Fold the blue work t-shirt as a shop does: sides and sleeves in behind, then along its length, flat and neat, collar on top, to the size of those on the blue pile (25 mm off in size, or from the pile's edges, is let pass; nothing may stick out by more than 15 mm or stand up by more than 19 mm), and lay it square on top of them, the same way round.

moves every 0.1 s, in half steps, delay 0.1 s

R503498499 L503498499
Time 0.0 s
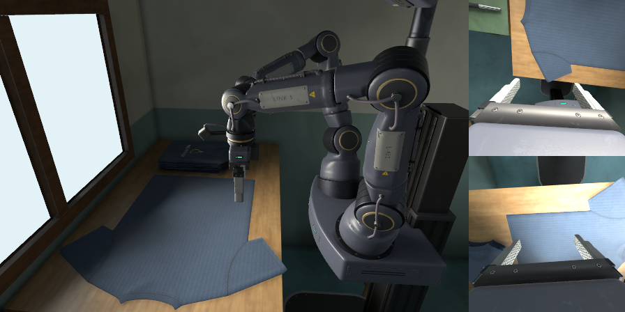C527 R512617502500600500491500400110e581530527 L504605414500600500509500600110e572528379

R499498509
R492498521500500504500
R487496539500502507500 L502500501
R482494554502502508500
R473492570503502511500
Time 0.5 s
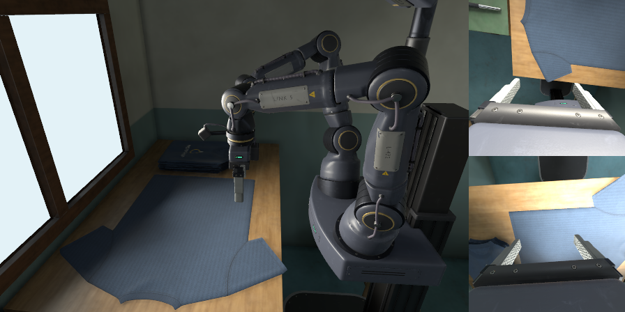C527 R510617509497600500490500400110e582530528 L504605414500600500509500600110e572528379

R470492580502502513500
R469492586501504514500
R469492586501504514500
R467490585503502515500
R468490588504502514500
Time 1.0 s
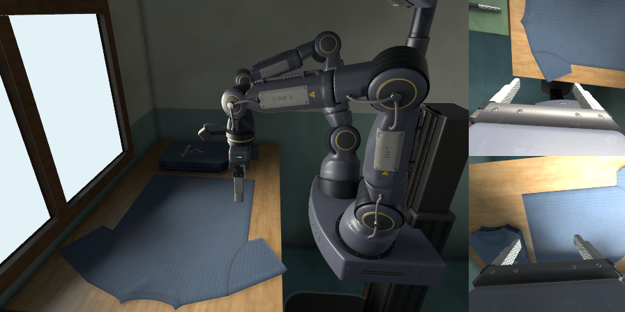C527 R501615531485599502488500401110e584530531 L504605414500600500509500600110e572528379

R469490586504502514500
R467492585503504515500
R467492585503504515500
R468490588504502514500
R469490586502502513500
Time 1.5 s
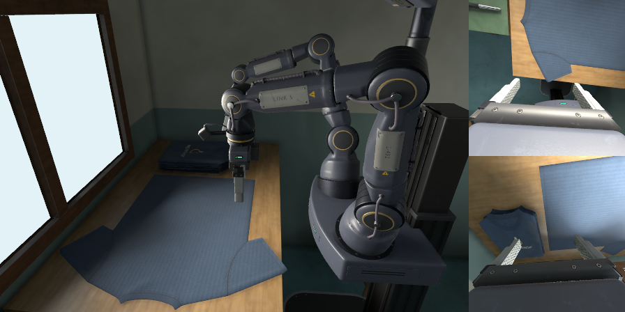C527 R491613556472596505485500401110e581533535 L504605414500600500509500600110e572528379

R469490586501504514500
R469490581503504515500
R472490572502502513500
R480492555501502510500
R486494540502502508500
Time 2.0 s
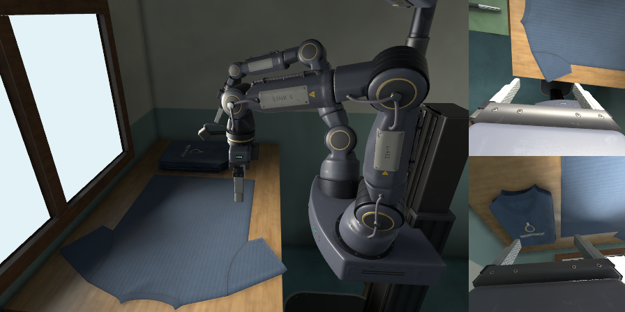C527 R483611578461592506483499401110e575537540 L504605414500600500509500600110e572528379

R492496521
hold
R503498499
hold
hold
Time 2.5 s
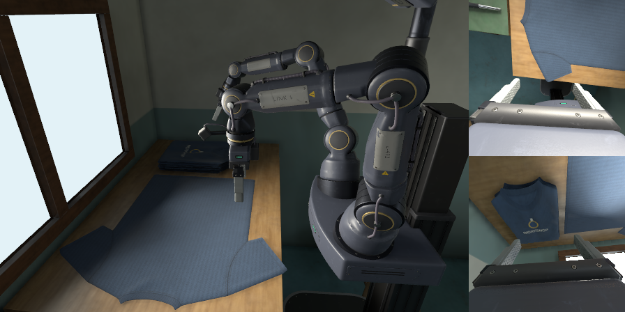C527 R481610582458591507482500402110e573539542 L504605414500600500509500600110e572528379

R501498498
R502498497
R509502492 L504502500500504500500
R518506485500500500494 L509508501500508500494
R525510477 L512512503500510500500
R530514471500498500488 L513518505500512500488
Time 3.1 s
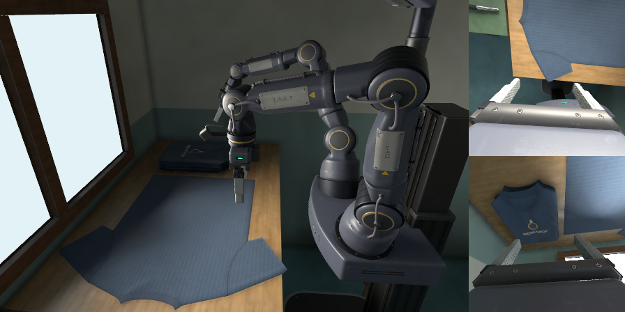C527 R483612580459591507482500402110e575538542 L505606415500600500513500599108e573528379

R538520466 L515524506500516500500
R543526462500500500492 L518528506502520501493
R546530460500500500500 L521532508502524501500
R548534456500498500493 L523538509500524500492
R548538456 L522542510500524500500
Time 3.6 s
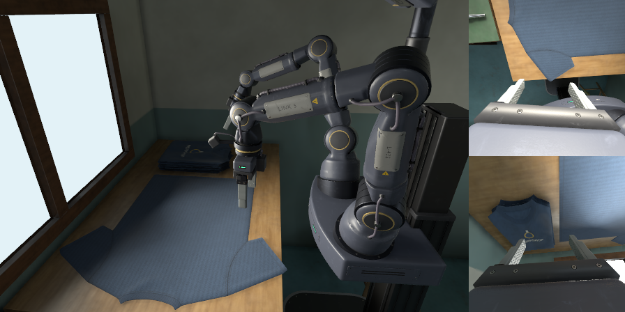C527 R494619570458591507483500401084e583534538 L510614417500600500531500595084e573528379

R545538459500498500492 L520542509500526500493
R541538461 L519544507500526500500
R540542463500498500493 L519548507502524501493
R538544466 L520548509502524501500
R536544470500498500492 L520548509499524502492
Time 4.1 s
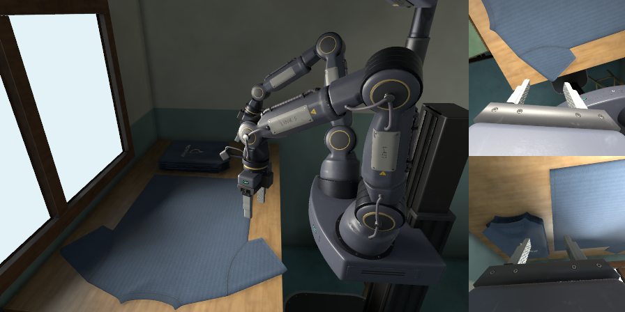C527 R505631559458590507485500401068e590531535 L515627420500600500553500585069e570528380

R533546471 L518552508499526502500
R530548471500498500492 L518552508500526500493
R528548472 L518554508500524500500
R526548476500498500493 L517554507500524500493
R524550479 L518554506500526500500
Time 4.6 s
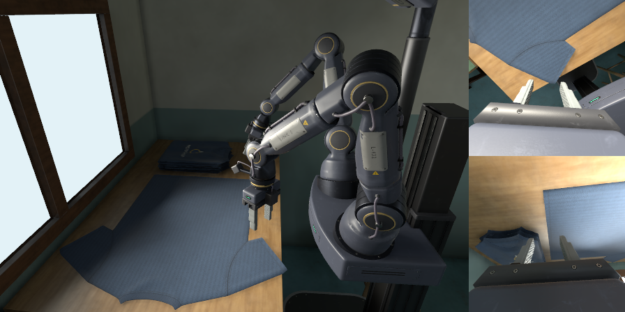C527 R514644552458590506487500401046e589532536 L520642422500600499572500570048e563530383

R520550481500500500493 L518554506502526501492
R517552482 L517556507502524501500
R516554484500498500500 L517560507500522500500
R512556486 L517562507500520500500
R510556490 L515560506500516500500
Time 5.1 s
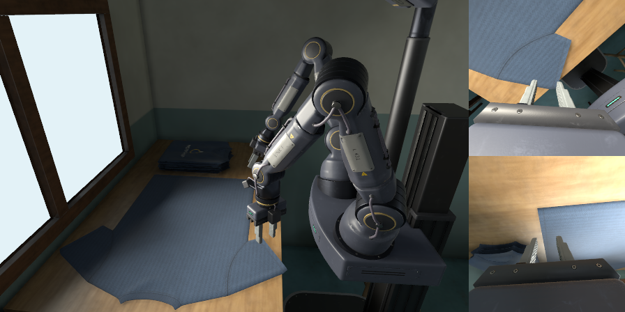C527 R518659547458590505488500401038e579535539 L524658424500600500586500551039e552534389

R510552490 L513558505500512500500
R508550493 L511556504500508500500
R506544494 L511550504502506501500
R505536496 L511542502502506501500
R504526498 L507530500499506502500
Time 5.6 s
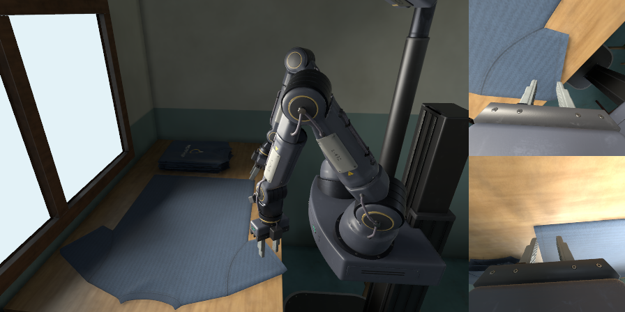C527 R520673545458590505488500401038e565543543 L527674426500600500591500542039e539541400

R503518499 L504520500
R503510499
hold
hold
L503500499
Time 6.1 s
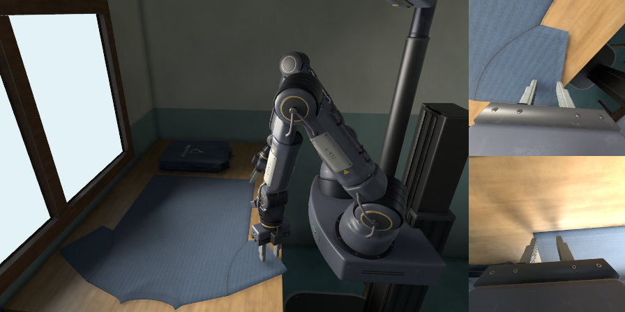C527 R520677545458590505488500401038e560547545 L527678426500600500591501541039e536544407

R501498498
hold
hold
R502496497 L501498498
hold
hold
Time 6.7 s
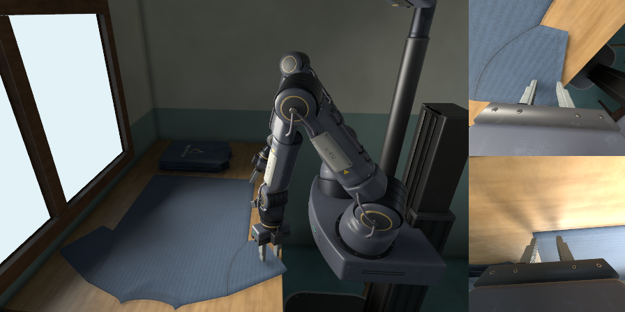C527 R520677545458590505488500401038e560547544 L528678426500600500591501541039e536544407

hold
R501500498 L501500498
R499502497 L501502498
R498502496 L501504498
R498502496 L503504499
R498502499 L503504499
R500502500500500500500 L503504499
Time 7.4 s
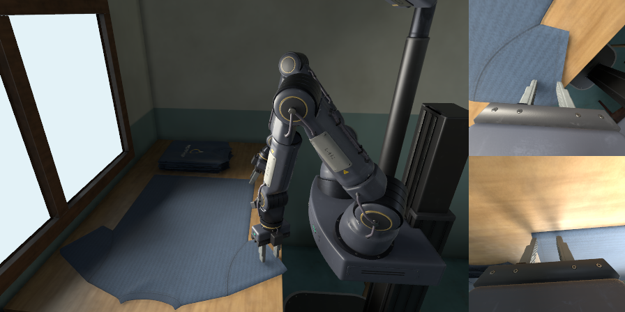C527 R520677544458591505488500401038e559547544 L527679426500600500591501541039e536544408

R500502500 L501504498
R498502499 L501504498
R499502497 L501504498
R499502497 L503504499
R501504498
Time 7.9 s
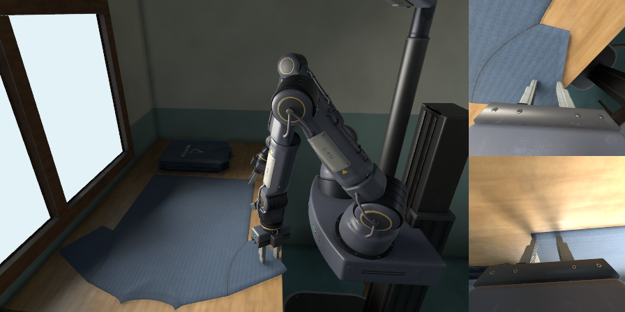C527 R519679545458591505488500401038e558548544 L527680426500600500591500541039e535545409

R500504500 L501504498500500500497
R500502500 L501504498500500500496
R498502499 L501502498500500500509
L501504498
hold
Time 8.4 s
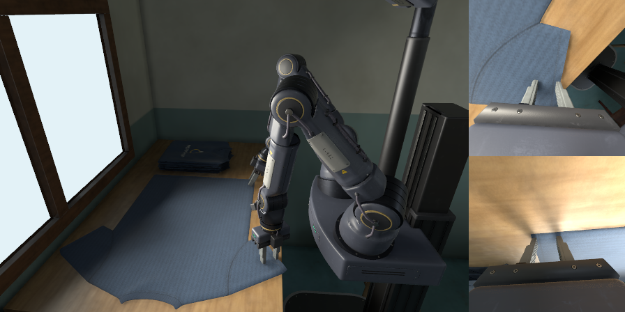C527 R518679545458591505488500401038e557549544 L528680426500600500591500541035e535545410

hold
R501502498
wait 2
R501502498500500500496 L501502498500500500497
hold
L501504498
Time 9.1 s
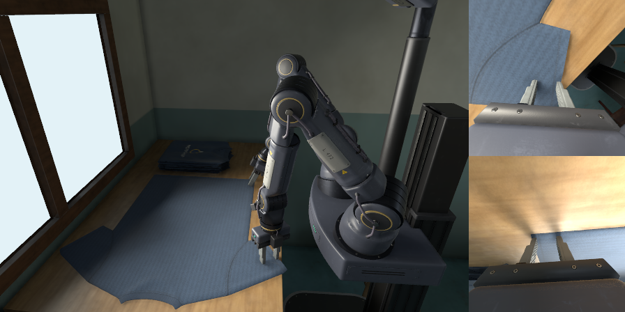C527 R518679545458590506488500401038e557549544 L527680426500600500591500541038e534546409

R499504497
hold
R502502497 L499502497500500500497
hold
R501504498 L501504498
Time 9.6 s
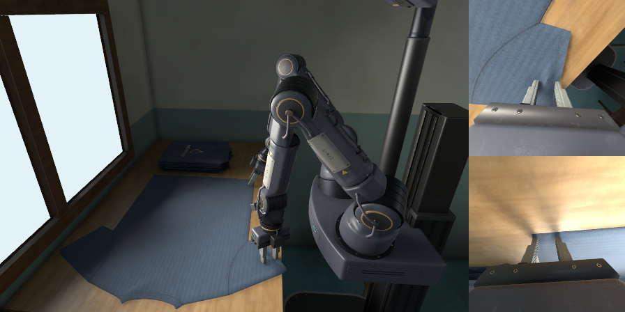C527 R518679545458590506488501401034e557549544 L527680426500600500591500541032e534546409

R501504498498500499497 L501504498499500502497
R502502497 L499502497
R501504494500500500504 L498502496500500500497
hold
R502502492498500499496 L498504496500500500497
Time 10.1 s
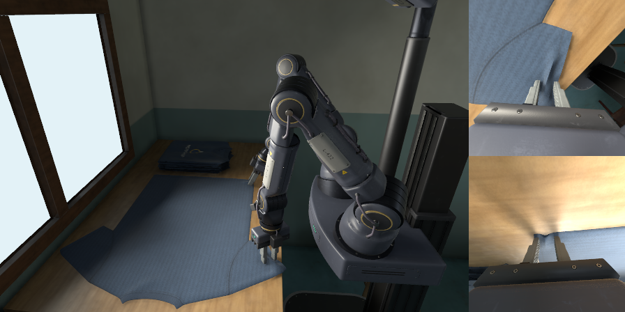C527 R518679544458590506488500401029e557549544 L527680426500600500591500540027e534546408

R502504492 L495504497
R501504494500500500496 L495502497499500502497
R502504492
R502504492498500499497 L498504496500500500496
R502504492 L496502495
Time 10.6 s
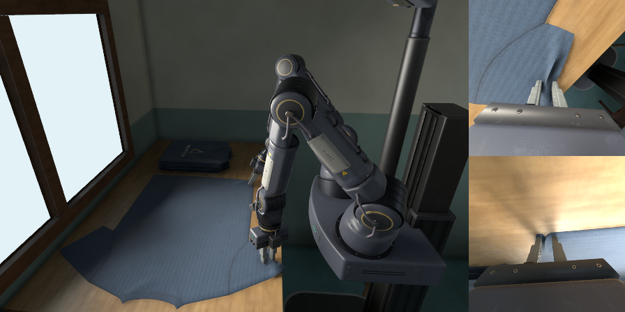C527 R518679543457590506488501401021e556549543 L526680426500600500591500540021e534546408

R501504494498500499496 L496502495500500500497
R502504492 L495504497
R502504492501500498496 L497502498499500502496
R502504492 L498502496
R502504492498500499495 L496504495500500500495
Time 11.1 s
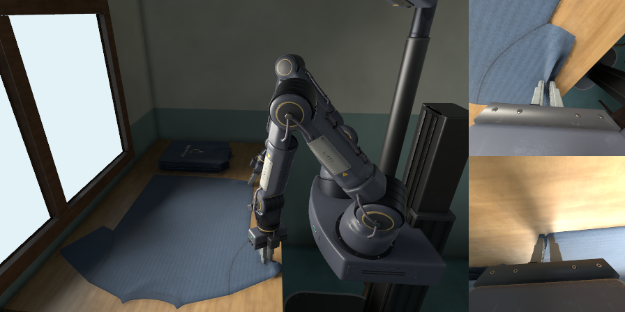C527 R518679542458591506487501401010e555549541 L525680425500600500592500540011e533546406

R502504492498500499495 L494504494500498500495
R501504491 L494502494
R501504491
L497504498
hold
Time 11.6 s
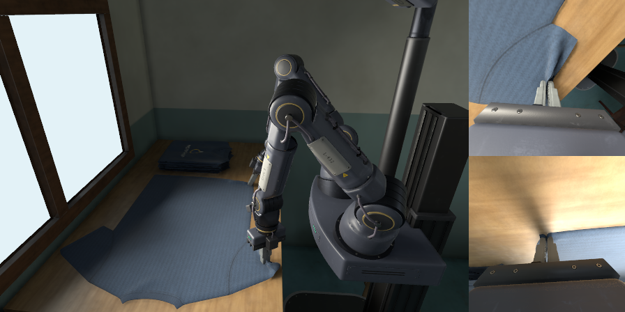C527 R518679541458591506487501401003e554549541 L524680424500600500591500541004e533546405

hold
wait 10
R502502497498498499500 L498498499502502501500
R500500496497498498500 L494492499502504501500
R498494496498500496500 L493486500499506502500
R497490498499500495500 L490480501500506500500
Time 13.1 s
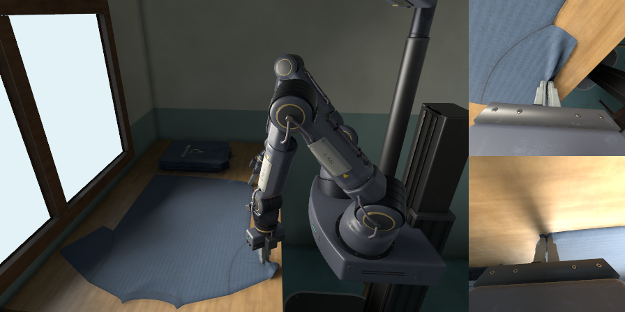C527 R517679541459591504488499401003e555548541 L523679424500600500592500539004e534546402

R496488500499500495500 L488476500500508500500
R493484500500500493500 L487474499500508500500
R490482501500500493500 L483468502501510498500
R488480500499500490500 L478466501501510498500
R487478502499500490500 L474464501498512499500
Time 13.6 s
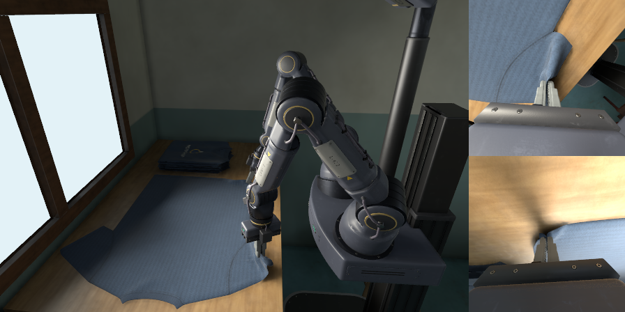C527 R515676541464593504488499401003e557546538 L519673425501600500595499532004e536544395

R486478501499500490500 L470462504498512499500
R486480501499500490500 L470462504501512498500
R483478502500500488500 L468462503501512498500
R483478502500500488500 L468462503501514498500
R483480502499500490500 L467464504501514498500
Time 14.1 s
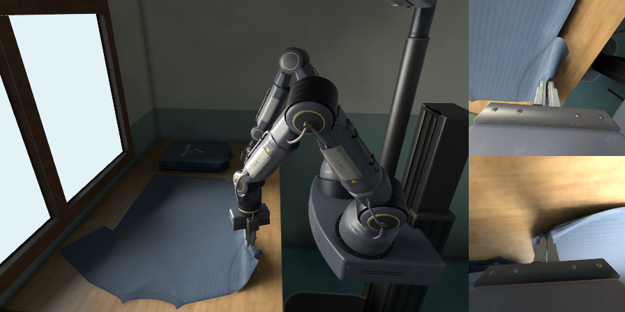C527 R511670541474597503488500401003e558542534 L511663426502600500598498522004e539542388

R483480502499500490500 L465464505501512498500
R483480502499500490500 L466466503501512498500
R481482501499500490500 L464468502500514500500
R478482501500500488500 L463470504498514499500
R480484502498500487500 L462472506499512497500
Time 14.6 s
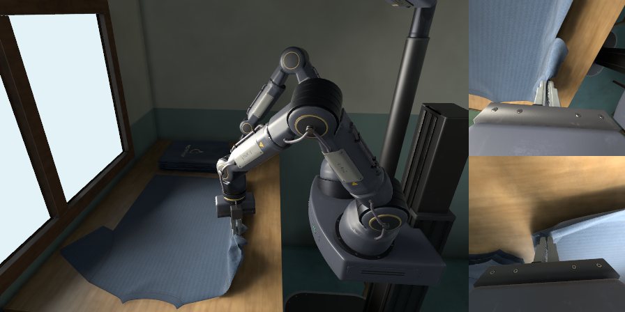C527 R505665542484599501488500401003e557542531 L501653427504600500600496509004e540543384

R480484502497500489500 L458474506501512498500
R478488501499500490500 L459478504501512498500
R477488500499500490500 L459482504501512498500
R476490502499500490500 L456486505500512500500
R477494503499500490500 L455490506500514500500
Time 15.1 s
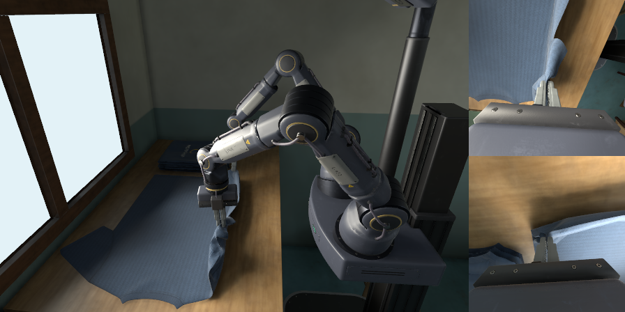C527 R499661542495600500488499401003e553544530 L489647428506600500600494497004e535546385

R477496503500500488500 L452494507501514498500
R476498502500500488500 L451498504501512498500
R476500502499500490500 L454502504501512498500
R477502503499500490500 L456506505500514500500
R478504501499500490500 L458510506502512501500
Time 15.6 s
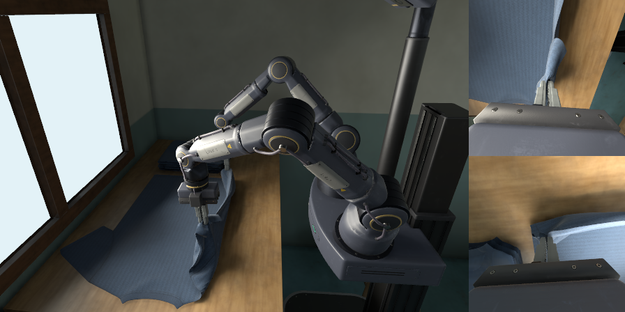C527 R492661543506600499488500401003e545550529 L475646430508600499598492484004e528553388

R478506501499500490500 L458514506503512499500
R478508501499500490500 L458518506501514498500
R478510501499500490500 L459520507501512498500
R480510502499500490500 L465520505500512500500
R485510503499500490500 L468520503500512500500
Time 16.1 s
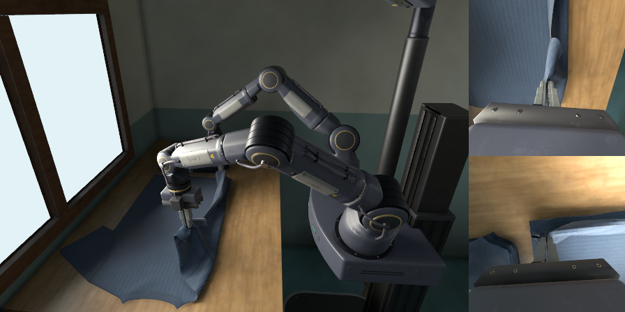C527 R485663544517599497488499401003e536560528 L462651432510600499595491471004e518565393

R488510500500500493500 L473518503501510498500
R489508498500500493500 L476518502501508498500
R491506499 L481516501502506501500
R493506500500500496500 L486514501502506501500
R496504500500500496500 L491510499
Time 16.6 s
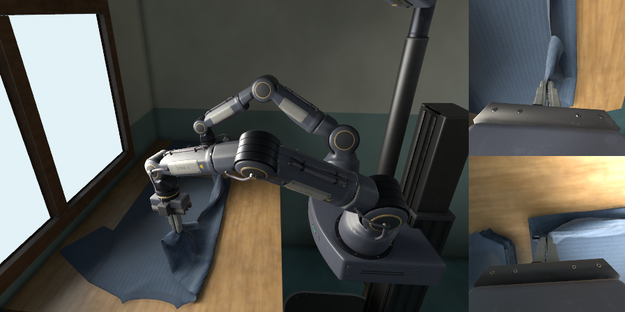C527 R481666545523597497488499401003e531566528 L455656433511599499593490464004e514572396

R497504501499500497500 L493508500500504500500
hold
hold
hold
hold
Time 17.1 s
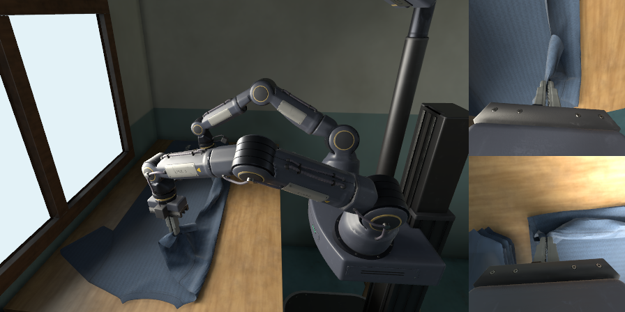C527 R480667545525597496488499401003e530569528 L453658433511599499592490461004e513575398

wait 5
R501500498 L503500499
Re492504498 L503502499e495504501
Re489498498 Le492498502
Re487494502 Le491492504
Re488492505 L501498498e491488504
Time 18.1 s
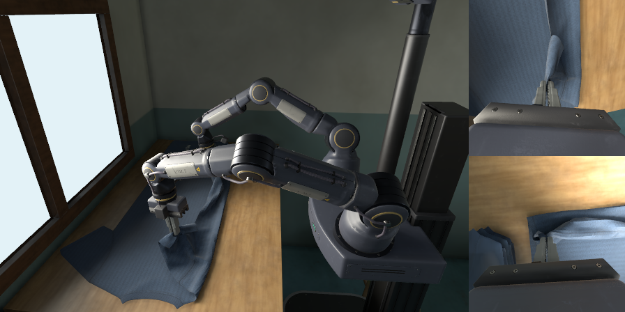C527 R480667545525597496488499401003e529568528 L453658433511599499592490461004e513574397

Re487492502 Le491488504
R503498499e490494501 Le494492503
R503498499e493498500 L504498498e495496501
Re496502500 Le495498501
hold
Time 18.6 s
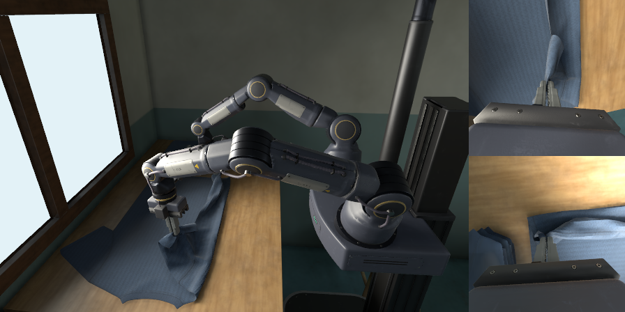C527 R480667545525597496488499401003e527565528 L453658433511599499592490461004e511570398

hold
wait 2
R504498498 L504498498 B501500500
R506498497 L506498497 B502499500
R506498497 L506498497 B503499500
R508498498 L508498498 B504499500
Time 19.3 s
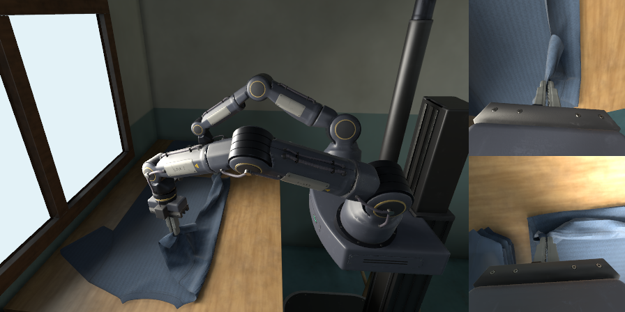C527 R480667545525597496488499401003e527564528 L453658433511599499592490461004e511570397

R510498494 L510498494 B504499500
R513498494 L511498493 B505498500
R515496495 L513498494 B506498500
R515498495 L515498495 B507498500
R513498494 L516498493 B507497499
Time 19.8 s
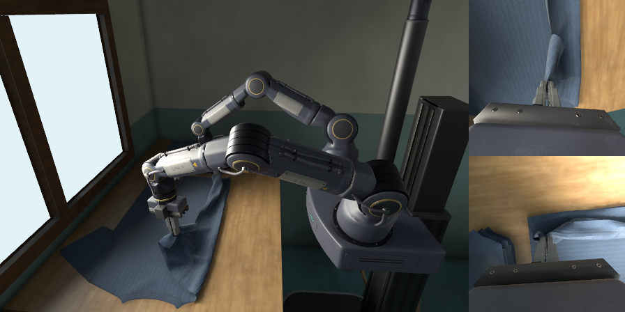C527 R480667545525597496488499401003e525562529 L453658433510599499592490461004e509567397

R517498491 L517498491 B508497499
R518498492 L518498492 B509497500
R519498490 L519498490 B509497500
R521498491 L521498491 B510497500
R524498491 L524498491 B511497500
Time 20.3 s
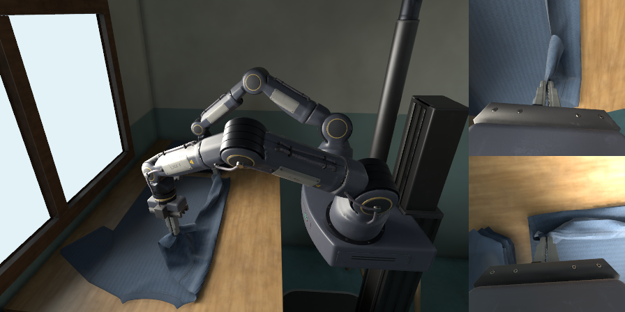C527 R480667545525597496488499401003e522558531 L453658433510599499592490461004e506563395

R523498488 L522498490 B512496500
R523498488 L522498490 B512496499
R525498489 L527498490 B512496499
R527498490 L528498488 B513496500
R528498488 L529498486 B514495500
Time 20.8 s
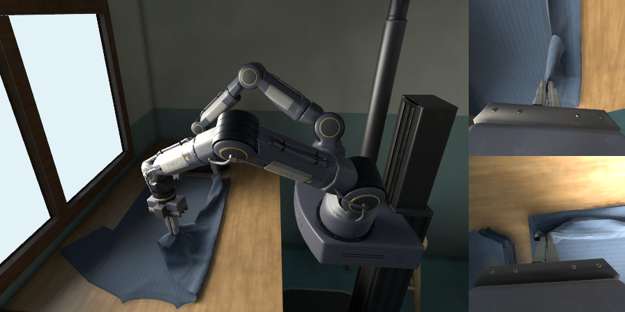C527 R480667545525597496487499401003e519554533 L453658433510599499591490461004e503559395

R526500487 L526498487 B514495500
R528498488 L528500488 B514495500
R531496486 L531498486 B515495499
R531498486 L530498487 B515495499
R530500487 L529498486 B515495500
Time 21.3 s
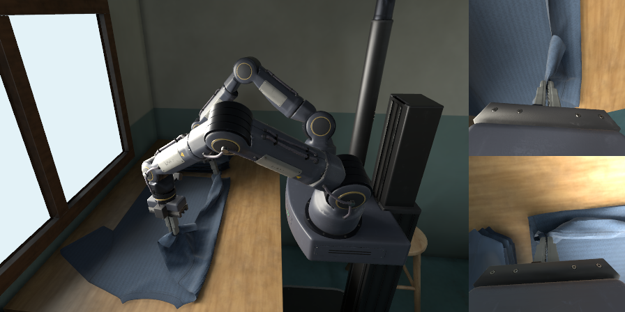C527 R480667545525597496487499401003e514550536 L453658434510599499591490461004e498555395

R531498486 L531500486 B515495500
R531498486 L531498486 B516495500
R531498486 L532498484 B516495499
R531498486 L531498486 B516495499
R531498486 L531500486 B516495500
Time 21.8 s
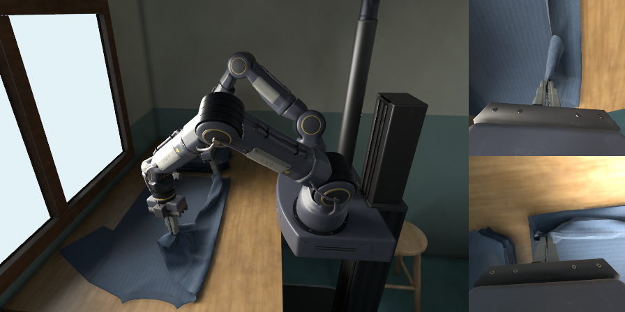C527 R480667545525597496487499401003e509545538 L452658433510599499591490461004e494550395

R533498487 L532498484 B517494500
R531500486 L531500486 B517494499
R531500486 L532498488 B516495499
R531498486 L533498487 B516495500
R531498486 L532498484 B516495500
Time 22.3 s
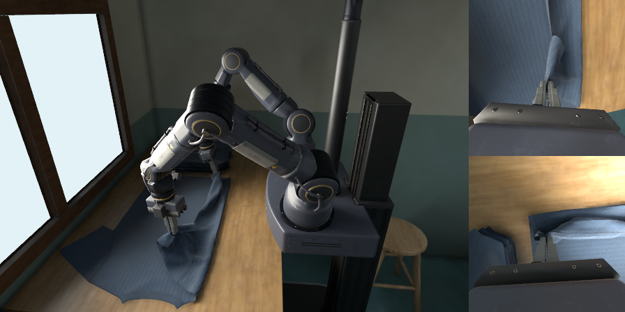C527 R480667545525597496487499401003e503542541 L452658434511599499591490460004e489546396

R530498487 L530498487 B516495500
R530498487 L530498487 B515495499
R531498486 L531500486 B515495499
R531498486 L530498485 B515495500
R529498486 L529498486 B515495500
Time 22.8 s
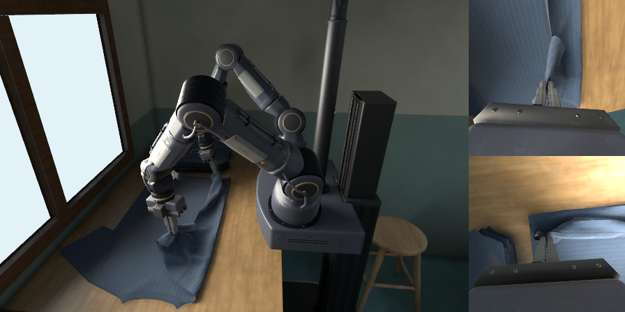C527 R480667545525597496487499401003e498539544 L452658434510599499591490460004e485542397

R528500488 L529498486 B515495500
R528500488 L528500488 B514495499
R528498488 L527500490 B513495499
R528498488 L527498490 B513496500
R525498489 L525498489 B513496500
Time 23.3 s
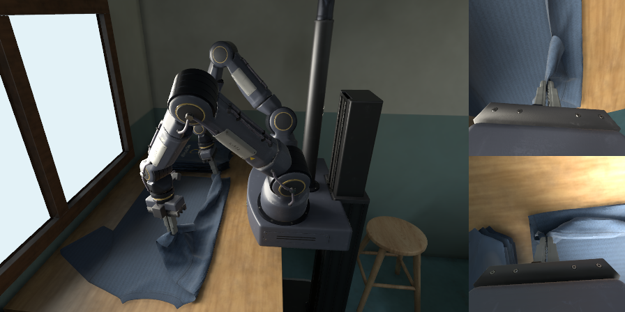C527 R479667546525597496487499401003e492536546 L451658434510599499591490460004e481539399

R523498488 L523500488 B513496500
R521500491 L522498490 B512496500
R521500491 L522498490 B511496500
R521498491 L521498491 B510497499
R521498491 L521498491 B509497499
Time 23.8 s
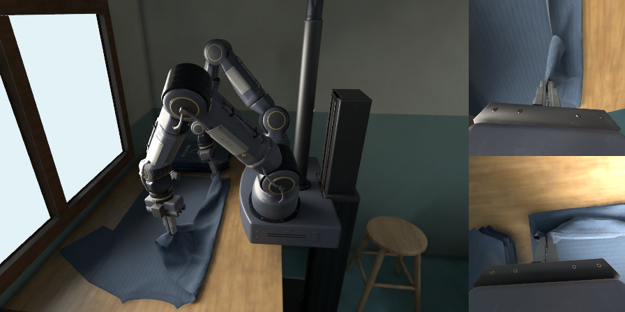C527 R479667546525597496487499401003e487535548 L451658434511599499591490460004e478537400

R521500491 L519500490 B509497500
R517500494 L518500492 B509497500
R515498495 L515498495 B508497500
R513498494 L512498495 B506498500
R513498494 L515498495 B506498500
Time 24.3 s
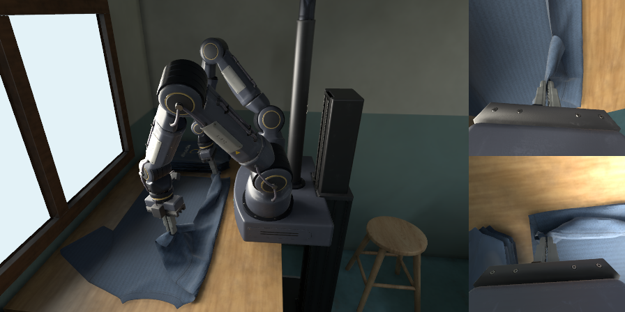C527 R479667546525597496487499401003e483534549 L450658434511599499591490460004e475535401

R512500495 L513500494 B505498500
R509500496 L509500496 B505499500
R509498496 L508498498 B504499500
R506498497 L506498497 B503499500
hold
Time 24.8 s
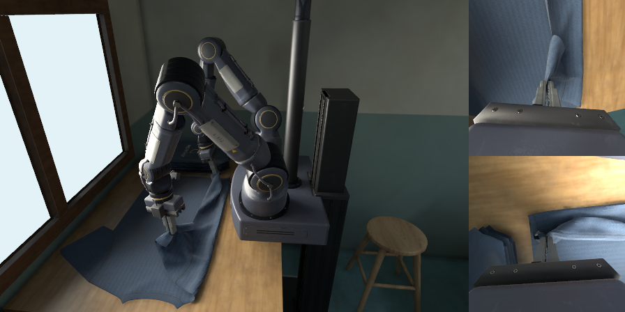C527 R479667546525597496487499401003e481533549 L450658434511599499591490460004e474535402

R504500500 L504498500 B501500500
hold
hold
hold
hold
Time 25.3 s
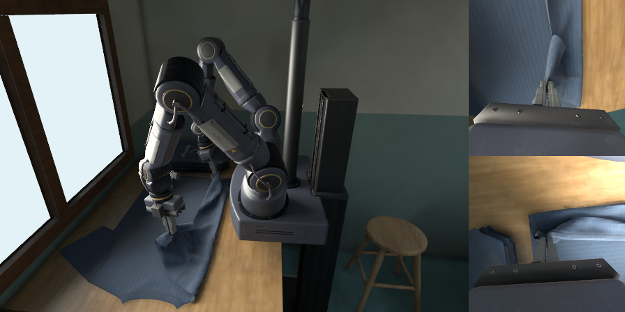C527 R479667546525597496487499401003e480534550 L450658434511599499591490460004e474534402

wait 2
R502500501499500497500 L500500500499500497500
R500500500499500495500 L500502500500500496500
R500502500499500490500 L500504500500502493500
R500502500498500487500 L498504499500504488500
R499504502499500486500 L496508500499502486500
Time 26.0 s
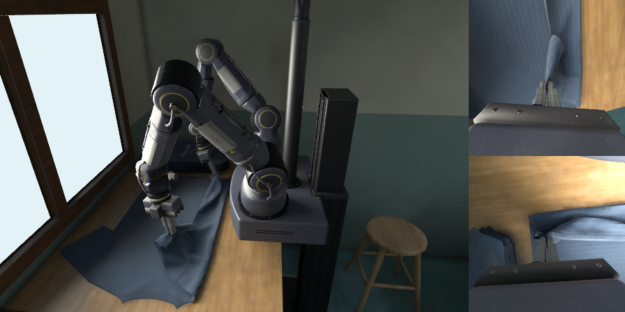C527 R478667546532595495487499401003e478536550 L450659434517599499590484459004e471537401

R497504501498498483500 L496510500499502486500
R497506501498498480500 L495512501498502483500
R497506501498500480500 L493512500498504483500
R497506501498500480500 L493512500500504484500
R497506501498500480500 L493514500500502484500
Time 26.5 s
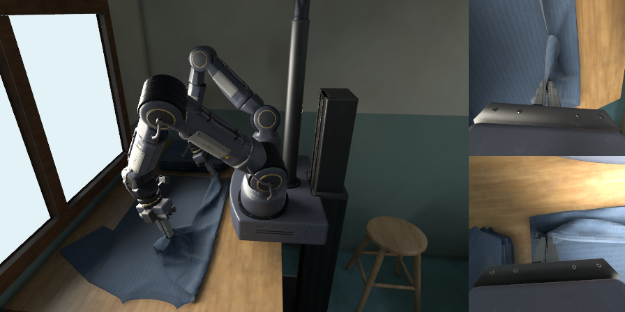C527 R477669546547588494487500401003e472541550 L448662434530595497586471457004e465543401

R497508501499500481500 L493516500498502483500
R496508502498500483500 L493516500498504483500
R496508502497500482500 L493518500500504484500
R497508501498498480500 L491518499500502484500
R497508501498498480500 L491518499500502484500
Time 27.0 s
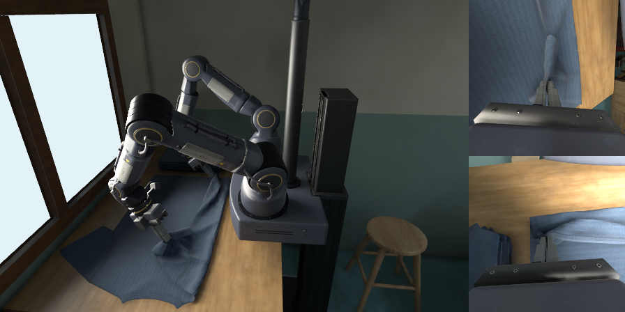C527 R476671546562578492487500401003e465550550 L445667434545589496579458455004e456553402

R497510501498500480500 L491522499500504484500
R496510502497500482500 L491524499500504484500
R495512501498500483500 L489524498500502484500
R496510500498500483500 L491522499499502486500
R498508499499500486500 L493518500500502488500
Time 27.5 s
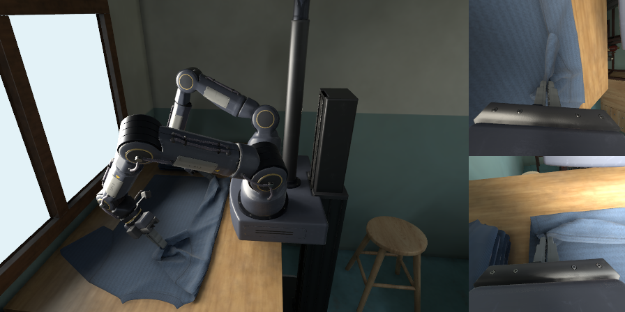C527 R474674547576565491488500401003e458562550 L442673434559581495570446453004e449565405

R499506502499500490500 L495514501501502491500
R499504502499500495500 L497510501501502494500
R502502501499500497500
L501500498
hold
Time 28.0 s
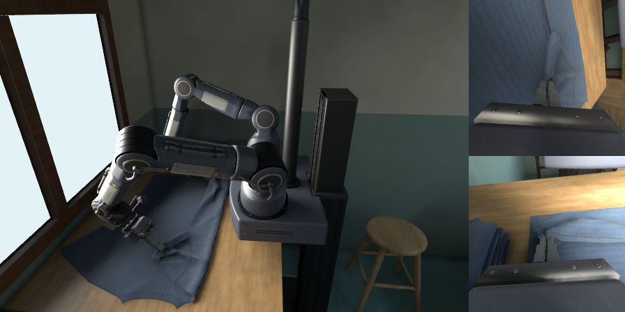C527 R474676547580559490488500401003e455568550 L441676434564577494565442452004e445572406

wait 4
R502500501
hold
hold
hold
R502500501500500500513 L500496500500500500512
R502500501500500500523 L499494502498500499522
R500498500 L499494502
L500496500
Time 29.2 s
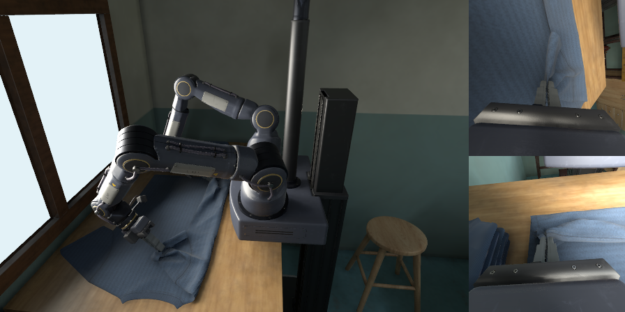C527 R474676547580559490488500401003e455568550 L440676434564577494565442452009e445572407

R498498499 L498496499
R496500500 L496496500
R490500501501500503500 L488496505501498503500
R483498502500502504500 L479496509500498507500
R473494503500500507500 L465494512498496511500
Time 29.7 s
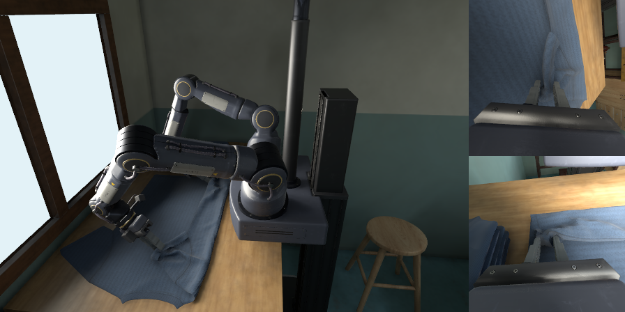C527 R472676547580559490488500401026e455568550 L438675435564577494566442452026e445572407

R463494504503500511500 L454490515496494514500
R459492504502500513500 L454488515497492517500
R458488506503500515503 L458486513496488519503
R460484505502500517500 L464482510494486518500
R466482503502500520505 L470480508494484518505
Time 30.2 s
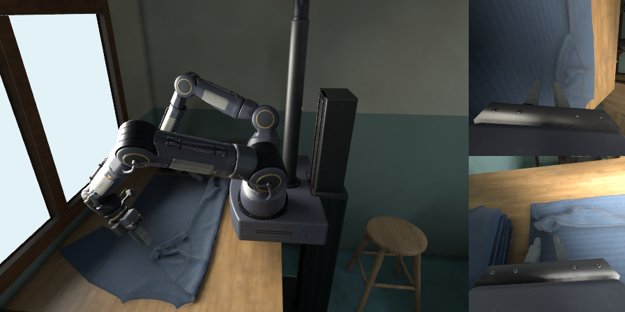C527 R462674548573567491488500401026e456565549 L427672438553585496576450459026e445569410

R468480503502500520500 L474480508494484518500
R468476503503500518503 L474476508494482518500
R470472504502500517500 L477472508495482516500
R470468504501500519500 L479470504495482516503
R473464503502500520500 L481468505495482516500
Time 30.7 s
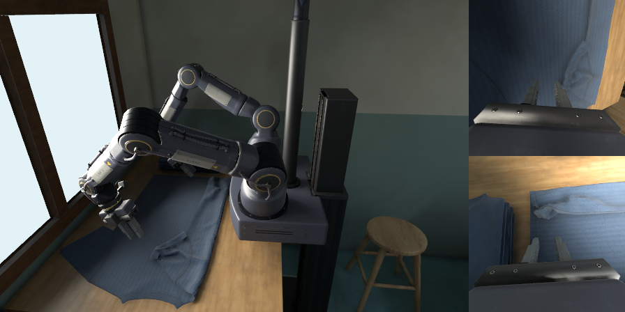C527 R451667549559580493488500401032e462554549 L418666441538593499590463476034e449560411

R477462500503500518504 L484466504494484515500
R481460501503500518500 L489464503494484515500
R483458502502500517500 L491462504495484516504
R487460502500500516500 L495462501495484516500
R492462502501500514500 L497466501495486513500
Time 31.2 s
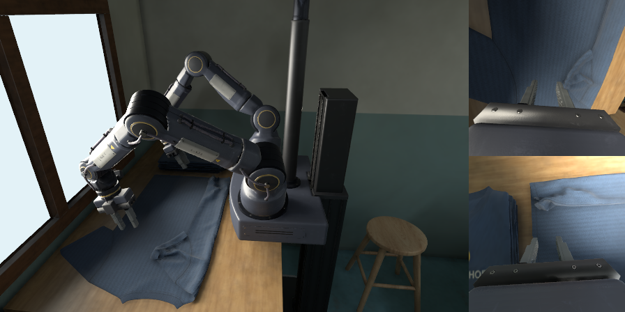C527 R445658549545589494488500401036e469545549 L414657442525597499596475491038e454552411

R497470501503500511500 L500474500497490510500
R498480499501500505500 L500482500499494506500
R500490500501500503500
hold
hold
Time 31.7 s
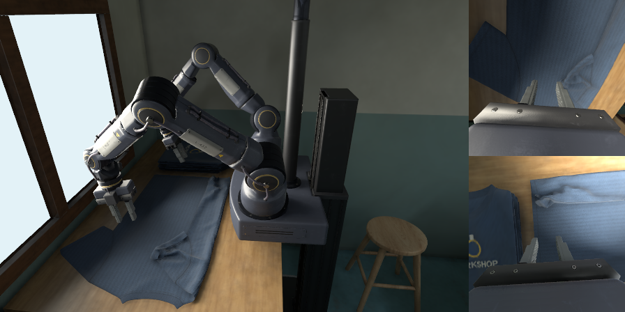C527 R444651550537593496488500401036e475538549 L413651442517598499598483500038e458546412

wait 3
L502498501
hold
hold
R505498499499496502500 L509498501
R510498499498492503500 L517498498499502502496
R517498498497488505500 L524498498501504503500
R520500498497484505495 L529500498501506503492
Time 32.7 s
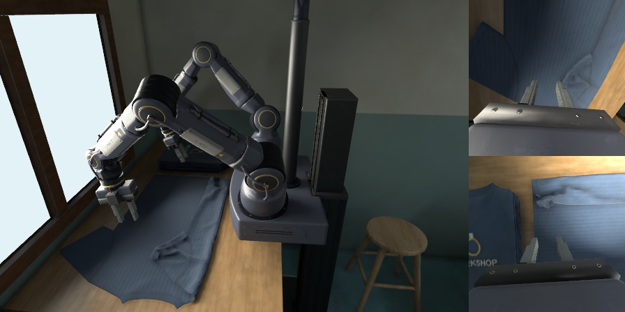C527 R445651550536593496492499400036e476537549 L416651442517599498599483499038e459545411

R524500498498478508500 L536502498500508504500
R529502498498474508491 L541502496501508505495
R534502497495472509500 L543504497501508505500
R535504495494472510488 L546506496501510505495
R536504498496470511500 L546508496501512505500
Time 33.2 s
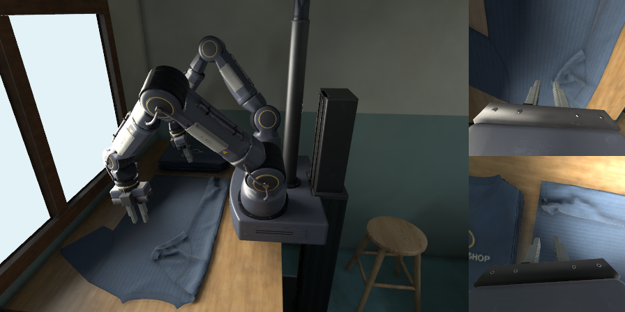C527 R452651549529596500515496401024e481533551 L426652441512599498599488491021e464540409

R536506498497470510495 L544508495501510505495
R537508496495470509500 L543510497501510505500
R537508496495470509497 L540512498501510505496
R537508496496470511500 L539514497501510503500
R537510496496470511496 L539514497500510504497
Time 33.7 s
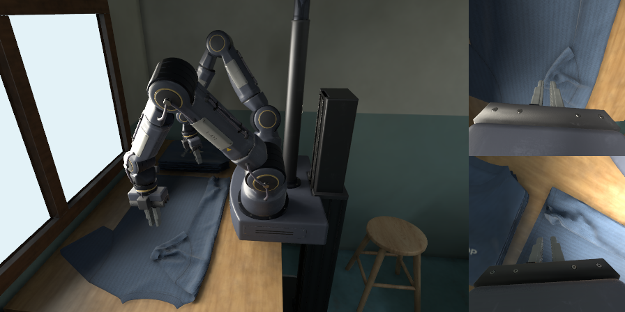C527 R462654548520598503543494410016e488529553 L437655440507600498598493481012e469536408

R537512496494470510500 L538514499501510505500
R539514497495470509497 L536514498501510505500
R537514496497470510500 L534516497501510505500
R537514496496470511500 L533516498501510505492
R537516496494470510500 L532518497502508504500
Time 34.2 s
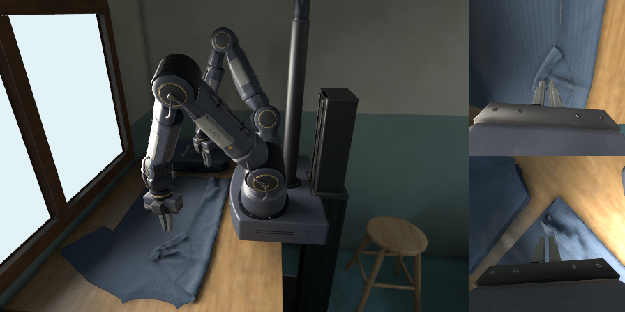C527 R472658547509600503568496426007e493526555 L447660440502600499596498471001e471534409

R537516496495472509493 L532520497501506503500
R539518497497470510500 L530524496
R540522495498470508500 L529526498
R536530493498472503500 L524528498
R536538493499472502500 L522530499
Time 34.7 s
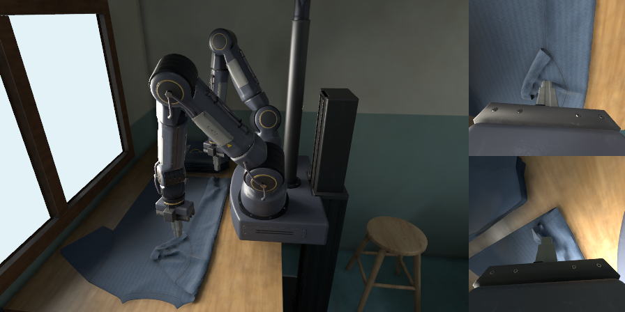C527 R483664545500600500587500451000e488528549 L455667439500600500595500468000e467535416

R531540495500476500500 L517528498
R523532497500482500500 L514524499
R514518499 L513518501
L509510501
R503500499500500500500 L507504500
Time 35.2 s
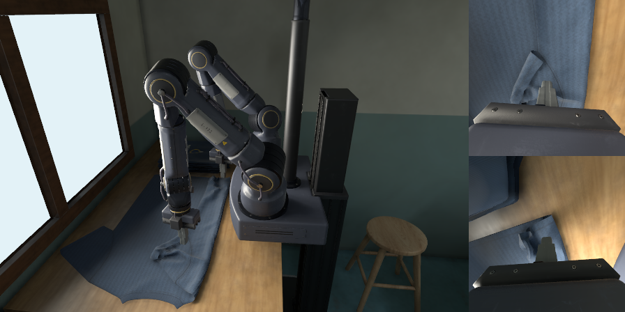C527 R488671545500600500593500463000e474537534 L458673439500600500595500468000e463537424

Le498504496
hold
hold
L500500500
L500504500
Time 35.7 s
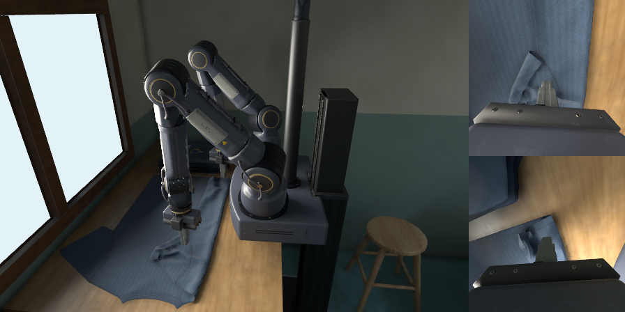C527 R488671545500600500593500464000e474537534 L459674439500600500595500468000e463538425

L503508499
L503510499
L502512501
L502512501
L502510501
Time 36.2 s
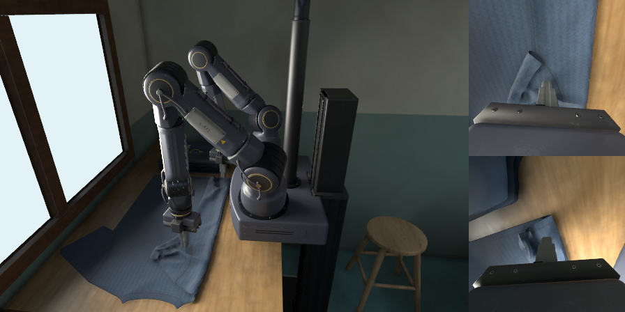C527 R488671545500600500593500463000e474537534 L459676439500600500595500468000e461540430

L503506499
hold
L503500499
L503502499
hold
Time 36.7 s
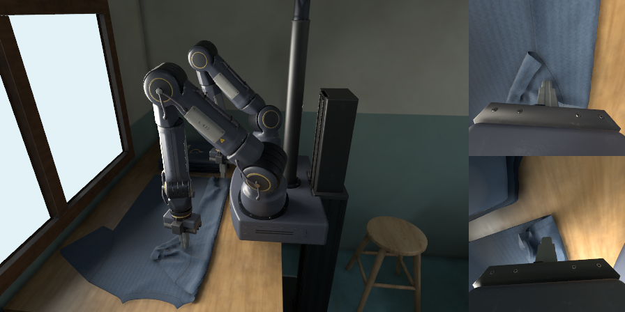C527 R488671545500600500593500463000e474537534 L459678439500600500595500468000e460541434

hold
L502500501
L502502501500500500510
L499502502500500500509
L495502501500500500515
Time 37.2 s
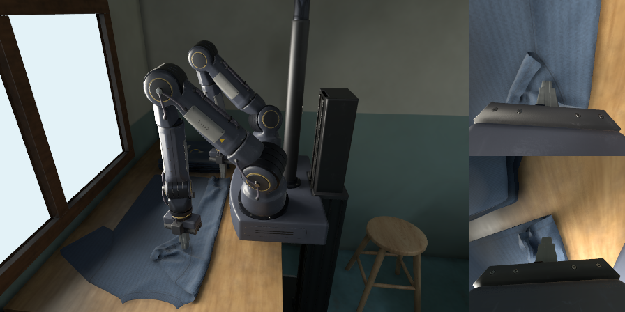C527 R488671545500600500593500463000e474537534 L458678439500600499595499468000e459541435

L493500500
L495500501502500501523
L496502502
L495502504500500500511
L494502503
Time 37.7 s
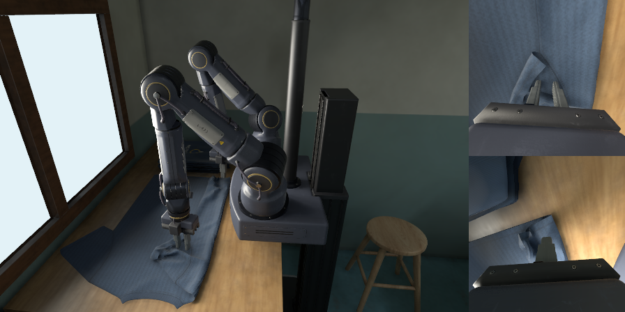C527 R488671545500600500593500463000e474537534 L456679440500600500595500468029e458542431

L492500502499500502507
L494500503
L494502503500500500508
L495502501
L495500501500500500507
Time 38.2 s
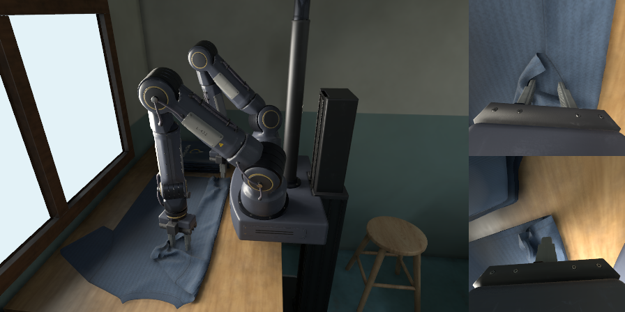C527 R488671545500600500593500463000e474537534 L454679440500600500595500468045e457543429

L494500503
L494502503500500500508
L494502503
L494500503500500500508
L494500503
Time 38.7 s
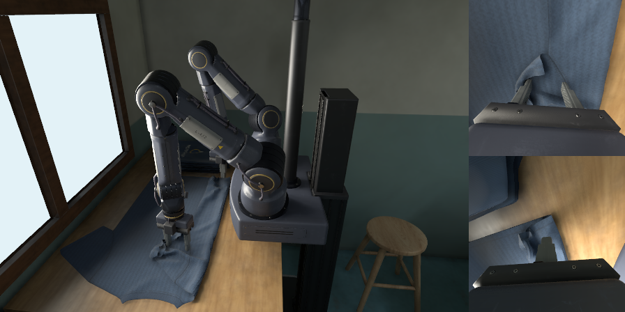C527 R488671545500600500593500463000e474537534 L452680441500600499595499468068e456544425

L495502501502500501507
L494500503
L494500503500500500508
L492500502
L495500501500500500508
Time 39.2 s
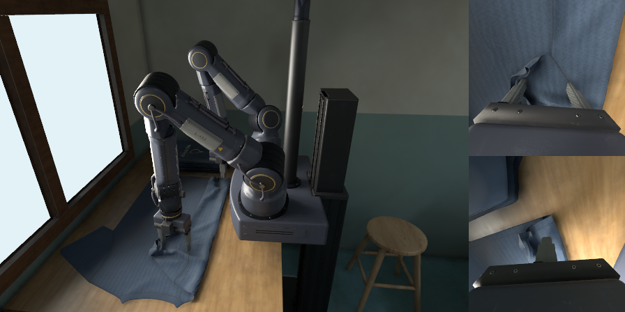C527 R488671545500600500593500463000e474537534 L450680442500600500595500468082e456545423

L492500502
L494502503499500502507
L494500503
L494500503500500500508
L492500502
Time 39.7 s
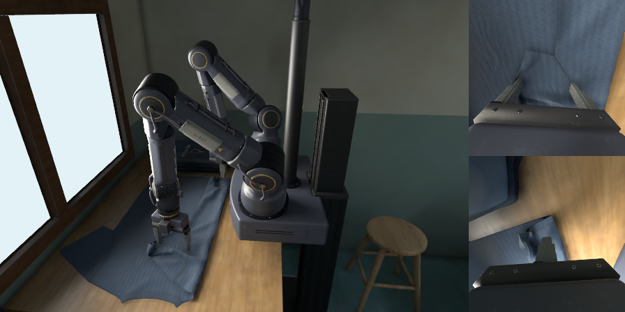C527 R488671545500600500593500463000e474537534 L448680443500600499595500468103e456546423

L495500501
hold
L499500502
hold
hold
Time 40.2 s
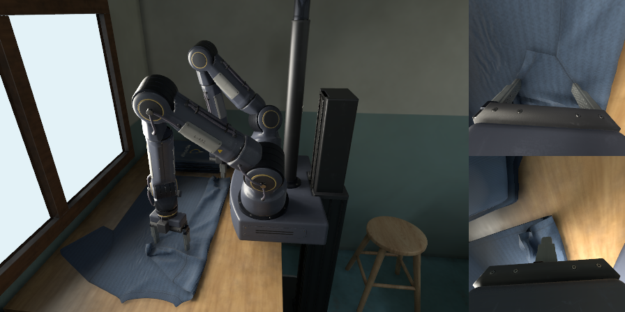C527 R488671545500600500593500463000e474537534 L446680443500600500595500468105e455546421

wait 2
L504500498
L506500497
L508502498
L508500498
L511500497
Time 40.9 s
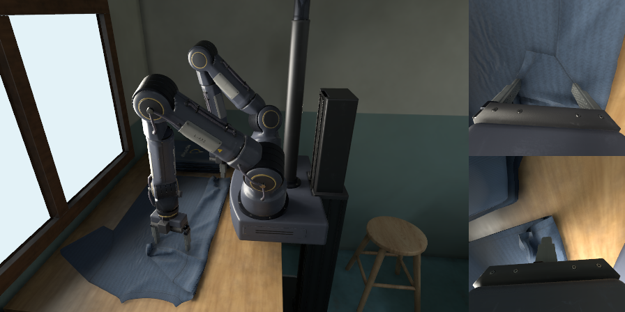C527 R488671545500600500593500463000e474537534 L447680443500600500595500468105e456546422

L511502497
L508500498
L508500498
L509502496
L508500498
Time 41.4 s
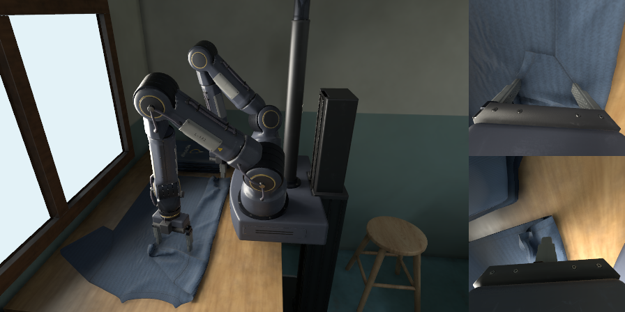C527 R488671545500600500593500463000e474537534 L449680442500600500595500468105e456545423

L507500500
hold
hold
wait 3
L503494499
R502500501500498500500 L503488499
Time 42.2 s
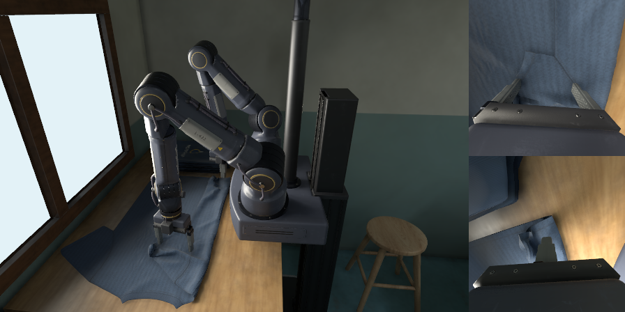C527 R488671545500600500593500463000e474537534 L450680442500600500595500468105e456545424

R499500502 L502480497
R499500502501498503500 L500472496500500500490
R499500502501496503500 L501476494
R499500502501494503500 L501486494500498500469
L501488491501496503500
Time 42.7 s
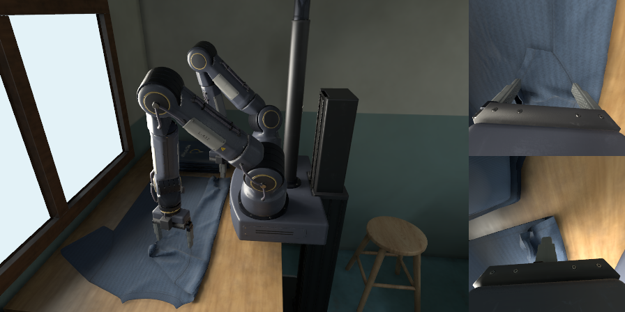C527 R487672545499600500594501467000e473537532 L450674441500600500595500468104e460541418

R499502502500496500500 L499484486501494503460
R499502502502494501500 L500484484501492503460
R499502502501494503500 L499488481501490503460
R501502503 L499492478501492503465
R501504503500496500500 L498494480501494503468
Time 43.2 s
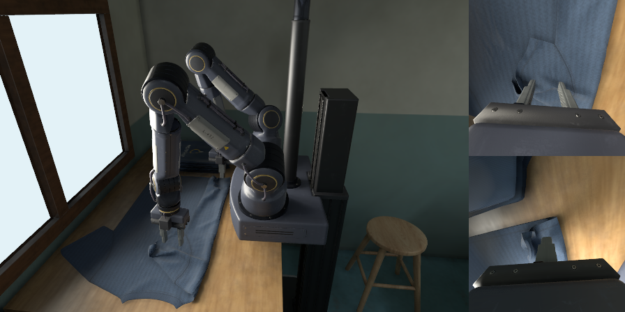C527 R486672546498600500596502470000e471539530 L449671436498600500597502475032e464538414

R501504503502494501500 L497498477
R499504502501496503500 L495502472500498500489
R499504502499498502500 L494506471
R501506503500498500500 L495506476500500500495
R501510503 L496510486
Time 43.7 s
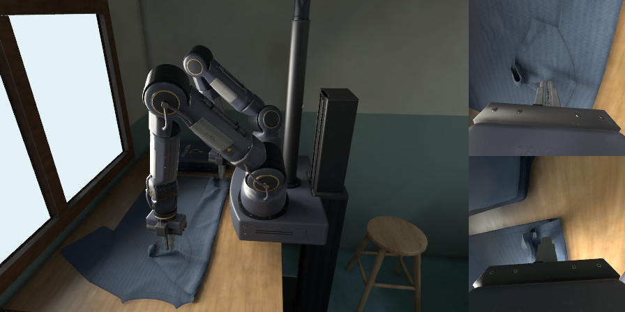C527 R486674546497600500596503474000e469541529 L447672429497600501597503477000e465539408

R502512501 L498514492
R502512501 L499518497
R502510501 L500518500
R502508501 L500516500
R502506501 L503512499
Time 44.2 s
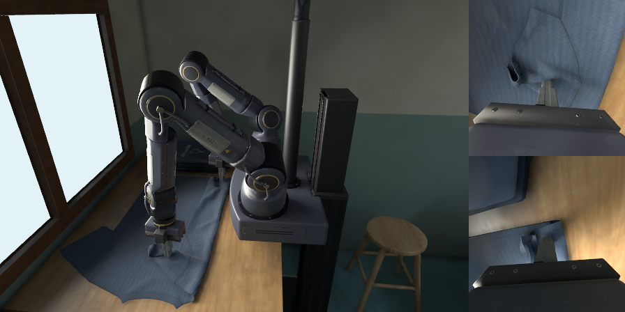C527 R486677547497600501597503474000e465546527 L447677428497600500597503477000e461542410

L503506499
R502500501
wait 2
L502500501
hold
R502502501 L502500501
L502502501
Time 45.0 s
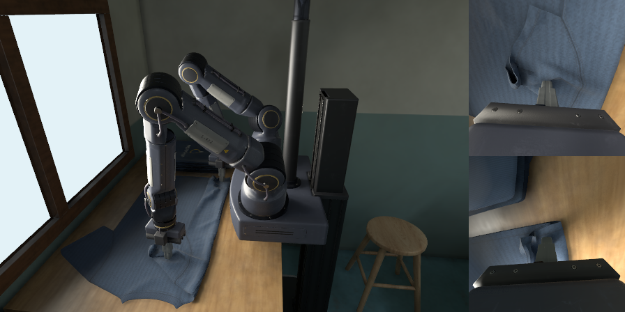C527 R486677547497600501597503474000e465547526 L447678428497600500597503477000e460543411

hold
R503502499
L502500501
L502502501
R502502501
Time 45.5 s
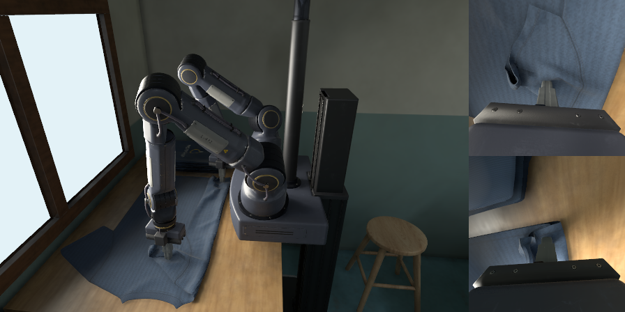C527 R486678547497600501597503474000e464548526 L447678428497600500597503477000e460543412

L503500499
R500500500500500500510 L500500500500500500510
R497500501500500500508 L497500501500500500509
R495500501499500502514 L495500501500500500516
R494500503 L494500503
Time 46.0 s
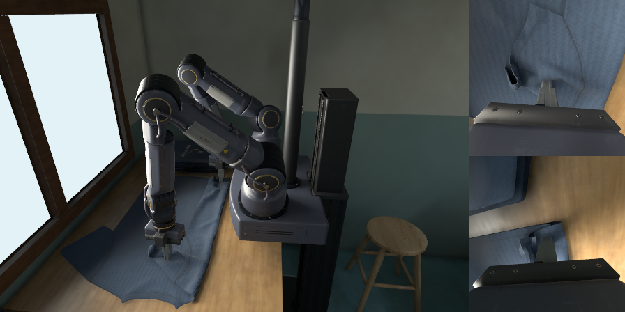C527 R485678547497600501597503474000e464548526 L446679428497600501597503477000e460544412

R494498503500500500520 L492498502499500502524
R495498501 L494498503
R495500501500500500520 L494498503500500500523
R496500502 L494500503
R495498501500500500507 L492498502500500500508
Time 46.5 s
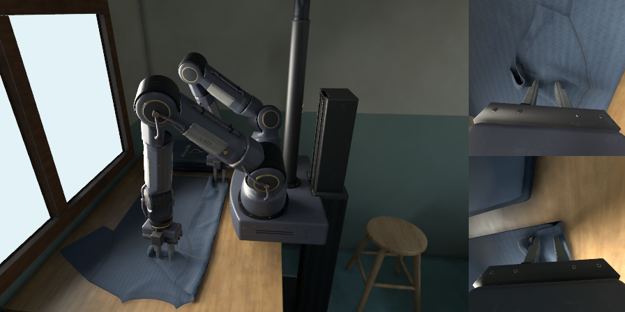C527 R483679547497600500597503474027e465547528 L444679429497600500597503477032e459545411

R494498503 L492498502
R494500503500500500507 L494498503500500500508
R495500501 L495500501
R495498501500500500507 L493500500500500500508
R496498502 L494498503
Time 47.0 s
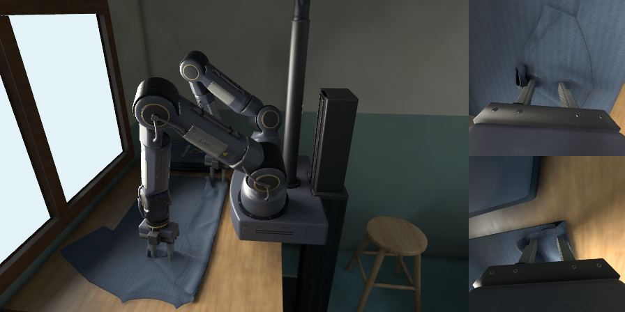C527 R481678548497600500597503474047e466546531 L441679429497600500597503477054e459546409

R494500503500500500506 L494498503500500500508
R494500503 L494498503
R495498501502500501507 L492498502499500502508
R495498501 L492498502
R495500501500500500507 L495498501502500501508
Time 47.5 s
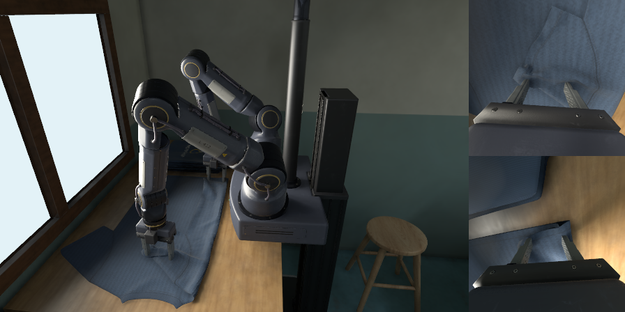C527 R479678549497600501597503474061e467544532 L439678430497600500597503477072e459546409

R495500501 L495498501
R495500501499500502507 L492498502500500500507
R494498503 L494500503
R495498504500500500507 L494500503500500500508
R496500502 L492498502
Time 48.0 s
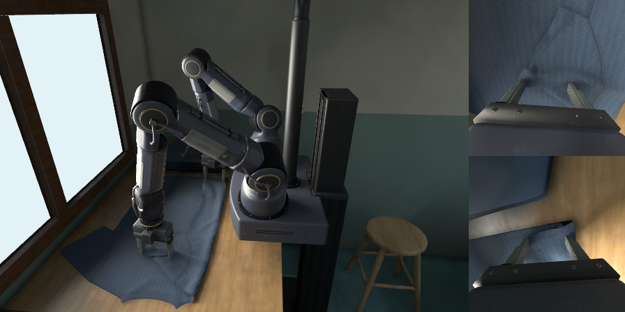C527 R477678549496600500597504474081e467544534 L436679430497600500597503477093e458547407

R495500501500500500507 L492498502500500500508
R495498501 L495498501
R496498502 L496498502
R499500502
hold
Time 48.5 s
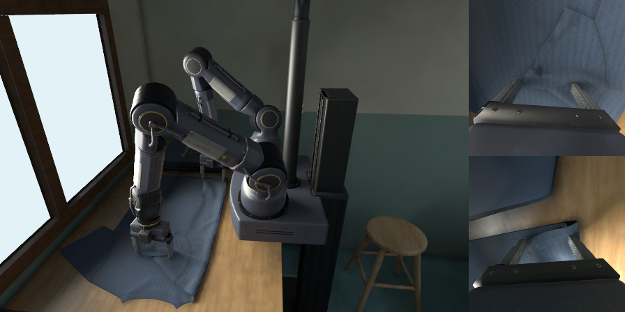C527 R475678550497600500597503474089e468543537 L434678431497600500597503477103e458548407

hold
R500488500498502499496 L498484499501496498495
R498474499499506497490 L496470500502492497485
R496464500500510496500 L492458502504488498500
R490456501500514496486 L489454503506484497486
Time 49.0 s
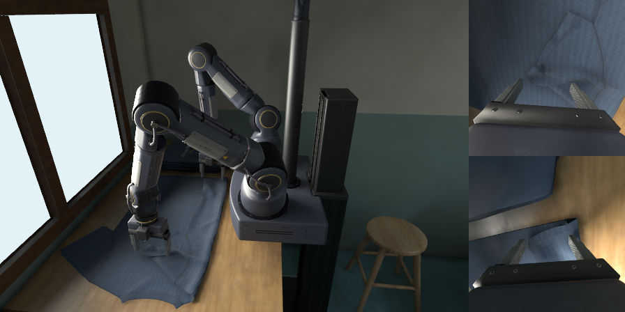C527 R475675549498600500596502471089e473539543 L433674431499600502598501481090e460547404

R483456506499518497500 L484454504505480499500
R479458504501524498497 L475458504504474500496
R471460502502528497500 L466460506506468501500
R465460501502530497497 L462460506508464502495
R460460502501530498500 L457460507508464502500
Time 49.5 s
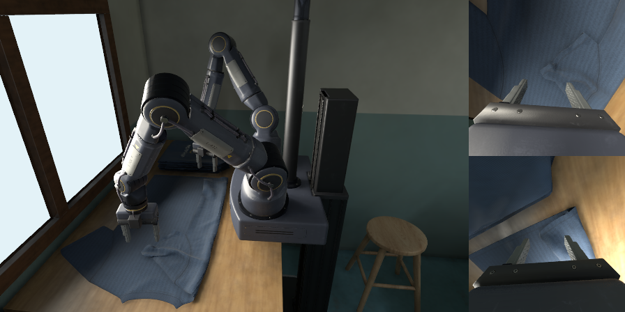C527 R468663550501600501587499451068e491531563 L426662432498600507600502506074e466542400

R458464506501530498496 L453464510508466502495
R453468505504530498500 L452468511505466503500
R450470506504530498497 L449472512505466503495
R448472507504532498500 L446474513508464502500
R448478507503530499497 L448478514508464502495
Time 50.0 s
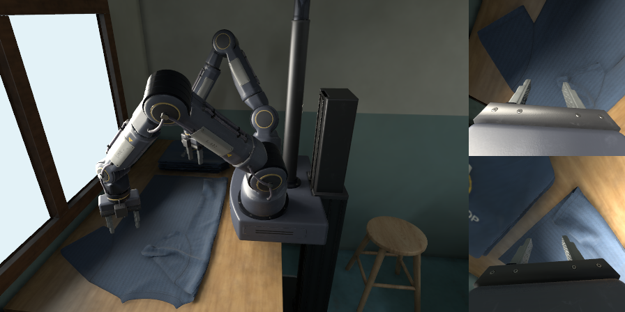C527 R455654552504600503569499428061e494529563 L412653435493599512592502539064e467541401

R448482507501530498500 L447482511505464503500
R449486508502532497496 L447486511505466503495
R450490506504532498500 L449490512507466504500
R453494505504530498497 L453494510507464504497
R453498505502530497500 L456496509506464506500
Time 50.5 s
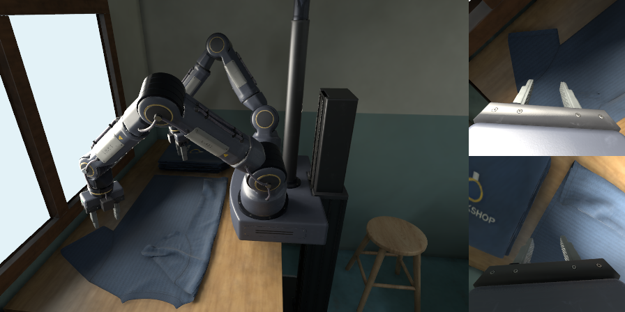C527 R440650554508600504545500411051e488532561 L397650438486598514574501568051e463543405

R454502508501528494496 L457500507505466507496
R454504508501528494500 L457502507503466506500
R455506506501530494497 L458504508503466506497
R454508508501530494500 L458506508504466509500
R454510508501530494497 L459510507504466509497
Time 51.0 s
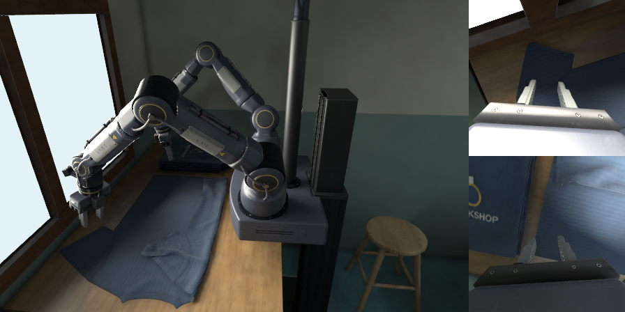C527 R425651556516599501515499401044e475541558 L384651441475596511544501590044e457546414

R457512507501528494500 L461512508503468506500
R461514508501524494500 L465512505501470505500
R466512506501522494500 L472512505501474505500
R475510504500518496497 L477510503501480505497
R482510503501512498500 L483508502502484504500
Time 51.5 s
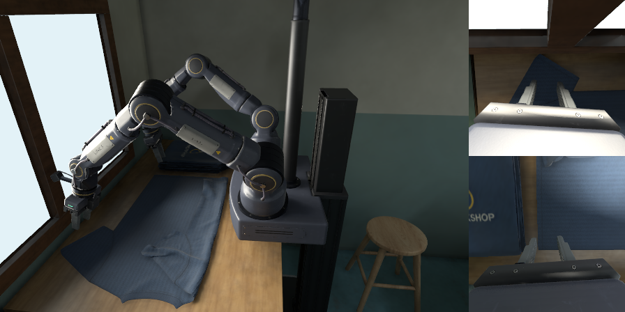C527 R415654557522598498494500400038e467550556 L375655442468594506521501598038e454549421

R487508502501508498500 L489506503502490504500
hold
R500500500500502500500 L500498500500498500500
hold
hold
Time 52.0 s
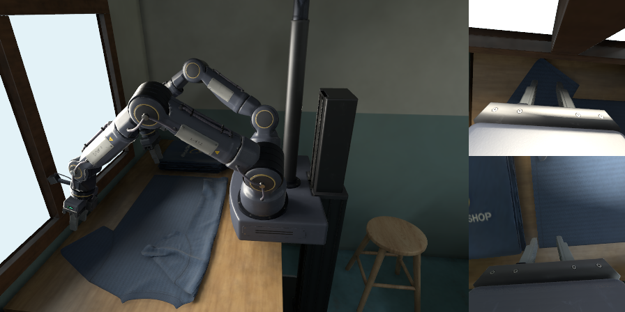C527 R413656558523597497488500401038e464554556 L372656442466594505514500599038e452551424

R497504501 L498506499
R495510501 L492512498
R489520503 L485520498
R486526504 L483526497
R484530504 L480530498
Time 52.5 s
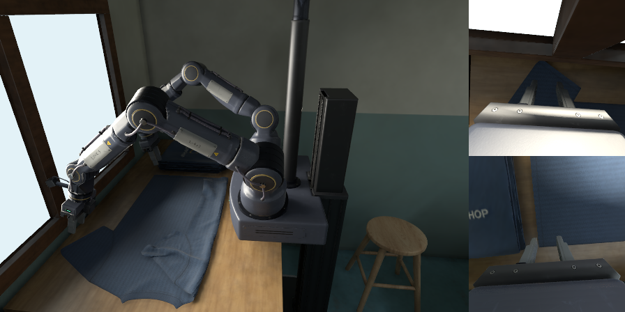C527 R410660559523597497488500401038e462558556 L369660442466594505514500599038e449556424

R486530504 L482530499
R489532503 L485532498
R492532502501500503500 L485532498
R494534503 L485534498
R495534501 L486532501
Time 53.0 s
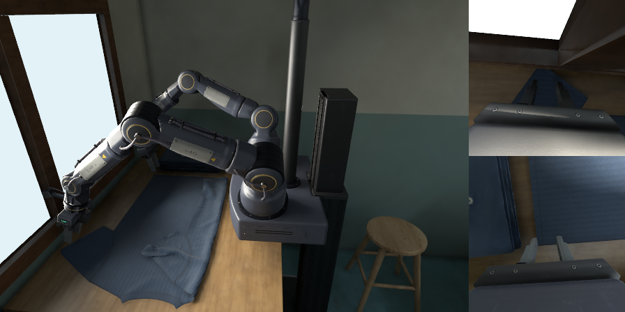C527 R407669559522597497488500401038e458565556 L364669442466594505514500599038e445563425

R495532501 L490532501
R499530502 L493532500
R502524501 L496524500
R500516500 L497516501
R500508500
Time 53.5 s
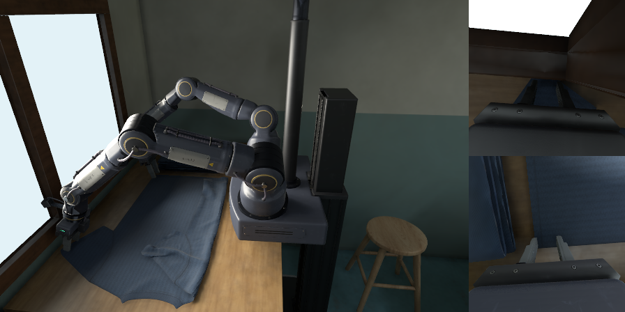C527 R406677560522598497488500401038e456572556 L362677442466594505514500599038e442571426

L500500500
hold
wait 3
R503500499 L503500499
R503502499 L502502501
R504504500 L500502500
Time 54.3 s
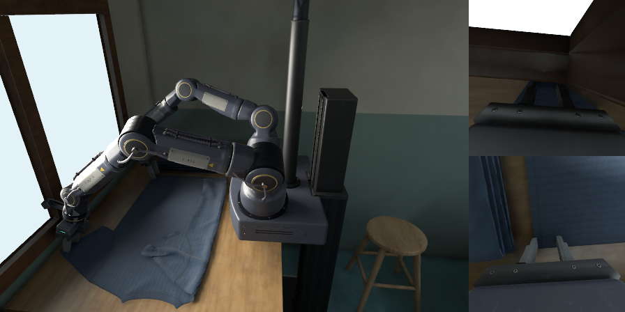C527 R405678560522598497488500401038e455573556 L361678442466594505514500599038e441573426

R504504500 L500502500
R504504500 L500504500
R503504499 L500504500
R503506499 L500504500
R504506498 L500504500
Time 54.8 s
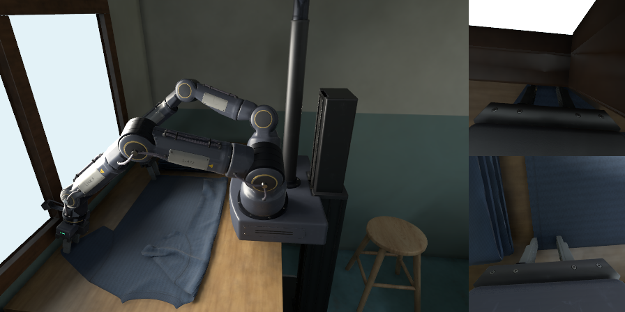C527 R406679560522598497488500401038e455574556 L361679442466594505514500599038e441574426

hold
R505506499 L501504498
hold
R504504498
hold
hold
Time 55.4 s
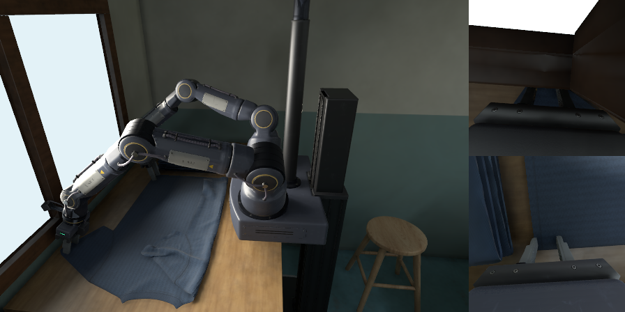C527 R406680560522598498488500401038e455574556 L360680442466594505514500599038e441575426

R504504498498500499496 L501504498500500500496
hold
R503504495498500499493 L503504499500500500493
R504504493
R502504492500500500490 L503504499500500500490
R502504492
R504504493498500499497 L503504499498500499496
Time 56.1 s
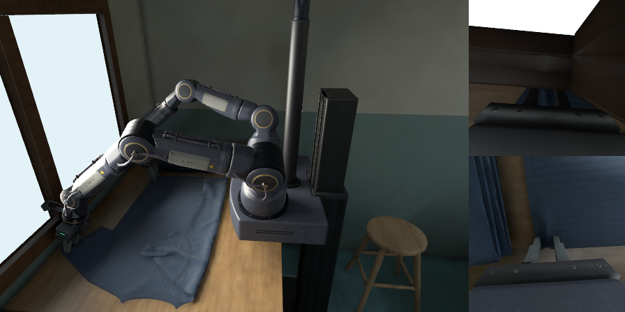C527 R406680559522598498488501401027e455574556 L360680442466594505514500599028e441575426

R504504493
R504504493498500499497 L502506501501500498496
R502504492
R502506492500500500496 L503504499500500500496
hold
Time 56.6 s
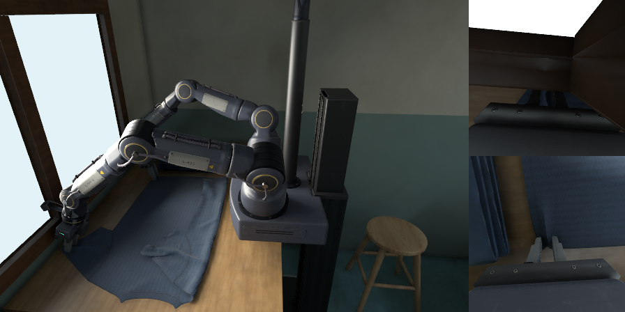C527 R406680558522598498488500401017e455574555 L360680442466594505514500599017e440576426

R504504493498500499497 L503506499500500500497
R504504493
R504504493499500502496 L503504499500500500496
R502506492
R502504492498500499495 L503506499500502500495
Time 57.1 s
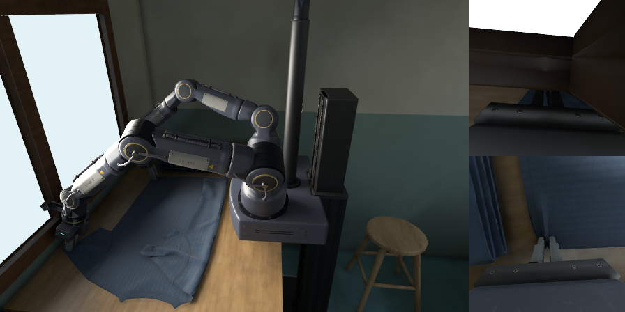C527 R406680557521598498488500401010e455573555 L360680442466594505514500599011e440575427

R502504492498500499495 L503506499500500500495
hold
R503506495
hold
R503504495 L503504499
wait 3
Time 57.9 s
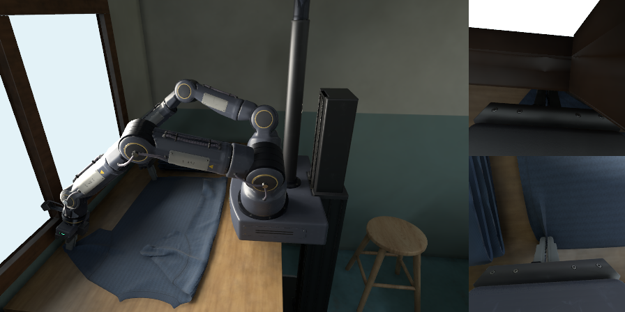C527 R406680556522598497488500401003e454574554 L360680442466594505514500599004e440575427

R504502498 L505500499
R504500498 L508496498501502498500
R506498497499500502500 L511490497
R508494498500500504500 L513484498
R508490498500500504500 L514478499
R508488498501500505500 L517476498
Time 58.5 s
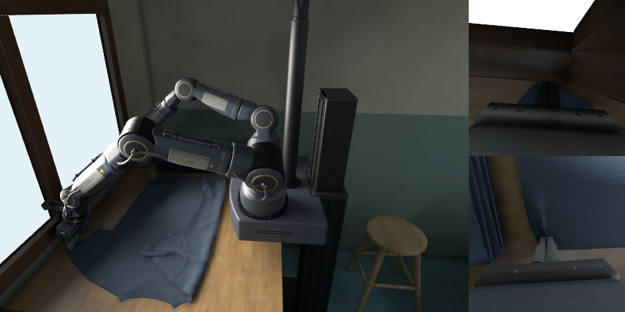C527 R406679556520598497488500401003e455571554 L362678442467594505515500599004e441573425

R508488498500500507500 L520474498
R508486498500500507500 L523472497
R510486499500500507500 L524470498
R512484500502500508500 L527468497498498499500
R513482501501500510500 L533466496
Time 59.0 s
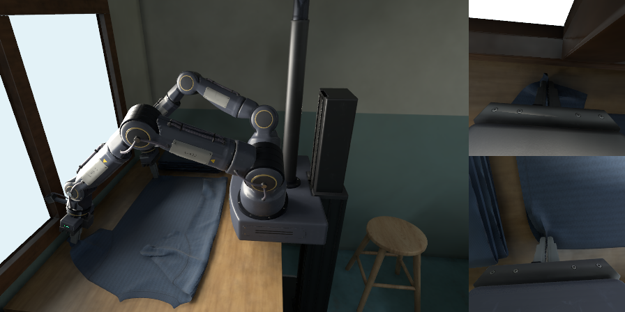C527 R408676555514599498488500401003e458565555 L367671441466594505515500599004e445564424

R514482499501500510500 L535464495
R515482497501500510500 L537464496
R514482496501500510500 L538464494
R514482499501500510500 L540464495501500498500
R517484498501500510500 L540466495
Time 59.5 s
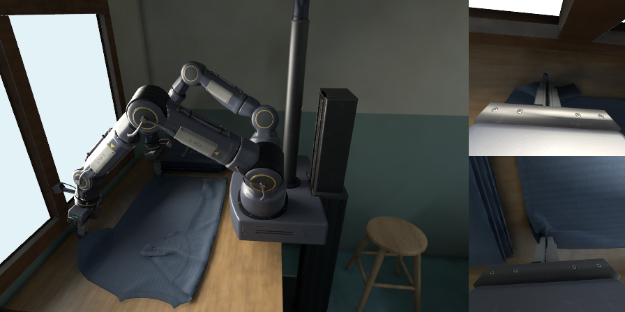C527 R411672555505600499488500401003e463556555 L376662440467594504514500599004e451552424

R517484498502500513500 L542466494
R517484498502500513500 L542468494
R518484497501500510500 L544468495
R518484497501500510500 L545470494
R517486498501500510500 L547472495
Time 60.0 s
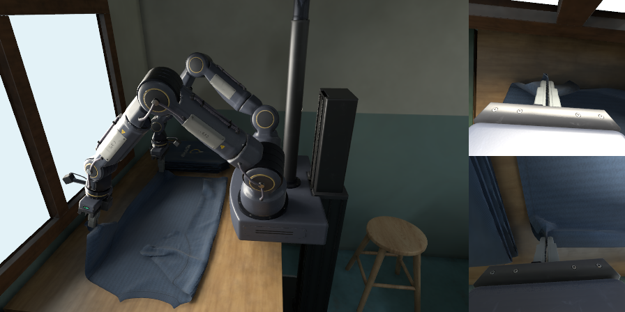C527 R416667554494600501488500401003e468548555 L388653439467594505514500599004e460541422

R517486498501500510500 L548476493
R520488498501500510500 L551478492
R520490498500500512500 L552482493499500497500
R520492498500500512500 L552486493
R521494496501500510500 L552490493
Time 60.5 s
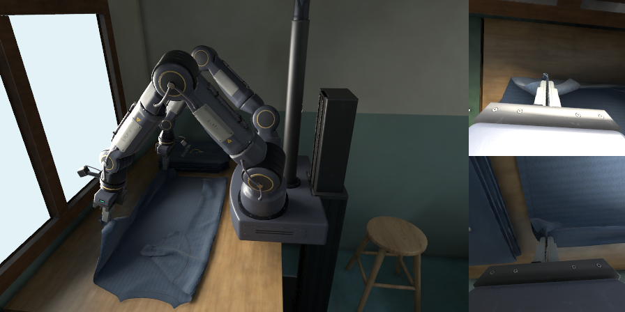C527 R420664554484599501488500401003e474541554 L401647437468595505514500599004e470532420

R521496496503500511500 L555494493
R521496496501500510500 L557496494
R522498499501500510500 L554500494
R521500500501500510500 L552504493
R518502497501500510500 L552510493
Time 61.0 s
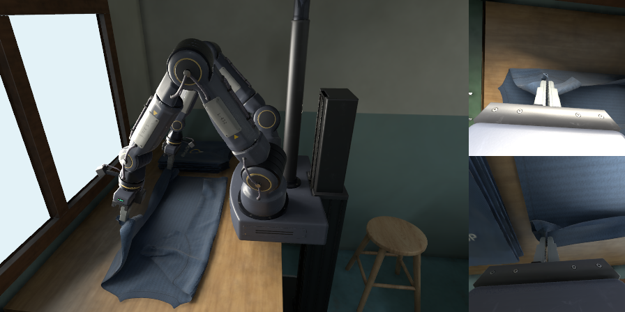C527 R426664553474597503488500401003e477537551 L415645435468595504514500599004e479526420

R520504498501502510500 L551512495
R521506496502500513500 L550516494
R520506498502500513500 L548518493499498497500
R518508497501500510500 L548520493
R517508498501500510500 L547522495
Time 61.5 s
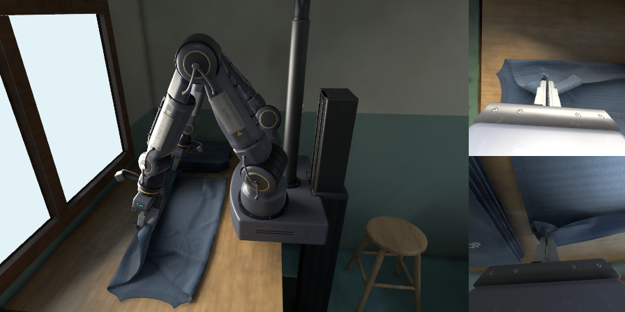C527 R431665552464593504488500401003e476536546 L429649434469595504513500599004e482524422

R515510497501500510500 L544524495
R515510497501500510500 L542526494
R515512497501500510500 L538528494
R515512497500500512500 L537530496
R514512499503500511500 L535532495
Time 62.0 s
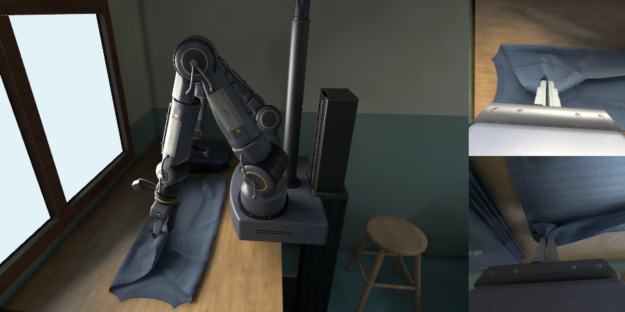C527 R435668552456589505488500401003e473539541 L440656432469595504513500599004e479525429

R514514499503500511500e475524476 L533532496
R510514499501500510500e476526482 L528532495
R510512499499500509500e476526489 L524532498
R507512500499500509500e479524492 L520530498
R507512500502500508500e480526495 L517528498e466532527
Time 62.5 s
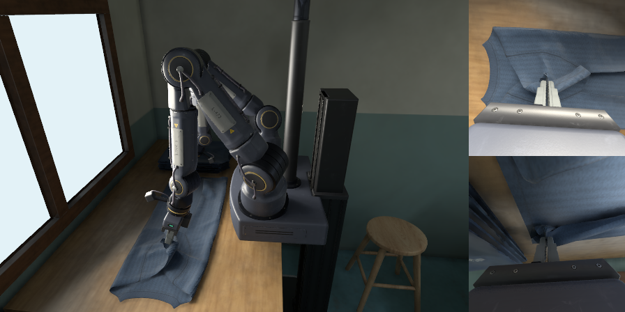C527 R438672551447585506488500401003e466545536 L448665431469595504513500599004e470532438

R507510500501500505500e484522495 L513524498e471530522
R505508499501500505500e484520495 L513520498
R504508500501500505500e486520496 L510520499
R504506500500500504500 L507518500
R503504499500500504500 L505512499
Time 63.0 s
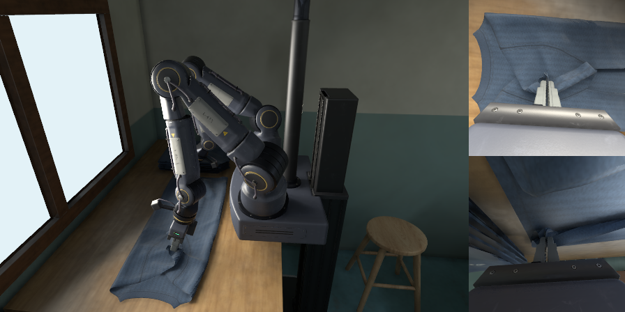C527 R439675551442581507488500401003e462551535 L451672431469595504513500599004e461540443

R503504499 L504508500
hold
hold
L501500498
hold
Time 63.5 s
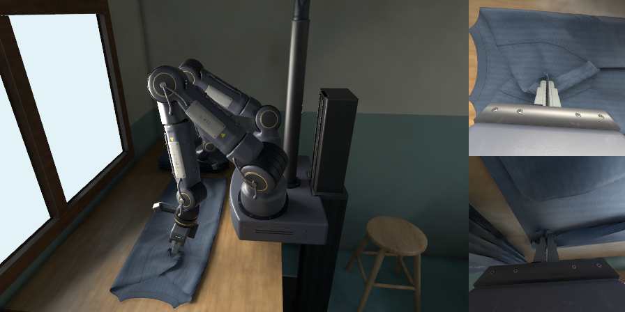C527 R439676551441580507488500401003e461553535 L452675431469595504513500599004e459543444

hold
hold
R500492500500502500500 L496488502500498500500
R496486500499502497500 L491476504
R494482499500500493500 L486466504
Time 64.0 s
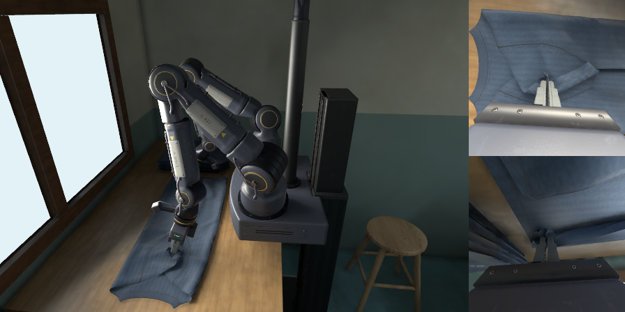C527 R439675551441580507487500401003e461552535 L451673431469595504512500599004e460542444

R493478500500500488500 L477456503
R490476501499500486500 L470450504
R487476502497500485500 L465448505
R485476503497500485500 L458452506
R482478503497500485500 L453454505
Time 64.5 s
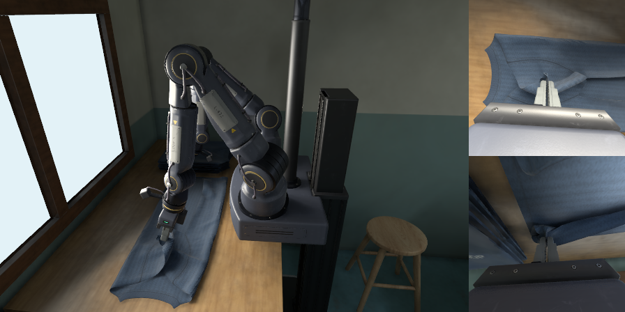C527 R435669552451587506487500401003e469542537 L443661432469595504512500599004e473529435

R480480502497500485500 L447458504
R477482503497500485500 L443460506
R477486503499500486500 L442466508501500503500
R476488505499500486500 L438470508
R475488504497500485500 L433472508
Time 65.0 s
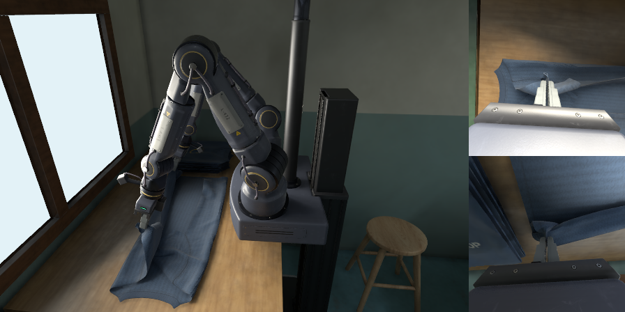C527 R429665552464593505487500401003e476536545 L427651434469595504512500599004e480525424

R475490504497500485500 L433476508
R475494504499500486500 L436484507
R478498501498500487500 L441490505
R483500502498500492500 L453494505
R490500501499500495500 L469498505
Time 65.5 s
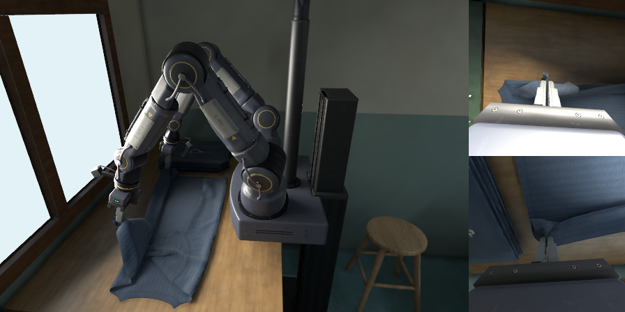C527 R422663554478597503487500401003e476539554 L408646436469595504512500599004e474529420

R500502500 L495504501
R510504499501500503500 L521508496
R514502499500500507500 L531506495
R515498497500500507500 L535504495
R515500497502500508500 L540506495
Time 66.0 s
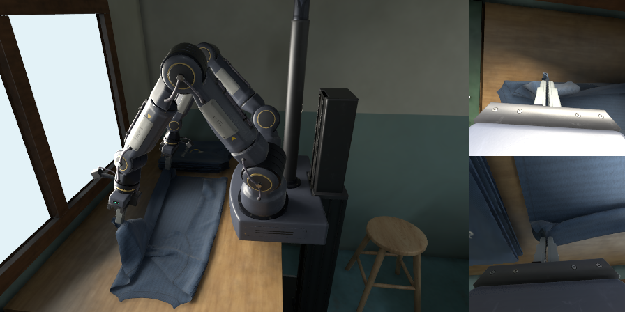C527 R423664553476597503487500401003e475539553 L411647436468595504512500599004e474529420

R518502497503500511500 L545510494
R520502498502500513500 L549512496
R520504498500500512500 L550514494
R520506498500500512500 L547516495
R518506497502500513500 L544520495
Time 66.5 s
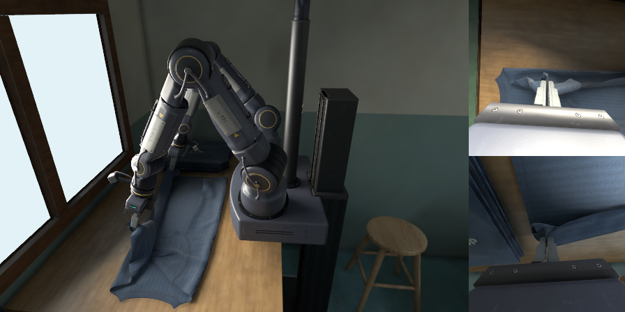C527 R427665553467594504487500401003e476537548 L423651434468595504512500599004e478526422

R516508496502500513500 L542522494
R518510497501500510500 L541524493499500497500
R517510498501500510500 L538524494
R515510497502500513500e481514466 L539526497
R514512499502500513500e478518466 L535528495
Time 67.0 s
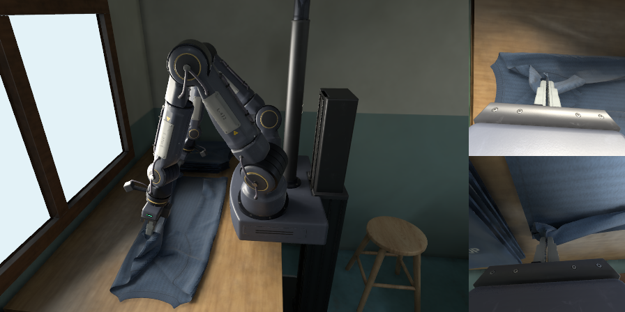C527 R432668552456590505488500401003e473538541 L434658433469595504512500599004e476527427

R514512499503500511500 L533532496
R513514498500500512500 L530534496
R511514497500500512500 L527534497e464528539
R510516499503500511500 L524534498
R508514498503500511500 L522534499
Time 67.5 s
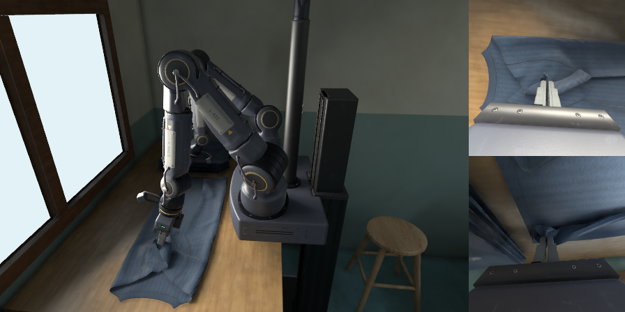C527 R435672552446584507488500401003e465546533 L443668432469595504512500599004e467534438

R509514501501500510500 L515532497
R506512501500500507500 L513526498
R504508500501500505500 L510520499
R503504499500500504500 L507514500
R503502499
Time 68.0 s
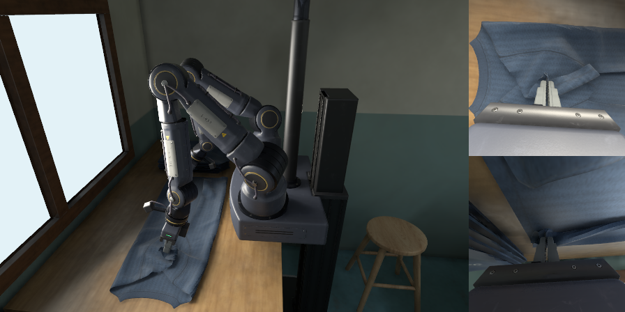C527 R436675552441580508488500401003e461552532 L445674431470595504512500599004e460541443

L502502501
R503500499
hold
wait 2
R501498498502500501515 L501498498500500500514
hold
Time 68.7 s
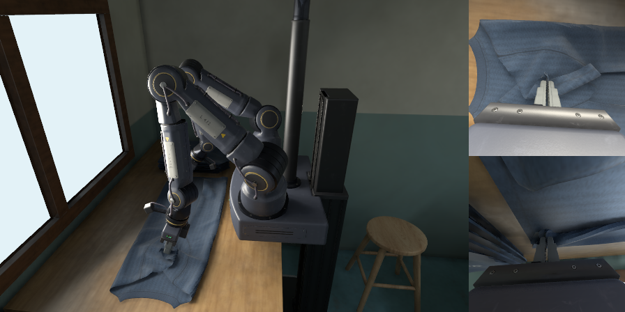C527 R436676552440580507488500401003e460553532 L445675431469595504512500599004e459542443

hold
hold
hold
hold
hold
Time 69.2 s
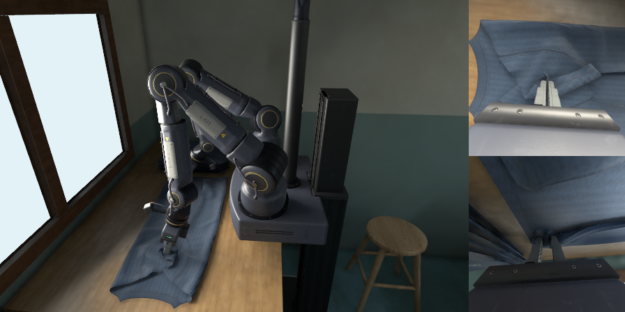C527 R436676551440580508488500401018e460553531 L445675431470595504512500599006e459542443

hold
R502500501500500500512 L502498501500500500512
hold
hold
L503500499
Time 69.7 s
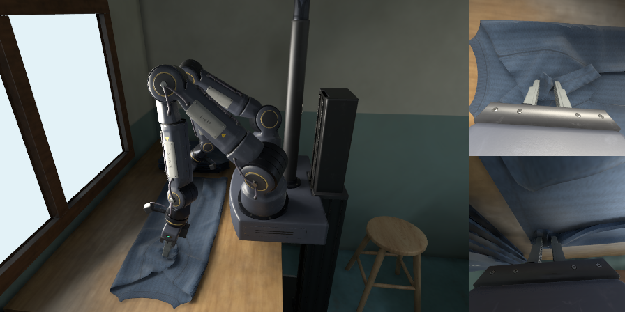C527 R436676551440580508488500401018e460553531 L445675431470595504512500599030e460542443

hold
hold
R503496499 L502498501
R505494499 L502494501
R507490500498500499500 L503488499
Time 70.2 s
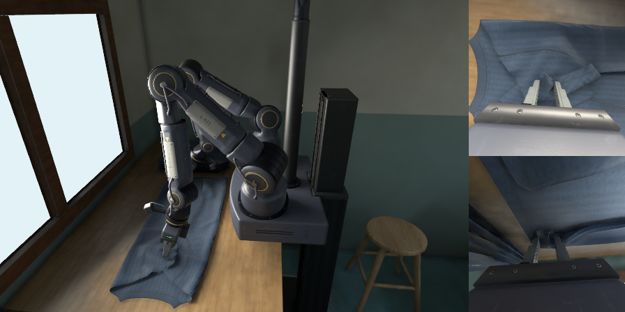C527 R436675551440580508488500401030e461553531 L445675431470595504512500599030e460542443

R512482500499496495500 L504482498499504497500
R516472500499492490500 L504476500500510496500
R520462498499490486500 L504468500500514496500
R518464497502486485500 L507466500499520495500
R511470497504480486500 L504470500497524494500
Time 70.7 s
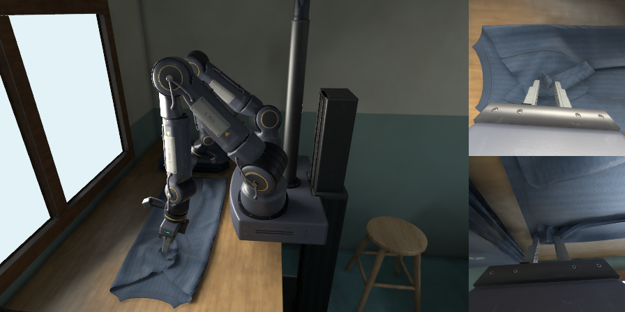C527 R439670551446584504493500400030e467544535 L446670431473596505519500598030e465535436

R504478498505474487496 L500478500496526495497
R501482498507470488500 L500482500496528495500
R501484498507468488494 L502484501494530494495
R503484499509468489500 L500484500493530496500
R501486498509466489500 L498486503495532497497
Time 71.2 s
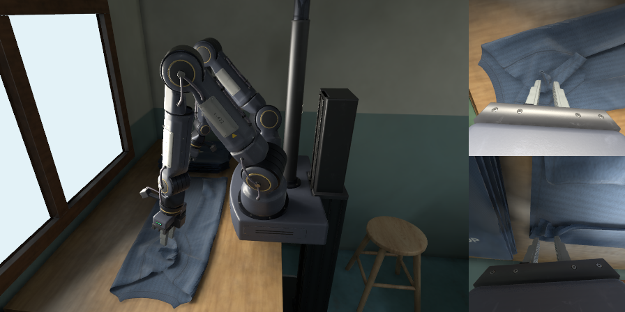C527 R441664550457590497518505402030e478534544 L446663431480598508543502590025e473529423

R500488496507466488500 L496486502496532495500
R499488497507470488495 L496488502496530495500
R498488499508470491500 L496488502495528497500
R498488499509470492500 L495490504495528497496
R498490496509468489500 L494492503496530495500
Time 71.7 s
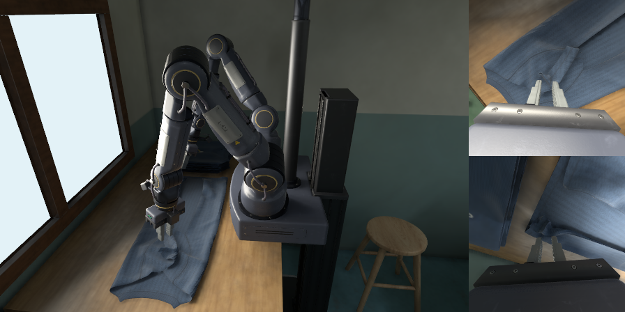C527 R440660550468595493547509412019e489533565 L445660432486599508568504574022e477530409

R497490494507466488496 L492492502494530494500
R498492492506468490500 L490492506494530494500
R498494492506468490500 L490494506496530495495
R495494493509466489500 L488494505496530495500
R492494493509468489496 L485494505495530497500
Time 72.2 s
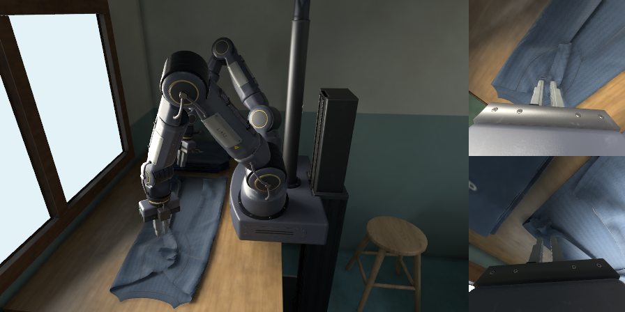C527 R439658549481598492573509432015e492539577 L442658433493600506586503551013e476532403

R492496493509468489500 L484496507495530497500
R492496493509468489500 L483496506495530497497
R492496493509468489500e481520505 L483496506495528497500
R491496495508474491500 L484498504496526495500
R493498496507478492500 L485498505496522495500
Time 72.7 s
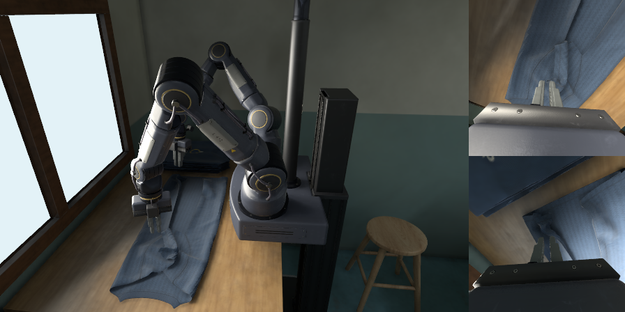C527 R436657547494600497591504458011e488543578 L437657435497600502597502525009e473535402

R493498496503482495497 L488498505497516498500
R495500497502486497500 L491500504498512499500
R498500499502490497500 L495500501498508499503
R501498498 L497498501500504500503
L500498500500502500503
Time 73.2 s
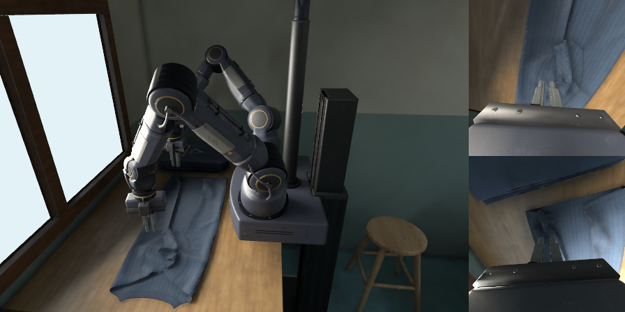C527 R434657547500600500597500474006e484546577 L433657436501600500600499509009e470538402

L503498499500500500503
L503500499500500500503
L502500501500500500496
hold
hold
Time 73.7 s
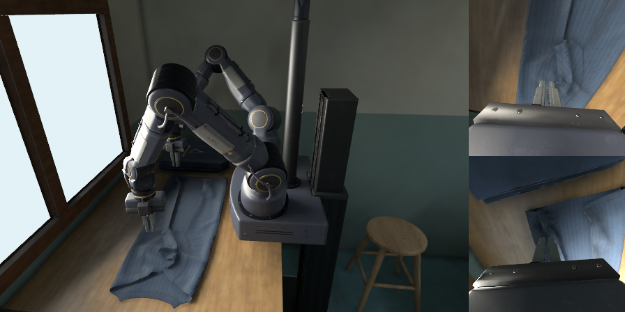C527 R434657547500600500597500474006e484546577 L433657436501600500600499509006e470538402

R497500501500498500500 L502502497
R492504502500494500500 L501508494500502500500
R487508506501490498500 L500516488499504497500
R484512507499488497500 L498522487500506496500
R480516507499486497500 L498526487500506496500
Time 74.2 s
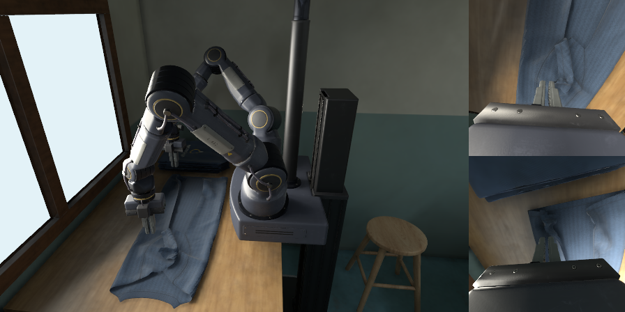C527 R432659548501600500598499479006e482549578 L433660435502600500600498507006e467540402

R483520506499484497500 L498528487500506496500
R485524505499484497500 L500528488500506496500
R487526506501484498500 L501528491499506497500
R490528506501484498500 L501528494499506497500
R494530503499486497500 L502528497
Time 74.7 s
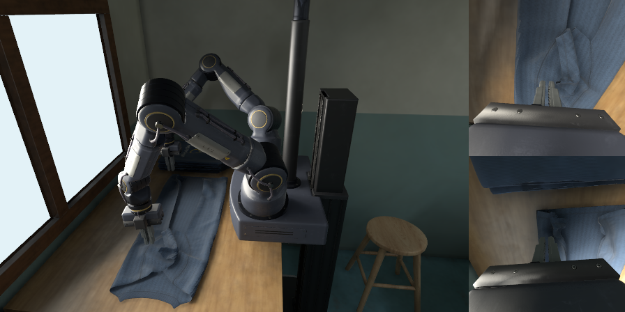C527 R427664549503600500600497493006e477555579 L432667432506600500600494501006e463545401

R498532503498490499500 L501528498
R502534501500494500500 L500528500500500500500
R502536501500496500500 L501528498
R500538500 L501526498
R502532501 L503520499
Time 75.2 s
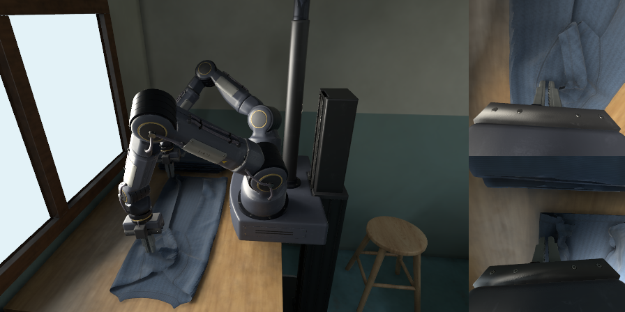C527 R426674550505600500600495501006e473562580 L432675431507600499600493500006e458551401

R503522499 L502512501e490514497
R503510499 L502506501
hold
hold
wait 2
R503502499 L503500499
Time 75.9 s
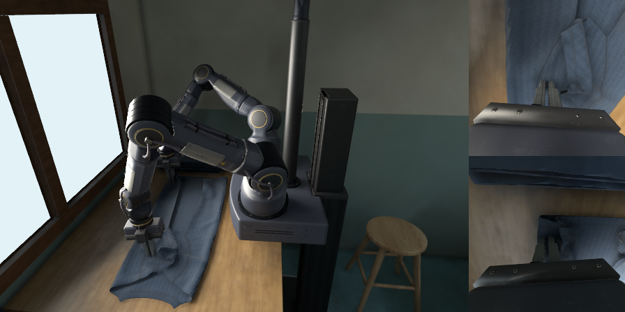C527 R426679550505600500600495502006e471565579 L432679431507600499600493500006e456553401

L503502499
R502502501
L503502499
R503502499
hold
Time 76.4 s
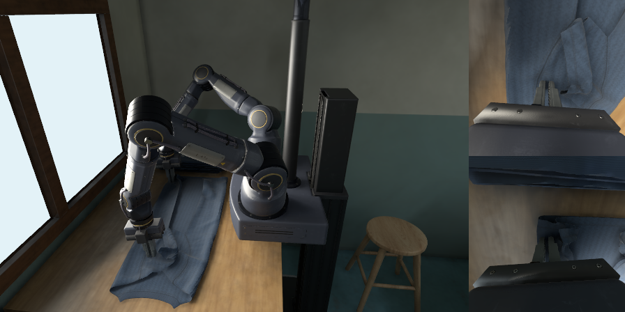C527 R426680550505600500600495502006e471566580 L432679431507600500600493500006e456554401

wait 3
R504500500500500500506 L504502500500500500507
R507502500500500500511 L509502501500500500515
R509502501 L512500500
R509500501500500500515 L513500498500500500520
R509500501 L510500499
R510500499500500500506 L510502499500500500507
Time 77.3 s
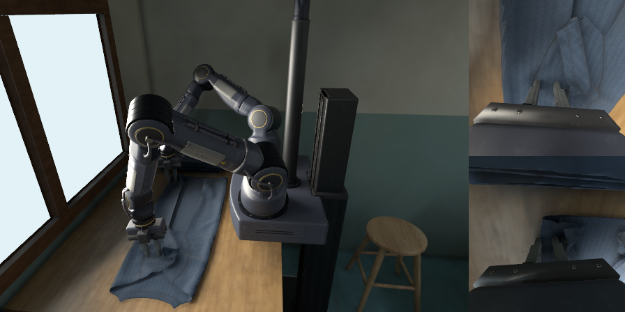C527 R427680550505600500600495502023e471565580 L434679431507600500600493500028e456553401

R510500499 L512502500
R509500501500500500505 L512500500498500499508
R509500501 L512500500
R509500501500500500506 L510500499500500500508
R509500501 L513502498
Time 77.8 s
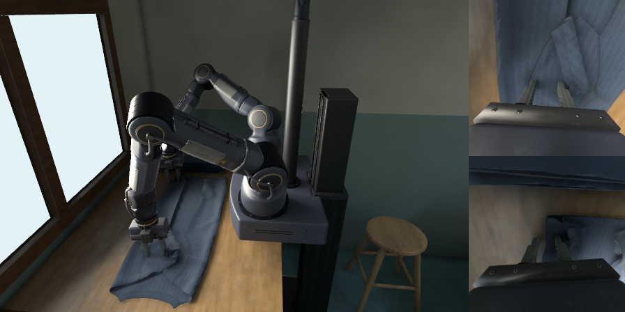C527 R429680550505600499600495502034e472564580 L436679431507600499600493500043e457552402

R507498500502500501506 L512502500501500498507
R507498500 L512500500
R507500500500500500506 L510500499500500500508
R509500501 L513500498
R509498501500500500505 L510500499500500500507
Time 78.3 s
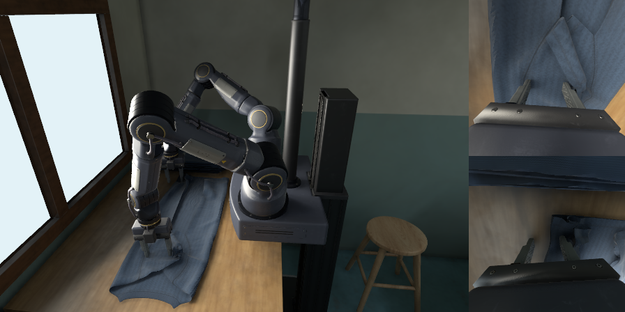C527 R431680550505600500600495501052e472563580 L439679431507600500600493500066e457551402

R509498501 L512502500
R507498500500500500506 L512500500498500499508
R507498500 L512500500
R507500500500500500506 L510502499500500500507
R507500500 L512502500
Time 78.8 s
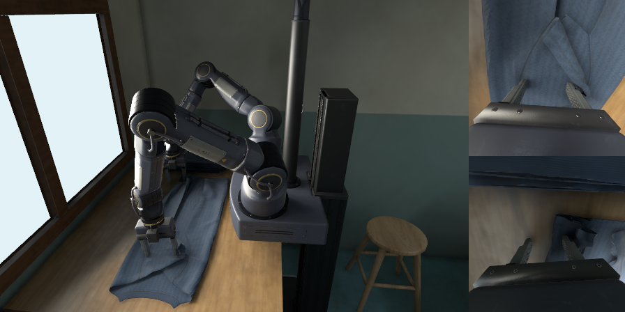C527 R433680550505600500600495501062e473563580 L441679431507600499600493500080e458550403

R507498500500500500505 L512500500501500498508
R509498501 L513500498
R510498499500500500506 L511500497500500500507
R508498498 L513502498
R507498500500500500506 L510500499498500499508
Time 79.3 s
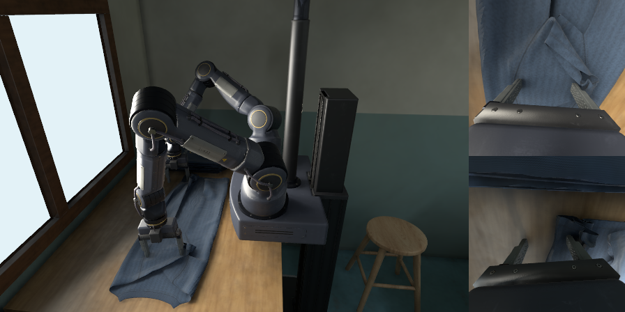C527 R435680550505600500600495501079e473562580 L443678431507600500600493499102e458549403

R507500500 L512500500
R509500501 L510500499
hold
hold
hold
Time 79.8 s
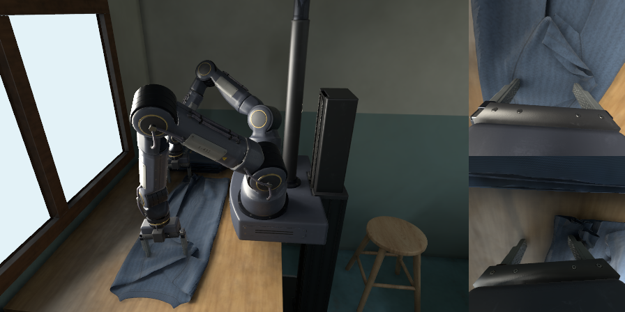C527 R436680550506600500600494501085e474561580 L445678431507600499600493499110e459548404

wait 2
R503500499501500503500
R503500499500500507500
R500500500499498509500
R500502500499498509500
R502504501500500507500
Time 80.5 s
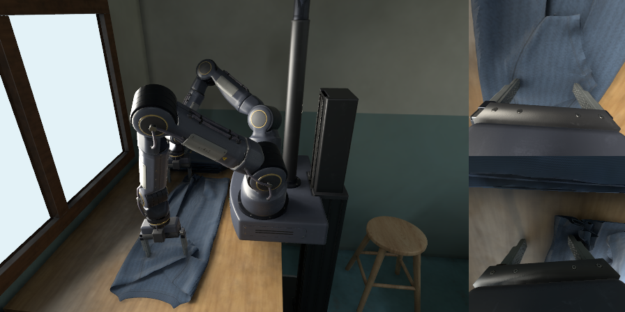C527 R436680550501600500600499502085e474560580 L445678431507600499600493499110e459548404

L503502499
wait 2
R500504500
R498504499
R496502500
R491502499
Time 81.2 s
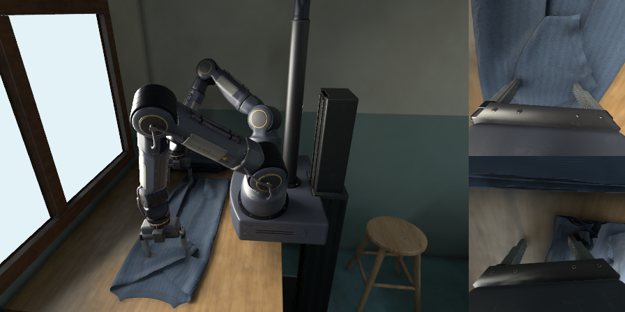C527 R436680550500600500600500502085e475559580 L445678431507600499600493499110e459548404

R488502500
R484500500
R482500499
R482500499
R482500499
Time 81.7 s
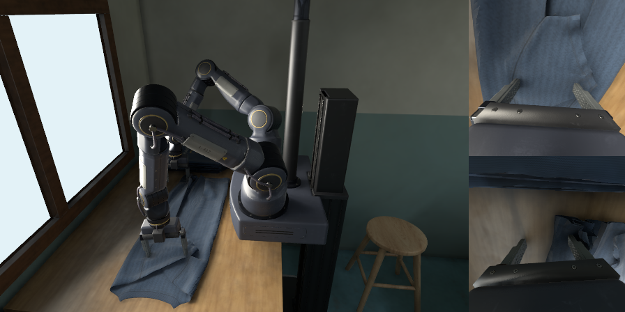C527 R433680550500600500600500502085e474561580 L445678431507600499600493499110e459548404

R483502497
R482500499
R482500499
R484502500
R484500500
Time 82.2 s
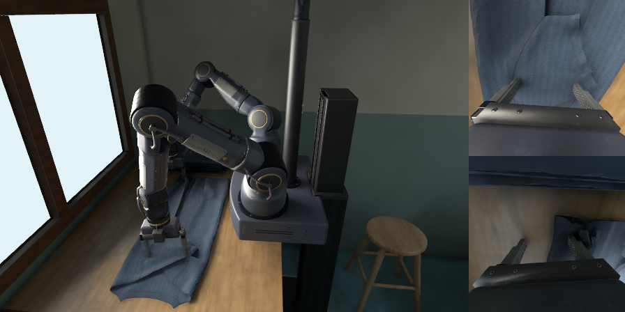C527 R428680550499600500600501502085e472563579 L445678431507600499600493499110e459548404

R482500499
R483502497
R485500498
R484500500
R487502499
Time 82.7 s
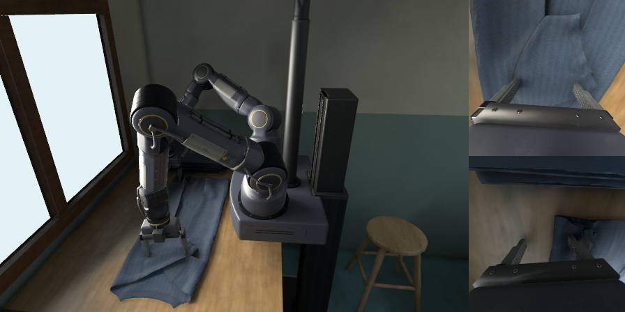C527 R424680550499600500600501502085e471564579 L445678431507600499600493499110e459548404

R491500499
R494500499
hold
hold
hold
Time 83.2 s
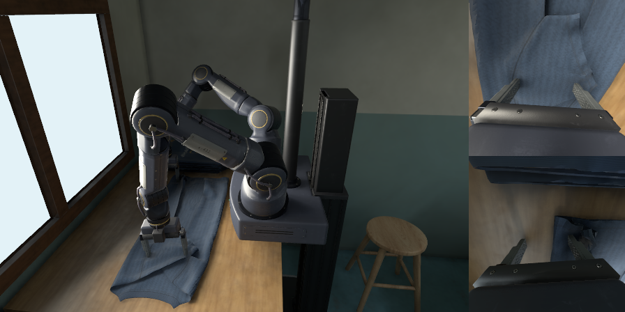C527 R421680550499600500600501502085e470566578 L445678431507600499600493499110e459548404

R500498500 L503496499
R500494500 L503488499
R501488498 L503482499
R503484499 L503476499
R503480499 L502472497
R503480499500500500486 L501472494500500500493
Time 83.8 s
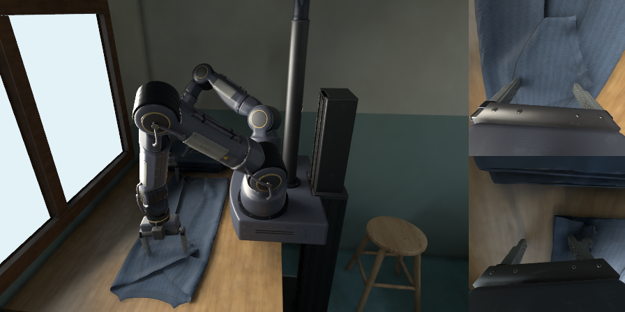C527 R421678550499600500600501502085e471564578 L445675431507600499600493499110e461546403

R504482500501500498500 L502474492502502501500
R507486500500500496470 L504478489501504503486
R512488500500500493500 L505480480501506503500
R515488502498500492469 L509480473501506503479
R520490502498500492500 L512480468501504503500
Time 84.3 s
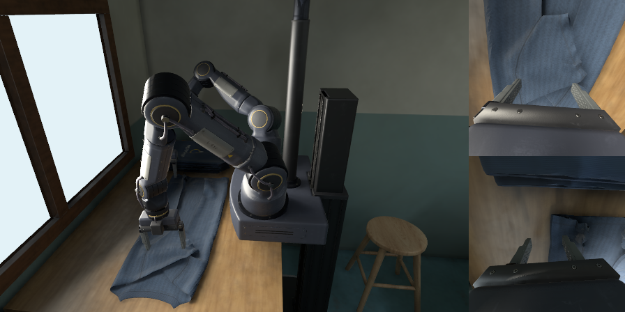C527 R423673550502600500600498502056e472562578 L446668428506600499600494497096e468541399

R521492503501500491484 L512482463500504504492
R520496502501500491500 L513484461500506504500
R517498503500500493493 L514486460501506503493
R517500503500500493500 L514490460501504503500
R514502504501500491494 L514492460501504503494
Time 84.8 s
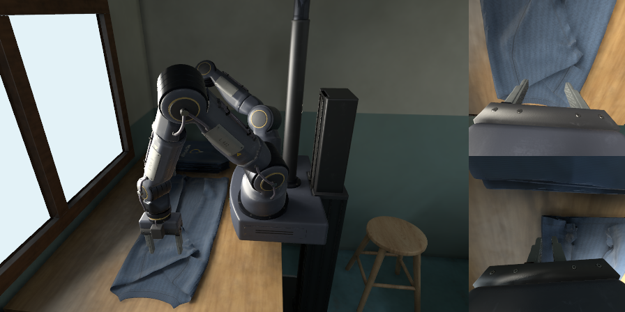C527 R427672551510600499599490502019e473561579 L449664418503600500600497492074e477537393

R514506504502500492500 L512494463501506503500
R514508504502500492496 L512496468501504503496
R511508504502500492500 L513502470499502502500
R507510504501500494500 L512510472500500500497
R504514500 L511518474500500500500
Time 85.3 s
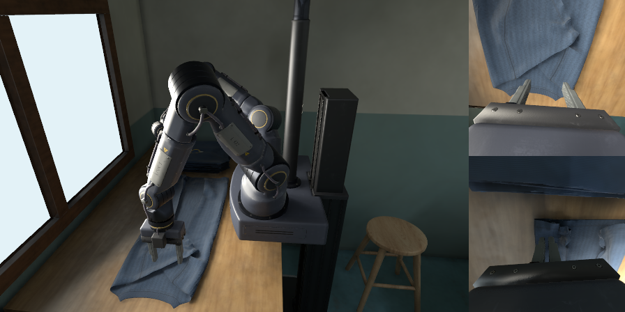C527 R431674552518598501598482502007e472563579 L452663408500600500599500488064e484535389

R503516499 L510522475
R503516499 L508520479
R503514499 L507518483500500500497
R502512501 L507514488
R502508501 L503510490
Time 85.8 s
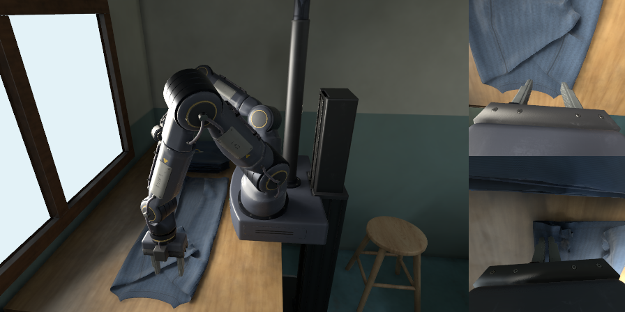C527 R431678552519598501598481502007e470566579 L454668402501600500599499488058e482538386

R502504501
R502500501500500500497
R502500501
hold
hold
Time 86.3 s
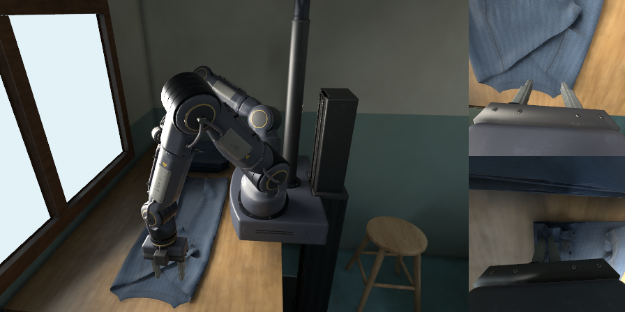C527 R431679552519598501598481502007e469567579 L454670401501600500599499488058e481539385

hold
R502498501500500500508
hold
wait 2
R503500499
R503502499
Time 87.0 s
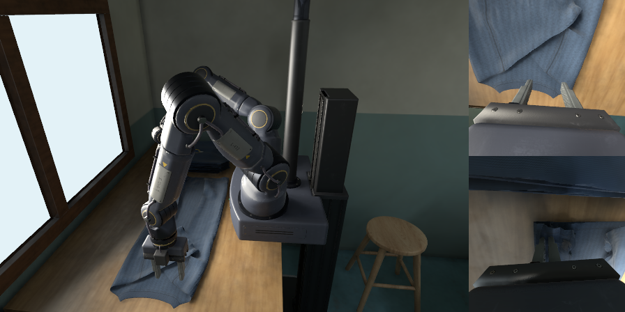C527 R431679552519598501598481502006e469567579 L454670401501600500599499488058e481539386

R502504501
R502504501
hold
L502500501
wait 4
R504502500500500500506
R507502500
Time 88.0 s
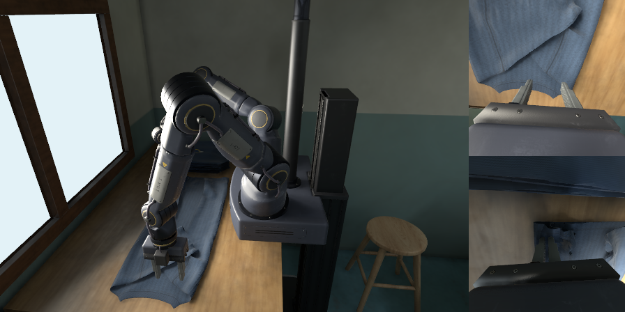C527 R431680552519598501598481502006e469567579 L454670401501600500599499488058e481539386

R509502501499500502512
R511500502500500504500
R509502501500500504507
R509502501499500506500
R509504501500500507506
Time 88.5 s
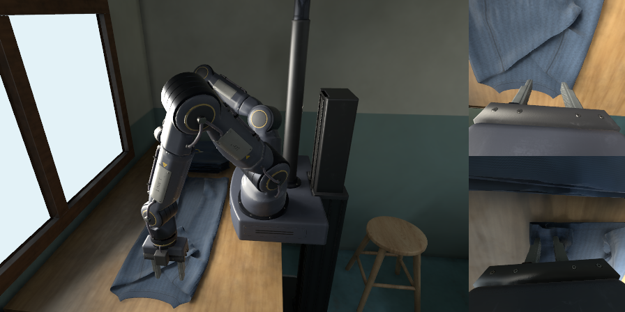C527 R433679552516599500599484502025e470566579 L454670401501600500599499488058e481539386

R511502502500500507500
R509502501500500504506
R512502500500500504500
R512502500500500504506
R509502501501500503500
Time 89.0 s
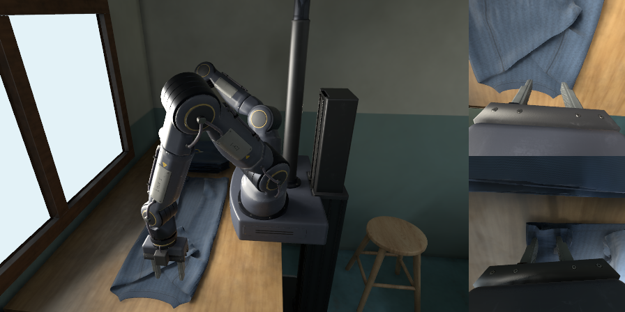C527 R435679552510599500599490502042e473563580 L454670401501600500599499488058e481539386

R509502501501500503506
R512502500
R509502501499500502506
R509502501
R509502501501500503506
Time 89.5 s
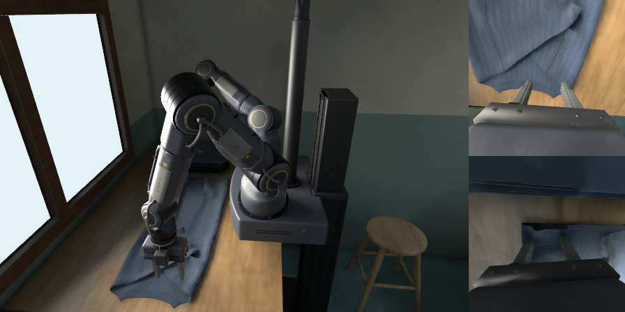C527 R436679552507600500600493502054e474561580 L454670401501600500599499488058e481539386

R512502500
R510502499500500500506
R509502501500500500500
R509502501499500502507
R512502500
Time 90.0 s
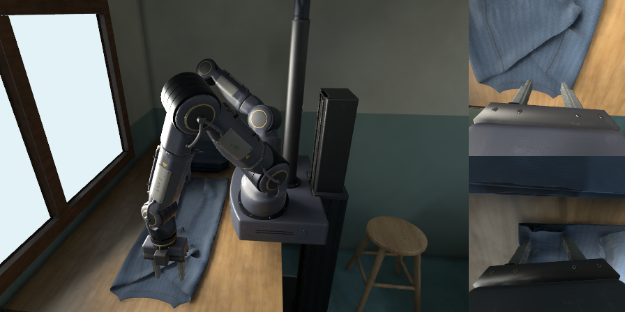C527 R438679552506600500600494501072e475560580 L454670401501600500599499488058e481539386

R511502502500500500506
R509502501
R507502500500500500500
R507502500
hold
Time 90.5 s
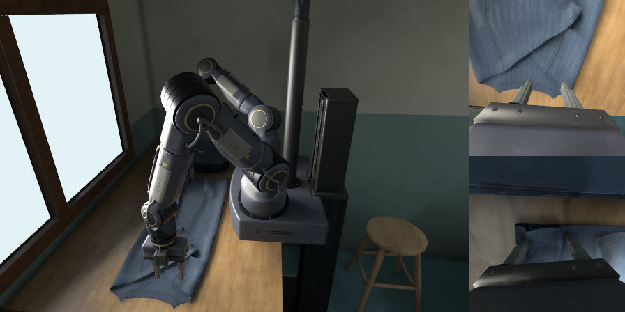C527 R440680552504600500600496501079e476559580 L454670401501600500599499488058e481539386

hold
L503504499
L503510499
L502514501498500499500
L502516501
L502518501
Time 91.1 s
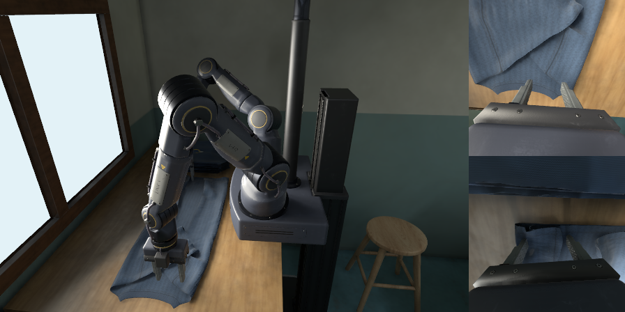C527 R440680552504600500600496501079e476559580 L454672401501600500599499488058e479540386

L503518502501500498500
L502520501
L503518499498500499500
L503514499
L502510501
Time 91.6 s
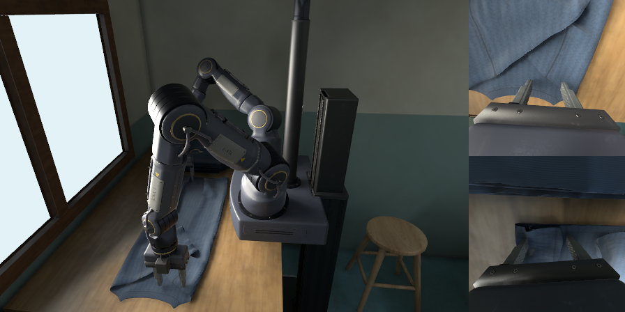C527 R440680552504600500600496501079e476559580 L455678401502600500599498488058e474544386

L502506501500500500500
hold
hold
hold
L502500501
L502502501
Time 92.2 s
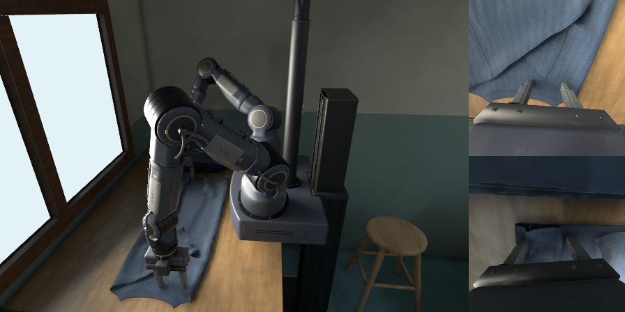C527 R440680552504600500600496501079e476559580 L455679401503600499599497488058e472546387

L502504501
L503504499
L503504499
L502504501
L502504501
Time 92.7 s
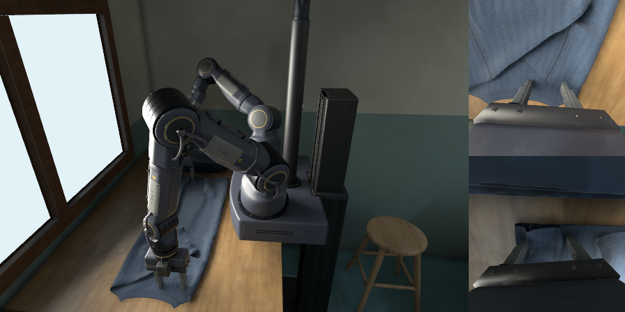C527 R440680552504600500600496501079e476559580 L455680401503600499599497488058e471546387

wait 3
L503504499500500500500
L503502499501500498500
hold
hold
L502504501498500499500
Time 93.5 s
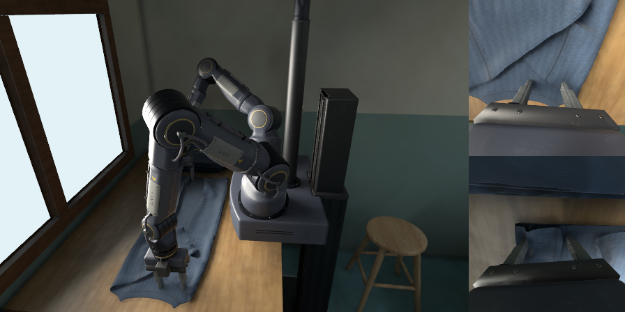C527 R440680552504600500600496501079e476559580 L455680401504600500599496488058e471547386

hold
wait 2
L503504499500500500504
hold
L505504499500500500508
L508504498
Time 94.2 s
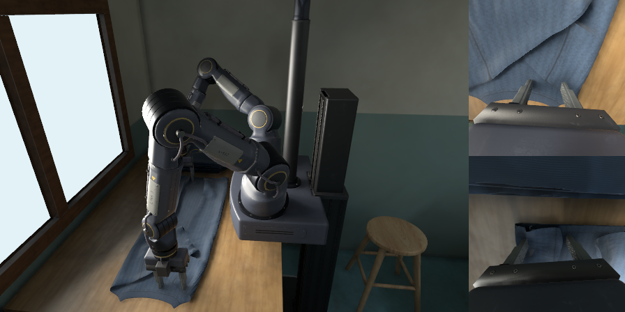C527 R440680552504600500600496501079e476559580 L455680401504600499599496488064e471547387

L507504500500500500504
L510504499
L510504499500500500505
L510502499
L507504500500500500504
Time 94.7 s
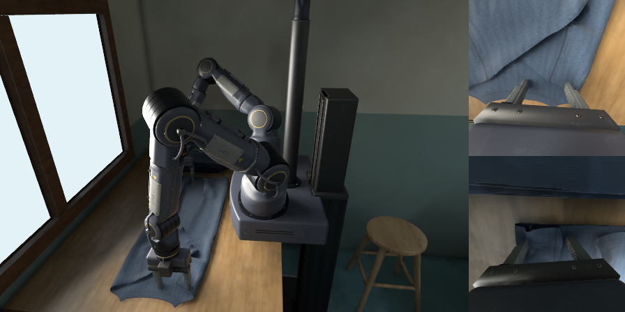C527 R440680552504600500600496501079e476559580 L456680401503600499599497488074e471546387

L507504500
L507504500500500500504
L508504498
L508504498500500500505
L510502499
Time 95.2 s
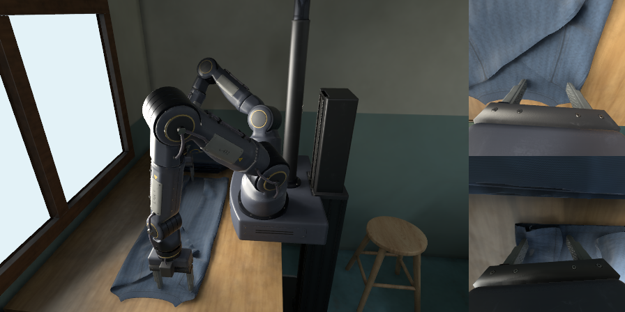C527 R440680552504600500600496501079e476559580 L457680401503600500599497488085e471546388

L510504499500500500504
L508504498
hold
L505504499
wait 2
R504494500 L504496500
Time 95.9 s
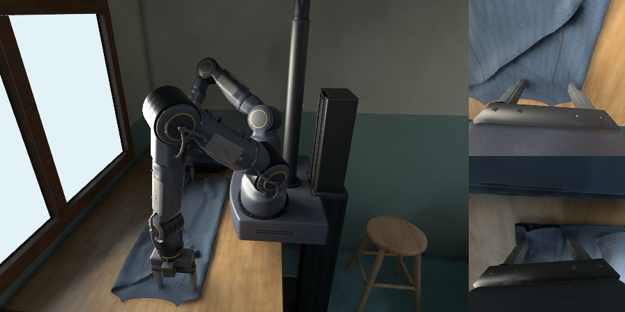C527 R440680552504600500600496501079e476559580 L458680400503600500599497488089e471546388

R504486500 L504488500
R502474501 L503476499
R500464500500500500497 L501466498500500500493
R501462498500506500500 L502460501500502500500
R503464499502512501496 L502460504500506500486
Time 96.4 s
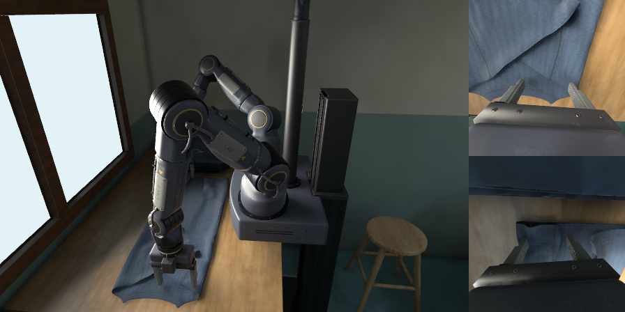C527 R440674552505600500600495502079e478555580 L459676400503600500599497488090e476542387

R503464499501514503500 L500460507500506500500
R505462496499516502500 L500458512499506502488
R505464496499516502500 L501460514501506503500
R504468493501514503496 L499462518502506501493
R505468491501516503500 L499460522500506500500
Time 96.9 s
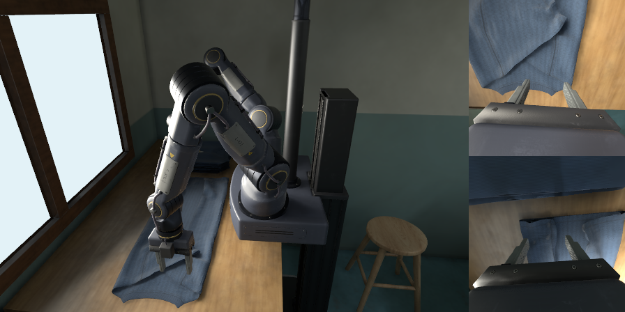C527 R441664551503600500599497486070e485546578 L458663403502600500598498482062e488533388

R507470492502516501500 L499462525500506500492
R507472492500516500500 L499462530501506503500
R508476491499514502496 L498466531501506503494
R509478492501514503500 L498468531
R509482492502512501500 L497472529500504500497
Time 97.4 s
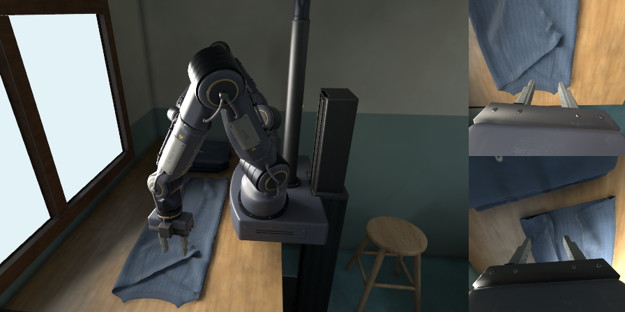C527 R442657549502600500596498473067e488541576 L458654410501600499597499477047e494528392

R507488492500510500500 L499478522500504500500
R505492496499506502500 L500484516
R504494498 L501492510502502501500
hold
R501500498500500500500
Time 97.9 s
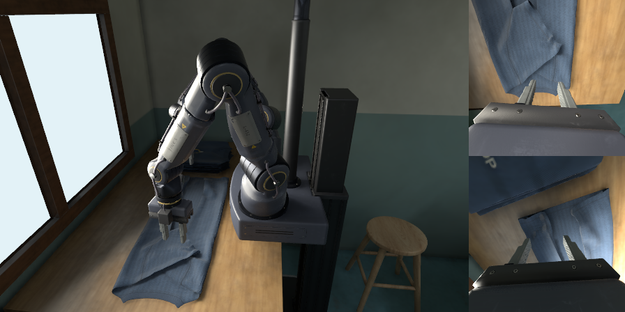C527 R443654547500600500594500466067e490539575 L457649416500600500597500474044e496526394

R500500500
B500500501
B500501508
B499503522
B497506538
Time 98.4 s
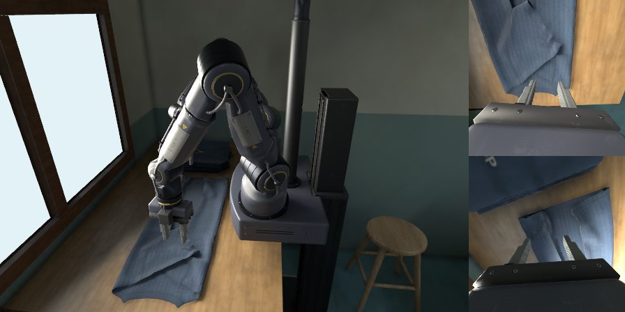C527 R443654546501600500594500467067e489539574 L457649415500600500597500475044e497526393

B496508551
B496510560
B496510566
B496511570
B496510567
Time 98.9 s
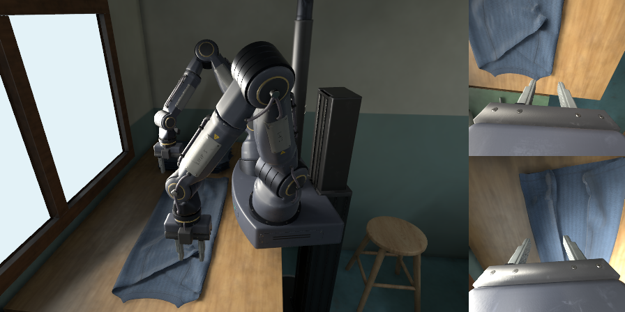C527 R433654520500600500599500486067e473539557 L474649394500600500600500495044e517526381

B496509562
B496508554
B497507541
B499504526
B500502511
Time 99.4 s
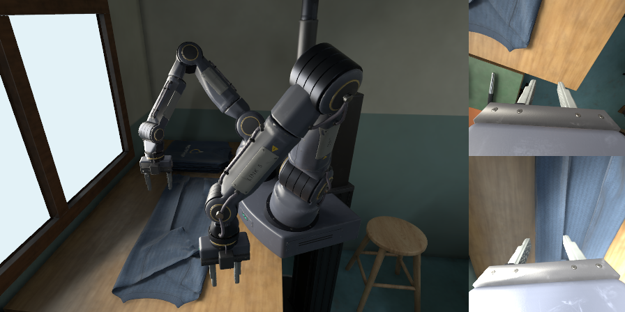C527 R429654491500600501600500508067e460539535 L496649377500600500599500516044e541526373

hold
hold
hold
hold
R501498494500506500500 L498500503
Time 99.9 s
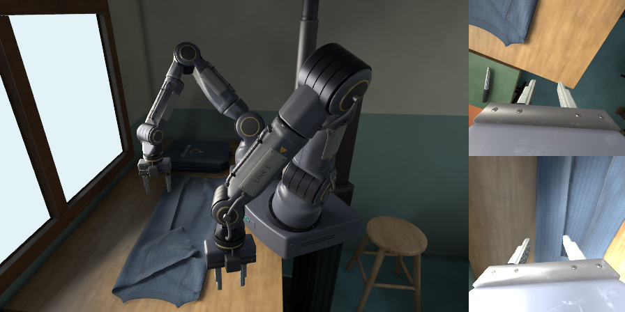C527 R428654488500600500599500510067e459539533 L498649375500600500598500518044e543526373

R500496488500514500497 L494500506502502501500
R499494481500522500500 L490498506502504501500
R500492477500530500500 L487498506502504501497
R498492471500536500500 L484500512503504499497
R495492465500542500497 L481502512503504499500
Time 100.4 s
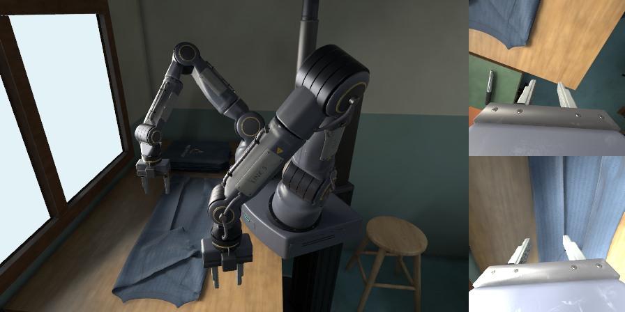C527 R428653484501600500600499494064e458538530 L495649377500600501599500516044e541527372

R494492458500548500500 L479502513504506500500
R496492454500554500500 L476504514504506500496
R496490451499558502500 L475506516504508500500
R495492449499560502496 L476506518504508500500
R494494446500562500500 L477506517504508500500
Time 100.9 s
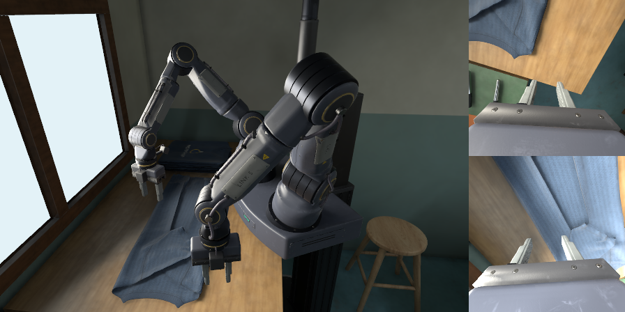C527 R426650471500600500583500444056e456538518 L488651381501600505600499509040e535530368

R494494446500564500500 L477508517506508501497
R495496449500562500500 L478510515505506503500
R495498449499560502496 L479510516503506502500
R496498447499562502500e496508454 L479510516504508500500
R494498446500562500497 L482510515504508500500
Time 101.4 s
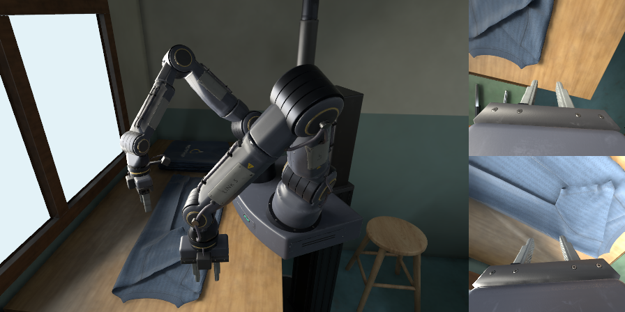C527 R424650458500600500543500410053e456538506 L482653384500600509600499504037e530534366

R495498449500562500500 L483512513504508500500
R496498447499562502500 L482512515504508500496
R495500449501560503500 L485512514504508500500
R495500449502562504495 L488512514506506501495
R495502449504562505500 L488514514506506501500
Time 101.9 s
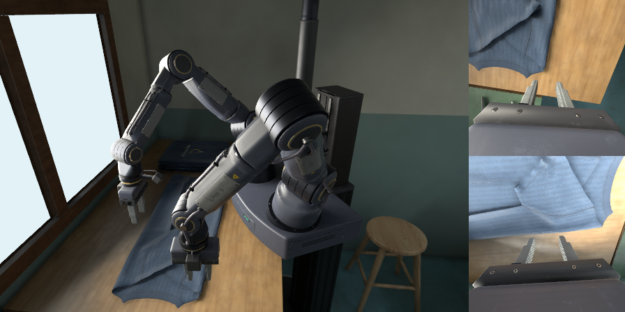C527 R422650442499600501485501401050e456540492 L477657388501599514600499496037e524538363

R496504447504562505500 L489514512503508502500
R495506449504560505500 L490514513502506501500
R495508449504560505495 L490514513503502499500
R495512449504560505500 L490518513502500497500
R496514447502562504497 L493520512
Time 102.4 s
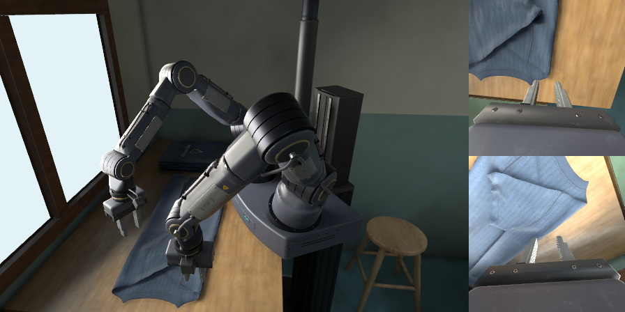C527 R421652426497600507428503430040e461548471 L473661391502598518600499491032e517544360

R496518447502562504500 L493522512501500498500
R497520450504560505500 L493524512501500498500
R496524451504558505500e501558450 L494524510501500498500
R496526451504558505496e498566455 L494524510501500498500
R496526459502552504500 L495522509501500498500
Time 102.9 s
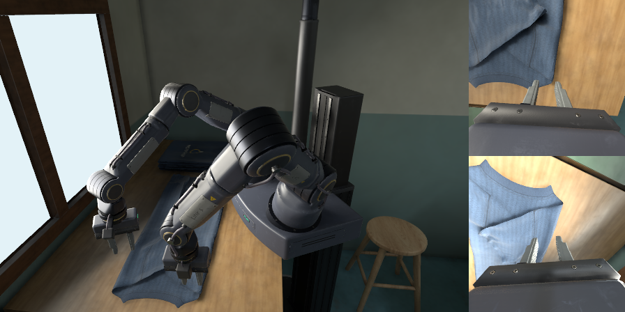C527 R419657413499599512403502476037e463559458 L471668394504598519600497490032e512548360

R498526464502542504500 L498520508501500498500
R498538471506528506500 L499516509
R500552477510512506500 L499512506
R499556481509504505500 L500510504500500500500
R500548488507500504500 L500508504
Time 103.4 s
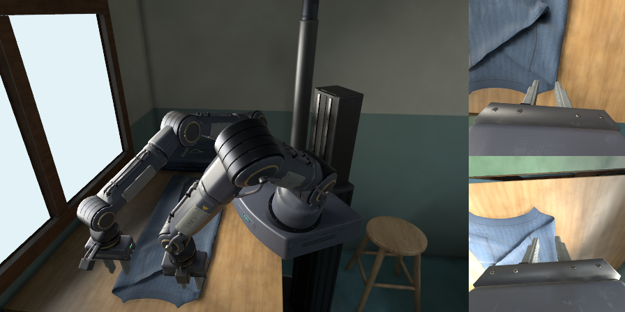C527 R418667402500598518400498509033e464578448 L470673395506598520599496490032e507553360

R500530496
hold
R500498504499500502500
hold
hold
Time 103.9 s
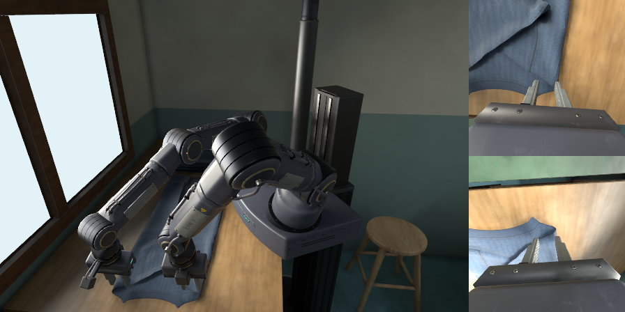C527 R418674400498598521401496509033e464587446 L470674396506598520599496490032e506554360

hold
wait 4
R502500504 L501502503501500498500
R504504505 L501504503
R504506505 L501508505
R507508504 L501510505
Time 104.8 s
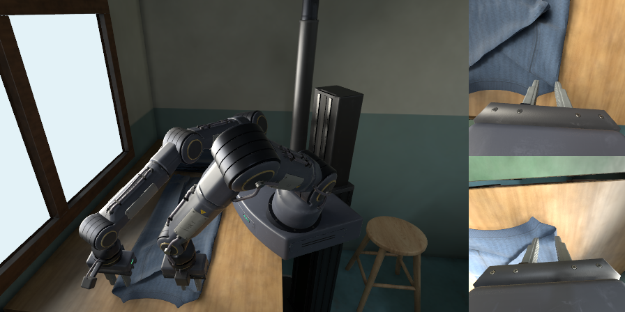C527 R418675401497598521401495509033e464587446 L470675396507598521599495490032e506555359

R507508504 L500508504
R506508506 L500508504
R506508506 L501508503
R504506505 L501506503
hold
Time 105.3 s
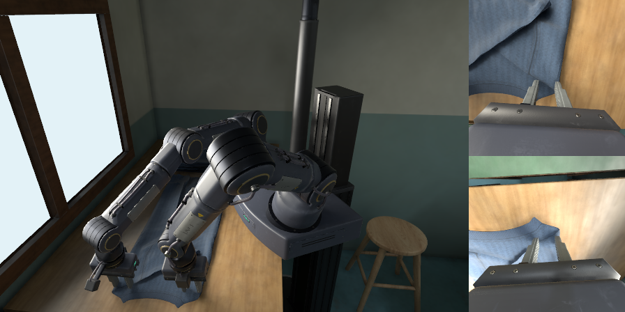C527 R419678401497598521401495509033e465587445 L470678397507598521599495490032e504556359

L501500503
hold
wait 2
R502502504 L501502503
R502506504 L502504504
R502508504 L502504504
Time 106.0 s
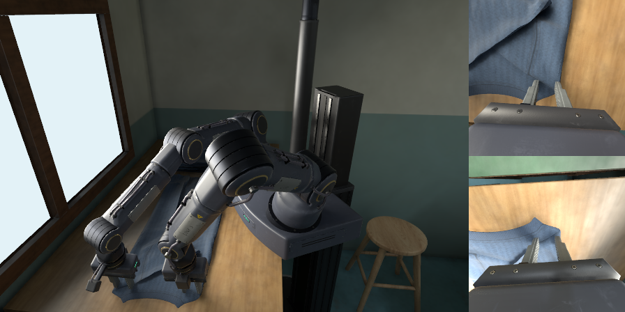C527 R420679402497598521401495509033e465587445 L470679397507598521599495490032e503557360

R500506504 L502504504
R501506505 L501506503
R501508505 L501506503
L502506504
R501506505
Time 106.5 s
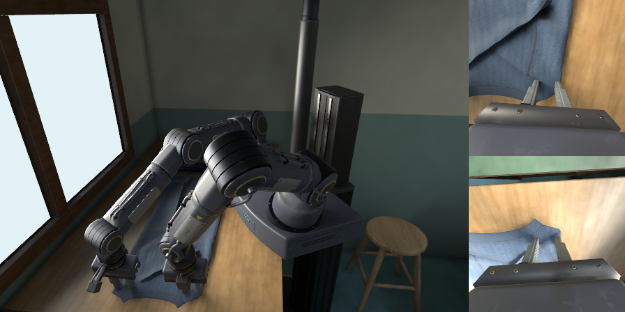C527 R420680402497598521401495509032e465588445 L470680397506598520599496490032e502558360

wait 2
R502506504500502500496 L501504503501498498497
R504506505 L498504503
R504506505500500500492 L498504503500500500493
R507506504 L498504503
R509506505501500498490 L500504504500500500496
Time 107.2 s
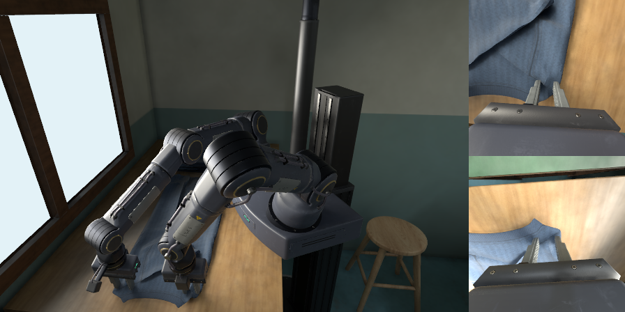C527 R420680402498598521401496510029e465587445 L469680397506598521599496491025e502558360

R507506504 L498504503
R507506504500500500496 L498504503501500498497
R508506502 L498504503
R508506502500500500496 L498504503500500500496
R510506503 L496504502
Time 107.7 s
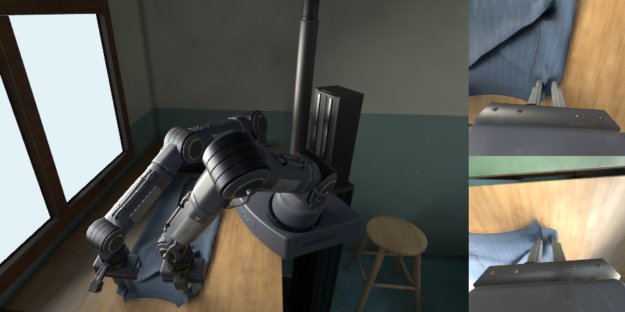C527 R421680402497598521401495510015e465586445 L468680397506598521599495491015e502558360

R507508504501500498496 L496504502500500500496
R508506502 L496504502
R510506503501500498494 L496504502500500500494
R510508503501500498494 L496504502500500500495
R507506504 L498504503
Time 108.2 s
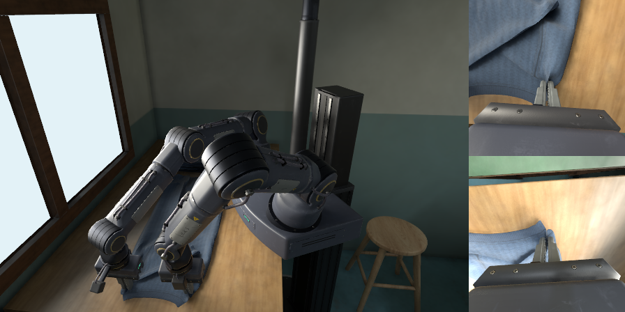C527 R422680402498598521401495510005e466586445 L467680397506598521599495491003e501559360

hold
hold
R505506503500500500490
hold
hold
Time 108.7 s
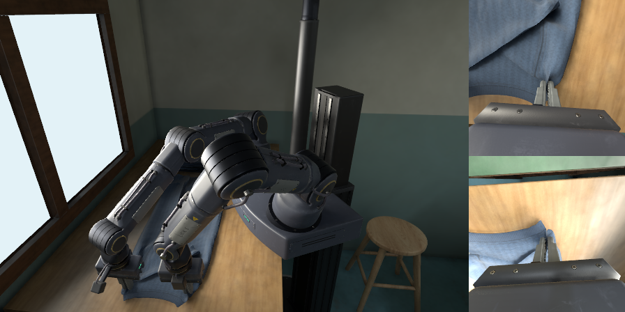C527 R422680401497598521401495510004e466586445 L467680397507598521599495491004e501559360

hold
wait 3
R505500507499500497500 L501498505499500502500
R505494512498500496500 L501490510
R503484515496500495500 L502480513498502503500
R502474517496500495500 L503472518497502505500
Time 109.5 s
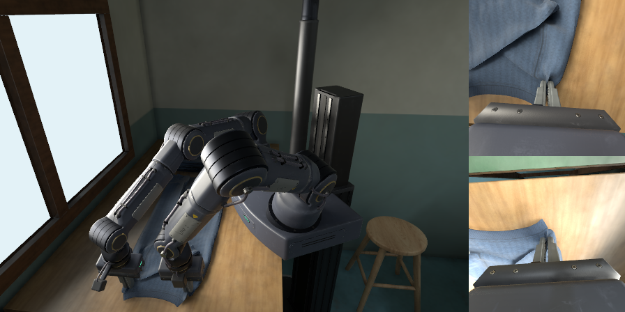C527 R423679403499598520401497510004e466584445 L467679398506598520600496491004e501558361

R504466521496500495500 L504466521497500505500
R504462525496500495500 L504464525495500504500
R503456532495500497500 L505458531495500504500
R504456537495500497500 L505454535494500503500
R505454540496500500500 L505454540495500501500
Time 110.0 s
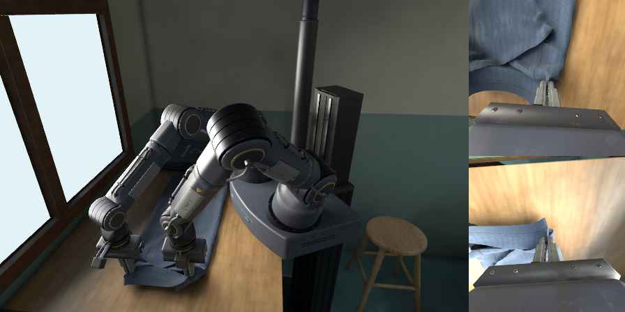C527 R423669409502599516400501510004e464570451 L468669405501599516600500491004e503548367

R504454541495500501500 L506456542496500500500
R505454544495500501500 L506456545496500500500
R505456547496500500500 L505456547493502500500
R504460549494500499500 L507460548493500500500
R504462549494500499500 L505464547495500501500
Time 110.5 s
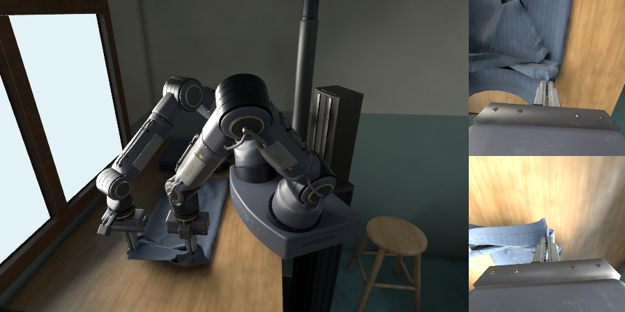C527 R424657421502599511400501509004e465553461 L469656416501599510600500490004e506538376

R505464551493500500500 L506464550495500501500
R506466550495500501500 L508466551493500500500
R507466552495500501500 L506468554493500500500
R506468554493500500500 L506470554493500500500
R506470557493500500500 L506470557493500500500
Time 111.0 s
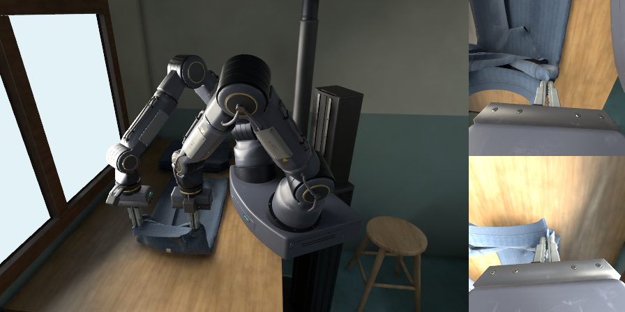C527 R425647435501600504400501509004e467540474 L470647430500600504600501491004e506532387

R506474557494500499500 L506472557493500500500
R506476557494500499500 L508476558493500500500
R506480557493500500500 L508482558493500500500
R506484557493500500500 L508486558493500500500
R507488560493500500500e504480560 L505488559493500500500
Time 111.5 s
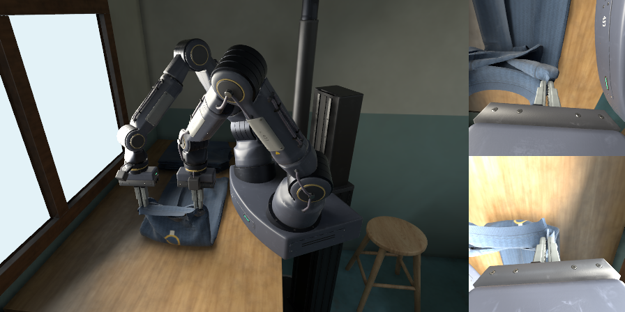C527 R427641450501600497400501509004e470530489 L472641446499600497600500491004e504529399

R508492558493500500500 L506490557493500500500
R507492560493500500500 L508492558493500500500
R506492557493500500500 L508492558493500500500
R507492555490500501500 L508494558492500502500
R508494551493500500500 L508496551492502502500
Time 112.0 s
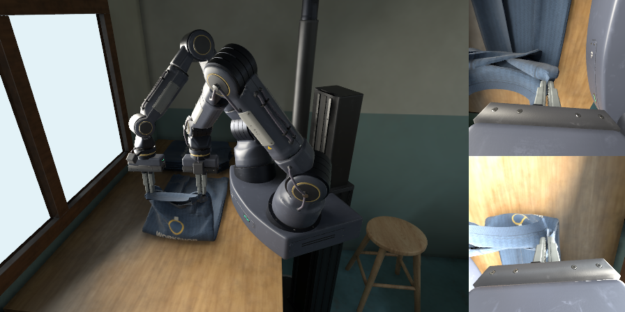C527 R428639466500599489400501509004e472525505 L473638462499599489600500491004e500530412

R507496548495500501500 L508496546493502500500
R504496537495500501500 L506498538496500500500
R505496531496500500500 L505498531497500501500
R505498524 L505498524497500501500
R504500516498500499500 L504498516
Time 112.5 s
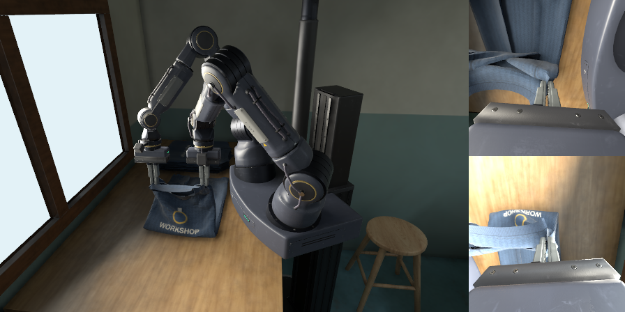C527 R429638478500599483400501509004e475523516 L474638473498599484600500490004e497532424

R502500508 L502500508
L503500502
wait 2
R503498499
hold
R504498498 L502500497
R505498496499500502500
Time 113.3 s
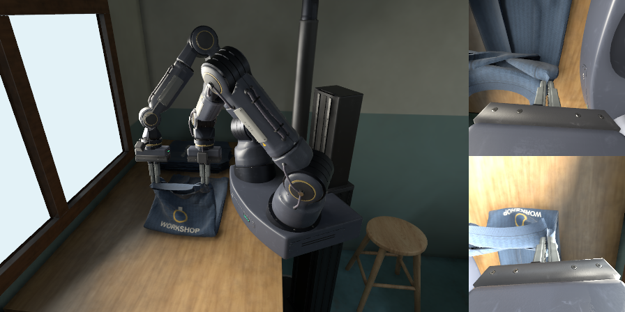C527 R429638479500598483400502509004e475523517 L474638475498599483600500490004e497532426

hold
hold
hold
L502498497
R502498497 L503498495 B500499500
R502498492 L502498492497498501500 B499498499
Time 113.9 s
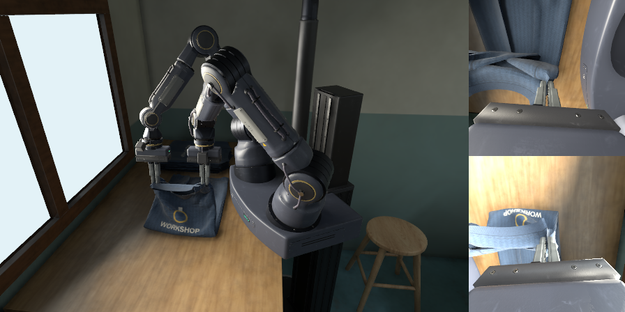C527 R429638479499598482400501509004e476523517 L474638475498599483600500490004e497532426

R500498488 L501498491 B498497497
R501498487500498500500 L502500489500498500500 B498497496
R501498482 L502500485 B498496496
R500498477500498500500 L499498481 B497495495
R499498474500498500500 L498498480500498500500 B496494494
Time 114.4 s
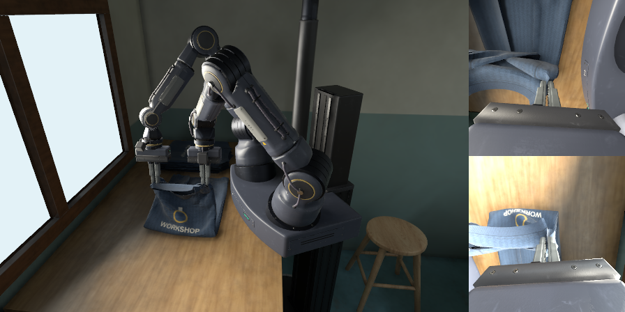C527 R429638479499598482400501509004e475524518 L474638474498598482600500491004e497532427

R500498472500498500500 L500498477500496500500 B496493493
R499498469500496500500 L501498475 B496492493
R498500464 L498500471500496500500 B495491492
R498500464500496500500 L497500468 B495491491
R497498461500496500500 L498498467500496500500 B494490490
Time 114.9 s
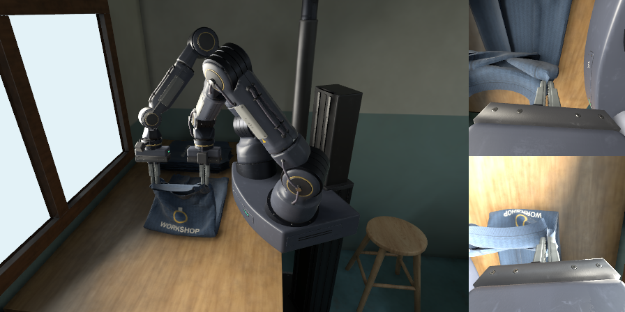C527 R429638478500598482400501509004e475525520 L474638474499598482600500491004e498530428

R497498457500496500500 L498498464500494500500 B494489490
R499498458499496502500 L498498464 B494489490
R496498454499494502500 L497500461499496502500 B493489489
R496498451500494500500 L496500459499494502500 B493488488
R497498450500494500500 L499498458500494500500 B493487487
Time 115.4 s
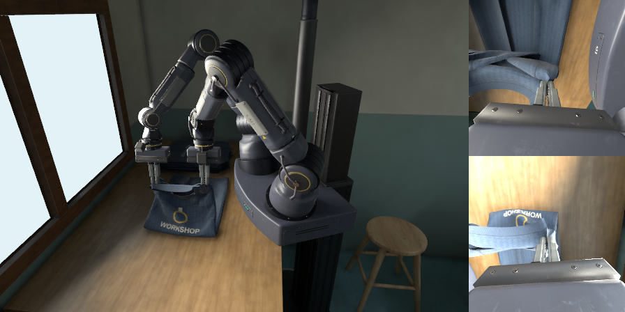C527 R429638478499598482400501509004e476527522 L474638474498598482600500491004e499529430

R497498450500494500500 L497498457500496500500 B493487487
R496498447500496500500e485514473 L495498456500496500500 B492487487
R496498442500496500500 L497498452500494500500 B492486487
R497498445500494500500 L498500455500494500500 B492486486
R495498444499494502500 L496500454500494500500 B492486486
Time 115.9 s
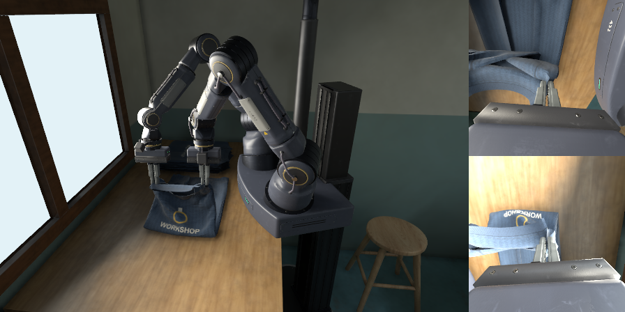C527 R429638478500598483400501509004e476530526 L474638474498598483600500491004e502527433

R495500444499494502500 L496498451500494500500 B491485486
R496498442500494500500 L496498451499494502500 B491485486
R496498442500494500500 L497500452499494502500 B492485486
R495498444500494500500 L496498454500494500500 B492486486
R495500441500494500500 L496498451500494500500 B491485486
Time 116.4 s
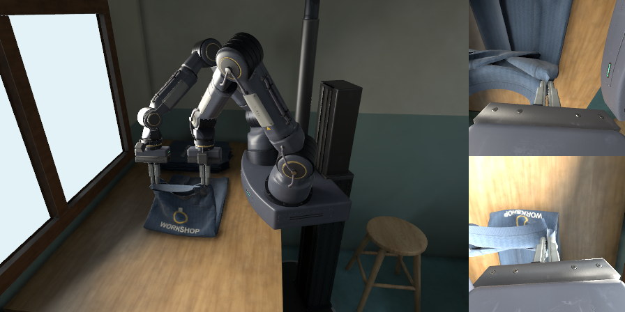C527 R430638478499598483400501508004e478534529 L474638474498598482600501491004e506525436

R497498445500494500500 L496498454500494500500 B492485486
R498498443497494501500 L497500452500494500500 B492485486
R494498446497494501500 L496500454498494499500 B492486486
R496498447500494500500 L497498457498494499500 B492487487
R497498445500494500500 L495498456500494500500 B492487487
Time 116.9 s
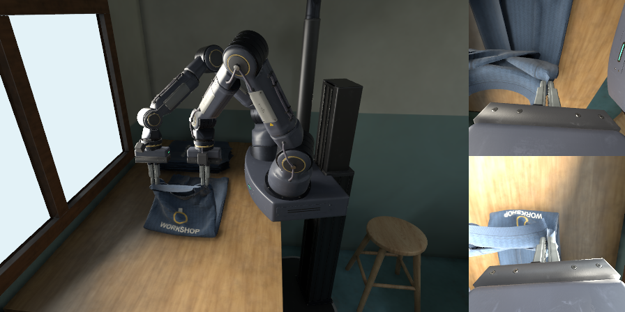C527 R429638477500598482400501508004e481540532 L474638474499598482600500492004e510524440

R497500450500494500500 L497498457499494502500 B492487487
R496498451 L498498460499496502500 B493487487
R498498455500496500500 L499498462500496500500 B493488488
R497498457500494500500 L497500461500494500500 B493488489
R497498457 L498500464 B494489490
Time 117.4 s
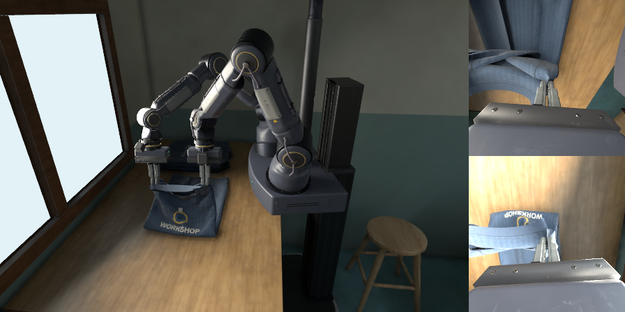C527 R430638477500598482400501508004e483547534 L474638473498598482600500492004e514524444

R499498462499496502500 L498498471500496500500 B495490490
R496500463 L497498468 B494490490
R497498466500496500500 L498498471500496500500 B494490491
R501498470500496500500 L501498475 B495492492
R500498472500496500500 L500498477499498502500 B496493493
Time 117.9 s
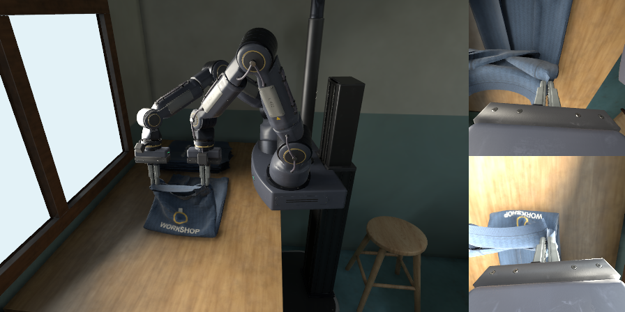C527 R430638477500598483400501508004e486553535 L475638473499599483600500492004e517523448

R499498474 L499498478499496502500 B496493494
R499498478500498500500 L498498483 B497494494
R500498484 L501498487500498500500 B497495495
R500500484500498500500 L500500488 B498496496
R502498489 L501498491500498500500 B498497497
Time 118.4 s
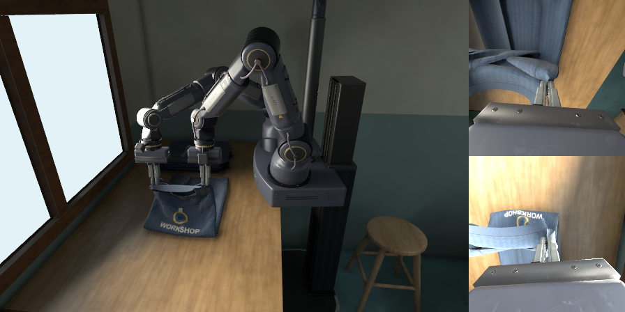C527 R430638477500599483400501508004e488559536 L475638473498598483600500492004e519523451

R501498494 L500498493 B499497497
R502498497
R503498499 L502498501
hold
hold
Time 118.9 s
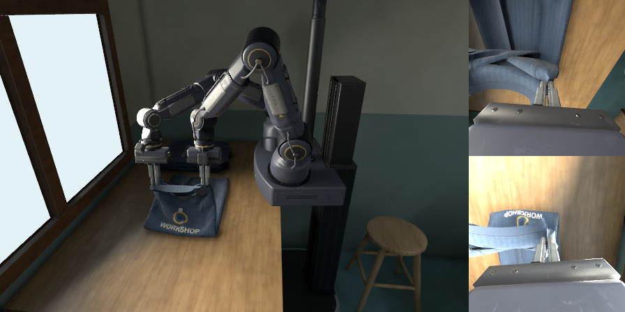C527 R430639477500599483400501508004e488561536 L474638473498598483600500492004e520523452

hold
hold
R504498509497500501500 L502498508497500501500
R504500516496500500500 L503500518496500500500
R505500528493500500500 L505500528493500500500
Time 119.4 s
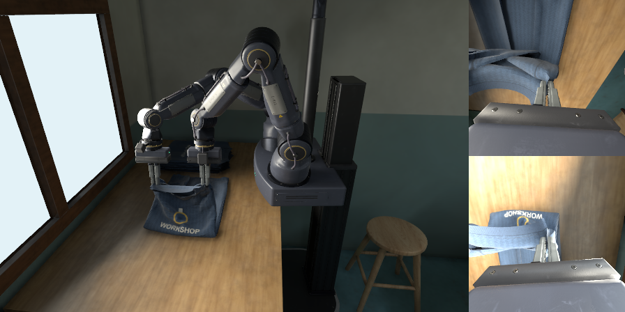C527 R430639477500598482400501508004e488560536 L475638474498598482600500492004e519523452

R503500534490500501500 L503502534490500501500
R504502541487500502500 L506504542490502501500
R506506545487500502500 L507506548488502500500
R506506550487502502500 L508508551486500501500
R506506550486502501500 L506510550486500501500
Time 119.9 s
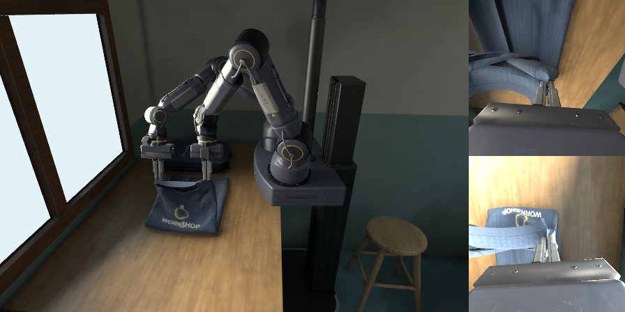C527 R431640488498596472400500508004e488551548 L475639485498596472600500491004e512524460

R507508548486500501500 L506510550486500501500
R507510548485500503500 L505512551486500501500
R508512546486500501500 L506512550487500502500
R507512548486500501500 L507514548487500502500
R506514545486500501500 L505516547486502501500
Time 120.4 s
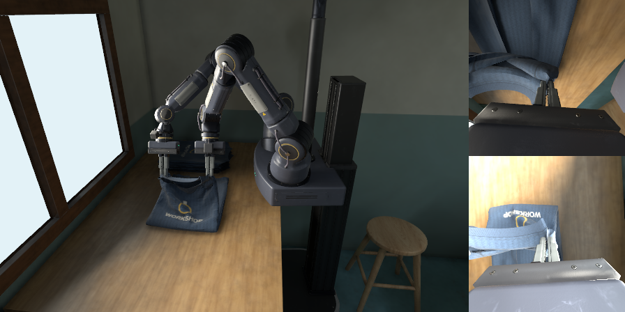C527 R432643501496591459400500509004e486546564 L477643498496591459600500492004e503529476

R506516545487500502500 L505518547486502501500
R505518544487500502500 L506520545487500502500
R506522542488500500500 L506522545487500502500
R506524542487500499500 L506524545487500502500
R505524540486500501500 L507526543487500502500
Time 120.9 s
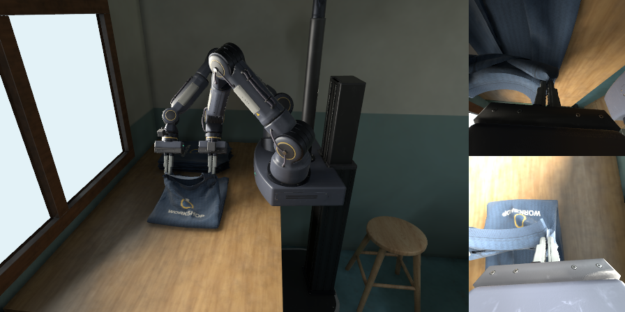C527 R433649513495585448400500509004e483548580 L478649511495585447600500491004e496536494

R506526538487500502500 L507526541488500500500
R505526535487500502500 L506526538490500501500
R505526531490500501500 L503526534490500501500
R506522526493500500500 L503522527490500501500
R505516519493500500500 L503516518
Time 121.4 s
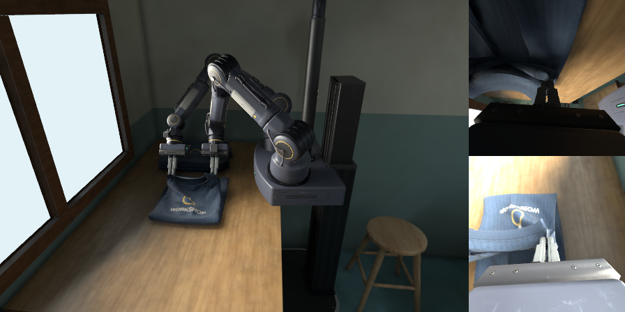C527 R434656523494578438400500509004e481556596 L478656522495578438600500491004e493547511

R502510513 L504510514497500501500
R501504505 L503504506
hold
hold
hold
hold
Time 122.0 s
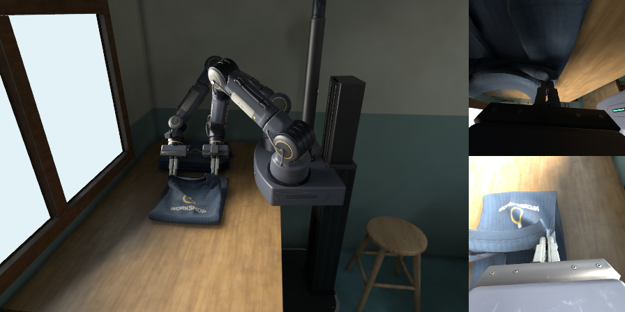C527 R434658525494577436400500509004e480559601 L479658525494577436600500491004e493551516

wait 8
R503502502 L504502505
R503506506497500501500 L505504512497500501500
R504508514 L505508519
R503512518497500501500 L506510526497500501500
R503514518497498501500 L507512527
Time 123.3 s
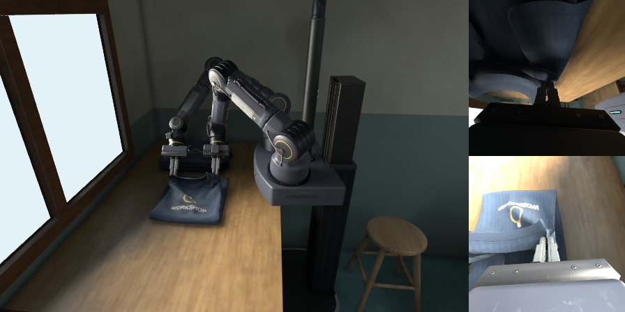C527 R434660528494576435400500509004e480561603 L479660528494576435600500491004e494552519

R503516515 L506516526497500501500
R504516514498500499500e499524522 L506516526
R504516514496500500500e499526525 L506516526497500501500
R504518514e498524520 L504518525
R502518513497500501500 L503520523497500501500
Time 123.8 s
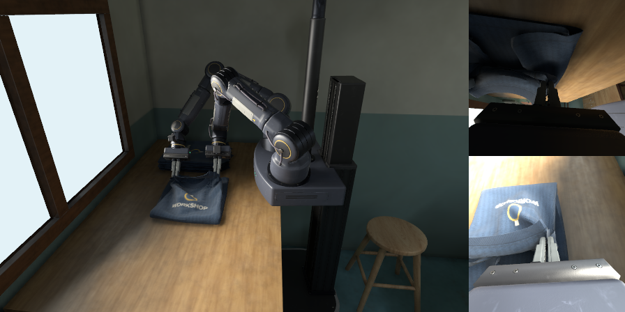C527 R435665533494574433400500509004e480567609 L480664536494574433600500491004e494559526

R503520511 L504522521
R503518511497500501500 L505520519497500501500
R502514508 L503516515
R502510504 L501512510498500499500
R503504499500500500500 L502506504
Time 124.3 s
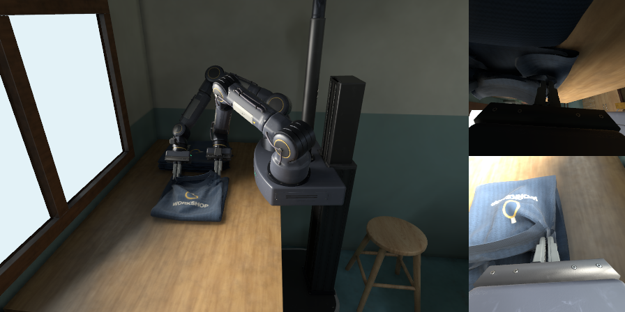C527 R435670536494572431400500509004e480572613 L481670541494572431600500491004e495567532

R503502499
hold
hold
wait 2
R502498501497500501500 L502498501499500502500
R501496505496500500500 L502496504497500501500
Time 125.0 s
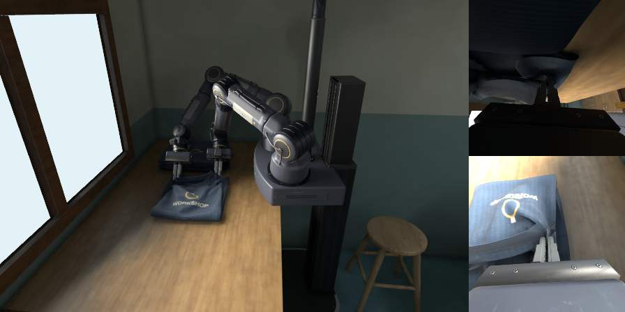C527 R435670536494572431400500509004e480573614 L481670542494572431600500491004e495568533

R501496510493500500500 L502496508493500500500
R503496511492500502500 L503494511490500501500
R504496514490500501500 L505494512490500501500
R504494514490500501500 L503494511490500501500
R504496514490500501500 L503494511490500501500
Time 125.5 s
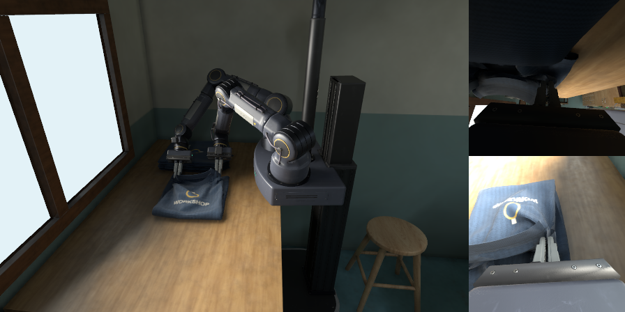C527 R435670539493566425400500509004e482577620 L481669545494566425600500491004e498572536

R504496514490500501500 L503494511490500501500
R501494514490500501500 L503494511490500501500
R502494513490500501500 L502494513490500501500
R504496514490500501500 L504494514490502501500
R504496514490500501500 L503494511492502502500
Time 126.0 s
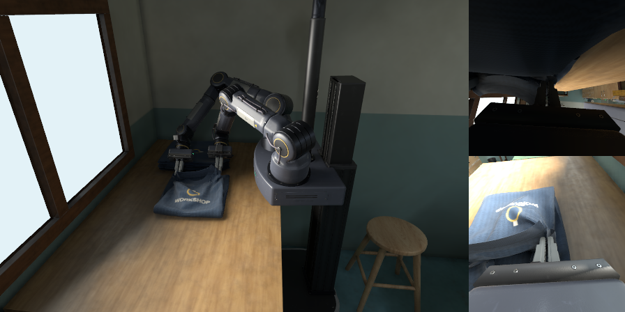C527 R436669543493558419400500509004e485582627 L481668549493559419600500491004e501578541

R504496509493500500500 L503496506493500500500
R502498504496500500500 L502496504496500500500
R502498501 L502498501497500501500
hold
hold
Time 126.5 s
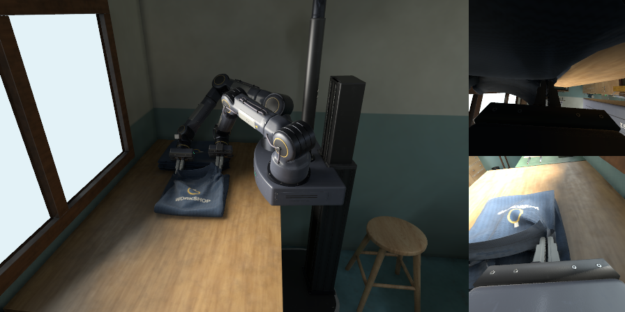C527 R436668546493554416400500509004e487585630 L482667551492554416600500491004e503582544

hold
hold
R501498498500500500513 L501498498500500500513
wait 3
R502498497502500501511 L503498499502500501511
hold
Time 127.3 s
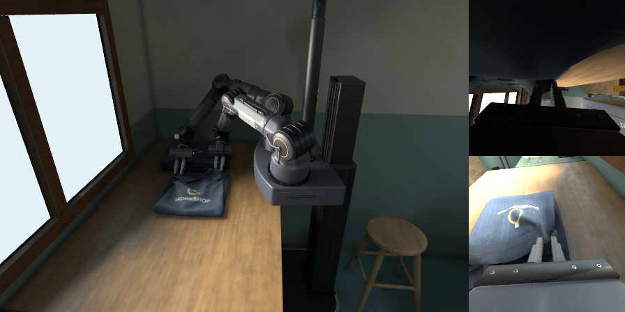C527 R436668546492554416400500509024e487585630 L482667551492554416600500491023e503582544

R503498499
R503498502 L502498501
R503494506 L502496504
R503492511 L504492509503500499500
R503488515503500499500 L504488514505500499500
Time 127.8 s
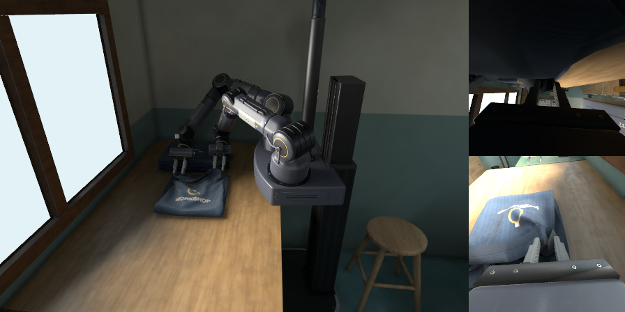C527 R436668546492555417400500509028e488584631 L482667551492555417600501491028e503582544

R504484525507500500500 L504482521507500500500
R505478531512498500500 L505478528510500499500
R505474535514498499500 L506472526514500499500
R504472533514500499500 L503470518517500498500
R504470521516500500500 L501470510517500498500
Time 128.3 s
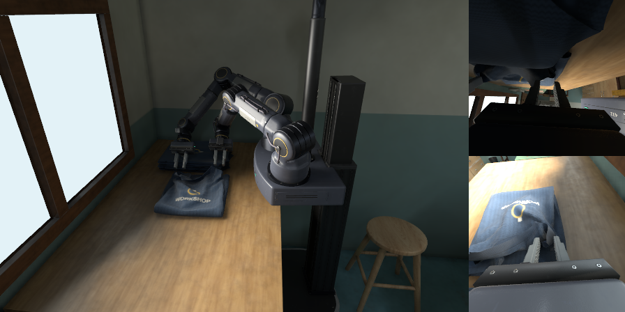C527 R436663554493561421400500508028e491575631 L482662558493562422600500491028e504578544

R503470511517500498500 L501472503517498498500
R501472505517500498500 L502472497519498499500
R501472503520500498500 L502472497519500499500
R502472501520500498500 L501474498517500498500
R501472503519500499500 L501474498517500498500
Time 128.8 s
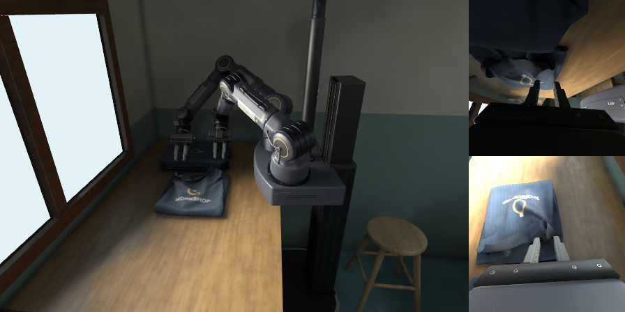C527 R437656558494573432400500509028e492560624 L482654559494574433600500491028e502565537

R501474503519500499500 L502474497517500498500
R500472500519500499500 L502474497519500499500
R500474500517500498500 L500476496519500499500
R500476500518500497500 L501476494517500498500
R500476500520500498500 L501478494517500498500e487472458
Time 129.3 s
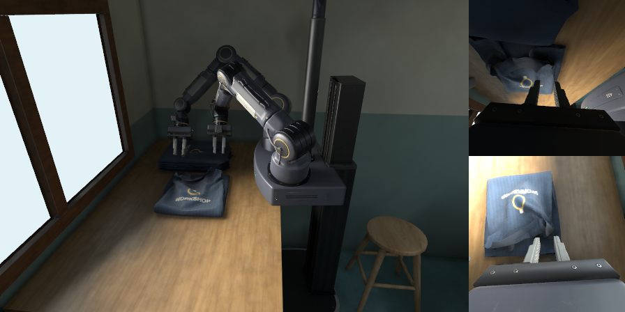C527 R436649559495584445400500509028e494549614 L482648559495584447600501491028e500553527

R500476500519500499500 L501480494517500498500e487474458
R500480500517498498500 L499482495515500497500
R498482499514500499500 L500484496513500498500
R499486497510500499500 L500490496510500499500
R501490498507500500500 L502492497507500500500
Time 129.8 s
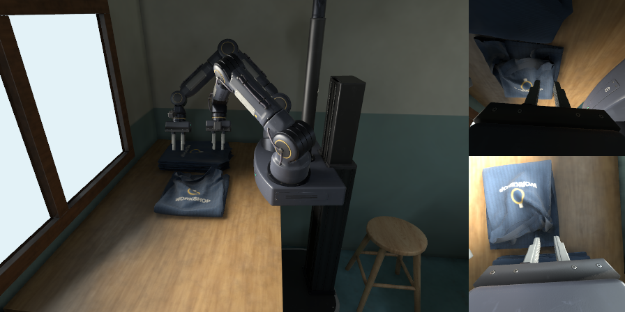C527 R436643559497592461400500509028e496541604 L482643558497592461600500491028e498545516

R501494498
hold
hold
hold
R502498497502496501500e497506505 L504496489504500500500
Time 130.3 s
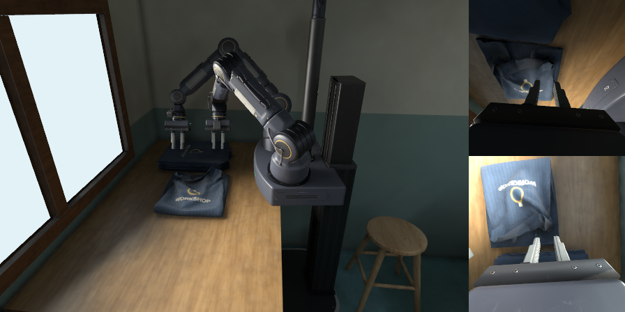C527 R435642559497593463400500509028e496540603 L482642558497593463600500491028e498545515

R504498493503490502500 L508496479
R503500490503486502500 L509494468507500500500
R503500488505484503500 L511492460510500499503
R504500486507480504500 L514492452513500498500
R505500484507476504497 L517492447514500499500
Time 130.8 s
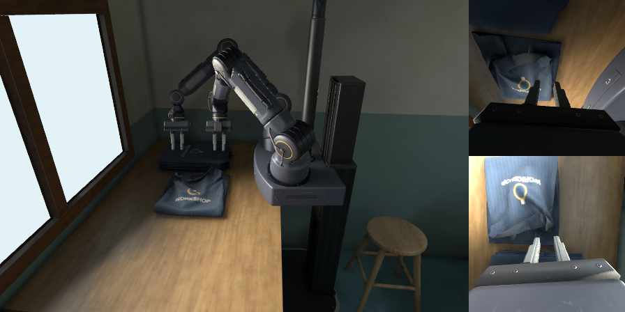C527 R436642557499594466400498497028e495541603 L484641550497595469600500491028e498540508

R506500482509472505500 L515492446514500499500
R506502482510468506500 L515490446513500498500
R508504479510466506500 L515490446513500498500
R509504477510464506497 L517492447513500498500
R509504477510462506500 L517492447513500498500
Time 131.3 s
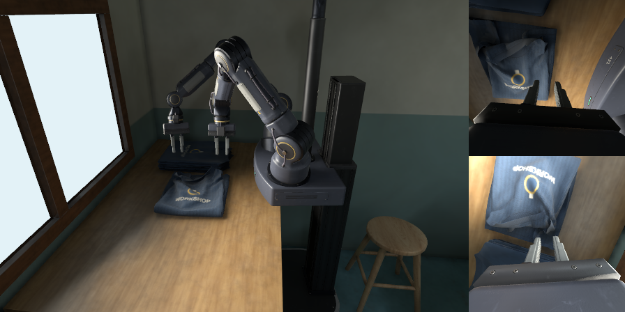C527 R437643553503597475405495468022e492542598 L487639536498598482600500491031e501531490

R509506480510464506500 L515492446514500499500
R510508478510464506500 L515492446514500499500
R510508478512464507500 L517492447512500500503
R510508478512464507500 L515492451512500500500
R512510479510462506496 L513492457510500499500
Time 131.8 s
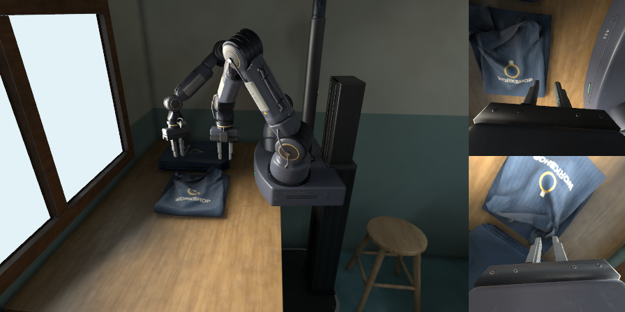C527 R439645547504599486423495437022e490542592 L491637521499600495600500491031e508525472

R512510479510464506500 L512494468508500498500
R512510479510464506495 L508496479505500499500
R512510479510464506500 L504498489
R514512480510464506500e490506481
R515512478511464504500
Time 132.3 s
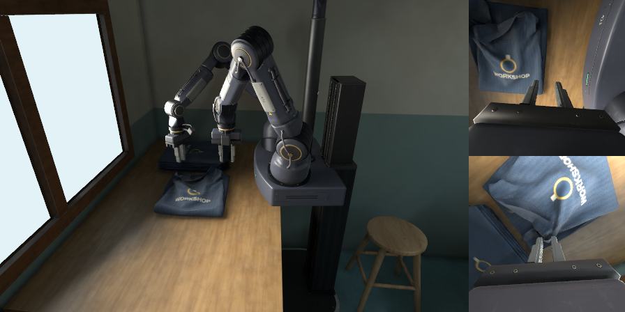C527 R442649540501600499453499412017e488543584 L493636515500600500600500491034e514523462

R515512478512464503496
R519514474513464501500
R522516474514466499500
R525518473515466497500
R522520474514466499497
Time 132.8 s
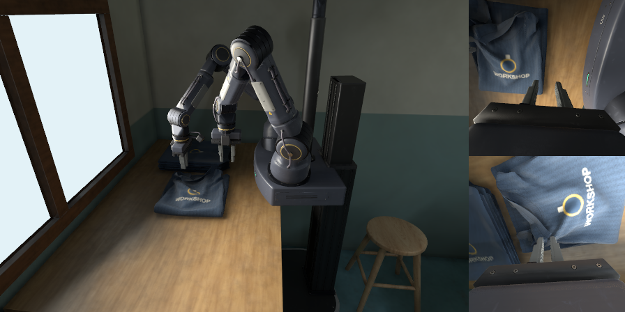C527 R447653534500599510482510402013e486545576 L493636515500600500600500491034e514523462

R524526475514464499500
R523528476514466499500
R519530483514466499500
R514534487512468500500
R509536492510474499500
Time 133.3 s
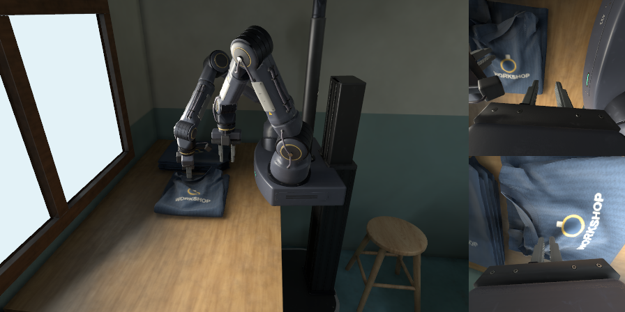C527 R452662528494597524518525405010e484550562 L493636515500600500600500491034e514523462

R505536499507480500503
R500542507504490500503
R498548515502498501503e481532496
R498544515500500500495
R498534511
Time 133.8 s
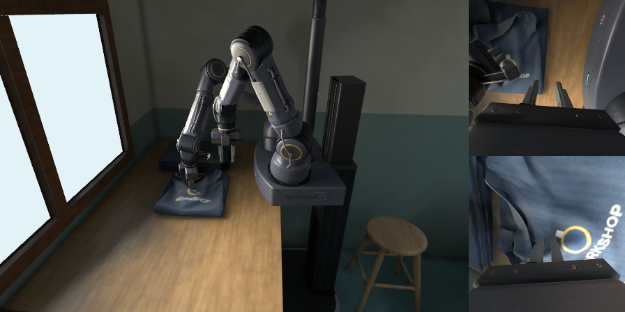C527 R452673529492596528527529408013e481556558 L493636515500600500600500491034e514523462

R499516506
hold
hold
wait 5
R501500503 L501498503
hold
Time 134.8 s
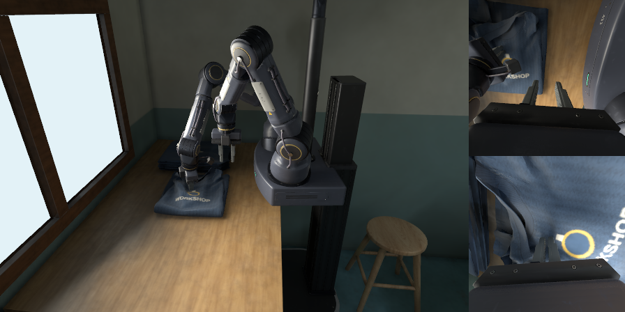C527 R452676530492596527527528408006e479559558 L493636515500600500600500491034e514523462

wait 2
R502500501
R501504503
R501506503
R501504503
hold
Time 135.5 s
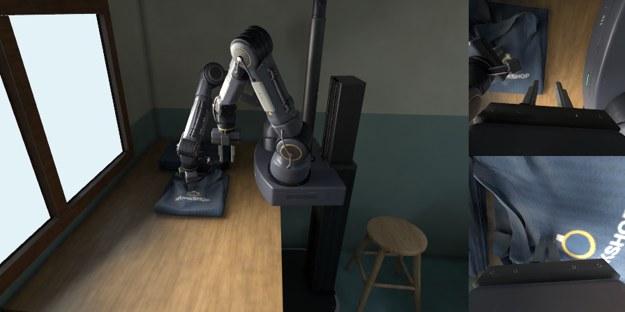C527 R452677531492596527527528408006e479560558 L493636515500600500600500491034e514523463

hold
R503502502
hold
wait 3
R501500503500500500508
R499500506
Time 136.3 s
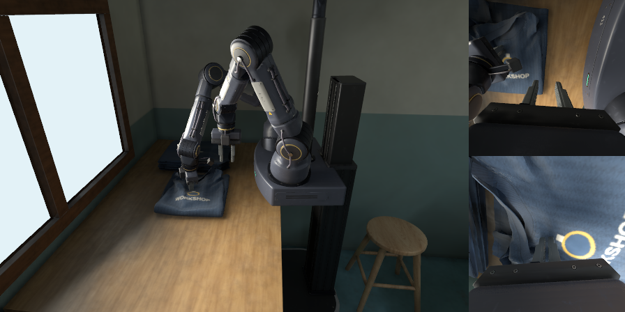C527 R452678531492596527527528408006e479560558 L493636515500600500600500491034e514523463

R499500509500500500515
R499498509
R499498509499500502523
R499500509497500501500
R499502509495500497507
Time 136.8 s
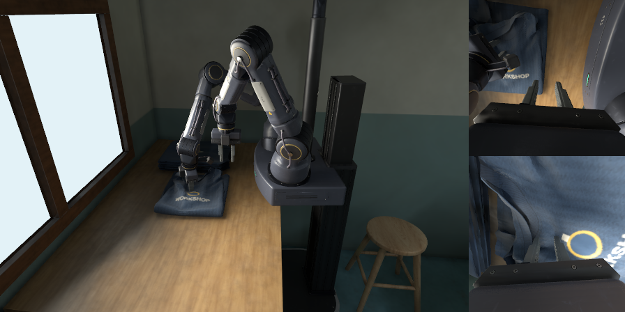C527 R451677533492596527526528408029e479559559 L493636515500600500600500491034e514523463

R499502509492500498500
R500502507490500497508
R501500510492500498500
R501502510492500498508
R499502509494500499500
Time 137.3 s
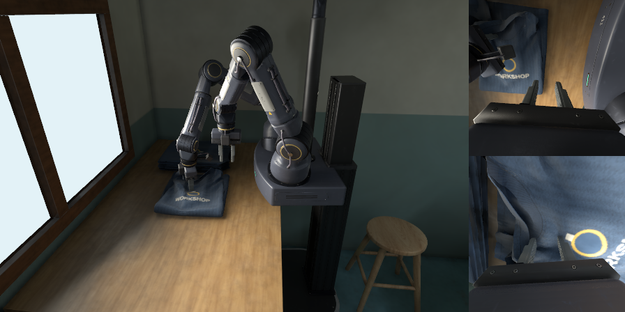C527 R450677535494598519527520406050e478558565 L493636515500600500600500491034e514523463

R499500509494500499507
R499500509494500499500
R499502509497500498508
R499502509498500499500
R499500509496500500507
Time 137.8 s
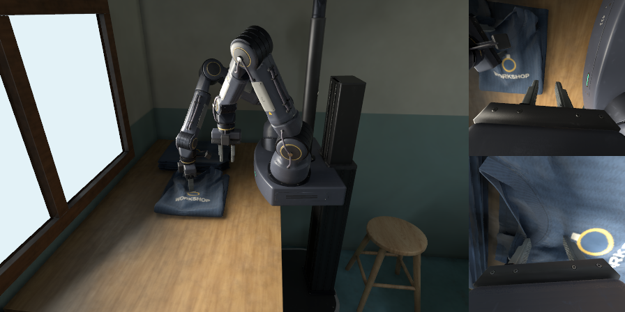C527 R450677537496599514527515405066e477558571 L493636515500600500600500491034e514523463

R498500511
R499502509498500499507
R499502509498500499500
R499500509498500499508
R499500509
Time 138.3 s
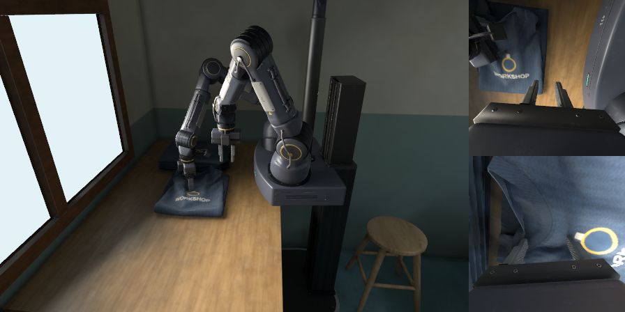C527 R449677540497599511527511404086e477558575 L493636515500600500600500491034e514523463

R499502509498500499507
R499502509
R499500509499500502508
R499500509
R499502509500500500507
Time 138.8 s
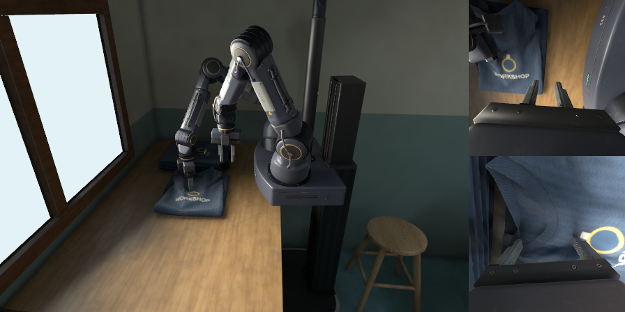C527 R448677542497600509527509404103e477558578 L493636515500600500600500491034e514523463

R499502509
R500502507498500499500
R501502505500500500500
hold
hold
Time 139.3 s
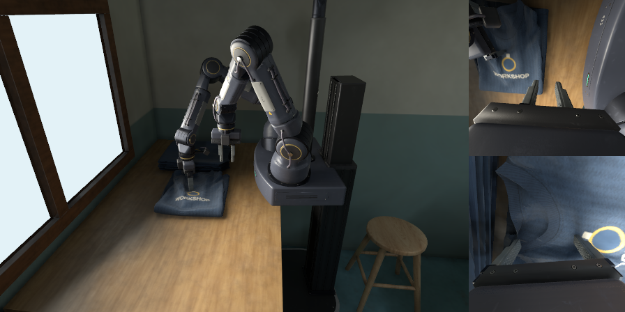C527 R448678543498600508528508404110e477558580 L493636515500600500600500491034e514523463

R501500503
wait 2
R502500501500500500500
R502494501490500497500
R502486501479500492500
R501482503474500492500
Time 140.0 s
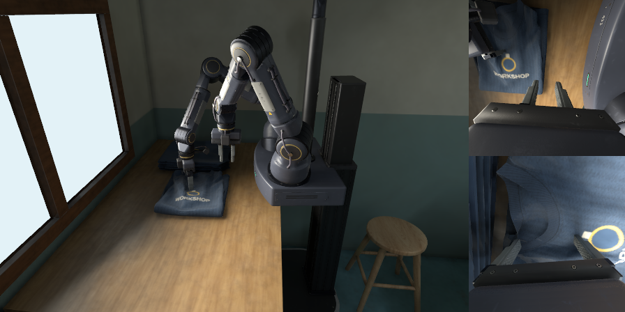C527 R448677544500600502528502404110e477558582 L493636515500600500600500491034e514523463

R501484503475500495500
R500488507483500497500
R496494514
R496498519
R495500520
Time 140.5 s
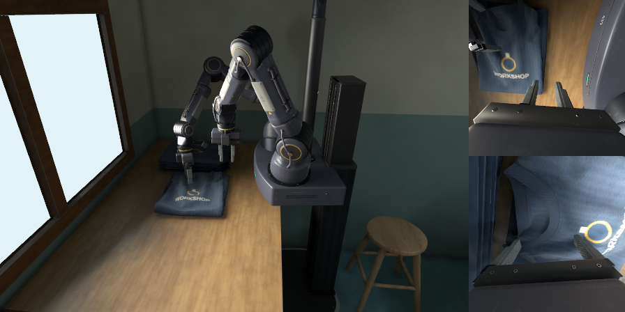C527 R447674546504599487528486405110e479560597 L493636515500600500600500491034e514523463

R495500520
R495496520
R496488519
R497480517502500501496
R497476510504498500500 L502500504
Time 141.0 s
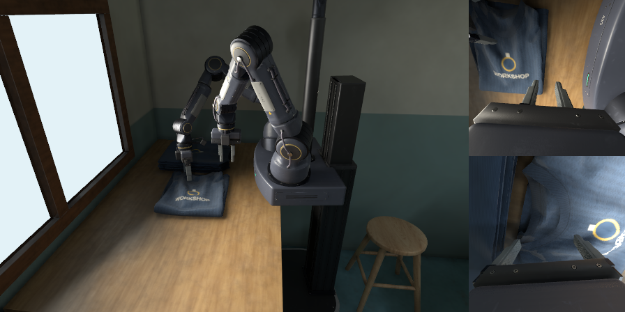C527 R446672552503599487527487405110e480559601 L493636515500600500600500491034e514523463

R495476501506494501488 L500500507
R492468498510488503500 L499500513497500501500
R491458495511484504489 L499500518495500501500
R491452495513480505500 L497500521495500501500
R491454495513478505493e509482484 L496500523496500500500
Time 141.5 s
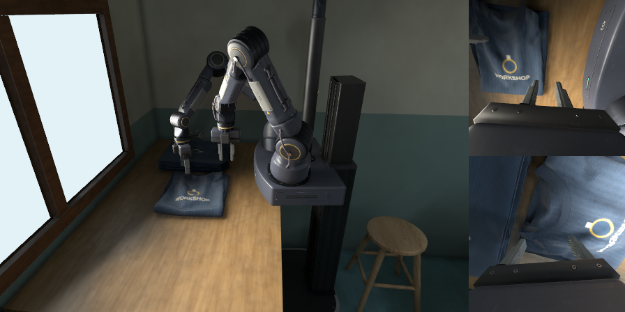C527 R443663552502600495537495407087e483554598 L492636519500600497600500491034e512523466

R490456494510476503500 L497500526496500500500
R490460494503472502493 L497500526495500501500
R491460492500472500500 L497500526495500501500
R492462493500472500493 L497500526495500501500
R493464492500470500500 L495500525495500501500
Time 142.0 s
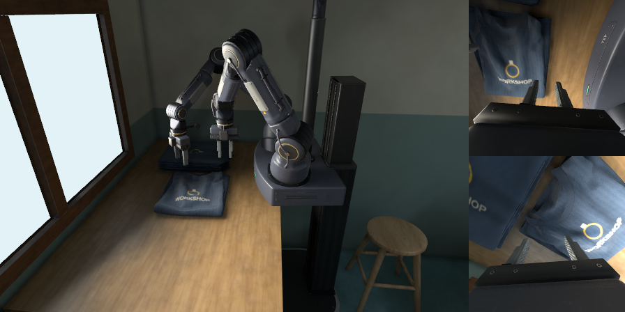C527 R440652550500600501559501419066e485550597 L491636526499600492600500491034e508525473

R493468492500472500493 L498500524496500500500
R492468491500472500500 L497500526496500500500
R494470490500472500493 L497500526495500501500
R496474491501470498500 L497502526495500501500
R496478491500472500495 L496500523495500501500
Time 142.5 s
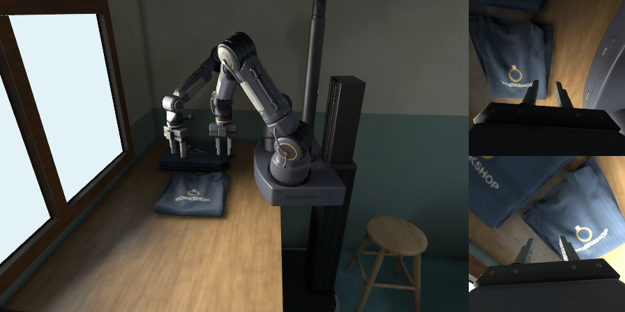C527 R438644548500600501579501439052e486549598 L489637533499599487600500491034e504528481

R497482489500474500500 L497500521
R498486492500478500497 L498500520497500501500
R500490493500484500500 L499500513497500501500
R500496496500490500500 L499500509497500501500
R502498497500494500500
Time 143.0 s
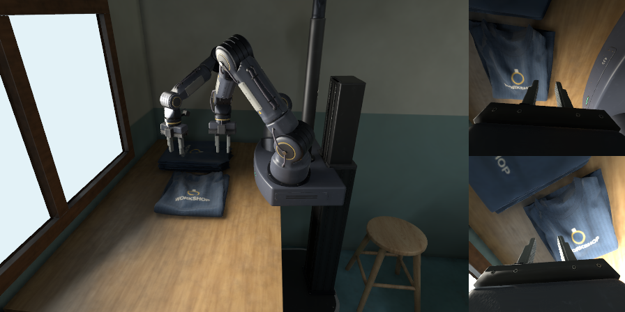C527 R437640546500600501590500456044e486549597 L488637538498599483600500491034e502530488

L500498500
hold
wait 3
R502498497
hold
hold
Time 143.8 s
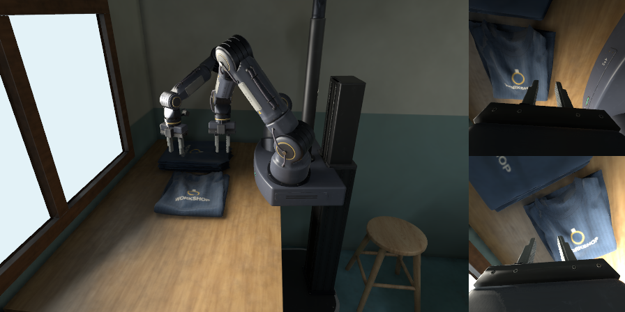C527 R437640545500600501591500458044e486549597 L488637539498599483600500491034e502530489

hold
B499502500
B495510498
B490521496
B485531495
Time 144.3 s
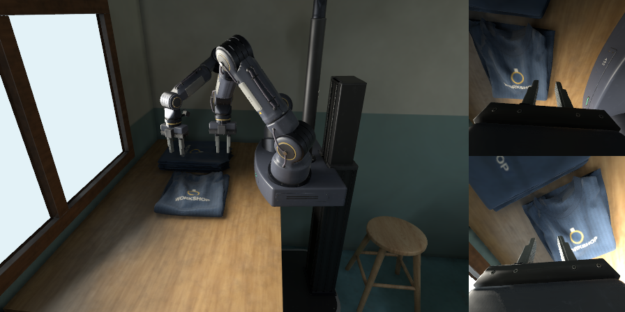C527 R439640542500600500590500457044e488549593 L490637535498598483600500491034e504530485

L504498493 B480541494
B477548493
B474553491
B473557491
B473557491
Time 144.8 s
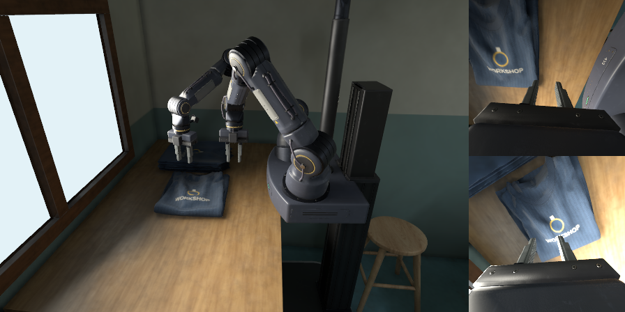C527 R451640521500600500589500455044e500549574 L501637513498599483599500488034e513530465

B474555491
B475552491
B477548492
B481539494
B485531495
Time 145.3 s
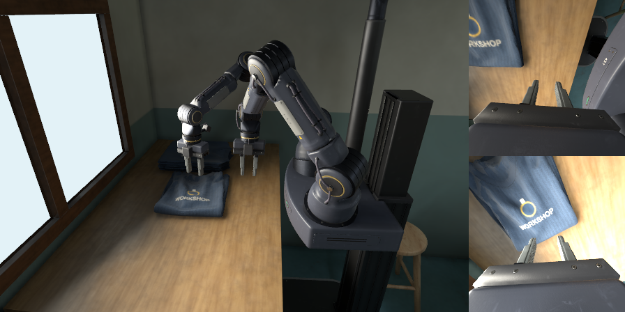C527 R464640496500600501588500452044e515549547 L514637486497599483599500485034e524530437

B490521497
B495511499
hold
hold
hold
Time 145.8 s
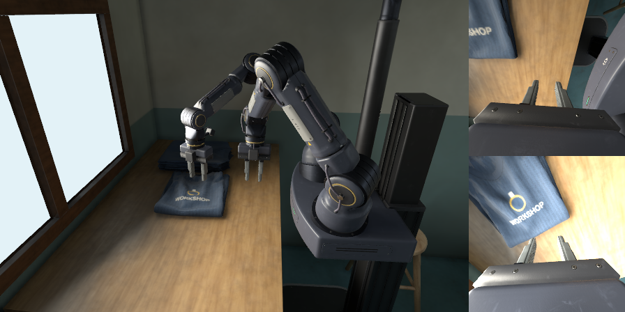C527 R467640489500600501587500451044e519549537 L517637479497599483599500484034e528530428

hold
hold
hold
hold
R497500505500496500500 L499502502500496500500
R492502509500490500504 L496504507502492501504
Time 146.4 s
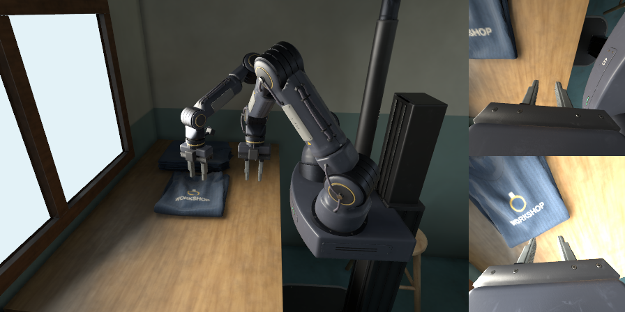C527 R467640489500600501587500451044e519549537 L517637479497599483599500484034e528530428

R488504516500486500500 L494506510502490501500
R484506521500482500508 L490508513502486501508
R481508526500478500500 L487510518502482501500
R476510530500474500504 L484512521502478501505
R474510533500470500500 L483514522502474504500
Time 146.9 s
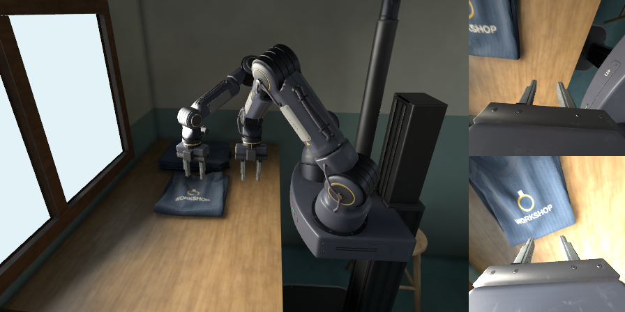C527 R463641494500600500594500465052e518552540 L514639482498599484600501496042e526532431

R471512539499466502505 L481516526502472504506
R471514539499464502500 L480518527503472502500
R471514539500464500505 L477518528503470502505
R472514537502464501500 L477518528503470502500
R473514535502464501505 L477518528503470502506
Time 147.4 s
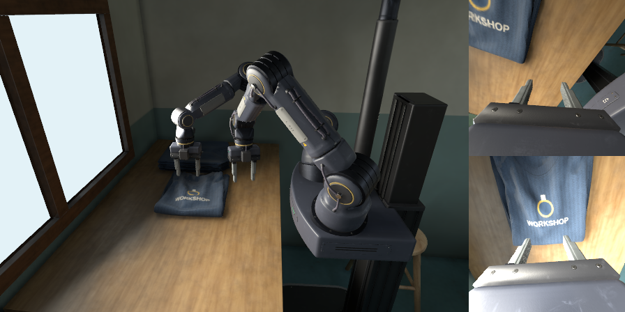C527 R454645505500600500600500496066e516559545 L508644489500599486597503523058e524537438

R476514534500464500500 L478516526503470502500
R477514533500464500505 L478516526503470502505
R479514529499462502500 L480518527502470504500
R481514528499462502504 L478518526502470504506
R483516529502462501500 L477516528505470503500
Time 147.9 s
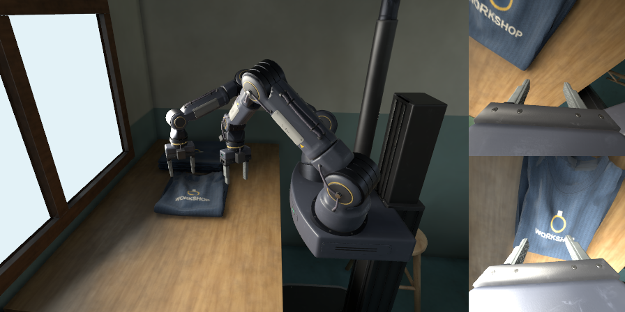C527 R447650514500600500595500531076e514566548 L501649498502599489587504550069e521543446

R484516528502464501505e492532509 L477516528505470503505
R485516526500464500500 L477518528503470502500
R486516524500464500505 L477518528503470502506
R486514524500464500500 L477518528503470502500
R487514523500462500504 L477518528502470504505
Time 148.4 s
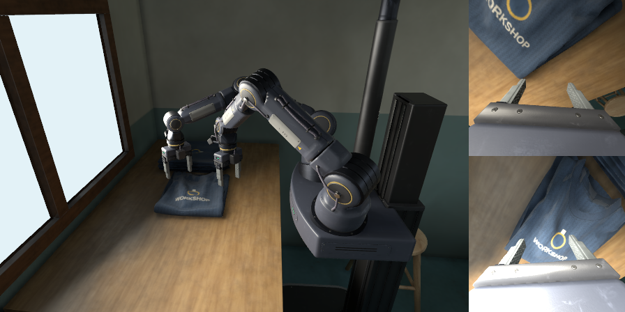C527 R442655523500600500578500562090e512574550 L495655506503600493568504573085e519549452

R488516521502462501500 L478516526502470504500
R490518522501462503505 L478516526505470503506
R490516522499464502500 L478516526505470503500
R491516520500464500504 L477518528503470502505
R492516518500464500500 L475518527503470502500
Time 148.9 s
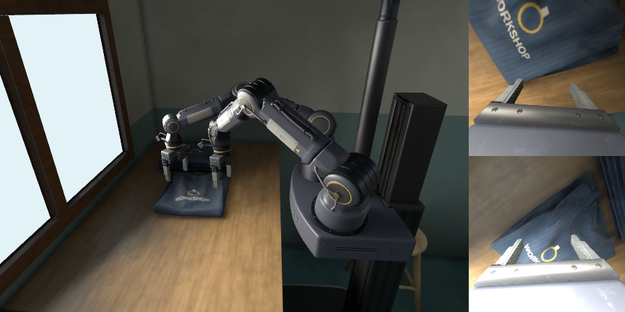C527 R438660529500600500551500586099e511580551 L488660514502600496544503590096e518557459

R493516517502464501504 L476516525503472502504
R494514515502468501500 L480514523503474502500
R497512512500472500500 L484512521502476504503
R499510509500476500500 L486510517502480504500
R499508506500480500503 L489508515502484501500
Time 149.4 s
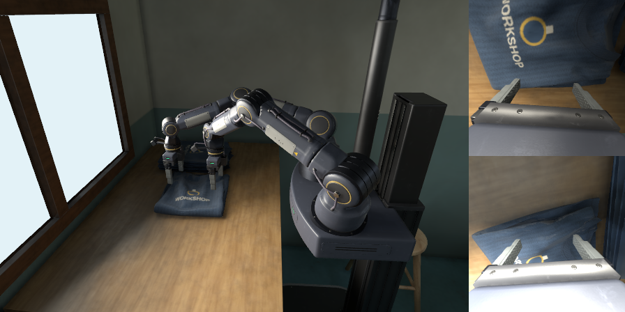C527 R436664534500600500522500598107e510585551 L481664521501600499519501598108e518566465

R500506504500486500500 L491506508502488501500
R501504503500490500500 L494506506502492501500
hold
hold
hold
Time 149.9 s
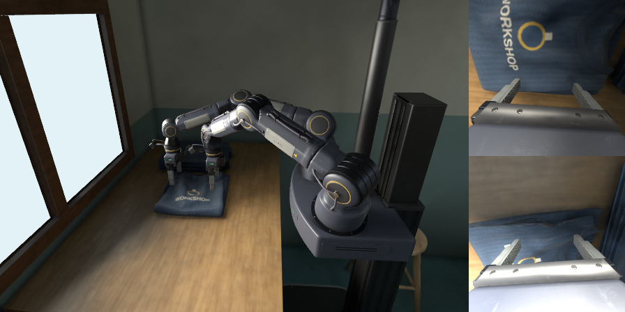C527 R435666536500600500509500600110e509587551 L479667524500600500509500600108e518570467

L501498498
hold
hold
R502496497
L502498497
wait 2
R505512499502498501500 L501514498500498500500
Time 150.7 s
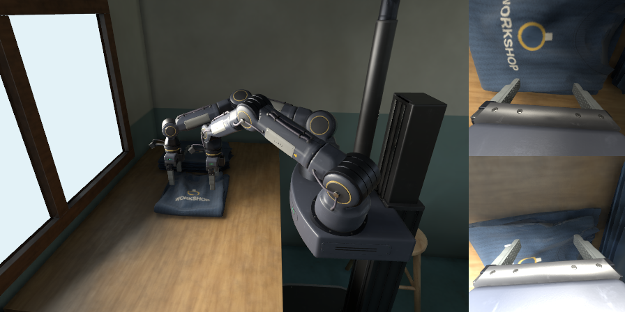C527 R435666536500600500509500600110e509586551 L479666524500600500509500600108e518570467

R505528499 L499528497
R504532498e499528502 L499534497
R503528499 L501528498
R500524500 L504522498
R497518498 L506516497
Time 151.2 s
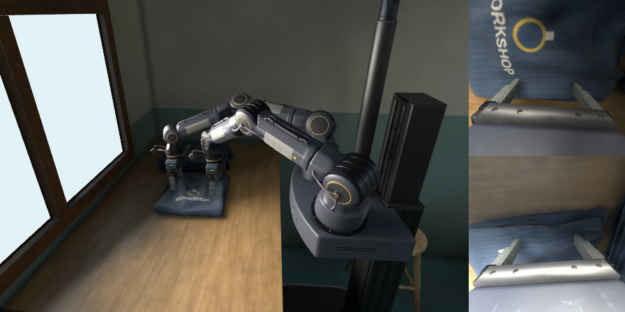C527 R436674536500600500508500600110e509591552 L479674524500600500509500600108e517575468

R493512496 L509512496
R491508499 L510508499
R491506499 L511506497
R491506499 L511504497
R491502499 L509502496
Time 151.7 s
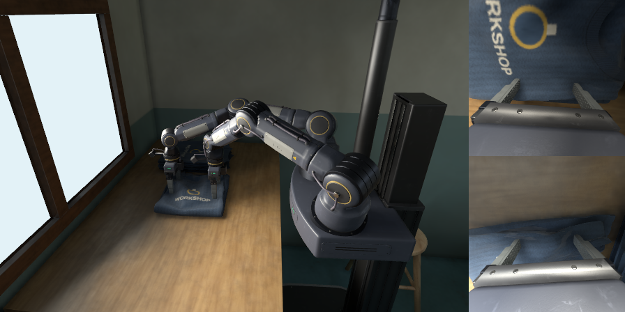C527 R433677536500600500508500600110e507595549 L481677524500600500509500600108e517576469

R492502498 L508502498
R495502497 L508502498
R498502499 L505502499
L504502498
R500500500
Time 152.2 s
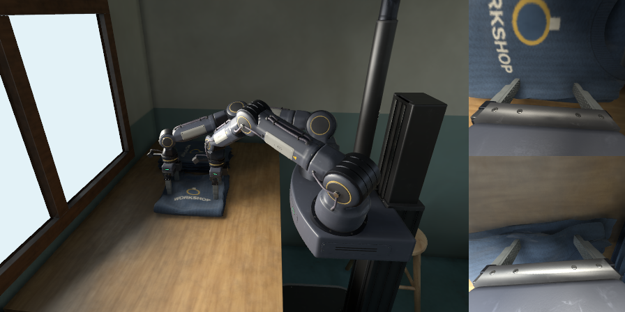C527 R431678536500600500508500600110e506597546 L482678524500600500508500600108e517575469

hold
R501500498
hold
hold
R501502498 L501502498
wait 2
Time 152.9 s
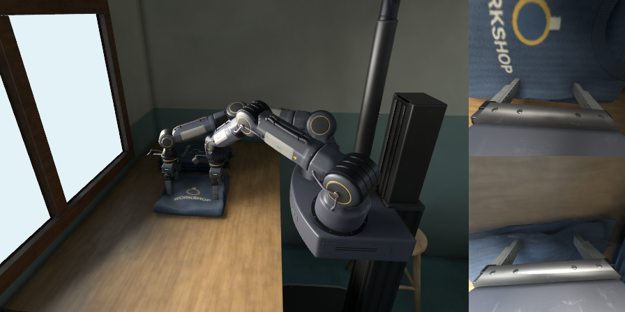C527 R431678536500600500508500600110e506597545 L482678524500600500508500600108e517575469

L504502498
R503502499
hold
hold
R501502498 L501502498
hold
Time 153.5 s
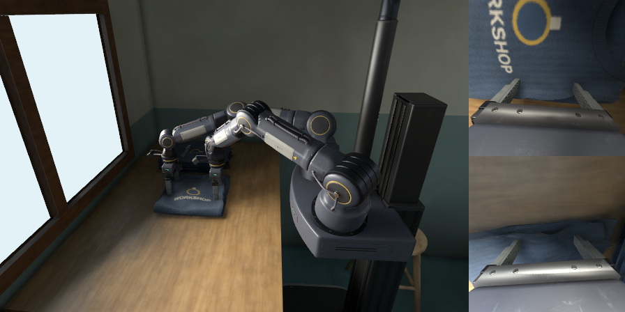C527 R431678536500600500508500600110e506597545 L482679524500600500508500600108e517576469

L504502498
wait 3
L502502497
R506502494501504503500 L503502490500504500500
R509502492499506502500 L504502481500506500500
R510502490500508500500 L504502477500506500500
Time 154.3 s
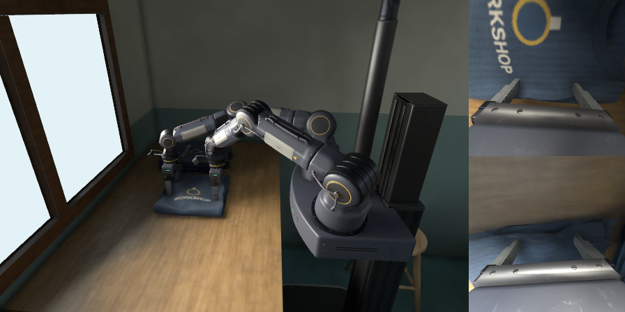C527 R432678536499600500510500599110e506597546 L482679523500600500510500599108e517575469

R511502488500508500500 L507502476500508500500
R512502486500508500500 L509502473500508500500
R514502487500508500500 L509502473500508500500
R517502487500510500500 L509502468498510499500
R519502488500512500500 L511502469498512499500
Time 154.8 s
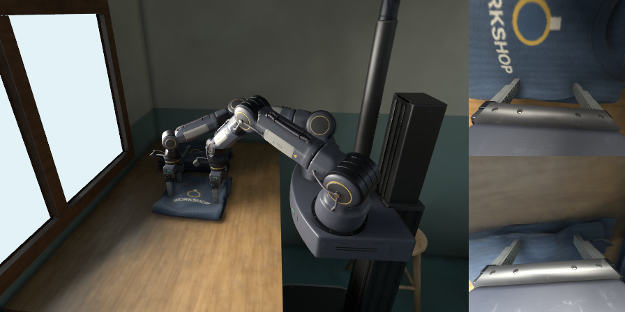C527 R434678533499600501518500598110e507595548 L483679517500600500517500598108e516571465

R520502489500512500500 L512502468500512500500
R523502488498514499500 L511504465500514500500
R525502489498516499500 L512502463500514500500
R527504490500516500500 L513502461498516499500
R528502491500516500500 L514502460498518499500
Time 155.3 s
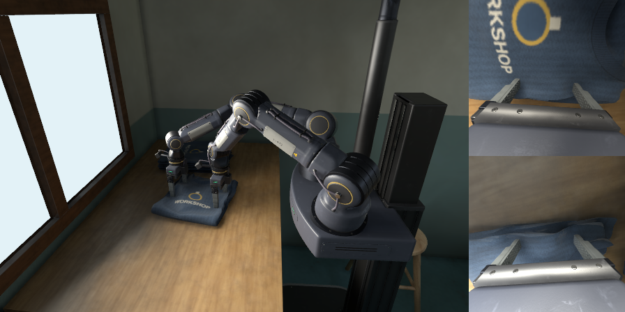C527 R439678531499600500530500595110e509591552 L486679509499600500530500596108e515565461

R529502489498518499500 L512502459500518500500
R533504491499520497500 L512502459500520500500
R536504490501520498500 L513504457498520499500
R536502490500522500500 L511502458498520499500
R540502491500524500500 L512502456500522500500
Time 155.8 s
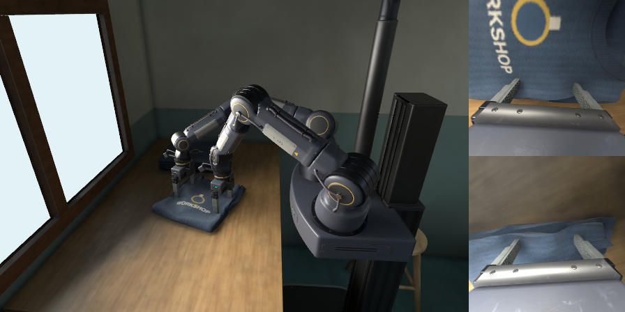C527 R446678529499600501546500589110e512586555 L489679499500600500546500589108e513560455

R542504492498524499500 L512502456500524500500
R543504490498524499500 L512502456500524500500
R545502489501524498500 L510502455498526499500
R548504489501526498500 L510502455498526499500
R548504489498526499500 L509502457500526500500
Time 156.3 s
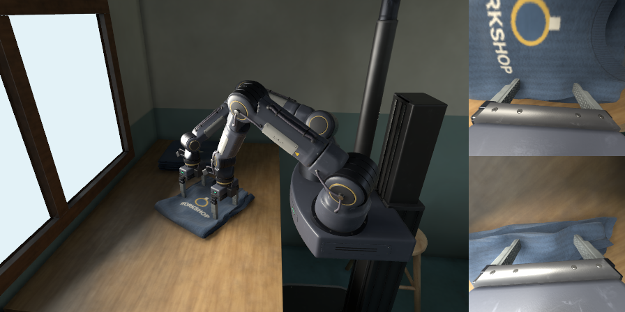C527 R457678527499600501565500576110e515579558 L491679488500600500565500576108e512556448

R550502490498526499500 L508502458500526500500
R553504489500528500500 L507502460500526500500
R554504487500528500500 L509502461500528500500
R555502485498528499500 L509502461498528499500
R546502488498524499500 L506502466498524499500
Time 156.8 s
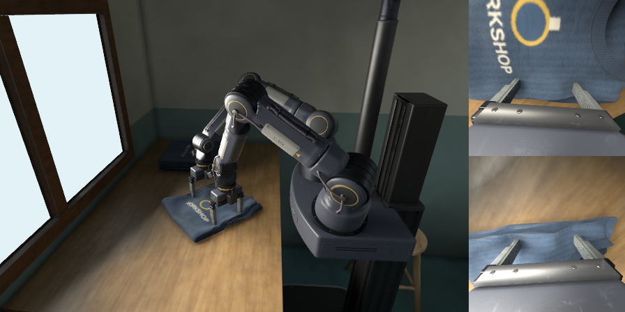C527 R470678524499600501582501557110e519571560 L493679478500600501582500557108e510553440

R530504492 L503502479
R512504495501504498500 L502502492500504500500
hold
hold
hold
R517502494498508499500 L503502488500506500500
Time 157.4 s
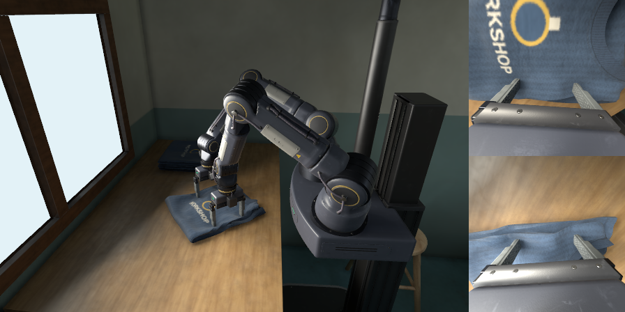C527 R474678523499600501586500550110e520568559 L494679475500600500587500550108e509553437

R539502488498518499500 L505502475499516502500
R553502484498524499500 L506502466499522502500
R558502483498526499500 L506502466500526500500
R554502483498526499500 L505502471500526500500
R554502483501524498500 L507502472498524499500
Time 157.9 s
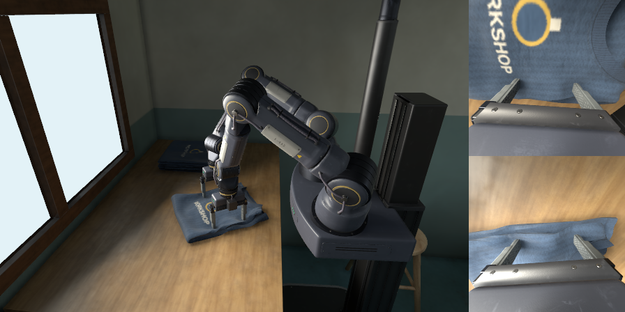C527 R483678520500600499593501536110e522563559 L495679470500600500593500536108e508552433

R554502483501524498500 L509502473498524499500
R552502482500524500500 L510502475500522500500
R549502482500522500500 L509502480499520502500
R549502482499520497500 L511502481499520502500
R549502482499518497500 L512502484500520500500
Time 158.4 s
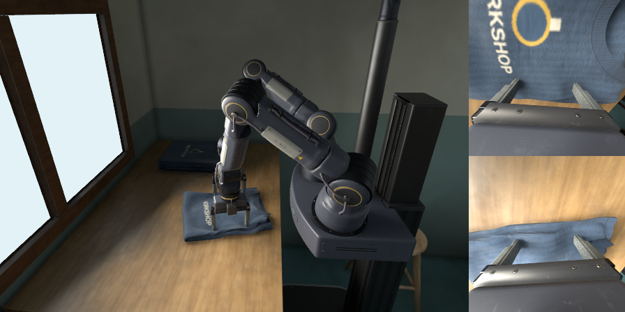C527 R496678516499600500599501515110e523557555 L496679464500600500599500515108e508551429

R548502484500518500500 L512502484500518500500
R546502485500518500500 L513502485500516500500
R543502486501514498500 L512502486498514499500
R542502487501514498500 L514502487498514499500
R539502488500512500500 L517502491500512500500
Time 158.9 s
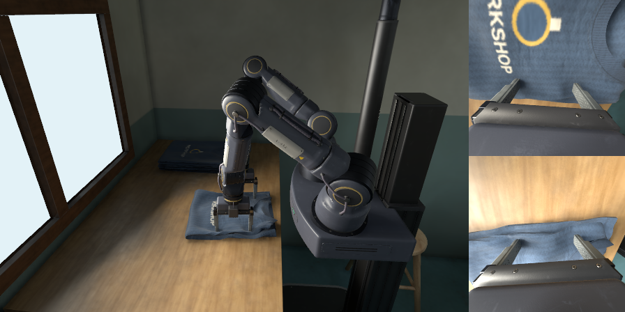C527 R507678512500600500600500499110e523553550 L499679461500600500600500499108e508550427

R537502491500510500500 L518502492500510500500
R535502492500508500500 L520502493500506500500
R531502495 L521502496500504500500
R527502497 L523502497
R527502497 L524502495
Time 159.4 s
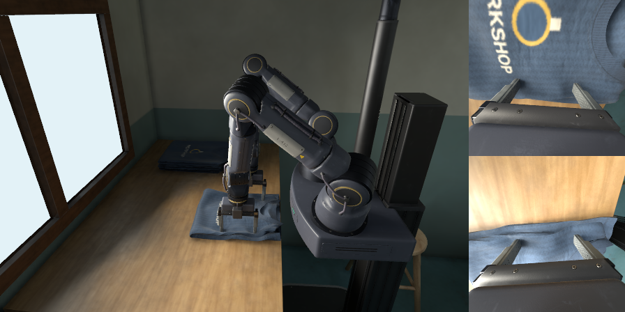C527 R516678509499600500600501491110e522551546 L504679459500600500600500491108e509548428

R526502499 L524502495
R524502498 L523502497
R524502498 L521502496
R524502498 L520502498
R522502499 L520502498
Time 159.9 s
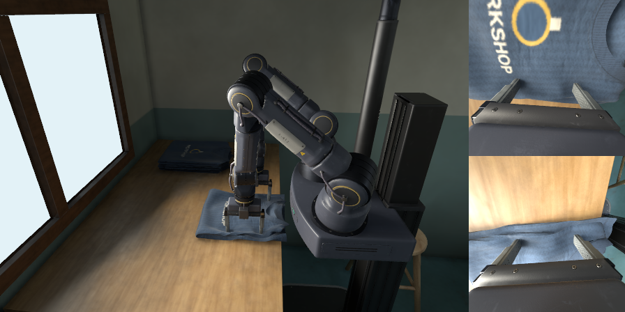C527 R521678509500600500600500491110e522551546 L509679459500600500600500491108e512546432

R520502498 L518502497
R517502498 L518502497
R514502499 L514502496
hold
hold
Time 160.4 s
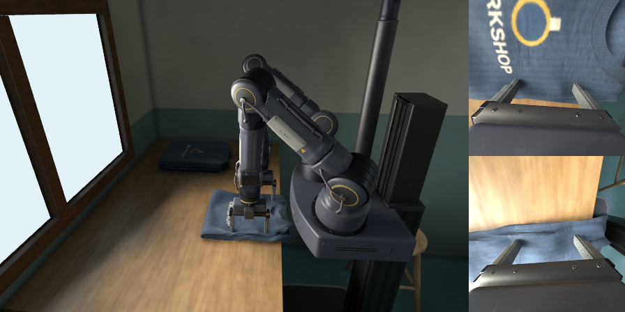C527 R525678509499600499600500491110e522551546 L513679458500600500600500491108e514545435

hold
hold
R504490500 L503492499
R504478500 L503480499
R504466498 L502466497
R501456498501500498490 L501456498500500500490
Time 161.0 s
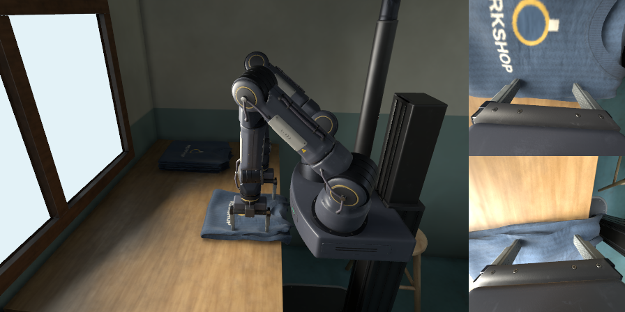C527 R526675509500600500600500491110e524549546 L513676458500600500600500491108e515544433

R503452499 L501452498
R503452499500500500467 L500452500500500500468
R503454499 L502452501
R500456500500500500460 L503456499500500500466
R500462500500500500467 L501464498
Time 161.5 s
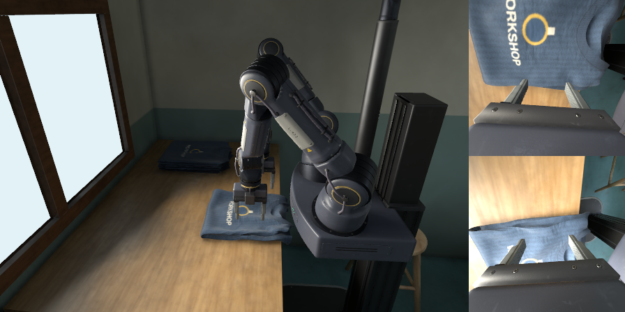C527 R526662509500600500600500491081e536537546 L513663458500600500600500491070e519536422

R501472498 L501472498
R501486498 L501484498
hold
hold
hold
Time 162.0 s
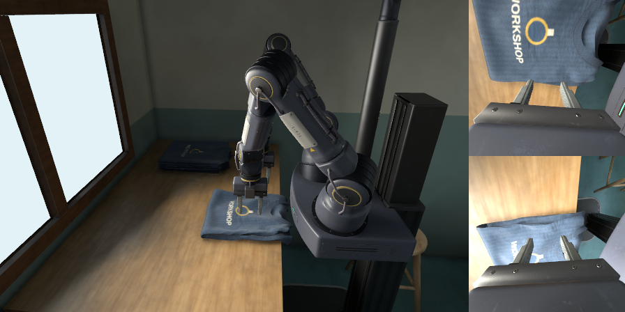C527 R525657509500600500600500491056e543533548 L513658458500600500600500491055e522533417

R503498499
hold
hold
B495500500
B485501500
B473502499
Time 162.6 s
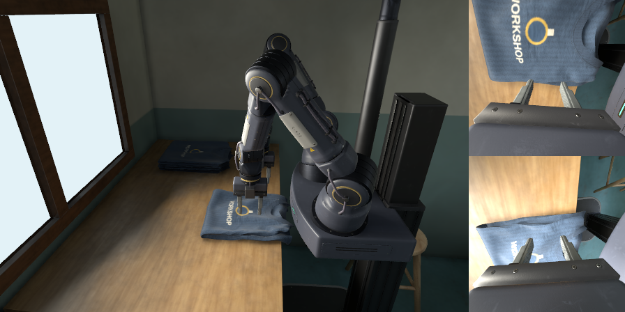C527 R526658509501600500600499491056e543533548 L514658458500600500600500491055e523533417

B463502499
B454503498
B446503498
B441504498
B437504498
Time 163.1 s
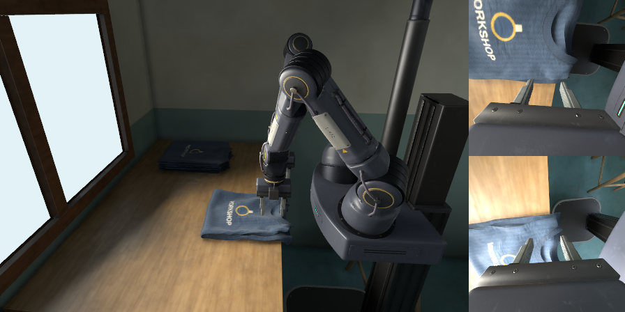C527 R551657506500600500600500490056e572533544 L539658455500600500600500490055e551533413

B435504498
B437504498
B438504498
B445503498
L500500500 B452503499
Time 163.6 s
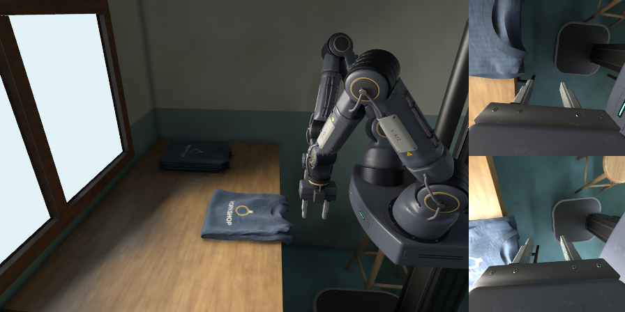C527 R583657501500600500599500489056e601533540 L570658451500600500599500490055e578533410

B460503499
B470502499
B481501499
B492500500
hold
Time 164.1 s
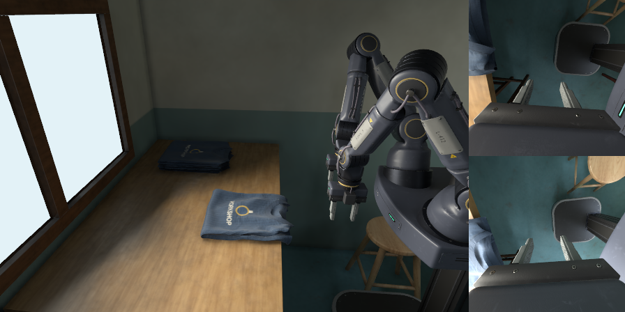C527 R603657498500600500599500489056e621533537 L590658448500600500599500489055e598533407

hold
hold
hold
R499500497492504502500 L500498500501500503500
R492502498484508504500 L493498500500500507500
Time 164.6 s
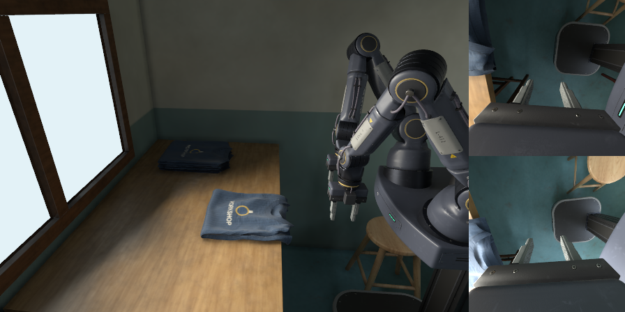C527 R603657498500600500599500489056e621533537 L590658448500600500599500489055e598533407

R489504498481510505500 L487500502501500510500
R488504497480510507500 L485500503502500513500
R483504497478512510500 L482498503503500515500
R483504497477512512500 L476498505502498520500
R482504499477512517500 L474500506501498522500
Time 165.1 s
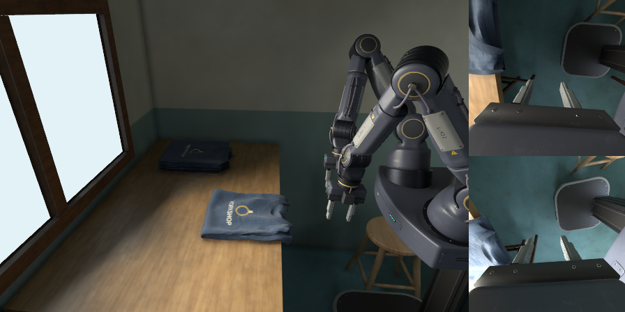C527 R599659498494598482598503479056e625535544 L586658449490599501599510489055e601531411

R480506498478512518500 L475500507501500522500
R483506497483510518500 L479500504502500520500
R486504496487508515500 L483500502502500517500
R486500496488508516500 L484498500502500517500
R481502501490512522500 L483498502502498520500e545502565
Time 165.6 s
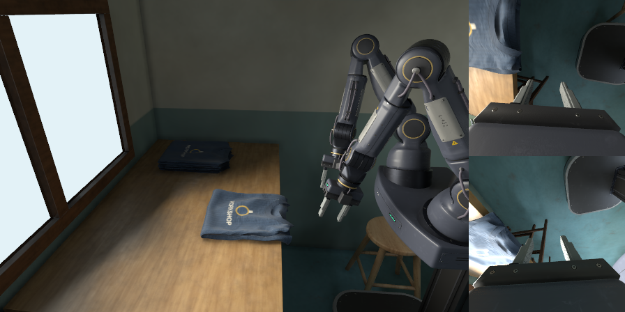C527 R594660498477591466594512469056e623534540 L579658451472596503595528490055e610528425

R476504505492512526500 L483498502501498522500e522508543
R473504507496510528500 L483500502501498522500e489512512
R471504506499510530500 L482500503503500523500e469514494
R474504506505510528500 L484500504504500525500e467518497
R477506508509508528500 L486500504504500525500
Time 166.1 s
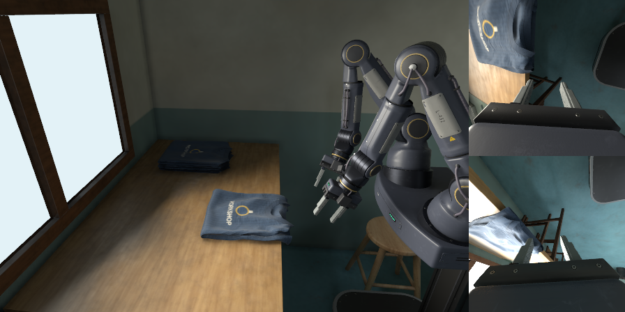C527 R587662499453580463585531459056e611537531 L574658451454588504588547491055e613530434

R477506508514506529500 L489502503502500524500
R477504508517504526500 L486506504503500523500
R477504508521504524500 L489510503503500523500
R479504509524504523500 L490510501503500523500
R482504508526502522500 L493512500503500523500
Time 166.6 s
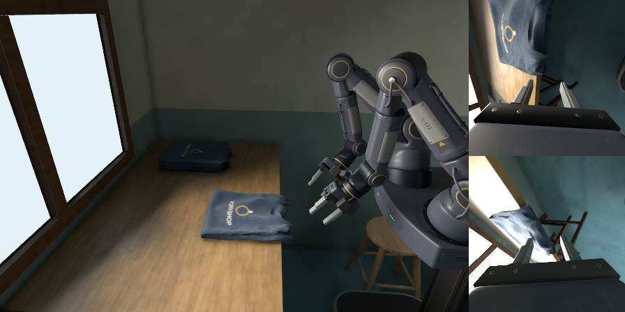C527 R580664502431569479571559462056e594551522 L570660453433574506574567493055e605540440

R482504508527500520500 L493514500500500523500
R482504508529500517500 L495514501501500522500
R484504507530502515500 L495512501502500520500e498548547
R487502506529502514500 L497512501502500517500e507544548
R487502506527500513500 L497510501501500514500e512538544
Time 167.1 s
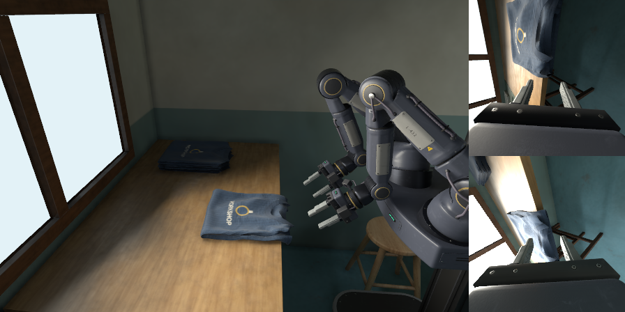C527 R575665504421561495560577479056e587560511 L568664453421561507560580494055e602551451

R488502505525500512500 L498506499500500512500
R491502504520502509500 L501504498500500507500
R496500502513502505500
L503500499501500503500
R501498498500500500500
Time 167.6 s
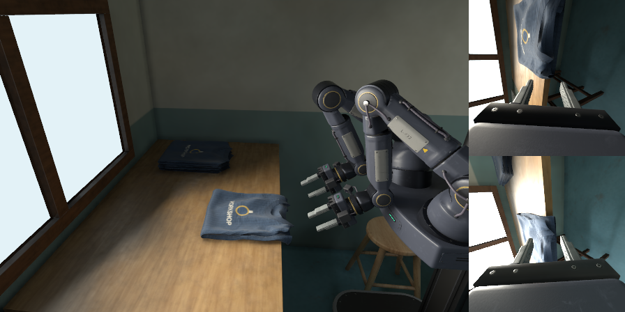C527 R572666506415553508552585495056e583568502 L567666454416553508553585495055e604558458

hold
hold
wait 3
R500500500
hold
hold
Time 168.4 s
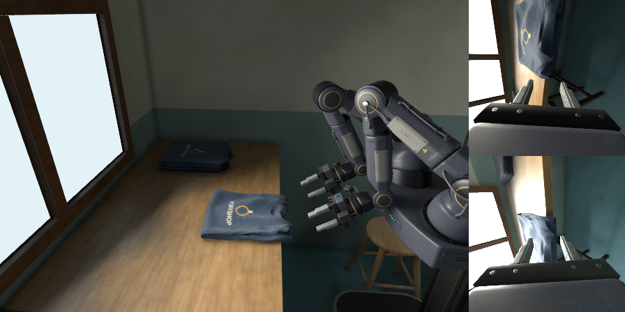C527 R572666506415553508553585495056e583567502 L567666454415553508552585495055e604558458

hold
R496502500501500503497 L493502500501500503500
R486506504500500507494 L482504499500500507495
R475512507500500512500 L472508500501500510500
R470514508501500514497 L465510501503500515491
R472514509503500515500 L466512499502500517500
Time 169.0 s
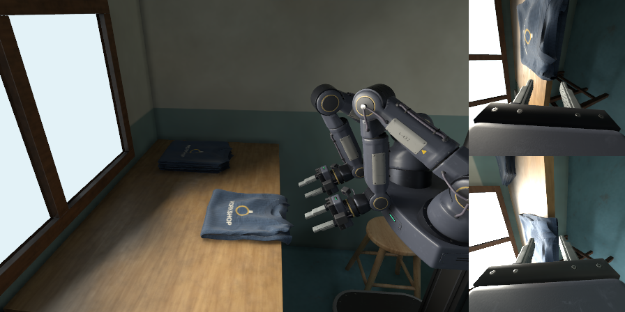C527 R569668507413548508548587495050e581571502 L564667454413549508549587495055e602562459

R473514507503500518500 L468510500502500517500
R474512506502500517500 L472508500502500517500
R476510505502500517496 L477508500502500517496
R481510505502500517500 L479506500502500517500e502544517
R484508504502500517500 L482504499502500517500
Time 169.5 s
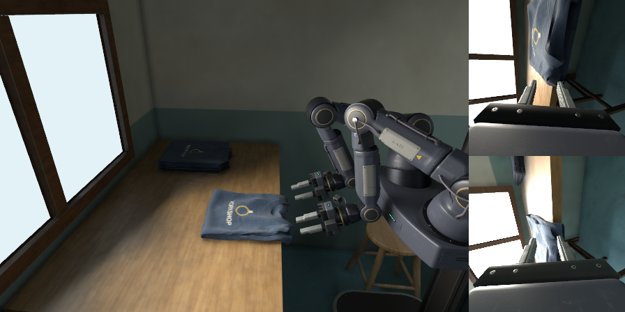C527 R561671509406534508534594497042e578583502 L555670454406534509534594497042e600574463

R485506503502500517500 L484504500502500517500
R488504500502500517500 L487504499502500517500
R493504500501500514500 L493502500502500513500
R497502501502500508497 L498500499502500508500
hold
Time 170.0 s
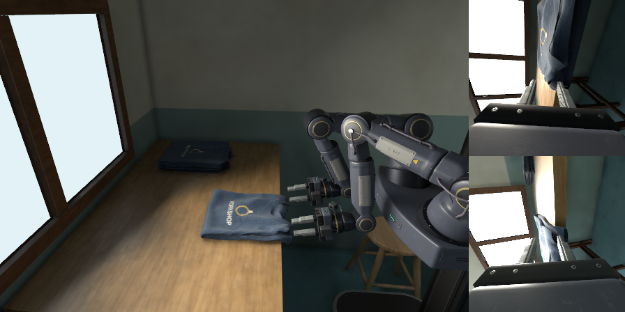C527 R557674510402519509519598498042e577594503 L551671455402520509520598498042e600584467

R501498498499500502500
hold
R502498497500500500500
hold
hold
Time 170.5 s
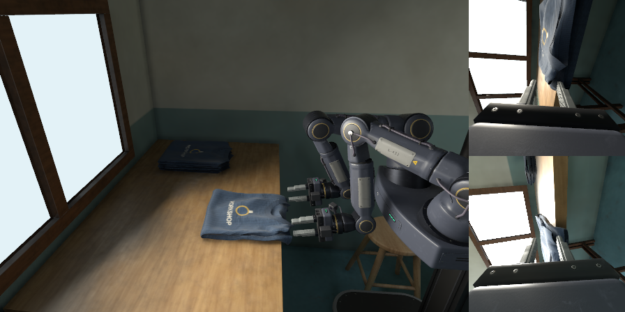C527 R556674510402517509517598498039e577595503 L550672454402518509518598499042e600585467

hold
R498502503 L497500498499498502500
R493506508 L493502496
R490504506 L489502496499500502500
R487500502 L486500496
R486498501 L485500498
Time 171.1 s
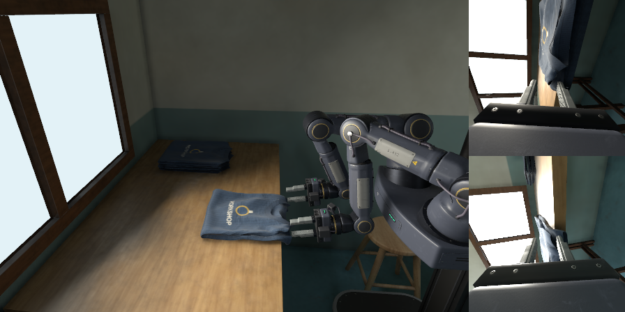C527 R555675511402518509518598498039e577595503 L549672454402517509517599498042e600586467

R486498501 L487498499
R487494499 L486498501
R487490499 L486496501
R485488498 L487494499
R488488497 L487494499
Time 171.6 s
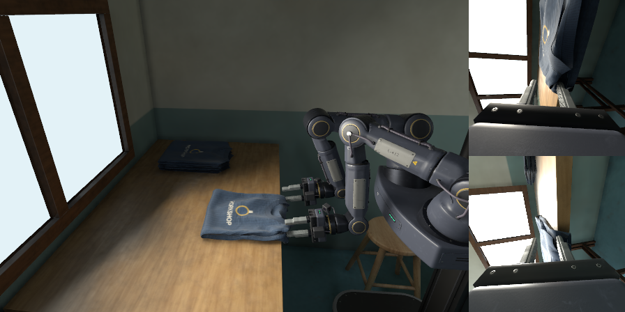C527 R550674512402518509518598498039e577592503 L544672454402517509517599498042e598585465

R490490497 L487494502
R488490497 L487494502
R487490499 L489494503
R491492499 L492492502
R496494500
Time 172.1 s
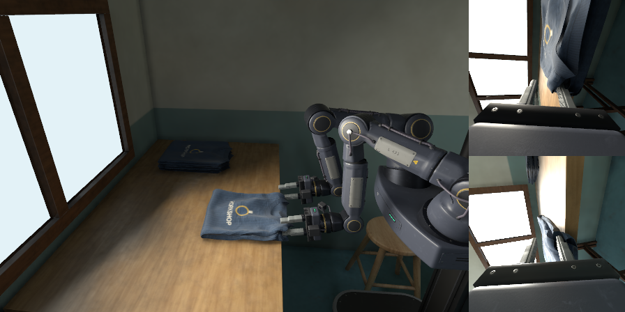C527 R547671511402518509518598498039e578588503 L540671455402517509517599498042e597584464

L500498500
hold
hold
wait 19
R503498495502500501495 L501500498500500500492
R502498492502500501487 L502502497501500498484
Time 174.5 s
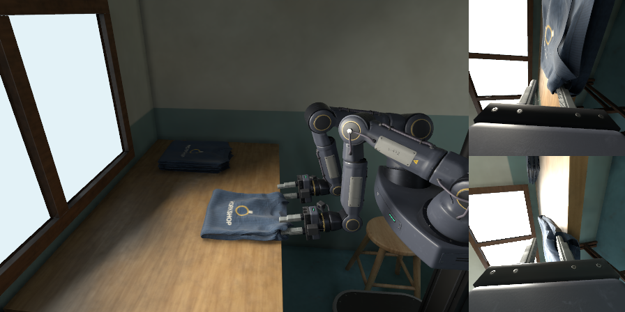C527 R546671511402517509517598498039e578587503 L540670455402517509517599498042e597583464

R501500491 L502504497
R499502495500500500483 L501504498502500501486
R499504497 L501504498
R501504498500500500492 L503504499500500500493
R501504498 L503506499
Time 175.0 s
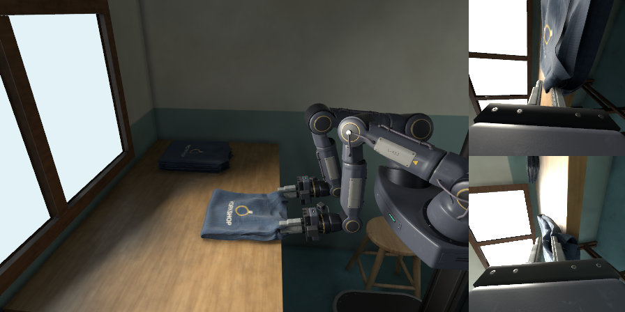C527 R545672510402517509517598499012e578588502 L540671455402517509517598499012e597584464

R501506498500500500497 L503508499500500500496
R503506499 L503506499
R504504498 L503504499
hold
R501500498
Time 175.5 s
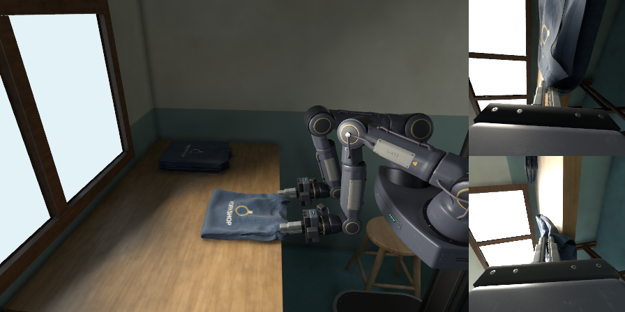C527 R546673510402517509517598499006e577589502 L540673455402518509517598499006e597586464

R501498498500500500495 L501500498
R503498499
hold
hold
R501500498
hold
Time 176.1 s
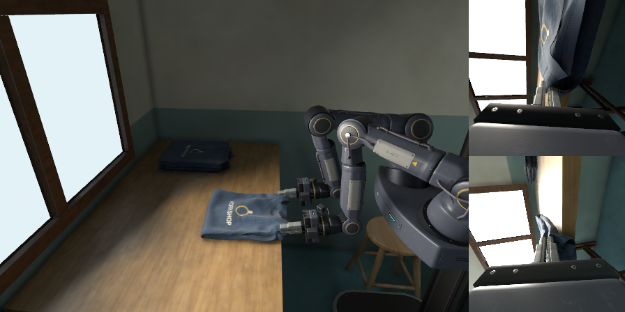C527 R546673510402518509518598499004e577590502 L540674455402518509517598499006e597586464

hold
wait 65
R503494499 L504496498
R503490502499500502500 L505490496
R505484503 L505484496
R507482504 L506482494
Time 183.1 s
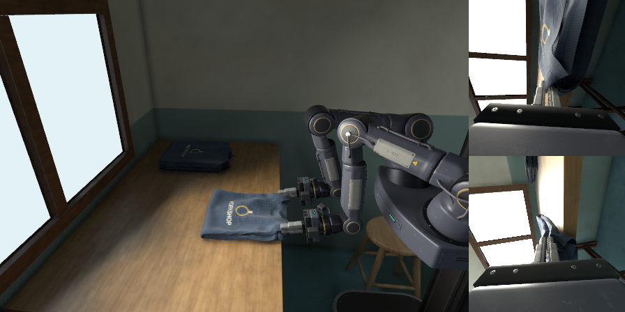C527 R546672510402517509517598498004e577589502 L540672455402518509518598499006e597585464

R508480502 L507482492
R508480502 L507482492
R506482501 L506480494
R506486501 L506484494
R504490500
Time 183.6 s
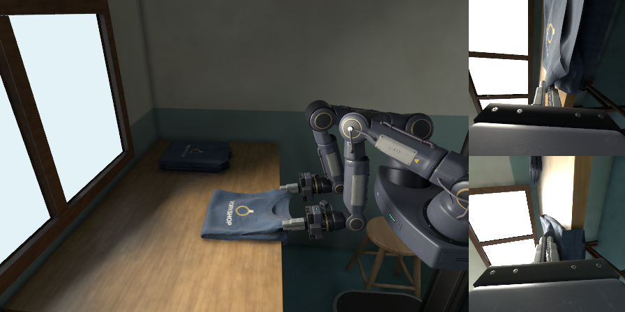C527 R548668511402517509517599498004e578585502 L542668453402518509518598499006e597581463

L502496497499500502500
hold
hold
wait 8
R503494499 L504494498
R504488500 L504488498501500498500
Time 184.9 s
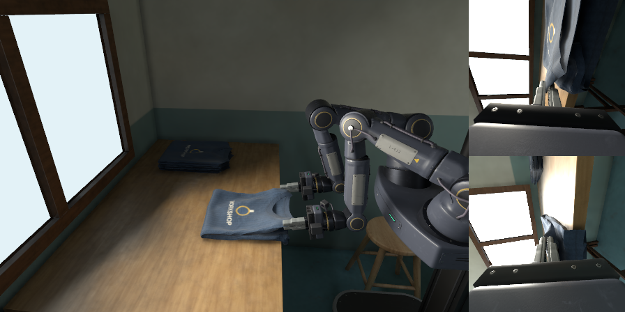C527 R548667511402517509517599498004e578584502 L542667453402517509517599498006e597580463

R506484501501500498500 L505484496
R507482500 L506482494500500496500
R507480500500500496500 L507480492
R508480502 L508482491500500496500e508476498
R508482502500500496500 L507484492500500496500
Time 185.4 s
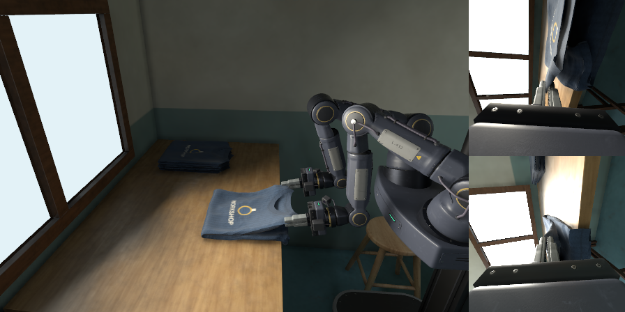C527 R549663512402520509520598499004e579579502 L543663452402520509520598498006e598575462

R509484501500500496500 L507484495500500496500
R509486501499500497500 L508486493499500497500
R509490501499500497500 L507490495499500497500
R505494499499500497500 L505494496499500497500
R503498499 L503498499
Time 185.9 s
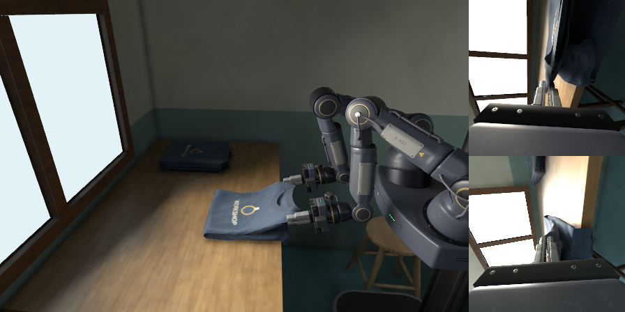C527 R551660513403523509523597498004e581573503 L545660450403524509524597498006e600569461

hold
hold
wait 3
R505502499 L504504498
R507508500 L506510497
R511516502 L508516498501500503500
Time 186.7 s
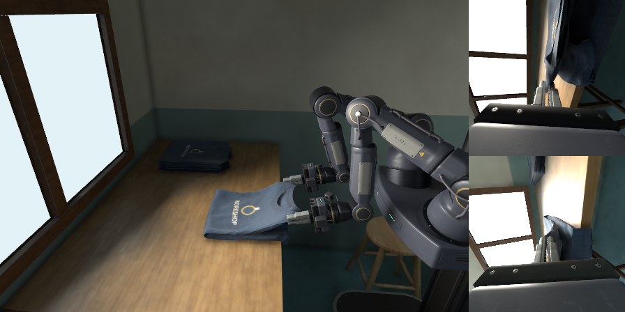C527 R551660513403524509524597498004e581573503 L545660450403524509524597498006e600569461

R513522501501500503500 L510522499500500504500
R513528501500500504500 L510528499500500504500
R513530501500500504500 L510530499500500504500
R513530501500500504500 L510530499500500504500
R511530502501500505500 L510530499501500505500
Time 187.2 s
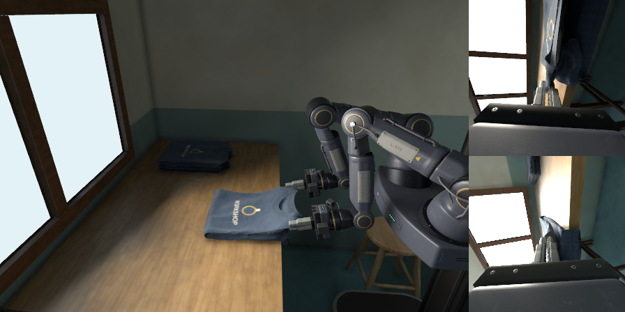C527 R554667513403521509521598498004e578584503 L547667450403521509521598498006e599579464

R509528501501500505500 L508528498
R509526501 L506524497500500504500
R507522500e500530512 L505522499
R504516500e501522510 L504518500
R503508499 L503508499
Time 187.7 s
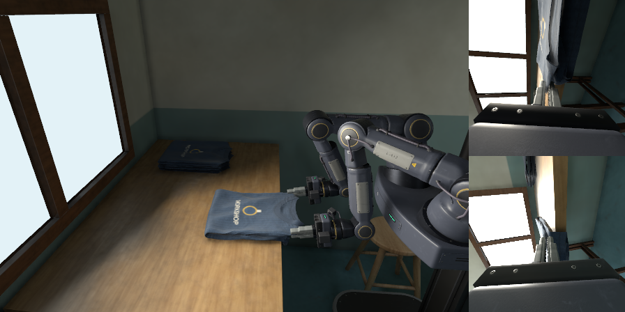C527 R556675514402518509518598498004e577595505 L549675450402517509517599498006e598589466

hold
hold
hold
R503498499501500503500
R503496499501500503510 L501498498500500500508
R500492500 L501494498
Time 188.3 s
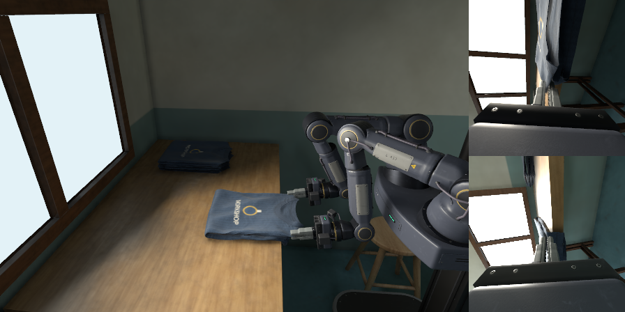C527 R556676514402517509517598498004e577597505 L549676450402517509517598498006e598591466

R498488499499500502524 L501490498503500499522
R498486499 L500486500
R501484498500500500531 L498484499500500500515
R501484498 L498484499
R498484499502500501516 L498484499500500500515
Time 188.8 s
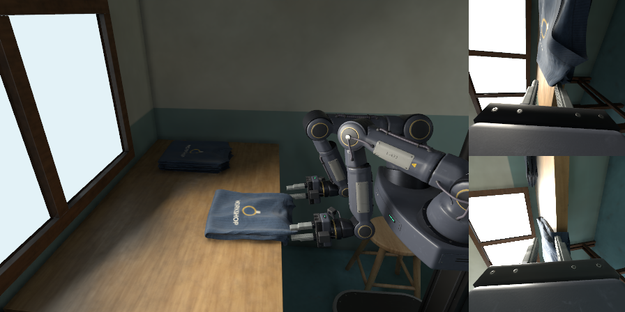C527 R556673514402517509517599498040e577594505 L548673450402518509518598499041e598588465

R498484499 L498484499
R498484499500500500514 L498484499500500500514
R498484499 L501486498
R500486500 L501486498
R501492498
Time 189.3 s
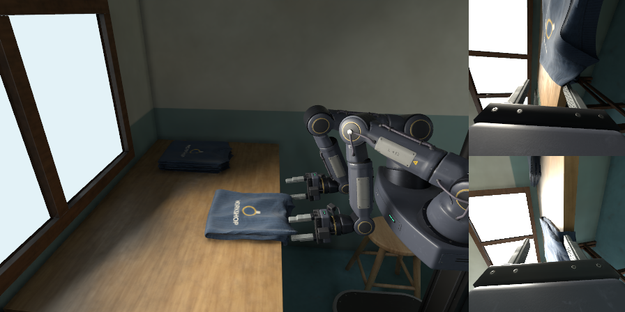C527 R555669514402517509517599498070e577590504 L548669450402518509518598499070e598583465

L500496500
hold
L501498498
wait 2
R501496498
hold
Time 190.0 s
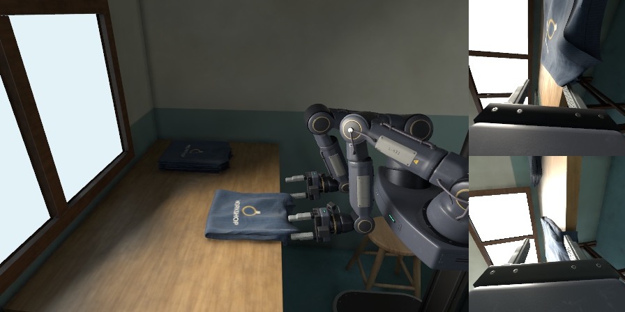C527 R555668514402517509517599498070e578589504 L547668450402518509518598499070e598582464

Re502498501 Le505502503
Re502500501 Le506502501
R503498499e503498499 Le504500498
Re504498500 Le505498496
Re504496500 Le505498496
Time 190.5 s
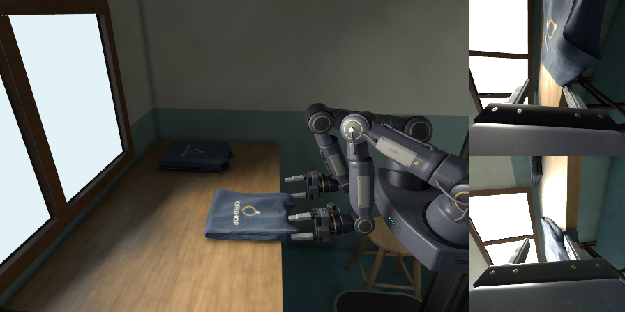C527 R555668514402517509517599498070e578588504 L547669450402518509518598499070e599582465

Re505496499 L503496499e506498494
Re508496498 Le507498492
Re510494499 Le507498492
Re510494499 Le509498492
Re513494498 Le510498490
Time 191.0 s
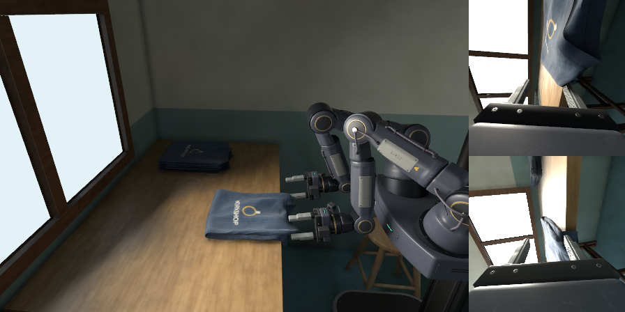C527 R555668514402517509517599498070e580588504 L547668450402518509518598499070e601582463

Re514492499 Le511498488
R501496498e517490498 Le512498486
Re519490499 Le512498486
Re521492500 Le513498485
Re523492500 Le514498483
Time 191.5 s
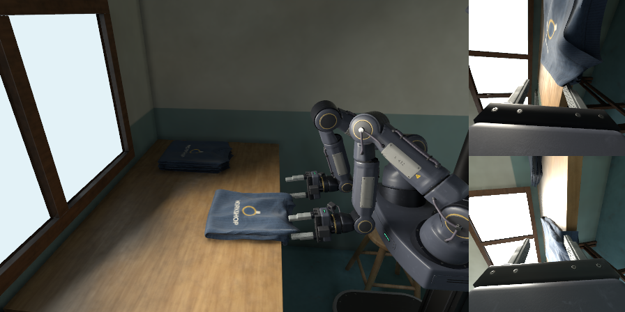C527 R555668514402517509517599498070e584586504 L547668450402518509518598499070e604581460

Re526492499 Le515498481
Re528490500 Le516498479
Re531490502 Le517500478
Re533490503 Le520500477
Re536490502 Le520500477
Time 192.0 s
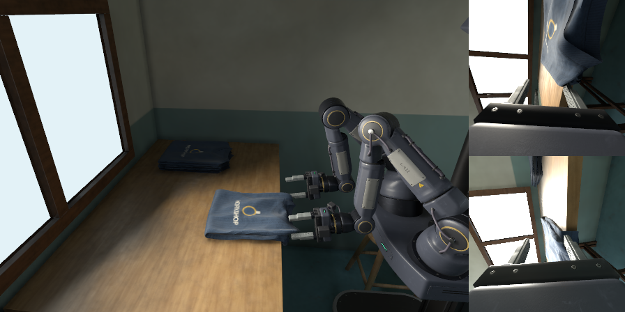C527 R555668514402517509517599498070e591583504 L547668450402518509518598499070e609580455

Re537492503 Le519500474
Re541492505 Le520502473
Re545492505 Le523504472
Re549494507 Le524504470
Re551496508 Le523506467
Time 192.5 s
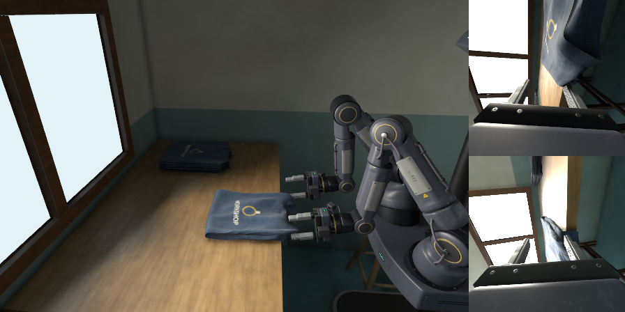C527 R555668514402517509517599499070e602581505 L547668450402518509518598499070e615580447

Re554498510 Le523506467
Re556498511 Le523508467
Re557502512 Le524510466
Re561506514 Le525512464
Re563508518 Le528514463
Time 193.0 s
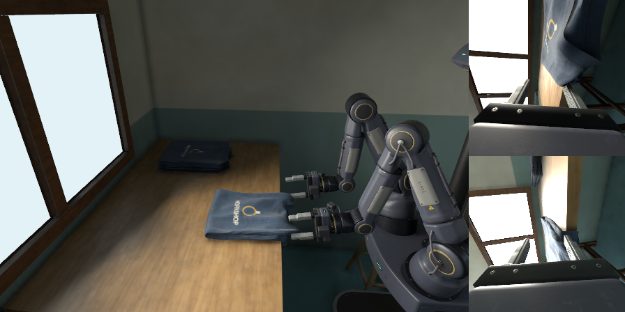C527 R555668514402517509517599498070e617580508 L547668450402518509518598499070e622581438

Re565512519 Le525514464
Re562514520 Le524516463
R502500501e561518522 L501500498e524518463
Re564522525 Le524520463
Re559524525 Le523520465
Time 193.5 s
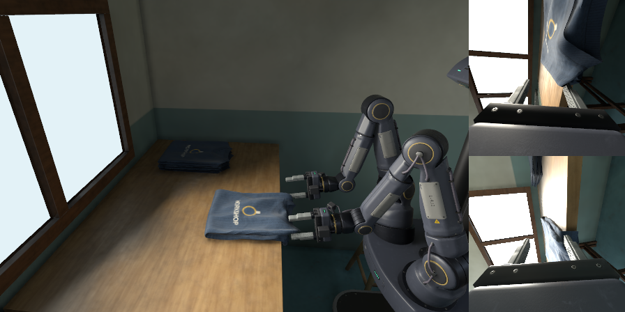C527 R555668514402517509517599498070e638584515 L547668450402518509518598499070e631586426

R501498498e548522521 Le519516472
Re537518517 Le513514477
Re529518514 L501500498e510514483
Re524516514 Le509512484
Re521514512 Le508510486
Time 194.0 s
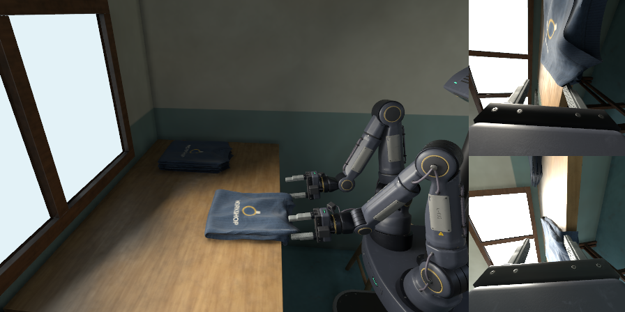C527 R555668514402517509517599498070e648590520 L547668450402518509518598499070e635590419

Re516512509
R503500499
Re505506503
hold
hold
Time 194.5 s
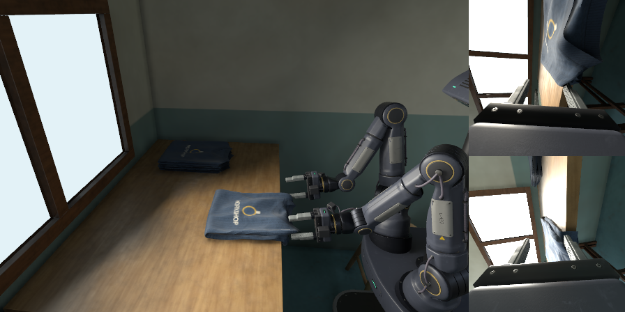C527 R555668514402517509517599498070e651591521 L547668450402518509518598499070e636591417

hold
hold
R503502499501500505508 L505504499500500507508
R505508499501500510516 L508508498501500514516
R508514498501500514500 L510512499502500517500
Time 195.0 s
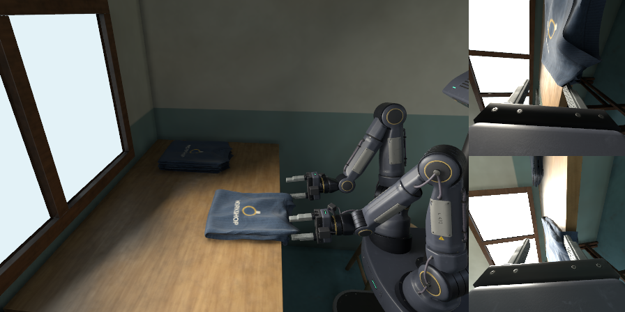C527 R555669514401514509514599499070e650592521 L548669450401514509514599499070e635592419

R513516498502500517524 L513516498502500517518
R514518496502500520500 L514518499502500517500
R515516495502500517500 L516516500502500517500
R511510497501500510500e448522502 L512510500502500513500
R505502499e487512539 L505502499
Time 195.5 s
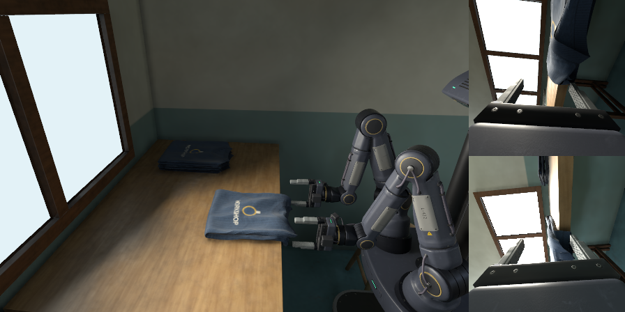C527 R558673513400499509500600500094e629596511 L551673450400499509499600500094e630598434

Re504508553 L503500499500500500500
Re508510551
Re507510548
Re506512545
Re506512545
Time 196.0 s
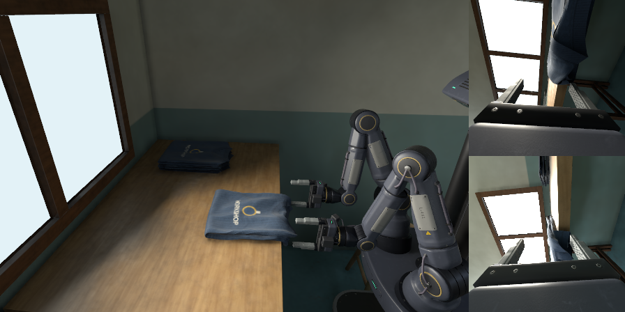C527 R558674513400499509499600500094e628599524 L551674450400498509498600501094e629599436

Re506514545
Re507516543
Re507516541
Re506518542
Re506520542
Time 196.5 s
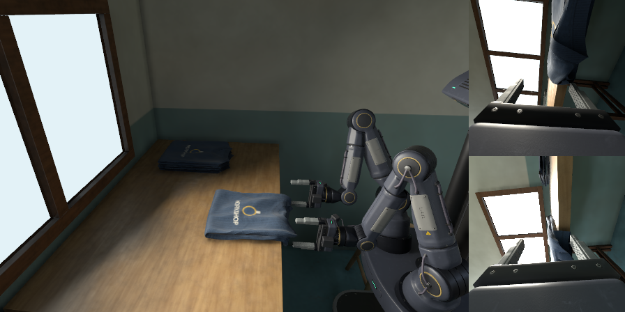C527 R558673513400499509499600500094e630602535 L551674450400498509498600501094e629599436

Re506522542
R501498498499498502500e507524543
Re507526543
R503498499500500500500e506530545
Re507534548
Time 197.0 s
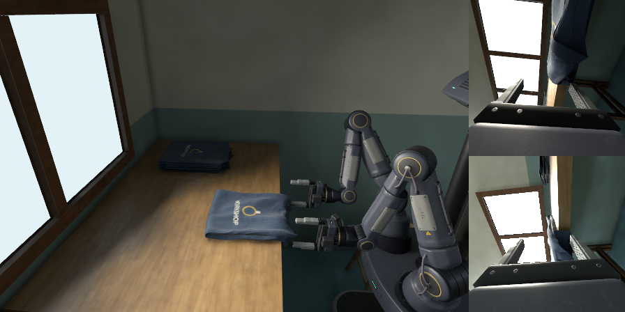C527 R558673513400498509498600500094e632609547 L551674450400498509498600501094e629599436

R501500498e507538548
Re506544550
Re508548551
R504498498502500501506e507554552 L502500497500500500506
R506506497500500507500e485566547 L506508497500500507500
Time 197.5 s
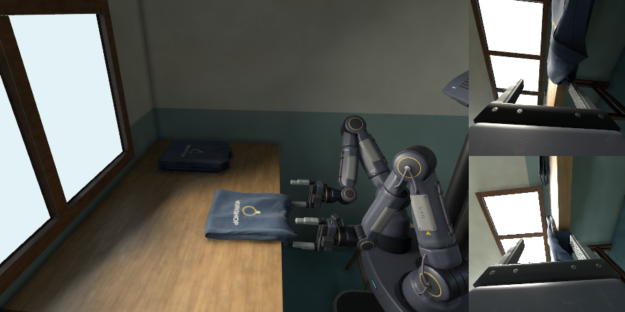C527 R558673513400499509499600500094e634619561 L551674450400498509498600500094e629599436

R512516495501500514500e458578536 L513516498501500514500
R512524491502500517500 L515524502502500517500
R514526487502498520500 L517526503502500517500
R511526485502500517500 L513526505502500517500
R508524486501500514500 L509522505503500515500
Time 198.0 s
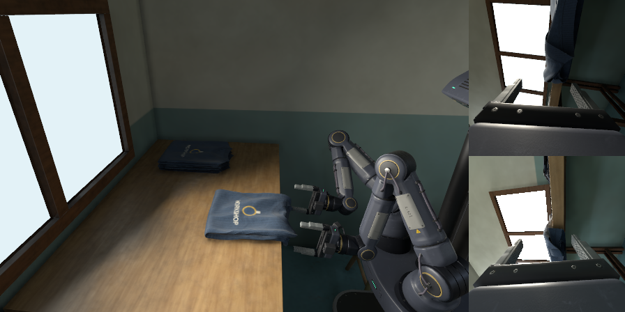C527 R561679512402485509485599502100e624640570 L555679451402485509485599501100e624609449

R504518486502500513500 L504518505503500511500
R501514487501500510500 L503514506501498510500
R500508488500500507500 L501508505
L502502501499500502500
hold
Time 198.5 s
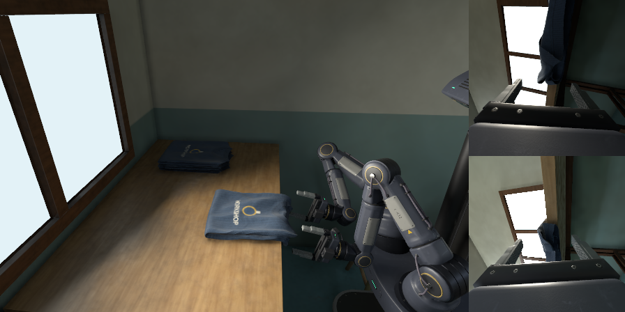C527 R562684509403476509476597502100e613655569 L555683453403476509476597502100e620620459

hold
R487492502 L486496504
R474484506 L471492511e499496495
R468482507 L462488513e497494494
R468482507 L460486514e494492490
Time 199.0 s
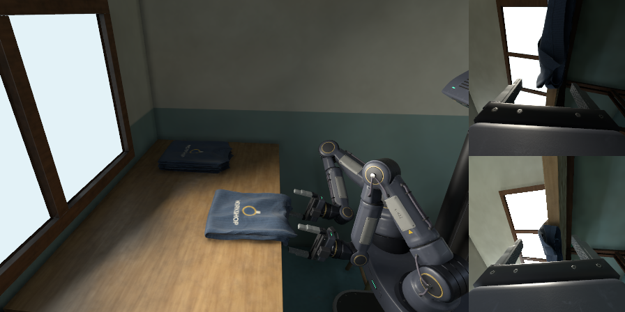C527 R558682510403476509476597502100e614652568 L551682455403476509476597502100e620620459

R473482503 L463486509
R480482502e512480503 L472486505
R488482500e511484502 L486484501
R496486500e508486502 L498484499
R501488498e506488501 L506486497
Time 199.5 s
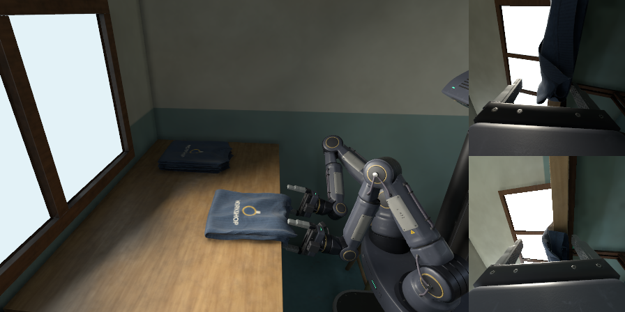C527 R552677511403476509476597502100e617646568 L543679457403476509476597502100e619617456

R504488498 L512486495
R504486498 L513486494
R504486498 L514488492
R505486499 L514486492
R506486497500500500500 L512486491
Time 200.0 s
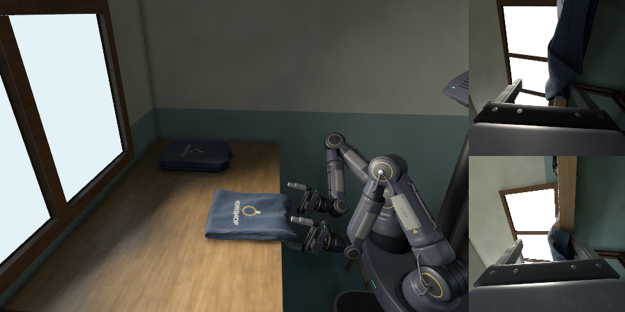C527 R552674511403476509476597502100e619643568 L546675455403476509476597502100e622614453

R507488500 L510484490
R507490500 L508484491
R505492499 L506490494
hold
hold
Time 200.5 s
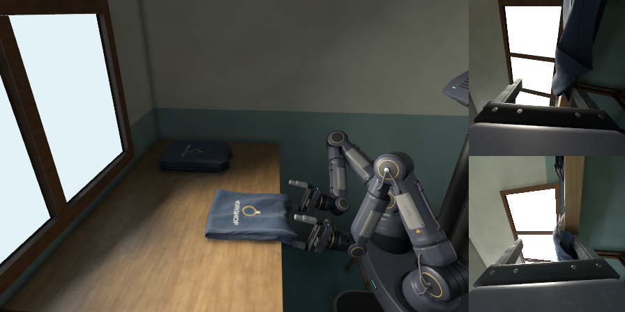C527 R553672511403476509476597502100e621640568 L548672454403476509476597502100e624610451

R501494498501500498494 L498496499501500498494
R501492498499500497484 L498494499501500498484
R501496498500500496500 L497494498501500498500
R498500499500500496472 L496498500500500496478
R496500500500500493500 L493500500500500493500
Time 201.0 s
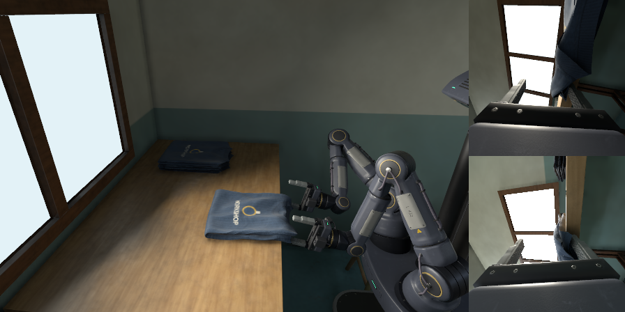C527 R553671511403479509479598502089e622638567 L547672454403478509478598502078e624609449

R494500499500500493478 L492500502498500492488
R494502499500500493500 L490502501499500490500
R494506499499500490490 L490504501501500491491
R494506499499500490500 L491506499501500491500
R494504499501500491492 L493506500499500490492
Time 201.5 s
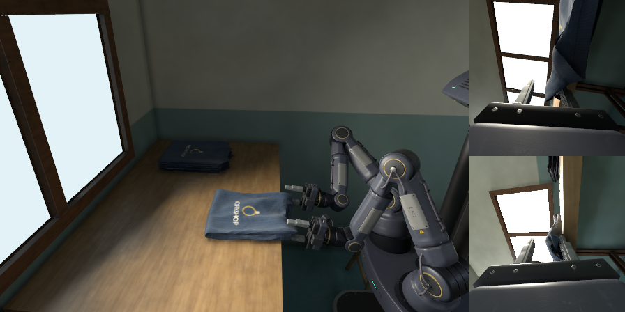C527 R551673511401486509487599501050e624634566 L544673455401486509486599502050e625606445

R494504499500500493500e508496502 L495504501
R497504498 L497504501500500496500
R498502499501500498500 L498504499
hold
hold
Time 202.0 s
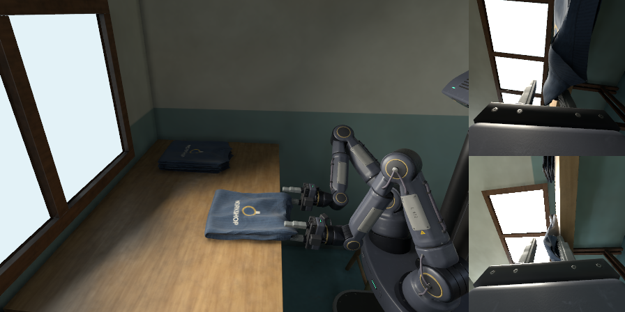C527 R550674511401491509491600501042e625633566 L543674455401491509491600501042e625605443

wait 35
R501502498499500497493 L501500498499502497494
R501504498498500496486 L501502498498502496488
R503504499498500496500 L501504498499500495500
R503506499500500496479 L501506498500500496491
R504506498500500496500 L501504498500500496500
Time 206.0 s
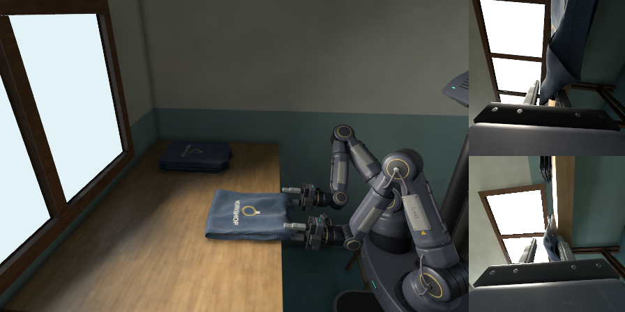C527 R550675511401494509494600500035e626632566 L543675455401494510494600500025e625604442

R504506498500500496487 L501506498500500496496
R504504498500500496500 L501504498500500496500
R501506498500500496494 L501504498500500496497
R501504498500500496500 L501502498500500496500
R501504498500500496495 L501502498
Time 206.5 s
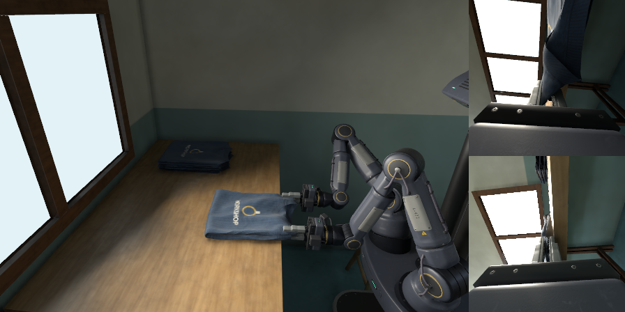C527 R550677511400498509498600500008e626631566 L542677455400498510498600500018e625603440

L501500498499500497500
R501502498
hold
hold
hold
L503502499502500501497
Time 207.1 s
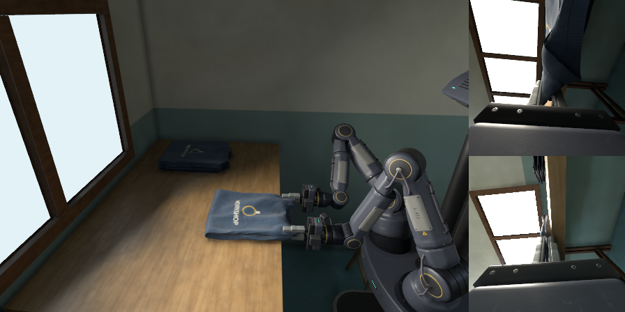C527 R550678511400500509500600500006e626631566 L542677455400500510500600500018e625603439

L503504499501498503509
L501504498
L501500498500500500500
hold
L501500498500500500497
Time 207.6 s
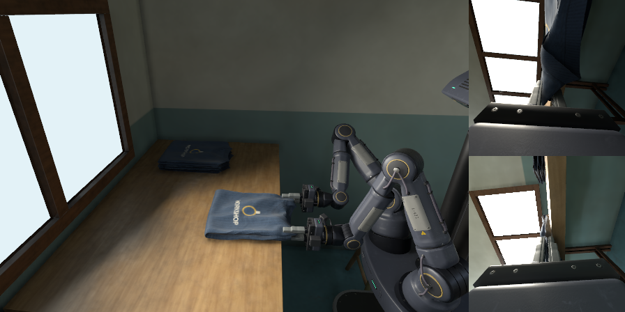C527 R550678511400500509500600500006e626631566 L542678455400499509499600500017e624604441

L501500498500500500509
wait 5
L501498498500500500497
L501498498500500500509
hold
hold
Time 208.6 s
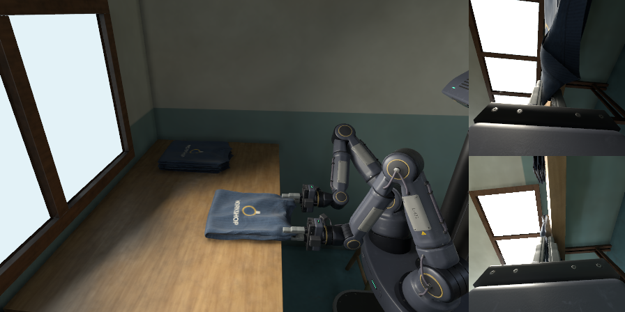C527 R550678511400500509500600500006e626631566 L542678455400500509500600500017e624604441

L502498497500500500497
hold
L500498496
L501498494
L501498494e503498502
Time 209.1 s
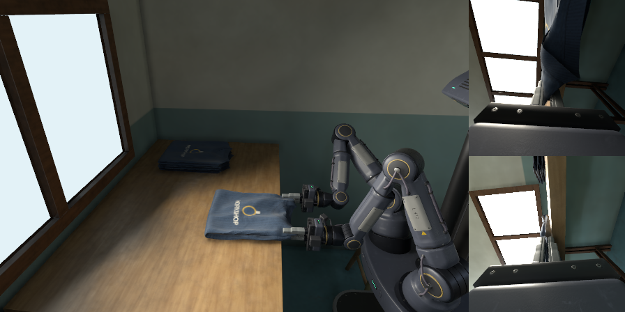C527 R550678511400500509500600500006e626631566 L542678455400500509500600500012e624604440

L501498494e502498501
L502498492e499498497
L501496491e499498497
L501496491
L501498491
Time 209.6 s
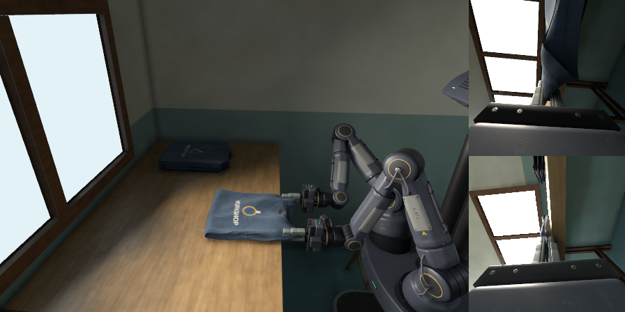C527 R550678511400500509500600500006e626631566 L542677453400500509500600500012e625603440

L501500491
hold
L501498494
L501498494
L501498494
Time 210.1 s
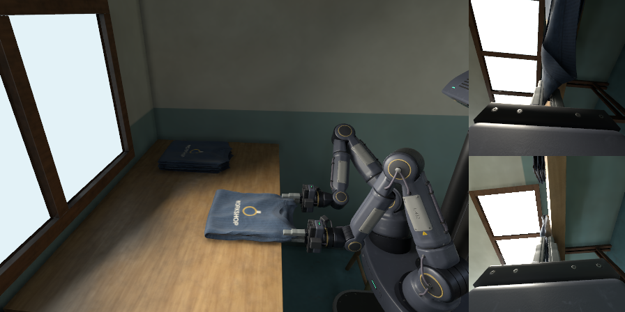C527 R550678511400500509500600500006e626631566 L542677452400500509500600500012e624603439

hold
hold
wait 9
L501500498501500498494
L501502498501500498494
L503500499502500501494
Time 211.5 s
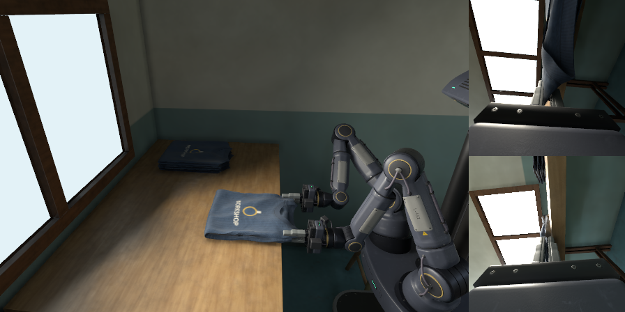C527 R550678511400500509500600500006e626631566 L542677452400500509500600500012e624603439

L503500499
L501500498
hold
hold
R501492498499500497500 L501492498498500499500
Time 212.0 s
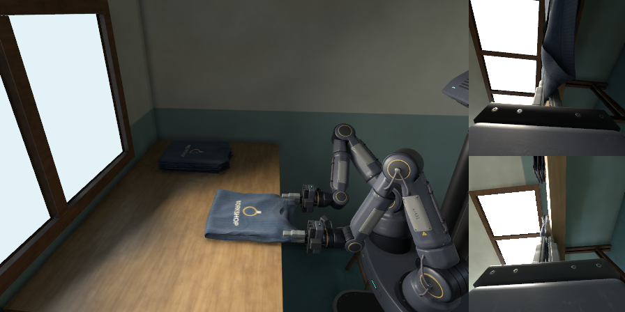C527 R550678511400500509500600500006e626631566 L542678452400500509500600501007e624603439

R501486498499500495500 L501486498498500496500
R501480498500500493500 L501480498499500495500
R501476498500500493500 L501476498498500492500
R498470499501500491500e541454482 L499472497499500490500
R497468501499500490500 L498470499501500491500
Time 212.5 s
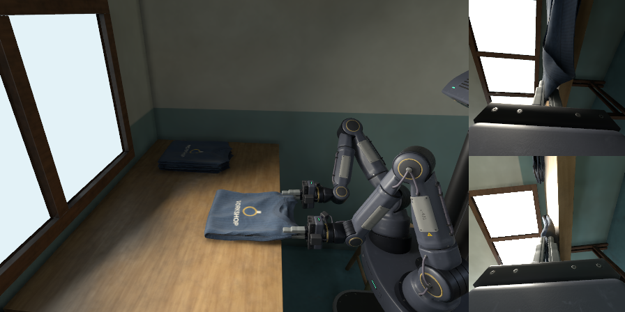C527 R550673511401505509505600499006e631623563 L542673452401506509506600499007e627599433

R496468500500500488500 L496468500500500488500
R496470500500500488500 L496470500498500487500
R495474497500500488500 L497472498500500488500
R496478500499500490500 L495478497501500491500
R498486499 L497486498
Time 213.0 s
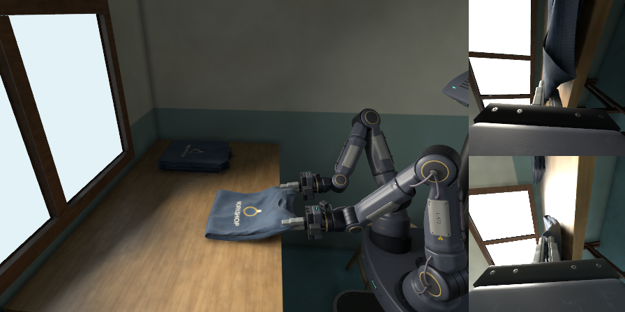C527 R548665511402517509517599498006e646608553 L540665452402517509517599498007e635592418

R501496498499500497500
R501498498
L501498498500498500500
hold
hold
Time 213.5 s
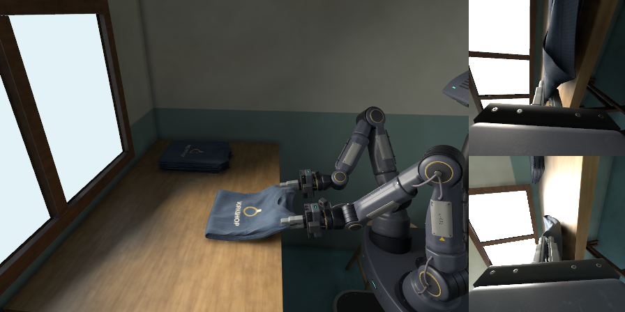C527 R548665511402518509518598498006e647607552 L540665452402517509517598498007e635592418

hold
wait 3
R496494500501500498500 L497496498499500497500
R490490501501500494500 L491492499500500493500
R484486500499500490500 L487488499499500490500e510496487
R479480500500500488500 L481484501500500488500e510496487
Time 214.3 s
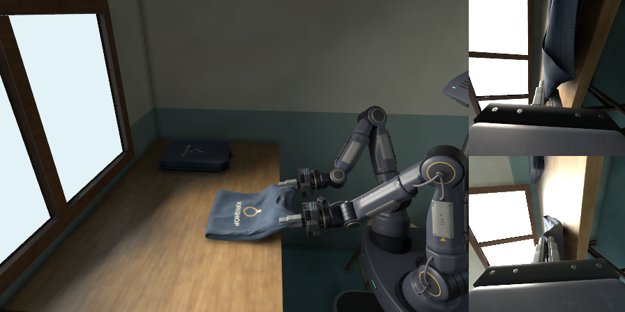C527 R546664512403521509521598498006e648606551 L538664452403521508521598498007e635592417

R476480502500500488500 L478484501500500488500e507496488
R476480502500500488500 L478482499498500487500e506496490
R477478503499500486500 L477482500499500486500e507498492
R478478501499502486500 L478482501501500487500e506498497
R477478500500502488500 L479484500498500487500
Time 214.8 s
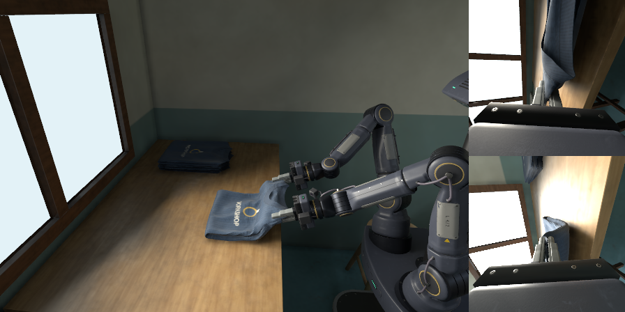C527 R539658512406532508532595497006e651601545 L532659453406532508532595497007e637591414

R478482501500500488500 L481484501498500487500
R484486500500500488500e498492483 L486486501499500490500
R488488500500500493500e501488475 L490490501500500493500
R496490500e501490482 L494494499
Re501496494
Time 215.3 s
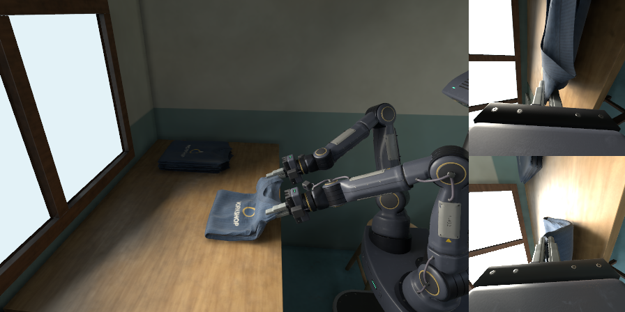C527 R534654513409540509540592497006e651599540 L527656453409541508541591496007e638591415

hold
R501498498
L503498499
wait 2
R503496499 L501494498
R503488499e500488500 L501488498e502488501
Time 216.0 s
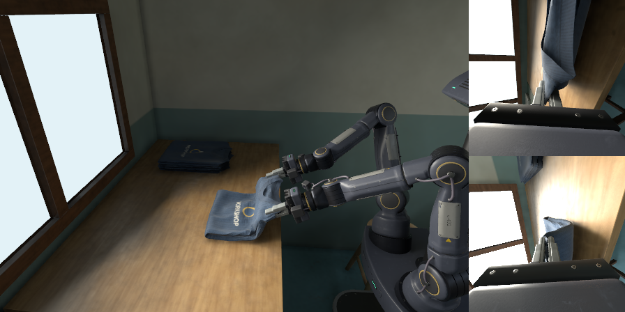C527 R534654513409540509540591497006e651598539 L527656453409541508541591496007e638591415

R503478499e497478501 L501478498e501478503
R501470498e496470502 L503472499e499470502
R501464498e497466501 L503466499e500464500
R503456499e500460500 L502458497e501460498
R503448499e505454496 L502448497e502456497
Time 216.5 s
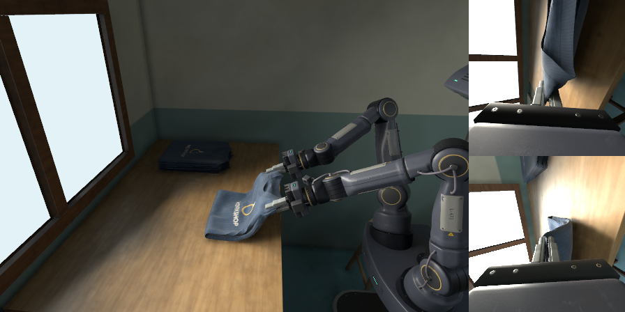C527 R534648513409540509540591497006e651592539 L527650453409541508541591496007e638585415

R503448499e506452490 L501446498e503456495
R501450498e503454490 L501450498e502458497
R501456498e499460497 L503458499e500460500
R502458501e499460502 L503458499e502460501
R502460501e498460503 L501458498e501460503
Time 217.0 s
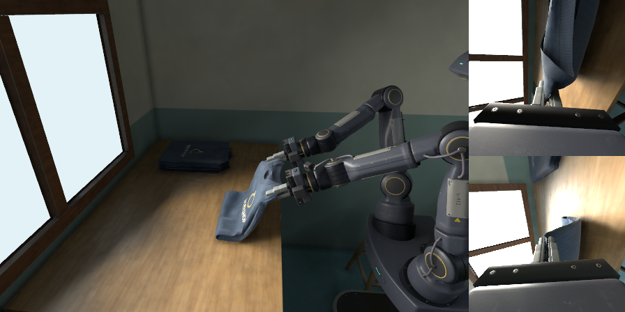C527 R534635513409540509540592497006e652579537 L527636453409541508541591496007e639573414

R503458499e499460502 L501458498e500460500
R501458498e498460503 L501458498e500458500
R502458497e499460502 L504458498e500458500
R503454499e501458498 L503456499e500458500
R503456499e499460502 L501458498e500458500
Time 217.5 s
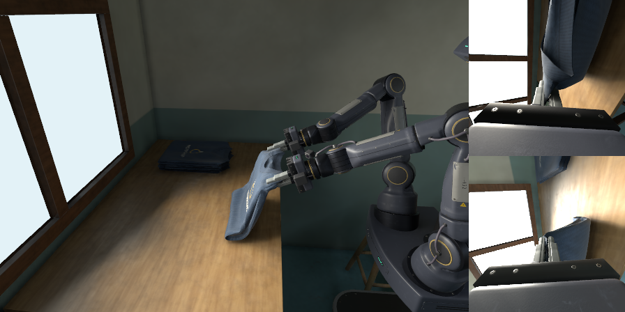C527 R534623513409540509540592497006e652568537 L527625453409541508541591496007e639561414

R503456499e499460502 L501456498e500458500
R501458498e498460503 L501458498e500458500
R502458497e500460500 L504458498e500460500
R503458499e499460502 L502458497e502458501
R503456499e499460502 L501458498e500460500
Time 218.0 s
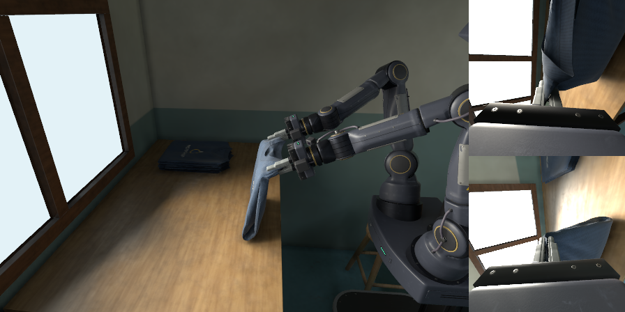C527 R534612513409540509540592497006e652556537 L527613453409541508541591496007e639549414

R503456499e500458500 L503456499e500458500
R501456498e500458500 L504456498e500458500
R501456498e499460502 L504456498e500458500
R501454498e500458500 L501454498e500458500
R503458499e499460502 L501458498e499458502
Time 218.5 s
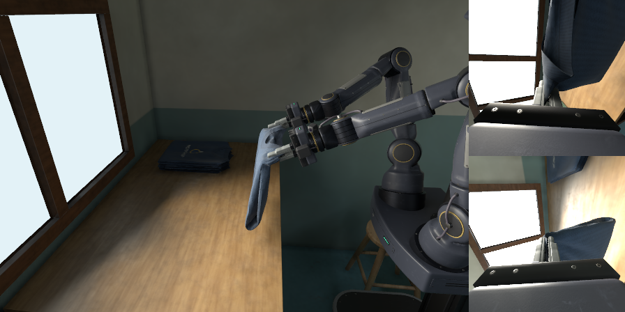C527 R534600513409540508540592497006e652544537 L527602453409541508541591496007e639538414

R503458499e498460503 L501458498e499458502
R503458499e499460502 L503458499e500458500
R504456498e500460500 L503456499e500458500
R504456498e499460502 L502458497e500460500
R501458498e497462505 L502460497e499460502
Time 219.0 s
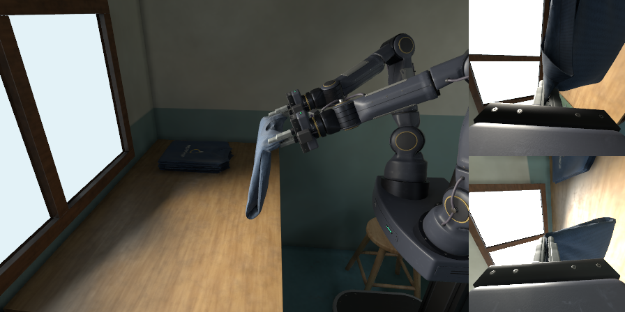C527 R534588513409540509540592497006e652533538 L527590453409541508541591496007e639526414

R501462498e494464510 L502464497e498460503
R503470499e492468509 L503470499e496462507
R503480499e495476504 L503480499e497474505
R503488499e497488501 L503488499e499488502
Le500496500
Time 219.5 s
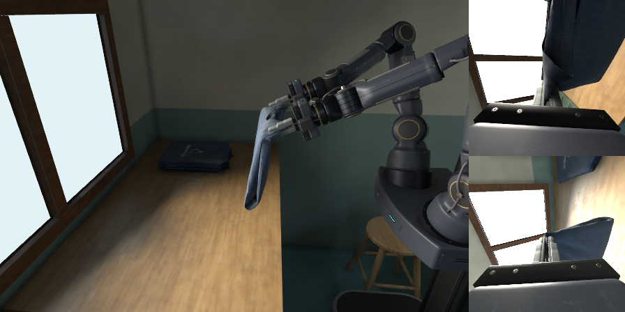C527 R534580513409540509540591497006e651524539 L527582453409541508541591496007e638516415

hold
L502496497
hold
hold
hold
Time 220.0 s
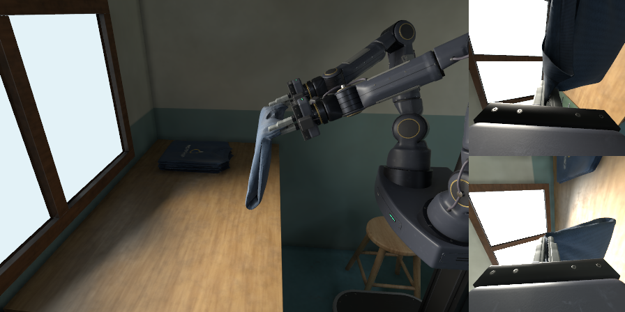C527 R534580513409540509540591497006e651523539 L527581453409541508541591496007e638516415

hold
hold
hold
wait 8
Re501496491
Re504492481
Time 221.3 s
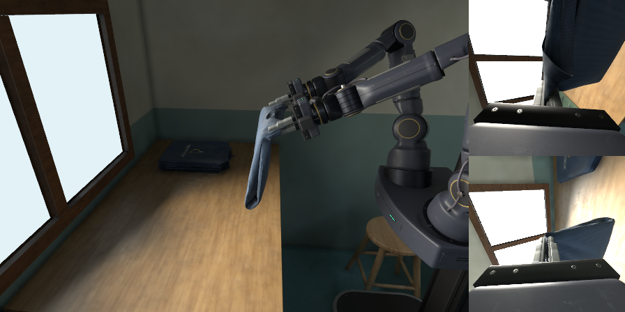C527 R534580513409540509540591497006e651523539 L527581453409541508541591496007e638516415

R502496497e503490479
Re503490479
hold
Re503492483
hold
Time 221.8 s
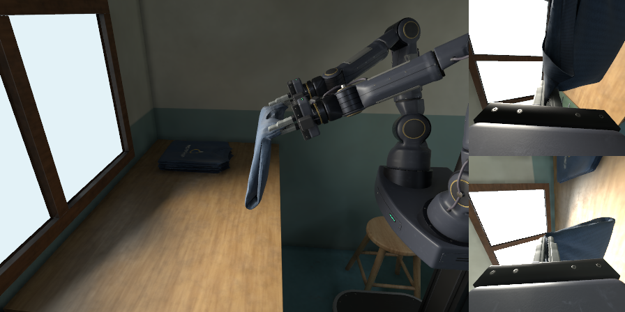C527 R534579513409540508540591497006e652521534 L527581453409541508541591496007e638516415

Re503494483
hold
Re502494485
hold
Re500494484
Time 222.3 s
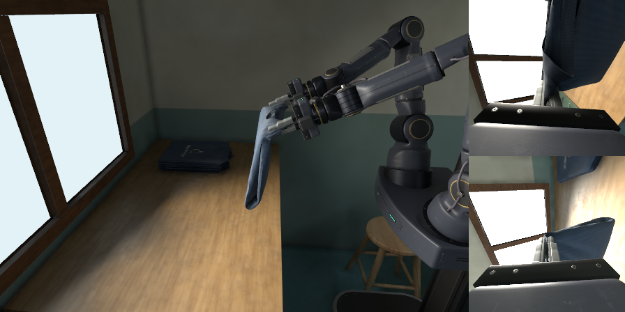C527 R534579513409540509540591497006e653519530 L527581453409541508541591496007e638516415

hold
Re501494482
hold
Re501494482
hold
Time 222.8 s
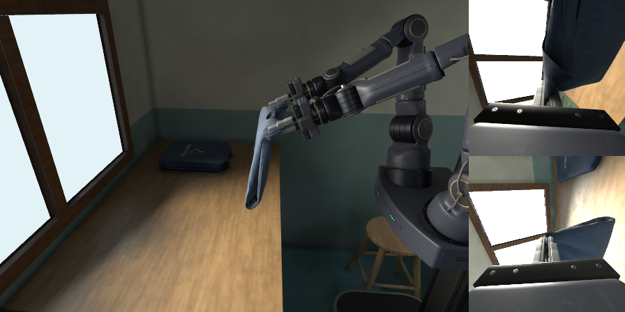C527 R534579512409540508540592497006e653518526 L527581453409541508541591496007e638516415

Re502494480
Re500494477
Re501494478
Re500494477
hold
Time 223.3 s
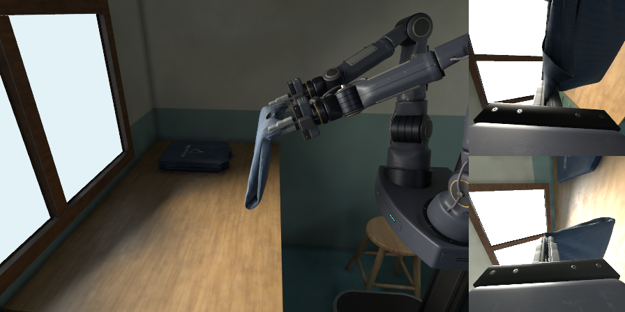C527 R534579513409540509540591497006e654516521 L527581453409541508541591496007e638516415

Re500498488
hold
R503498499
hold
hold
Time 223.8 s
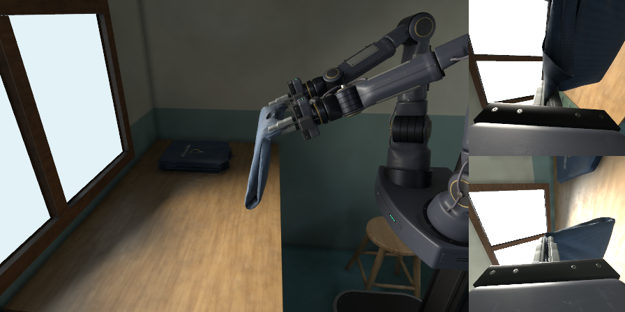C527 R534579513409540509540591497006e654516519 L527581453409541508541591496007e638516415

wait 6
B503500500
B511500500
B522499500
B533499500
B542499500
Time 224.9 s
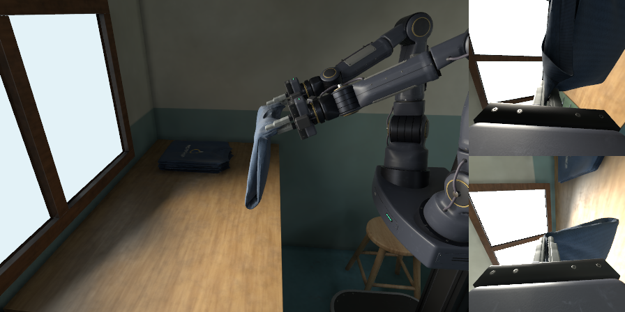C527 R530579513409540509540592497006e649516519 L523581454409541508541591496007e633516415

B550498500
B556498500
L500500500 B560498499
B565498499
B566498500
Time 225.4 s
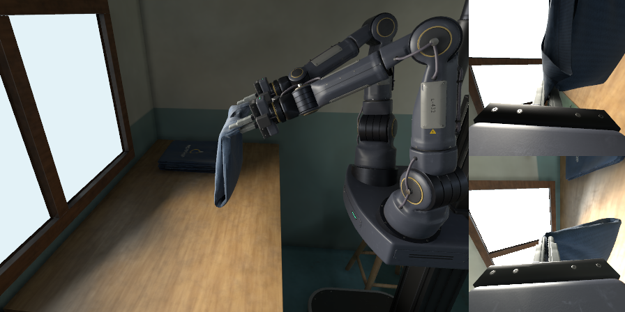C527 R501579517409540509540592497006e621516523 L494581458409541508541591496007e605516419

B565498500
B561498500
B559498500
B551499500
B545499499
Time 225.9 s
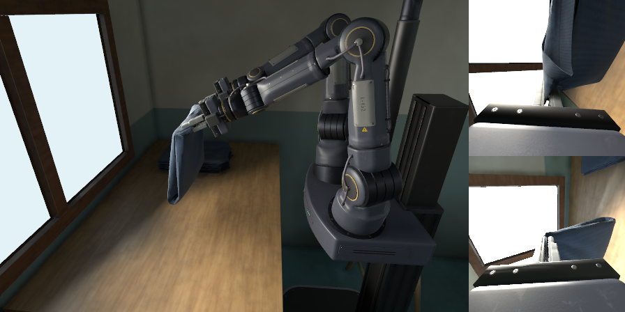C527 R466580522409541509540591497006e587516528 L459581462409541508541591496007e571516423

B535499499
B527499500
B515499500
B506498499
B502490495
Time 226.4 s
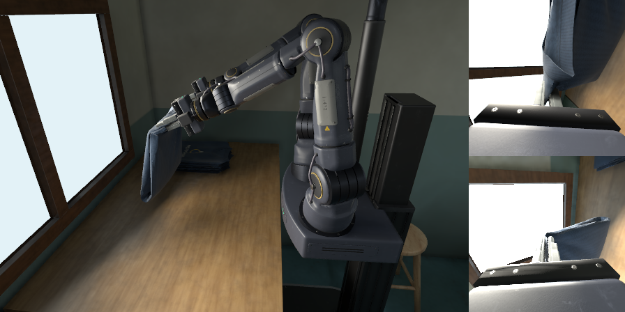C527 R448580524409541509540591496006e569516530 L441581465409541508541591496007e553516426

B503476489
B505462482
B507452477
B508445474
B507444473
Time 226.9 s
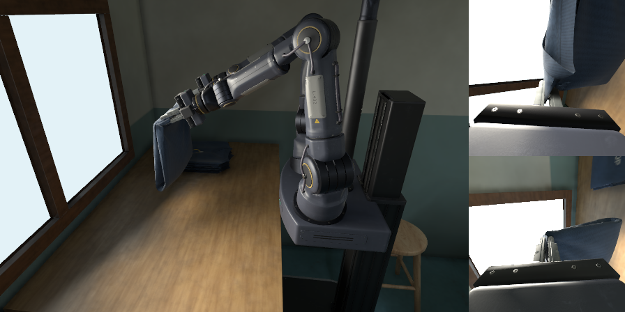C527 R452579547410540514540591495006e572516546 L441581488410541513541591494007e551516444

B507445474
B507451476
B505461481
B503474487
B502489494
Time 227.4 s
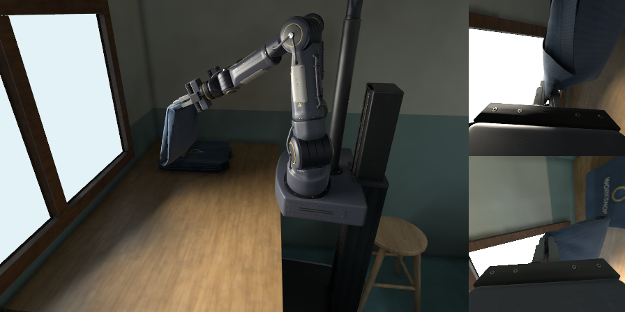C527 R460580588411540522539591491006e580516575 L444581530411541521540591490007e549516474

hold
hold
hold
hold
hold
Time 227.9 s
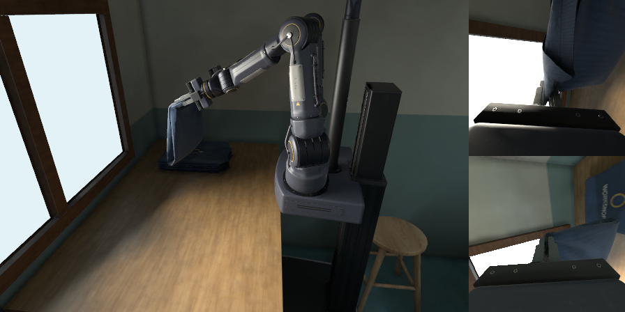C527 R461579590411540523539591491006e581516578 L445581533412541522540591490007e549516478

hold
hold
hold
L503498499
R497498505501500503500 L497498505
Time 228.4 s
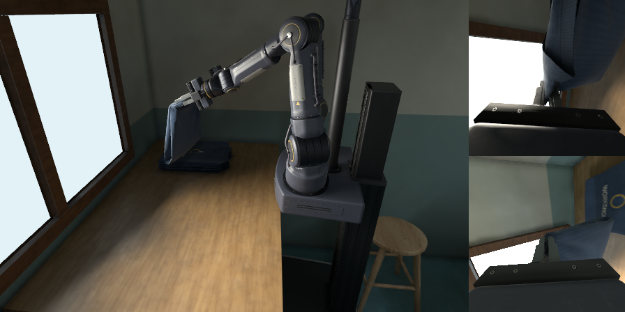C527 R461579591411540523539591490006e581516578 L445581533412541522540591490007e549516478

R490498513501498503500 L493498512501498503500
R486498517500496504500 L489498515501496505500
R484496521501496505500 L487496518500496507500
R481496526501498505500 L484498523500498507500
R475496527500496507500 L481498528502498508500
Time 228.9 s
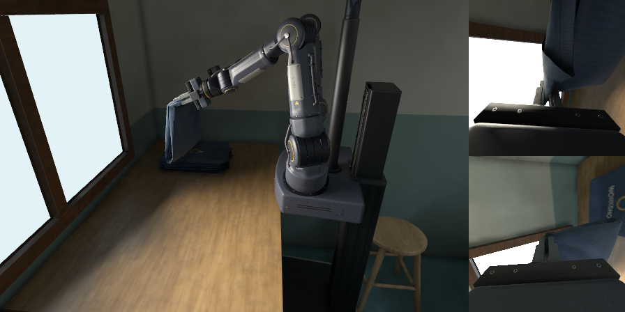C527 R458579595410537521536593492006e578517580 L442581537410538520537592491007e548517483

R473498531501496510500 L480498530502496508500
R471498534501496510500 L479496532501494510500
R470498536501494510500 L478498534503494511500
R469498538503494511500 L475500536503494511500
R468498539503494511500 L474500538503496511500
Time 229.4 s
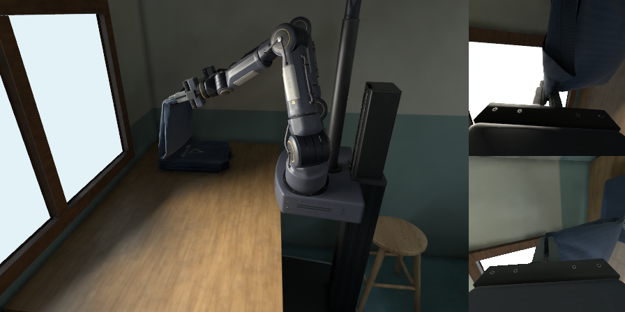C527 R449579604406530518529595494006e571520587 L436581546406530517529595494007e544522495

R464500542502494513500 L474500538502494513500
R464502542502494513500 L474502538502494513500
R464504542502494513500 L473504540502494513500
R464504542502494513500 L473506540502494513500
R466504538503494511500 L475508536503494511500
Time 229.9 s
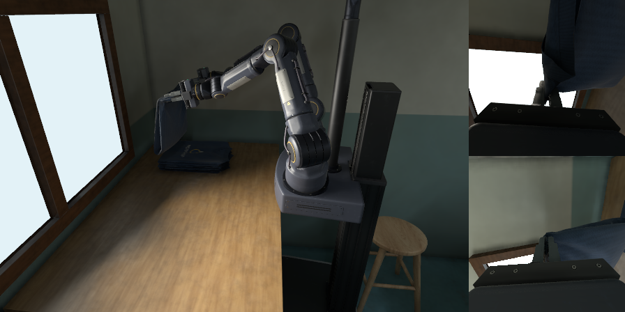C527 R439580616403519513519598497006e562527598 L428582557403519512519598497007e540531509

R481502521 L486504520
L498498503501500503500
R503494495
L502496497499500502500
R501498498499500502500
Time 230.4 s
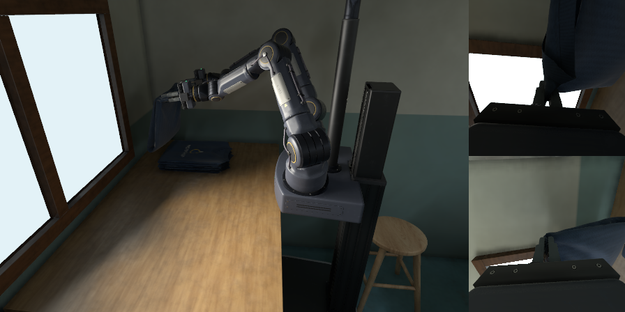C527 R434581622402514510514599499006e558531603 L424583563402514510514599499007e537536515

hold
hold
L503498495
hold
hold
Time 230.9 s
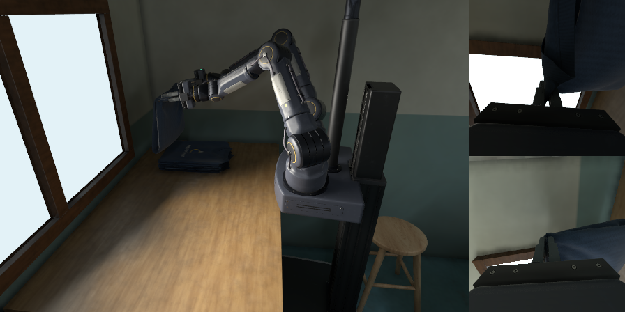C527 R434581622401514510514599498006e558531603 L424583563402514510514599498007e537537515

R503496495502500501500
hold
R502496497
hold
hold
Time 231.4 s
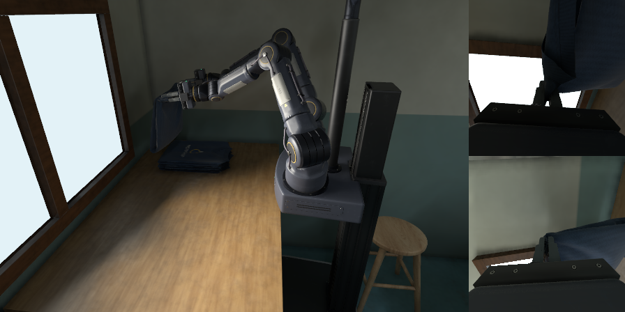C527 R434581621401514510514599499006e558531603 L424583563402514510514599498007e537537515

R486504517500498504500 L489504515501498505500
R470510536500496507500 L477510533502496508500
R464516546 L472518541501498505500
R467512541501500503500 L475516536
R470512536 L478516534
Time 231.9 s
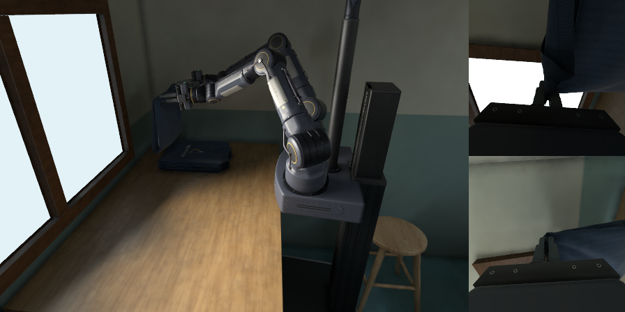C527 R428583628401511508511599499006e553537608 L420586569401511509511599499007e533543520

R471512534 L479516532
R474514533 L480518530
R477514528 L483516529
R481512526 L484516523
R484510521 L486512520
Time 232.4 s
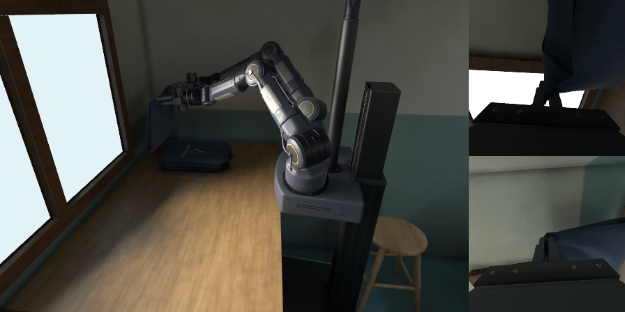C527 R420588638401511508511599499006e546546614 L413591579401510509510599499007e526554525

R486508517 L489510515
R489506515 L493508512
R496502507 L497506505
R500498500
hold
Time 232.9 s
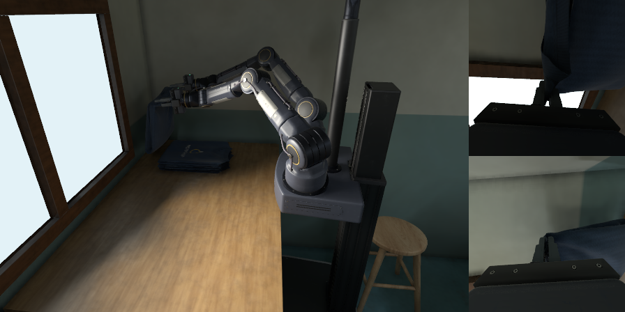C527 R416591643401511509511599499006e543552616 L410595584401510509510599499007e522560527

hold
hold
hold
L502496497
hold
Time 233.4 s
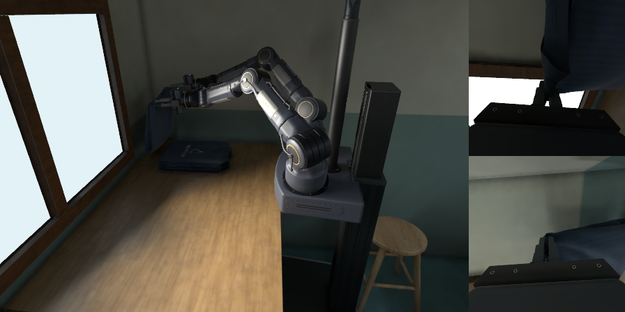C527 R416591643401511509511599499006e543552616 L410595584401510509510599499007e522560527

L502496497
L502496497
hold
hold
hold
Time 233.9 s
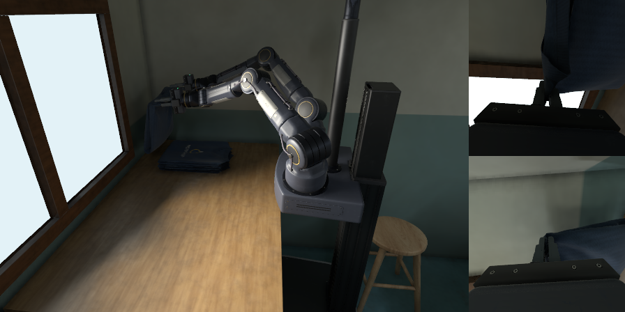C527 R416591643401511509511599499006e543552616 L410594584401510509510599499007e522560527

hold
hold
hold
hold
hold
R502514497 L502514497
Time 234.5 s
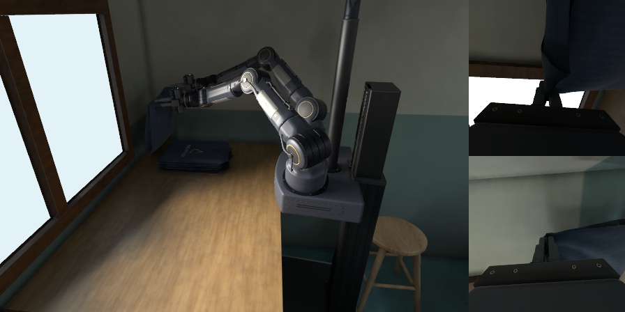C527 R416591643401511509511599499006e543552616 L410594584401510509510599499007e522560527

R502530497 L502532497
R502538497e490526513 L502542497
R504534498 L505538496
R515532495500500500500 L515532495500498500500
R526524494501500498500 L525524493499500497500
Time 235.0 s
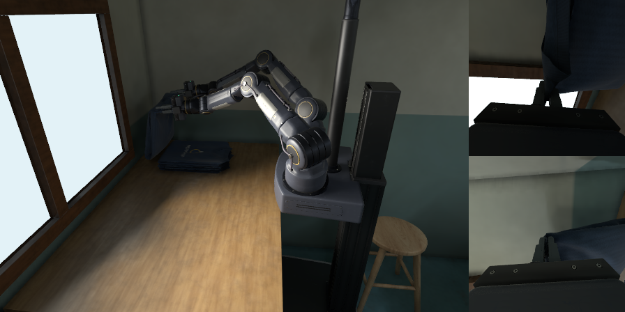C527 R417600643401511508511599499006e542556618 L411604583401511508511599499007e522564530

R532524493500500496500 L530522492500500496500
R530524492 L528522491500500496500
R530526492499500497500 L529526494500500496500
R532528493500502496500 L529526494499500497500
R532526493500502496500 L530524492499500497500
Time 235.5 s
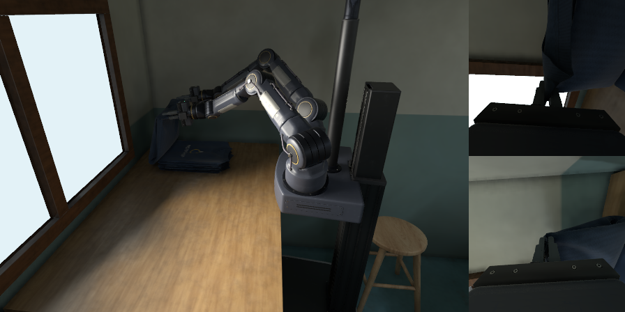C527 R425607642401514509514599499006e544554619 L418611582401515509515599499007e526563531

R532526493500500496500 L530524492500500496500
R531528495500500496500 L530526492500500496500
R531528495500500496500 L531528495500500496500
R532530493500500496500 L532528493500500496500
R533528491498500496500 L530526492500500496500
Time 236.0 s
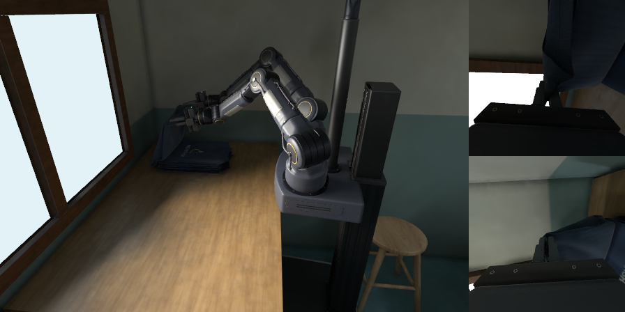C527 R433616641402519509519598499006e547552619 L426619581402519509519598499007e531562533

R533530491499500495500 L530528492499500495500
R534530494 L530530492
R532532493500500496500 L532530493499500497500
R532534493500500496500 L531530495500500496500
R532532493500502496500 L532532493500500496500
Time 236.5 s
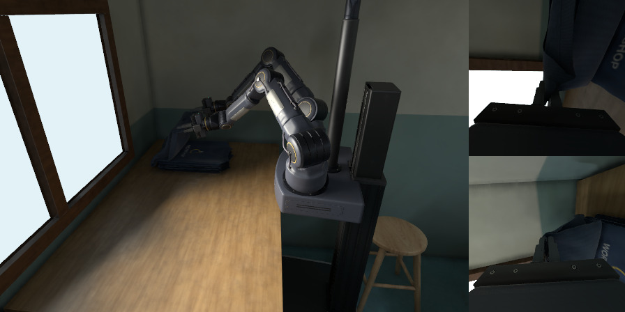C527 R442625639403523509523597498006e549552620 L434627580403523509523597498007e535562534

R535532492500502496500 L535532492500500496500
R536532493500500496500 L535532492499500495500
R534530494500500496500 L532530493499500495500
R519518495499500497500 L519516495
L506504497
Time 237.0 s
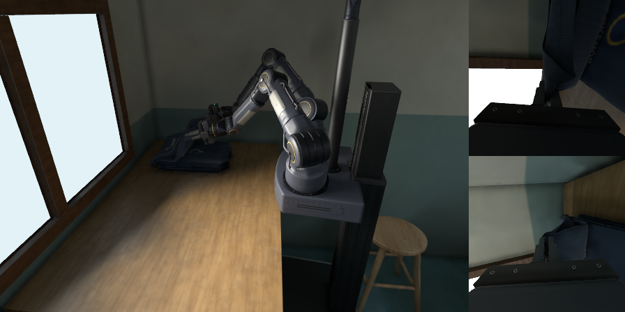C527 R450634638404527510527596497006e550553622 L443636579404527509527596497007e539563536

hold
hold
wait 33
R504500498 L504500498
R516514496499500497500 L515512495501502498500
R529528494500500496500 L527526493500502496500
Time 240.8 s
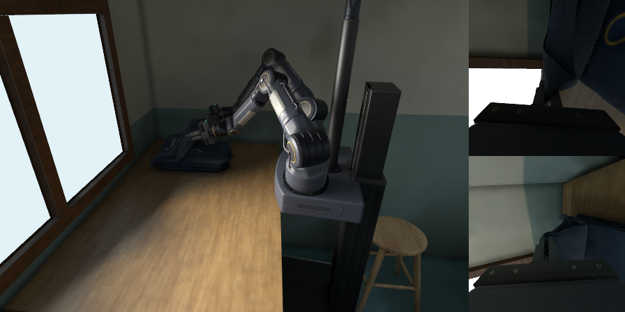C527 R451635638404527510527596497006e550554622 L443637579404527509527596497007e540564537

R534532494500500496500 L532530493500500496500
R534534494499500495500 L532532493500500496500
R532532493499500495500 L530532492500502496500
R534532494501500494500 L530530492499500495500
R531530495501502494500 L529528494499500495500
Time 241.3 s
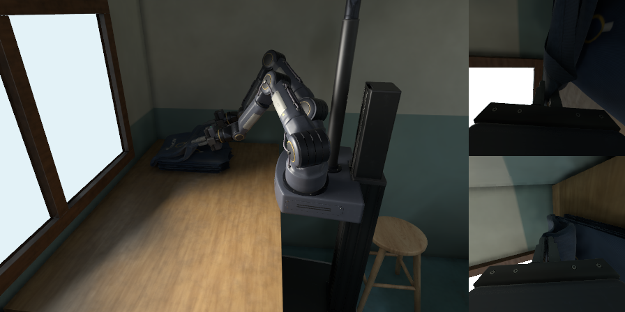C527 R459644637406531510531595496006e551556624 L451645578406531511531595497007e543565538

R531530495 L531530495500500496500
R529530494500500496500 L529530494500500496500
R529528494499500495500e506514513 L527526493499500495500
R527526493499500495500 L525524493500500496500
R529526494500500496500 L526526494500500496500
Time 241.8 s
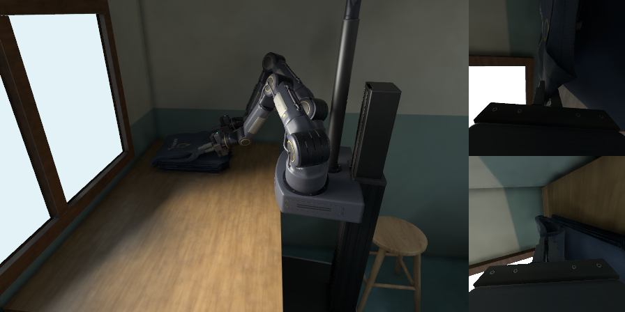C527 R467652636407536510535593496006e551559626 L458653577407535510535594496007e546567540

R526524494500500496500 L525524493499502495500
R525520493499500495500 L525520493499502495500
R525520493499500495500 L524518495501500494500
R525520493500500496500 L524518495500500496500
R522516494500502496500 L522516494500500496500
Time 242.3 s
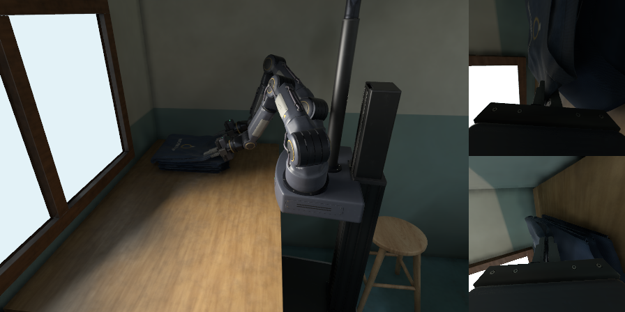C527 R474659635409540510540592495006e552561628 L465660576409540511539592496007e548569541

R521514496 L519512495
R521512496499500497500 L517510494499500497500
R519510495 L517512494
R512506495501500498500
L506504497
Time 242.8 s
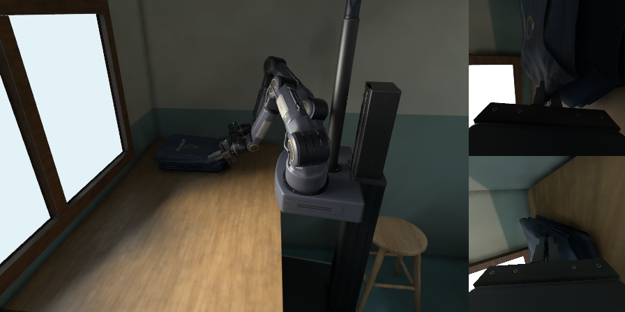C527 R479663634410542510541591495006e553563629 L469663575410542511541591495007e550570541

hold
hold
hold
R502498497501500498510 L502498497501500498509
R501492498 L499494497
R498488499499500497522 L499490497499500497521
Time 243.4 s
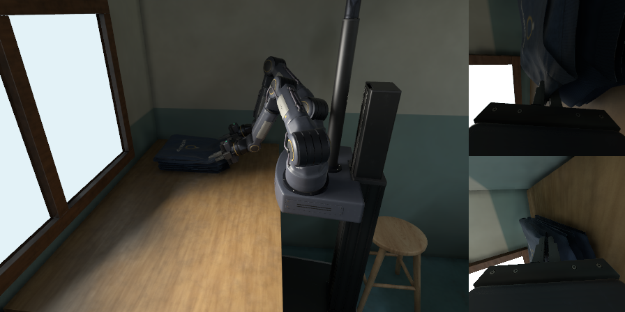C527 R479663634410542511542591495008e553563629 L470663575410542511542591495012e550570541

R497486498 L498488499
R495482497500500500514 L498488499499500497510
R498484499 L499486497
R503490499500500500504 L502488497500500500504
R510490499 L509490496
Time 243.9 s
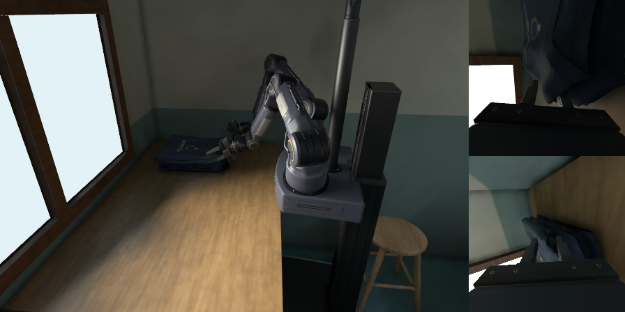C527 R478660634410543511543590495040e553560628 L469661575410543511543590495040e549567540

R516492496 L516494496
R521494496 L521496496
R524498498 L524496495
R527498497 L528496495
R530498496 L529498494
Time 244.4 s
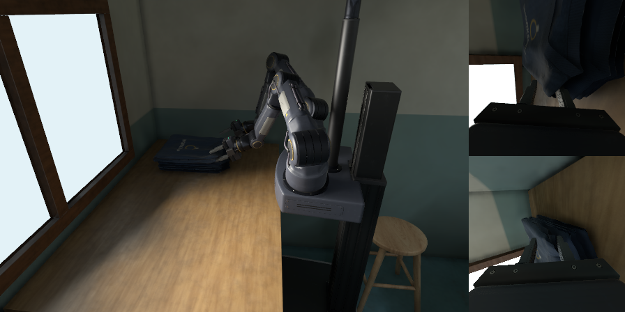C527 R483660634410543511543590495041e555558628 L474660574411543511543590495040e552566540

R532498497 L529500494
R532500497 L529500494
R530500496 L530500492
R529498498 L530500492
R528498495501500498500 L529500494501500498500
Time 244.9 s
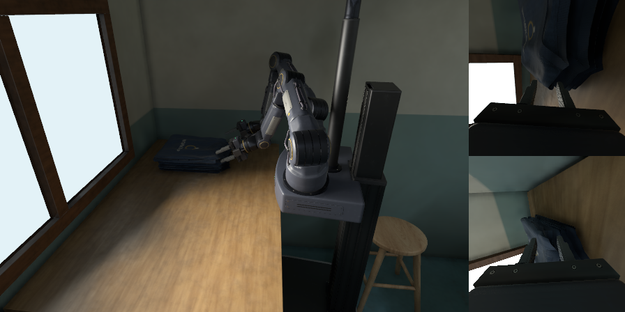C527 R492660634410543511543590495041e559558629 L482660573410543511543590495040e557564540

R526498494500500496500 L528498495500500496500
R525496496500500493500 L525496496500500493500
R521494496500500493500 L521494496500500493500
R514494496 L514496496
hold
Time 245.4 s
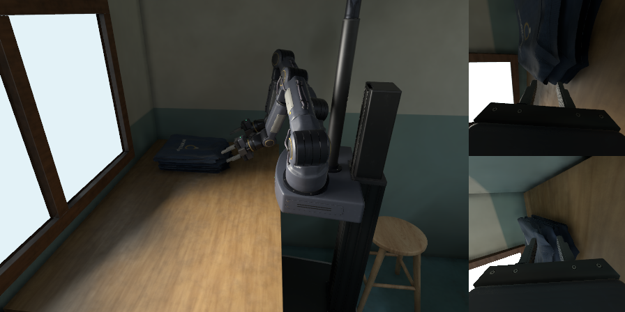C527 R498659633412547511547588494041e562554628 L488659572413547511547588494040e559561538

hold
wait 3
L499498497
R500500500
hold
R501498498
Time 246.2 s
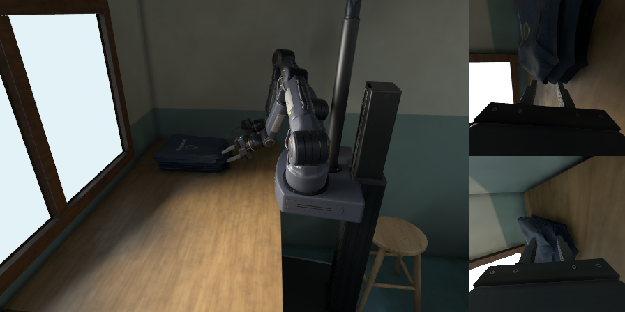C527 R498659633413547511547588494041e562554628 L488659572413547511547588494040e559561538

hold
hold
R499486497499498497497 L501488498499498497500
R500474496500498496494 L501476498500498496495
R501462494500496493500 L502464497500496493500
R500454496500496493493 L502454497500496493493
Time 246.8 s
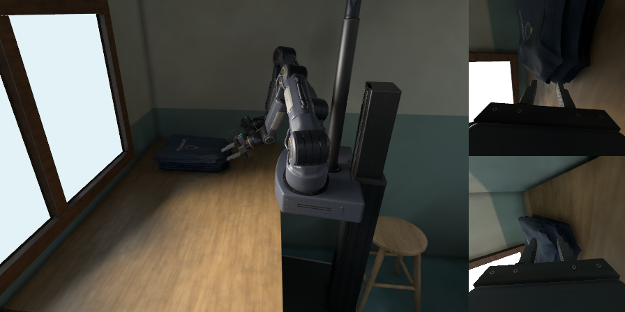C527 R498655633414550509550586495041e564548625 L488655572414550509550586495040e557556535

R496448495501496491500 L499450497500496493500
R495450493499498490500 L497452498499498490500
R488452493497498489500 L491454499498498487500
R481456493498498487500 L487456502498500487500
R473458494500500488500 L479456504500500488500
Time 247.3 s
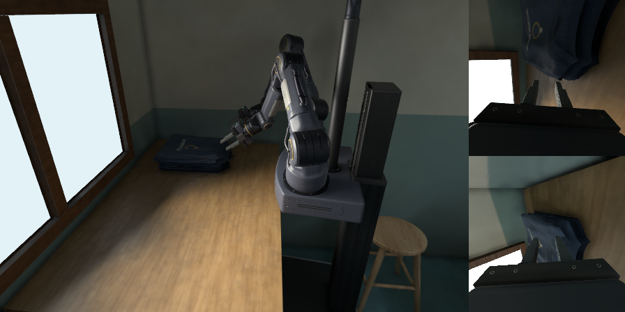C527 R496643632419558506557582495034e569537616 L487643573419558507558582495033e552546528

R472460493500500488500 L476456505500500488500
R473466494501500491500 L479466504501500491500
R480476495500500493500 L485476503499500495500
R490486497499500497500 L492488502499500497500
hold
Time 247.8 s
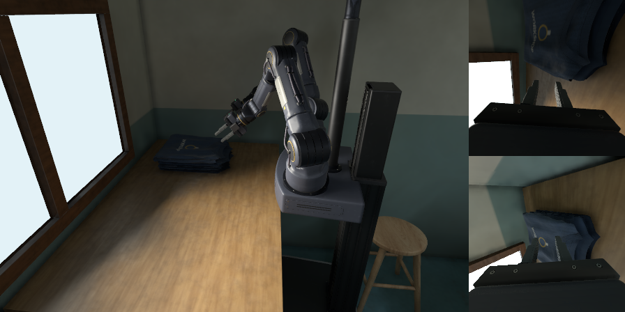C527 R489635631424565506565576495034e571531609 L481635574424565506564576494033e543539520

L501498498
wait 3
R502500497
hold
hold
R502498497
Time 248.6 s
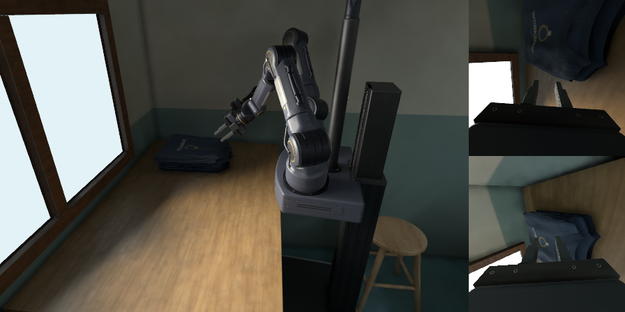C527 R489635631424565506564576495034e572531609 L481635574424565506564576495033e543539520

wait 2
R490492497501500498500 L492492498
R476486498499500497500 L479486500499500497500
R463480497500500496500 L464480502501500494500
R455476497500500493500 L456478505501500494500
R448472498500500493500 L452474503500500493500
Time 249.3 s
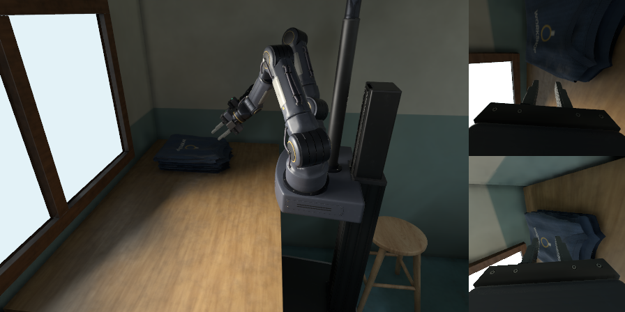C527 R484632631425566506566575495034e570530608 L477632575425566506566575495033e539538518

R448472498500502493500 L454472504500500493500
R448472498500502493500 L451472504500500493500
R448472498500500493500 L451474504500500493500
R451474497500500493500 L452474503499500495500
R454474496500502493500 L455474502500500496500
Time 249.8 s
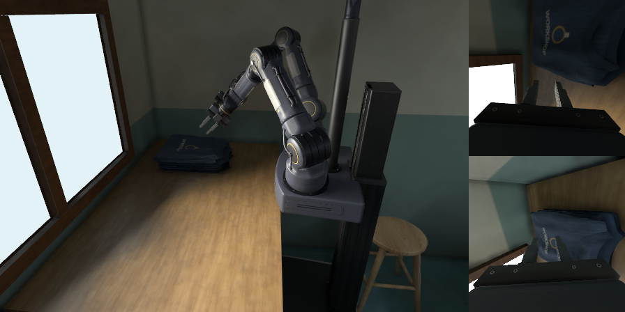C527 R469625631430571506571570494034e560529601 L463626577430572506571570494033e528539513

R464478498 L464478502500500496500
R473482498499500497500 L474484501500502496500
R487492499 L490492501
hold
hold
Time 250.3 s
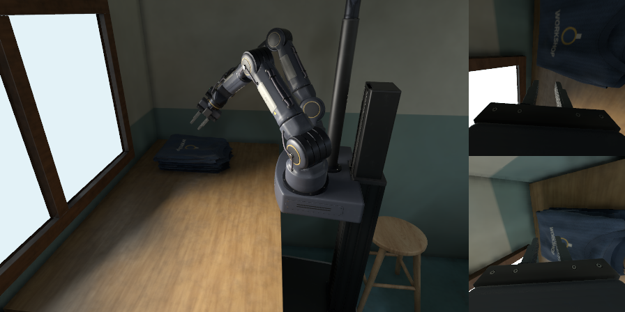C527 R460621631433574506574567494034e551529594 L454621578434575506574567493033e522540511

L502498497
R502498497502500501516
R501502498505502503500 L502502497501498498500
R503506499507506504500 L505506499500500496503
R504510500509508505500 L508512498499500490500
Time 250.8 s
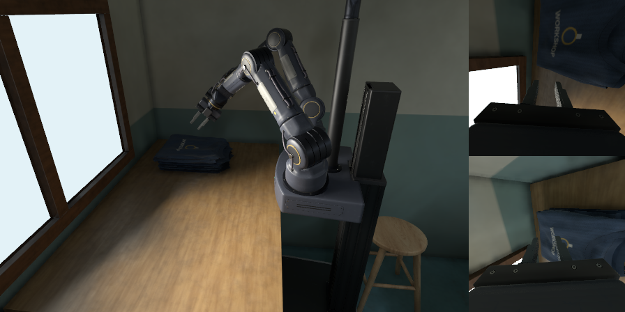C527 R460621631433574507573568494034e552529595 L454621578434575506574566494033e522540511

R506512501511508504500 L508514498498500487500
R506514501513508501500 L508518498499500486500
R506516501515510497500 L511522497498500483500
R509518501517512494500 L511524497499502481500
R509520501515512490500 L511524497499502481504
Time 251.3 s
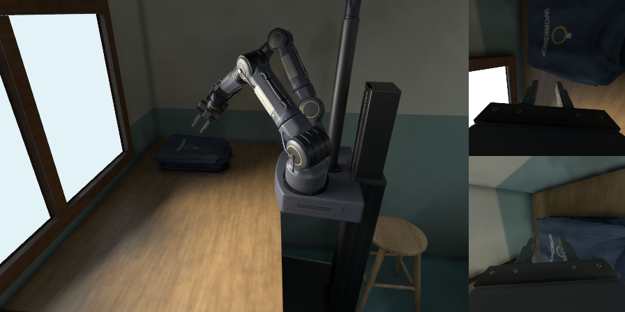C527 R461626632433571521572569496050e553530597 L456626578444582504582557493036e517543510

R511526502515512486500 L512524495499500481500
R512526500515510481500 L514524496498500480500
R512524500511510476500 L511524497498502480500
R512522500509510473500e402542358 L511524497499502481503
R512518500507508472500e414560374 L513524498499500481500
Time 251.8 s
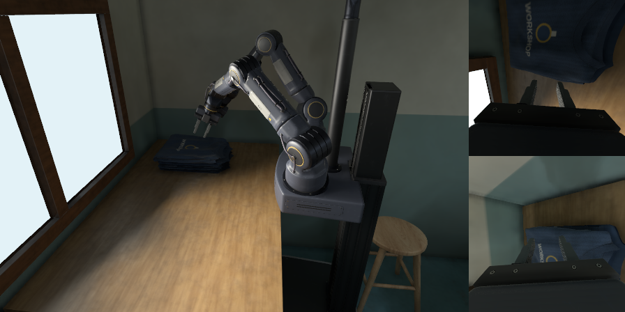C527 R464633633447577536582558497050e536531576 L459633578460592503591540491040e511548509

R517522503502508469500e423572398 L514522499499500481500
R514522499496508467500 L514522499498500480500
R515524497490506469500 L511522497497500482504
R515524495485504470500 L514524496498502483500
R515524495479502472500 L514524496499502481500
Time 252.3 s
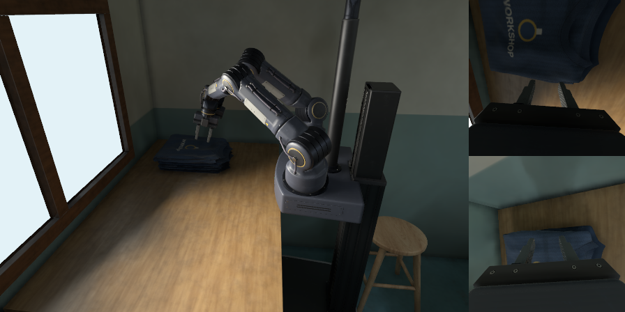C527 R467640633476590537595529490050e516550553 L462641577479598502597521490047e504556509

R514524492477500475500 L513522498499500481500
R512522491474500481500 L513520498499500481500
R510518490472498484500 L511518497497500485500
R509514492471496486500 L508514498498500487503
R509512492474496489500 L508510498499500490500
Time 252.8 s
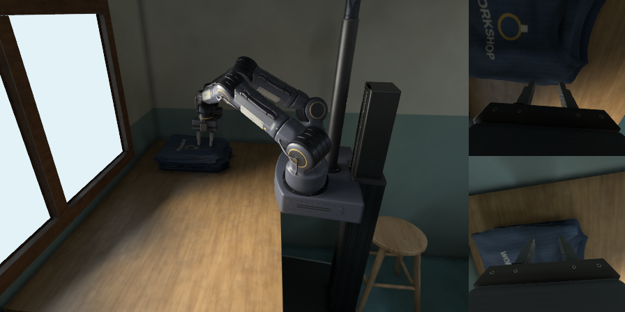C527 R470646631495598517599508486050e512556561 L465646577494600500599506490047e500562510

R507510492478496494500 L506506497500500493500
R504504493485498498500 L504504498
hold
hold
hold
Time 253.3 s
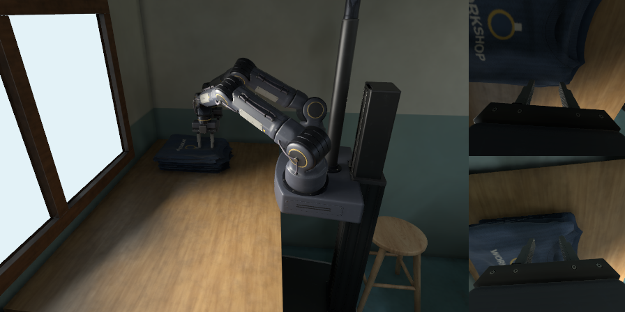C527 R471648630500600500599500488050e512558570 L466649577500600500599500490050e499565510

hold
hold
R501516498500498500500 L503514499
R501534498 L503532499500502500500
R501542498 L501540498
R501540498 L502540497
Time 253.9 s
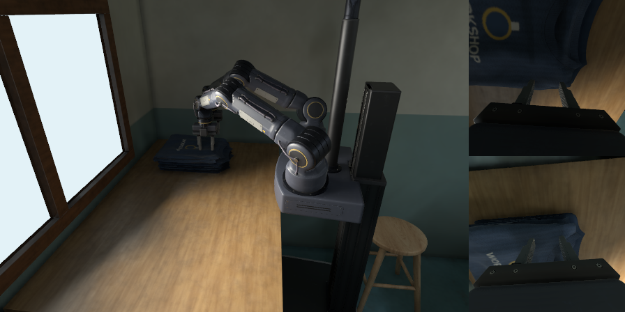C527 R471653630500600500599500489050e511560571 L466653578500600500599500489050e499566511

R503534499 L502536497
R502526501 L501530494
R500522500 L501522494
R502516501 L501516494
R502510504 L501510494
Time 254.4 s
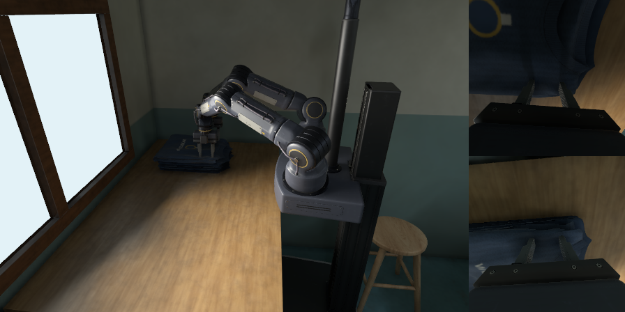C527 R471662630500600500599500489050e509565573 L466662577500600500599500489050e497571512

R501508503 L501508494
R502506501503500499500 L500506496
R503506499 L502506497
R503504499
R502502501500500500500
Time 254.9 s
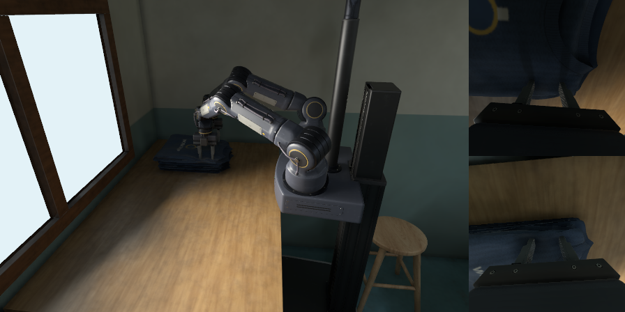C527 R471664631500600501599500489050e508567573 L466664576500600500599500489050e497572512

hold
R503502499
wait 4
R503500499
L502500497
R503500499
hold
R505500499 L504500498
R507500500 L506500497
R507498500 L507500495
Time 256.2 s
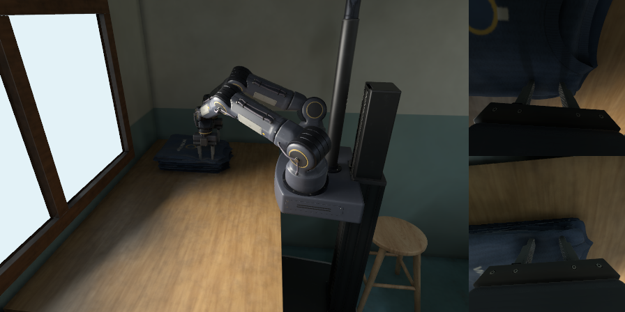C527 R471664631500600500599500489050e508567573 L466664576500600500599500489050e497572512

R510500499 L509500496501500498500
R511500497 L511500497
R511498497 L511500497500500500500
R511500497 L511500497
R511500497 L511500497
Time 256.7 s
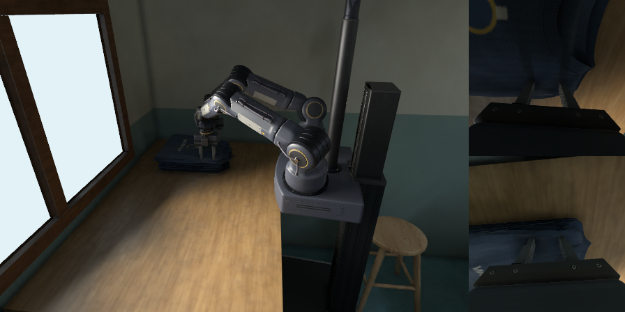C527 R472663631500600500599500489050e508565573 L468664576500600500599500489050e497570511

R510498499 L511500497
R510500499 L511498497
R508500498
R506498497 L508500498
hold
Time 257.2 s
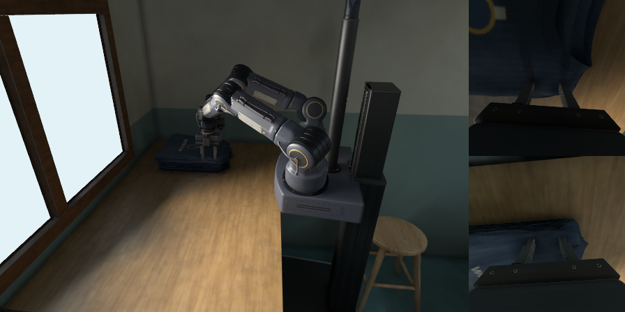C527 R474663631500600501599500489050e509565572 L469664576500600500599500489050e497569511

R505500499
hold
hold
hold
hold
R502492497498500499500 L504492498
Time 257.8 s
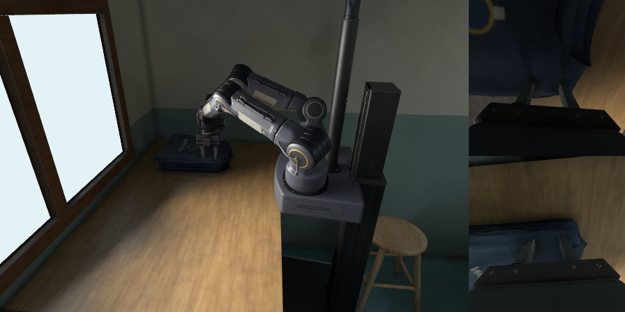C527 R474663631500600500599500489050e509564572 L470664576500600500599500489050e498569511

R502482497 L504484498
R503472499500502500500 L501472498
R501464498 L499464497
R499458497 L499458497
R499458497 L502460497
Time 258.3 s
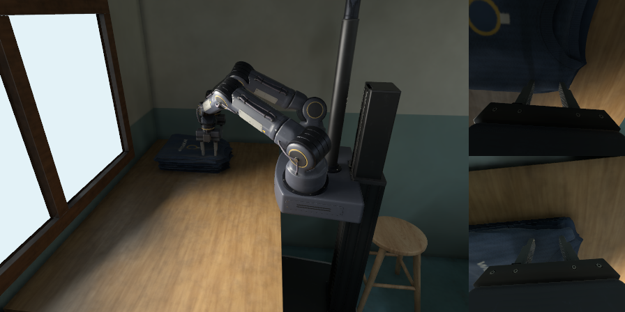C527 R475657631500600500599500488050e510562572 L470657576500600500599500489050e498566510

R501466498 L501466498
R501476498 L501476498
R502486497 L501486498
hold
hold
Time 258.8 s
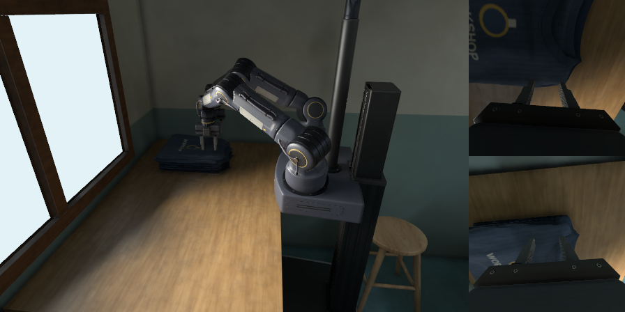C527 R475650631500600500599500488050e512558571 L470651576500600500599500489050e499562509

hold
B503500500
B514502500
B528503500
B540504500
R496502500 B548505501
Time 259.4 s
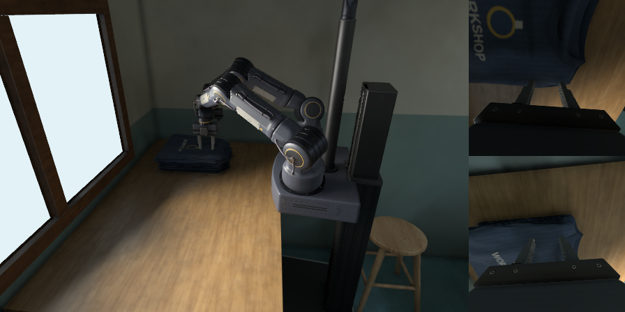C527 R469650632500600500599500488050e506558572 L465650577500600500599500489050e493563510

B552506501
B550506500
L505496496500500500500 B545505500
B534504500
B522503500
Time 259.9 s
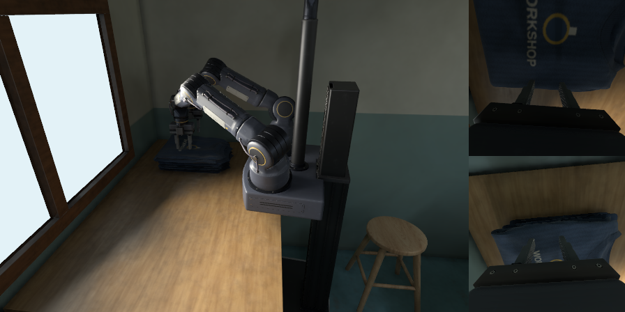C527 R441651636501600500599499488050e479558575 L437651580501600500599499489050e467562513

B509501500
hold
hold
hold
hold
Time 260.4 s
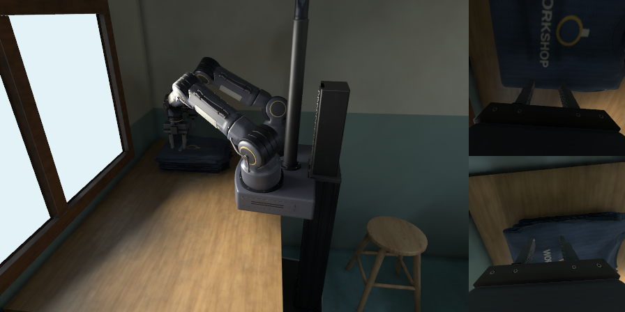C527 R437650636500600500599500488050e474558576 L432651581500600500599500489050e461562514

hold
hold
R499498497500500500495 L499498497500500500494
R488498500 L486498496
R475498504500500500485 L472500493500500500484
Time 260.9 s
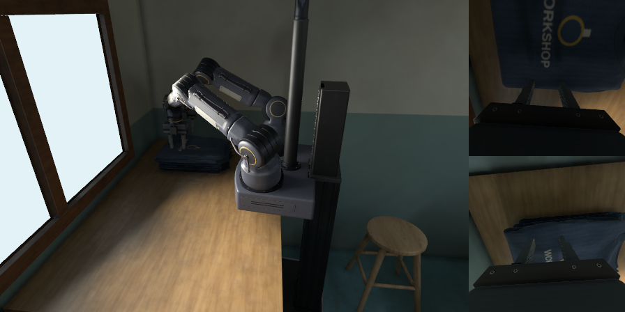C527 R435651636500600499599500488050e473558576 L431651581500600500599500489050e461563514

R463500504 L458500492
R458500506502500501475 L451500493500500500481
R455500506 L449500492
R457500507500500500494 L454502492502500501494
R460504505 L457506491501500503500
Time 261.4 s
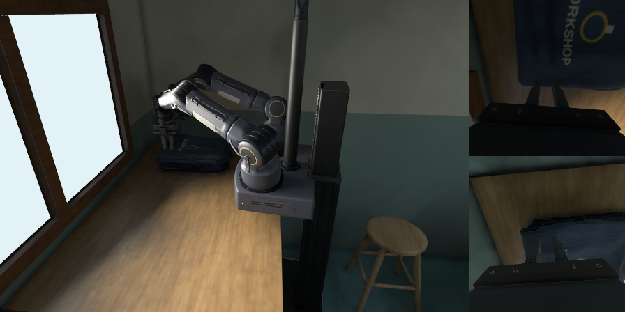C527 R423651639501600500599499488018e470567581 L417652579501600500599499489018e457571515

R465510505 L461510491
R473516503 L471516495
R483520502501500503500 L480522495
R494524499 L491526495
R499528497 L499528497
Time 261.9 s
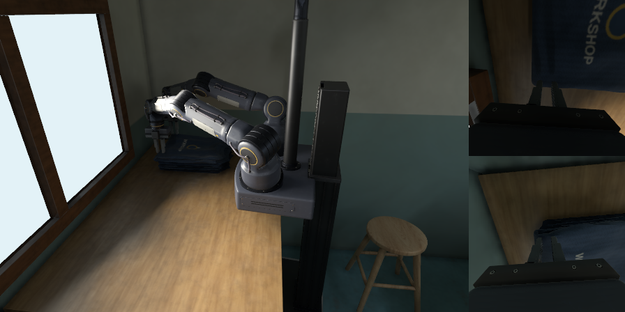C527 R416656640500600500599500489018e468574585 L410656578500600500599500489018e456578517

R501526498 L501524498
R501520498 L502520497
R502514497 L502512497
R502510497 L504508498
R501506498
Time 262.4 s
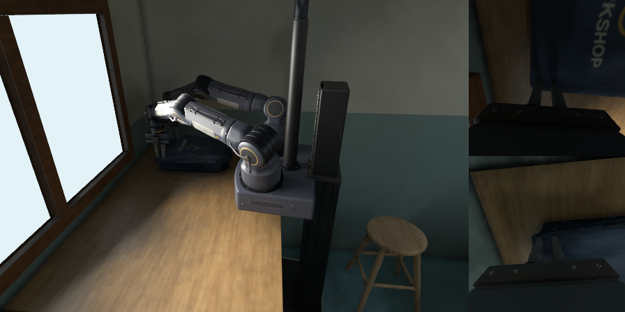C527 R416662640500600500599500489018e468578585 L410662578500600500599500489018e456582518

hold
R504498498 L502500497
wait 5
L504498498
hold
hold
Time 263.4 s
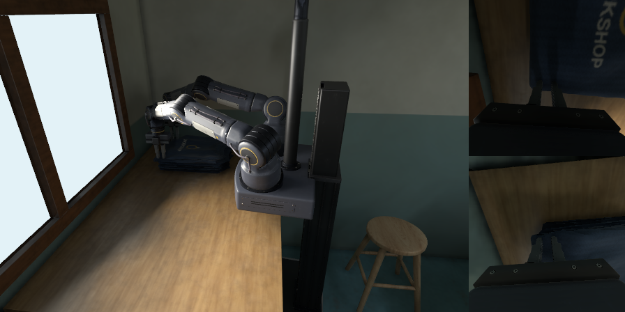C527 R416663640500600500599500489018e467578586 L410663578500600500599500489018e456582518

hold
R501504498 L502504497
R501510498 L502510497
R501512498 L502514497
R502512497 L501514498
R502512497 L501514498
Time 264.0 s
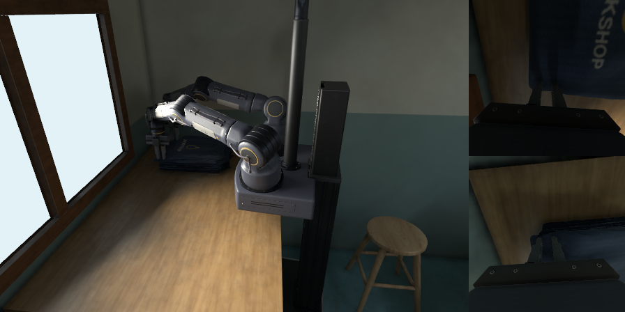C527 R416664640500600500599500489018e467579586 L410664578500600500599500489018e455583518

R501514498 L504514498
L504514498
R504516498 L502516497
hold
L504516498
hold
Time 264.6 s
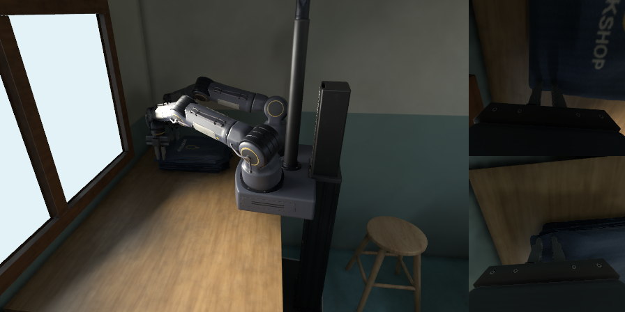C527 R416664640499600500599501489018e467580586 L410665578499600501599501489018e456584518

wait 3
R504498498499500497500 L504498498499500497500
R505480499 L504478498498500496500
R508466498 L508462498
R515454497 L515452497
R531456495 L532460493
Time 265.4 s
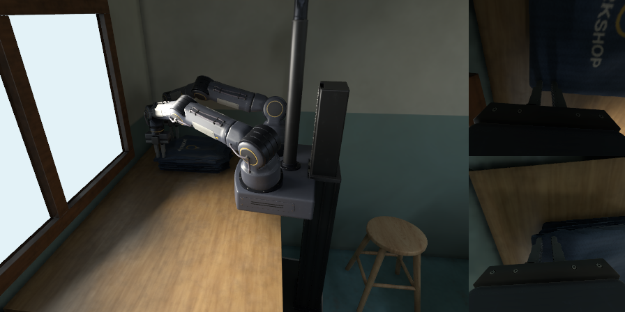C527 R416661640501600500599499489018e468577585 L410661578501600499599499489018e456582518

R545466494 L546470492
R552482493 L553484492
R551494492 L549494491
R534498494 L532498493
hold
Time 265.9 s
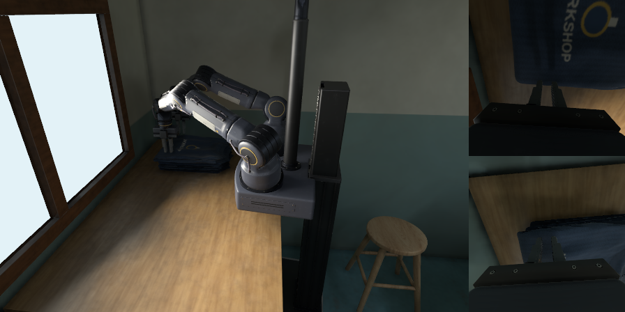C527 R428654639500600500599500489018e470566580 L421654577501600499599499489018e458568513

hold
hold
hold
hold
R501498498
R500498500
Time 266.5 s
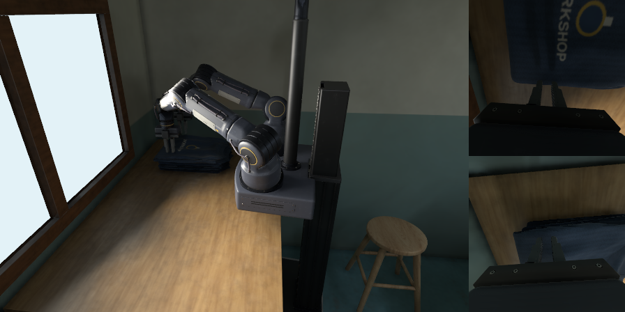C527 R429654639500600500599500489018e471565579 L422654577501600499599499489018e458567513

hold
hold
hold
R506494497500500500512 L508494498502500501512
R512492495 L514490496501500503500
R515494495 L516492496501500503500
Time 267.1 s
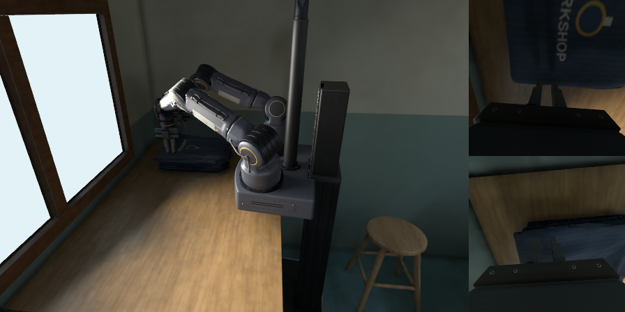C527 R429654639501600500599499489018e471565580 L423654577501600500599499489018e458566513

R513500494 L516500496
R510508494 L514510496
R509514496 L511516497
R506522497 L506524497
R504528498 L502528497
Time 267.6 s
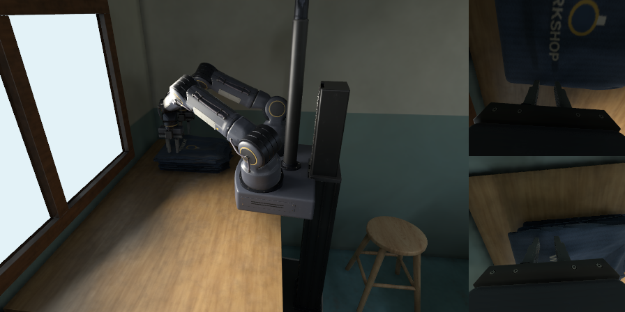C527 R432655638501600500599499489030e471564578 L426655577500600500599500489030e459564512

R501528498 L501526498
R501522498 L501522498
R504514498 L501514498
R504508498 L502510497
R501504498
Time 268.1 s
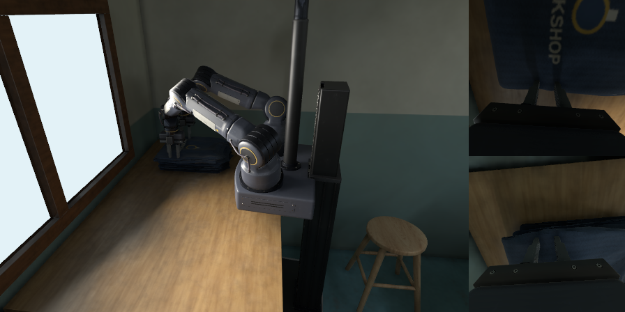C527 R432662638501600500599499489030e470567579 L427662577500600500599500489030e458567514

hold
hold
hold
R501500498 L501502498
R501506498 L501508498
R502510497 L501510498
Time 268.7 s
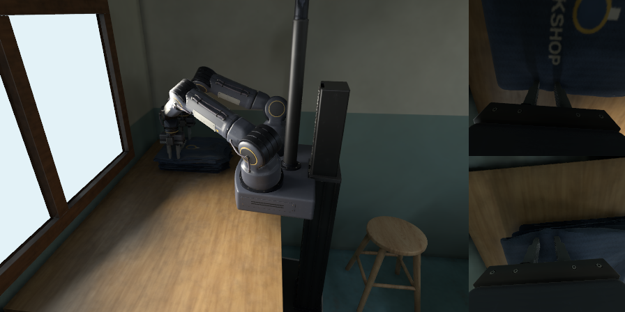C527 R432663638501600500599499489030e469568579 L427663577500600500599500489030e458568514

R502508497 L501508498
R501508498 L501508498
R501510498 L501510498
R501510498 L501512498
R501512498 L502512497
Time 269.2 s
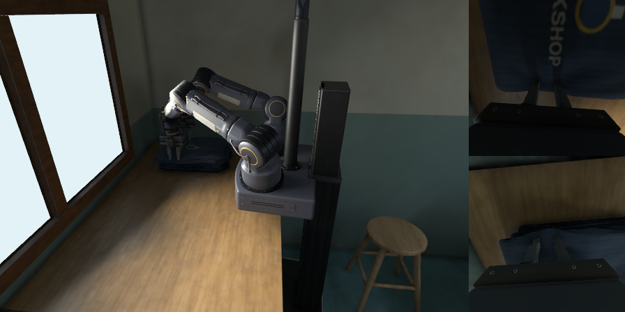C527 R432664638500600500599500489030e469569580 L427664577499600500599501489030e458569514

L502514497
R501512498
R501514498 L502516497
hold
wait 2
R502496497502498501500 L502496497
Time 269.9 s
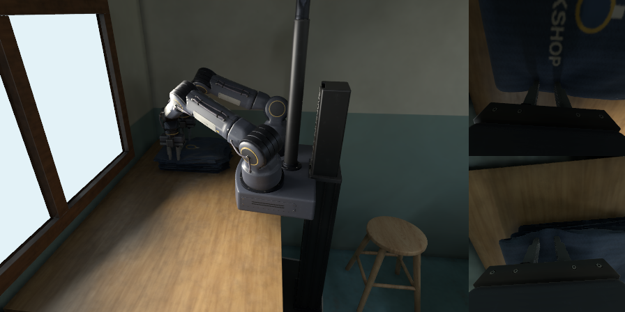C527 R432664638500600500599500489030e469569580 L426665577499600501599501489030e457569514

R502478497 L502478497497500498500
R502466497 L504464498
R504458498 L504456500
R504462498 L504462498
R505474499 L506476497
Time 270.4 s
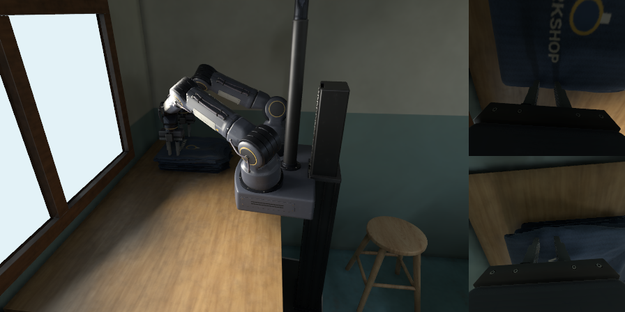C527 R432657638500600501599500490030e470565578 L427657577500600499599500489030e459566513

R526486494 L526488494
R549494491 L551496492
R562498489 L563498490
R568504491 L568502491
R559510490 L559510490
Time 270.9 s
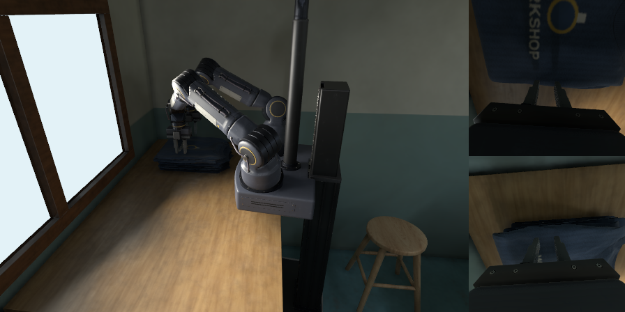C527 R443655637500600500599500489030e473558576 L438655575500600499599500489030e462559512

R543514493 L543516493
R525522496 L526524494
R508528498 L508526498
R502528497 L501526498
R501522498 L500524496
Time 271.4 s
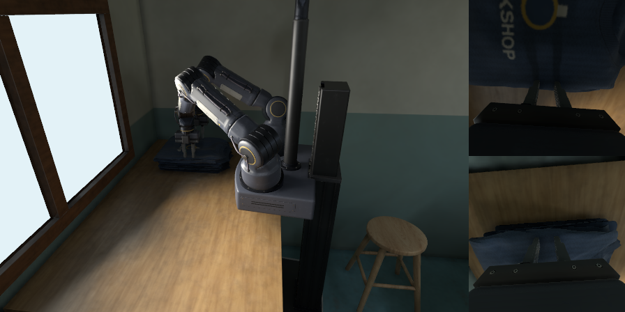C527 R451661636500600500599500490030e474556576 L445661575500600499599500489030e464557513

R501514498 L502516497
R502508497 L501510498
R502506497
L501502498
hold
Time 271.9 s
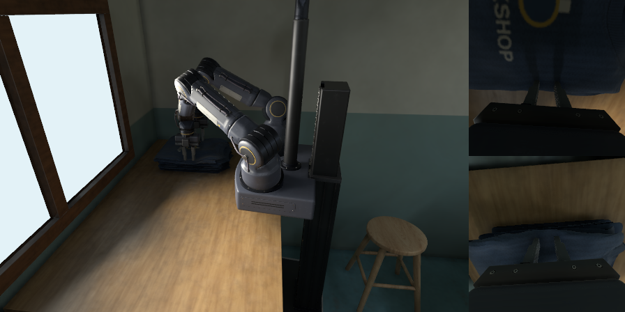C527 R451664636500600501599500490030e473558577 L445664574500600499599500489030e463559514

hold
R501504498 L501504498
R501508498 L501508498
R502510497 L501510498
R502510497 L501512498
R501512498
L502512497
R502512497 L502514497
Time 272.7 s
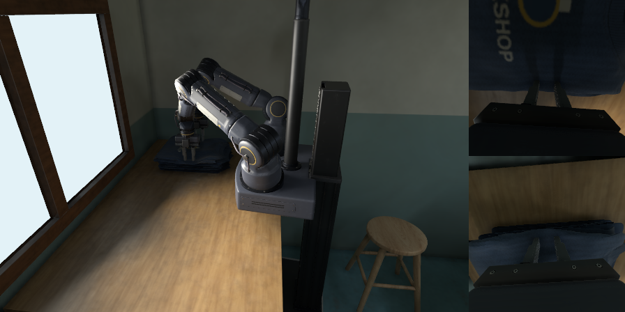C527 R451664636500600501599500490030e473559577 L445665574500600499599500489030e463559514

hold
R501514498
hold
hold
R502512497
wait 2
R504494498498502499500 L502496497500500500500
R504476498 L502476497
R503464499498502499500 L503462499
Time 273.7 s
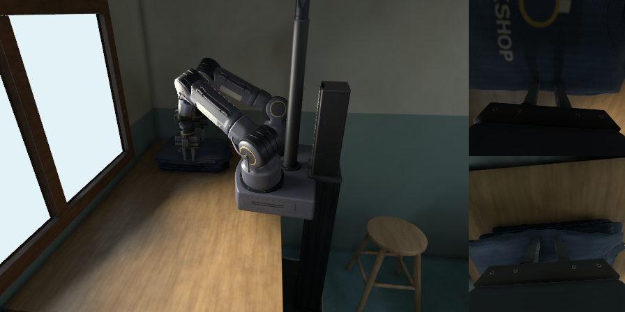C527 R451663636500600500599500489030e473558577 L445663574500600500599500489030e463559514

R501458498 L504458498
R502464497 L504464498
R499474497 L500474500
R491474492 L491474511
R479472488 L484472521
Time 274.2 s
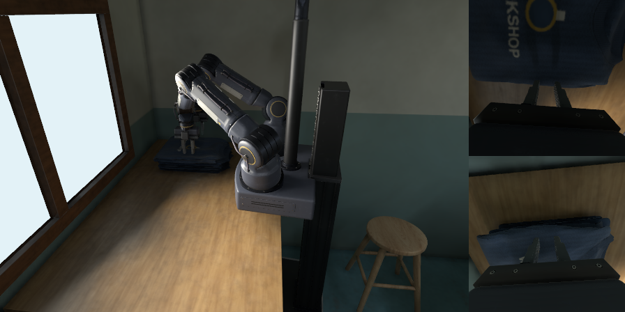C527 R451654636500600499599499488030e476554575 L445654575500600500599500489030e465554511

R468478484 L474478529
R464486482 L468486532
R476492486 L477494519
hold
hold
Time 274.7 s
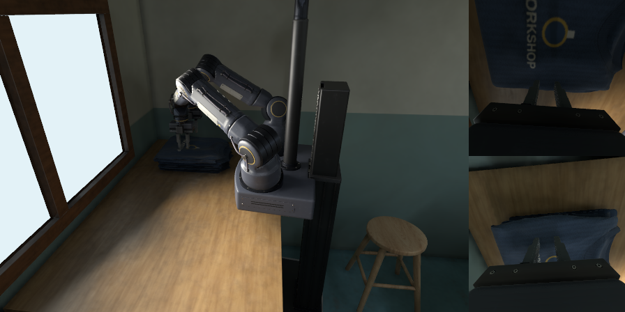C527 R443650633501600500599499488030e475554572 L438650582500600499599500489030e464559515

hold
R481510496499500502510 L482508503502500501510
R461520491501498503500 L462518510
R450516490 L454516512
R450508490 L455508513
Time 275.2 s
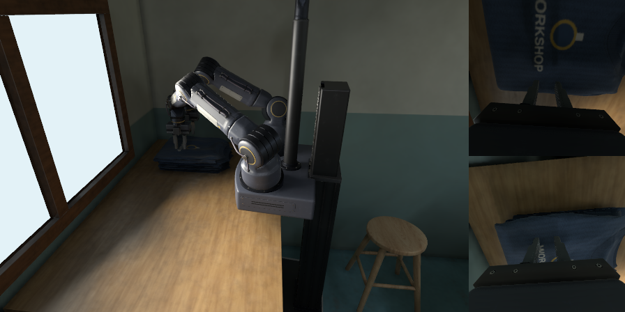C527 R437653632500600500599500489031e474557572 L433653583500600500599500489039e463562517

R459508490 L462508510
R470514492 L470514508
R482520494 L484522504
R495528497 L496528500
R501526498 L501526498
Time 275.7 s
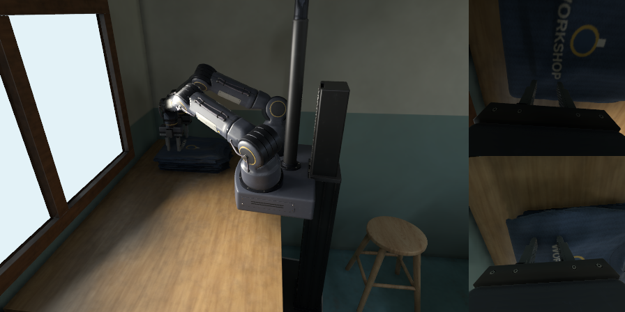C527 R429657630500600500599500489040e470564573 L425657586500600500599500489040e461573521

R502522497 L502522497
R502514497 L504514498
R501508498 L504510498
hold
R501500498 L501500498
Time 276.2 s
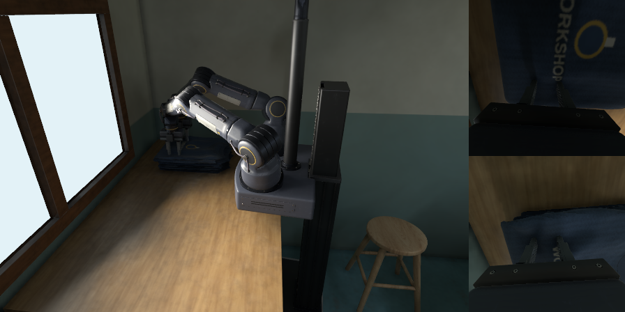C527 R429662630499600500599501489040e469567573 L425662586500600500599500489040e461576521

hold
hold
L502500497
R504504498 L502504497
R502510497 L501510498
R501510498 L501512498
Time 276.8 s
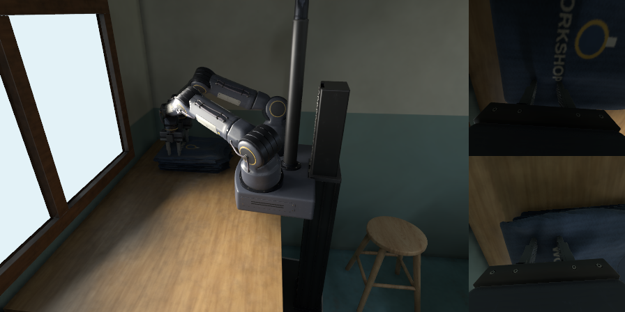C527 R429663630499600500599501489040e469567573 L425663586500600500599500489040e461576522

R501508498 L501512498
R501510498 L501512498
R501512498 L501514498
L502514497
R501512498 L502516497
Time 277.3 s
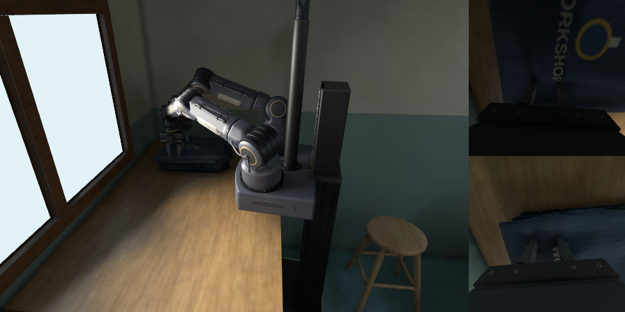C527 R429664630499600500599501489040e468568574 L425665586500600500599500489040e460578522

R503514499
R503514499
hold
L501518498
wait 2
R501498498499502497500 L504498498
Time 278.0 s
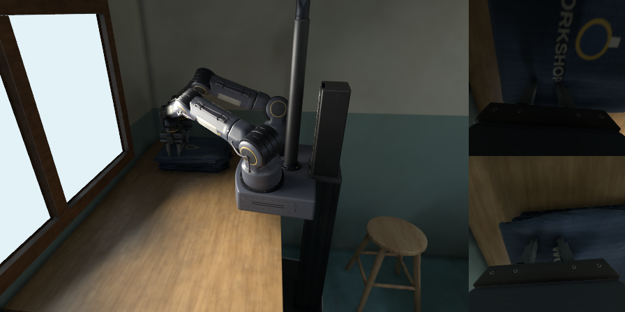C527 R429664630499600500599501489040e468568574 L425665586500600501599500489040e460578522

R501482498500502496500 L504478498
R503468499 L501466498
R504458498 L504458498500502500500
R503462495 L505464496
R501468498500500500521 L503470495500500500521
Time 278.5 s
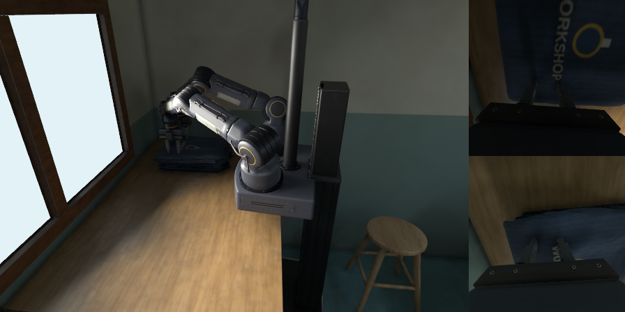C527 R429658630501600500599499488040e469565573 L425659586500600500599500488040e461574521

R506460506 L506458490
R513444510500500500540 L511444481500500500540
R517438510502500501540 L515438478500500500540
R518442508500500500540 L515442478500500500540
R518452506500500500540 L515452481500500500535
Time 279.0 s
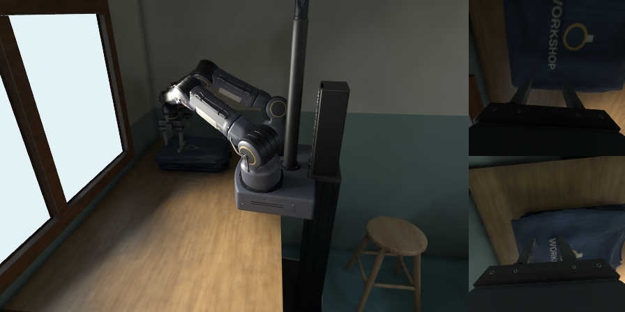C527 R431646632501600500599499488052e473558572 L427646583500600500599500488070e462564517

R514464504500500500538 L513466485
R509478501 L509480489
hold
hold
hold
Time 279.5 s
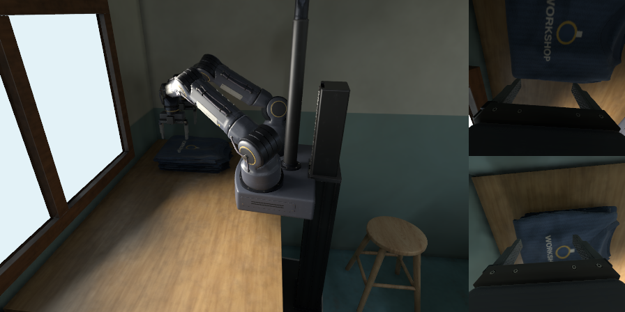C527 R433638634501600500599499488105e475554572 L429638580500600500599500488105e463557513

hold
hold
R516496496 L515496497
R531494495500500500503 L531494495500500500503
R546492492 L546492492
R556492491 L558492492
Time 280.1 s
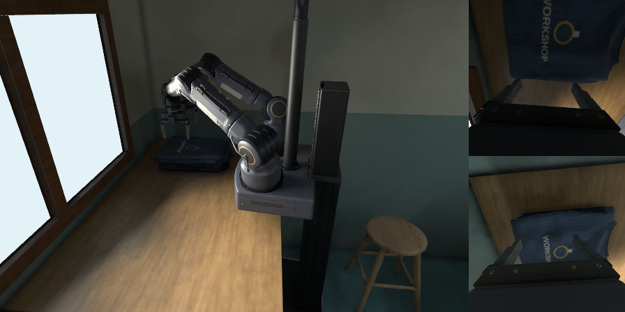C527 R436638633501600500599499488105e476552571 L432638580500600500599500488105e464555512

R559490490 L561490491
R560490493 L558490492
R560490493502500501500 L560490493
R558492492 L559492490
R549492491 L549492491
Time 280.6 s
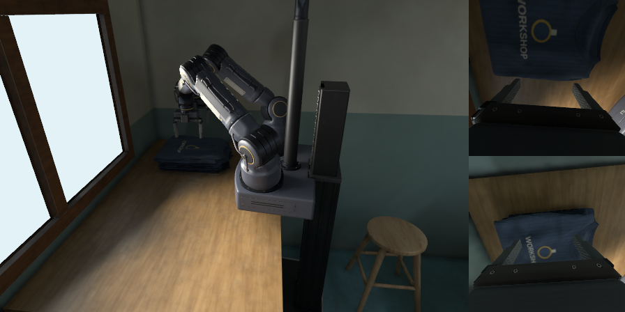C527 R452636632500600500599500488108e483543567 L448636579500600500599500488108e470546510

R538494494 L536494493
R521496496 L520496498
L505498499502500501500
hold
hold
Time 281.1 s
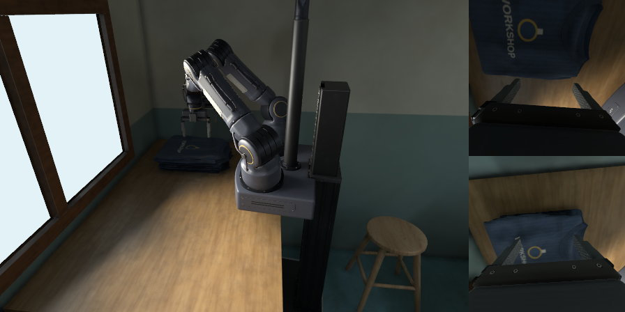C527 R460635631500600500599500489108e486539566 L456635578500600500599500488108e473543508

R505510499500498500494 L506508497500498500494
R510520499500498500480 L511520497500498500479
R514532499500500500500 L514532496
R517538498500500500472 L515540495500500500465
R517542498 L517544494
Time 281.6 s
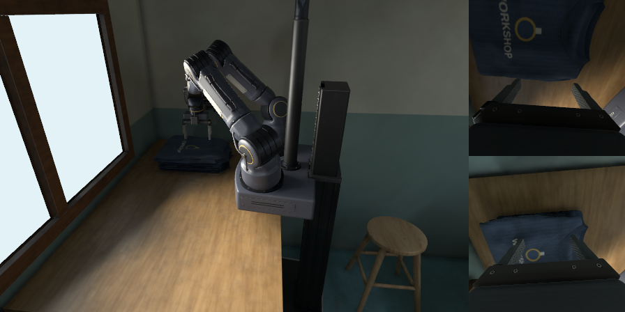C527 R462639631500600500599500489087e485540567 L457639578500600500599500489098e473543509

R517542498500500500484 L519542495500500500474
R519542499 L519542495
R519542499500500500491 L517542494500500500491
R514534499 L515534495
R510526499 L511526497500500500500
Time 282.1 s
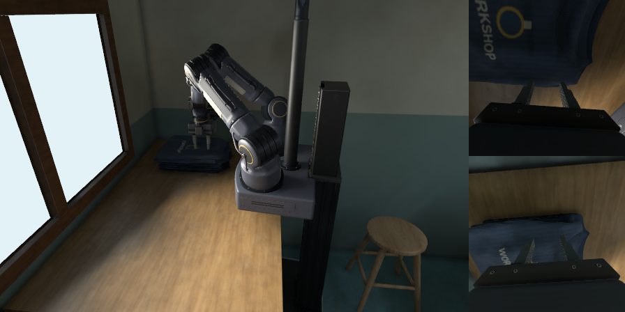C527 R466651631501600500599499489050e482544571 L462651577500600500599500489050e473547513

R508528498 L507530495
R503532499 L502532497
R501530498 L500532496
R501524498 L501526498
R502516497 L502518497
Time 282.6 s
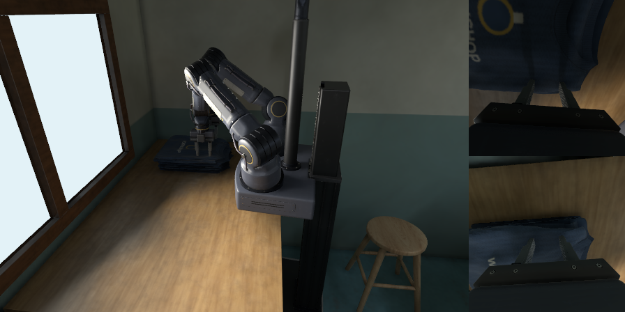C527 R468660632501600500599499489050e479548575 L463660576500600500599500489050e472551517

R501510498 L502512497
R501506498 L501506498
R501504498 L501504498
hold
hold
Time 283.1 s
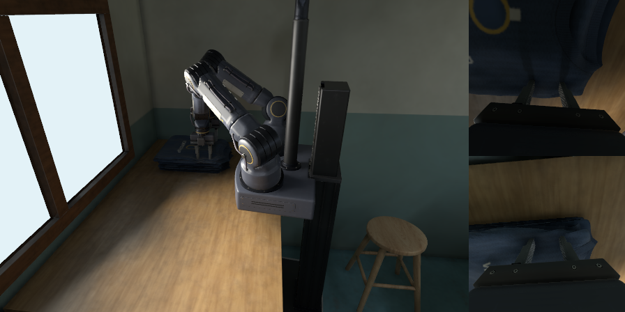C527 R468663632501600500599499489050e478550576 L463663576500600500599500489050e471553518

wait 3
R501500498501502503500 L501500498
hold
hold
R504498498 L504500498
R504500498
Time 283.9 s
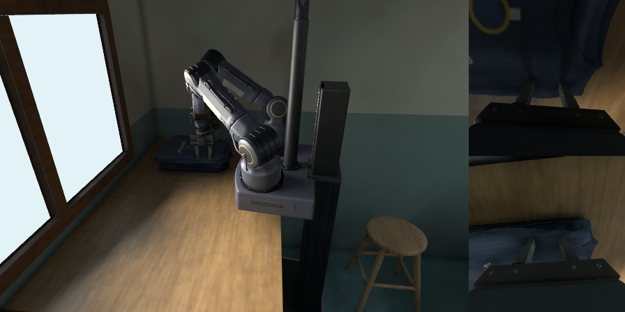C527 R468663632499600500599501488050e479550576 L463663576500600500599500489050e471553518

R505500499 L505500499
R508500498 L506500497
R508500498 L509500496
R508500498 L509500496
R509500496 L508500498
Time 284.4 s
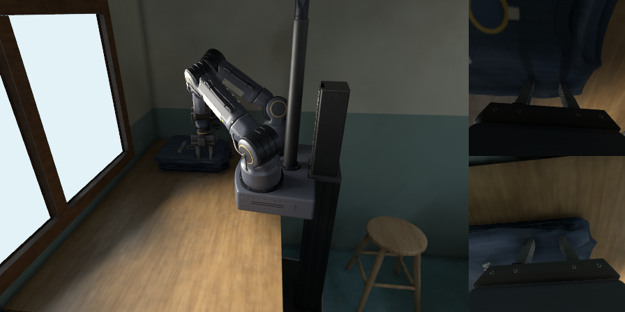C527 R469663632499600500599501488050e479549577 L464664576500600500599500489050e472552518

R511500497 L508500498
R511500497 L508500498
R511500497 L508500498
R509500496 L509500496
R508500498 L509500496
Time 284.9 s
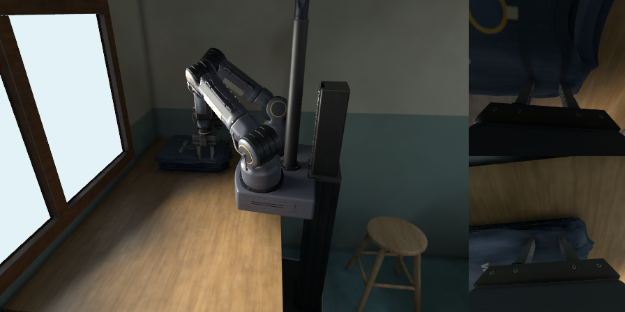C527 R471663631499600500599501488050e480548577 L466664576500600500599500489050e473552518

R508500498 L508500498
R508500498
R506500497 L505500499
hold
hold
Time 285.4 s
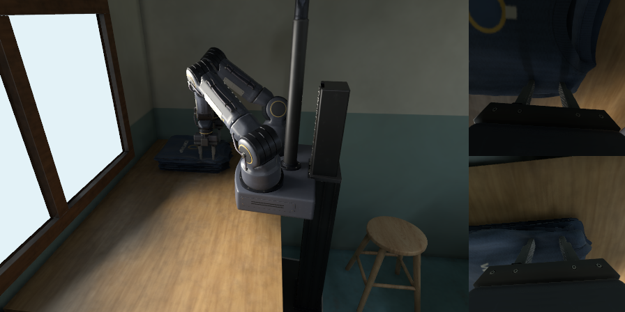C527 R472664631499600500599501488050e480548578 L467664576500600500599500489050e473551519

hold
R504484498499498497500 L502484497500502500500
R504468498 L502468497
R502460497 L501460498
R501460498 L501458498
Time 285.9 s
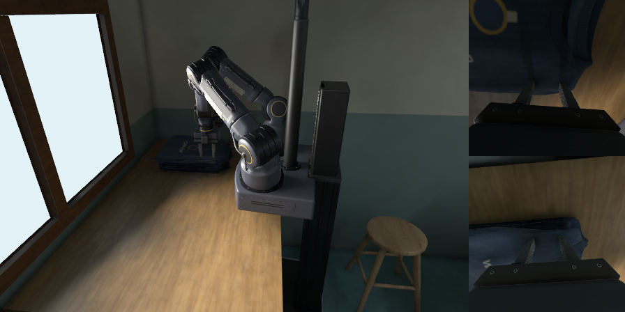C527 R472659631500600500599500489050e481547576 L467660576500600500599500488050e474550517

R499460497 L501460498
R497464498 L498464499
R477466500 L476466502
R457468503 L453468505
R467482502 L464482502
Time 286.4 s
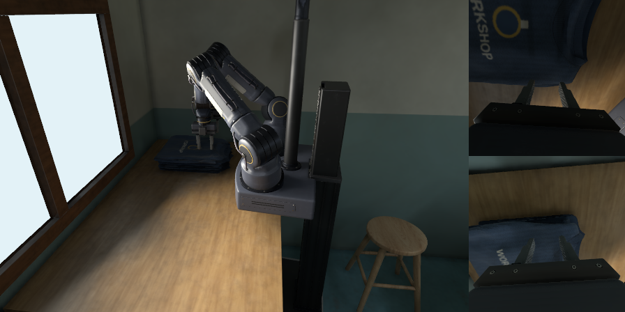C527 R468649632500600500599500489050e484542572 L464649576500600500599500488050e474545513

R491494499
L504498498502500501500
hold
hold
hold
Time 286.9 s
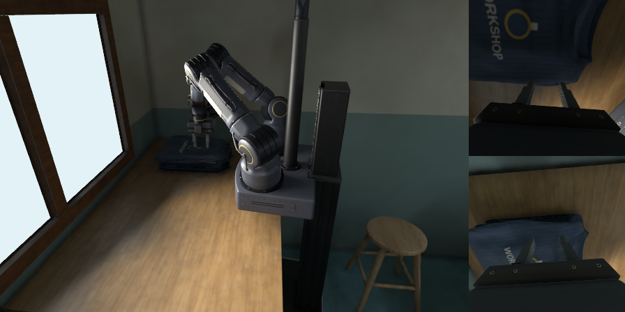C527 R466648632500600500599500489050e483543571 L461648577500600500599500488050e473546512

L501500498
R501498498 L501500498
L500500500
hold
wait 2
R487498499500500500497 L488500497500500500497
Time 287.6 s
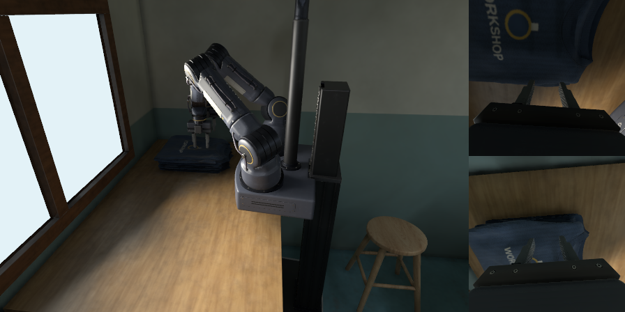C527 R465648632500600500599500489050e483543571 L460648577500600500599500488050e473546512

R469500501500500500495 L470500499
R451502504 L449500501
R437502505 L437500501
R430500506502500501495 L432502502500500500495
R432500507502500501493 L432502502500500500491
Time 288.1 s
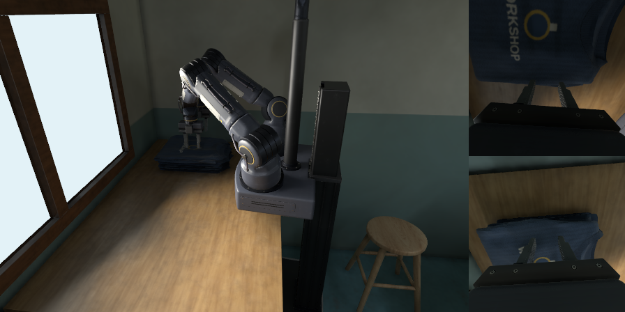C527 R453649633501600500599499489041e479548571 L448649578500600500599500488042e469550512

R432500507 L432502502
R430502506500502500497 L429500503502500501497
R432502507 L432500502
R434500506 L435500501
R447500504501500503500 L448500502
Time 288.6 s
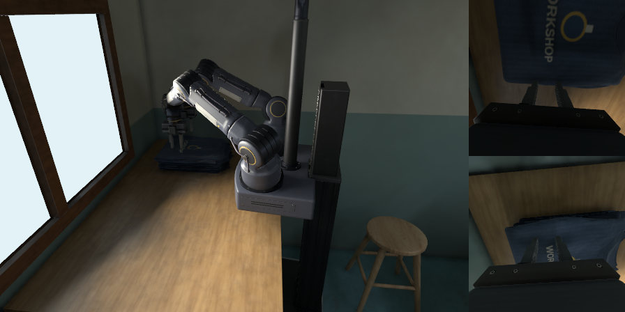C527 R434649636501600500599499488035e473559574 L429649579501600500599499488035e462560513

R464500502 L464500502
R483498502 L482500499
hold
hold
hold
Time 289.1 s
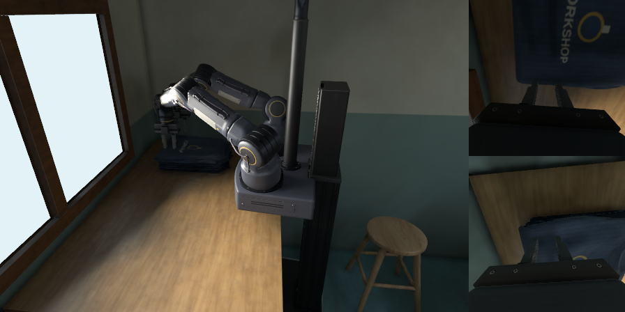C527 R427650637500600500599500488035e470564577 L422650579500600500599500488035e460566515

hold
hold
L502496497
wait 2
L503498499
hold
R502496497500500500503 L502498497500500500503
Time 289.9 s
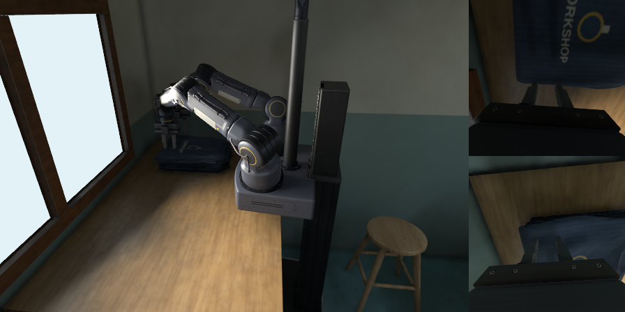C527 R427650637500600500599500488035e471564577 L422650579500600500599500488035e460565515

R507492492 L505494491
R512486486500500500514 L512488484500500500514
R519478479 L520482477
R525474473500500500527 L524480470500500500527
R529470466 L530478464
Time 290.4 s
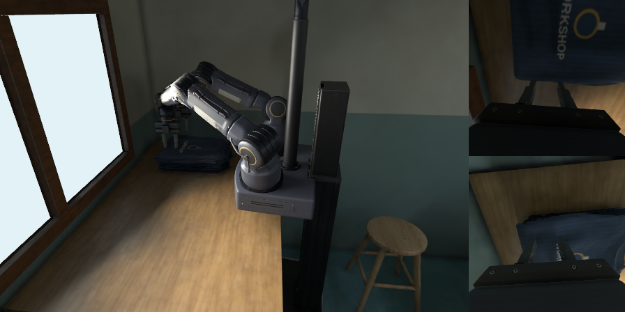C527 R429647635500600500599500488049e472561574 L424648577500600500599500488049e460561512

R530470464500498500514 L532478461500498500514
R533472463 L535480460
R535474463500500500508 L535482460498500499508
R535478463 L535486460
R535478463500500500508 L535490460500500500508
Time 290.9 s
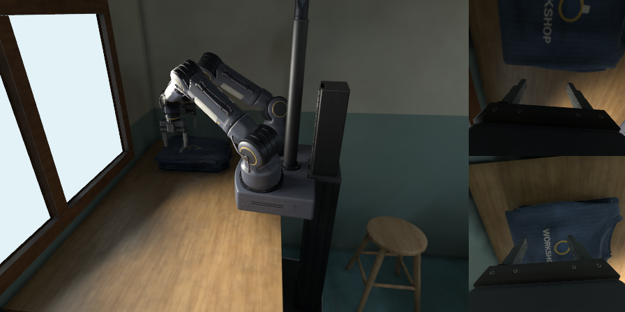C527 R438640624500600500599500489084e479549563 L433642566500600500599500489084e464547501

R535480460 L535492460
R536482458500500500508 L536490458500500500508
R537484459 L537492459
R536486461499500497507 L536494461500500500507
R534488464 L533494463
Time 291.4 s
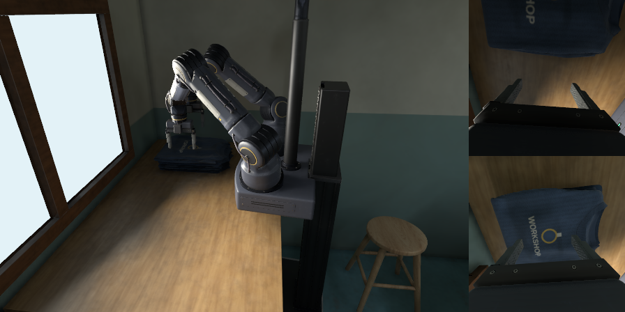C527 R447635615499600500599501489100e485542555 L442640556500600500599500489100e467539494

R531490467500500500503 L531496467500500500503
R525492473 L524498475
R518496480 L517498482
R508498491
L504498498
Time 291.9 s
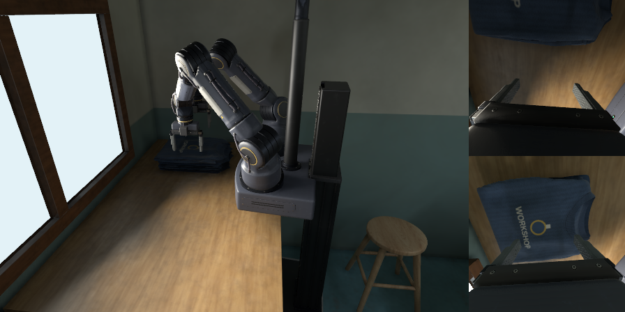C527 R454633607500600500599500489110e491537548 L449639548500600500599500489110e471534489

hold
hold
B499500500
B491500500
B477499500
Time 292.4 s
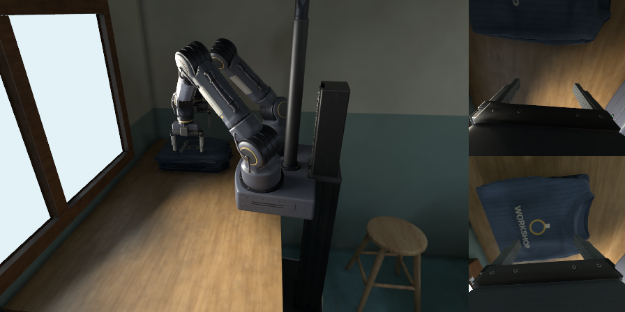C527 R455633606500600500599500489110e492537548 L450640548500600500599500489110e472534488

R508496498 B461498499
B451498499
B446498499
B450498499
B457499499
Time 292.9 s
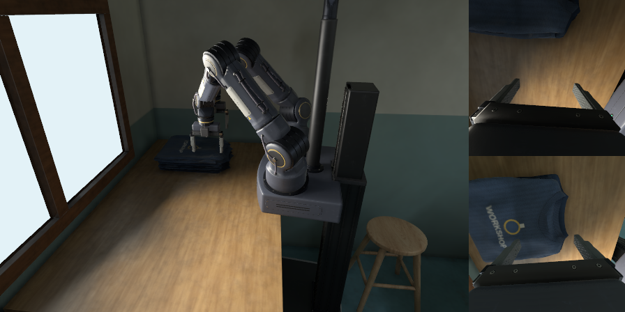C527 R479633602500600500599500489110e512537544 L474639543500600500599500489110e492534484

B471499499
B486500499
hold
hold
hold
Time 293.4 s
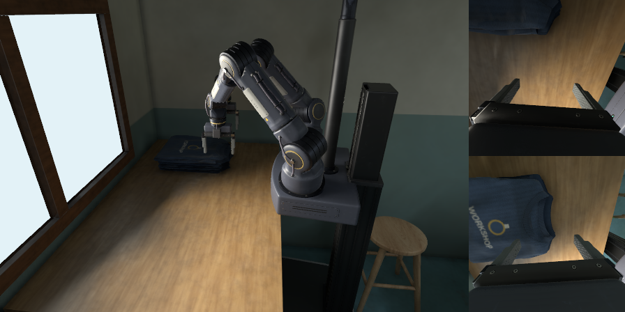C527 R488633600500600500599500488110e525537541 L483640541500600500599500489110e504534481

hold
hold
hold
hold
hold
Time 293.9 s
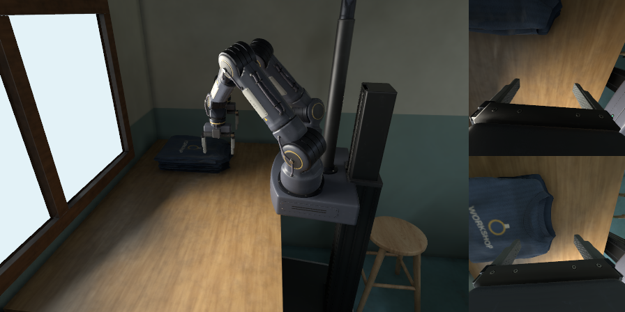C527 R489633600500600500599500488110e525537541 L483639541500600500599500489110e504534481

hold
hold
hold
hold
hold
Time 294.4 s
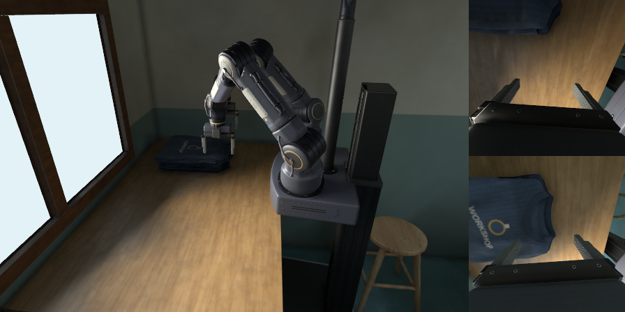C527 R489633600500600500599500488110e525537541 L483639541500600500599500489110e504534481

done
